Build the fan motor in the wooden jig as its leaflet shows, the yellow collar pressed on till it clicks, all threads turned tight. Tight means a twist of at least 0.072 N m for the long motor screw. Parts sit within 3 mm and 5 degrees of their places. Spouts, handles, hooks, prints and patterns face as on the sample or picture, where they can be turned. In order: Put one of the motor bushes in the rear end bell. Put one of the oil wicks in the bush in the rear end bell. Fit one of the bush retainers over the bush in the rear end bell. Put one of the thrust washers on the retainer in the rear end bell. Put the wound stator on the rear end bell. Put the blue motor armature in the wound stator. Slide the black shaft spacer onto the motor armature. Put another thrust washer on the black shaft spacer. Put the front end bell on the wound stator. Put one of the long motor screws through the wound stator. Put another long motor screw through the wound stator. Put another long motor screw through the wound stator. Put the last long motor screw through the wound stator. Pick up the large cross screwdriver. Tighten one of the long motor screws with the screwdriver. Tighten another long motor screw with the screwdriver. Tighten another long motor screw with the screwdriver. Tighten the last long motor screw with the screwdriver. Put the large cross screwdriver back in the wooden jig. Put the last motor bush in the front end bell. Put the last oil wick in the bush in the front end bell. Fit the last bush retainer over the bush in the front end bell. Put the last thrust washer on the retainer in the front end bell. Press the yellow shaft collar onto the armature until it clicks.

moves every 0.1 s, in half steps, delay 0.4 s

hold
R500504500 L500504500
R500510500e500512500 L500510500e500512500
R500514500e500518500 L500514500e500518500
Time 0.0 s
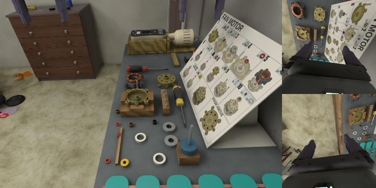C537 R433529375500600500600500499094e397481458 L540539393500600500600500499094e510492478

R500510500 L500510500
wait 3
R493506519500490500500 L488504516500510500500
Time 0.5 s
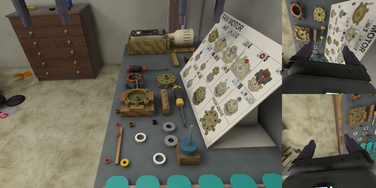C537 R433532375500600500600500499094e397484458 L540541394500600500600500499094e510494478

R482514537500480500500 L476510532500522500500
R471522557500474500500 L464518548500528500500
R468524566500468500500 L461518549500534500500
R467526571500464500500 L460518554500536500500
R466528569500462500500 L458518554500536500500
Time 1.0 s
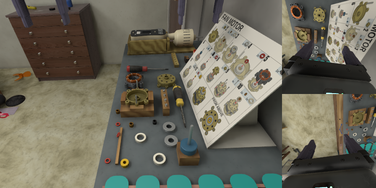C537 R432532377500600500600500504094e396485459 L539541395500600500600500493094e509495480

R466528569500462500500 L458518554500536500500
R465526571501464502500 L459518552500536500500
R467526571502464501500 L460518554501536502500
R466526569502464499500 L460518554500536500500
R466526569500464500500 L457518553500536500500
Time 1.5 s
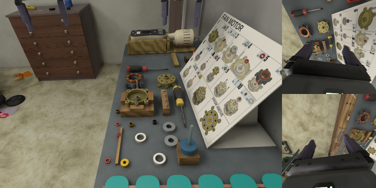C537 R423539396500600499593500536094e389493477 L528546410500600500592500461094e503497495

R465526571500464500500 L458518554500536500500
R466526569500464500500 L459518552500536500500
R467526571500464500500 L460518554500536500500
R466526569500464500500 L460518554502534501500
R467526571502464499500 L460518554501534502500
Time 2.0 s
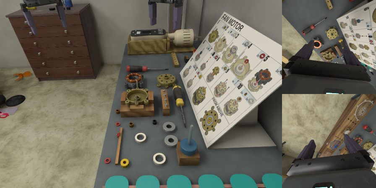C537 R413547415500600500575500567094e383497497 L516551425500600500573500432094e497496512

R466526569501464502500 L459516552500536500500
R467526571500464500500 L458518554500536500500
R464526569500464500500 L459518552500536500500
R467526571500464500500 L459518552500536500500
R468526568500464500500 L459518552500536500500
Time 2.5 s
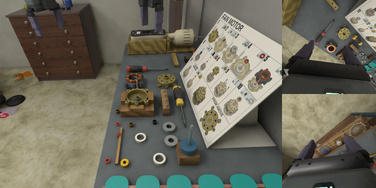C537 R404554434500600500547500588094e377495517 L504556439500600500546500411094e497492527

R468524566500466500500 L459516552501534502500
R474520552502472499500 L467514543501528502500
R482514537502480499500 L476510530501522502500
R494508516500490500500 L490504516500512500500
hold
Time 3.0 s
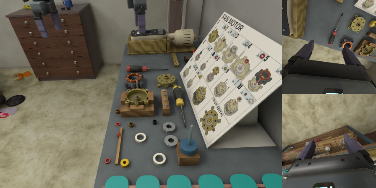C537 R394561454500600500514500599094e365489533 L493561454501600500512500401094e511486538

R500500500
hold
hold
B502499503
B505496510
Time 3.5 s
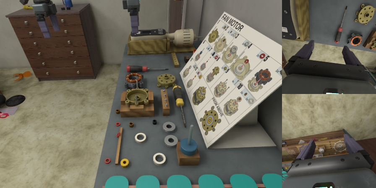C537 R391563461500600500501500600094e355485536 L488563460500600500499500400094e521483540

B508493517
B512490523
B515488529
B518485536
B522483543
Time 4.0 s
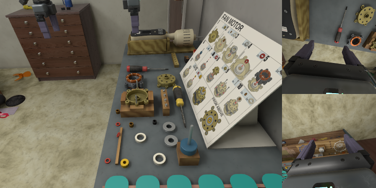C537 R391563458500600500499500600094e354485535 L488563459500600500501500400094e519483540

B525481548
B527479553
B530477558
B533475563
B535474567
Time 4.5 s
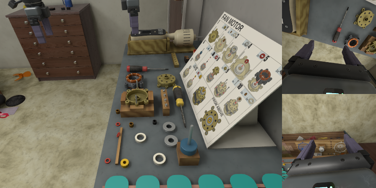C537 R390563442500600500486500599094e345485515 L487563456500600500514500401094e507483541

B537473571
B538472574
B540470577
B541469579
B542469580
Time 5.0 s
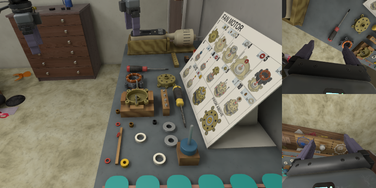C537 R395563413500600500463500593094e334485475 L485563450500600500537500407094e486483537

B543469582
B544469582
B543469582
B542469581
B542469580
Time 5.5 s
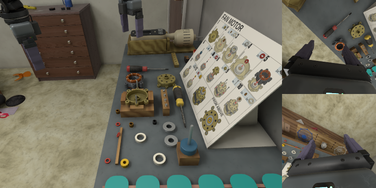C537 R410563380500600500436500577094e333485421 L485563443500600500564500423094e460483526

B542470579
B540471577
B538472574
B537473570
B535474567
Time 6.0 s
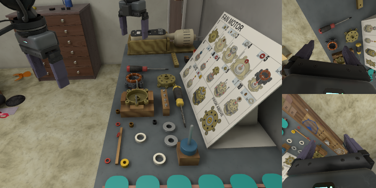C537 R436563353500600500415500553094e351485367 L488563435500600500585500447094e438483506

B532475562
B529477558
B527479553
B524482547
B521484541
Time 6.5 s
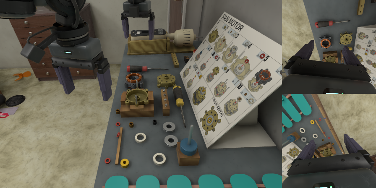C537 R466563336500600500404500528094e380485326 L493563430500600500596500472094e425483484

B518486535
B515488529
B512490523
B508493516
B504496509
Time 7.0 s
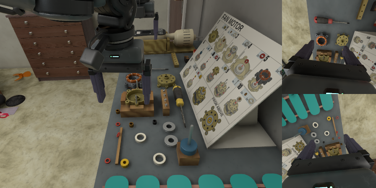C537 R487563330500600500400500510094e406485303 L496563427500600500600500490094e419483467

hold
hold
hold
hold
R497512509500500500460
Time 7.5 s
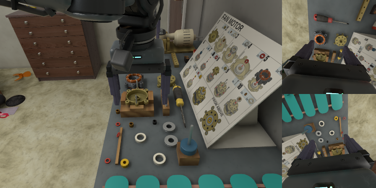C537 R495563328500600500400500503094e418485295 L498563426500600500600500497094e418483459

R494528521500500500460
R488546531500500500460
R483562541
R480572546500498500500
R480574546502498499460
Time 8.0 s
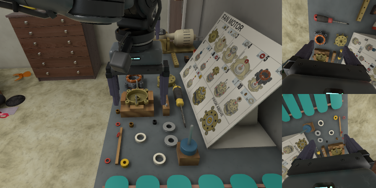C537 R494565329500600500400500503094e419485293 L498563426500600500600500497094e418483460

R479574548502498499460
R478574551500498500472
R481570548
R483560541
R488542529
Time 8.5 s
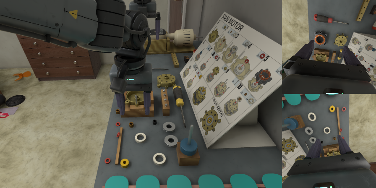C537 R489584341500600500400500502048e434487283 L498563426500600500600500497094e418483460

R493526519
R497512509
R497504505
hold
R500500500
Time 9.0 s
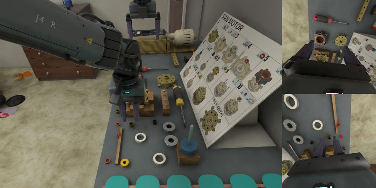C537 R485600352500600499400500502028e443492291 L498563426500600500600500497094e418483460

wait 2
R502516499
R502530499502498499500
R502526501
R500518500500500500500
R500510500
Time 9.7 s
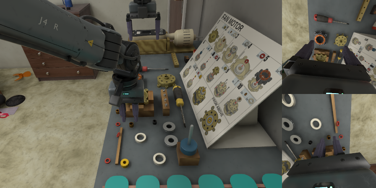C537 R484601353500600500400500502028e443492293 L498563426500600500600500497094e418483459

hold
hold
R500498500500500500479
hold
hold
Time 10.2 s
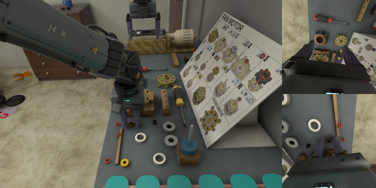C537 R485607353500600500400500501028e446494296 L498563426500600500600500497094e418483460

hold
hold
hold
hold
hold
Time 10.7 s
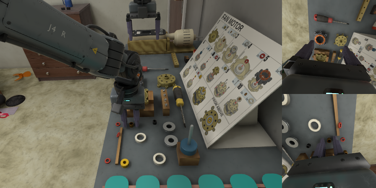C537 R485607353500600500400500501026e445494295 L498563426500600500600500497094e418483459

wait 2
R500482500
R501458502
R501434504
R501414510
R506406525
R509416545
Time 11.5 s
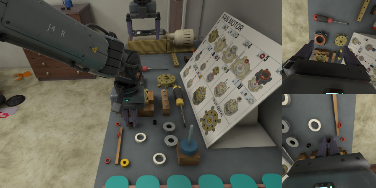C537 R485605353500600500400500501013e445493295 L498563426500600500600500497094e418483459

R515448571
R518484588
R519524584
R513550565
R507548536
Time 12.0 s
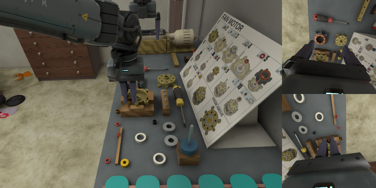C537 R486583358500600500400500501013e440491289 L498563426500600500600500497094e418483459

R502534514
R502520501
R500508500
R500502500
hold
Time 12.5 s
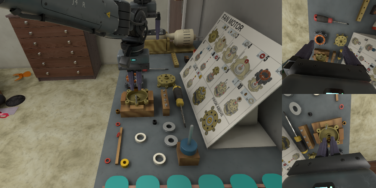C537 R489589377500600500400500501013e450496305 L498563426500600500600500497094e418483460

hold
R500508500500500487500e509500489
R498516501499500475500
R496518499498500471500
R499514498499500475500
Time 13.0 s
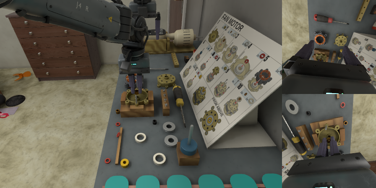C537 R489592378500600500400500501013e451496306 L498563426500600500600500497094e418483459

R500510500500500485500
R500508500
R499504502
R498502501501500502500
R498502501500500513500
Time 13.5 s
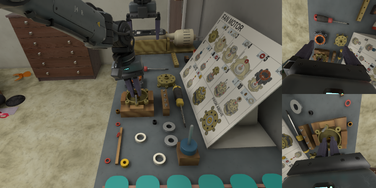C537 R489595377520598499402520501013e457496303 L498563426500600500600500497094e418484459

R500502500501500523500
R502502501502500527500
R502504499501500525500
R502508499500500515500
R499508498
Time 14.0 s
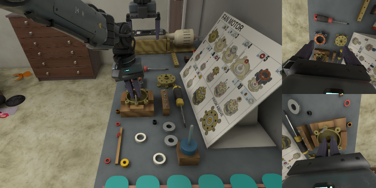C537 R489597378515599499401515501013e457496304 L498563426500600500600500497094e418484459

R500504500
R500502500500500500500
hold
hold
R500500500500500500510
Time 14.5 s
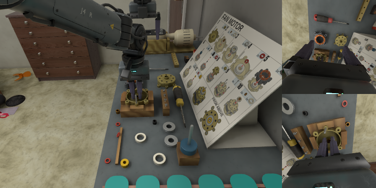C537 R489598378501600500400501501013e453497309 L498563426500600500600500497094e418484459

R500500500500500500508
hold
hold
hold
hold
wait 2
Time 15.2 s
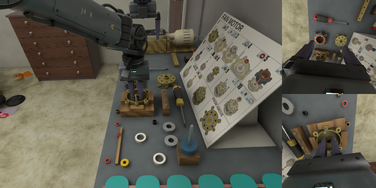C537 R489598378500600500400500501022e453497309 L498563426500600500600500497094e418484459

R501484498
R501470489500500500525
R501476462
R503488432
R505498413
R507504406
R505506407
R506510408
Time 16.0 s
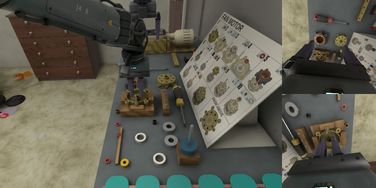C537 R489594374500600500400500501021e451496304 L498563426500600500600500497094e418484459

R504520417
R505530434
R503532461
R502526485
R499516498
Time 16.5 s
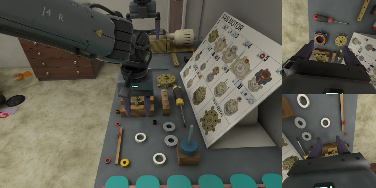C537 R491595349500600500400500501046e444491289 L498563426500600500600500497094e418484459

R500508500
hold
hold
hold
R500510500
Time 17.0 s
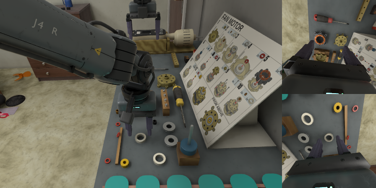C537 R492602339500600500400500501046e444491287 L498563426500600500600500497094e418484459

R501522502
R502524501
R500522500
R500518500
R501512502
R500506500501500502500
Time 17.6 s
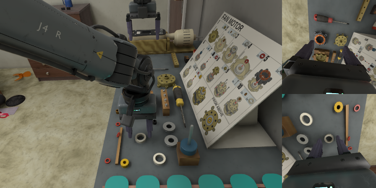C537 R492604339500600500400500501046e446491288 L498563426500600500600500497094e418484459

hold
R499500498500500500500
R500500500500500500480
hold
hold
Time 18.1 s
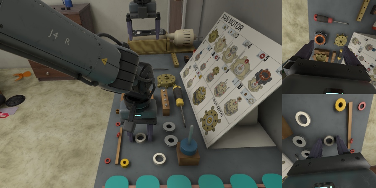C537 R492609339500600500400500501046e448492290 L498563426500600500600500497094e418484459

hold
hold
hold
hold
R500500500500500500497
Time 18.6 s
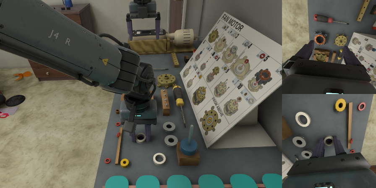C537 R492609339500600500400500501031e448492290 L498563426500600500600500497094e418484459

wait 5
R500482500
R499460502
R498440515
R499426532
R497428553
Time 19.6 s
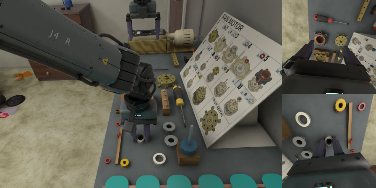C537 R492608339500600500400500501027e448492290 L498563426500600500600500497094e418484459

R497438572
R495448587
R496458591
R495470593
R496488591
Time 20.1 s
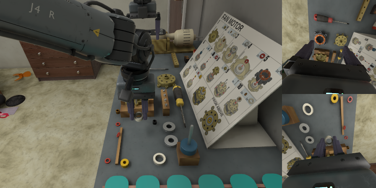C537 R491591348500600500400500501027e443490287 L498563426500600500600500497094e418484459

R497524572
R496554549
R497552526
R498534509
R500520500
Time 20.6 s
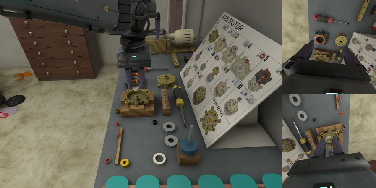C537 R490583373500600500400500501027e448495298 L498563426500600500600500497094e418484460

hold
R500502500
hold
hold
hold
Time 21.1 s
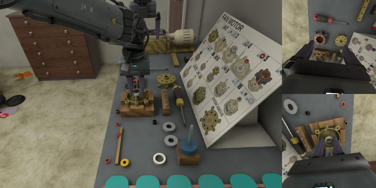C537 R489594378500600500400500501027e453496306 L498563426500600500600500497094e418484459

R500510500
R498518501
R498518501
R500514500500500500505
R500508500
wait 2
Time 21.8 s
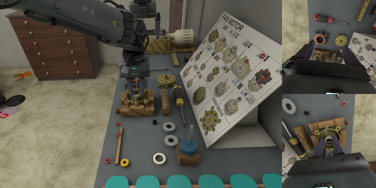C537 R489596378500600500400500501027e454496307 L498563426500600500600500497094e418484459

hold
hold
hold
R502500499
R502502499
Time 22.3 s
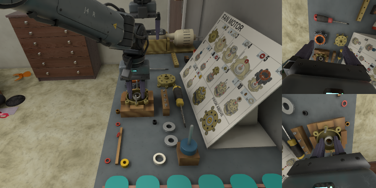C537 R489598378500600500400500501032e454497308 L498563426500600500600500497094e418484459

R500502500
R498502501
hold
R500502500
R500502500
R499502498
R499502498
R500504500
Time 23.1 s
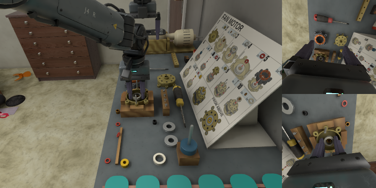C537 R489598378500600500400500501032e454497308 L498563426500600500600500497094e418484459

R500506500
R500506500
R500506500
hold
hold
hold
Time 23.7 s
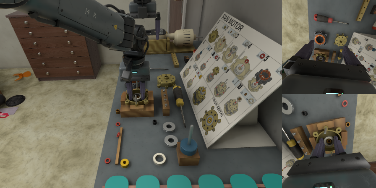C537 R489599378500600500400500501033e455497309 L498563426500600500600500497094e418484459

R500500500500500500507
hold
hold
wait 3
R500494500
R500486500
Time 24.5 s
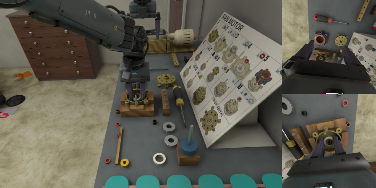C537 R489599378500600500400500501039e455497309 L498563426500600500600500497094e418484459

R500484500
R500484500
R500488500
hold
hold
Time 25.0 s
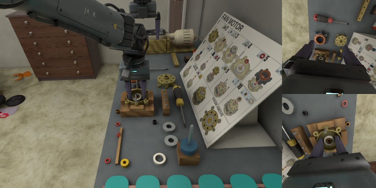C537 R489597378500600500400500501039e454497308 L498563426500600500600500497094e418484459

R500500500500500500484
hold
hold
hold
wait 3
R500506500
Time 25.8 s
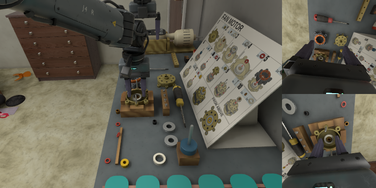C537 R489596378500600500400500501039e454496307 L498563426500600500600500497094e418484459

R500512500
R500514500
R500514500
hold
hold
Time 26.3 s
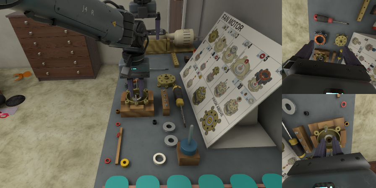C537 R489596377500600500400500501023e454496307 L498563426500600500600500497094e418484459

hold
R499486498
R501466496500500500529
R509444489
R522434475
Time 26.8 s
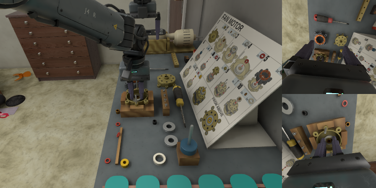C537 R489598378500600500400500501023e454497308 L498563426500600500600500497094e418484459

R541450454
R554476438
R562496429e486496489
R562510427e494498495
R559524432e508500498
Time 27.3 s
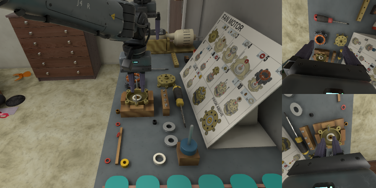C537 R491587375500600501400500501026e451496302 L498563426500600500600500497094e418484459

R556536435
R542552452
R528562469
R514552483
R505534494
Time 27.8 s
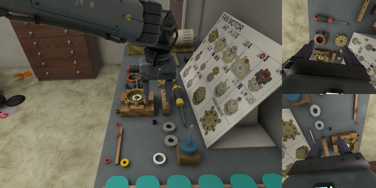C537 R508587356499600500400499501052e449495299 L498563426500600500600500497094e418483459

R500518500
hold
R502500499
hold
R500500500
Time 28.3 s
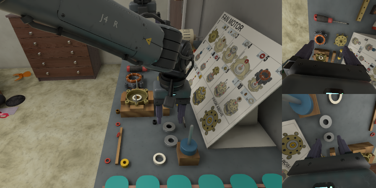C537 R515600348499600500400499501052e457495301 L498563426500600500600500497094e418483460

hold
R500502500
R501512502
R501522502
R501526502
R500524500
R500518500
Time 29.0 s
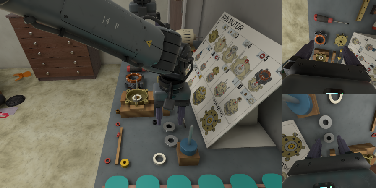C537 R515602348500600500400500501052e458496301 L498563426500600500600500497094e418483459

R500512500
hold
hold
R500500500500500500476
hold
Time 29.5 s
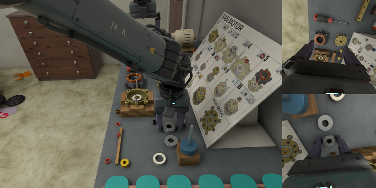C537 R515608349500600500400500501052e461496304 L498563426500600500600500497094e418483460

hold
hold
hold
hold
hold
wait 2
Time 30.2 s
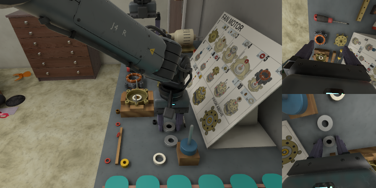C537 R515608349500600500400500501039e461496304 L498563426500600500600500497094e418483459

hold
R500484500
R497462503
R490440509
R483424520
R469426536
R455436551
R446452562
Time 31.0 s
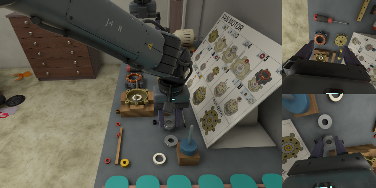C537 R514602349500600500400500501039e459496302 L498563426500600500600500497094e418483459

R442466570
R441478574
R440490572
R451520559
R464548540
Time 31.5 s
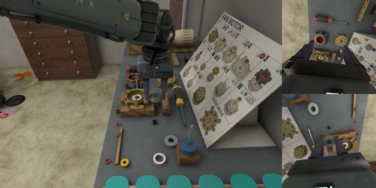C537 R503585362500600500400500501039e449495299 L498563426500600500600500497094e418484459

R482548522
R492532509
R498518501
R500508500
hold
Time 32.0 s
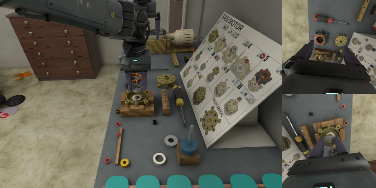C537 R490588377500600500400500501039e452496304 L498563426500600500600500497094e418483460

hold
R500508500506500500500
R499516498515500500500
R499516496515500500500
R499512496512500498500
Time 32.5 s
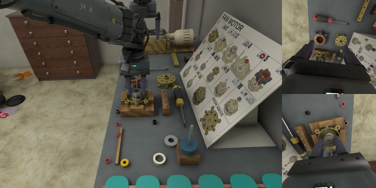C537 R489593378500600500400500501039e453496306 L498563426500600500600500497094e418483459

R500510500
R500508500
R501504502502500499500
R501502504500500500500
R499504502492500500500
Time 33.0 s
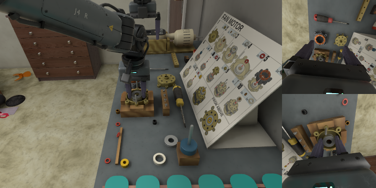C537 R489597377500599511400500501039e450496304 L498563426500600500600500497094e418483459

R501504502485500500500
R501506502485500500500
R500508500490500501500
R499510498
R499510498
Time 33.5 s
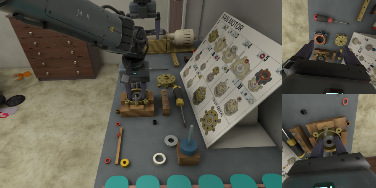C537 R489598378500600509400500501039e451496306 L498563426500600500600500497094e418483459

R499512498
hold
hold
R499506498500500500510
R499502498500500500507
R499500498
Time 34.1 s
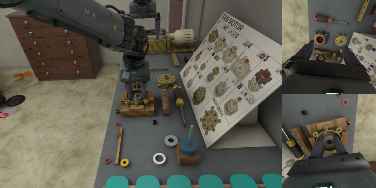C537 R489599378500600501400500501039e454496309 L498563426500600500600500497094e418483460

hold
hold
hold
hold
hold
R500482500
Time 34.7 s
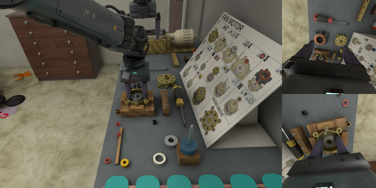C537 R489599378500600501400500501047e454497309 L498563426500600500600500497094e418484459

R498460499500498500482
R487444483
R474436464498496501500
R457452442498494501500
R449478428e460476424
R445512427500496500500e470476434
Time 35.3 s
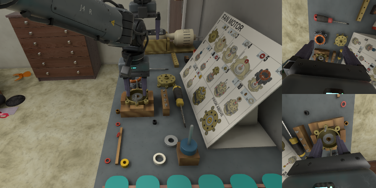C537 R489593377500600502400500500046e453496306 L498563426500600500600500497094e418483459

R451542435500494500500e484482455
R468568455499494498500e500494485
R482578474498496499500e510506514
R493560492500496500500
R499538498
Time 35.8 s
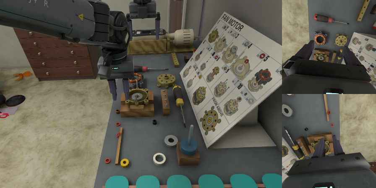C537 R476587360500600501400500496028e444491288 L498563426500600500600500497094e418484459

R499520498
hold
R500502500
hold
hold
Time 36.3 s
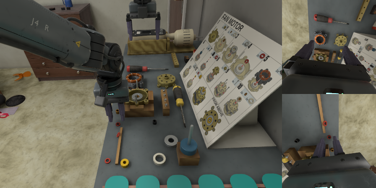C537 R473603355500600500400500492028e445492289 L498563426500600500600500497094e418483460

hold
R500514500
R500528500
R500526500
R500518500
hold
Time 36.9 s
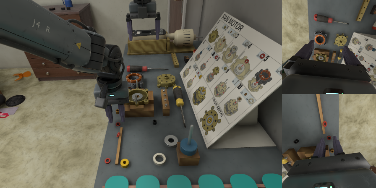C537 R473603355500600500400500493028e445492290 L498563426500600500600500497094e418483459

hold
R500500500500500500479
hold
hold
hold
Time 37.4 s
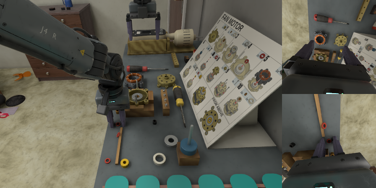C537 R473609355500600500400500493028e447493293 L498563426500600500600500497094e418483459

hold
hold
hold
hold
R500482500
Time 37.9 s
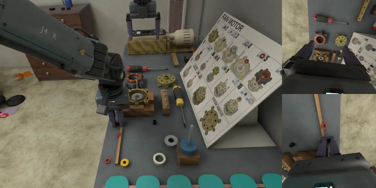C537 R473609355500600500400500493014e447493293 L498563426500600500600500497094e418483459

R502458501
R506434505
R510418512
R519414528
R533424546
R547452565
R556484575
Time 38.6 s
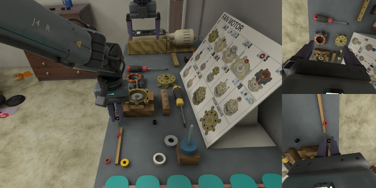C537 R474600356500600500400500493014e445491288 L498563426500600500600500497094e418483459

R552518570
R541542554
R522544531
R508532512
R501518502
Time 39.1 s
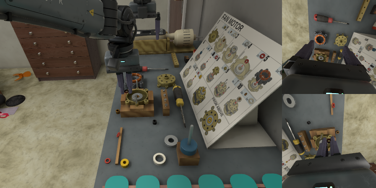C537 R483584370500600500400500492014e447494295 L498563426500600500600500497094e418483460

R502508499
hold
R500500500
hold
hold
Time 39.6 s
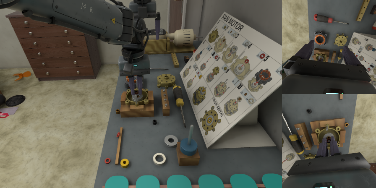C537 R489594378500600500400500493014e453496306 L498563426500600500600500497094e418483460

R500506500
R500514500
R500514500
R500512500
hold
R500502500
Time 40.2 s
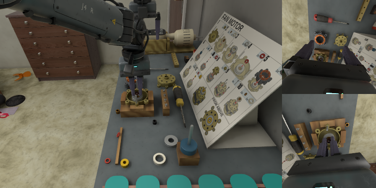C537 R489594378500600500400500493014e454496306 L498563426500600500600500497094e418483459

hold
hold
R500500500500500500510
R500500500500500500508
hold
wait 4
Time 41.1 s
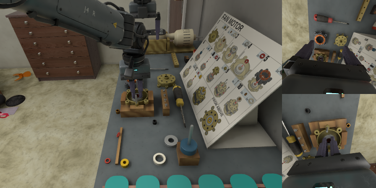C537 R489597378500600500400500493014e454496307 L498563426500600500600500497094e418483459

hold
R500482500 L494514495
R501462496 L486530489
R503446476500502500500 L478550482500498500500
R507436454500504500500 L474568475
R511446432500504500500 L469576474
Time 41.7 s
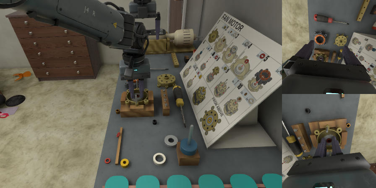C537 R489596378500600500400500493022e454496307 L498563426500600500600500497094e418483459

R512460415500504500500 L467578474500498500500
R514466408498504501500 L467576474
R515468406498504501500 L470566476
R516470407500504500500 L478548484
R512472409500504500500 L488528489
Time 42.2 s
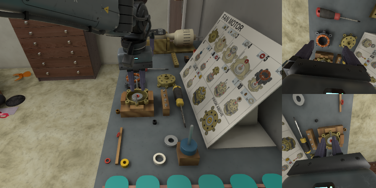C537 R491582366500600501400500495022e448494296 L491580420500600500600500498094e426484469

R513472412500504500500 L494514493
R514474421498504501500
R509480441498504501500 L498502501500498500500
R505488463 L500500500
R503496482
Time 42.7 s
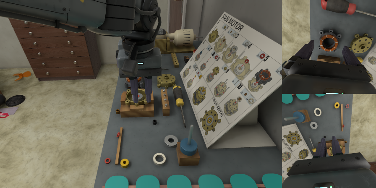C537 R495573340500600501400500499022e432488287 L485594415500600500600500499094e432487468

R502498493
hold
hold
L502518499e500504487
L502536499
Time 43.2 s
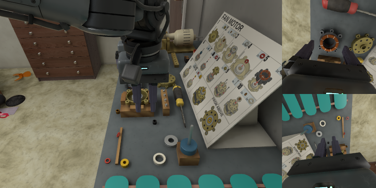C537 R497569329500600500400500501022e423486291 L484594415500600500600500499094e432488467

L502544499
L500542500500502500500
L500532500
L500520500
hold
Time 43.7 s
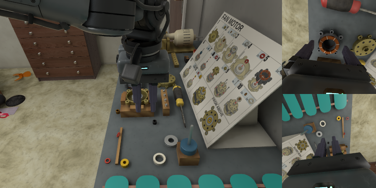C537 R497569329500600500400500501022e423486291 L485600415500600500600500499094e433489465

L500502500
L498500501500500500472
hold
hold
hold
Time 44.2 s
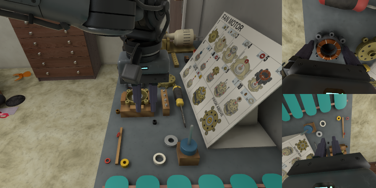C537 R497569329500600500400500501022e423486291 L485606415500600500600500498094e436491462

hold
hold
hold
hold
L500480500
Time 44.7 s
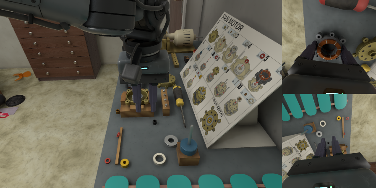C537 R497569329500600500400500501022e423486291 L485606415500600500600500498077e436491462

L501454498
L503426489
L505404475
L506406450
L508424429
L512450407
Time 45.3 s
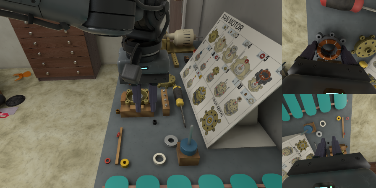C537 R497569329500600500400500501022e423486291 L485599414500600500600500499077e434489464

L512472396
L514484393
L510492403
L507504433
L503516468
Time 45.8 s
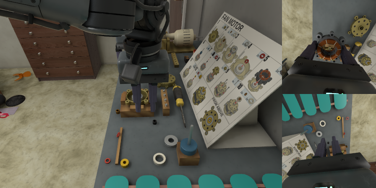C537 R497569329500600500400500501022e423486291 L486580399500600500600500499077e436490465

L501514489
L501504496
hold
hold
hold
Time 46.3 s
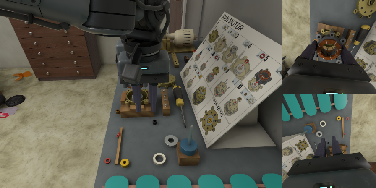C537 R497569329500600500400500501022e423486291 L489581378500600500600500498077e448495452

L500504500
L500512500
L500514500
L500514500
L500512500
L502508499
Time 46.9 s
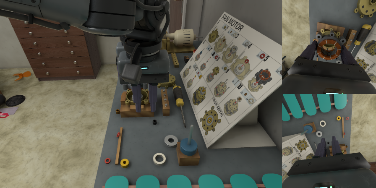C537 R497569329500600500400500501022e423486291 L489583378500600500600500499077e448495451

L502504499
hold
hold
hold
hold
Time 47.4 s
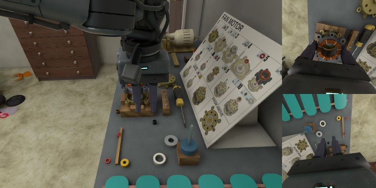C537 R497569329500600500400500501022e423486291 L489587378500600500600500498077e448496449

L500500500
L500504500
L502506499
hold
hold
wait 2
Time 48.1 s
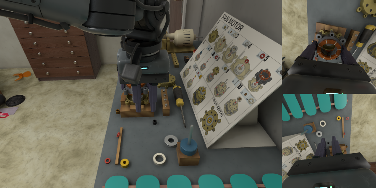C537 R497569329500600500400500501022e423486291 L489588378500600500600500498077e448496449

L500510500
L500520500
L498526501e495500485
L498524501
L498522501
L499522502
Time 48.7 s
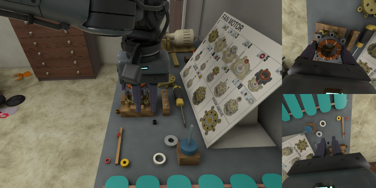C537 R497569329500600500400500501022e423486291 L489589378500600500600500498077e448496448

R500500500 L498520501
L498516501
L500512500
hold
hold
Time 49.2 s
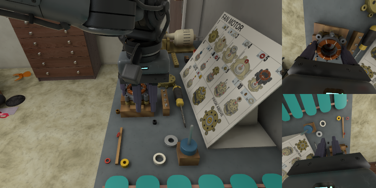C537 R497569329500600500400500501022e424486291 L489595378500600500600500499077e448496445

L498506501500500500512
L498502501
L498500501
hold
hold
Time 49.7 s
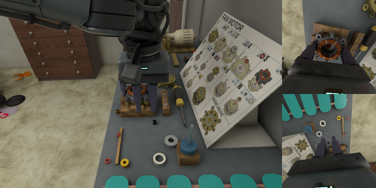C537 R497569329500600500400500501022e424486291 L489596378500600500600500499077e448496444

L500500500
hold
hold
R518502497500500500497 L500480500
R541506490e517518535 L501458502
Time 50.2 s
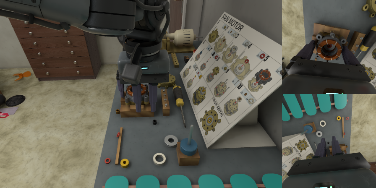C537 R498569329500600500400500501022e424486291 L489596378500600500600500499089e448496444

R566508484e535528548 L503436511
R582512480e559532543 L505422524
R591512475e572528532 L511432551
R583514479500500500500e573520520 L516452581
R553518488 L517470597
R525522492 L519480599
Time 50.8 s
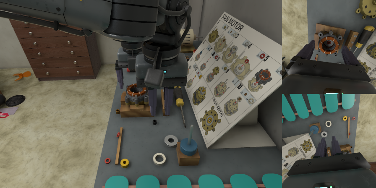C537 R508571326500600500400500501019e428490298 L489585379500600500600500499089e447495449

R507516494 L519484597
R504508499 L519482599
L519482597
L518486588
L514490567
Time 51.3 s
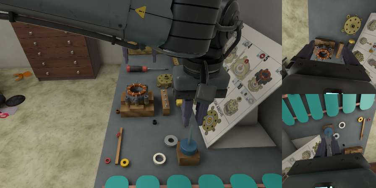C537 R523576322499600500400499501019e443495302 L494574402500600500600500499089e436490463

L509492545
L504496522
hold
hold
hold
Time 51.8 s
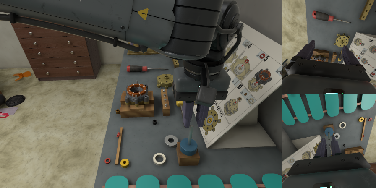C537 R524576322500600500400500501019e444495301 L498570425500600500600500498089e421485460

hold
R500512500
R500526500
R500532500
R498530501
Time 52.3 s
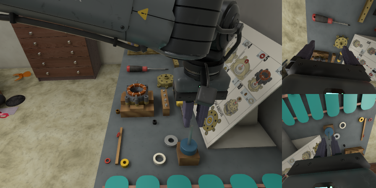C537 R524576322500600500400500501019e444495301 L498569426500600500600500499089e420484459

R500522500
R500514500
hold
R500502500
R500500500500500500481
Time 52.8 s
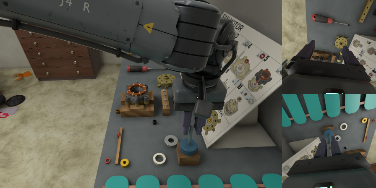C537 R524583322500600500400500501019e447494298 L498569426500600500600500499089e420484459

R500500500
hold
hold
hold
hold
hold
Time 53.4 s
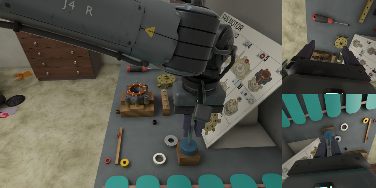C537 R524584322500600500400500501019e448494297 L498569426500600500600500499089e420484459

hold
R501478502
R499454502
R493432512500496500500
R484420530500492500500
R465438557500490500500
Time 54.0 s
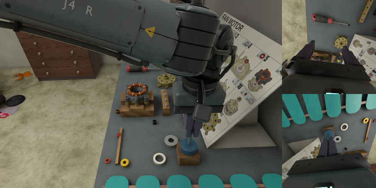C537 R524584322500600500400500501007e448494297 L498569426500600500600500499089e420484459

R451466580500490500500
R446480590500488500500
R446480591500488500500
R445480594501488502500
R445482594502488501500
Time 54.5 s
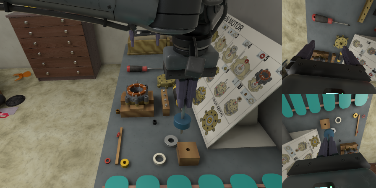C537 R518567332500600500400500495007e439494305 L498569426500600500600500499089e420484459

R446482591502488499500 L501500502
R446480590500488500500
R447480589500488500500
R452486583500488500500
R466500554500490500500
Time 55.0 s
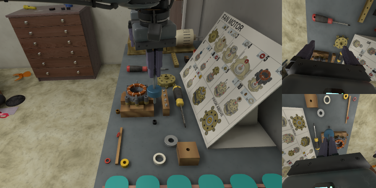C537 R502562357500600500401500484007e437493300 L498569426500600500600500499089e420484459

R483514528
R495514510501498502500
R499506504
hold
hold
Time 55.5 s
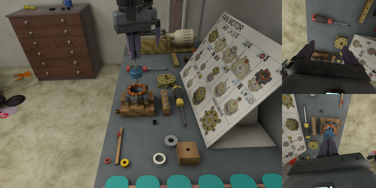C537 R490560377500600499404500474007e445495301 L498569427500600500600500499089e420484459

hold
hold
R500508500502500499500
R500516500
R500520500502500501500
R500522500
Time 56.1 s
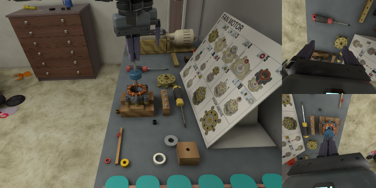C537 R489561378500600500404500473007e447495302 L498569427500600500600500499089e420484459

R500526500
R501532498
R500534500
R500534500
R500534500
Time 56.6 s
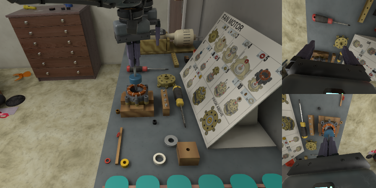C537 R489567378499600501404500473007e449495301 L498569427500600500600500499089e420484459

R500532500
R500528500
R500522500
R500510500
hold
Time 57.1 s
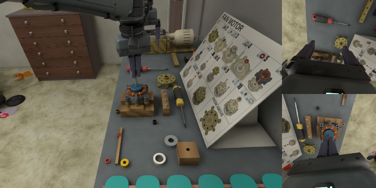C537 R489577378499600501404499473007e455495299 L498569427500600500600500499089e420484459

R500500500
hold
R500500500499500498513
hold
R502500499500500500500
hold
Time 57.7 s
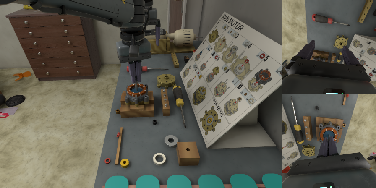C537 R489581378499600501404500473007e458495300 L498569427500600500600500499089e420484459

hold
R498500501
hold
hold
hold
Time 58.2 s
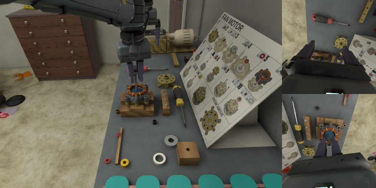C537 R490581378500600501404500473020e458495299 L498569427500600500600500499089e420484459

R500480500
R501460498500502500506
R510450484500506500500
R519456467500512500500
R527506452498516501500
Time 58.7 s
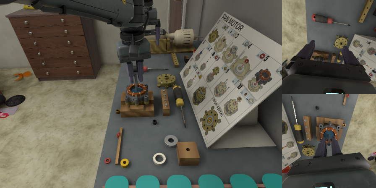C537 R489580378500600501404500473020e458495299 L498569427500600500600500499089e420484459

R532560447498518501500
R538582445499518498500
R535584443500518500500
R532582447500516500500
R528576456500514500500
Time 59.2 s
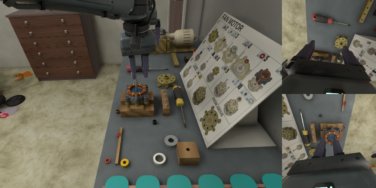C537 R494575370499600501401499483026e451494297 L498569426500600500600500499089e420484459

R519558471499512498500
R509536487499508498500
R501520496500504500500
R499508498
R500502500
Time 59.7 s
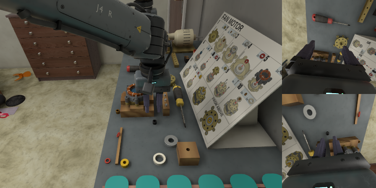C537 R503597356500600500400500498026e459494295 L498569426500600500600500499089e420484459

hold
hold
R500516500
R500530500
R501528502
R500520500
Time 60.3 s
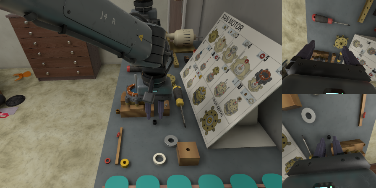C537 R504601355500600500400500501026e461494296 L498569427500600500600500499089e420484459

hold
R500502500
R500500500500500500480
hold
R500500500
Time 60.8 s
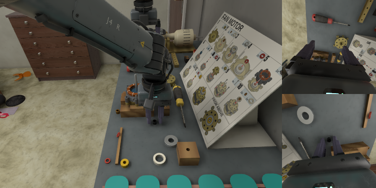C537 R504607355500600500400500501026e463495299 L498569427500600500600500499089e420484459

hold
hold
hold
hold
hold
R500480500500498500500
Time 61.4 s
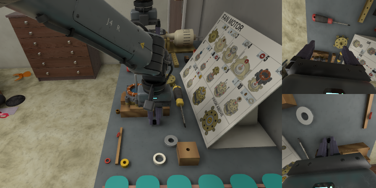C537 R504607355500600500400500501013e463495299 L498569427500600500600500499089e420484459

R499458502500494500500
R495434506500490500500
R489414514500486500500
R485408526500484500500
R476410539498484501500
R469418551498484501500
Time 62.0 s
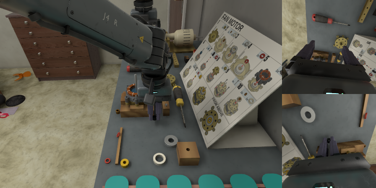C537 R503601355500600500400500498012e461494297 L498569426500600500600500499089e420484459

R463428563501484502500
R459438567501484502500
R463448563500484500500
R473474544500488500500
R486500523500494500500
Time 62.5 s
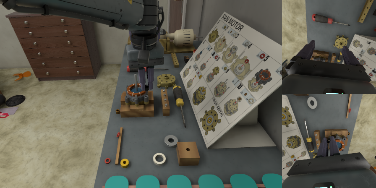C537 R497577365500600500401500483012e454493293 L498569426500600500600500499089e420484459

R495510510
R497506505
hold
hold
R498508501500498500500
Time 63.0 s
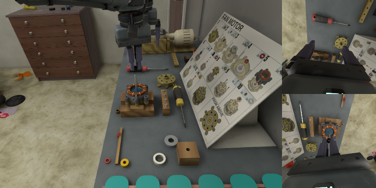C537 R490569377500600500404500473012e452495299 L498569426500600500600500499089e420484459

R498516501
R499522498
R501526498
R500536500
R500548500
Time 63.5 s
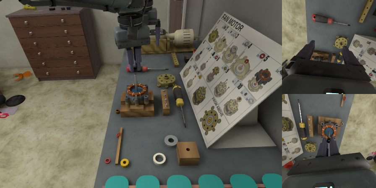C537 R489570378500600500404500472012e454495300 L498569427500600500600500499089e420484459

R500552500
R500550500
R500540500
R500526500
R500512500
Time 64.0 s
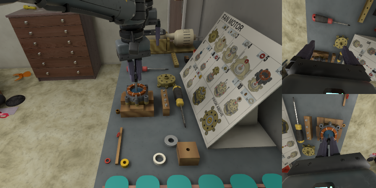C537 R489581377500600500404500472012e459495299 L498569427500600500600500499089e420484459

hold
hold
hold
hold
R500500500498500501510
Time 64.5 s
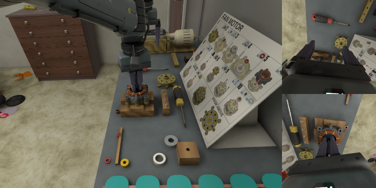C537 R489589378500600500404500472012e464495301 L498569427500600500600500499089e420484459

R500500500498500501508
hold
hold
hold
hold
hold
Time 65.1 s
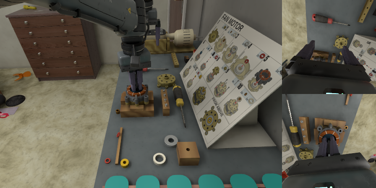C537 R489589378500600499404500472013e464495302 L498569427500600500600500499089e420484459

hold
R500482500
R500466500
R500476500e469502495
Re455504503
Re453502510
Re441502514
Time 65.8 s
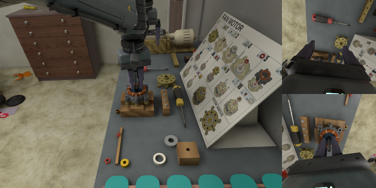C537 R489587378500600499404500472020e463495301 L498569427500600500600500499089e420484459

Re452500514
Re454500520
R496500501e461500522
Re467498522
Re467498529
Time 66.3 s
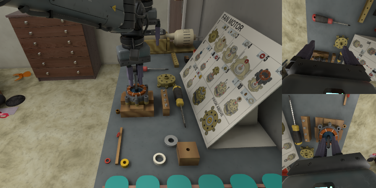C537 R489584378500600499404499472020e453496302 L498569427500600500600500499089e420484459

Re468498533
Re469496536
R500500500499500498500e469494543
R502492499497496497506e484496530
R501470498490486495500e528506489
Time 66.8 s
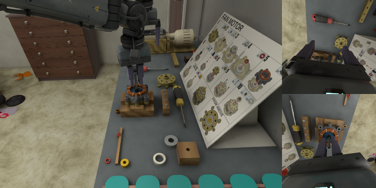C537 R489584378500600500404499472020e442495309 L498569426500600500600500499089e420484459

R503452495483476493500
R500448487481472493500
R494454481481470493500
R485466471481470491500
R480482462480472489500
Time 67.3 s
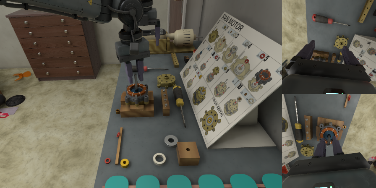C537 R489579378503600495406501465026e438495315 L498569427500600500600500499089e420484459

R478504456482472489500
R479520458484472490500
R480530462484472488500
R484534467485472486500
R486534469485472486500
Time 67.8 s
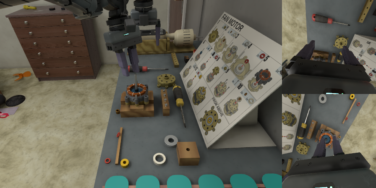C537 R486570370516597480420501441026e468495303 L498569426500600500600500499089e420484459

R484534469485472486500
R485536471489472485500
R486536473489472485500
R485536471489472485500e497504532
R486536475491470484500e474512531
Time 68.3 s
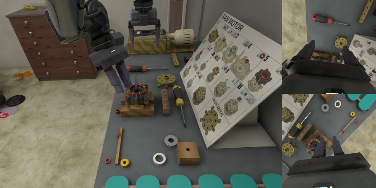C537 R481579360535590473439500421026e479492303 L498569426500600500600500499089e420484459

R484534474492472481500e440518522
R484534474494472481500e425518514
R484534474494472481500e422514505
R486534473494472479500e423510502
R482532476496470480500e422506505
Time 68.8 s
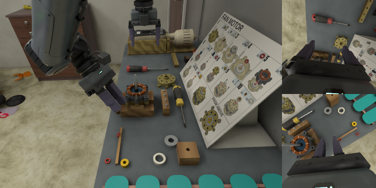C537 R478589352556580478463500407026e479493310 L498569427500600500600500499089e420485459

R483530480499472482500e423502507
R488526481499478484500e428498511
R492518486498484488500e443496513
R496510493e467496508
R499504496500498500500e486498502
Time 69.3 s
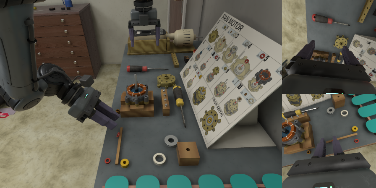C537 R473598346575566493490500400026e458497312 L498569427500600500600500499089e420485459

Re496500499
hold
hold
hold
R510512499
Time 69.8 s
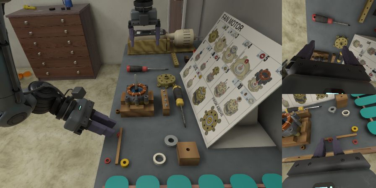C537 R472602343579561500500500400026e445496315 L498569427500600500600500499089e420484459

R520522498e485498519
R518520499e483498520
R510514499
R506508498
hold
hold
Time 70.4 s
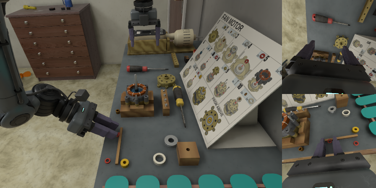C537 R474604343580561500500500400026e443496317 L498569426500600500600500499089e420484459

R500500500500500500481
hold
hold
hold
hold
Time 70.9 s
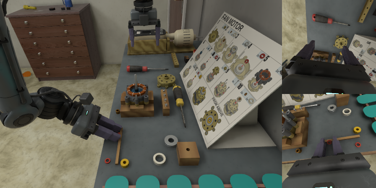C537 R476606342579561500500500400026e442496318 L498569427500600500600500499089e420484459

hold
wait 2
R498486499499508504500
R498472499500516508500
R503466497502524512500e539502451
R502464501503528516500
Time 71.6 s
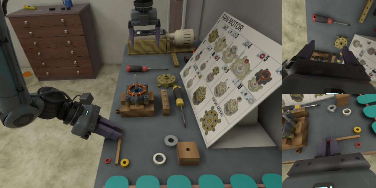C537 R476606342579561500500500400015e442496318 L498569427500600500600500499089e420484459

R502462506503532518500
R504464507505532515500
R505468511507532515500
R504470513507532517500
R507470517507532517500
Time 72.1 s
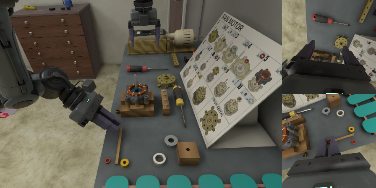C537 R475598342570570486480500402015e451496308 L498569426500600500600500499089e420484459

R508472520507532515500
R507476523508532514500
R510478526510532514500
R512478526510532514500e521500502
R512480528512530513500e531498499
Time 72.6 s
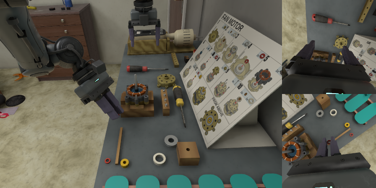C537 R477589346551581472451501413015e458496303 L498569426500600500600500499089e420484459

R513480529512530513500e527496492
R511480528514532512500e515496487
R511478528516532510500e500498485
R511478528516532510500e484500490
R512478532516532510500e471502500
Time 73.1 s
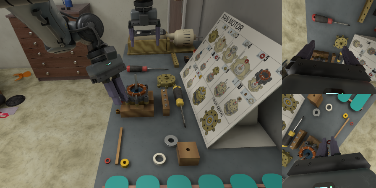C537 R480583353531590468427501431015e463496304 L498569427500600500600500499089e420484459

R512480532515530508500e465502508
R512480532516530506500
R512478534518532505500
R512478534518532503500
R514478533518530503500
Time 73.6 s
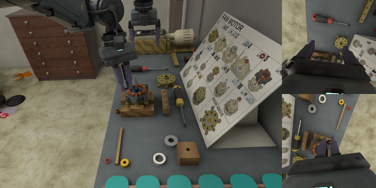C537 R483577362512596475410500457015e461496302 L498569427500600500600500499089e420485459

R516478533517530501500
R516480533517532501500
R512496528515528502500
R508510519513522500500
R502510508508514500500
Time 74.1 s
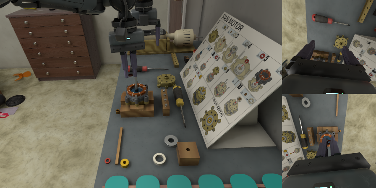C537 R487571371502599489401500486015e449496307 L498569427500600500600500499089e420484459

R501504502
hold
hold
R500500500
hold
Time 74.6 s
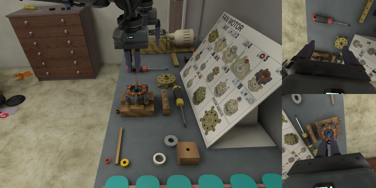C537 R489571376499600500400499507015e435494316 L498569427500600500600500499089e420484459

R502502499
R502510499
R502520499
R498528499
R498532499
R500546500
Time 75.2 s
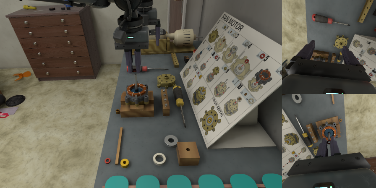C537 R489571376500600501400500507015e434494317 L498569426500600500600500499089e420484459

R502558501
R501550502e491494532
R498534501
R498518499
hold
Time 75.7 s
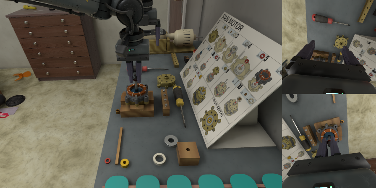C537 R489582376500600500400500507015e430493322 L498569426500600500600500499089e420484459

R500500500
hold
R500500500500500500510
R500500500500500500507
hold
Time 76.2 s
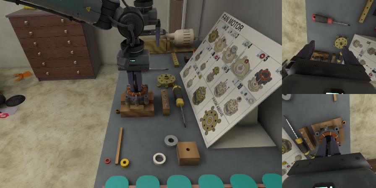C537 R489588376500600501400500507015e430492327 L498569426500600500600500499089e420484459

hold
hold
hold
hold
hold
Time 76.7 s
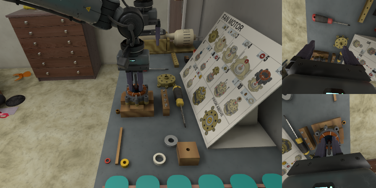C537 R489588376500600501400500507022e430492327 L498569427500600500600500499089e420484459

R500482500 L511512495
R501460498 L522526489
R505436490499498498500 L534542481500502500500e541524483
R505418482 L545558476500504500500e556530479
R506414465 L552566472
R510420449499498502500 L555566475500504500500
R510436430499496502500 L551564474
R512456415 L547558475499504498500
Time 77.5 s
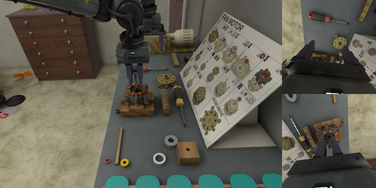C537 R490579376501600501400501506022e430493322 L503575425500600500600500498089e425488457

R512476407 L530542483
R515490404500498500500 L519524492
R517498403500496500500 L508512498
R517506405e425482556 L504504499
R514526416e438486594
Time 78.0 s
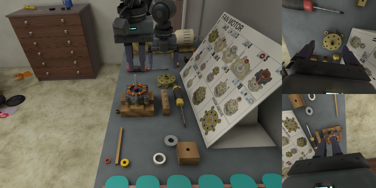C537 R492560360500600500400500504022e438493299 L517593417500600500600500494089e445495451

R509546434498498499500e458488611
R503550461e482490587
R500540485e497494551
R499522496500500500500e501498523
Re502500506
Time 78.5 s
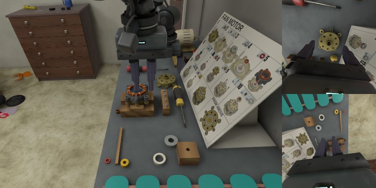C537 R497561334500600501400500502022e417488310 L520596416500600500600500494089e449496450

hold
hold
L500518500
L500536500
L501542498
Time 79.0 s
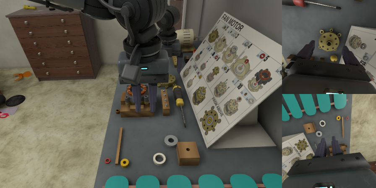C537 R497569329500600500400500501022e415486323 L520596416500600500600500494089e449496450

L502542499
L500532500
L500520500
hold
L500502500
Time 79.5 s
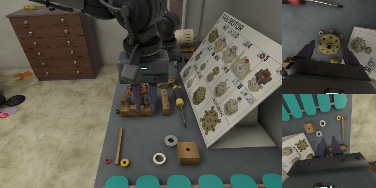C537 R497569329500600500400500501022e415486324 L520603416500600500600500494089e453496448

L500500500501500502476
hold
hold
hold
hold
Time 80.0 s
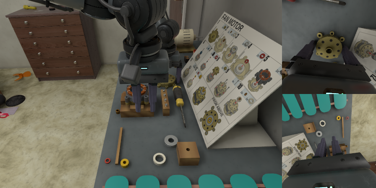C537 R497569329500600500400500501022e415486324 L520608416500600500600500494089e456497447

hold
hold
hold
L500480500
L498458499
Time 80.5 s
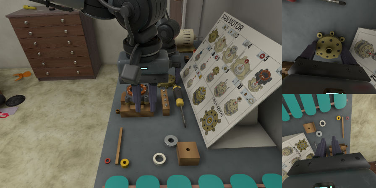C537 R497569329500600500400500501022e415486324 L520608416500600500600500494077e456497447

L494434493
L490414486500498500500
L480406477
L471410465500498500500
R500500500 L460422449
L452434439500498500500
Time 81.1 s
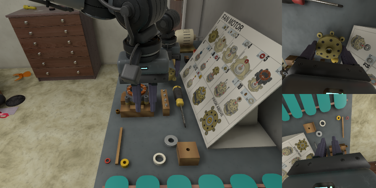C537 R497569329500600500400500501022e415486324 L519599416500600500600500494077e451496449

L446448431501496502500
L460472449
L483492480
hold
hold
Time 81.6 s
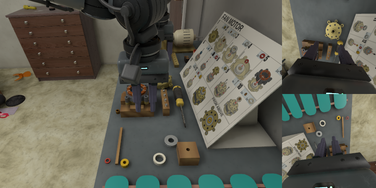C537 R497569329500600500400500501022e415486324 L509575402500600500600500496065e440493455

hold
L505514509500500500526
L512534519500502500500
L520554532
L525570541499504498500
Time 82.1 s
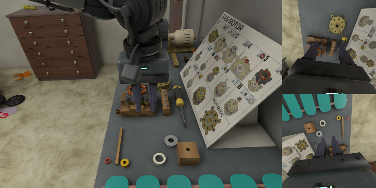C537 R497569329500600500400500501022e415486324 L505572398499600501600501497065e441493456

L526574544499504498500
L525570541500504500500
L519552530
L512530517
L505516509499502498500
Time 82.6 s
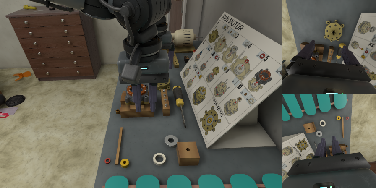C537 R497569329500600500400500501022e415486323 L509584404500600501600500495088e442494454

L501506504
L501500502500500500500
L500500500
hold
hold
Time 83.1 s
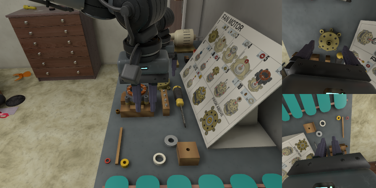C537 R497569329500600500400500501022e415486323 L513596412500600500600500493091e447495453

L500516500
L500534500
L499544498
L498544499
L498534501
L501520502
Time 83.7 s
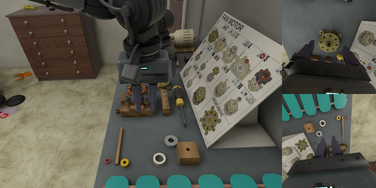C537 R497569329500600500400500501022e415486324 L513599412500600500600500493091e448495452

L502508499
hold
hold
L498500501500500500474
hold
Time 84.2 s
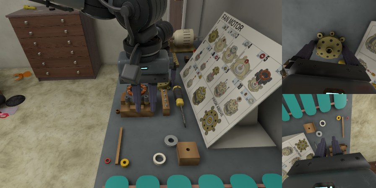C537 R497569329500600500400500501022e415486323 L513608412500600500600500493091e453496449

hold
hold
hold
hold
hold
hold
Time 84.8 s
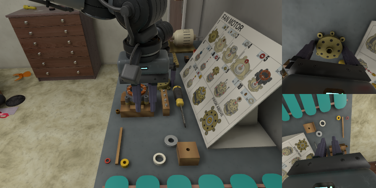C537 R497569329500600500400500501022e415486324 L513608412500600500600500493083e453496449

L500482500
L500462500
L499438498500498500500e462494512
L496418495
L490410486500498500500
L486410481500498500500
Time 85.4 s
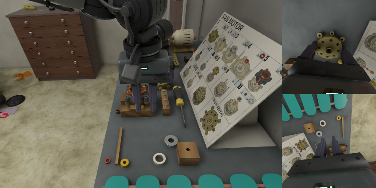C537 R497569329500600500400500501022e415486324 L513605412500600500600500493077e453496450

L478414469501496502500
L470420457
L460438443500498500500
L453458433500498500500
L446474426500498500500
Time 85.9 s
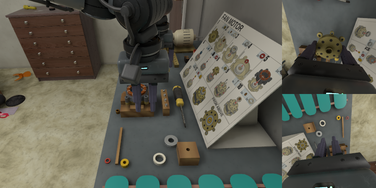C537 R497569329500600500400500501022e415486324 L511582408500600500600500495077e441494454

L445484423500498500500
L448490424500498500500
L453496435
L468506457498498501500
L485516479
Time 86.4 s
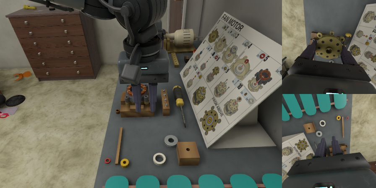C537 R497569329500600500400500501022e415486324 L498569390500600500600500498077e443493459

L495512491
L499506496
hold
hold
hold
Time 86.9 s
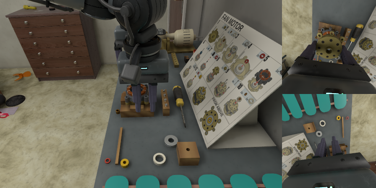C537 R497569329500600500400500501022e415486323 L489571378500600500600500499077e450495457

L500508500
L500516500
L500520500
L500522500
L499526498
L499532498
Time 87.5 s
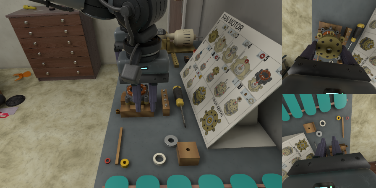C537 R497569329500600500400500501022e415486324 L489572378500600500600500499077e450495456

L500536500
L501536502
L500528500
L499520498
L500512500
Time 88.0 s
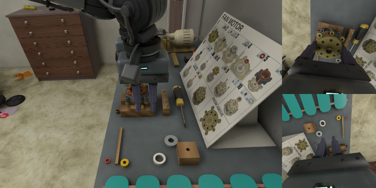C537 R497569329500600500400500501022e415486323 L489579377500600500600500499077e450495453

hold
hold
L500500500
hold
hold
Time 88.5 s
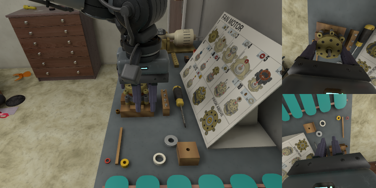C537 R497569329500600500400500501022e415486323 L489586377500600500600500499077e450496451

hold
L500502500
L500506500
L500508500
hold
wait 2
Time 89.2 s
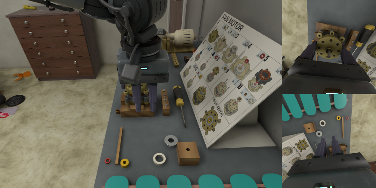C537 R497569329500600500400500501022e415486324 L489587378500600500600500499077e450496451

L500510500
L500518500
L500520500
L500520500
hold
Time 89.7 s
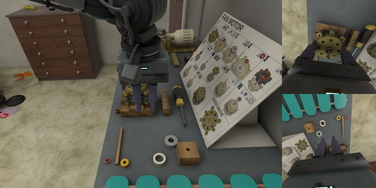C537 R497569329500600500400500501022e415486324 L489588377500600500600500499077e450496450

hold
hold
L500508500500500500512
L500500500
hold
hold
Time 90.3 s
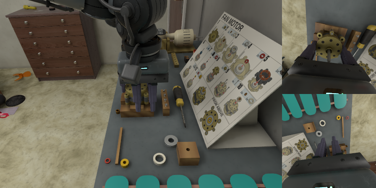C537 R497569329500600500400500501022e415486324 L489590377500600500600500499077e450496449

hold
hold
hold
hold
L500478500
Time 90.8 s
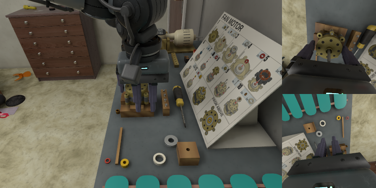C537 R497569329500600500400500501022e415486323 L489590378500600500600500499089e450496449

L500454500500500500460
L502428501500500500460
L507408504500500500460
L520402511
L534406517
L559430528501500502460
L576464538501500502460
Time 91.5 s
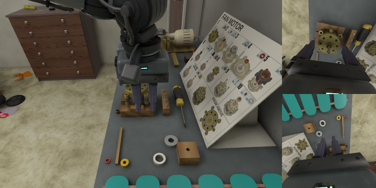C537 R497569329500600500400500501022e415486324 L490580378500600500600500499089e450495453

L578514537502500499471
L568558532
L549584525
L530598516e510506466
L517602507e515504466
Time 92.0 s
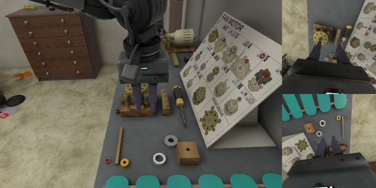C537 R497569329500600500400500501022e415486324 L502560384499600500600501499049e447495455

L507596504e523504472
L505570503
L501542502
L500520500
L500508500
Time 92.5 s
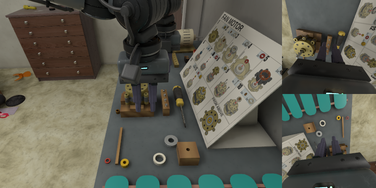C537 R497569329500600500400500501022e415486323 L514582390499600500600501499021e450496446

hold
hold
L500500500
hold
L500504500
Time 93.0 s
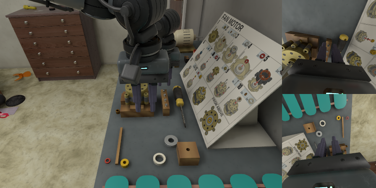C537 R497569329500600500400500501022e415486324 L514594390500600500600500499021e454497443

L500516500
L499526498
L500526500
L500518500
L500508500
hold
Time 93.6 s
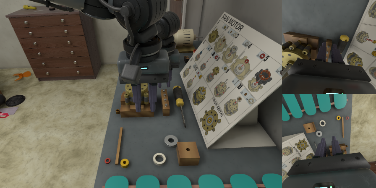C537 R497569329500600500400500501022e415486324 L514596390500600500600500499021e455497442

L500500500498500501500
L500500500498500501479
hold
hold
hold
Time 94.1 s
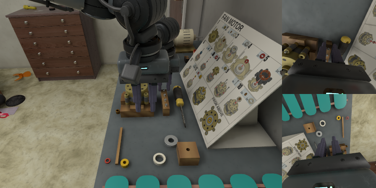C537 R497569329500600500400500501022e415486324 L514599390500600500600500499021e456497440

hold
hold
hold
hold
hold
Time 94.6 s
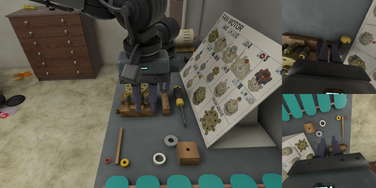C537 R497569329500600500400500501022e415486324 L514599390500600500600500499008e456497440

hold
L500484500
L500464500
L498454501500504500500
L498450501500510500500
L496454501501520502500
L491460498501530502500
L487464498500534500500
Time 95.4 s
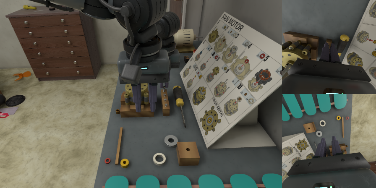C537 R497569329500600500400500501022e415486324 L514594390500600499600500499007e454497442

L480466496500534500500
L475470495500534500500
L471474494500534500500
L469476495500532500500
L469476495500532500500
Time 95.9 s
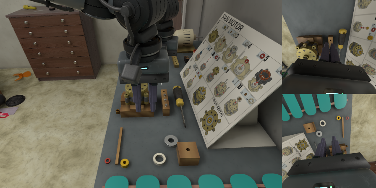C537 R497569329500600500400500501022e415486324 L512582390500600500597500475007e452496448

L469476495500534500500
L470478497501534502500
L478492496499528502500
L486508496498522501500
L493510498500514500500
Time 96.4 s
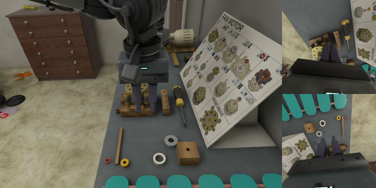C537 R497569329500600500400500501022e415486324 L504575388500600500584500445007e450495455

L498506501
hold
hold
hold
L498508499
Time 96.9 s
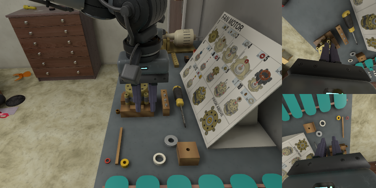C537 R497569329500600500400500501022e415486324 L499574387499600500570500429007e450494458

L498516499499500498500
L500518500
L500516500
L500510500
L500504500
hold
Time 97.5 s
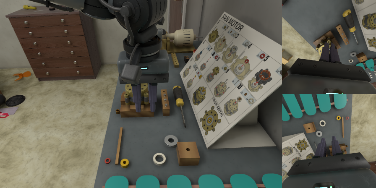C537 R497569329500600500400500501022e415486324 L499576387500600500570500429007e451494459

hold
L500502500
hold
L502504499
L501506498
L499504498
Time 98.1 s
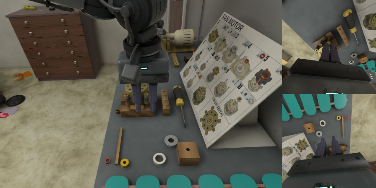C537 R497569329500600500400500501022e415486324 L499579387500600500570500429007e452495459

hold
hold
hold
L500510500
L501522502
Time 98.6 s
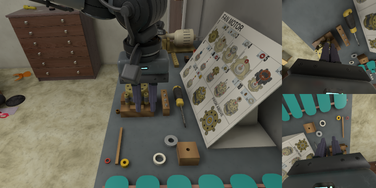C537 R497569329500600500400500501022e415486324 L499580387500600500570500429007e453495458

L500528500
L500526500
L500522500e502502493
L500516500e500502492
L500508500
hold
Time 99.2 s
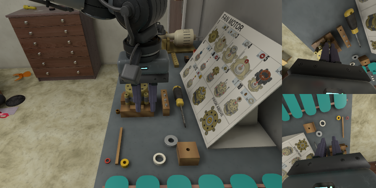C537 R497569329500600500400500501022e415486324 L499584387500600500570500429007e454495458

L500500500
hold
L500500500500500500513
hold
hold
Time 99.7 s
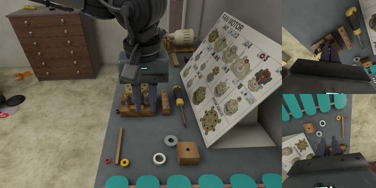C537 R497569329500600500400500501022e415486324 L499588387500600500570500429007e455495457

hold
hold
hold
Re499500490
Re496500474
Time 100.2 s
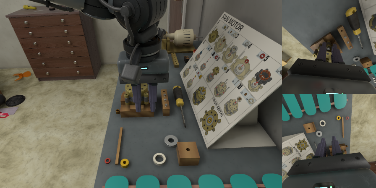C537 R497569329500600500400500501022e415486324 L499588387500600500570500429020e455495457

Re493498464
Re493498464 L500500500
R500500500e496498468
R504504505e501500475 L501494502502498499500
R509510516 L500478506500492500500
R516520531 L501468518500484500500
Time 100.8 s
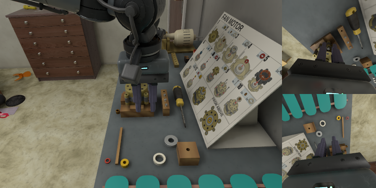C537 R497569329500600500400500501022e414486318 L499588387500600500570500429020e455495457

R522534552 L499470540500474500500
R530542564 L500474554500468500500
R534546571 L499476565500466500500
R534548571 L500476563500466500500
R534548571 L500478563502466499500
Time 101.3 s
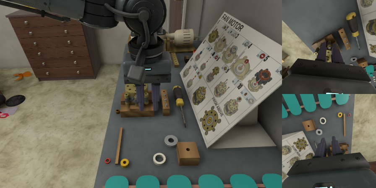C537 R500573334500600500400500501022e417487312 L499583390500600500576500435020e452495458

R533546569e559514549 L500480563502466499500
R533542567e555510552 L500480563500466500500
R526536557 L500478561500466500500
R517524537 L500478561500466500500
R510514520 L500480556501470502500
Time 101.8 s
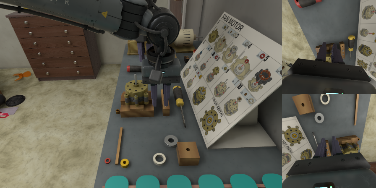C537 R509586353500600500400500501022e433494319 L499576407500600500593500464020e438490465

R505506509 L499486544501476502500
R502502501 L500490529502484499500
L500494515
hold
L500500500500500500500
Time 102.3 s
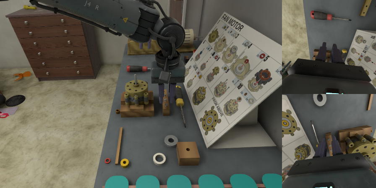C537 R514593365500600500400500501022e444495329 L498570424499600500600501494020e423486461

hold
hold
R500516500
R500530500
R500526500
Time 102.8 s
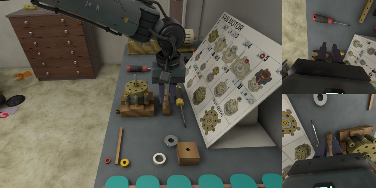C537 R514594365500600500400500501022e445495329 L498569427500600500600500499020e420484460

R500518500
hold
hold
R500500500500500500478
hold
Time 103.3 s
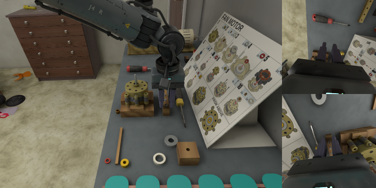C537 R514599365500600500400500501022e447495330 L498569427500600500600500499020e420485460

hold
hold
hold
hold
hold
hold
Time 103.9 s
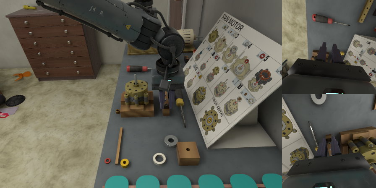C537 R514599365500600500400500501011e447495331 L498569426500600500600500499020e420485460

R500482500
R500464500
R499454498500496500500
R501450498500490500500
R496452501500480500500
R492460502500470500500
R485466505500466500500
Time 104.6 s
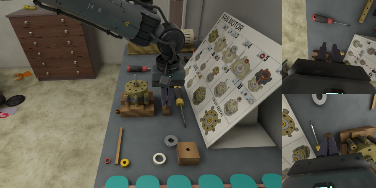C537 R514595365500600500400500501008e445495329 L498569426500600500600500499020e420485460

R480468504500466500500
R475470506500466500500
R471472507501466502500
R469474507501466502500
R471476507500468500500
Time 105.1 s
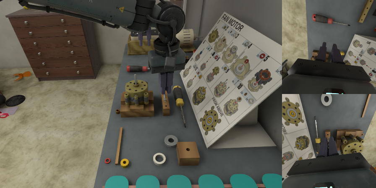C537 R513584365500600500401500483008e442496320 L498569426500600500600500499020e420485460

R468476505500468500500
R471480507500466500500
R476494505500470500500
R487508504500476500500
R492510502501486502500e492500509
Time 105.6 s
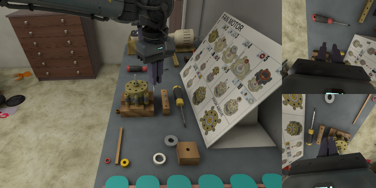C537 R504575367500600500414500450008e440495310 L498569426500600500600500499020e420485460

hold
L500500500
hold
hold
hold
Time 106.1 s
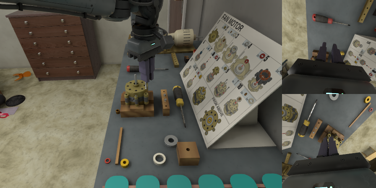C537 R499574368500600500429500430008e439495305 L498569426500600500600500499020e420485460

R500510500
R500518500498500499500
R500520500
R500516500
R498510501
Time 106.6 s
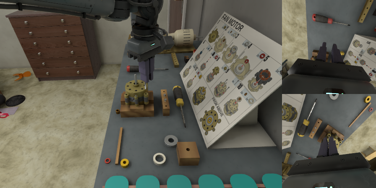C537 R499574368499600500429500430008e439495306 L498569426500600500600500499020e420485460

R500504500
hold
hold
hold
R500502500
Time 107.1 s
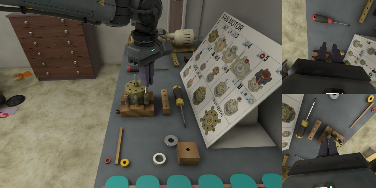C537 R499579368500600499429499430008e440495307 L498569426500600500600500499020e420485460

hold
R498504501
R498506501
hold
hold
hold
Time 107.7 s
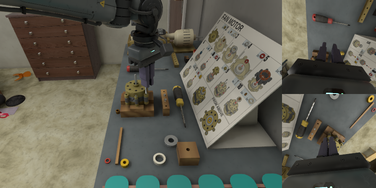C537 R499579368500600499429499430008e440495307 L498569426500600500600500499020e420485460

R500512500
R500522500
R500526500
R500528500
R500522500
R502516499
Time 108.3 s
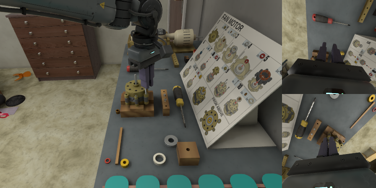C537 R499581368500600499429499430008e440495308 L498569426500600500600500499020e420485460

hold
R500502500
hold
hold
R500500500500500500513
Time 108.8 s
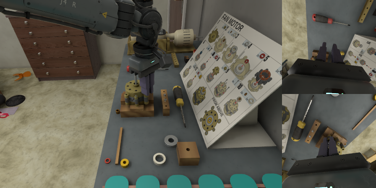C537 R499587368500600499429499430008e441495310 L498569426500600500600500499020e420485460

hold
hold
hold
hold
hold
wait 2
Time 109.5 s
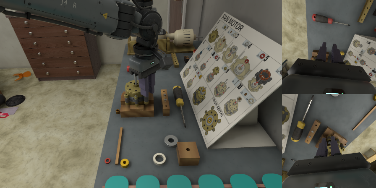C537 R499587368500600499429499430021e441495311 L498569426500600500600500499020e420485460

R502488499500508500500
R504478501500516500500
R514482504500522500500
R525492507500528500500
R531500507500532500500
R531506507500534500500
R531508507500534500500
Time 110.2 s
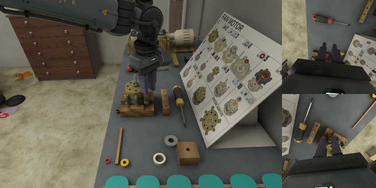C537 R500585368500600499423499436021e440495310 L498569426500600500600500499020e420485460

R532508509502532499500e512500540
R530512508502532499500e513498542
R525516507500532500500e515500537
R522522504499532498500e517500535
R518526503499532498500e514498533
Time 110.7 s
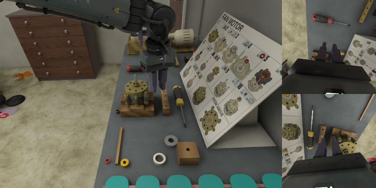C537 R508585370499600500407499463021e443496318 L498569426500600500600500499020e420485460

R509524502500528500500e509496531
R504520501500524500500
R500514500500514500500
R500506500
hold
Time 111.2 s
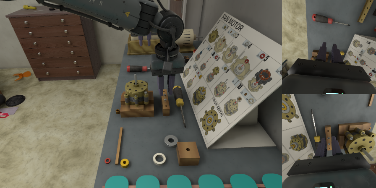C537 R514591372500600500400500493021e447496329 L498569426500600500600500499020e420485460

hold
hold
R500516500
R500530500
R501528502
R500518500
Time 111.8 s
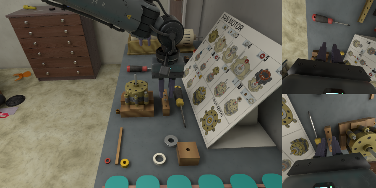C537 R514593372500600500400500501021e448495332 L498569426500600500600500499020e420485460

R500508500
hold
hold
R500500500500500500479
hold
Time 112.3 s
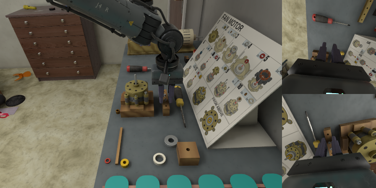C537 R514599372500600500400500501021e450495334 L498569426500600500600500499020e420485460

hold
hold
hold
hold
hold
hold
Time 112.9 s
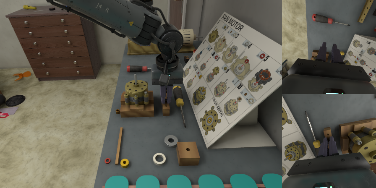C537 R514599372500600500400500501008e450495334 L498569426500600500600500499020e420485460

R500482500
R500462500
R498444499500508500500
R495432497500516500500
R485428498500524500500
R474432497498530501500
R455444497499534502500e470498476
R442456495501534502500
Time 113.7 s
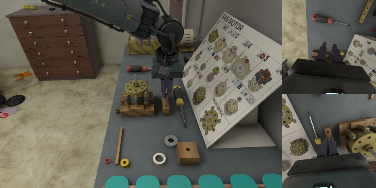C537 R514592372500600501400500504008e447495332 L498569426500600500600500499020e420485460

R433470493500534500500
R431478492498534501500
R429480494498534501500
R427484495500536500500e450484492
R429496494500534500500e436476509
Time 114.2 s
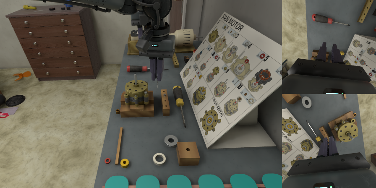C537 R505575371500600501405500531008e438495324 L498569426500600500600500499020e420484460

R436508494500532500500
R461518495500526500500
R485524498500518500500
R498518501
R500508500500502500500
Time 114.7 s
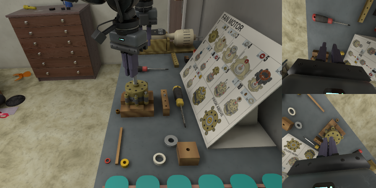C537 R485570369500600501420500560008e424491321 L498569426500600500600500499020e420484460

hold
hold
hold
R500510500
R498518499
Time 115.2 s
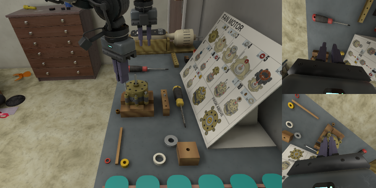C537 R480574368500600501430500571008e416487325 L498569426500600500600500499020e420484460

R498518499
R500514500
R500510500499500502500
hold
R501500502500500500500
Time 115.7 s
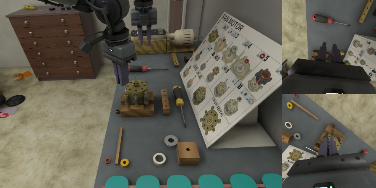C537 R480577368500600500430500571008e416487325 L498569426500600500600500499020e420484460

hold
R500500500
hold
hold
R502502499
R501502498
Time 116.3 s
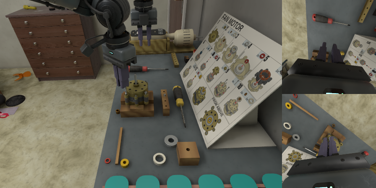C537 R480579368500600500430500571008e417487326 L498569426500600500600500499020e420484460

R501504498
R500506500
hold
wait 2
R499510498
R499522498
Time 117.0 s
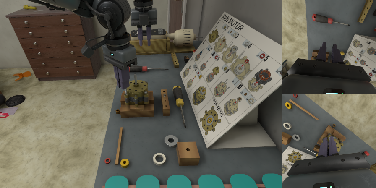C537 R480580368499600500430500571008e417487327 L498569426500600500600500499020e420484460

R498528501
R498528501
R500522500
R500516500
hold
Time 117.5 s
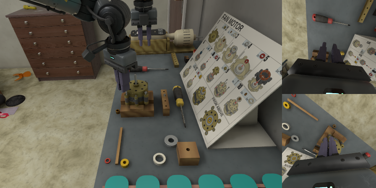C537 R480583368499600500430500571008e417487327 L498569426500600500600500499020e420484460

hold
hold
R500500500500500500513
hold
hold
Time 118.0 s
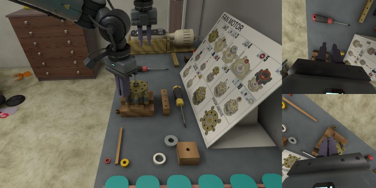C537 R480587368500600500430500571008e417487329 L498569426500600500600500499020e420484460

hold
hold
hold
hold
hold
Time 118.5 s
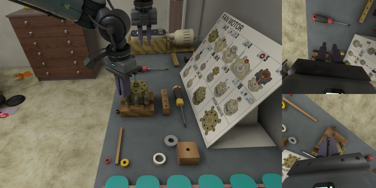C537 R480587368500600500430500571018e417487329 L498569426500600500600500499020e420484460

R502482499500494500500 L506510484
R504464493500486500500 L512520465
R513458473500478500500 L521530444
R520458454500470500500 L526540427e561530486
R526468440500466500500 L530544418e567532472
R528478433500466500500 L528546412e571530464
R530482434500466500500 L530546414e570526456
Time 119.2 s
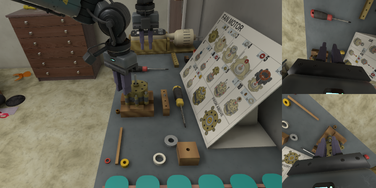C537 R480582366500600500425500566021e417487326 L500572421500600500600500499020e424486461

R528484435500466500500 L531546415e567522446
R528484433500466500500 L528544419
R528482433500466500500 L524540426
R530482433500466500500 L519530446
R527484438502466499500 L513518467
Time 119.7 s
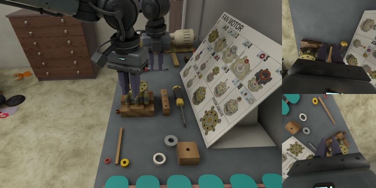C537 R488575350500600500408500538021e418488311 L509585398500600501600500499020e443494453

R521488452502474499500 L504508486
R513492467500482500500 L500502494
R507496483
R503498495
hold
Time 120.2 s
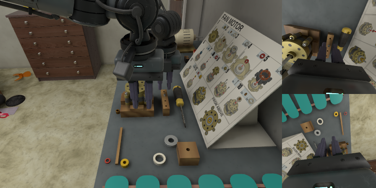C537 R496570332500600501400500507021e414486308 L514593383500600501600500499020e457497440

hold
L501516502
L501532502
L501528502
L500518500
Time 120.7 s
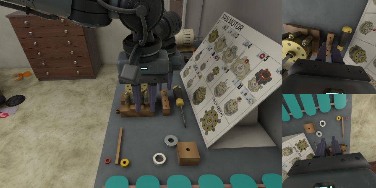C537 R497569329500600500400500501021e414485310 L514594383500600500600500499020e457497439

L500510500
hold
hold
L500498500498500501479
L500500500
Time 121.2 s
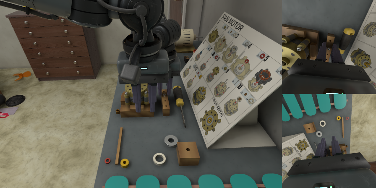C537 R497569329500600500400500502021e414485310 L514599383500600500600500499020e459497437

L500500500500500500500
hold
hold
hold
hold
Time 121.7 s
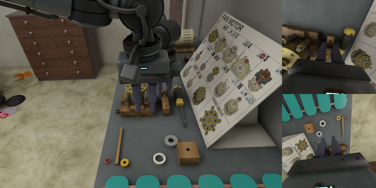C537 R497569329500600500400500502021e414486310 L514600383500600500600500499018e459497437

hold
L500482500
L501462502500498500500
L499444502500492500500
L494432502500486500500
L486428502500476500500
L472434504500470500500
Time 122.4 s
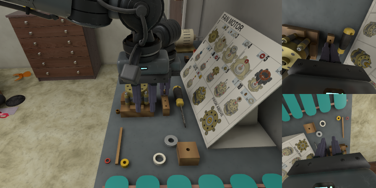C537 R497569329500600500400500502021e414486310 L514598383500600500600500499007e458497438

L456444505501466502500
L443456507501464502500
L435468507500466500500
L428478511502466499500
L428482511501466502500
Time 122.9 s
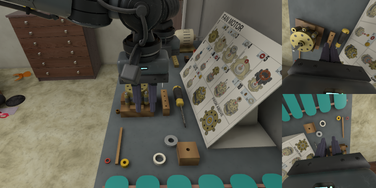C537 R497569329500600500400500502021e414486310 L511580384500600499599500516007e450496445

L430484509500466500500
L431494508500466500500
L438508510500468500500
L460518506501474502500e471494494
L482524501501482502500
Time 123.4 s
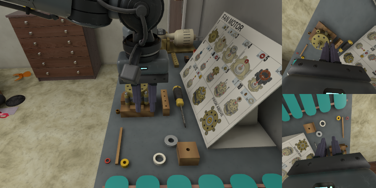C537 R497569329500600500400500502021e414486310 L493571386500600499588500548007e442494456

L498518499500492500500
L500508500
L500502500
hold
hold
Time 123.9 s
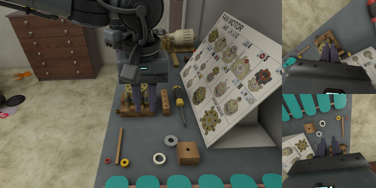C537 R497569329500600500400500502021e414486310 L480573388499600500572501569007e436491458

hold
L499508498
L499516496
L499518496
L498516501
L498510501
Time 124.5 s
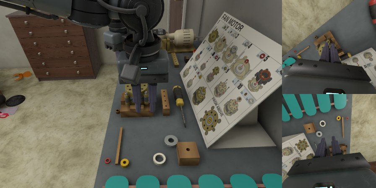C537 R497569329500600500400500502021e414486310 L480575388500600500572500570007e435491458

L500504500
L502502499
hold
hold
L498500501
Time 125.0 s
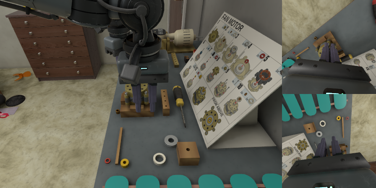C537 R497569329500600500400500502021e414486310 L479579387500600500572500570007e434491455

L498502501
L498504501
L500506500
hold
hold
hold
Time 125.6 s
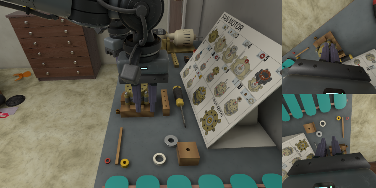C537 R497569329500600500400500502021e414486310 L479579387500600500572500570007e433491455

L500510500
L500522500
L500528500
L500528500
L500522500
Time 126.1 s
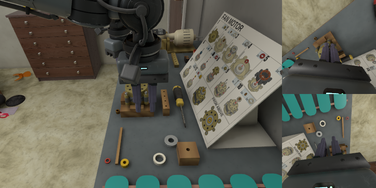C537 R497569329500600500400500502021e414486310 L479580387500600500572500570007e433491454

L500516500
hold
hold
hold
L499500498498500501513
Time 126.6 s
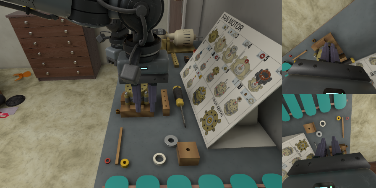C537 R497569329500600500400500502021e414486310 L479587387500600500572500570007e432492451

hold
hold
hold
hold
hold
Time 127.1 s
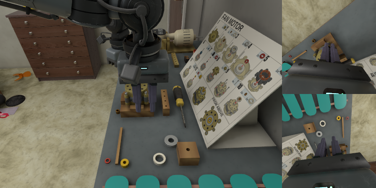C537 R497569329500600500400500502021e414486310 L479588387500600499572501570007e432492450

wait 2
R510508514500500500518 L502482506500506500500
R522518531 L506466513502512499500
R535528552502500499500 L519466534502522499500
R542536564 L526474553500532500500
R548542575504500501500e565528537 L530476564500534500500
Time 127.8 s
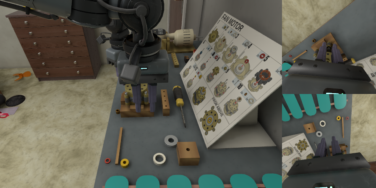C537 R497569329500600500400500502021e414486310 L479588387500600499572501570020e431492450

R550542577e567526549 L532478564500534500500
R549542579504500499500e568520546 L531478562500534500500
R550542577e570516546 L531478562500534500500
R548542577502500499500 L532478564500536500500
R550542577504500501500 L532478564500536500500
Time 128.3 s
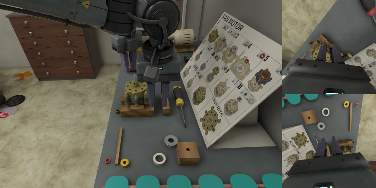C537 R507578343500600502400500502021e427492313 L484579397500600499586500552020e432489461

R547540573 L531478560500534500500
R543536566 L530480558502532499500
R531526549502500499500 L523484549502526499500
R519516530e534496510 L514490533500518500500
R505510511e519500494 L507494515
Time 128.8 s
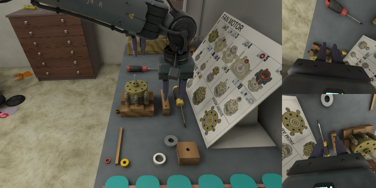C537 R520590365500600505400500501039e447496328 L493573415500600499598501520020e425485465

R502504501e508500493 L503498503500502500500
Re501500498
hold
R500500500
hold
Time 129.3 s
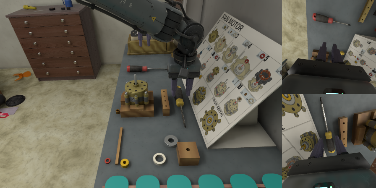C537 R528596377500600506400500502039e461495335 L498569426500600500600500499020e421485461

hold
Re502502487
Re509504474
Re512504471
R500502500e513502475
R500516500e521500485
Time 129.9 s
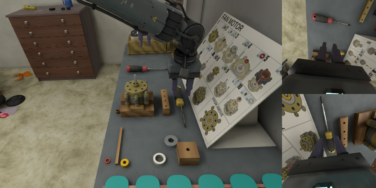C537 R528596377500600506400500502039e461495334 L498569426500600500600500499020e421485462

R500534500e528496502
R502546501
R501550504
R501538502
R499520498
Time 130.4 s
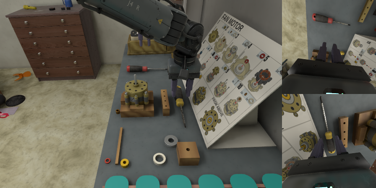C537 R528598377500600506400500502039e466496328 L498569426500600500600500499020e421485462

R499508498
hold
hold
R500500500500500500476
hold
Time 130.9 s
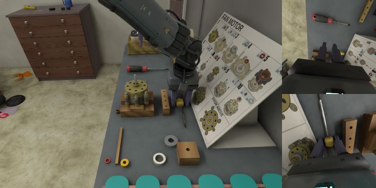C537 R528608377500600506400500502039e474493333 L498569426500600500600500499020e421485462

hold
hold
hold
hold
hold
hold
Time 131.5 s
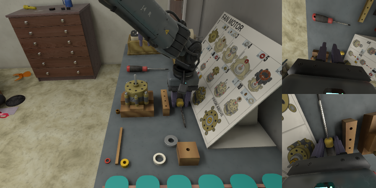C537 R528609377500600506400500502028e474493333 L498569426500600500600500499020e421485462

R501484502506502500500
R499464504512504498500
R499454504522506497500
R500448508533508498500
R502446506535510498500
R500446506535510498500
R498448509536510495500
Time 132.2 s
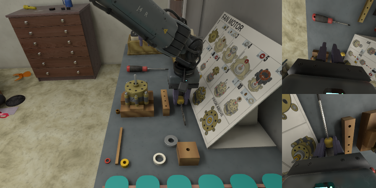C537 R528605378500599510400500503027e469495330 L498569426500600500600500499020e421485462

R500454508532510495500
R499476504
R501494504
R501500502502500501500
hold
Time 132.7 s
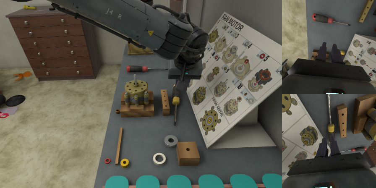C537 R528590380505591541401500512015e453496329 L498569426500600500600500499020e421485461

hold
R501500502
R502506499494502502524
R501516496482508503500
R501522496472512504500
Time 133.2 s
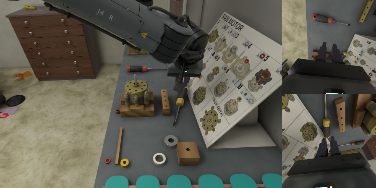C537 R528587380507587548401500514015e451496330 L498569426500600500600500499020e421485462

R501522496471514507500
R503522495471514507500
R502522493469512507500
R498522494471512509500
R499518496473512508500
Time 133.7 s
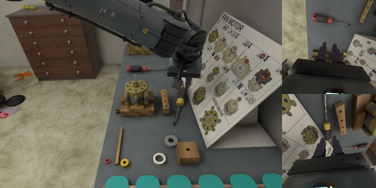C537 R528590379507593537402500519033e452496329 L498569426500600500600500499020e421485462

R499512496481510506500
R501506498490504503500
hold
hold
hold
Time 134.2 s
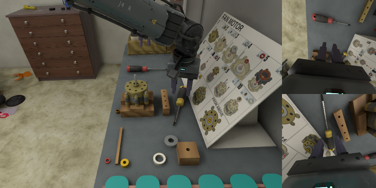C537 R528596378503599510405500532039e461496330 L498569426500600500600500499020e421485462

hold
Re509502487
Re515502474
Re517502474
R501508502e522500483
R499526502e526496496
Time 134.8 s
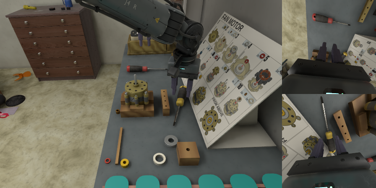C537 R529596378502600505406500533039e463496331 L498569426500600500600500499020e421485462

R500540500
R500548500
R501544502
R502528499
R500514500
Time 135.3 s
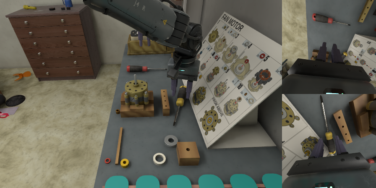C537 R529599378502600505406500533039e469496326 L498569426500600500600500499020e421485462

hold
hold
R500500500500500500476
hold
hold
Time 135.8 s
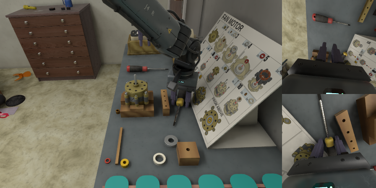C537 R529609378502600506406500533039e476493331 L498569426500600500600500499020e421485462

hold
hold
hold
hold
hold
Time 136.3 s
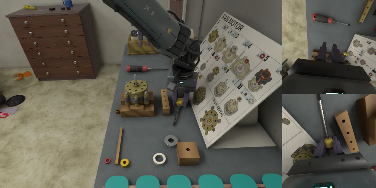C537 R529609378502600506406500533027e476493331 L498569426500600500600500499020e421485462

R501484502506500498500 L500500500500500500531
R501466504511500497500
R501454504521502494500
R502448508530502489500
R502446506533502486500
R502446506534502488500
R504444507534504488500
R504444507533504486500
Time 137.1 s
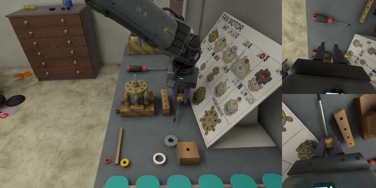C537 R529602379505599515406499534027e468496325 L498569426500600500600500499036e421485461

R500446506533502486500
R499444504534502488500
R499442504534502488500
R499444502533502486500 L501498498
R497444503533502486500 L508492485500504500500
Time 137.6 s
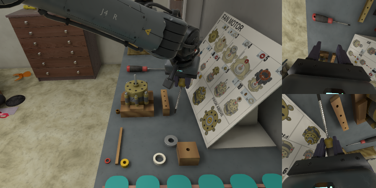C537 R530587380517588544407500536027e451497317 L498569426500600500600500499051e421485461

R496442501533504486500 L515484468500510500500
R496442499531504486500e474494495 L525472444500516500500
R491444497531502486500e475494495 L532462428500520500500
R486444494533502486500 L538458418500524500500
R480450489533502484500 L539456415500524500500
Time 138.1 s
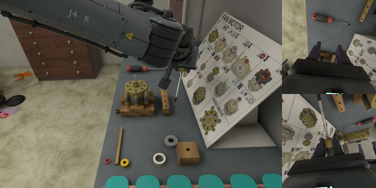C537 R529571381528567569408500538027e442496313 L499568425500600500600500498051e422485461

R470464484533502484500 L539456415500524500500
R463478480533502486500 L537458416500524500500
R459488475533502486500 L536460418500524500500
R461494476531502484500 L534462425500522500500
R472504483527502486500 L526472446500516500500
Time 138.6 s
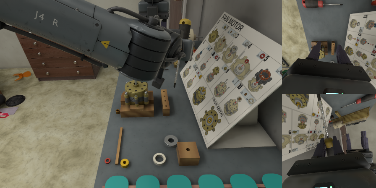C537 R525555380538538585409500541027e435494310 L508558405500600500598500478051e435492456

R484514490522502489500 L515482468498510501500
R495512497513502494500 L508492485
R498506499 L504496493
hold
hold
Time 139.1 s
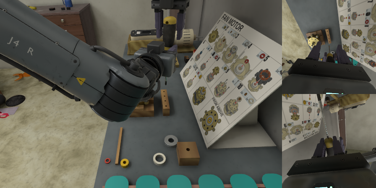C537 R516552374542509590409500542027e435494305 L517548386500600500592500460051e449496442

hold
hold
L490500482
L483500463
L479502452
L477502451
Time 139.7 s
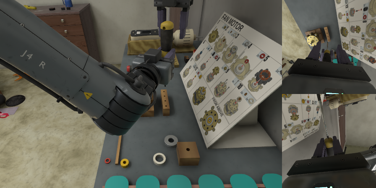C537 R515554373543500590410500543027e440494304 L519547383500600500590500457051e450496440

L482500462
L489500478
L497500490
hold
hold
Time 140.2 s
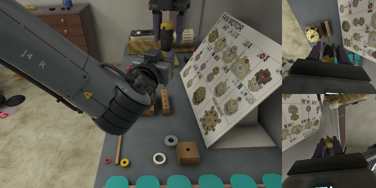C537 R515554373543500590410500543027e440494304 L514547373500600500590500457051e453497439

L500500500500500500460
L500498500500500500460
L500500500500500500460
L500500500
L500500500500500500471
hold
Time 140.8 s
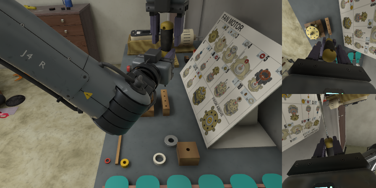C537 R515554373543500590410500543027e440494304 L513547370500600500590500457051e455497438

hold
hold
hold
hold
hold
hold
hold
R500500500500500500524
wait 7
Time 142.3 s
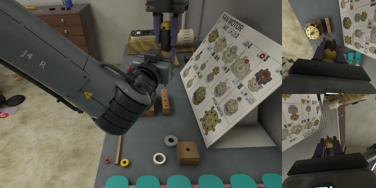C537 R515554373543500590410500543027e440494304 L513547370500600500590500457033e455497438

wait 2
R493500485
R486500469 L498500501
R479500446 L483498499
R483500430 L466498498
R510500424 L446500495
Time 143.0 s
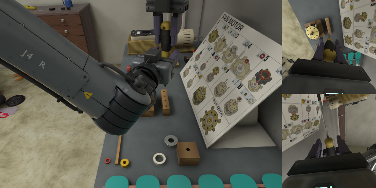C537 R514554373543500590410500543051e440494304 L513547370500600500590500457033e455497438

R543500427 L436500496
R558498435 L448500499
R555500441e559494459 L464500498500494500500
R539500457e543492464 L481500499501462502500
R525500474e527492473 L496500499501426502500
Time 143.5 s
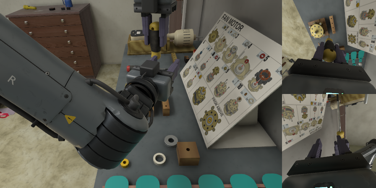C537 R514554356543500590410500543051e439492295 L504547369500600500590500457033e452497441

R512502490 L500500500500410500500
R503500497 L500500500502408499500
L500498500500406500500
L500498500500414500500
L501500502500448500500
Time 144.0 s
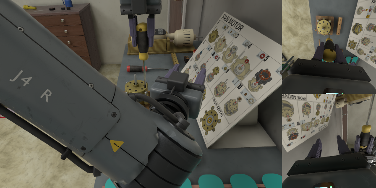C537 R525554344543500590410500543051e452491285 L497547369500600500600500494033e451496446

L500500500500482500500
hold
hold
L503500497
L507500494500494500500
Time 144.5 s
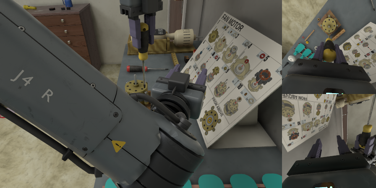C537 R525554344543500590410500543051e453491285 L497547369500600500581500559033e455496449

L507498496500462500500
L504498501500428500500
L501500504500414500500
L501500504500412500500
L501500504500410500500
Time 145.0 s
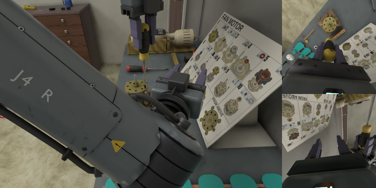C537 R525554344543500590410500543051e453491285 L498547368500600500577500564033e456496448

L499500504500410500500
L499500504500410500500
L499500504500410500500
L499500502500412500500
L499500502500418500500
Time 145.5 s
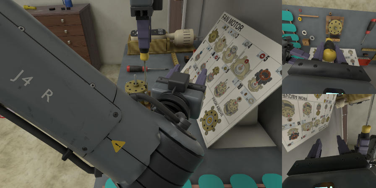C537 R525554344543500590410500543051e453491285 L498547369500600500504500600033e460496450

L498500501500448500500
L500498500
hold
L500500500500500500500
hold
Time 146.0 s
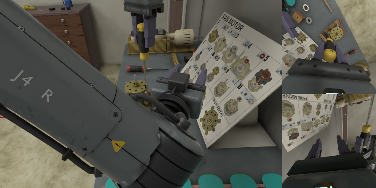C537 R525554344543500590410500543051e453491285 L498547370500600500431500572033e465496451

L500506500
L500512500
L498514499
L498514501
L500512500
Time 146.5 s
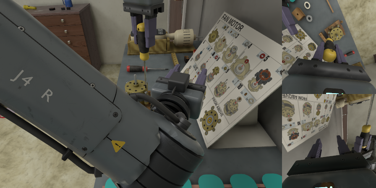C537 R525554344543500590410500543051e453491285 L498547370500600500429500570033e466496451

L502510499500506500500
L502506499500538500500
L502504499500568500500
L500504500500552500500
hold
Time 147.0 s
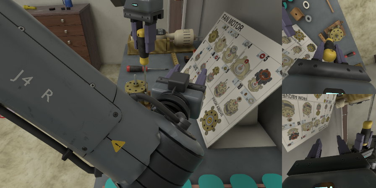C537 R525554344543500590410500543051e453491285 L498551370500600500429500571033e463496450

hold
L500504500499538498500
L499504498500572500500
L500504500500552500500
L500504500500518500500
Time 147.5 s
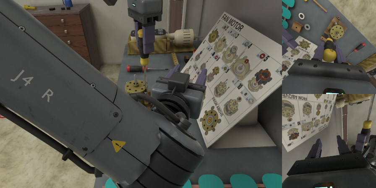C537 R525554344543500590410500543051e453491285 L498551370499600500457500590033e461496450

hold
hold
L500504500500540500500
L499504498500572500500
L500504500500552500500
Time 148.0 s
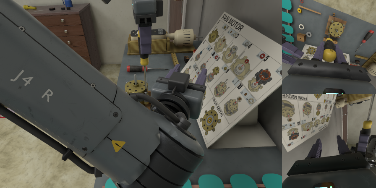C537 R525554344543500590410500543051e453491285 L498551369500600501490499600033e460496450

hold
hold
L498504501
L498504501499508498500
L500504500500540500500
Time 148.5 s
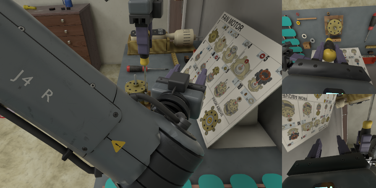C537 R525554344543500590410500543051e453491285 L498551369500600501524500597033e458496449

L499504498500566500500
L499504498500550500500
hold
hold
L498504501498540501500
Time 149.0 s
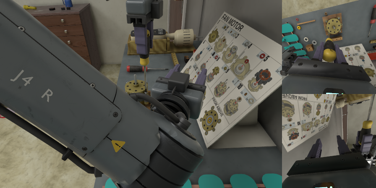C537 R525554344543500590410500543051e453491285 L498551369500600501544500590033e457496449

L498504499500572500500
L498504499500550500500
L500504500500518500500
hold
hold
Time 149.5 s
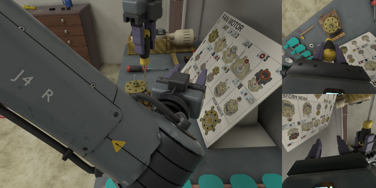C537 R525554344543500590410500543051e453491285 L498551369500600500572500569033e456496448

L498504501498538501500
L498504499498572501500
L498504499500552500500
L498504501500518500500
hold
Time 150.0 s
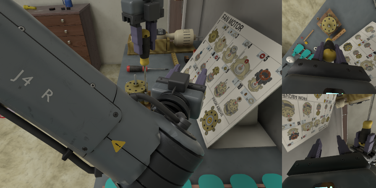C537 R525554344543500590410500543051e453491285 L498551369500600501584500554033e455496448

hold
L498504501500540500500
L498504499500572500500
L498504499500550500500
L500502500498518501500
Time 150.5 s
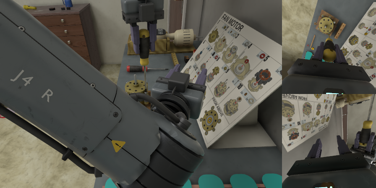C537 R525554344543500590410500543051e453491285 L498551368500600500596500527033e454496447

hold
L500502500500500500500
hold
hold
L498502501498544501500
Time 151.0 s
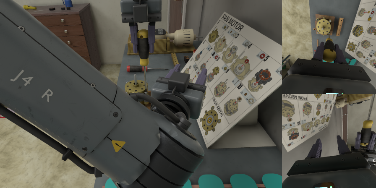C537 R525554344543500590410500543051e453491285 L497551368500600500600500492033e453496446

L496502501500590500500
L496502501500606500500
L497502503501608502500
L497502503500608500500
L497502503501606502500
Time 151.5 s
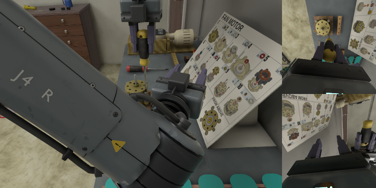C537 R525554344543500590410500543051e453491285 L497551368500600500595500469033e452496445

L499502502501606502500
L499502504501606502500
L499502504500606500500
L499502504500606500500
L501502504501606502500e493498485
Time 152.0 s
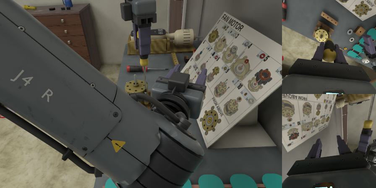C537 R525554344543500590410500543051e453491285 L496551369500600501522500402033e449496440

L501502504501598502500e497500497
L501502502500560500500
L499502502500520500500
L500502500
hold
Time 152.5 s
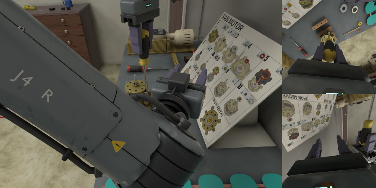C537 R525554344543500590410500543051e453491285 L497551370500600500428500430033e447496434

hold
L500498500
L500494500500492500500
L500494500500454500500
L498496499500416500500
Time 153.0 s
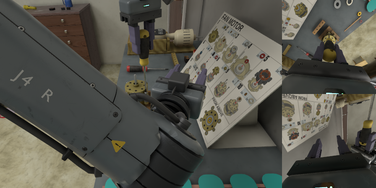C537 R525554344543500590410500543051e453491285 L497551370500600500417500444033e447496434

L499498496500400500500
L499500496500396500500
L501500496500396500500
L501500496500396500500
L501500496500398500500
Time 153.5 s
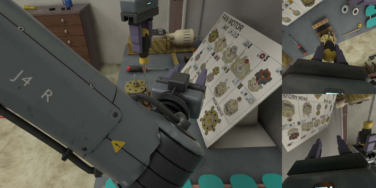C537 R525554344543500590410500543051e453491285 L496550370500600500448500414033e447496436

L501498498499398498500
L501498498499396498500
L503500497500398500500
L503500497500398500500
L504500499500398500500
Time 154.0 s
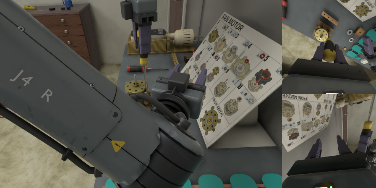C537 R525554344543500590410500543051e453491285 L496550369500600500544500410033e449496442

L504500501500398500500
L504500501500398500500
L502498501500396500500
L502500501500396500500
L502500501500398500500
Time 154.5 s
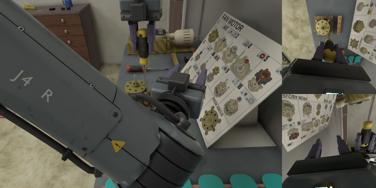C537 R525554344543500590410500543051e453491285 L497550368500600500599500488033e453496447

L503500503500398500500
L501500504500398500500
L501500504500398500500
L501498504500396500500
L501498504500396500500
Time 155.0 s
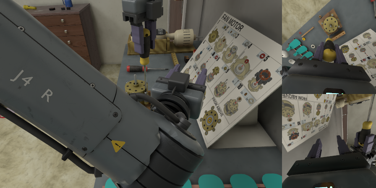C537 R525554344543500590410500543051e453491285 L498550369500600500564500577033e457496449

L499500502500398500500
L497500503500398500500
L499500502502398499500
L499500502502398499500
L498500501500396500500e533498490
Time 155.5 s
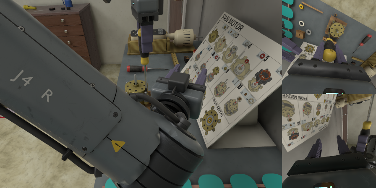C537 R525554344543500590410500543051e453491285 L498550370500600500470500595033e462496450

L496500501500396500500
L496498499500398500500
L496498499500398500500e519498494
L496500499500398500500e506500498
L498502499500404500500
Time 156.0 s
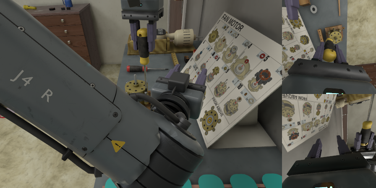C537 R525554344543500590410500543051e453491285 L498550370500600500404500527033e469496449

L499504498500440500500
L499506498500486500500
L501506502500536500500
L502504501500568500500
L501504502500550500500
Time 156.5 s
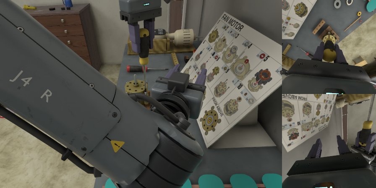C537 R525554344543500590410500543051e453491285 L497550370500600500420500440033e474496447

L501504502500518500500
hold
hold
L500504500500546500500
L502504499500590500500
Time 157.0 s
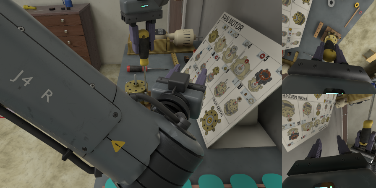C537 R525554344543500590410500543051e453491285 L497551370500600500406500466033e471496447

L502504499500604500500
L502504499498606501500
L502504499498606501500
L502504499498606501500
L501504498498606501500
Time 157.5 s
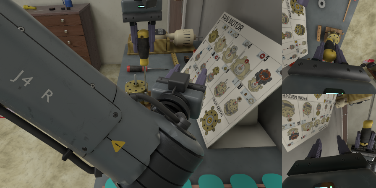C537 R525554344543500590410500543051e453491285 L497551370500600501400500509033e469496448

L501504498498606501500
L499504498500608500500
L499504498500608500500
L499504498498608501500
L499504498500606500500
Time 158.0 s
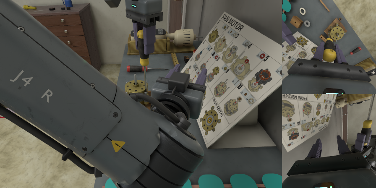C537 R525554344543500590410500543051e453491285 L498551370500600501454499589033e462497450

L499504498500606500500
L498504499500606500500
L498504499500606500500
L498504499501606502500
L498504501501606502500
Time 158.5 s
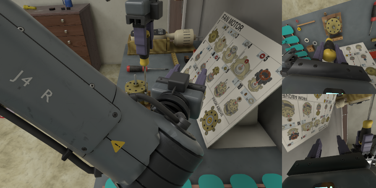C537 R525554344543500590410500543051e453491285 L498551369500600501550500586033e457497449

L496504501500606500500
L496504501500606500500
L496504501500608500500
L497504503500606500500
L499504502500606500500
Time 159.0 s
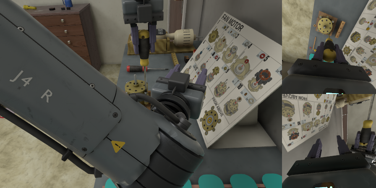C537 R525554344543500590410500543051e453491285 L498551368500600500600500504033e453497446

L499504502500606500500
L499504504500608500500
L499504504500608500500
L499504504500606500500
L501504504500606500500
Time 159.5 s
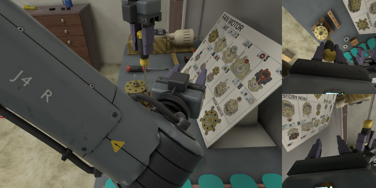C537 R525554344543500590410500543051e453491285 L497551369500600500558500418033e450497442

L501504504500606500500e499498484
L501504504500606500500e501500498
L501504504498600501500e504500505
L501504502500562500500
hold
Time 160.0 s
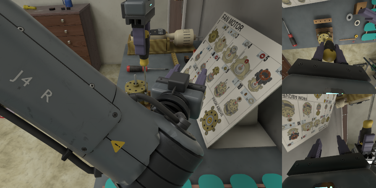C537 R525554344543500590410500543051e453491285 L497551369500600501462500408033e448496434

hold
L499504502498502499500
hold
L500504500
L499502498
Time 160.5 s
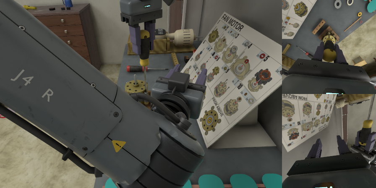C537 R525554344543500590410500543051e453491285 L497551370500600501418500443033e448496433

L500498500
L501494502500494500500
L498494501500456500500
L498498499500416500500
L499500498500400500500
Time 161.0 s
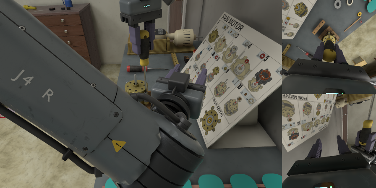C537 R525554344543500590410500543051e453491285 L497551370500600500418500443033e448496433

L499500496500398500500
L499498496500398500500
L499498496499398498500
L501500496499398498500
L503500497500396500500
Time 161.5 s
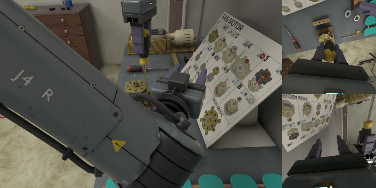C537 R525554344543500590410500543051e453491285 L497551370500600500467500406033e447496437

L501500498500396500500
L501500498500398500500
L504500499500398500500
L504500499500398500500
L504500499500396500500
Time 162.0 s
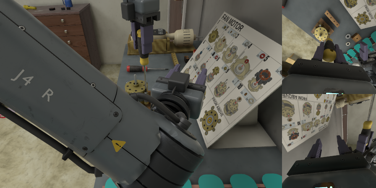C537 R525554344543500590410500543051e453491285 L497550369500600500561500421033e450496444

L504498499500396500500
L504498501500398500500
L502500501500398500500
L503500503500398500500
L503500503500398500500
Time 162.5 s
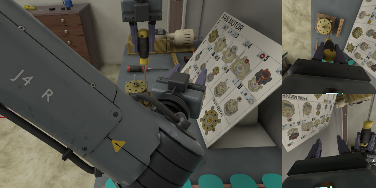C537 R525554344543500590410500543051e453491285 L497550368500600500600500508033e454496447

L501500502500398500500
L501500502500396500500
L501500504500398500500
L501500504500398500500
L499498504500396500500
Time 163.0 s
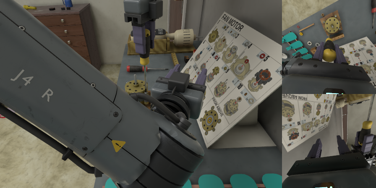C537 R525554344543500590410500543051e453491285 L498550369500600500548500588033e457496449

L499498502500398500500e532500496
L499500502502398499500
L499500502502398499500
L496500501500398500500
L494500502498398501500
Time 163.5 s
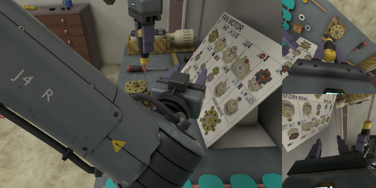C537 R525554344543500590410500543051e453491285 L498550370500600500452500588033e462496450

L496500499500398500500
L498500499500396500500e520498492
L499498498500396500500e510500497
L496500499500404500500e504500499
L498504501500440500500
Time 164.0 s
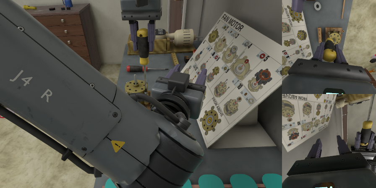C537 R525554344543500590410500543051e453491285 L497550370500600500400500508033e470496448

L500508500500486500500e483502499
L500506500500536500500e475504506
L502504501500568500500
L502504501500550500500
L501504502500518500500
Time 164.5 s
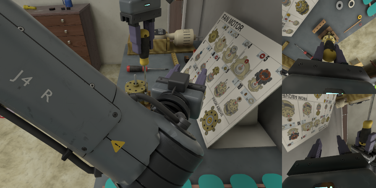C537 R525554344543500590410500543051e453491285 L497551370500600500422500437033e473496447

hold
hold
L502504499500546500500
L502504499500592500500
L502504499499606498500
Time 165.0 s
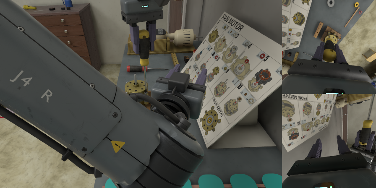C537 R525554344543500590410500543051e453491285 L497551370499600500406500466033e469496448

L502504499499606498500
L504504499498606501500
L504504499498606501500
L501504498500606500500
L501504498500608500500
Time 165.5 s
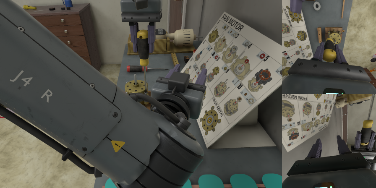C537 R525554344543500590410500543051e453491285 L497551370500600501404500529033e466496449

L499504498498608501500
L499504498498606501500
L499504496500606500500
L499504496500606500500
L499504498498606501500
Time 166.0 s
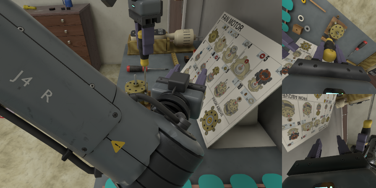C537 R525554344543500590410500543051e453491285 L498551370500600501473499596033e460497450

L498504499498606501500
L498504499500606500500
L498504499500608500500
L498504501500608500500
L496504501500606500500
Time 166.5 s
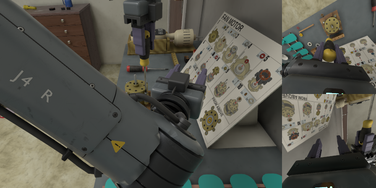C537 R525554344543500590410500543051e453491285 L498551369500600500566500575033e455497448

L496504501500606500500
L496504501500608500500
L499504502500606500500
L499504502500606500500
L499504502500606500500
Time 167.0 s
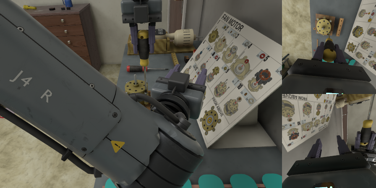C537 R525554344543500590410500543051e453491285 L497551368500600500599500484033e452497445

L499504504500608500500
L499504502500608500500
L499504504500606500500
L501504504500606500500
L501504504500606500500e502498491
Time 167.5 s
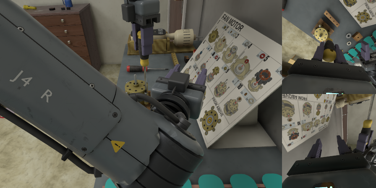C537 R525554344543500590410500543051e453491285 L497551369500600500540500408033e449496439

L501504504500608500500e505500509
L501504504500600500500e506502513
L501504502499562498500
hold
hold
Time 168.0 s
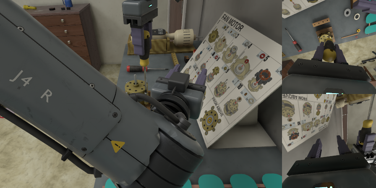C537 R525554344543500590410500543051e453491285 L497551370500600501444500417033e448496433

L501498502500502500500
L499494504500494500500
L499494502500458500500
L498498499500418500500
L499500496499400498500
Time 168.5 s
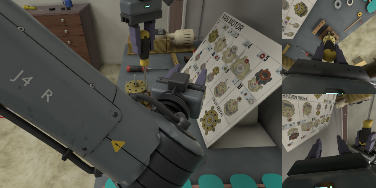C537 R525554344543500590410500543051e453491285 L497551370500600500418500443033e448496434

L501500496499396498500
L499498496500398500500
L499498496500398500500
L501500496500398500500
L503500497500396500500
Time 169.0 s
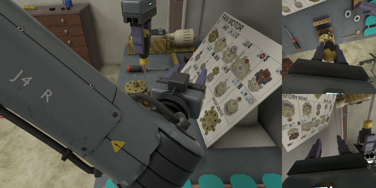C537 R525554344543500590410500543051e453491285 L497551370500600500467500406033e448496438

L503500497500396500500
L501500498500398500500
L504500499500398500500
L504500499500398500500
L504500499500398500500
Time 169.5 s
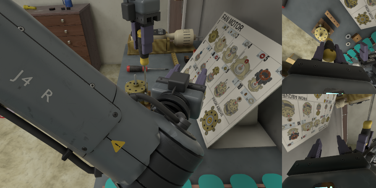C537 R525554344543500590410500543051e453491285 L497551369500600500561500421033e450496444

L502498501500398500500
L504498501500396500500
L502500501502396499500
L502500501502398499500
L503500503500398500500
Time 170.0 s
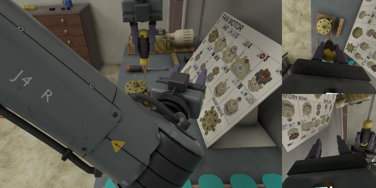C537 R525554344543500590410500543051e453491285 L498551369500600500600500508033e453496447

L501500504500398500500
L501500504500396500500
L501500504500398500500
L501500502500398500500
L499498502500396500500
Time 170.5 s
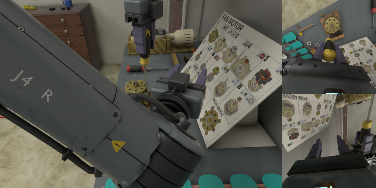C537 R525554344543500590410500543051e453491285 L498551369500600500548500588033e458497449

L497498503500396500500
L497500503502398499500
L499500502502398499500
L498500501500398500500e533498490
L496500501500398500500
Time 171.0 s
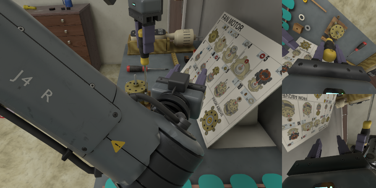C537 R525554344543500590410500543051e453491285 L498550370500600500452500588033e462496450

L496500499500396500500
L498500499500396500500e515498495
L498500499500398500500e506498498
L496500499500404500500e502498499
L498504499500440500500
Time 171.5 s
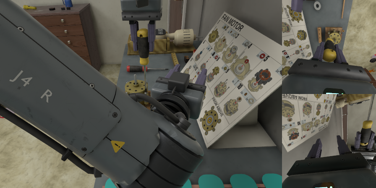C537 R525554344543500590410500543051e453491285 L497551371500600500400500508033e470496448

L500508500500486500500
L502506501500536500500
L503504503500568500500
L501504502500550500500
L501504502501520498500
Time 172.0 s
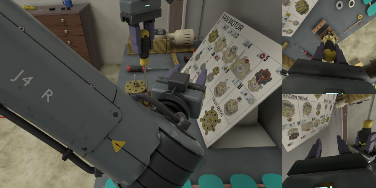C537 R525554344543500590410500543051e453491285 L497551370500600500422500437033e472496447

hold
hold
L502504501500546500500
L504504501500590500500
L504504499500604500500
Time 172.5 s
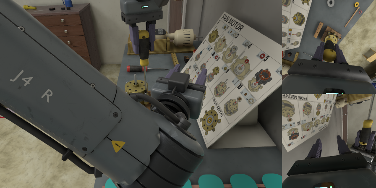C537 R525554344543500590410500543051e453491285 L497551370500600500406500467033e469496448

L504504499500606500500
L502504499499606498500
L502504499499606498500
L502504499500606500500
L502504499500608500500
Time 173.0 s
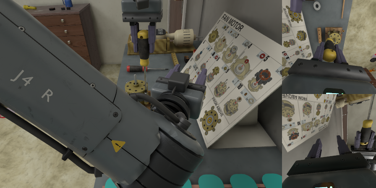C537 R525554344543500590410500543051e453491285 L498551370499600500402499519033e465496449

L502504499500608500500
L502504499500608500500
L499504498500606500500
L499504498500606500500
L498504499500606500500
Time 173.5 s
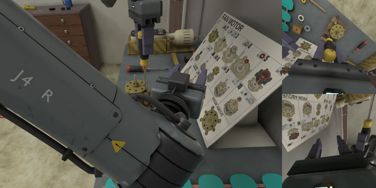C537 R525554344543500590410500543051e453491285 L498552370500600500473500596033e460496450

L498504499500606500500
L498504501500608500500
L498504501500606500500
L498504501500606500500
L498504501502608499500
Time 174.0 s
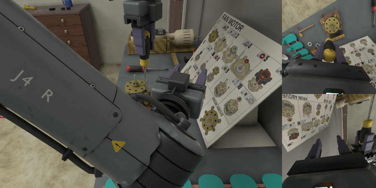C537 R525554344543500590410500543051e453491285 L498552369500600500566500575033e455496449

L496504501502606499500
L499504502500606500500
L499504504500608500500
L499504504500606500500
L499504504502606499500
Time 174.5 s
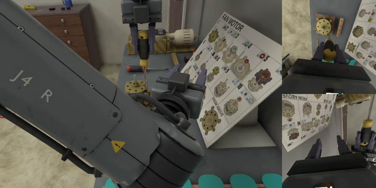C537 R525554344543500590410500543051e453491285 L497552368500600500599500484033e452496445

L499504504499608498500
L499504504499608498500
L501504504500606500500
L501504504502606499500
L501504504499608498500e503500491
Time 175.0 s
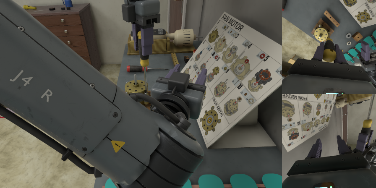C537 R525554344543500590410500543051e453491285 L497552369499600500549500413033e449496440

L502504506500606500500e503500503
L501504504499600498500e506502513
L502504501500562500500
L500504500500522500500e507502510
hold
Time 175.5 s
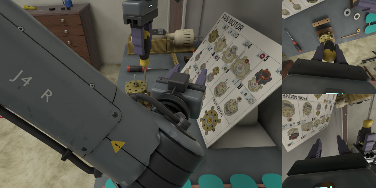C537 R525554344543500590410500543051e453491285 L497552370499600500444500417033e448496433

L501504502499502498500
hold
hold
L499498502
L499494502499494498500
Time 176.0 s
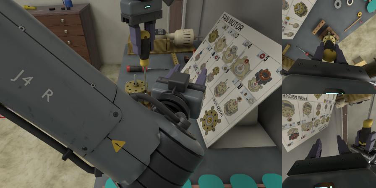C537 R525554344543500590410500543051e453491285 L497552370499600500418500443033e448496434

L498494501500458500500
L498498499500418500500
L499500496500400500500
L499500496500396500500
L499498496500396500500
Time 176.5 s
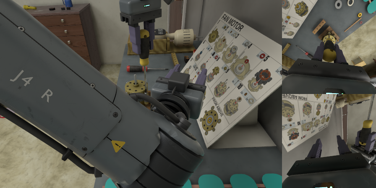C537 R525554344543500590410500543051e453491285 L497551370500600500419500442033e448496435

L501498496499398498500
L503500495499398498500
L501500498500398500500
L501500498500398500500
L501500498500396500500
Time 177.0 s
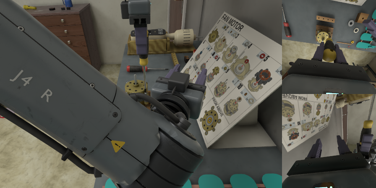C537 R525554344543500590410500543051e453491285 L496551369500600500506500400033e449496441

L504500499500396500500
L504500499500398500500
L504500499500398500500
L504498499500398500500
L504498501500396500500
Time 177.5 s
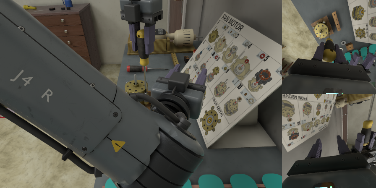C537 R525554344543500590410500543051e453491285 L497551368500600500587500451033e452496446

L502500501500396500500
L502500501500398500500
L503500503500398500500
L501500504502398499500
L501500504502398499500
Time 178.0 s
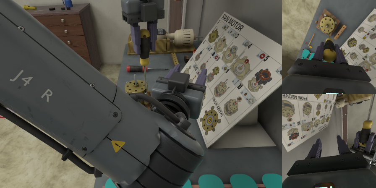C537 R525554344543500590410500543051e453491285 L498551369500600500589500547033e455496448

L501500502500398500500
L501498502500398500500
L499498502500396500500
L499500504500396500500
L497502505500398500500
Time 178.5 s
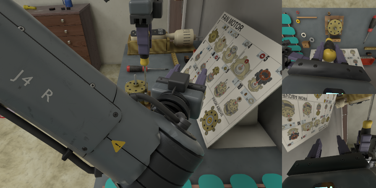C537 R525554344543500590410500543051e453491285 L498551369500600500510500600033e460496449

L497500503500398500500
L498498501500398500500
L498498499502398499500
L496500499502398499500
L496500501500396500500e521498494
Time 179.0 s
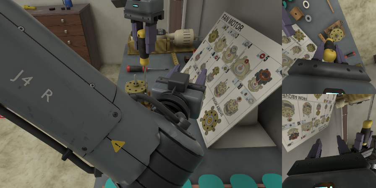C537 R525554344543500590410500543051e453491285 L498551370500600500422500562033e465496449

L498500499500396500500e510500497
L498500499500404500500e501500498
L498504499500442500500
L498508501500486500500
L501506502500536500500
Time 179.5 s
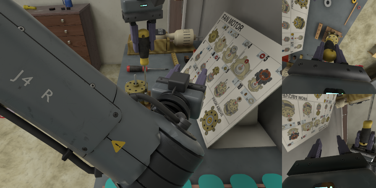C537 R525554344543500590410500543051e453491285 L497551370500600500405500468033e472496447

L502504501500568500500
L502504501500550500500
L501504502500518500500
hold
hold
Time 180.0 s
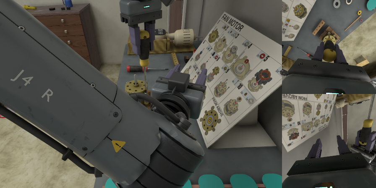C537 R525554344543500590410500543051e453491285 L497552370500600500412500453033e471496447

L502504499500546500500
L502504499500590500500
L502504499499606498500
L502504499500606500500
L504504499500606500500
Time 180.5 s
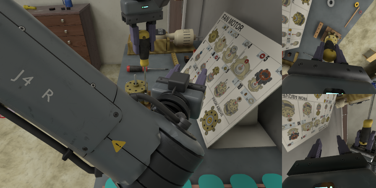C537 R525554344543500590410500543051e453491285 L497552370500600500406500466033e469496447

L501504498500608500500
L502504499498606501500
L499504498498606501500
L499504498500606500500
L499504498500608500500
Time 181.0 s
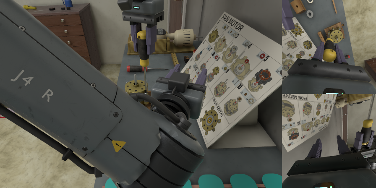C537 R525554344543500590410500543051e453491285 L498552370500600501417499556033e463496449

L499504498500606500500
L499504498500606500500
L499504498501606502500
L498504499500606500500
L498504501500606500500
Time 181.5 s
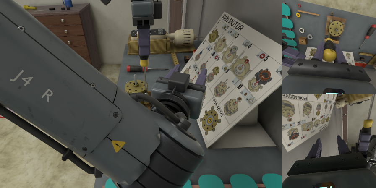C537 R525554344543500590410500543051e453491285 L498552369500600501513499599033e458496450

L498504501501608502500
L498504501500606500500
L496504501500606500500
L496504501500606500500
L499504502500608500500
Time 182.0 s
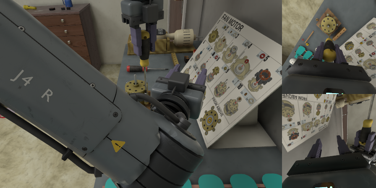C537 R525554344543500590410500543051e453491285 L498552369500600500590500543033e454496448

L497504503500606500500
L499504502500606500500
L499504502500608500500
L499504502500606500500
L499504502500606500500
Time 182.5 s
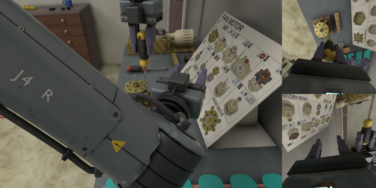C537 R525554344543500590410500543051e453491285 L497552369500600500589500455033e451496444

L499504504500606500500
L501504504500606500500
L501504504500606500500e500500487
L501504504500608500500e503502503
L501504504499600498500e506502513
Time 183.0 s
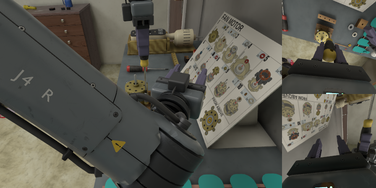C537 R525554344543500590410500543051e453491285 L497552369500600500501500400033e449496437

L501504502499562498500
L500504500500522500500e505500509
hold
hold
L501498502
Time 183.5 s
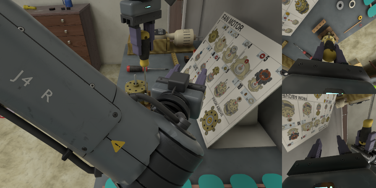C537 R525554344543500590410500543051e453491285 L497552370500600500420500440033e448496434

L499494502500494500500
L498494501500456500500
L498498499500418500500
L499500498499400498500
L499500496499396498500
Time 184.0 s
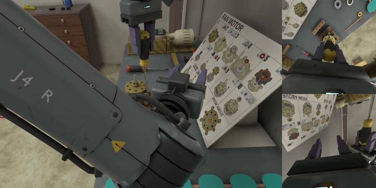C537 R525554344543500590410500543051e453491285 L497551370500600500418500443033e448496434

L499500496500396500500
L501498496500398500500
L501498496500398500500
L501500498500396500500
L501500498500396500500
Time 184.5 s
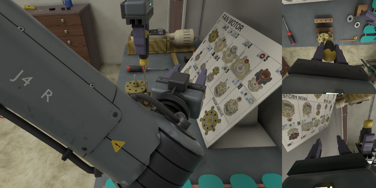C537 R525554344543500590410500543051e453491285 L496551370500600500487500401033e449496440

L503500497500396500500
L503500497499398498500
L504500499500398500500
L504500501500396500500
L504498499500396500500
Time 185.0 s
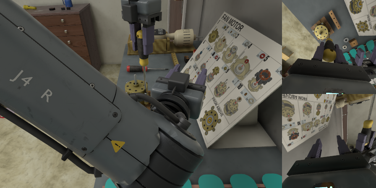C537 R525554344543500590410500543051e453491285 L497551369499600500576501435033e451496445

L504498501500398500500
L502500501500396500500
L502500501500396500500
L503500503500398500500
L501500504500398500500
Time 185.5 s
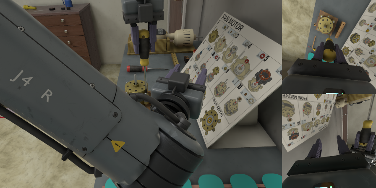C537 R525554344543500590410500543051e453491285 L498551368500600500596500529033e455496448

L501500504500396500500
L501500502500396500500
L501500502500396500500
L499498504500398500500
L497500505500404500500
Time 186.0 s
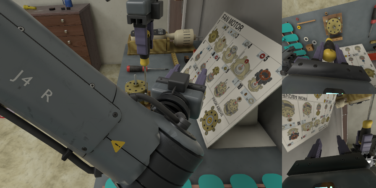C537 R525554344543500590410500543051e453491285 L498551369500600500528500596033e459496450

L499506502500442500500
L500508500501488502500
L501506498500536500500
L501504498500568500500
L501504498500550500500
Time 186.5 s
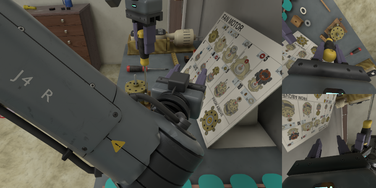C537 R525554344543500590410500543051e453491285 L498551370500600500439500579033e464496449

L500504500499520498500
hold
L500504500
L500504500500508500500
L499504498500544500500
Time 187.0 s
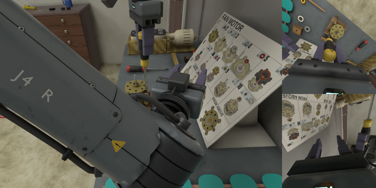C537 R525554344543500590410500543051e453491285 L498552370499600501466499594033e462496449

L497504497499582498500
L497504497500600500500
L499504498500604500500
L498504499500604500500
L498504499499602502500
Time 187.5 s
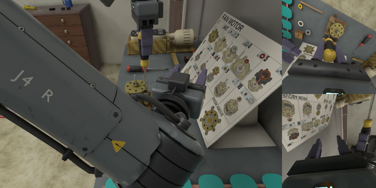C537 R525554344543500590410500543051e453491285 L498552369500600501488499599033e462497449

L498504499500602500500
L496504499500604500500
L498504501501604502500
L496504501500604500500
L496504501500604500500
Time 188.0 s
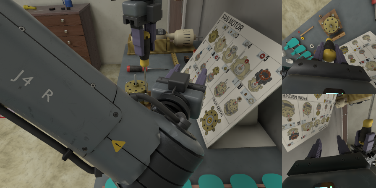C537 R525554344543500590410500543051e453491285 L498552369500600500574500567033e457496449

L497504503500604500500
L497504503500604500500
L499504502500604500500
L499504502500604500500
L499504502500604500500
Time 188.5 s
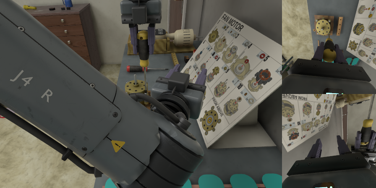C537 R525554344543500590410500543051e453491285 L497552369500600500597500476033e453496447

L499504504500604500500
L499504504499604498500
L501504504499606498500e502500493
L501504504499606498500
L501504504499606498500
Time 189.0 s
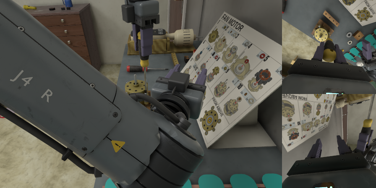C537 R525554344543500590410500543051e453491285 L497552369499600500536500407033e450496442

L504504505501598498500
L503504503501564498500
hold
L501504504501510498500
hold
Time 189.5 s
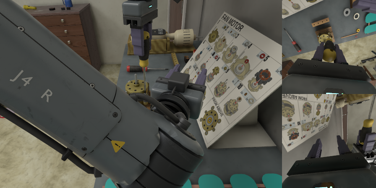C537 R525554344543500590410500543051e453491285 L497552369499600500445499416033e448496437

L501504504501504498500
L501502502501494498500
L501500502501486498500
L501488504502488499500
L497476503
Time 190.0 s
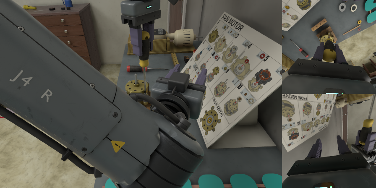C537 R525554344543500590410500543051e453491285 L497552370499600500432499427033e448496435

L473474502
L451480504
L437490506
L437498506
L453500504
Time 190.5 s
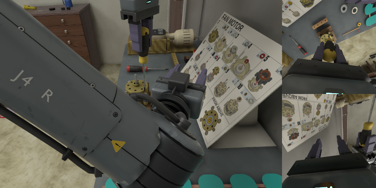C537 R525554344543500590410500543051e453491285 L496549370500600500438500422033e445496434

L470500503500492500500
L485500500500454500500
L495500497500414500500
L499500498500394500500
L501500498499392498500
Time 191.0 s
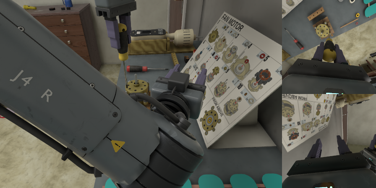C537 R525554344543500590410500543051e453491285 L481547371500600501438500421033e439494440

L501500498499392498500
L501500498500392500500
L501500498498392501500
L501500498500392500500
L504498499500392500500
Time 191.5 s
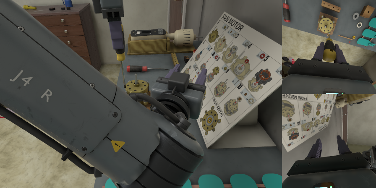C537 R525554344543500590410500543051e453491285 L480547371500600501519501402033e442495447

L502498499500392500500
L502500499500392500500
L502500499500392500500
L502500499500392500500
L502500501500392500500
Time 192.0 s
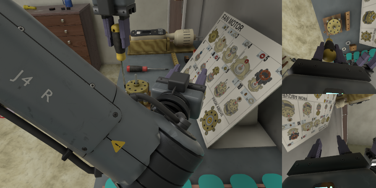C537 R525554344543500590410500543051e453491285 L480547370500600500595500468033e448495453

L502500501500392500500
L502498501500392500500
L502498501500392500500
L501500502500392500500
L501500502502394499500
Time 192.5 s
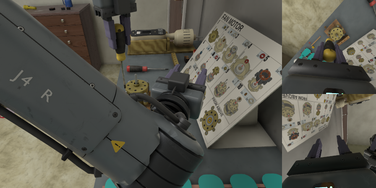C537 R525554344543500590410500543051e453491285 L481547370500600500575500566033e453495456

L499500502502392499500
L499500502500392500500
L499500504500392500500
L499500502500392500500
L498500501500392500500
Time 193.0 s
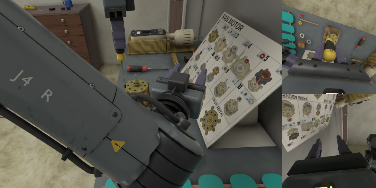C537 R525554344543500590410500543051e453491285 L481547371500600501481499598033e460495458

L496498501500392500500
L498498501500400500500
L500500500500438500500
hold
hold
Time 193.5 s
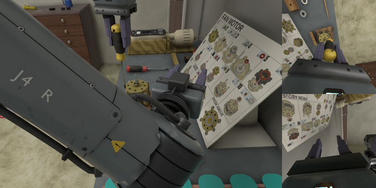C537 R525554344543500590410500543051e453491285 L481547371499600500406499533033e467495457

hold
L500502500500514500500
L500506500500528500500
L500508500500534500500
L502508499500534500500
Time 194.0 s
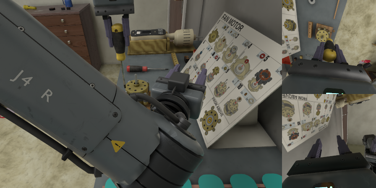C537 R525554344543500590410500543051e453491285 L481547372500600500400500496033e471495456

L502508499500534500500
L500506500499534498500
L500506500499534498500
L500508500500532500500
L500510500501518502500
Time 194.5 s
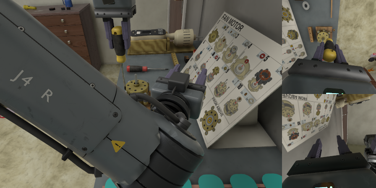C537 R525554344543500590410500543051e453491285 L481549371499600500403499523033e468495456

L500508500500512500500
L500506500500540500500
L502506499500566500500
L500504500500548500500
L500504500500518500500
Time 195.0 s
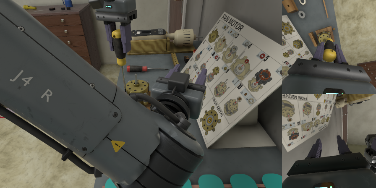C537 R525554344543500590410500543051e453491285 L481551371500600500411500546033e464495457

hold
hold
L500504500500544500500
L499504498500588500500
L499504498500602500500
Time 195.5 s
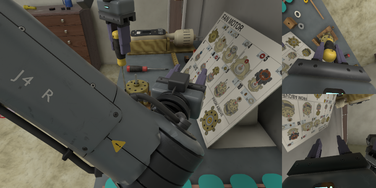C537 R525554344543500590410500543051e453491285 L481551371500600500433500574033e462495457

L499504498500604500500
L499504498500606500500
L500504500501606502500
L498504501500606500500
L498504501500606500500
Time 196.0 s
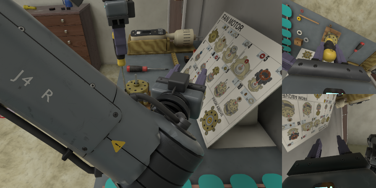C537 R525554344543500590410500543051e453491285 L481551371500600501489499599033e459495457

L498504501501606502500
L498504501501606502500
L496504501500606500500
L496504501500606500500
L498504501501606502500
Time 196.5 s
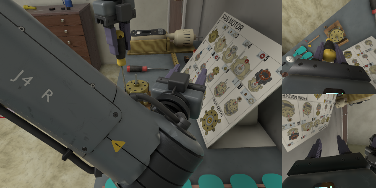C537 R525554344543500590410500543051e453491285 L481551370500600500579500562033e454495457

L498504501501604502500
L497504503500606500500
L497504503500606500500
L499504502501606502500
L499504502500606500500
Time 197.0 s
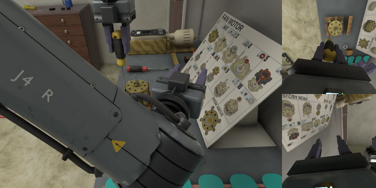C537 R525554344543500590410500543051e453491285 L480551370500600500594500466033e449495453

L499504502500604500500
L501504502501606502500
L501504502502606499500
L501504502500606500500
L503504503501606502500e495500491
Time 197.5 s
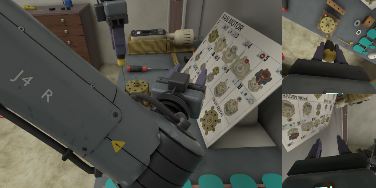C537 R525554344543500590410500543051e453491285 L480551371500600500530500405033e446495448

L501504502500598500500e505502509
L501504502500560500500
L500504500500522500500
hold
hold
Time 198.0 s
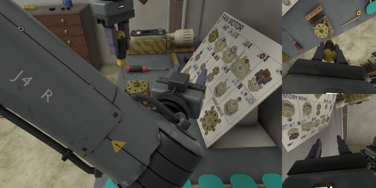C537 R525554344543500590410500543051e453491285 L480551371500600501429500430033e442495442

L501498502
L501494502500492500500
L500494500500454500500
L498498499500416500500
L499498498500400500500
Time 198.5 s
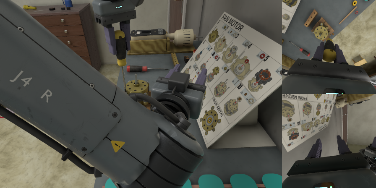C537 R525554344543500590410500543051e452491285 L480551371500600500417500444033e442495442

L499498498500398500500
L499500496500396500500
L499500498499396498500
L499500498499398498500
L501500498500398500500
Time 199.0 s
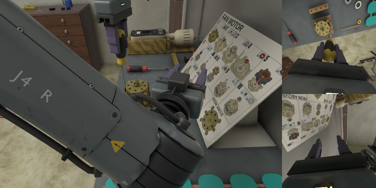C537 R525554344543500590410500543051e452491285 L480550371500600500466500406033e443495445

L501500498500396500500
L501500498500396500500
L501500498500398500500
L501498498500398500500
L502498499500396500500
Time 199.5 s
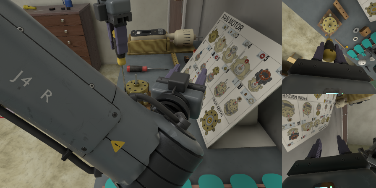C537 R525554344543500590410500543051e452491285 L480550370500600500561500421033e448495452

L502500499500396500500
L502500499500398500500
L504500501500398500500
L502500501499398498500
L502500501499398498500
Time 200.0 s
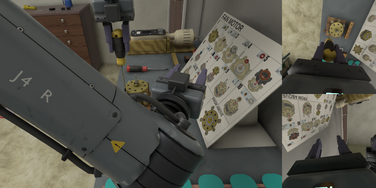C537 R525554344543500590410500543051e452491285 L480550370500600500600500508033e452495455

L502498501500398500500
L501498502500396500500
L500500500500396500500
L501500502500398500500
L499500502500398500500
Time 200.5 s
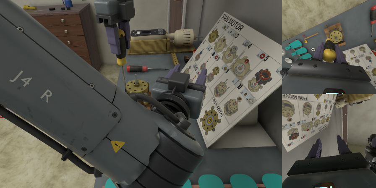C537 R525554344543500590410500543051e452491285 L481550370500600500548500588033e457495457

L501500502500398500500
L501500502500398500500
L499500502500396500500
L499500502500396500500
L498498501500398500500
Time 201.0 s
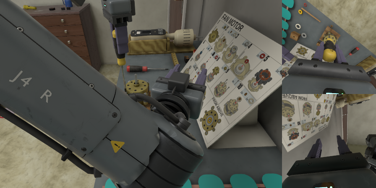C537 R525554344543500590410500543051e452491285 L481550371500600500452500588033e463495457

L498498501500398500500
L498500501500398500500e536496481
L496500501500396500500
L498500499502404499500e519498488
L500506500502442499500
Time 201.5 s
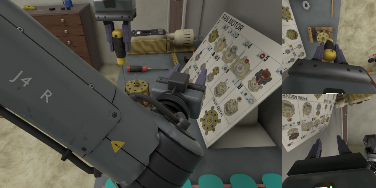C537 R525554344543500590410500543051e452491285 L481550371500600500400500508033e469495454

L500508500500486500500
L500506500500534500500
L502504499500568500500
L502504501500550500500
L501504502500520500500
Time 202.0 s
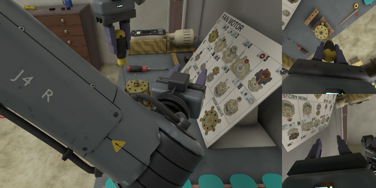C537 R525554344543500590410500543051e453491285 L480551371500600500422500437033e474495451

hold
hold
L500504500499544498500
L502504499500590500500
L502504499498606501500
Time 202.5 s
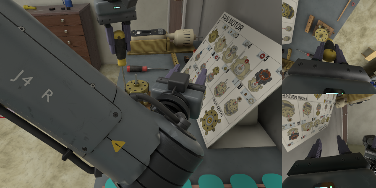C537 R525554344543500590410500543051e453491285 L481551371500600501406500467033e471495452

L502504499498606501500
L501504498498606501500
L501504498500606500500
L501504498498606501500
L499504498498606501500
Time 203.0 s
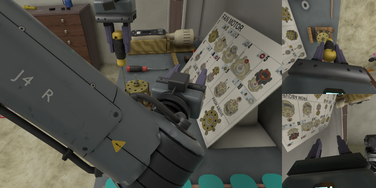C537 R525554344543500590410500543051e453491285 L481551371500600501404500529033e467495454

L499504498498606501500
L499504498498608501500
L499504498498606501500
L498504499498606501500
L498504499500606500500
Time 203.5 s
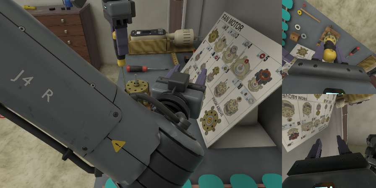C537 R525554344543500590410500543051e453491285 L481551371500600501473499596033e461495457

L498504499500608500500
L498504501500606500500
L498504501498606501500
L498504501501606502500
L498504501500606500500
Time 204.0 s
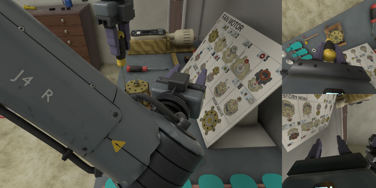C537 R525554344543500590410500543051e453491285 L481551370500600501567499575033e456495457

L499504502500606500500
L497504503500606500500
L499504502501608502500
L499504502500608500500
L499504502500606500500
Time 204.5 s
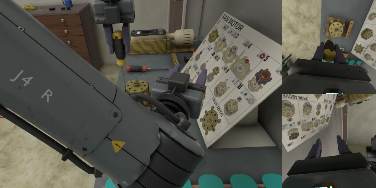C537 R525554344543500590410500543051e453491285 L480551370500600500599500485033e451495454

L501504504500606500500
L501504502500606500500
L501504502500606500500
L501504504500606500500
L501504504500608500500
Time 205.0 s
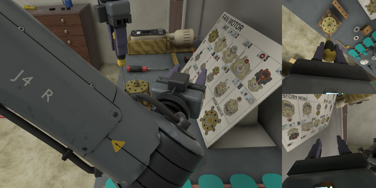C537 R525554344543500590410500543051e453491285 L480551370500600500540500408033e447495450

L502504501500608500500e495500485
L502504501500600500500e502500499
L501504502498562501500
L501504502
hold
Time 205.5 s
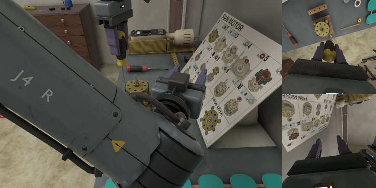C537 R525554344543500590410500543051e453491285 L480551371500600501444500417033e443495443

hold
L500498500
L499494502499494498500
R500500500 L498494501499458498500
L498498499500418500500
L499498498500400500500
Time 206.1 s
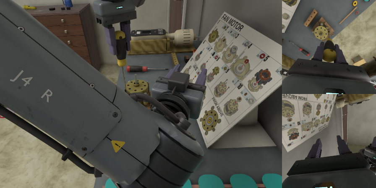C537 R525554344543500590410500543051e453491285 L480551371500600501418500443033e442495441

L499498498500396500500
L499500498500396500500
L499500496500398500500
L499500496499396498500
L501500498499396498500
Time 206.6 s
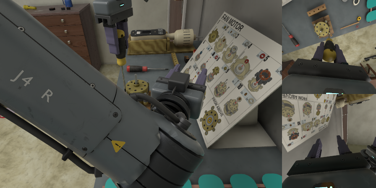C537 R525554344543500590410500543051e453491285 L480550371500600501457500410033e443495446

L502500499500398500500
L501500498500398500500
L501500496500398500500
L504500499500396500500
L502500499500396500500
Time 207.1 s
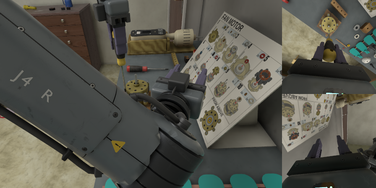C537 R525554344543500590410500543051e453491285 L480550370500600500553500415033e448495452

L502498499500398500500
L504498499499398498500
L504500501499398498500
L502500501500398500500
L502500501500396500500
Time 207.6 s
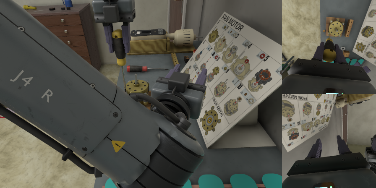C537 R525554344543500590410500543051e453491285 L480551370500600501600500499033e452495455

L502500501500396500500
L503500503500398500500
L499500502500398500500
L501500502500398500500
L501498502500398500500
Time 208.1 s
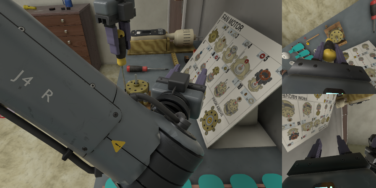C537 R525554344543500590410500543051e453491285 L481550370500600501556500583033e457495457

L499498502499396498500
L499500502500396500500
L499500502500398500500
L498500501500398500500
L499500502500396500500
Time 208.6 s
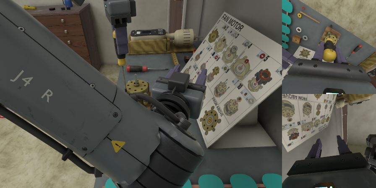C537 R525554344543500590410500543051e453491285 L482550371500600500461500592033e462495456

L496500501500398500500
L496500501500398500500e538498480
L498498499500396500500e535498479
L498500499502404499500e517498488
L498506501502442499500
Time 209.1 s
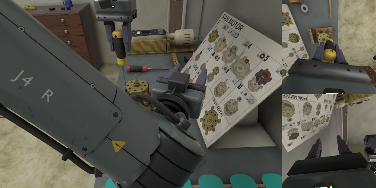C537 R525554344543500590410500543051e453491285 L481551371500600500404500527033e469495454

L500508500500486500500
L502506499500536500500
L502504501500568500500
L502504501500550500500
L501504502500520500500
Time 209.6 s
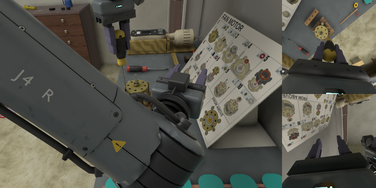C537 R525554344543500590410500543051e453491285 L480551371500600501422501438033e474495451

hold
hold
L502504499499546498500
L504504499500590500500
L504504499498604501500
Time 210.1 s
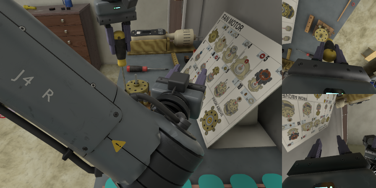C537 R525554344543500590410500543051e453491285 L481551371500600501406500466033e471495452

L502504499498606499500
L501504498498606499500
L501504498500606500500
L501504498498608501500
L501504498498608501500
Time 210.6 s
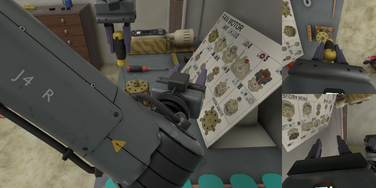C537 R525554344543500590410500543051e453491285 L481551371499600501402499519033e467495454

L501504498498606501500
L499504498498606501500
L499504498498606499500
L499504498498608501500
L499504496500608500500
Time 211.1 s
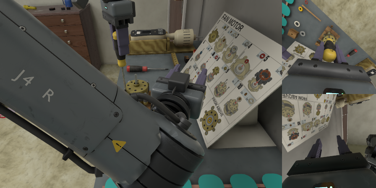C537 R525554344543500590410500543051e453491285 L481551371500600501463499593033e461495456

L498504499500606500500
L498504499498606501500
L498504501498606501500
L498504501498606501500
L498504501498608501500
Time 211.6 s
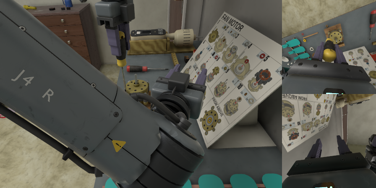C537 R525554344543500590410500543051e453491285 L481551370500600501559499581033e456495456

L498504501500608500500
L498504501500606500500
L499504502498606501500
L499504502498608501500
L499504502500606500500
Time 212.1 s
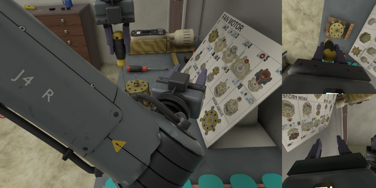C537 R525554344543500590410500543051e453491285 L481551370500600500600500494033e451495454

L501504502500606500500
L501504502500608500500
L501504504498608501500
L501504504498606501500
L501504502499606498500
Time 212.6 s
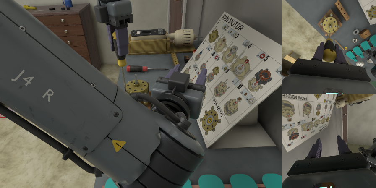C537 R525554344543500590410500543051e453491285 L480551370500600501549501413033e447495450

L502504501500608500500e496500487
L502504501500600500500e502502501
L502504501498562501500
hold
hold
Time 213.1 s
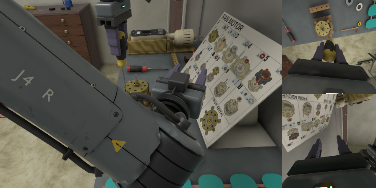C537 R525554344543500590410500543051e453491285 L480551371500600501453501412033e443495442

hold
L499498502
L499494502499496498500
L498494501499458498500
L498498499500418500500
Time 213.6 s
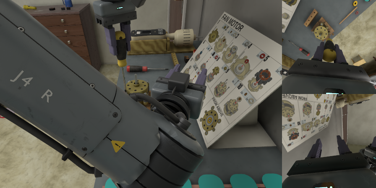C537 R525554344543500590410500543051e453491285 L481551371499600501418500443033e442495441

L499500498500400500500
L499498498500396500500
L499498498500396500500
L499500498500398500500
L501500498499398498500
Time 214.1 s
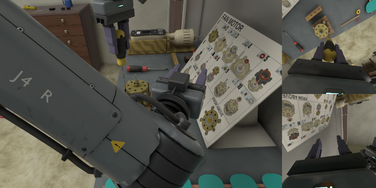C537 R525554344543500590410500543051e453491285 L480551371500600501440500420033e443495444

L501500498499398498500
L499500498500398500500
L501500498500398500500
L501500498500396500500
L501500498500398500500
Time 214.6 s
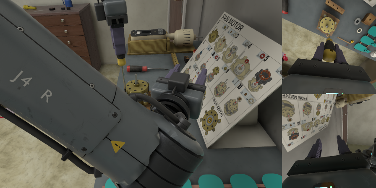C537 R525554344543500590410500543051e453491285 L480551370500600501535500406033e447495451

L502500499500398500500
L504498499499398498500
L504498499499396498500
L502500501500396500500
L502500501500396500500
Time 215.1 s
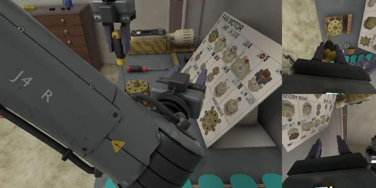C537 R525554344543500590410500543051e453491285 L480551370500600501598500478033e451495455

L502500501500398500500
L502500501500398500500
L501500502500398500500
L501500502500398500500
L501500502500398500500
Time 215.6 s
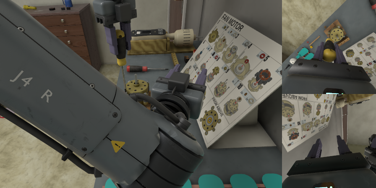C537 R525554344543500590410500543051e453491285 L481551370500600500578500563033e457495457

L501500502500396500500
L501498502499396498500
L499498502500398500500
L499500502500398500500
L498500501500398500500
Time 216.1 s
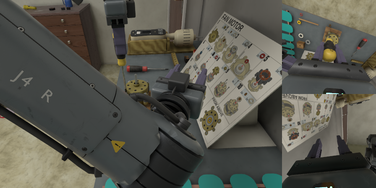C537 R525554344543500590410500543051e453491285 L481551371500600500480500598033e461495457

L498500501500398500500
L496500501500398500500
L496500501500396500500
L498498501500396500500
L498500499500404500500
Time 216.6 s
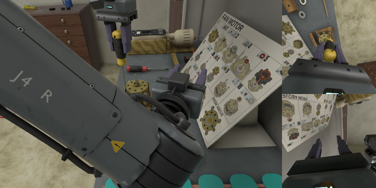C537 R525554344543500590410500543051e453491285 L481551371500600500407500536033e468495455

L500506500502442499500
L500508500502488499500
L502506499500536500500
L502504501500568500500
L502504501500550500500
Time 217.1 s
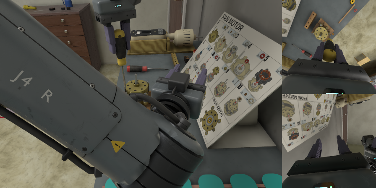C537 R525554344543500590410500543051e453491285 L480551371500600500418500443033e475495451

L501504502500518500500
hold
L501504502499502498500
hold
hold
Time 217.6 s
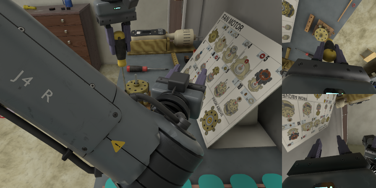C537 R525554344543500590410500543051e453491285 L480552371500600501406500465033e472495452

L502504499500546500500
L504504499500590500500
L502504499499604498500
L502504499498606499500
L502504499498606501500
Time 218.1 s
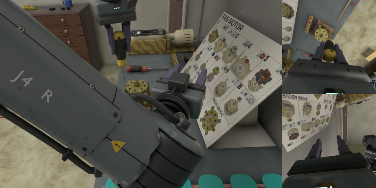C537 R525554344543500590410500543051e453491285 L480552371500600500406500467033e472495452

L501504498500606500500
L501504498500608500500
L501504498498606501500
L499504498498608501500
L499504498498608501500
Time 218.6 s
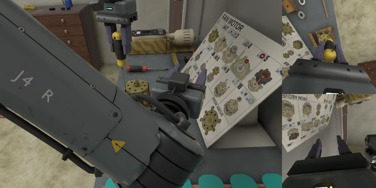C537 R525554344543500590410500543051e453491285 L481552371500600501417499555033e465496455

L499504498498606501500
L498504499498606501500
L499504498498606501500
L498504499500608500500
L498504499500608500500
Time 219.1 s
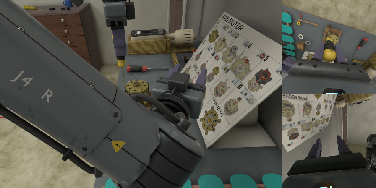C537 R525554344543500590410500543051e453491285 L481552370500600501502499600033e459495457

L498504501498608501500
L498504501498606501500
L496504501500606500500
L498504501500606500500
L499504502500608500500
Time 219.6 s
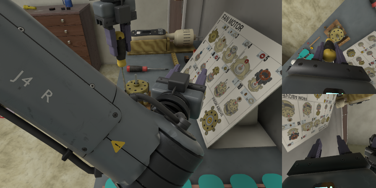C537 R525554344543500590410500543051e453491285 L481552370500600501586499552033e455495456

L499504502500606500500
L499504504500606500500
L501504504500608500500
L501504504500608500500
L501504504500606500500
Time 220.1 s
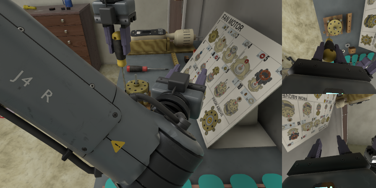C537 R525554344543500590410500543051e453491285 L480552370500600501590500456033e450496453

L501504504500606500500
L501504504500606500500
L501504502499606498500
L501504502500608500500e497500484
L502504501500600500500e501500496
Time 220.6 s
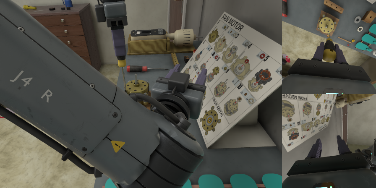C537 R525554344543500590410500543051e453491285 L480552371500600500511501401033e446496448

L502504501498562501500
L501504502498522501500
hold
hold
L501498502
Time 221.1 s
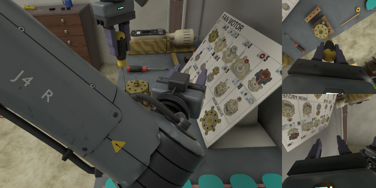C537 R525554344543500590410500543051e453491285 L480552371500600501423501436033e443495442

L499494502499494498500
L498494501499458498500
L498498501500418500500
L499500498500400500500
L498500499500396500500
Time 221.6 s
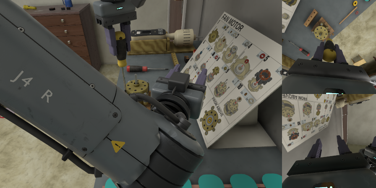C537 R525554344543500590410500543051e453491285 L481552371500600501418500443033e442495441

L499498498500398500500
L499500498500398500500
L501500496499398498500
L501500498499396498500
L499498498500396500500
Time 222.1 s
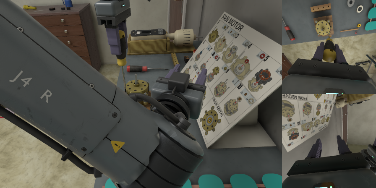C537 R525554344543500590410500543051e452491285 L480551371500600501476501403033e444496447

L499500498500396500500
L501500498500398500500
L504500499500398500500
L501500498500396500500
L502500499500396500500
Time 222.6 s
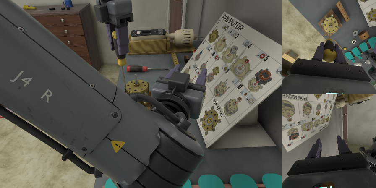C537 R525554344543500590410500543051e453491285 L480551370500600500569500427033e449495453

L504498501499398498500
L502498501499398498500
L502500501500398500500
L502500499500398500500
L502500499500396500500
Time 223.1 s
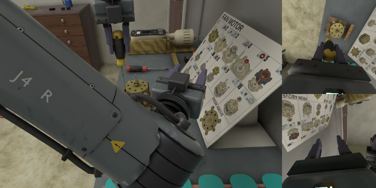C537 R525554344543500590410500543051e453491285 L480551370500600500598500518033e453495456

L502500501500396500500
L501500504500398500500
L501500504500398500500
L501500502500398500500
L500498500500398500500
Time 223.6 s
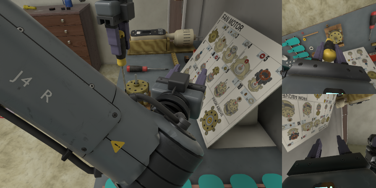C537 R525554344543500590410500543051e453491285 L481551370500600500539500592033e459495457

L499498502500396500500
L499500502500396500500
L497500503500398500500
L498500501500398500500
L498500501502398499500
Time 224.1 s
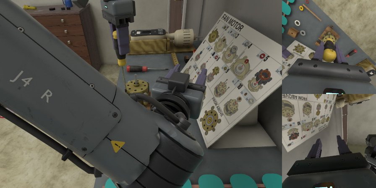C537 R525554344543500590410500543051e453491285 L481551371500600500444500583033e464496456

L498500501502398499500
L498498499500398500500
L496500499500404500500
L498506501500440500500
L502508499500486500500
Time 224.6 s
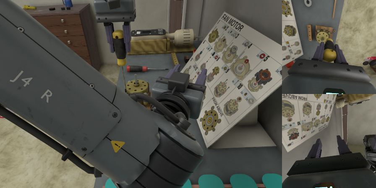C537 R525554344543500590410500543051e453491285 L481551371500600500400500498033e471495453

L500506500500536500500
L502502501500568500500
L501504502500552500500
hold
L500504500500504500500
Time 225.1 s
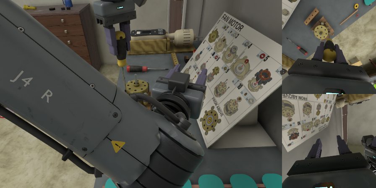C537 R525554344543500590410500543051e453491285 L480552371500600500422500437033e474495450

hold
L501504502500508500500
L502504499500546500500
L502504499500586500500
L502504499498602501500
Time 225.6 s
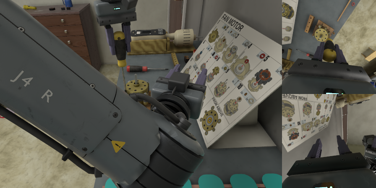C537 R525554344543500590410500543051e453491285 L480552371500600501406500466033e472496452

L502504499498606501500
L501504498499608498500
L501504498498606501500
L502504499498606501500
L499504498498608501500
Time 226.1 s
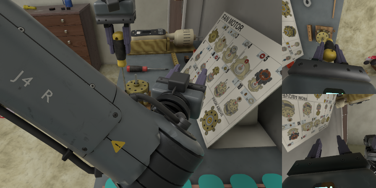C537 R525554344543500590410500543051e453491285 L481552371499600501402499519033e468496454

L501504498498606501500
L499504498498606501500
L499504498498606501500
L498504499499608498500
L498504499500606500500
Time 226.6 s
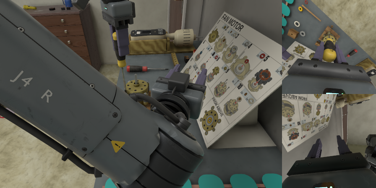C537 R525554344543500590410500543051e453491285 L481552371500600501463499593033e461496456

L498504499500606500500
L498504499500606500500
L500504500499608502500
L498504501498608501500
L498504501500606500500
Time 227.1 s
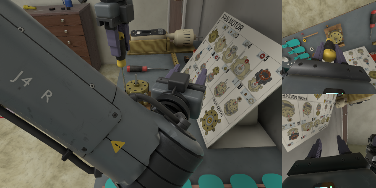C537 R525554344543500590410500543051e453491285 L481552370500600501558499581033e456495457

L498504501500606500500
L499504502500606500500
L499504504498606501500
L499504502500608500500
L499504502500606500500
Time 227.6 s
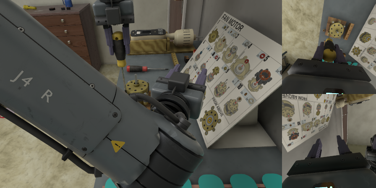C537 R525554344543500590410500543051e453491285 L481552370500600501600500494033e452496455

L501504502500606500500
L501504504500606500500
L501504504500608500500
L501504504500608500500
L501504504500606500500
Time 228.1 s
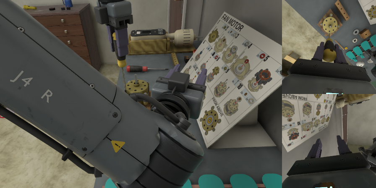C537 R525554344543500590410500543051e453491285 L480552370500600500549500413033e447496450

L502504501500606500500e497500482
L502504501500600500500e503500497
L501504502498562501500
L501504502498522499500
hold
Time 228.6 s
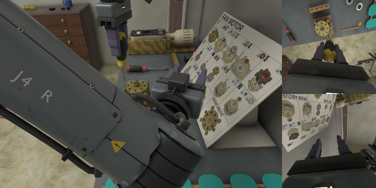C537 R525554344543500590410500543051e453491285 L480552371500600501453500412033e443496443

hold
L501498502
L501494502500494500500
L501494502500456500500
L498498499500414500500
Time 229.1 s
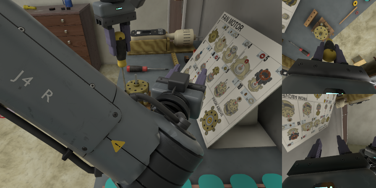C537 R525554344543500590410500543051e453491285 L480552371500600501418500443033e443495442

L498500499500396500500
L499498498500392500500
L499498496499392498500
L497500497499394498500
L499500498500394500500
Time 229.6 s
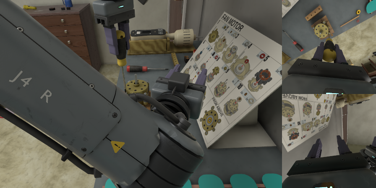C537 R525554344543500590410500543051e453491285 L480551371500600501441500419033e443495445

L501500498500400500500
L501504498500438500500
L500508500500486500500
L498508501500536500500
L499504502500568500500
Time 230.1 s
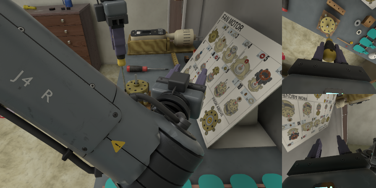C537 R525554344543500590410500543051e453491285 L480551370500600500540500408033e448495451

L499504502500550500500
L501504502500520500500
hold
L500504500
L500504500500508500500
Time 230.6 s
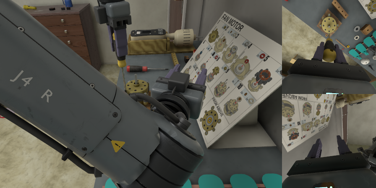C537 R525554344543500590410500543051e453491285 L480552370500600501541500409033e449496452

L501504502500540500500
L499504502500574500500
L501504504500588500500
L501504504500592500500
L501504504500594500500
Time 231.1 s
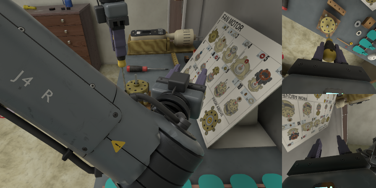C537 R525554344543500590410500543051e453491285 L480552370500600501533501405033e448496451

L501504504500594500500
L502504501500594500500
L502504501500594500500e495500485
L502504501500594500500e501500498
L502504501500588500500e504500499
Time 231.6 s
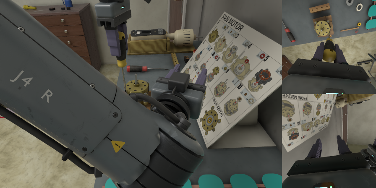C537 R525554344543500590410500543051e453491285 L480552371500600500454500411033e445496446

L502504501500556500500
L501504502500522500500
hold
hold
L500502500500492500500
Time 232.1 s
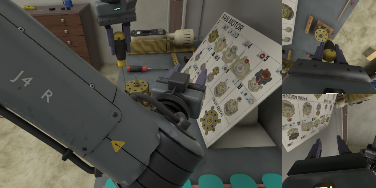C537 R525554344543500590410500543051e453491285 L481552371500600500405500468033e443496442

L500498500500482500500
L501488502500486500500
L500476506
L501474525
L506480546
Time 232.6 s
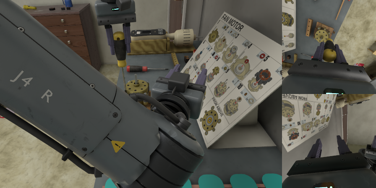C537 R525554344543500590410500543051e453491285 L481552371500600500402500481033e443495442

L508490560
L508496560
L506500546
L502500529500494500500
L500500515500456500500
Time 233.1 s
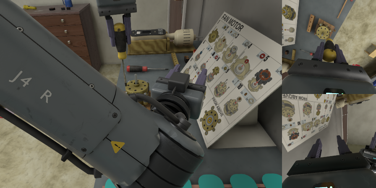C537 R525554344543500590410500543051e453491285 L481547377500600500403500475033e434493442

L499500504502418499500
L499500498501402498500
L499500496499398498500
L498500499498398501500
L498500499500398500500
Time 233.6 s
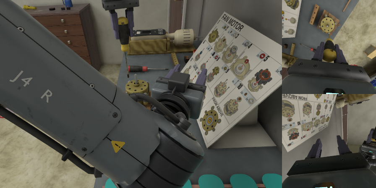C537 R525554344543500590410500543051e453491285 L482547388499600500408500461033e429491448

L499500496500398500500
L499500498500398500500
L499500498500398500500
L501498498499398498500
L501498498499398498500
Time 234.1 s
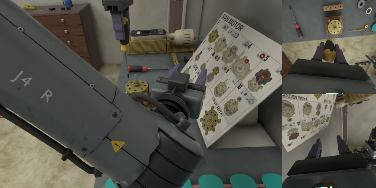C537 R525554344543500590410500543051e453491285 L482547387500600500480500402033e433491457

L501500498500398500500
L501500498500400500500
L501500498500400500500
L504500499500398500500
L504500499500398500500
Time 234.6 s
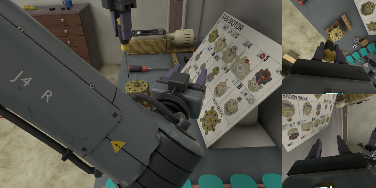C537 R525554344543500590410500543051e453491285 L482546386501600500571500429033e439491464

L502500501500398500500
L502500501500398500500
L502498499500398500500
L502500501500398500500
L501500504500400500500
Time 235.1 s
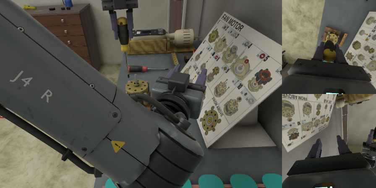C537 R525554344543500590410500543051e453491285 L482547386500600501598500519033e444491467

L501500502499400498500
L501498502499398498500
L503500503500398500500
L501500502500398500500
L498500501500398500500
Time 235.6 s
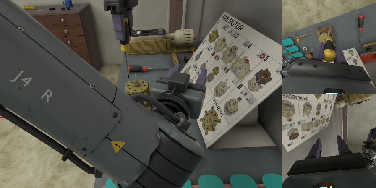C537 R525554344543500590410500543051e453491285 L483547386500600501538500592033e450491470

L501498502500398500500
L499498502500406500500
L498500501500442500500
L500500500
hold
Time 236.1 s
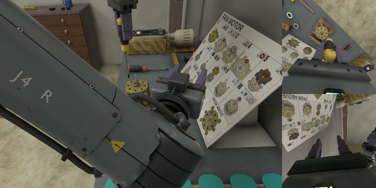C537 R525554344543500590410500543051e453491285 L483547387500600501445500583033e457491472

hold
L500508500
L498514501
L496516501
L499514502
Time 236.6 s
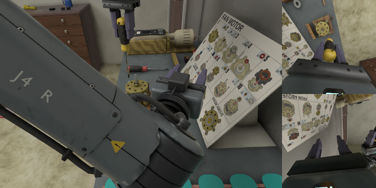C537 R525554344543500590410500543051e453491285 L483547387500600501414500550033e460491471

L500512500
L500510500500506500500
L500506500500540500500
L500504500500568500500
L500504500500550500500
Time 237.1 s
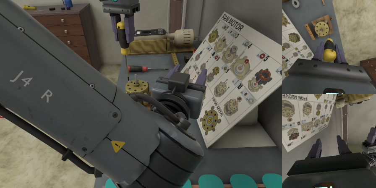C537 R525554344543500590410500543051e453491285 L483550388500600501414499551033e457491471

hold
hold
hold
L500504500500544500500
L499504498500590500500
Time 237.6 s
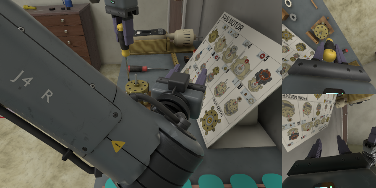C537 R525554344543500590410500543051e453491285 L483551387500600500435500576033e455491471

L498504499500604500500
L498504501500606500500
L498504499500604500500
L500504500501604502500
L498504501501606502500
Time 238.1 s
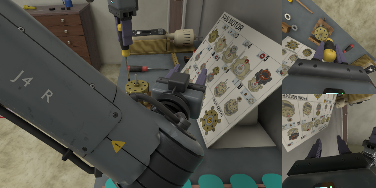C537 R525554344543500590410500543051e453491285 L483551387500600501465500594033e453491471

L498504501500606500500
L498504501500606500500
L498504501502604499500
L498504501500606500500
L499504502500606500500
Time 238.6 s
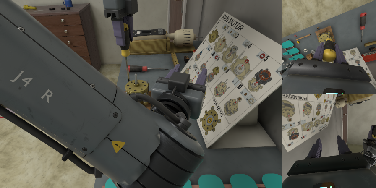C537 R525554344543500590410500543051e453491285 L483551386500600500559500580033e447491470

L499504502500604500500
L498504501502606499500
L498504501502606499500
L501504502500604500500
L499504502500606500500
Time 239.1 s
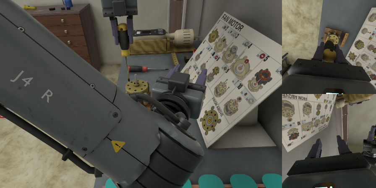C537 R525554344543500590410500543051e453491285 L482551386500600500600500493033e442491466

L501504504500606500500
L501504502500606500500
L501504502500604500500
L501502502500606500500
L501502502500606500500
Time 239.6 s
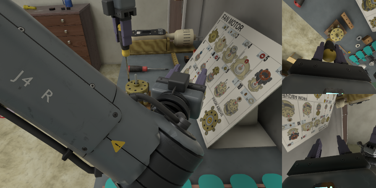C537 R525554344543500590410500543051e453491285 L482551387500600500548500412033e439492461

L503502503500604500500e497500489
L501502502500598500500e506500507
L501502502500560500500
L500502500500522500500
hold
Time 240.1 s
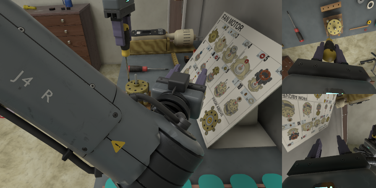C537 R525554344543500590410500543051e453491285 L482551387500600500452500412033e435493452

hold
L500498500
L500494500500492500500
L500494500500456500500
L499496498500416500500
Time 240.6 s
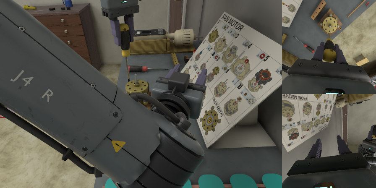C537 R525554344543500590410500543051e453491285 L482551387500600500417500444033e435492452

L500498500500398500500
L500500500500396500500
L499500498500398500500
L499500498499398498500
L499500498499398498500
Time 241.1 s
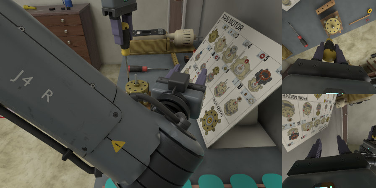C537 R525554344543500590410500543051e453491285 L482550387500600500449500414033e435492454

L499500498500396500500
L499500498500396500500
L501498498500398500500
L502498499500398500500
L501500498500398500500
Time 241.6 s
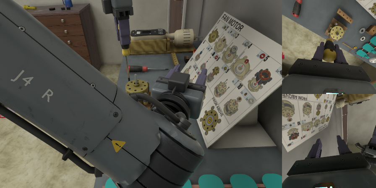C537 R525554344543500590410500543051e453491285 L482550387500600500544500410033e439491463

L502500499500398500500
L502500499500398500500
L502500499500396500500
L502500499500396500500
L502500501500398500500
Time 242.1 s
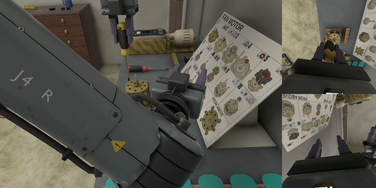C537 R525554344543500590410500543051e453491285 L482550386500600500599500488033e443491467

L502498501499398498500
L501498502499398498500
L502500501500398500500
L501500502500396500500
L500500500500396500500
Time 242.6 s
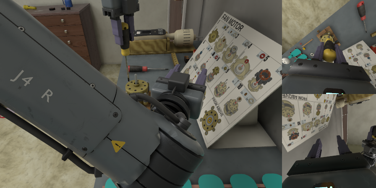C537 R525554344543500590410500543051e453491285 L483550386500600500564500577033e448491469

L501500502500398500500
L499500502500398500500
L499500502500398500500
L499500502500396500500
L498498501500396500500
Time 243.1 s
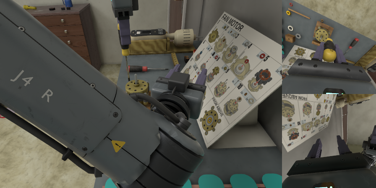C537 R525554344543500590410500543051e453491285 L483550387500600500470500595033e454491471

L498500501500398500500
L498500501500398500500
L498500501500398500500
L499498498500398500500
L498500499500404500500
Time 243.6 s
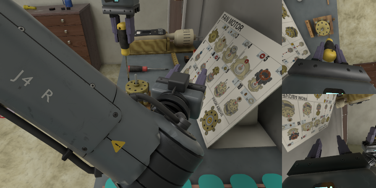C537 R525554344543500590410500543051e453491285 L482550387500600500404500527033e460492470

L500506500500440500500
L500508500500486500500
L500506500502536499500
L502502499500568500500
L501502502500552500500
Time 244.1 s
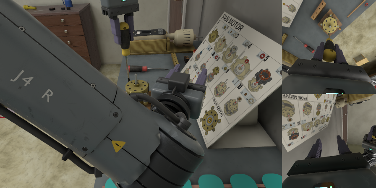C537 R525554344543500590410500543051e453491285 L482550387500600500420500439033e467492467

hold
hold
L502504499500546500500
L502504499500590500500
L502504499500604500500
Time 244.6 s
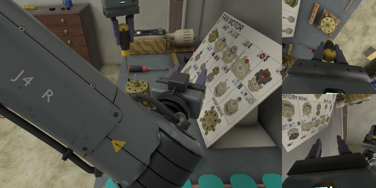C537 R525554344543500590410500543051e453491285 L482551387500600500406500466033e465492468

L502504499500606500500
L502504499500608500500
L499504498498608499500
L499504498498606501500
L499504498500608500500
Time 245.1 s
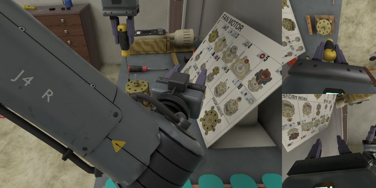C537 R525554344543500590410500543051e453491285 L483551387500600501404500528033e461492469

L499504498500606500500
L500504500498606501500
L498504499500608500500
L499504498500608500500
L498504499500608500500
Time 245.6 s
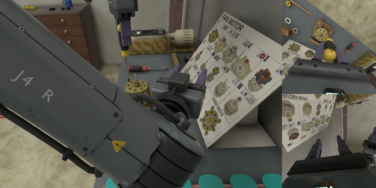C537 R525554344543500590410500543051e453491285 L483551387500600501473499596033e455491471

L498504501500606500500
L498504501500606500500
L498504499500606500500
L501504502501608502500
L496504501500606500500
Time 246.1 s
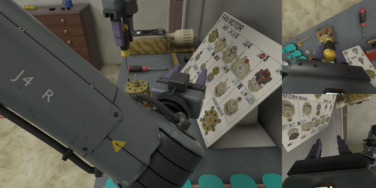C537 R525554344543500590410500543051e453491285 L483551386500600500559499581033e449491470

L499504502500606500500
L499504502500608500500
L499504502500606500500
L499504502500608500500
L499504502500606500500
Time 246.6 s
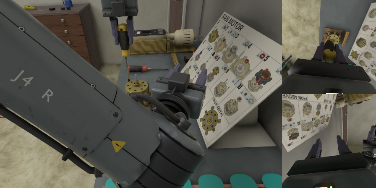C537 R525554344543500590410500543051e453491285 L482551386500600500599500485033e443491467

L501504502500606500500
L499504502499608498500
L501502504500608500500
L501502502500608500500
L501502502500606500500
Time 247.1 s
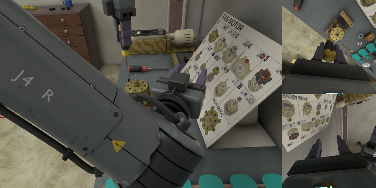C537 R525554344543500590410500543051e453491285 L482551387500600500540500408033e439492461

L502502501500606500500e497502484
L501502502500600500500
L501502502500562500500
L500502500499522498500
hold
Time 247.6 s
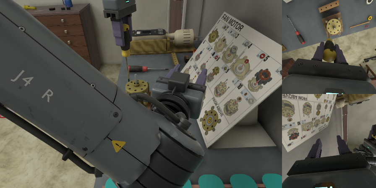C537 R525554344543500590410500543051e453491285 L482551387500600500444500417033e435492453

hold
L500498500500500500500
L500494500500492500500
L500494500500456500500
L500496500500416500500
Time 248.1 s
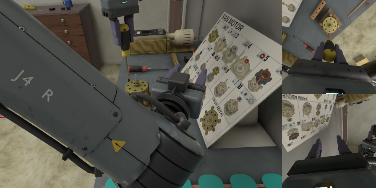C537 R525554344543500590410500543051e453491285 L482551387500600500417500444033e435493451

L500498500500400500500
L499500498500398500500
L499500498499398498500
L499500498499398498500
L499500498500396500500
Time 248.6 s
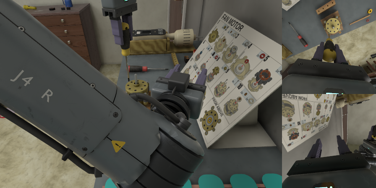C537 R525554344543500590410500543051e453491285 L482550387500600501449500414033e435492453

L499500496498396501500
L499500498500398500500
L502498499500398500500
L502498499500398500500
L502500499500396500500
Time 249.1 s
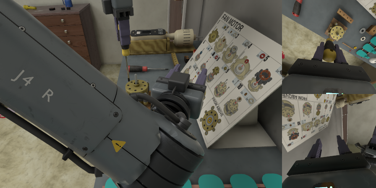C537 R525554344543500590410500543051e453491285 L482550386500600500544500410033e439492461

L502500499500396500500
L504500499500398500500
L502500499500398500500
L502500499500398500500
L502498499500398500500
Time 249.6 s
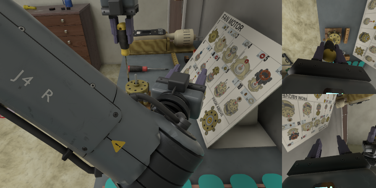C537 R525554344543500590410500543051e453491285 L482550386500600500599500488033e442491466

L502498501500396500500
L501500502500396500500
L501500502500398500500
L501500502500398500500
L501500502500398500500
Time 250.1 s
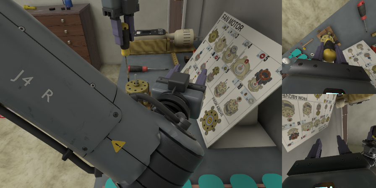C537 R525554344543500590410500543051e453491285 L483550386500600500564500577033e447491469

L501500502500396500500
L499500502500398500500
L499500502500398500500
L499500502502398499500
L498498501500398500500
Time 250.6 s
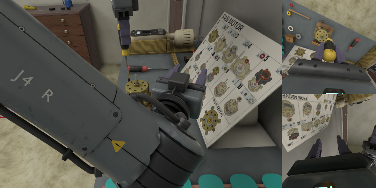C537 R525554344543500590410500543051e453491285 L483550387500600500470500596033e452491471

L500498500500396500500
L498500501500396500500
L498500501500398500500
L498500499500398500500
L498500499500404500500
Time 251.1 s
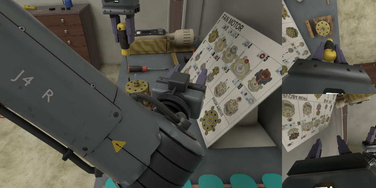C537 R525554344543500590410500543051e453491285 L483550387500600500404500527033e459491470

L499504498500440500500
L500508500500486500500
L500506500500536500500
L502504499500568500500
L502502501500552500500
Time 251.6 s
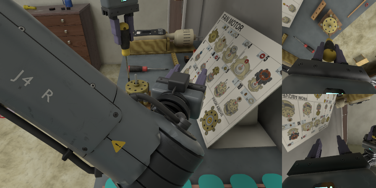C537 R525554344543500590410500543051e453491285 L482550387500600500421500439033e467492467

hold
hold
L500502500500502500500
hold
L500502500500508500500
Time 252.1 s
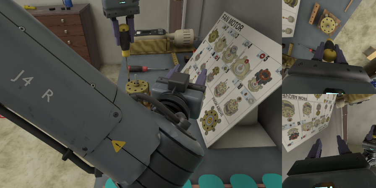C537 R525554344543500590410500543051e453491285 L482551387500600500406500466033e464492468

L502504499500546500500
L502504499499586498500
L502504499500602500500
L502504499500606500500
L501504498499606498500
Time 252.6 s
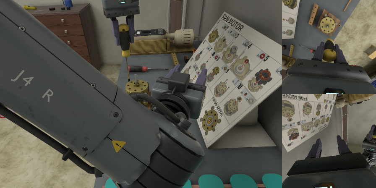C537 R525554344543500590410500543051e453491285 L482551387500600500404500473033e463492468

L502504499498606501500
L499504498500606500500
L499504498499606498500
L501504498498608501500
L499504498500606500500
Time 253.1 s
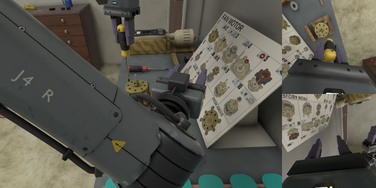C537 R525554344543500590410500543051e453491285 L483551387500600501423500564033e457491470

L499504498500606500500
L498504499500606500500
L499504498498606501500
L498504499500608500500
L498504499500606500500
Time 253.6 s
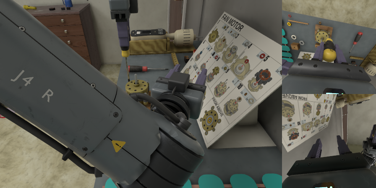C537 R525554344543500590410500543051e453491285 L483551387500600501512499599033e450491470

L500504500500606500500
L496504499500606500500
L498504501501606502500
L496504501499608498500
L499504502500606500500
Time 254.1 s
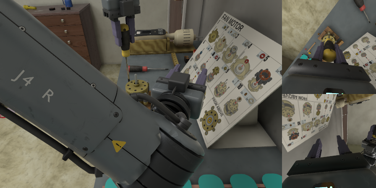C537 R525554344543500590410500543051e453491285 L482551386500600500590500543033e445491468

L498504501500608500500
L500504500500606500500
L501504502500606500500
L501502502500606500500
L501502502500606500500
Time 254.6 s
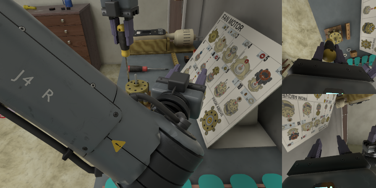C537 R525554344543500590410500543051e453491285 L482551387500600500585500447033e442491465

L501502502499606498500
L501502502500606500500
L502502501500606500500
L500502500499606498500e502504487
L502502501500600500500e506502500
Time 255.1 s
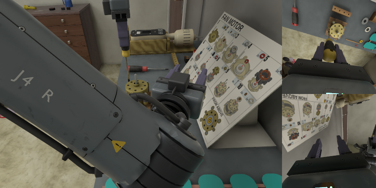C537 R525554344543500590410500543051e453491285 L482551387500600500501500400033e437492458

L502502499500562500500
L500502500500522500500
L500502500
hold
hold
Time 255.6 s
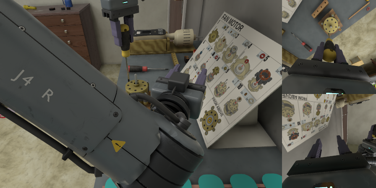C537 R525554344543500590410500543051e453491285 L482551387500600500420500440033e435492452

L500498500
L498494501499492498500
L498494501500456500500
L499496498500418500500
L499498498500400500500
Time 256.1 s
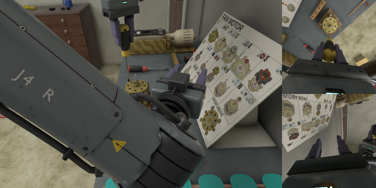C537 R525554344543500590410500543051e453491285 L482551387500600500417500444033e435492452

L499500498500398500500
L499500498500398500500
L501498498499396498500
L501498498499396498500
L500500500500398500500
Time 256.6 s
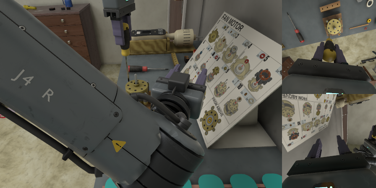C537 R525554344543500590410500543051e453491285 L482551387500600500467500406033e436492457

L501500498500398500500
L501500498500396500500
L502500499500396500500
L502500499500398500500
L502500499500398500500
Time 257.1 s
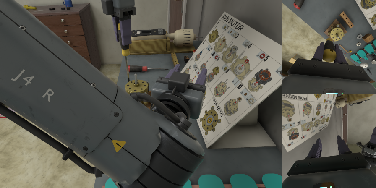C537 R525554344543500590410500543051e453491285 L482551387500600500561500421033e440491464

L502500499500398500500
L502498499500398500500
L502498499500398500500
L502500501499396498500
L501500502499396498500
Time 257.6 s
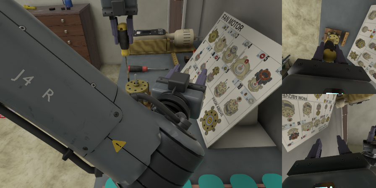C537 R525554344543500590410500543051e453491285 L482551386500600501600500508033e444491468

L501500502500398500500
L500500500498398501500
L501500502500398500500
L501500504500398500500
L501500502500396500500
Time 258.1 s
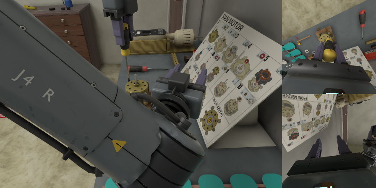C537 R525554344543500590410500543051e453491285 L483551387501600500556499583033e450491471

L498500501500396500500
L498498501500398500500
L499498502500398500500
L499500502500398500500
L498500501500396500500
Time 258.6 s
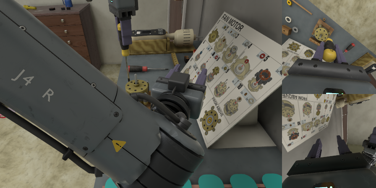C537 R525554344543500590410500543051e453491285 L483551387500600500452500588033e455491471

L498500499500396500500
L499500498500398500500
L499500498500398500500
L498500501500404500500
L500504500500442500500
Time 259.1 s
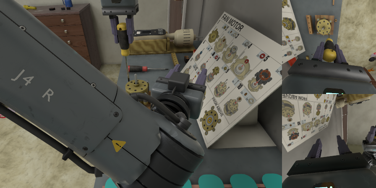C537 R525554344543500590410500543051e453491285 L482551387500600500400500507033e462492469

L500508500500488500500
L500506500500536500500
L502502499500566500500
L500502500500550500500
L500502500500520500500
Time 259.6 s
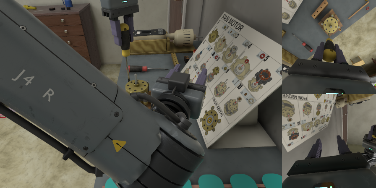C537 R525554344543500590410500543051e453491285 L482551387500600500422500437033e468492466

hold
hold
L500504500500546500500
L502504499500590500500
L502504499500604500500
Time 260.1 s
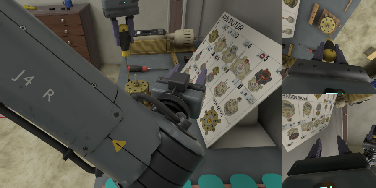C537 R525554344543500590410500543051e453491285 L482552387500600500406500466033e464492467

L500504500499606498500
L500504500498608499500
L502504499498608501500
L501504498500606500500
L499504498500606500500
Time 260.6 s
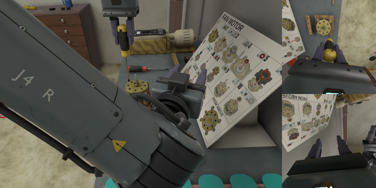C537 R525554344543500590410500543051e453491285 L482552387500600501404499528033e461492468

L500504500498606501500
L499504498498608499500
L499504498500608500500
L499504498500606500500
L499504498498606501500
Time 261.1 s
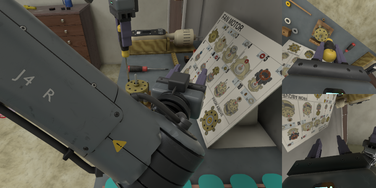C537 R525554344543500590410500543051e453491285 L483552387500600501472499596033e454491470

L498504499498608501500
L498504499500608500500
L498504499500606500500
L498504501498606501500
L498504501498608501500
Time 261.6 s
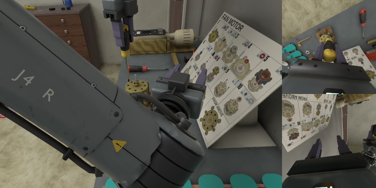C537 R525554344543500590410500543051e453491285 L483552387500600500566500575033e448491470

L498504501500608500500
L498504501500606500500
L499504502500606500500
L499504502500606500500
L499504502500606500500
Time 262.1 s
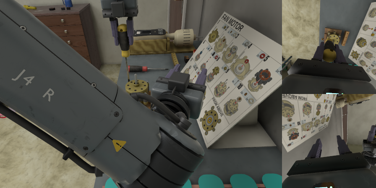C537 R525554344543500590410500543051e453491285 L482552386500600500599500484033e444491467

L499504502500608500500
L499504502500608500500
L501502502500606500500
L501502502500606500500
L501502502500606500500
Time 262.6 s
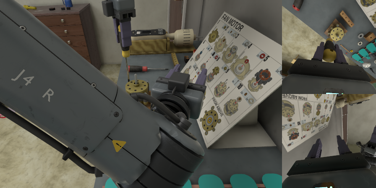C537 R525554344543500590410500543051e453491285 L482552386500600500540500408033e440492462

L501502502498608501500
L501502502498600501500e498502492
L501502502500562500500
L501502502500522500500
hold
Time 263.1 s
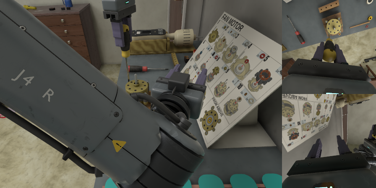C537 R525554344543500590410500543051e453491285 L482552387500600501444500417033e437492454

hold
L499498502
L499494502500494500500
L498494501500458500500
L499496498499418498500
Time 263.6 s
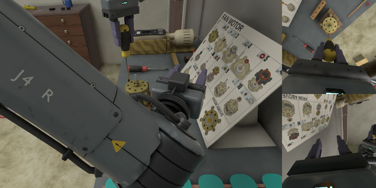C537 R525554344543500590410500543051e453491285 L482552387500600501418500443033e435493451

L502498499499400498500
L500500500500398500500
L498500499500398500500
L499500498500396500500
L501500498500396500500
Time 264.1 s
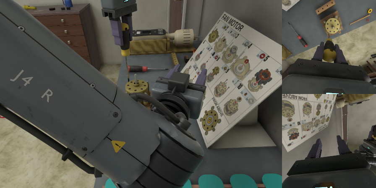C537 R525554344543500590410500543051e453491285 L482551387500600500449501414033e436492454

L501500498500398500500
L501500498499398498500
L502500499499396498500
L502498499500396500500
L500498500500398500500
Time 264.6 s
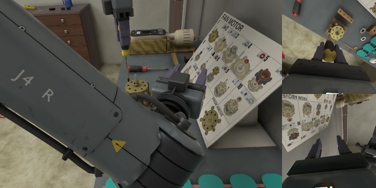C537 R525554344543500590410500543051e453491285 L482551387500600501544501410033e439491461

L502500499500398500500
L502500499500398500500
L502500499500398500500
L502500499500398500500
L502500501499398498500
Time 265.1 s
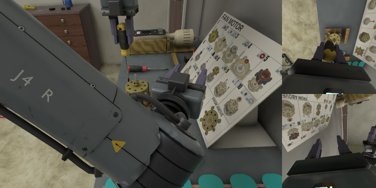C537 R525554344543500590410500543051e453491285 L482551386500600501599500488033e443491467

L501500502499396498500
L501498502500396500500
L500498500498398501500
L500500500500398500500
L501500502500396500500
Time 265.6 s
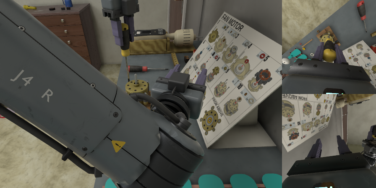C537 R525554344543500590410500543051e453491285 L483551387500600500564499577033e448491470

L501500502500398500500
L499500502500398500500
L498500501500398500500
L501500502500398500500
L498500501500396500500
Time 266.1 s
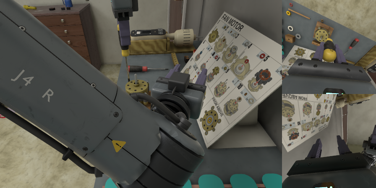C537 R525554344543500590410500543051e453491285 L483551387500600500470500595033e453491471

L498500501500396500500
L498498501500398500500
L498498501500398500500
L499500498500398500500
L499502498500404500500
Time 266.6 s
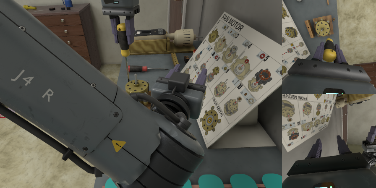C537 R525554344543500590410500543051e453491285 L482551387500600500404500527033e459492470

L498506501500442500500
L500508500500486500500
L500506500500536500500
L502502499500568500500
L500502500500550500500
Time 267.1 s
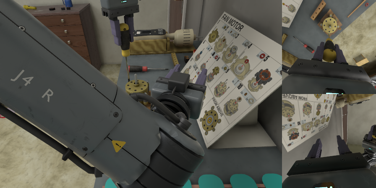C537 R525554344543500590410500543051e453491285 L482551387500600500420500440033e467492467

L500502500500520500500
hold
hold
L500504500500546500500
L502504499500590500500
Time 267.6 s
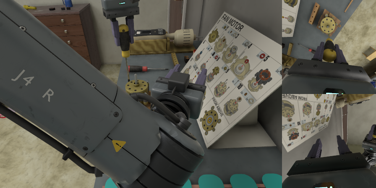C537 R525554344543500590410500543051e453491285 L482552387500600500406500466033e464492467

L502504499500604500500
L500504500499606498500
L502504499498608501500
L502504499500608500500
L499504498499606498500
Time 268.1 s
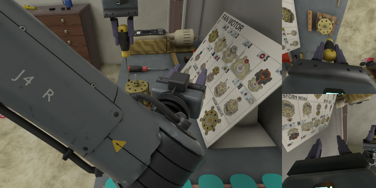C537 R525554344543500590410500543051e453491285 L482552387500600501400499508033e461492468

L502504499498608501500
L499504498500608500500
L499504498500606500500
L500504500498608501500
L498504501498608501500
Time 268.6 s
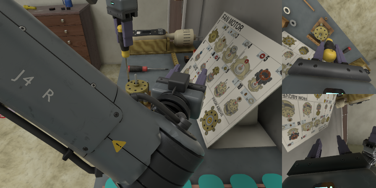C537 R525554344543500590410500543051e453491285 L482552387500600501453499588033e454491470

L500504500500608500500
L498504499500606500500
L500504500501606502500
L496504499499608498500
L498504501500606500500
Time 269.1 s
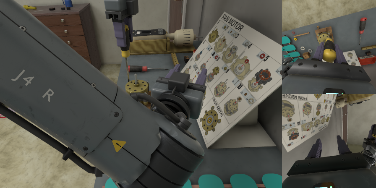C537 R525554344543500590410500543051e453491285 L483552387500600500550500587033e448491470

L499504502500608500500
L499504502500606500500
L501504502500608500500
L498504501501608498500
L501504504500606500500
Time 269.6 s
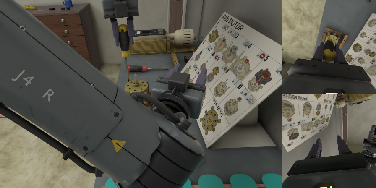C537 R525554344543500590410500543051e453491285 L482552386500600500600500505033e444491467

L499504502500608500500
L499502502500606500500
L501502504500606500500
L501502504499606498500
L501502504500606500500
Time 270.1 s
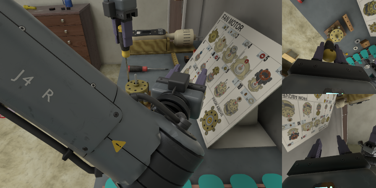C537 R525554344543500590410500543051e453491285 L482552386499600500557500418033e440491462

L502502501500608500500
L501502502499606498500e503504489
L501502502499598498500e507502504
L502502501500562500500
hold
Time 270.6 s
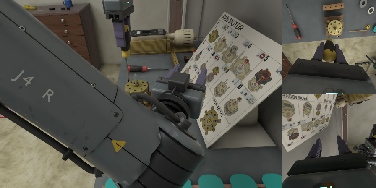C537 R525554344543500590410500543051e453491285 L482552387499600500461500408033e437492455

L500502500499504498500
L501502502
hold
hold
L500498500
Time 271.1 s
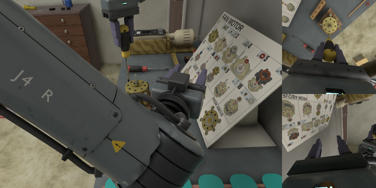C537 R525554344543500590410500543051e453491285 L482552387499600501418500443033e435493451

L498494501500492500500
L498494501500454500500
L498496499499414498500
L502498499499396498500
L501500498500392500500
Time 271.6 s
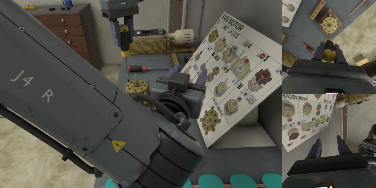C537 R525554344543500590410500543051e453491285 L482552387500600500418500443033e436493452

L499500496500392500500
L499500498500392500500
L502500499500392500500
L502500499500400500500
L502504499499440498500
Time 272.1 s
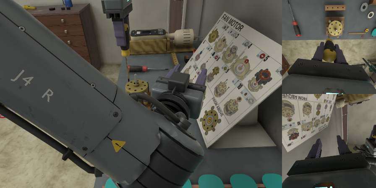C537 R525554344543500590410500543051e453491285 L482551387500600500489500401033e438492458

L500508500500486500500
L498506501500536500500
L498504501500568500500
L500504500500552500500
hold
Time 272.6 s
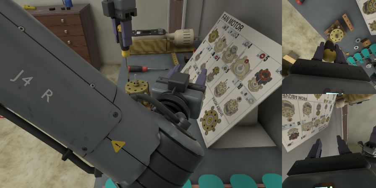C537 R525554344543500590410500543051e453491285 L482552386500600500562500422033e441491464

hold
hold
L499502502498542501500
L499502502500582500500
L499502502500594500500
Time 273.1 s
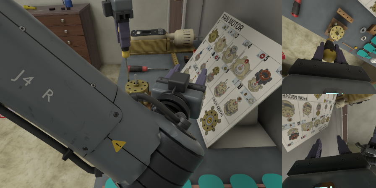C537 R525554344543500590410500543051e453491285 L482552386500600501534500406033e440492462

L501502502501596502500
L501502502500596500500
L501502502500594500500
L501502502500596500500e495502483
L501502502500596500500e500502492
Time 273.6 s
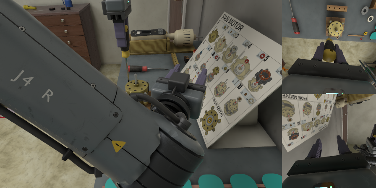C537 R525554344543500590410500543051e453491285 L482552387500600500477500403033e439492459

L501502502500596500500e501502498
L502502501500590500500
L501502502500558500500
hold
hold
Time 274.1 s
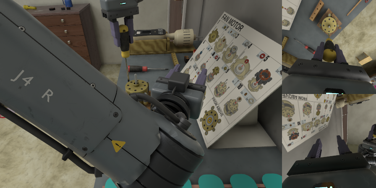C537 R525554344543500590410500543051e453491285 L482552387500600500410500457033e437493453

hold
L500502500500490500500
L500498500500480500500
L500488500500484500500
L504476499
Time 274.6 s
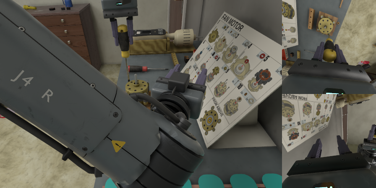C537 R525554344543500590410500543051e453491285 L482552387500600500401500490033e436493452

L524474495
L546480494
L561488494
L560496492
L548500494
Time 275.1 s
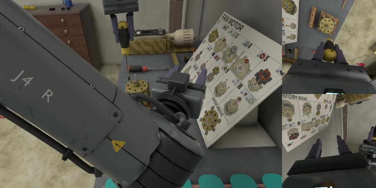C537 R525554344543500590410500543051e453491285 L483549387500600500402500480033e432492450

L532498496500492500500
L512500498500454500500
L501500498500416500500
L500498500500400500500
L499498498500396500500
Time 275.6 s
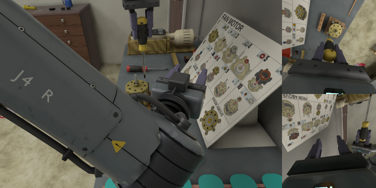C537 R525554344543500590410500543051e453491285 L497547385500600500402500479033e434493436

L498500499500396500500
L498500499500396500500
L499500498500396500500
L501500498500394500500
L501500498500394500500
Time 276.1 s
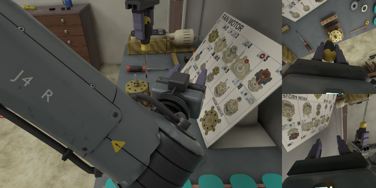C537 R525554344543500590410500543051e453491285 L498547385500600500450500414033e436494441

L501500498500396500500
L502500499502396499500
L502498499502396499500
L502498499500396500500
L502500499499396498500
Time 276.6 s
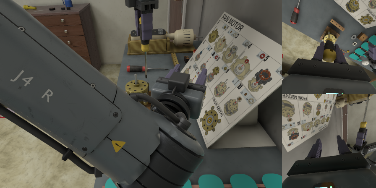C537 R525554344543500590410500543051e453491285 L498547385500600500547500412033e439494449

L502500499499394498500
L502500501500396500500
L502500499500396500500
L500500500500396500500
L502498501500396500500
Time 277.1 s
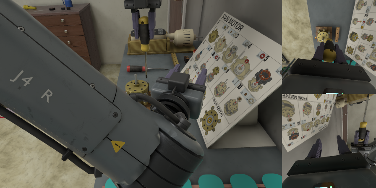C537 R525554344543500590410500543051e453491285 L498547384500600500600500492033e444494456

L501500502498396501500
L501500502500396500500
L501500502500396500500
L502498501500396500500
L499500502500396500500
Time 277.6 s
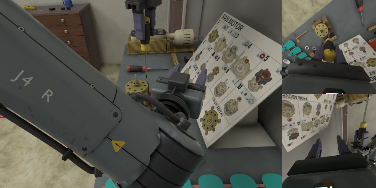C537 R525554344543500590410500543051e453491285 L499547385500600500560500580033e449494460

L499500502500394500500e534500509
L499500502500394500500
L500500500500396500500
L498500501500404500500
L498498501500440500500
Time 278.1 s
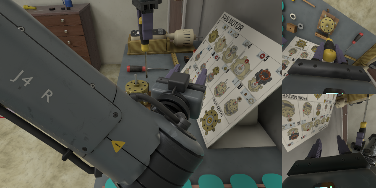C537 R525554344543500590410500543051e453491285 L499547385500600500464500593033e455494462

L500498500500480500500
hold
L500500500
hold
L500508500
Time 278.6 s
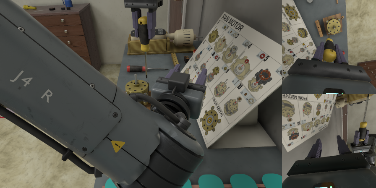C537 R525554344543500590410500543051e453491285 L499547385500600500409500541033e463494463

L500514500
L500516500
L501514502
L500512500
L500510500500506500500
L500506500500538500500
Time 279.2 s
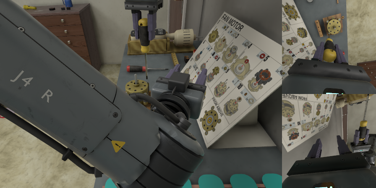C537 R525554344543500590410500543051e453491285 L499548385500600500409500541033e461494462

L502506499500566500500
L500504500499550498500
L500502500499520498500
hold
L500504500500500500500
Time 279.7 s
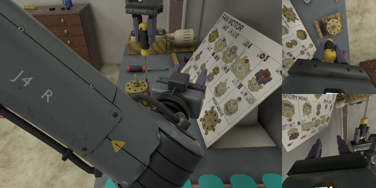C537 R525554344543500590410500543051e453491285 L499551385499600500415499552033e458494461

hold
hold
L500504500499544498500
L500504500500590500500
L499504498500606500500
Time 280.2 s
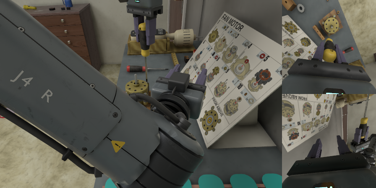C537 R525554344543500590410500543051e453491285 L499551385500600500429499570033e456494461

L499504498500608500500
L500504500500608500500
L500504500500606500500
L500504500500608500500
L499504498500608500500
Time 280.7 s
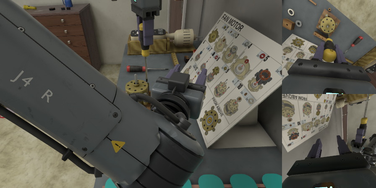C537 R525554344543500590410500543051e453491285 L499551385500600501475499597033e453494461

L500504500500608500500
L498504501500608500500
L498504501500606500500
L498504501500608500500
L498504501500608500500
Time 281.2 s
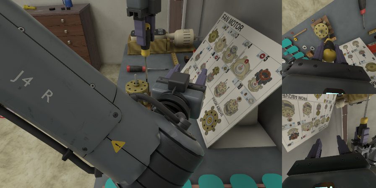C537 R525554344543500590410500543051e453491285 L499551385500600500569500572033e447494459

L498504501500608500500
L498504501500608500500
L498504501500608500500
L501504502500608500500
L499504502500608500500
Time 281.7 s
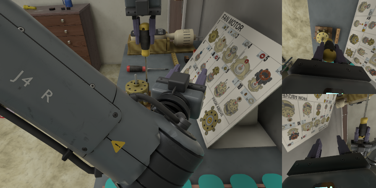C537 R525554344543500590410500543051e453491285 L498551384500600500598500478033e443494455

L499504502500608500500
L499504502500608500500
L501504502500606500500
L501504502500608500500
L501502502500608500500e499500477
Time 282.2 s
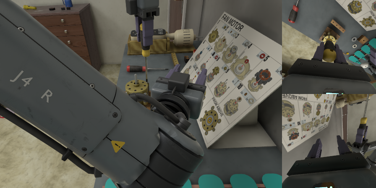C537 R525554344543500590410500543051e453491285 L498551385500600500532500405033e440495448

L501502502500600500500e502500493
L501502502500562500500
L501502502500522500500
hold
L500502500
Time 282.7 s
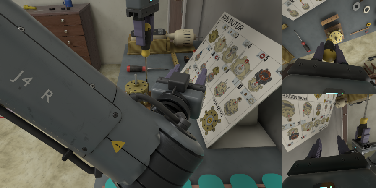C537 R525554344543500590410500543051e453491285 L498551385500600501436500423033e439495441

hold
L500498500
L499494502500492500500
L498494501500456500500
L499496498500416500500
L501498498500400500500
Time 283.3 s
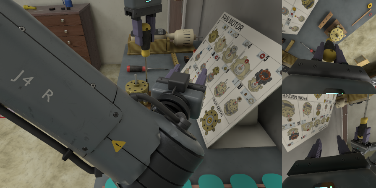C537 R525554344543500590410500543051e453491285 L498551385500600500417500444033e439494440

L502500499500398500500
L499500498499398498500
L499500498499398498500
L502500499500396500500
L501500498500396500500
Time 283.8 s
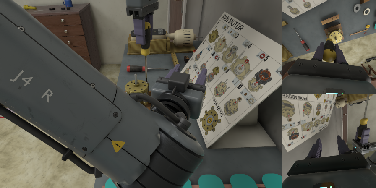C537 R525554344543500590410500543051e453491285 L498550385499600500457500410033e439494443

L501500498500398500500
L502500501500396500500
L502498499500396500500
L500498500500398500500
L500500500500398500500
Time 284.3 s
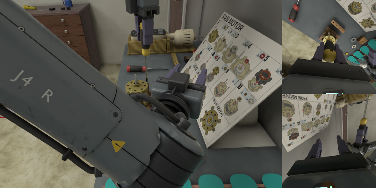C537 R525554344543500590410500543051e453491285 L498550385500600500544500410033e441494451

L502500501500398500500
L502500501500398500500
L500500500500398500500
L500500500500396500500
L502500501500396500500
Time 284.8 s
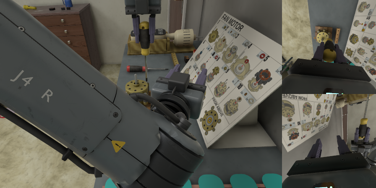C537 R525554344543500590410500543051e453491285 L498550385500600500600500498033e444494457

L501500502500398500500
L501500502500398500500
L501500502500396500500
L498498501500396500500
L498498501500398500500
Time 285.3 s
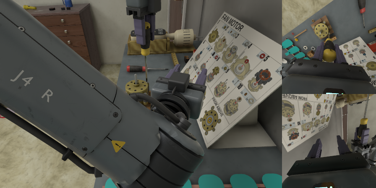C537 R525554344543500590410500543051e453491285 L499550385500600500556500583033e449494460

L501500502500398500500
L501500502500398500500
L498500501500396500500
L498500501500396500500
L500498500500398500500
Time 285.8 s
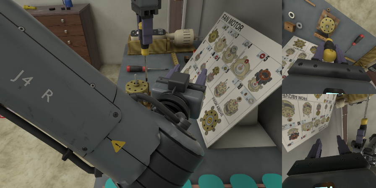C537 R525554344543500590410500543051e453491285 L499550385500600500461500592033e454494461

L499498498500398500500
L498500499500398500500
L498500499500398500500
L500500500500404500500
L500504500500440500500e503502495
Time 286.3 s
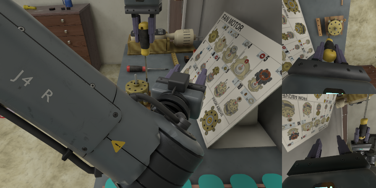C537 R525554344543500590410500543051e453491285 L498550386500600500402500517033e461494461

L500508500500486500500
L498508501501538502500
L498508501501568502500
L499510502500552500500
hold
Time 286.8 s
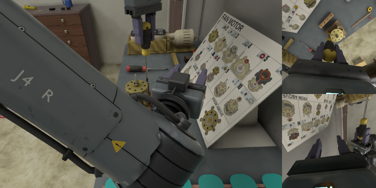C537 R525554344543500590410500543051e453491285 L498550385500600500422500437033e468494460

hold
hold
L497504503
L497498503500496500500
L497498503501464502500
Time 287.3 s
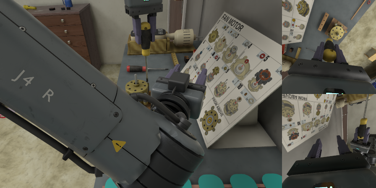C537 R525554344543500590410500543051e453491285 L498550385500600500406500466033e464494460

L500498500500434500500
L501504498500452500500
L500508500502490499500
L500506500500536500500
L501504502500568500500
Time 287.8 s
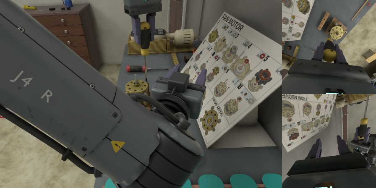C537 R525554344543500590410500543051e453491285 L498550386500600500411500455033e465494461

L501506502500552500500
L501504502500520500500
hold
hold
L500504500502546499500
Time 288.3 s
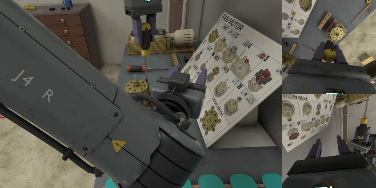C537 R525554344543500590410500543051e453491285 L498551385500600500409500459033e464494460

L502504499500590500500
L502504501500604500500
L500504500499606498500
L502504499500606500500
L500504500500608500500
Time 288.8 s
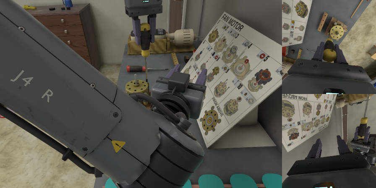C537 R525554344543500590410500543051e453491285 L498551385500600500402500480033e462494460

L500504500500606500500
L500504500500606500500
L499504498500606500500
L500504500500608500500
L498504499500608500500
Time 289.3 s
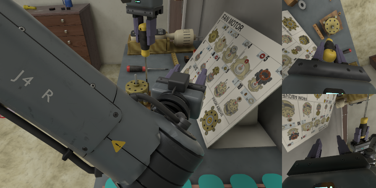C537 R525554344543500590410500543051e453491285 L499551385500600500430500571033e455494461

L499504498500606500500
L500504500500608500500
L498504499500606500500
L498504501500606500500
L498504499500608500500
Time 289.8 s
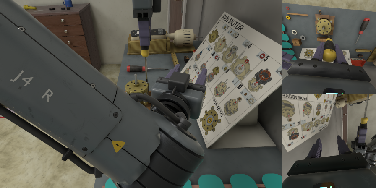C537 R525554344543500590410500543051e453491285 L499551385500600500522500598033e449494460

L498504501500606500500
L498504501500606500500
L498504501502606499500
L498504501500608500500
L496504501500608500500
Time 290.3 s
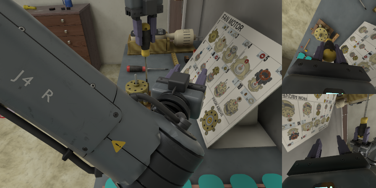C537 R525554344543500590410500543051e453491285 L499551385500600500594500534033e444494457

L498504501500606500500
L499504502500606500500
L499504502502608499500
L499504502502608499500
L501504502501606502500
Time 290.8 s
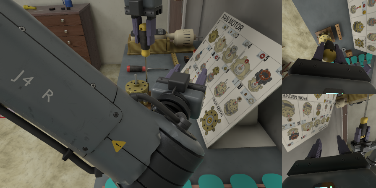C537 R525554344543500590410500543051e453491285 L498551385500600500579500439033e442494452

L499504502502606499500
L499504502500606500500
L501504504500608500500e499500484
L501504502502600499500e502500499
L501502502500562500500
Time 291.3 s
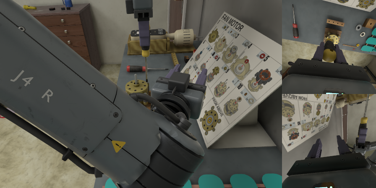C537 R525554344543500590410500543051e453491285 L498551385500600500491500400033e440495444

L500502500500522500500
L500502500
hold
hold
L500498500
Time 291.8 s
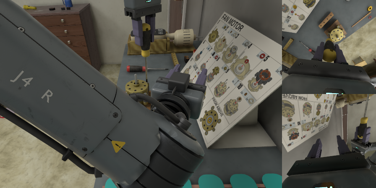C537 R525554344543500590410500543051e453491285 L498551385500600500419500442033e439495440

L500494500502494499500
L499494498502458499500
L499496498500418500500
L500498500500400500500
L502500499500398500500
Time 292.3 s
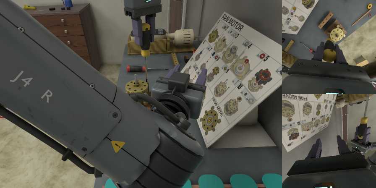C537 R525554344543500590410500543051e453491285 L498551385500600500418500443033e439495440

L501500498500398500500
L501500498499396498500
L499500498499396498500
L500498500500398500500
L501498498500398500500
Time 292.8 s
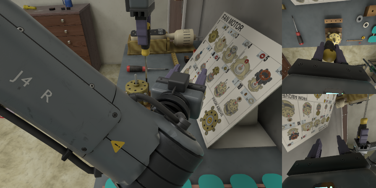C537 R525554344543500590410500543051e453491285 L498551385500600500486500401033e439495445

L501500498500398500500
L502500499500398500500
L502500501500398500500
L502500499500398500500
L500500500500396500500
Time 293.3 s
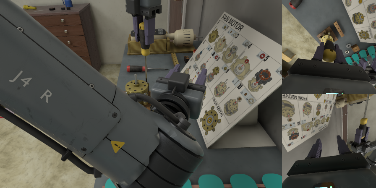C537 R525554344543500590410500543051e453491285 L498550384500600500575500434033e441494452

L500500500500396500500
L502500501500398500500
L502500501500398500500
L501498502500398500500
L501498502500398500500
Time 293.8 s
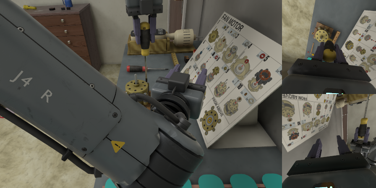C537 R525554344543500590410500543051e453491285 L498551385500600500596500528033e445494457

L501500502500398500500
L500500500500398500500
L500500500500396500500
L501500502500398500500
L499500502500398500500
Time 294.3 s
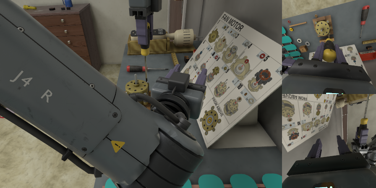C537 R525554344543500590410500543051e453491285 L499550385500600500529500596033e449494460

L498500501500396500500
L498500501500396500500
L498498501500398500500
L498498501500398500500
L499500498500398500500
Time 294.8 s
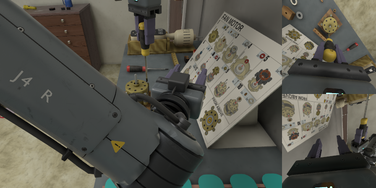C537 R525554344543500590410500543051e453491285 L499551385500600500436500577033e455494461

L499500498501398502500e539500490
L499500498501396502500
L500500500500404500500e522498496
L498504501500442500500
L498508501500488500500
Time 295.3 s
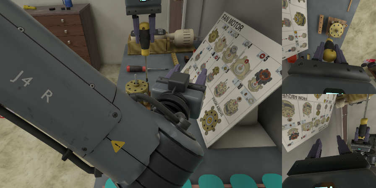C537 R525554344543500590410500543051e453491285 L498551385500600500401500488033e462494461

L500506500500536500500
L502502499500566500500
L500502500500550500500
hold
hold
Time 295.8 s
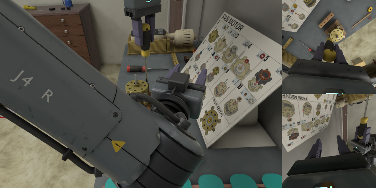C537 R525554344543500590410500543051e453491285 L498551385500600500419500442033e467495459

L500504500500546500500
L502504499500590500500
L502504499500604500500
L500504500500606500500
L501504502498608499500
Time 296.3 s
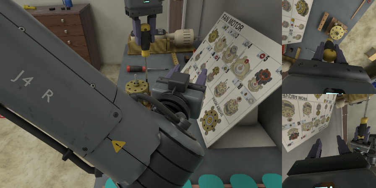C537 R525554344543500590410500543051e453491285 L498551385500600500404500471033e464495460

L501504502498608501500
L500504500500606500500
L499504498500606500500
L500504500500606500500
L500504500500606500500
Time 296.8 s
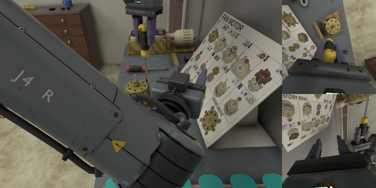C537 R525554344543500590410500543051e453491285 L499551385500600500423500564033e457494461

L500504500500606500500
L500504500500608500500
L499504498500606500500
L500504500501606502500
L498504499500608500500
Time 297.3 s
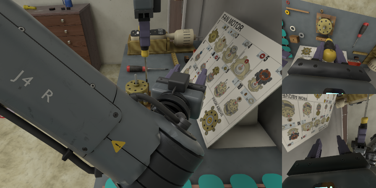C537 R525554344543500590410500543051e453491285 L499551385500600501512499599033e451494461

L498504501498608501500
L498504501500606500500
L498504501500606500500
L498504501501606502500
L498504501500606500500
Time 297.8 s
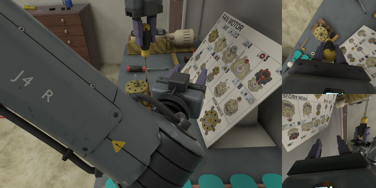C537 R525554344543500590410500543051e453491285 L499551385500600500591500543033e446494458

L499504502500606500500
L499504502500608500500
L499504502500608500500
L499504502500606500500
L499504502500606500500
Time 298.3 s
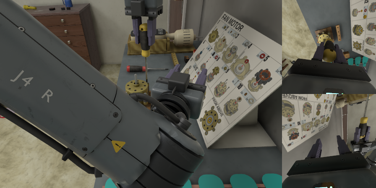C537 R525554344543500590410500543051e453491285 L498551385500600500585500447033e442494453

L499504502500606500500
L499504502500608500500
L499504502500606500500
L501504502500606500500e499500484
L501504502500600500500e504500499
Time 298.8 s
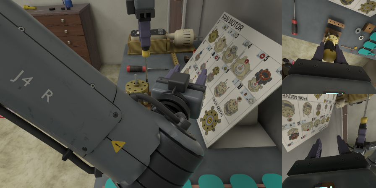C537 R525554344543500590410500543051e453491285 L498552385500600500501500400033e440495446

L501504502500562500500
L501504502500524500500
hold
hold
L499498502
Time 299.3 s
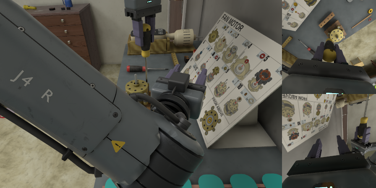C537 R525554344543500590410500543051e453491285 L498552385500600500420500440033e439495440

L498494501500492500500
L500494500500456500500
L500496500500418500500
L500500500500400500500
L499500498499396498500
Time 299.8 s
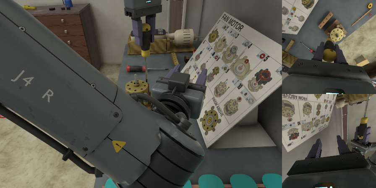C537 R525554344543500590410500543051e453491285 L498551385500600500418500443033e439495439

L499498498499398498500
L500500500500398500500
L499500498500396500500
L501500498500398500500
L502500499500398500500
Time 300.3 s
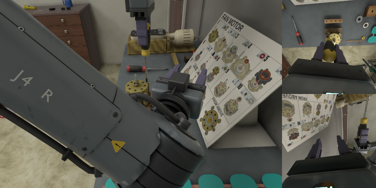C537 R525554344543500590410500543051e453491285 L498551385500600500486500401033e440494445

L502500499500398500500
L502498499500396500500
L502498499500396500500
L500500500500398500500
L500500500500398500500
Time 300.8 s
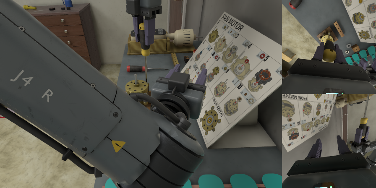C537 R525554344543500590410500543051e453491285 L498551385500600500575500434033e442494452

L502500499500396500500
L502500501500396500500
L501500502500398500500
L500500500500398500500
L502500499500398500500
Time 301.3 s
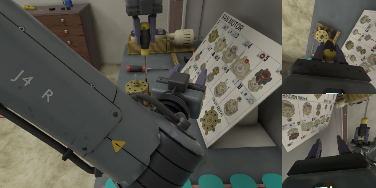C537 R525554344543500590410500543051e453491285 L498551385500600500596500528033e444494457

L501500502500398500500
L501500502500396500500
L499500502500398500500
L500498500500398500500
L500498500500396500500
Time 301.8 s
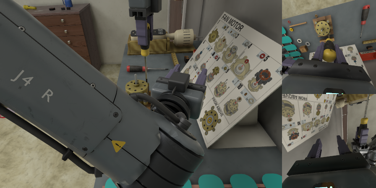C537 R525554344543500590410500543051e453491285 L499551385500600500529500596033e449494460

L500500500500396500500
L499500502500398500500
L498500501501398502500
L498500501501398502500
L498500499500398500500
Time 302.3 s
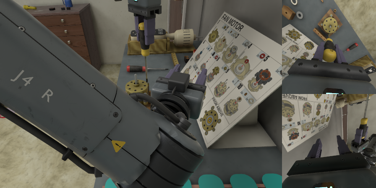C537 R525554344543500590410500543051e453491285 L499551385500600500435500576033e455494461

L500500500502398499500
L500498500500398500500
L499500498500404500500
L498506501500440500500e505502496
L500508500500486500500
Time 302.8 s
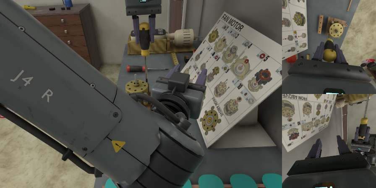C537 R525554344543500590410500543051e453491285 L498551385500600500401500488033e462494460

L500506500500536500500
L500502500500568500500
L500502500500552500500
hold
hold
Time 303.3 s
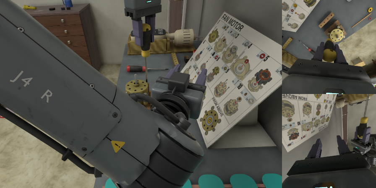C537 R525554344543500590410500543051e453491285 L498552385500600500419500441033e466495459

hold
L500504500500546500500
L500504500500592500500
L500504500500606500500
L500504500498606501500
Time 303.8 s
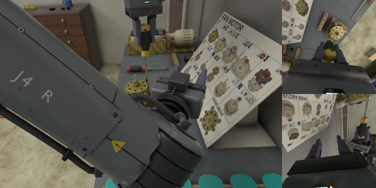C537 R525554344543500590410500543051e453491285 L498552385500600500406500466033e464495460

L500504500498606501500
L500504500498606501500
L500504500500608500500
L499504498500608500500
L500504500498606501500
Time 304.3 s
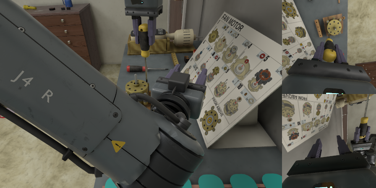C537 R525554344543500590410500543051e453491285 L499552385500600501412499547033e458495461

L500504500498608501500
L499504498500608500500
L499504498500606500500
L498504499500606500500
L498504501500606500500
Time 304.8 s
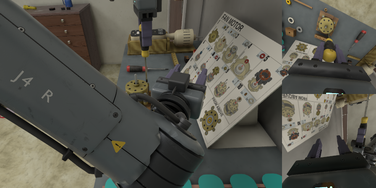C537 R525554344543500590410500543051e453491285 L499552385500600500492500600033e451494461

L498504501500608500500
L498504501500608500500
L500504500501608502500
L498504501500606500500
L498504501500606500500
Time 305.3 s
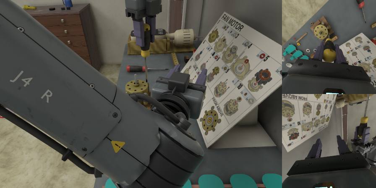C537 R525554344543500590410500543051e453491285 L499552385500600500580500560033e446494459

L498504501500608500500
L498504501500606500500
L499504502500608500500
L498504501500608500500
L499504502500606500500
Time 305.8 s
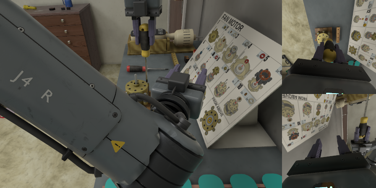C537 R525554344543500590410500543051e453491285 L498552385500600500594500465033e443494454

L499504502500606500500
L499504502500606500500
L499504502500608500500
L501504502500608500500e499500477
L501504502500608500500e502500487
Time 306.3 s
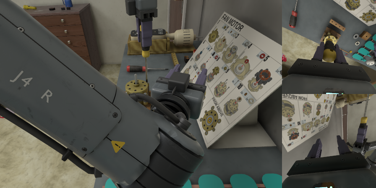C537 R525554344543500590410500543051e453491285 L498552385500600500521500402033e441495448

L501504502500598500500e503500495
L501504502500562500500
L500502500500524500500
hold
hold
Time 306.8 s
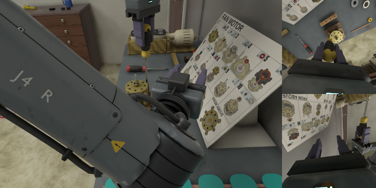C537 R525554344543500590410500543051e453491285 L498552385500600500429500429033e440495440

L499498502
L499494502498494501500
L500494500500456500500
L499498498500416500500
L500500500500400500500
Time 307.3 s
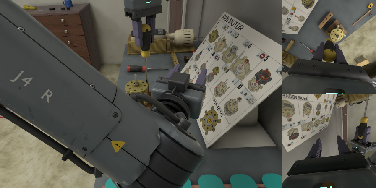C537 R525554344543500590410500543051e453491285 L498552385500600501418500443033e440495439

L500500500500398500500
L501498498500398500500
L501498498499396498500
L500500500499398498500
L500500500500398500500
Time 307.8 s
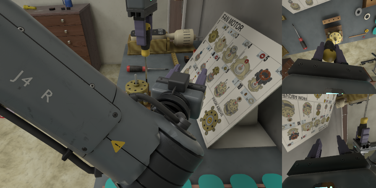C537 R525554344543500590410500543051e453491285 L498551385500600500467500406033e439495443

L499500498500398500500
L501500498500398500500
L502500501500398500500
L502498499500396500500
L502498499500396500500
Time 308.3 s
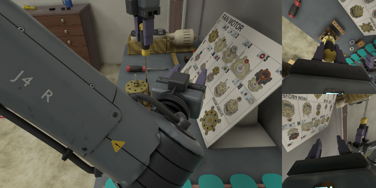C537 R525554344543500590410500543051e453491285 L498551385500600500561500421033e441494451

L502500499500398500500
L500500500500398500500
L501500502500398500500
L501500502500396500500
L502500499500396500500
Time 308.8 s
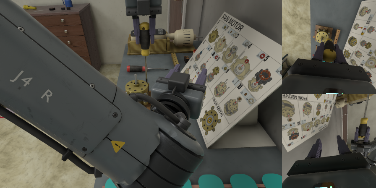C537 R525554344543500590410500543051e453491285 L499551385500600500600500508033e444494456

L500500500500398500500
L501500502500398500500
L501500502500396500500
L501500502500396500500
L500498500500398500500
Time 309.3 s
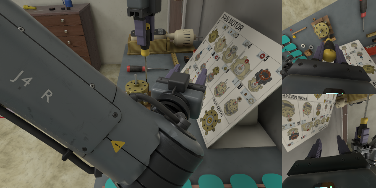C537 R525554344543500590410500543051e453491285 L499551385500600500547500588033e448494459

L498498501500398500500
L498500501500398500500
L499500502500398500500
L498500501500398500500
L498500501500396500500
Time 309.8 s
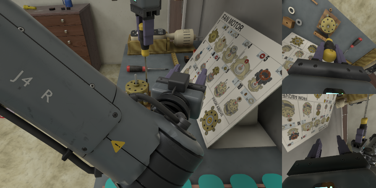C537 R525554344543500590410500543051e453491285 L499551385500600500452500588033e453494461

L499500498500396500500
L499500498500398500500
L499498498500398500500
L500500500501404502500
L500506500501442502500
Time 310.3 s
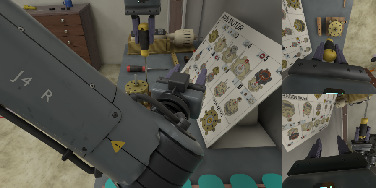C537 R525554344543500590410500543051e453491285 L498551385500600500400500507033e460494461

L498508501500488500500e489500497
L500506500500536500500e478500503
L502504499500568500500
L500504500500552500500
hold
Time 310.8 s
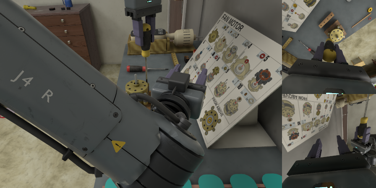C537 R525554344543500590410500543051e453491285 L498552385500600500422500437033e467495459

L498504501499504498500
hold
L500504500
L500504500500508500500
L500504500500546500500
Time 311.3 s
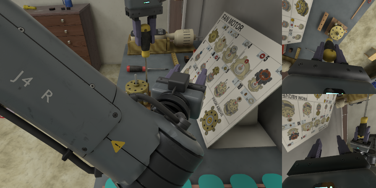C537 R525554344543500590410500543051e453491285 L498552385500600500406500466033e463495460

L500504500500586500500
L500504500500604500500
L500504500500606500500
L502504499498606501500
L500504500498608501500
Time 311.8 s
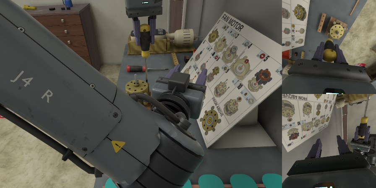C537 R525554344543500590410500543051e453491285 L498552385500600500401500489033e462495460

L500504500498608501500
L500504500500608500500
L499504498500606500500
L500504500498606501500
L498504501498606501500
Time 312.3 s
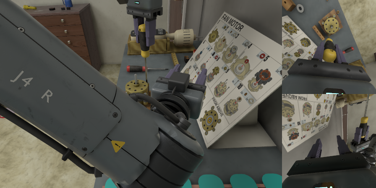C537 R525554344543500590410500543051e453491285 L499552385500600501437499578033e455494461

L500504500500606500500
L499504498500608500500
L499504498500606500500
L498504501500608500500
L498504501500608500500
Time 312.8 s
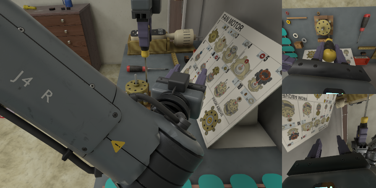C537 R525554344543500590410500543051e453491285 L499552385500600500532500595033e449494460

L498504501500608500500
L498504501500606500500
L498504501500606500500
L499504502500608500500
L499504502500608500500
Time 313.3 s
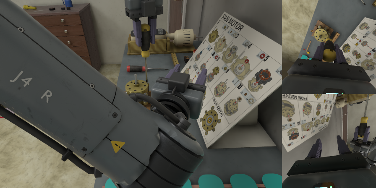C537 R525554344543500590410500543051e453491285 L499552385500600500597500524033e445494457

L499504502500608500500
L498504501500606500500
L499504502500606500500
L499504502500606500500
L499504502500608500500
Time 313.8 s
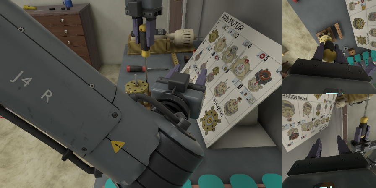C537 R525554344543500590410500543051e453491285 L498552385500600500572500431033e442494452

L499504502500608500500
L499504502500608500500e502500480
L501504502500606500500e502500493
L501504502500600500500e503500497
L499504502500562500500
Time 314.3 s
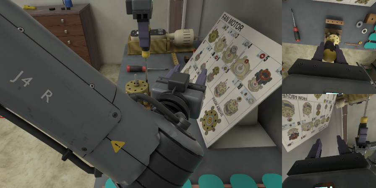C537 R525554344543500590410500543051e453491285 L498552385500600500481500402033e440495444

L501504502500522500500
L501504502500506500500
hold
hold
L499498502
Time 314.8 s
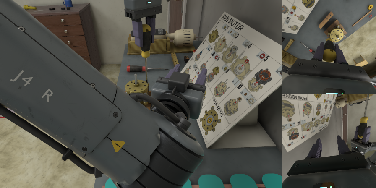C537 R525554344543500590410500543051e453491285 L498552385500600500418500442033e440495440

L499494502499494498500e496498514
L498494501500456500500e499498530
L499498498500416500500
L499500498500400500500
L500500500499396498500
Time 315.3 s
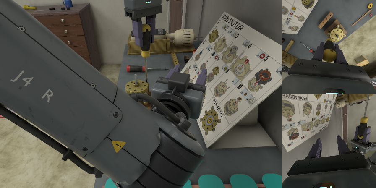C537 R525554344543500590410500543051e453491285 L498552385500600500418500443033e440495439

L499498498499396498500
L502498499500396500500
L501500498498396501500
L499500498500396500500
L500500500500396500500
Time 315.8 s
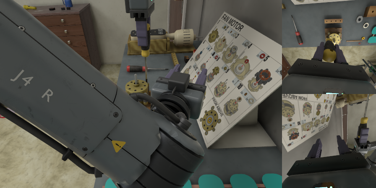C537 R525554344543500590410500543051e453491285 L498551385500600500487500401033e440494448

L502500499500396500500
L502500499500396500500
L502498499500396500500
L502500499500396500500
L502500499500394500500
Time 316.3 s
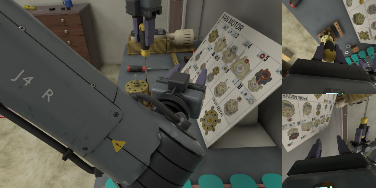C537 R525554344543500590410500543051e453491285 L498551385500600500577500436033e442494454

L502500501500396500500
L501500502500404500500
L500504500500440500500
L500508500500486500500
L500506500500536500500
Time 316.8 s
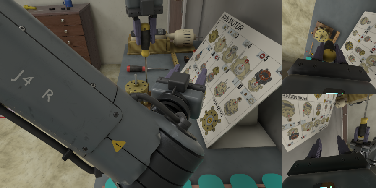C537 R525554344543500590410500543051e453491285 L499551385500600500595500531033e446494458

L498504499500568500500
L498504499500550500500
L500504500500520500500
L500504500
hold
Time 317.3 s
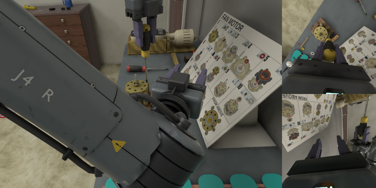C537 R525554344543500590410500543051e453491285 L499552385500600500588500547033e447494459

L498504501500508500500
L498504501500544500500
L498504501500584500500
L498504501500600500500
L498504501500604500500
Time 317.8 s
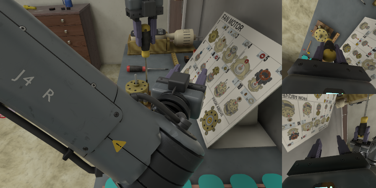C537 R525554344543500590410500543051e453491285 L499552385500600500595500533033e447494458

L498504501500604500500
L498504501500604500500
L498504501500606500500
L499504502500604500500
L499504502500606500500
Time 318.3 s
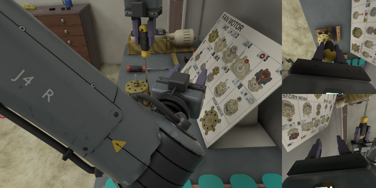C537 R525554344543500590410500543051e453491285 L498552385500600500593500463033e444494456

L499504502500600500500
L499504502500562500500
L499504502500524500500
hold
hold
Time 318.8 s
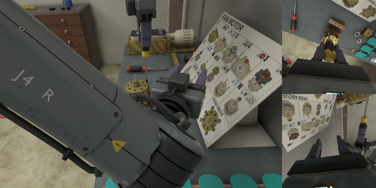C537 R525554344543500590410500543051e453491285 L498552385500600500513500401033e442494450

L500502500500492500500
L500498500500482500500
L500486500500486500500
L503472497
L522474477
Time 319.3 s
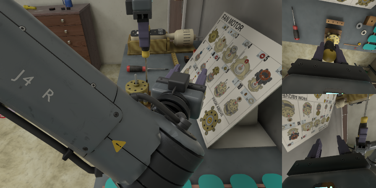C537 R525554344543500590410500543051e453491285 L498552385500600500496500400033e441494449

L544482453
L556492443
L551498447
L538498459
L525498474500494500500
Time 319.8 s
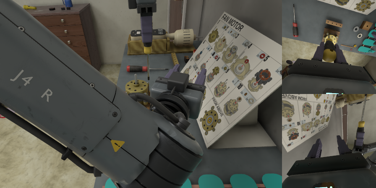C537 R525554344543500590410500543051e453491285 L501547382500600500505500400033e440495444

L511500488500460500500
L503500497500424500500
L500500500499410498500
L502500499499408498500
L502500499500406500500
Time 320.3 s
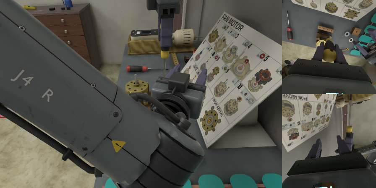C537 R525554344543500590410500543051e453491285 L512547370500600500511501401033e452496432

L502500499500414500500
L500500500500448500500
hold
L500498500500498500500
L500498500
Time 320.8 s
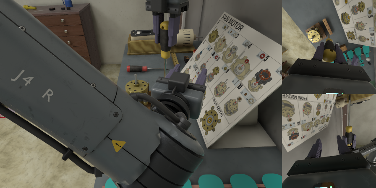C537 R525554344543500590410500543051e453491285 L513547370500600500578500437033e454497437

R499500502 L500500500
R488500514
R471500530
R452500550
R441500566
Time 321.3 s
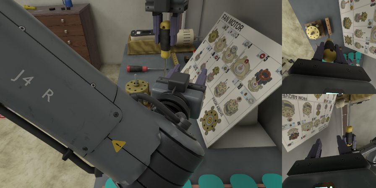C537 R525554344543500590410500543051e453491285 L513547370500600500590500457033e455497439

R449500580
R469500585
R497500574
R517500557
R519500536
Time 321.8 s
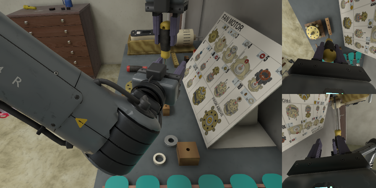C537 R514554356543500590410500543051e442491290 L513547370500600500590500457033e455497438

R510500520
R502500508
R501500502
hold
R500502500500500500460
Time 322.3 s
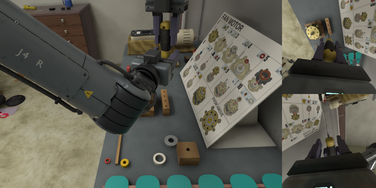C537 R514554372543500590410500543051e439493299 L513547370500600500590500457033e455497439

hold
R500500500
hold
hold
hold
hold
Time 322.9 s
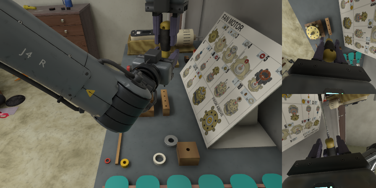C537 R515554373543500590410500543041e440494300 L513547370500600500590500457033e455497439

hold
L498500501500500500517
hold
hold
hold
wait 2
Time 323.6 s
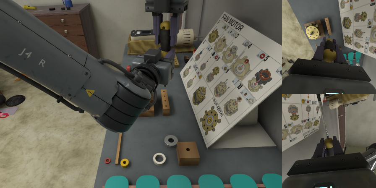C537 R514554373543500590410500543027e440494300 L513547370501600500590499457033e455497439

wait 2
L510500518
L518500540
L524504566500496500500
R501500502498500501500 L524510585500490500500
R506500505489496505500 L505522593500484500500
R511504507478492511500 L482534593500478500500
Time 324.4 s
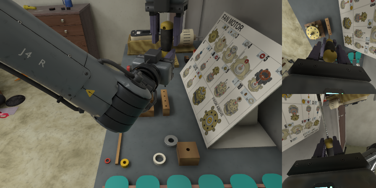C537 R515554373543500590410500543027e440494300 L513547372500600500590500457050e455497439

R515520508471490513500 L466542590500476500500
R516536510467490514500 L460546587502476499500
R516542512467490514500 L456546584502476499500
R518544511466490512500 L456546584500476500500
R517544509466490512500e522508512 L458544582500478500500
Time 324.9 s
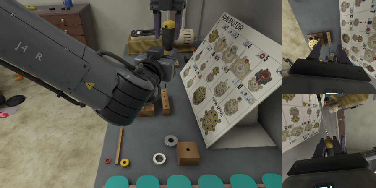C537 R516555374540510591408500540027e437493300 L515551394500600500595500467050e443495447

R517544507466490512500 L462540574500480500500
R517542509467490510500 L469530557500484500500e458478506
R517542507465490508500 L481520535500488500500e473486500
R516544504465490508500 L493510517e488494502
R514542504465490508500 Le497498503
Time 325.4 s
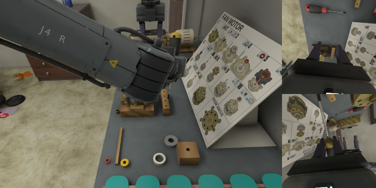C537 R520566377528543586405500531027e442494301 L503564417500600500599500490050e427488459

R514542504465490508500
R511544503465490508500
R511544501464490507500 L500500500
R508544500466490506500
R508544500466490506500
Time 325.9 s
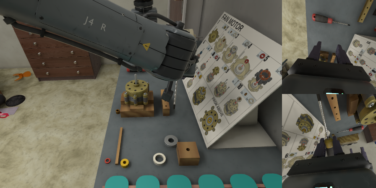C537 R525579379516571569402500522027e452496305 L499569426500600500600500499050e420485460

R508544498464490505500
R505542496463490503500
R503542495465490502500
R500544494465490502500
R502542493467490502500
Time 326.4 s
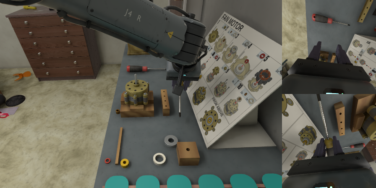C537 R527591379505590543401500512027e464496311 L498569426500600500600500499050e420485460

R500536494477494501500
R501530498490498501500
R499522498
R500510500
R498504501
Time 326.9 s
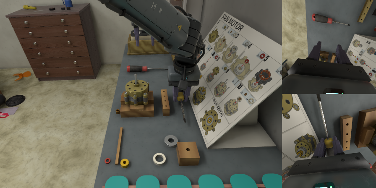C537 R528604378500599511400500502027e478494322 L498569426500600500600500499050e420485460

hold
hold
hold
R500500500500500500511
hold
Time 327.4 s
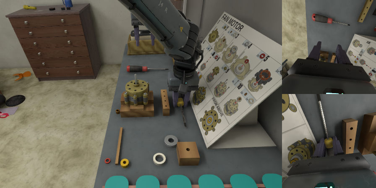C537 R528609377500600506400500501027e482492328 L498569426500600500600500499050e420485460

hold
hold
hold
hold
R500480500
R500458500500502500500
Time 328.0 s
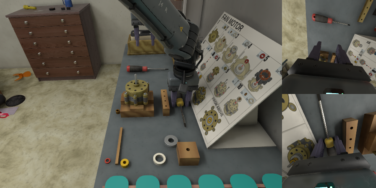C537 R528609377500600506400500501038e482492328 L498569426500600500600500499050e420485460

R498440499500512500500
R494426500500524500490
R485422498502530499500
R476426497502534499500
R463432495502538499500
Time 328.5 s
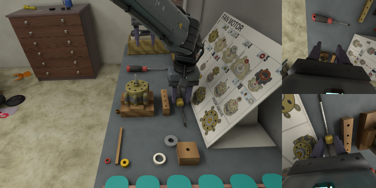C537 R528603377500600506400500503038e479494324 L499569426500600500600500499050e420485460

R453438495502538499500
R439448493500536500500
R433458493500536500500
R427466495502536499500
R425470493502538499500
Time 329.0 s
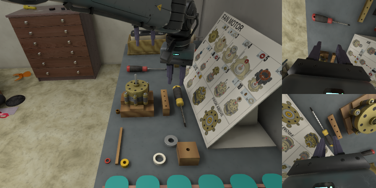C537 R521582377503600508406500534028e461497314 L499569426500600500600500499050e420485460

R424474492502538499500
R426476491502536499500
R424484492500534500500
R422496492499536498500
R425512493501536498500
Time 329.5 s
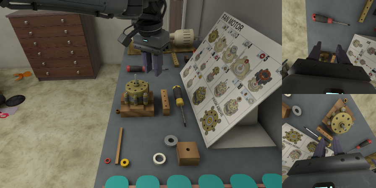C537 R502571374506600507423500564028e445495303 L498569426500600500600500499050e420485460

R431530492502536499500
R441548493500536500500
R453562495499536498500
R468572497501536498500
R476576497501534498500
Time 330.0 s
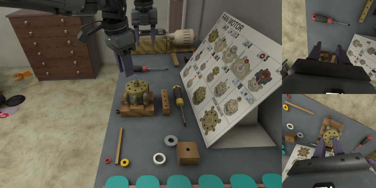C537 R481570372510599506450500586028e444492289 L499569426500600500600500499050e420485460

R487578498499534498500
R493574498499534498500
R496558499502528499500
R496538499500518500500
R499520498500510500500 L499500498
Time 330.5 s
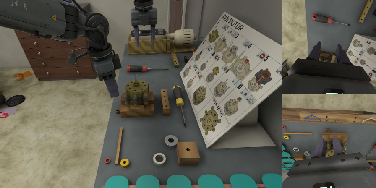C537 R471589370513599502482500598028e437492295 L498569426500600500600500499050e420485460

hold
R500502500
hold
hold
hold
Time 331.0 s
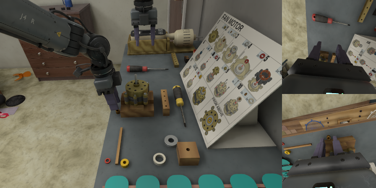C537 R470601370514599500502500600028e433493306 L498569426500600500600500499050e420485460

R499514498
R498528499
R500528500
R500520500
hold
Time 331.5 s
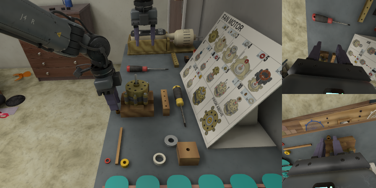C537 R470602370513599500501500600028e433493306 L498569426500600500600500499050e420485460

hold
R500500500500500500479
hold
hold
hold
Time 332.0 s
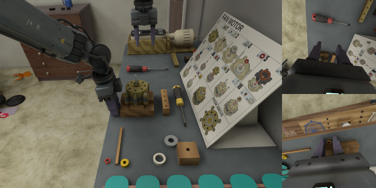C537 R470607370514599500501500600028e434494309 L498569426500600500600500499050e420485460

hold
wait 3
R500486500500490500500
R500472500500480500500
R502466499500474500500
R502464501500468500500
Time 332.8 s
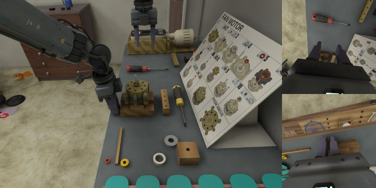C537 R470607370513599500501500600014e434494309 L498569426500600500600500499050e420485460

R502464501500466500500
R501464502500466500500
R502464501500464500500
R505464503500464500500
R505464503500466500500
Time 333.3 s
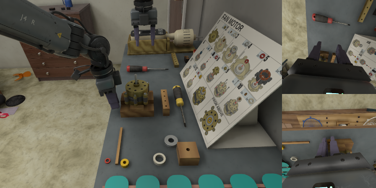C537 R470600370513599503482500598014e436493302 L498569426500600500600500499050e420485460

R507464502500466500500
R507464504500464500500e527496471
R509466503500464500500
R511466503500466500500
R512466505500466500500
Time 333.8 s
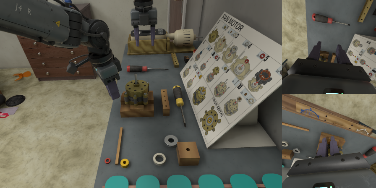C537 R471590371512599507450500587014e440492293 L498569426500600500600500499050e420485460

R514468506500466500500
R518470505500466500500
R521472506501464502500
R523474508501464502500
R526476509500466500500
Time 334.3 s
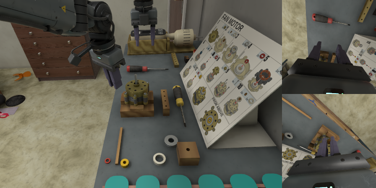C537 R474580372509599510424500565014e446491286 L498569426500600500600500499050e420485460

R530478510500466500500
R530480510500466500500
R530482508500466500500
R530484508500466500500
R529486506500466500500
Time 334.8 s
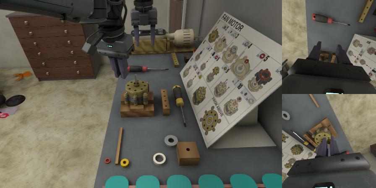C537 R480572374505599513407500536014e447491286 L498569426500600500600500499050e420485460

R520498504498468501500
R514512504498474501500
R507512504500486500500
hold
hold
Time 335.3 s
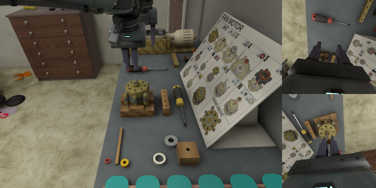C537 R488567376500599514400500503014e445493293 L498569426500600500600500499050e420485460

R500500500
hold
hold
R499508498
R499516498
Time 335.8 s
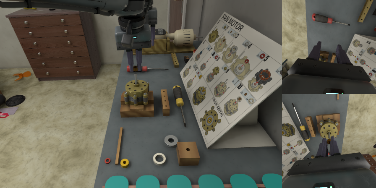C537 R490569377499599513400500490014e447494296 L498569426500600500600500499050e420485460

R499520498
R499520498
R500526500
R500534500
R500530500
R500520500499498498500
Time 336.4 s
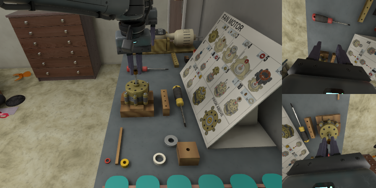C537 R490572376498599513400500491014e449494295 L498569426500600500600500499050e420485460

R501514502500498494500
R502510501501500489500
R501506498
R500504500501500498500
R498504501
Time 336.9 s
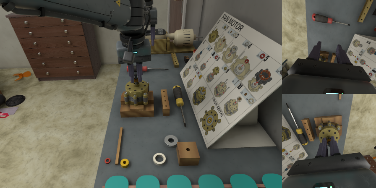C537 R490580376500599513401501490014e453494294 L498569426500600500600500499050e420485460

R496502499
R496500499
R496500501
R498502501499500502500
R498502501500500506500
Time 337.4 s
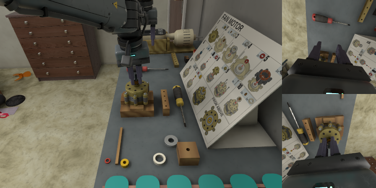C537 R490581376504599514401505490014e456493292 L498569426500600500600500499050e420485460

R500502500500500508500
R502502499500500506500
hold
hold
R500500500
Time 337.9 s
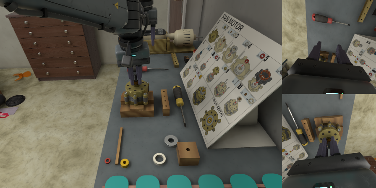C537 R490582376501599514401502490014e455494293 L499569426500600500600500499050e420485460

hold
hold
R500504500
R500506500
R500504500
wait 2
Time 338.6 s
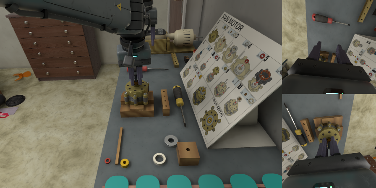C537 R490582376499599513401500490014e454494294 L498569426500600500600500499050e420485460

R500500500500500500510
R500500500500500500507
hold
hold
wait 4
R501498496485508500540
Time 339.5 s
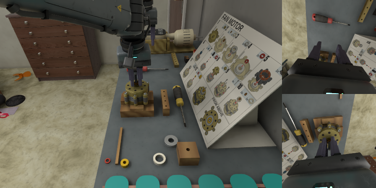C537 R490583376499599513401500490021e455494295 L498569426500600500600500499050e420485460

R500498494473514500540
R501508504479510500540
R500520508492502500540
R500522508500500500540
R499518511500500500540
R500512506500500500531
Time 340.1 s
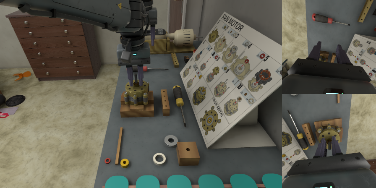C537 R490583376500600502400500496025e456495298 L498569426500600500600500499050e420485460

R504512505502500499506
hold
hold
hold
hold
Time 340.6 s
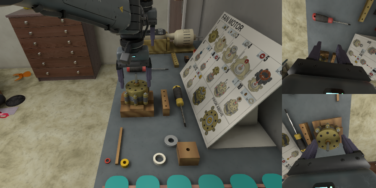C537 R489586378500600500400500497087e459495301 L498569426500600500600500499050e420485460

hold
hold
hold
R500500500500494500500
R498500499500480500490
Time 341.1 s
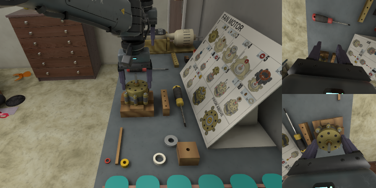C537 R490587378500600500400500496077e459496302 L498569426500600500600500499050e420485460

R498500499500476500510
R499500498498488501509
hold
hold
R498500501
hold
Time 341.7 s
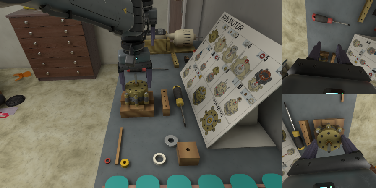C537 R489587378500600500401500485077e461495301 L498569426500600500600500499050e420485460

hold
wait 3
R500482500
R501464496500500500460
R507460475500502500500
R513466452500504500500
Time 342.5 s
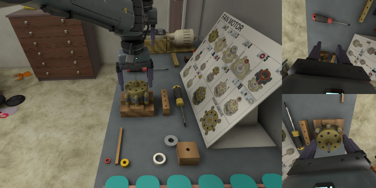C537 R489587378500600500401500485086e461496301 L498569426500600500600500499050e420485460

R517496432500506500500
R521528418500508500500
R526540413500508500500
R523540411500506500500
R522540412500506500500
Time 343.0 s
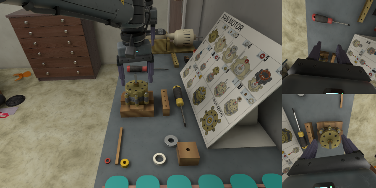C537 R491579372500600500401500486072e456495296 L498569426500600500600500499050e420485460

R522540412500508500500
R523540411500508500500
R524540413500506500500
R523538418500506500500
R519534425500506500500
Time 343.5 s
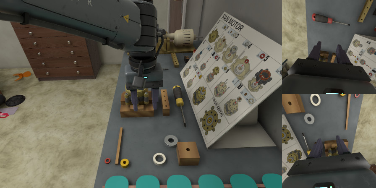C537 R497589349500600500400500493046e454491284 L498569426500600500600500499050e420485460

R515524445500506500500
R510514466
R504508484
R500504494
hold
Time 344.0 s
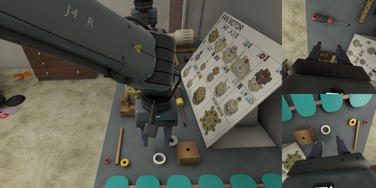C537 R504600326499600500400499499046e456487277 L498569426500600500600500499050e420485460

hold
hold
R500510500
R500522500
R501524502
R501522502499500498500
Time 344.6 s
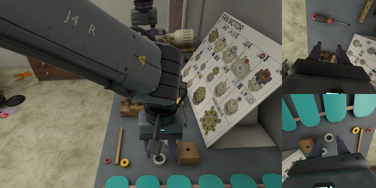C537 R505602321499600500400499501046e457487276 L498569426500600500600500499050e420485460

R500518500
R500512500
R500506500
hold
hold
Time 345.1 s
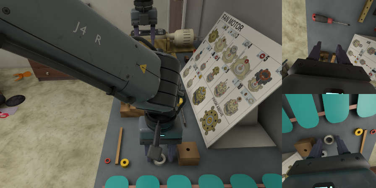C537 R505607321500600500400500501046e459488279 L498569426500600500600500499050e420485460

R500500500500500500480
hold
hold
hold
hold
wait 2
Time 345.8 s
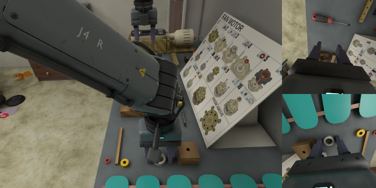C537 R505609321500600500400500501046e459489280 L498569426500600500600500499050e420485460

hold
R498482501
R498460507
R492446530
R486440557
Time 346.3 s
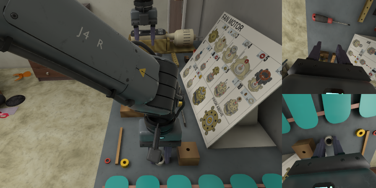C537 R505609321500600500400500501028e459489280 L498569426500600500600500499050e420485460

R481442577
R479446584
R477450589
R477450589
R478450586
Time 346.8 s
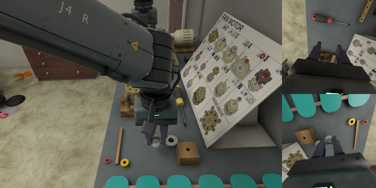C537 R503596329500600500400500501027e455487277 L498569426500600500600500499050e420485460

R478450586
R478450588
R478450588
R479452584
R481458577
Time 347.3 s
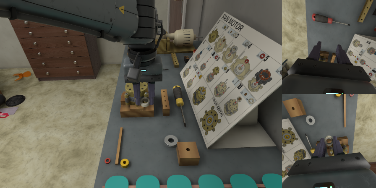C537 R496581353500600500400500501028e451491285 L498569426500600500600500499050e420485460

R486482552
R494506527
R497512509
hold
hold
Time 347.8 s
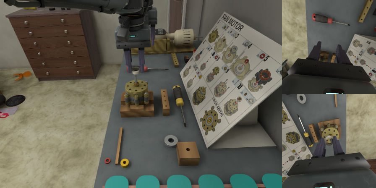C537 R490569376500600500400500501028e451495297 L498569426500600500600500499050e420485460

hold
R500520500
R501538502
R500546500
R500546500
R500536500
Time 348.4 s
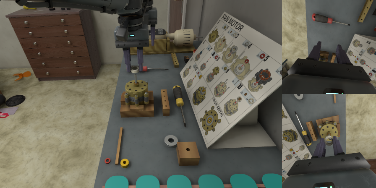C537 R489570378500600500400500501028e453495300 L498569426500600500600500499050e420485460

R500520500500500500505
R500508500
hold
hold
hold
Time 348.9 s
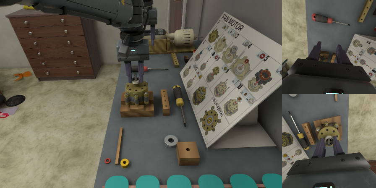C537 R489582378500600500400500501028e459495300 L498569426500600500600500499050e420485460

hold
hold
R500502500
hold
hold
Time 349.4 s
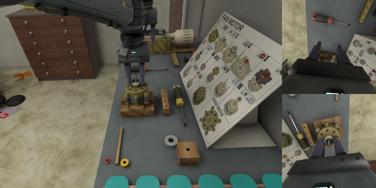C537 R489583378500600500400500501033e459495301 L498569426500600500600500499050e420485460

R499502502
hold
R502502499
R501502498
R499502498
hold
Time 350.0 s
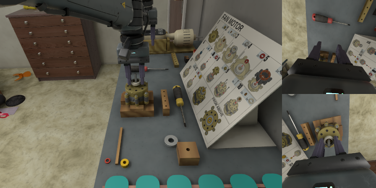C537 R489583378500600500400500501033e459496301 L498569426500600500600500499050e420485460

R500504500
R500506500
R500506500
hold
hold
R500502500
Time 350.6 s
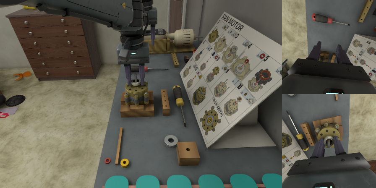C537 R489584378500600500400500501033e459496301 L498569426500600500600500499050e420485460

hold
R500502500500500500506
R500500500
hold
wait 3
R500498500
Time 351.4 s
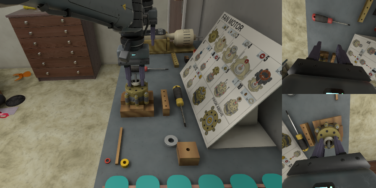C537 R489585378500600500400500501033e460496301 L498569426500600500600500499050e420485460

R500490500
R500482500
R500482500
R500484500500500500485
R499492498
hold
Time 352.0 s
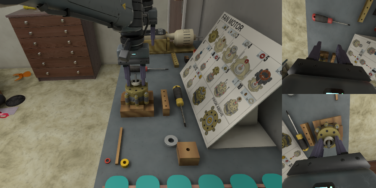C537 R489584378500600500400500501039e459495301 L498569426500600500600500499050e420485460

R499506498
R500512500
R500514500
R500514500
R500516500
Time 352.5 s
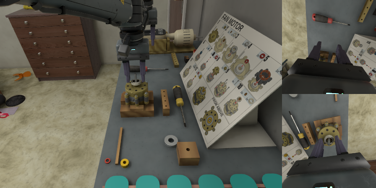C537 R489580378500600500400500501039e458495300 L498569426500600500600500499050e420485460

hold
hold
R500506500500500500490
R499500498
R499498498
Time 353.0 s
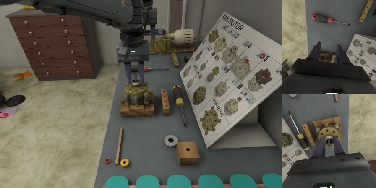C537 R489582378500600500400500501030e459495300 L498569426500600500600500499050e420485460

R501498496
hold
R504498499
R504498501
R503498503
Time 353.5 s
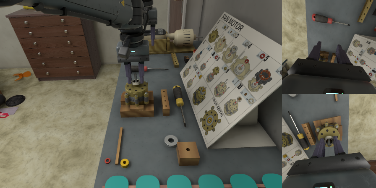C537 R489582378500600500400500501030e458495300 L498569426500600500600500499050e420485460

R502498506
R500498506
R497498505
R497500503
R496500501502500501500
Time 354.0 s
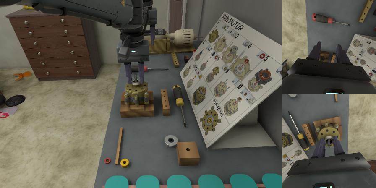C537 R489582378500600499400500501029e458495300 L498569426500600500600500499050e420485460

R496502495501500502495
R498502494
R500502494
R503504495
R505504496500500500496
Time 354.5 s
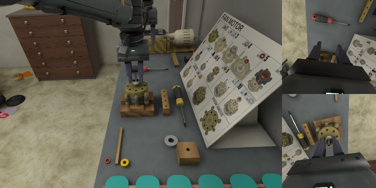C537 R489581378500600500400500501026e458495300 L499569426500600500600500499050e420485460

R504504499500500500509
R500508500
R500512500
R500516500
R500514500499500498490
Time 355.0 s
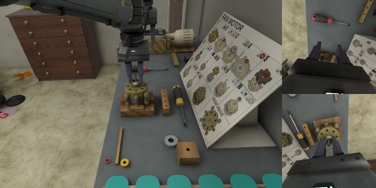C537 R489581378499600501400499501025e458495300 L498569426500600500600500499050e420485460

hold
R500506500500500500497
hold
hold
hold
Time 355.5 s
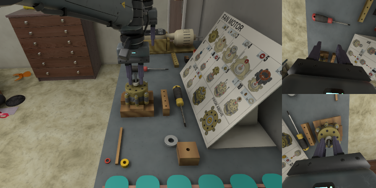C537 R489583378500600500400500501026e459495300 L498569426500600500600500499050e420485460

hold
hold
R500500500
hold
hold
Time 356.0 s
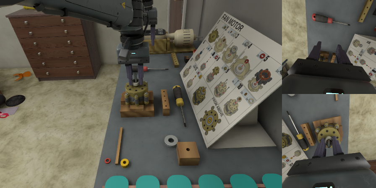C537 R489583378500600500400500501025e459495300 L498569426500600500600500499050e420485460

hold
hold
hold
R499500498500500500507
hold
R500500500
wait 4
R502502499
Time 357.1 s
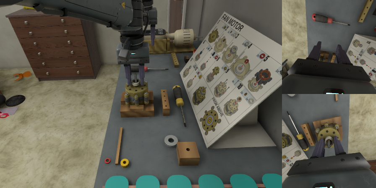C537 R489583378500600500400500501032e459495300 L498569426500600500600500499050e420485460

hold
R500502500
hold
hold
R502502501
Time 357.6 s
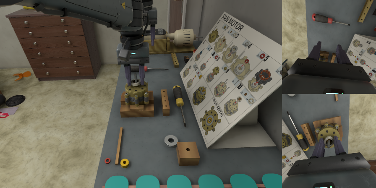C537 R489583378500600500400500501033e459495300 L498569426500600500600500499050e420485460

R502502499
R500502500
hold
hold
R500504500
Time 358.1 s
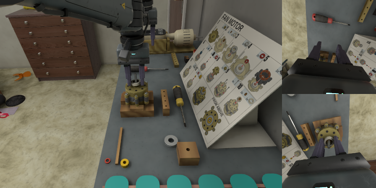C537 R489584378500600500400500501033e459495300 L498569426500600500600500499050e420485460

hold
hold
hold
R502502499
R502502501
hold
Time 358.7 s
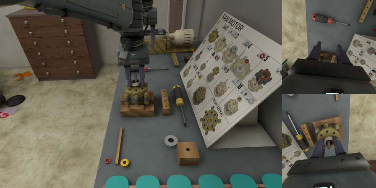C537 R489584378500600500400500501033e459495300 L498569426500600500600500499050e420485460

hold
R501500502
hold
R501502502
hold
R502504499
hold
R500502500
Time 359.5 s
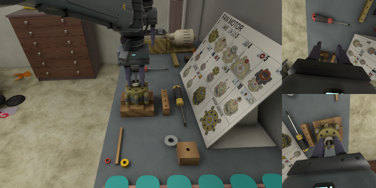C537 R489584378500600500400500501033e459495301 L498569426500600500600500499050e420485460

hold
hold
hold
R502502499
R504502499
hold
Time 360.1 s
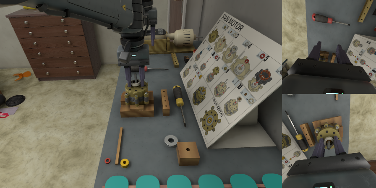C537 R489585378500600500400500501033e460495301 L498569426500600500600500499050e420485460

R504502499500500500507
hold
hold
hold
R502502499
hold
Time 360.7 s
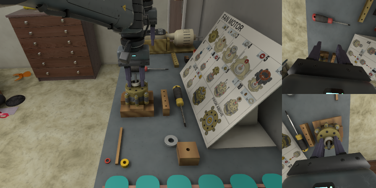C537 R489585378500600500400500500033e460495301 L498569426500600500600500499050e420485460

hold
hold
R500488500497500497500
R498476501494500493500
R498474501494500493500
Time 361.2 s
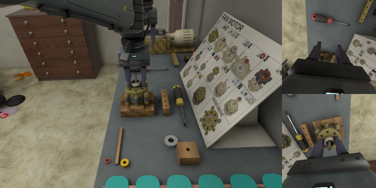C537 R490585378500600500400500501040e460496301 L498569426500600500600500499050e420485460

R498478501494500495500
R498488501497500497500
hold
hold
R500502500500500500482
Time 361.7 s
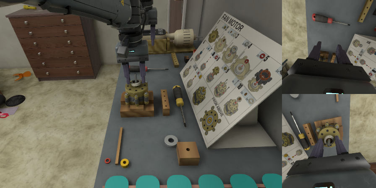C537 R489581378504600497400504500040e461495300 L498569426500600500600500499050e420485460

hold
R500500500
hold
hold
hold
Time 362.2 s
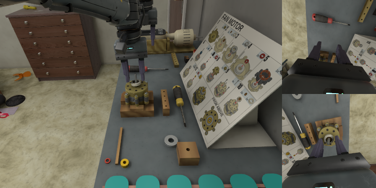C537 R489580378505600496400505500040e462495299 L498569426500600500600500499050e420485460

hold
R500504500
R500508500
R502506499
R504504499
R504502499
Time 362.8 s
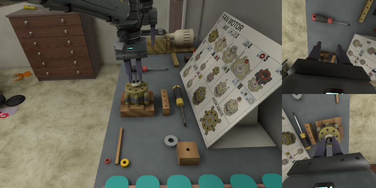C537 R489580378505600496400505500022e462495299 L498569426500600500600500499050e420485460

R504502499
R501502498502500501500
R499504498504500505500
R498506501504500507500
R497504503506500507500
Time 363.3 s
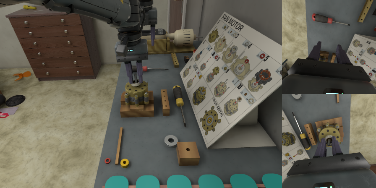C537 R490581378505600496400505500022e462495299 L498569426500600500600500499050e420485460

R497504503504500505500
hold
hold
hold
R496506501502500499503
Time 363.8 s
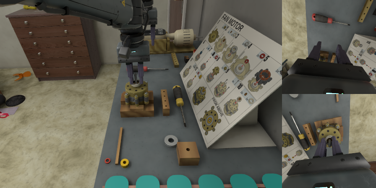C537 R490582377501600499400501501022e459495300 L498569426500600500600500499050e420485460

R496510501
hold
hold
R497502503
hold
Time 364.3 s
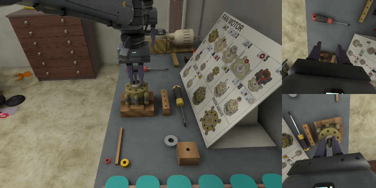C537 R490583377500600500400500501022e459495300 L499569426500600500600500499050e420485460

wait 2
R498484501
R502468493501500502527
R519478465
R537500437
R545520420
R547530419
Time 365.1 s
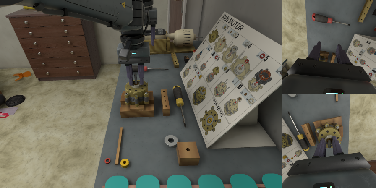C537 R490582378500600500400500501025e458495300 L498569426500600500600500499050e420485460

R547534419
R547534419
R547534419
R547536419
R541544429
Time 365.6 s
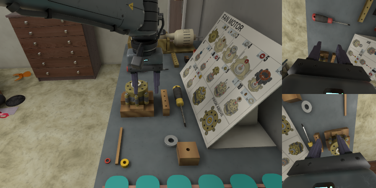C537 R499583361499600500400499501052e455494293 L498569426500600500600500499050e420485460

R533548442
R517542468
R507532488
R499518498
R502508499
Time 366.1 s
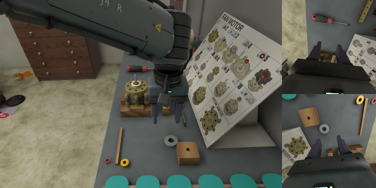C537 R512594339499600500400499501052e461491286 L498569426500600500600500499050e420485460

hold
hold
hold
hold
R498512501
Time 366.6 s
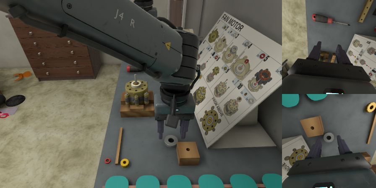C537 R515601335499600500400499501052e464491287 L498569426500600500600500499050e420485460

R498524501
R501526502
R500522500499500498500
R500518500
R500514500
hold
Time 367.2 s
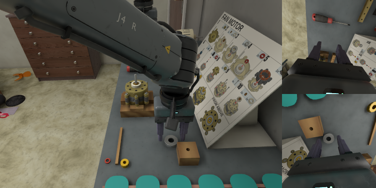C537 R514604335499600500400499501052e465492288 L498569426500600500600500499050e420485460

hold
R498500499500500500476
hold
R500500500
hold
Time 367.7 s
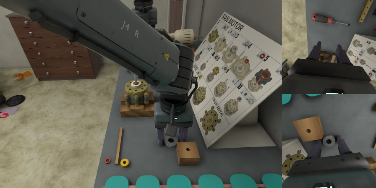C537 R515608335500600500400500501052e467492291 L498569426500600500600500499050e420485460

hold
hold
hold
hold
R499484502
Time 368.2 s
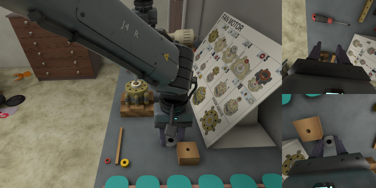C537 R514608335500600500400500501039e467492291 L498569426500600500600500499050e420485460

R494466508
R485452527
R473444548
R465440563
R463440563
R463440565
R463442565
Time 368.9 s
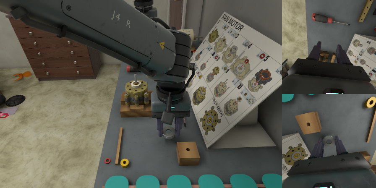C537 R512600339501600500400501501039e464492288 L498569426500600500600500499050e420485460

R463440565
R465440565
R463440565
R463442565
R463454563
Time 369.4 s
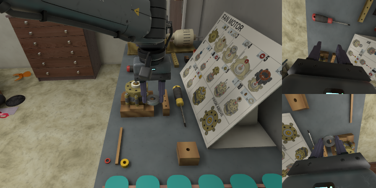C537 R502583357501600500400501501039e455493290 L498569426500600500600500499050e420485460

R469470557
R482494537
R494516514
R499518502
R498510501
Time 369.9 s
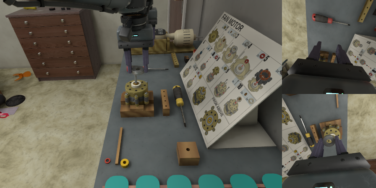C537 R491568375500600500400500501039e450495297 L498569426500600500600500499050e420485460

hold
hold
hold
R500512500504500499500
R499526498506500500500
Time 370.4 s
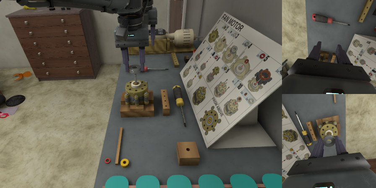C537 R489570378500600500400500501039e453495300 L498569426500600500600500499050e420485460

R501538496511500501500
R499546498515500500500
R499538498512500498500
R499524498508500500500
R500516500
R500510500
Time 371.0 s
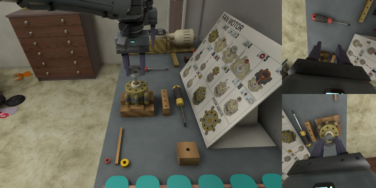C537 R489575378500600505400500501039e455495297 L498569426500600500600500499050e420485460

R501504502
R499502502
R499502502492500500500
R501504502485500500500
R501506502485500500500
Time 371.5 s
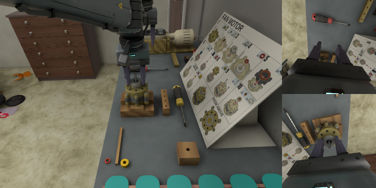C537 R489582377500599511400500501039e457494295 L498569426500600500600500499050e420485460

R500508500489500499500
R500512500
R500510500
R500512500
hold
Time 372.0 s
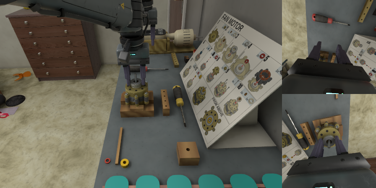C537 R489583378500600503400500501039e459495299 L498569426500600500600500499050e420485460

hold
R500506500500502500510
R500502500500502500507
R500500500500500500500
hold
hold
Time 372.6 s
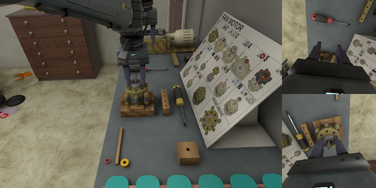C537 R489584378501600501400501501039e460495300 L498569426500600500600500499050e420485460

hold
hold
hold
R499482498500506500500
R498464494500512500482
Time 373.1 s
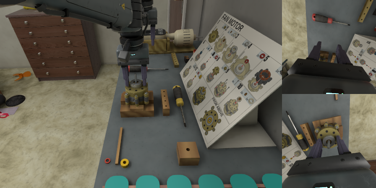C537 R489584378501600501400501501046e460495300 L498569426500600500600500499050e420485460

R491470478500522500500
R485488458500532500500
R480506448500536500500
R479520446500538500500
R482526447500536500500
R480526448500536500500
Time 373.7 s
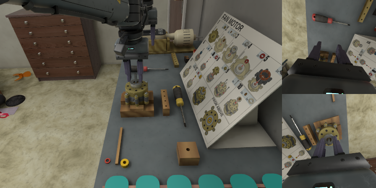C537 R489579376501600501401501511028e455495297 L498569426500600500600500499050e420485460

R480526448500536500500
R479526446500536500500
R479528446498536501500
R482526447500536500500
R482526447500536500500
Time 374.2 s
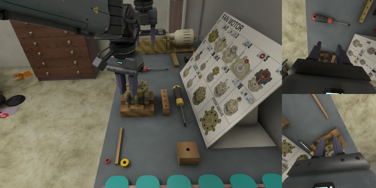C537 R483583361501600501411500545028e447491287 L498569426500600500600500499050e420485460

R479526446500536500500
R480526448500536500500
R480526448500536500500
R480526448500536500500
R480526448500536500500
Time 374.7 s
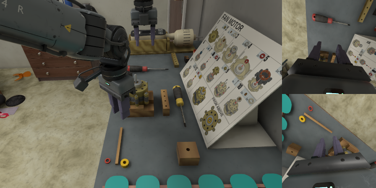C537 R478591346500600500431500573028e438487281 L498569426500600500600500499050e420485460

R482526447500536500500
R482524449500534500500e480490498
R483520459500528500500e485492498
R489516470500522500500e488496502
R493510483500512500500
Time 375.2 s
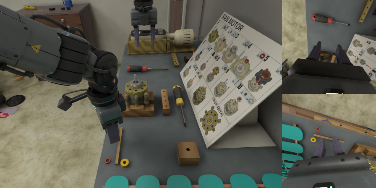C537 R473598331500600500461500592028e429483279 L498569426500600500600500499050e420485460

hold
R499500498
hold
hold
hold
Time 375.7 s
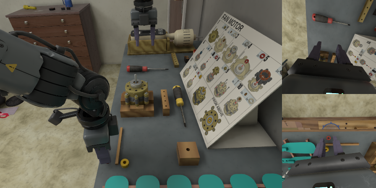C537 R469603321500600500484500599028e424482279 L498569426500600500600500499050e420485460

R502514501
R502528501
R502528501
R500518500
R500508500
hold
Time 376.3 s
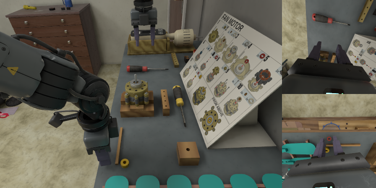C537 R469605321500600500484500599028e425482280 L498569426500600500600500499050e420485460

hold
R499500498500500500479
hold
hold
hold
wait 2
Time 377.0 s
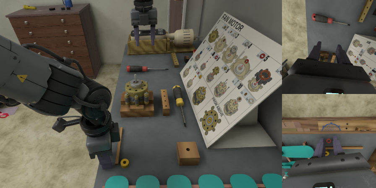C537 R469609321500600500484500599028e427484282 L498569426500600500600500499050e420485460

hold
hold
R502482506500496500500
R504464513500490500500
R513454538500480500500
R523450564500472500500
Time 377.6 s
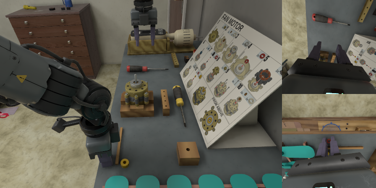C537 R469609321500600500484500599015e427484282 L498569426500600500600500499050e420485460

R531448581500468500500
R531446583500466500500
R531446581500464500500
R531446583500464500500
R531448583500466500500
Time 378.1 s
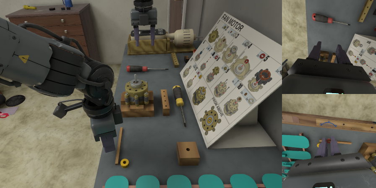C537 R472599329500600500470500595016e427483280 L498569426500600500600500499050e420485460

R529448583501466502500
R529446583501466502500
R531446583500466500500
R530450579500468500500
R526456572500470500500
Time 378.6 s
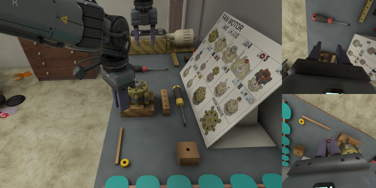C537 R481584352501600500440500580015e437488284 L498569426500600500600500499050e420485460

R517480549500476500500
R509504524500486500500
R505510509500494500500
R501506504
hold
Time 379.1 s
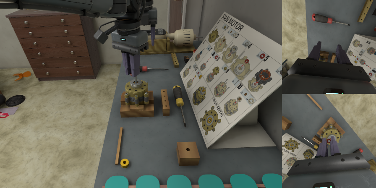C537 R488570374500600500418500557015e446494297 L498569426500600500600500499050e420485460

hold
hold
R500508500
R498516501502500499500
R498518501
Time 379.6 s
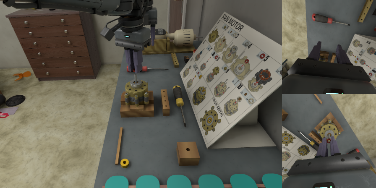C537 R490571378500600500414500551015e449495300 L498569426500600500600500499050e420485460

R500520500
R501528502
R501534502
R500532500
R500524500
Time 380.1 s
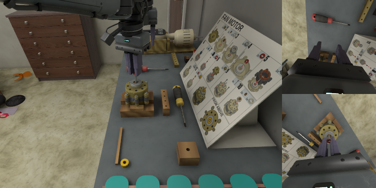C537 R489574378500600501414500551015e450495300 L498569426500600500600500499050e420485460

R500512500
R500504500
hold
hold
R500502500500500500510
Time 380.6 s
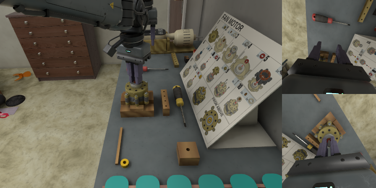C537 R489582378500600501414500551015e452496301 L498569426500600500600500499050e420485460

R500502500500500500508
hold
hold
hold
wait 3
R500500500500500500491
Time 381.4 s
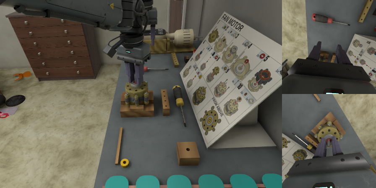C537 R489582378500600501414500551023e452496301 L498569426500600500600500499050e420485460

hold
hold
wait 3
R499500498
hold
R499500498500500500507
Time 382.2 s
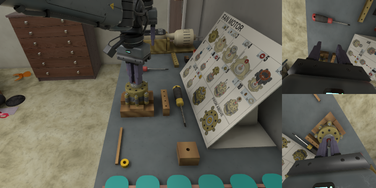C537 R489582378500600501414500551015e452496301 L498569426500600500600500499050e420485460

hold
hold
hold
hold
hold
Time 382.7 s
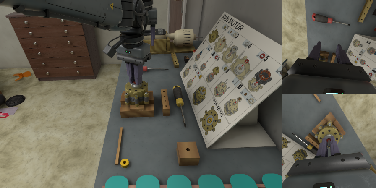C537 R489582378500600501414500551015e452496301 L498569426500600500600500499050e420485460

R499484498500492500500
R500470494500482500512
R497474478500472500500
R493488464500468500500
R492506454498466501500
R492516454500464500500
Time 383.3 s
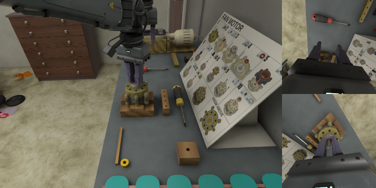C537 R489581378500600501413500549022e452495300 L498569426500600500600500499050e420485460

R495520456500466500500
R492520454500466500500
R492520454501464502500
R494522454500464500500
R495522456500466500500
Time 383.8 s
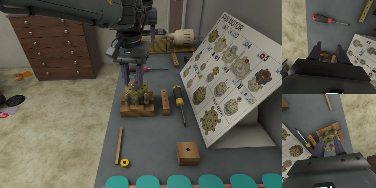C537 R488579368500600501402500521034e451493292 L498569426500600500600500499050e420485460

R494520454498466501500
R492520454498466501500e529482466
R495520456500466500500
R495520456500466500500
R492520454500466500500
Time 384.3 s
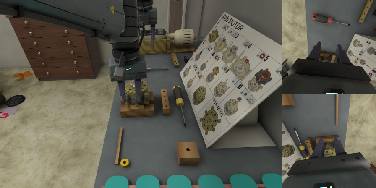C537 R486585355500600501401500487034e456489282 L498569426500600500600500499050e420485460

R492520454500464500500
R494522454500464500500
R493520456500466500500
R493520456500466500500
R494520454500466500500
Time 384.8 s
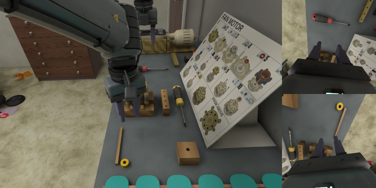C537 R485590344500600500409500458034e463484273 L498569426500600500600500499050e420485460

R495520456500466500500
R492520454500464500500
R494520458500466500500
R495516462500472500500
R496512472500476500500
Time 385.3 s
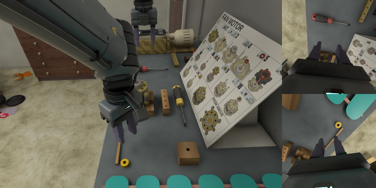C537 R483596330500600500431500428034e469479267 L498569426500600500600500499050e420485460

R497508484
R500504494500496500500
hold
hold
R500512500
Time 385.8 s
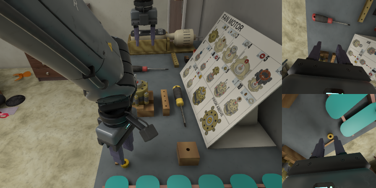C537 R481601319500600500455500411034e471476263 L498569426500600500600500499050e420485460

R499524498
R500526500
R500524500
R500520500
R500514500
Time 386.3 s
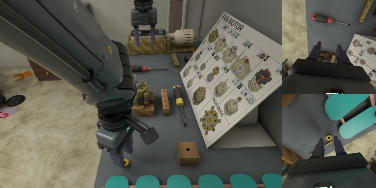C537 R482603318500600500457500410034e472477264 L498569426500600500600500499050e420485460

hold
hold
R498500501500500500476
hold
hold
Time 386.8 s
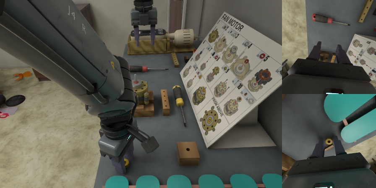C537 R482609318500600500457500410034e472479268 L498569426500600500600500499050e420485460

hold
hold
hold
hold
hold
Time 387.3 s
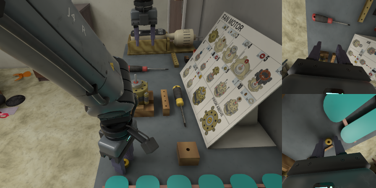C537 R481609318500600500457500410027e472480268 L498569426500600500600500499050e420485460

R501482502500506500500
R502462508500512500500
R505450524500522500500
R508444548500530500500
R508448567500532500500
R510454574500534500500
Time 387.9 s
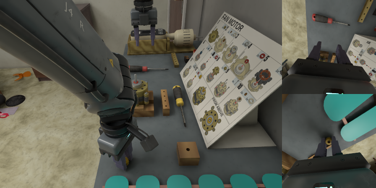C537 R481606319500600500454500411021e472479267 L498569426500600500600500499050e420485460

R511456578500536500500
R513458578500534500500
R510458576500534500500
R510458576500534500500
R511458578500534500500
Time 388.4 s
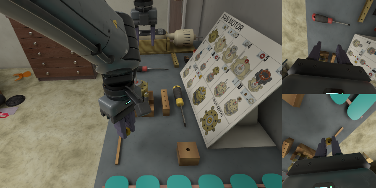C537 R484592334500600500430500428021e468479266 L498569426500600500600500499050e420485460

R511458578498534501500
R510456576498534501500
R510456576500534500500
R510458574500534500500
R511464570500530500500
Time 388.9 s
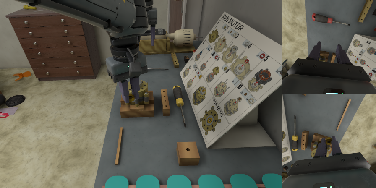C537 R487580356500600500411500455021e462487278 L498569426500600500600500499050e420485460

R506486548500522500500
R504508526500516500500
R503510510
R501504504
hold
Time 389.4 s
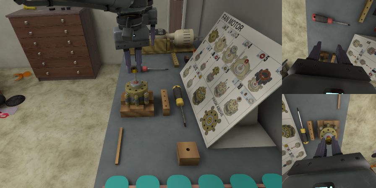C537 R489569376500600500401499484021e453495298 L498569426500600500600500499050e420485460

hold
hold
R500508500506500500500
R500516500511500501500
R501520498508502500500
R502522499
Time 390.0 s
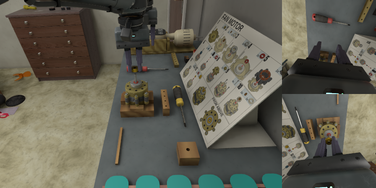C537 R489571378499600500401499489021e455495300 L498569426500600500600500499050e420485460

R500528500
R500532500
R500528500
R500520500
R500510500
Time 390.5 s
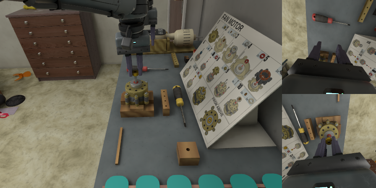C537 R489575378500600505400500490021e457495297 L498569426500600500600500499050e420485460

hold
hold
R498502501500498500510
R500502500500498500507
R500500500
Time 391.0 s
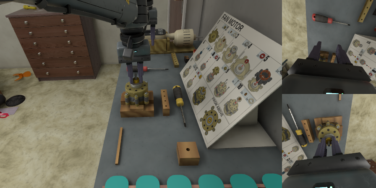C537 R490581378500600505400500490021e461495297 L498569426500600500600500499050e420485460

hold
hold
R499492498496500501500
R499482498494500500500
R500482500493500498500
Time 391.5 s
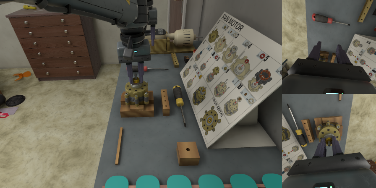C537 R490581378500600505401500490030e461495297 L498569426500600500600500499050e420485460

R501486498494500500483
R500490500
R499498502
R501508502
R500514500
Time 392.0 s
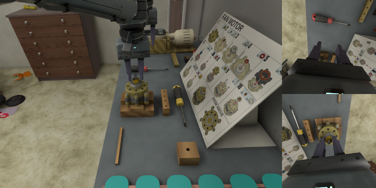C537 R489578377500600501401500489028e460495298 L498569426500600500600500499050e420485460

R500516500
R500518500
R499524498
R499528496
R499530496
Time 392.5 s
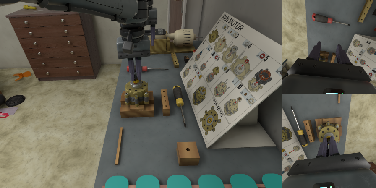C537 R489579378500600500401500490011e460495300 L498569426500600500600500499050e420485460

hold
hold
R499520496
R499512496
R499504496
R499498498499500498519
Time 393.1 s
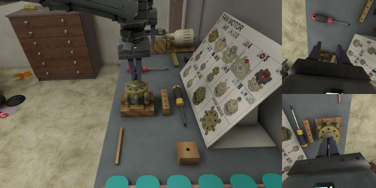C537 R490579378500600500401500489011e460495300 L498569426500600500600500499050e420484460

hold
R502498499
hold
hold
hold
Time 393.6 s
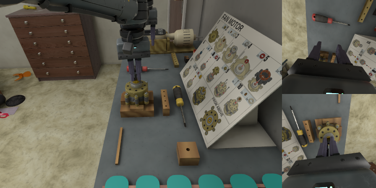C537 R489579378500600500401500489011e460495300 L498569426500600500600500499050e420485460

hold
R500504500
R500510500
R500512500
R498510501
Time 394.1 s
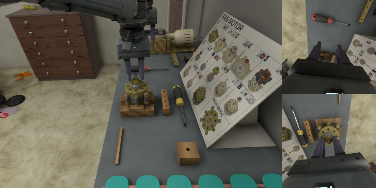C537 R489579378500600500401500489030e460495299 L498569426500600500600500499050e420485460

hold
R500502500
R500500500500500500481
R500500500
hold
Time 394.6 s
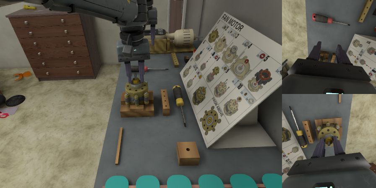C537 R489581378500600500401500489030e461495300 L498569426500600500600500499050e420485460

hold
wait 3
R500496500
R500492500
hold
hold
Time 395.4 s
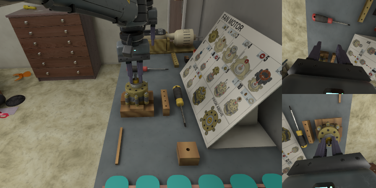C537 R489581378500600500401500489021e462495300 L498569426500600500600500499050e420485460

hold
hold
R501500502
R501504502500500500510
R500504500
hold
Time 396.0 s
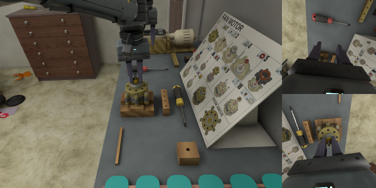C537 R489580378500600500401500490021e461495299 L498569426500600500600500499050e420485460

hold
hold
hold
hold
hold
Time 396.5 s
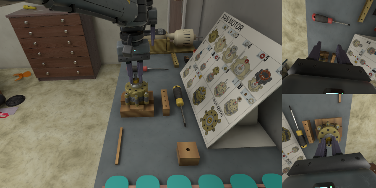C537 R489581378500600500401500489028e462495300 L498569426500600500600500499050e420485460

R499480498500502500500 L500500500500500500540
R502460491500502500540 L500500500500500500540
R507456460500504500540 L500500500500500500540
R511464426500506500540 L500500500500500500538
R513478404500506500540
R514490395500506500540
R518494394500506500540
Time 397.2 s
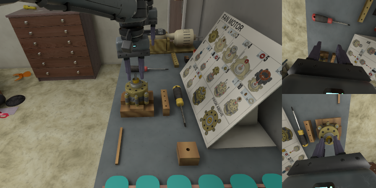C537 R489576377500600500400500490031e459495299 L498569426500600500600500499055e420485460

R518494392500506500536e466478456
R515494397500506500500
R515494406498506501500
R510496428498506501500
R507498454
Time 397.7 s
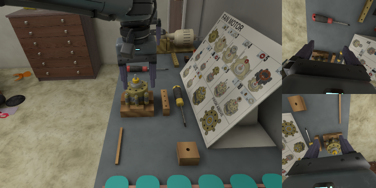C537 R494571352500600500400500496071e445490285 L498569426500600500600500499093e420485460

R504500478
hold
hold
hold
hold
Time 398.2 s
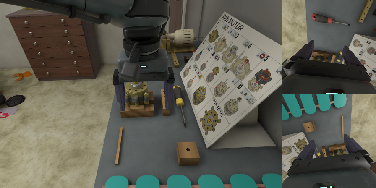C537 R497569329500600500400500501094e440485276 L498569426500600500600500499093e420485460

hold
hold
hold
hold
hold
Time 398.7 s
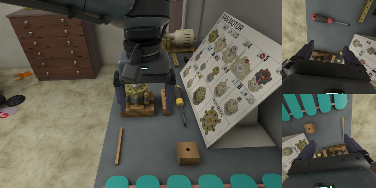C537 R497569329500600500400500501094e440485276 L498569426500600500600500499093e420485460

hold
hold
hold
hold
hold
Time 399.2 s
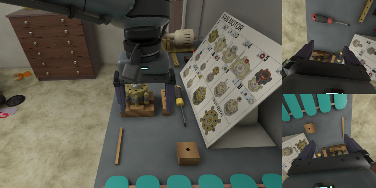C537 R497569329500600500400500501094e440485276 L498569426500600500600500499093e420485460

done
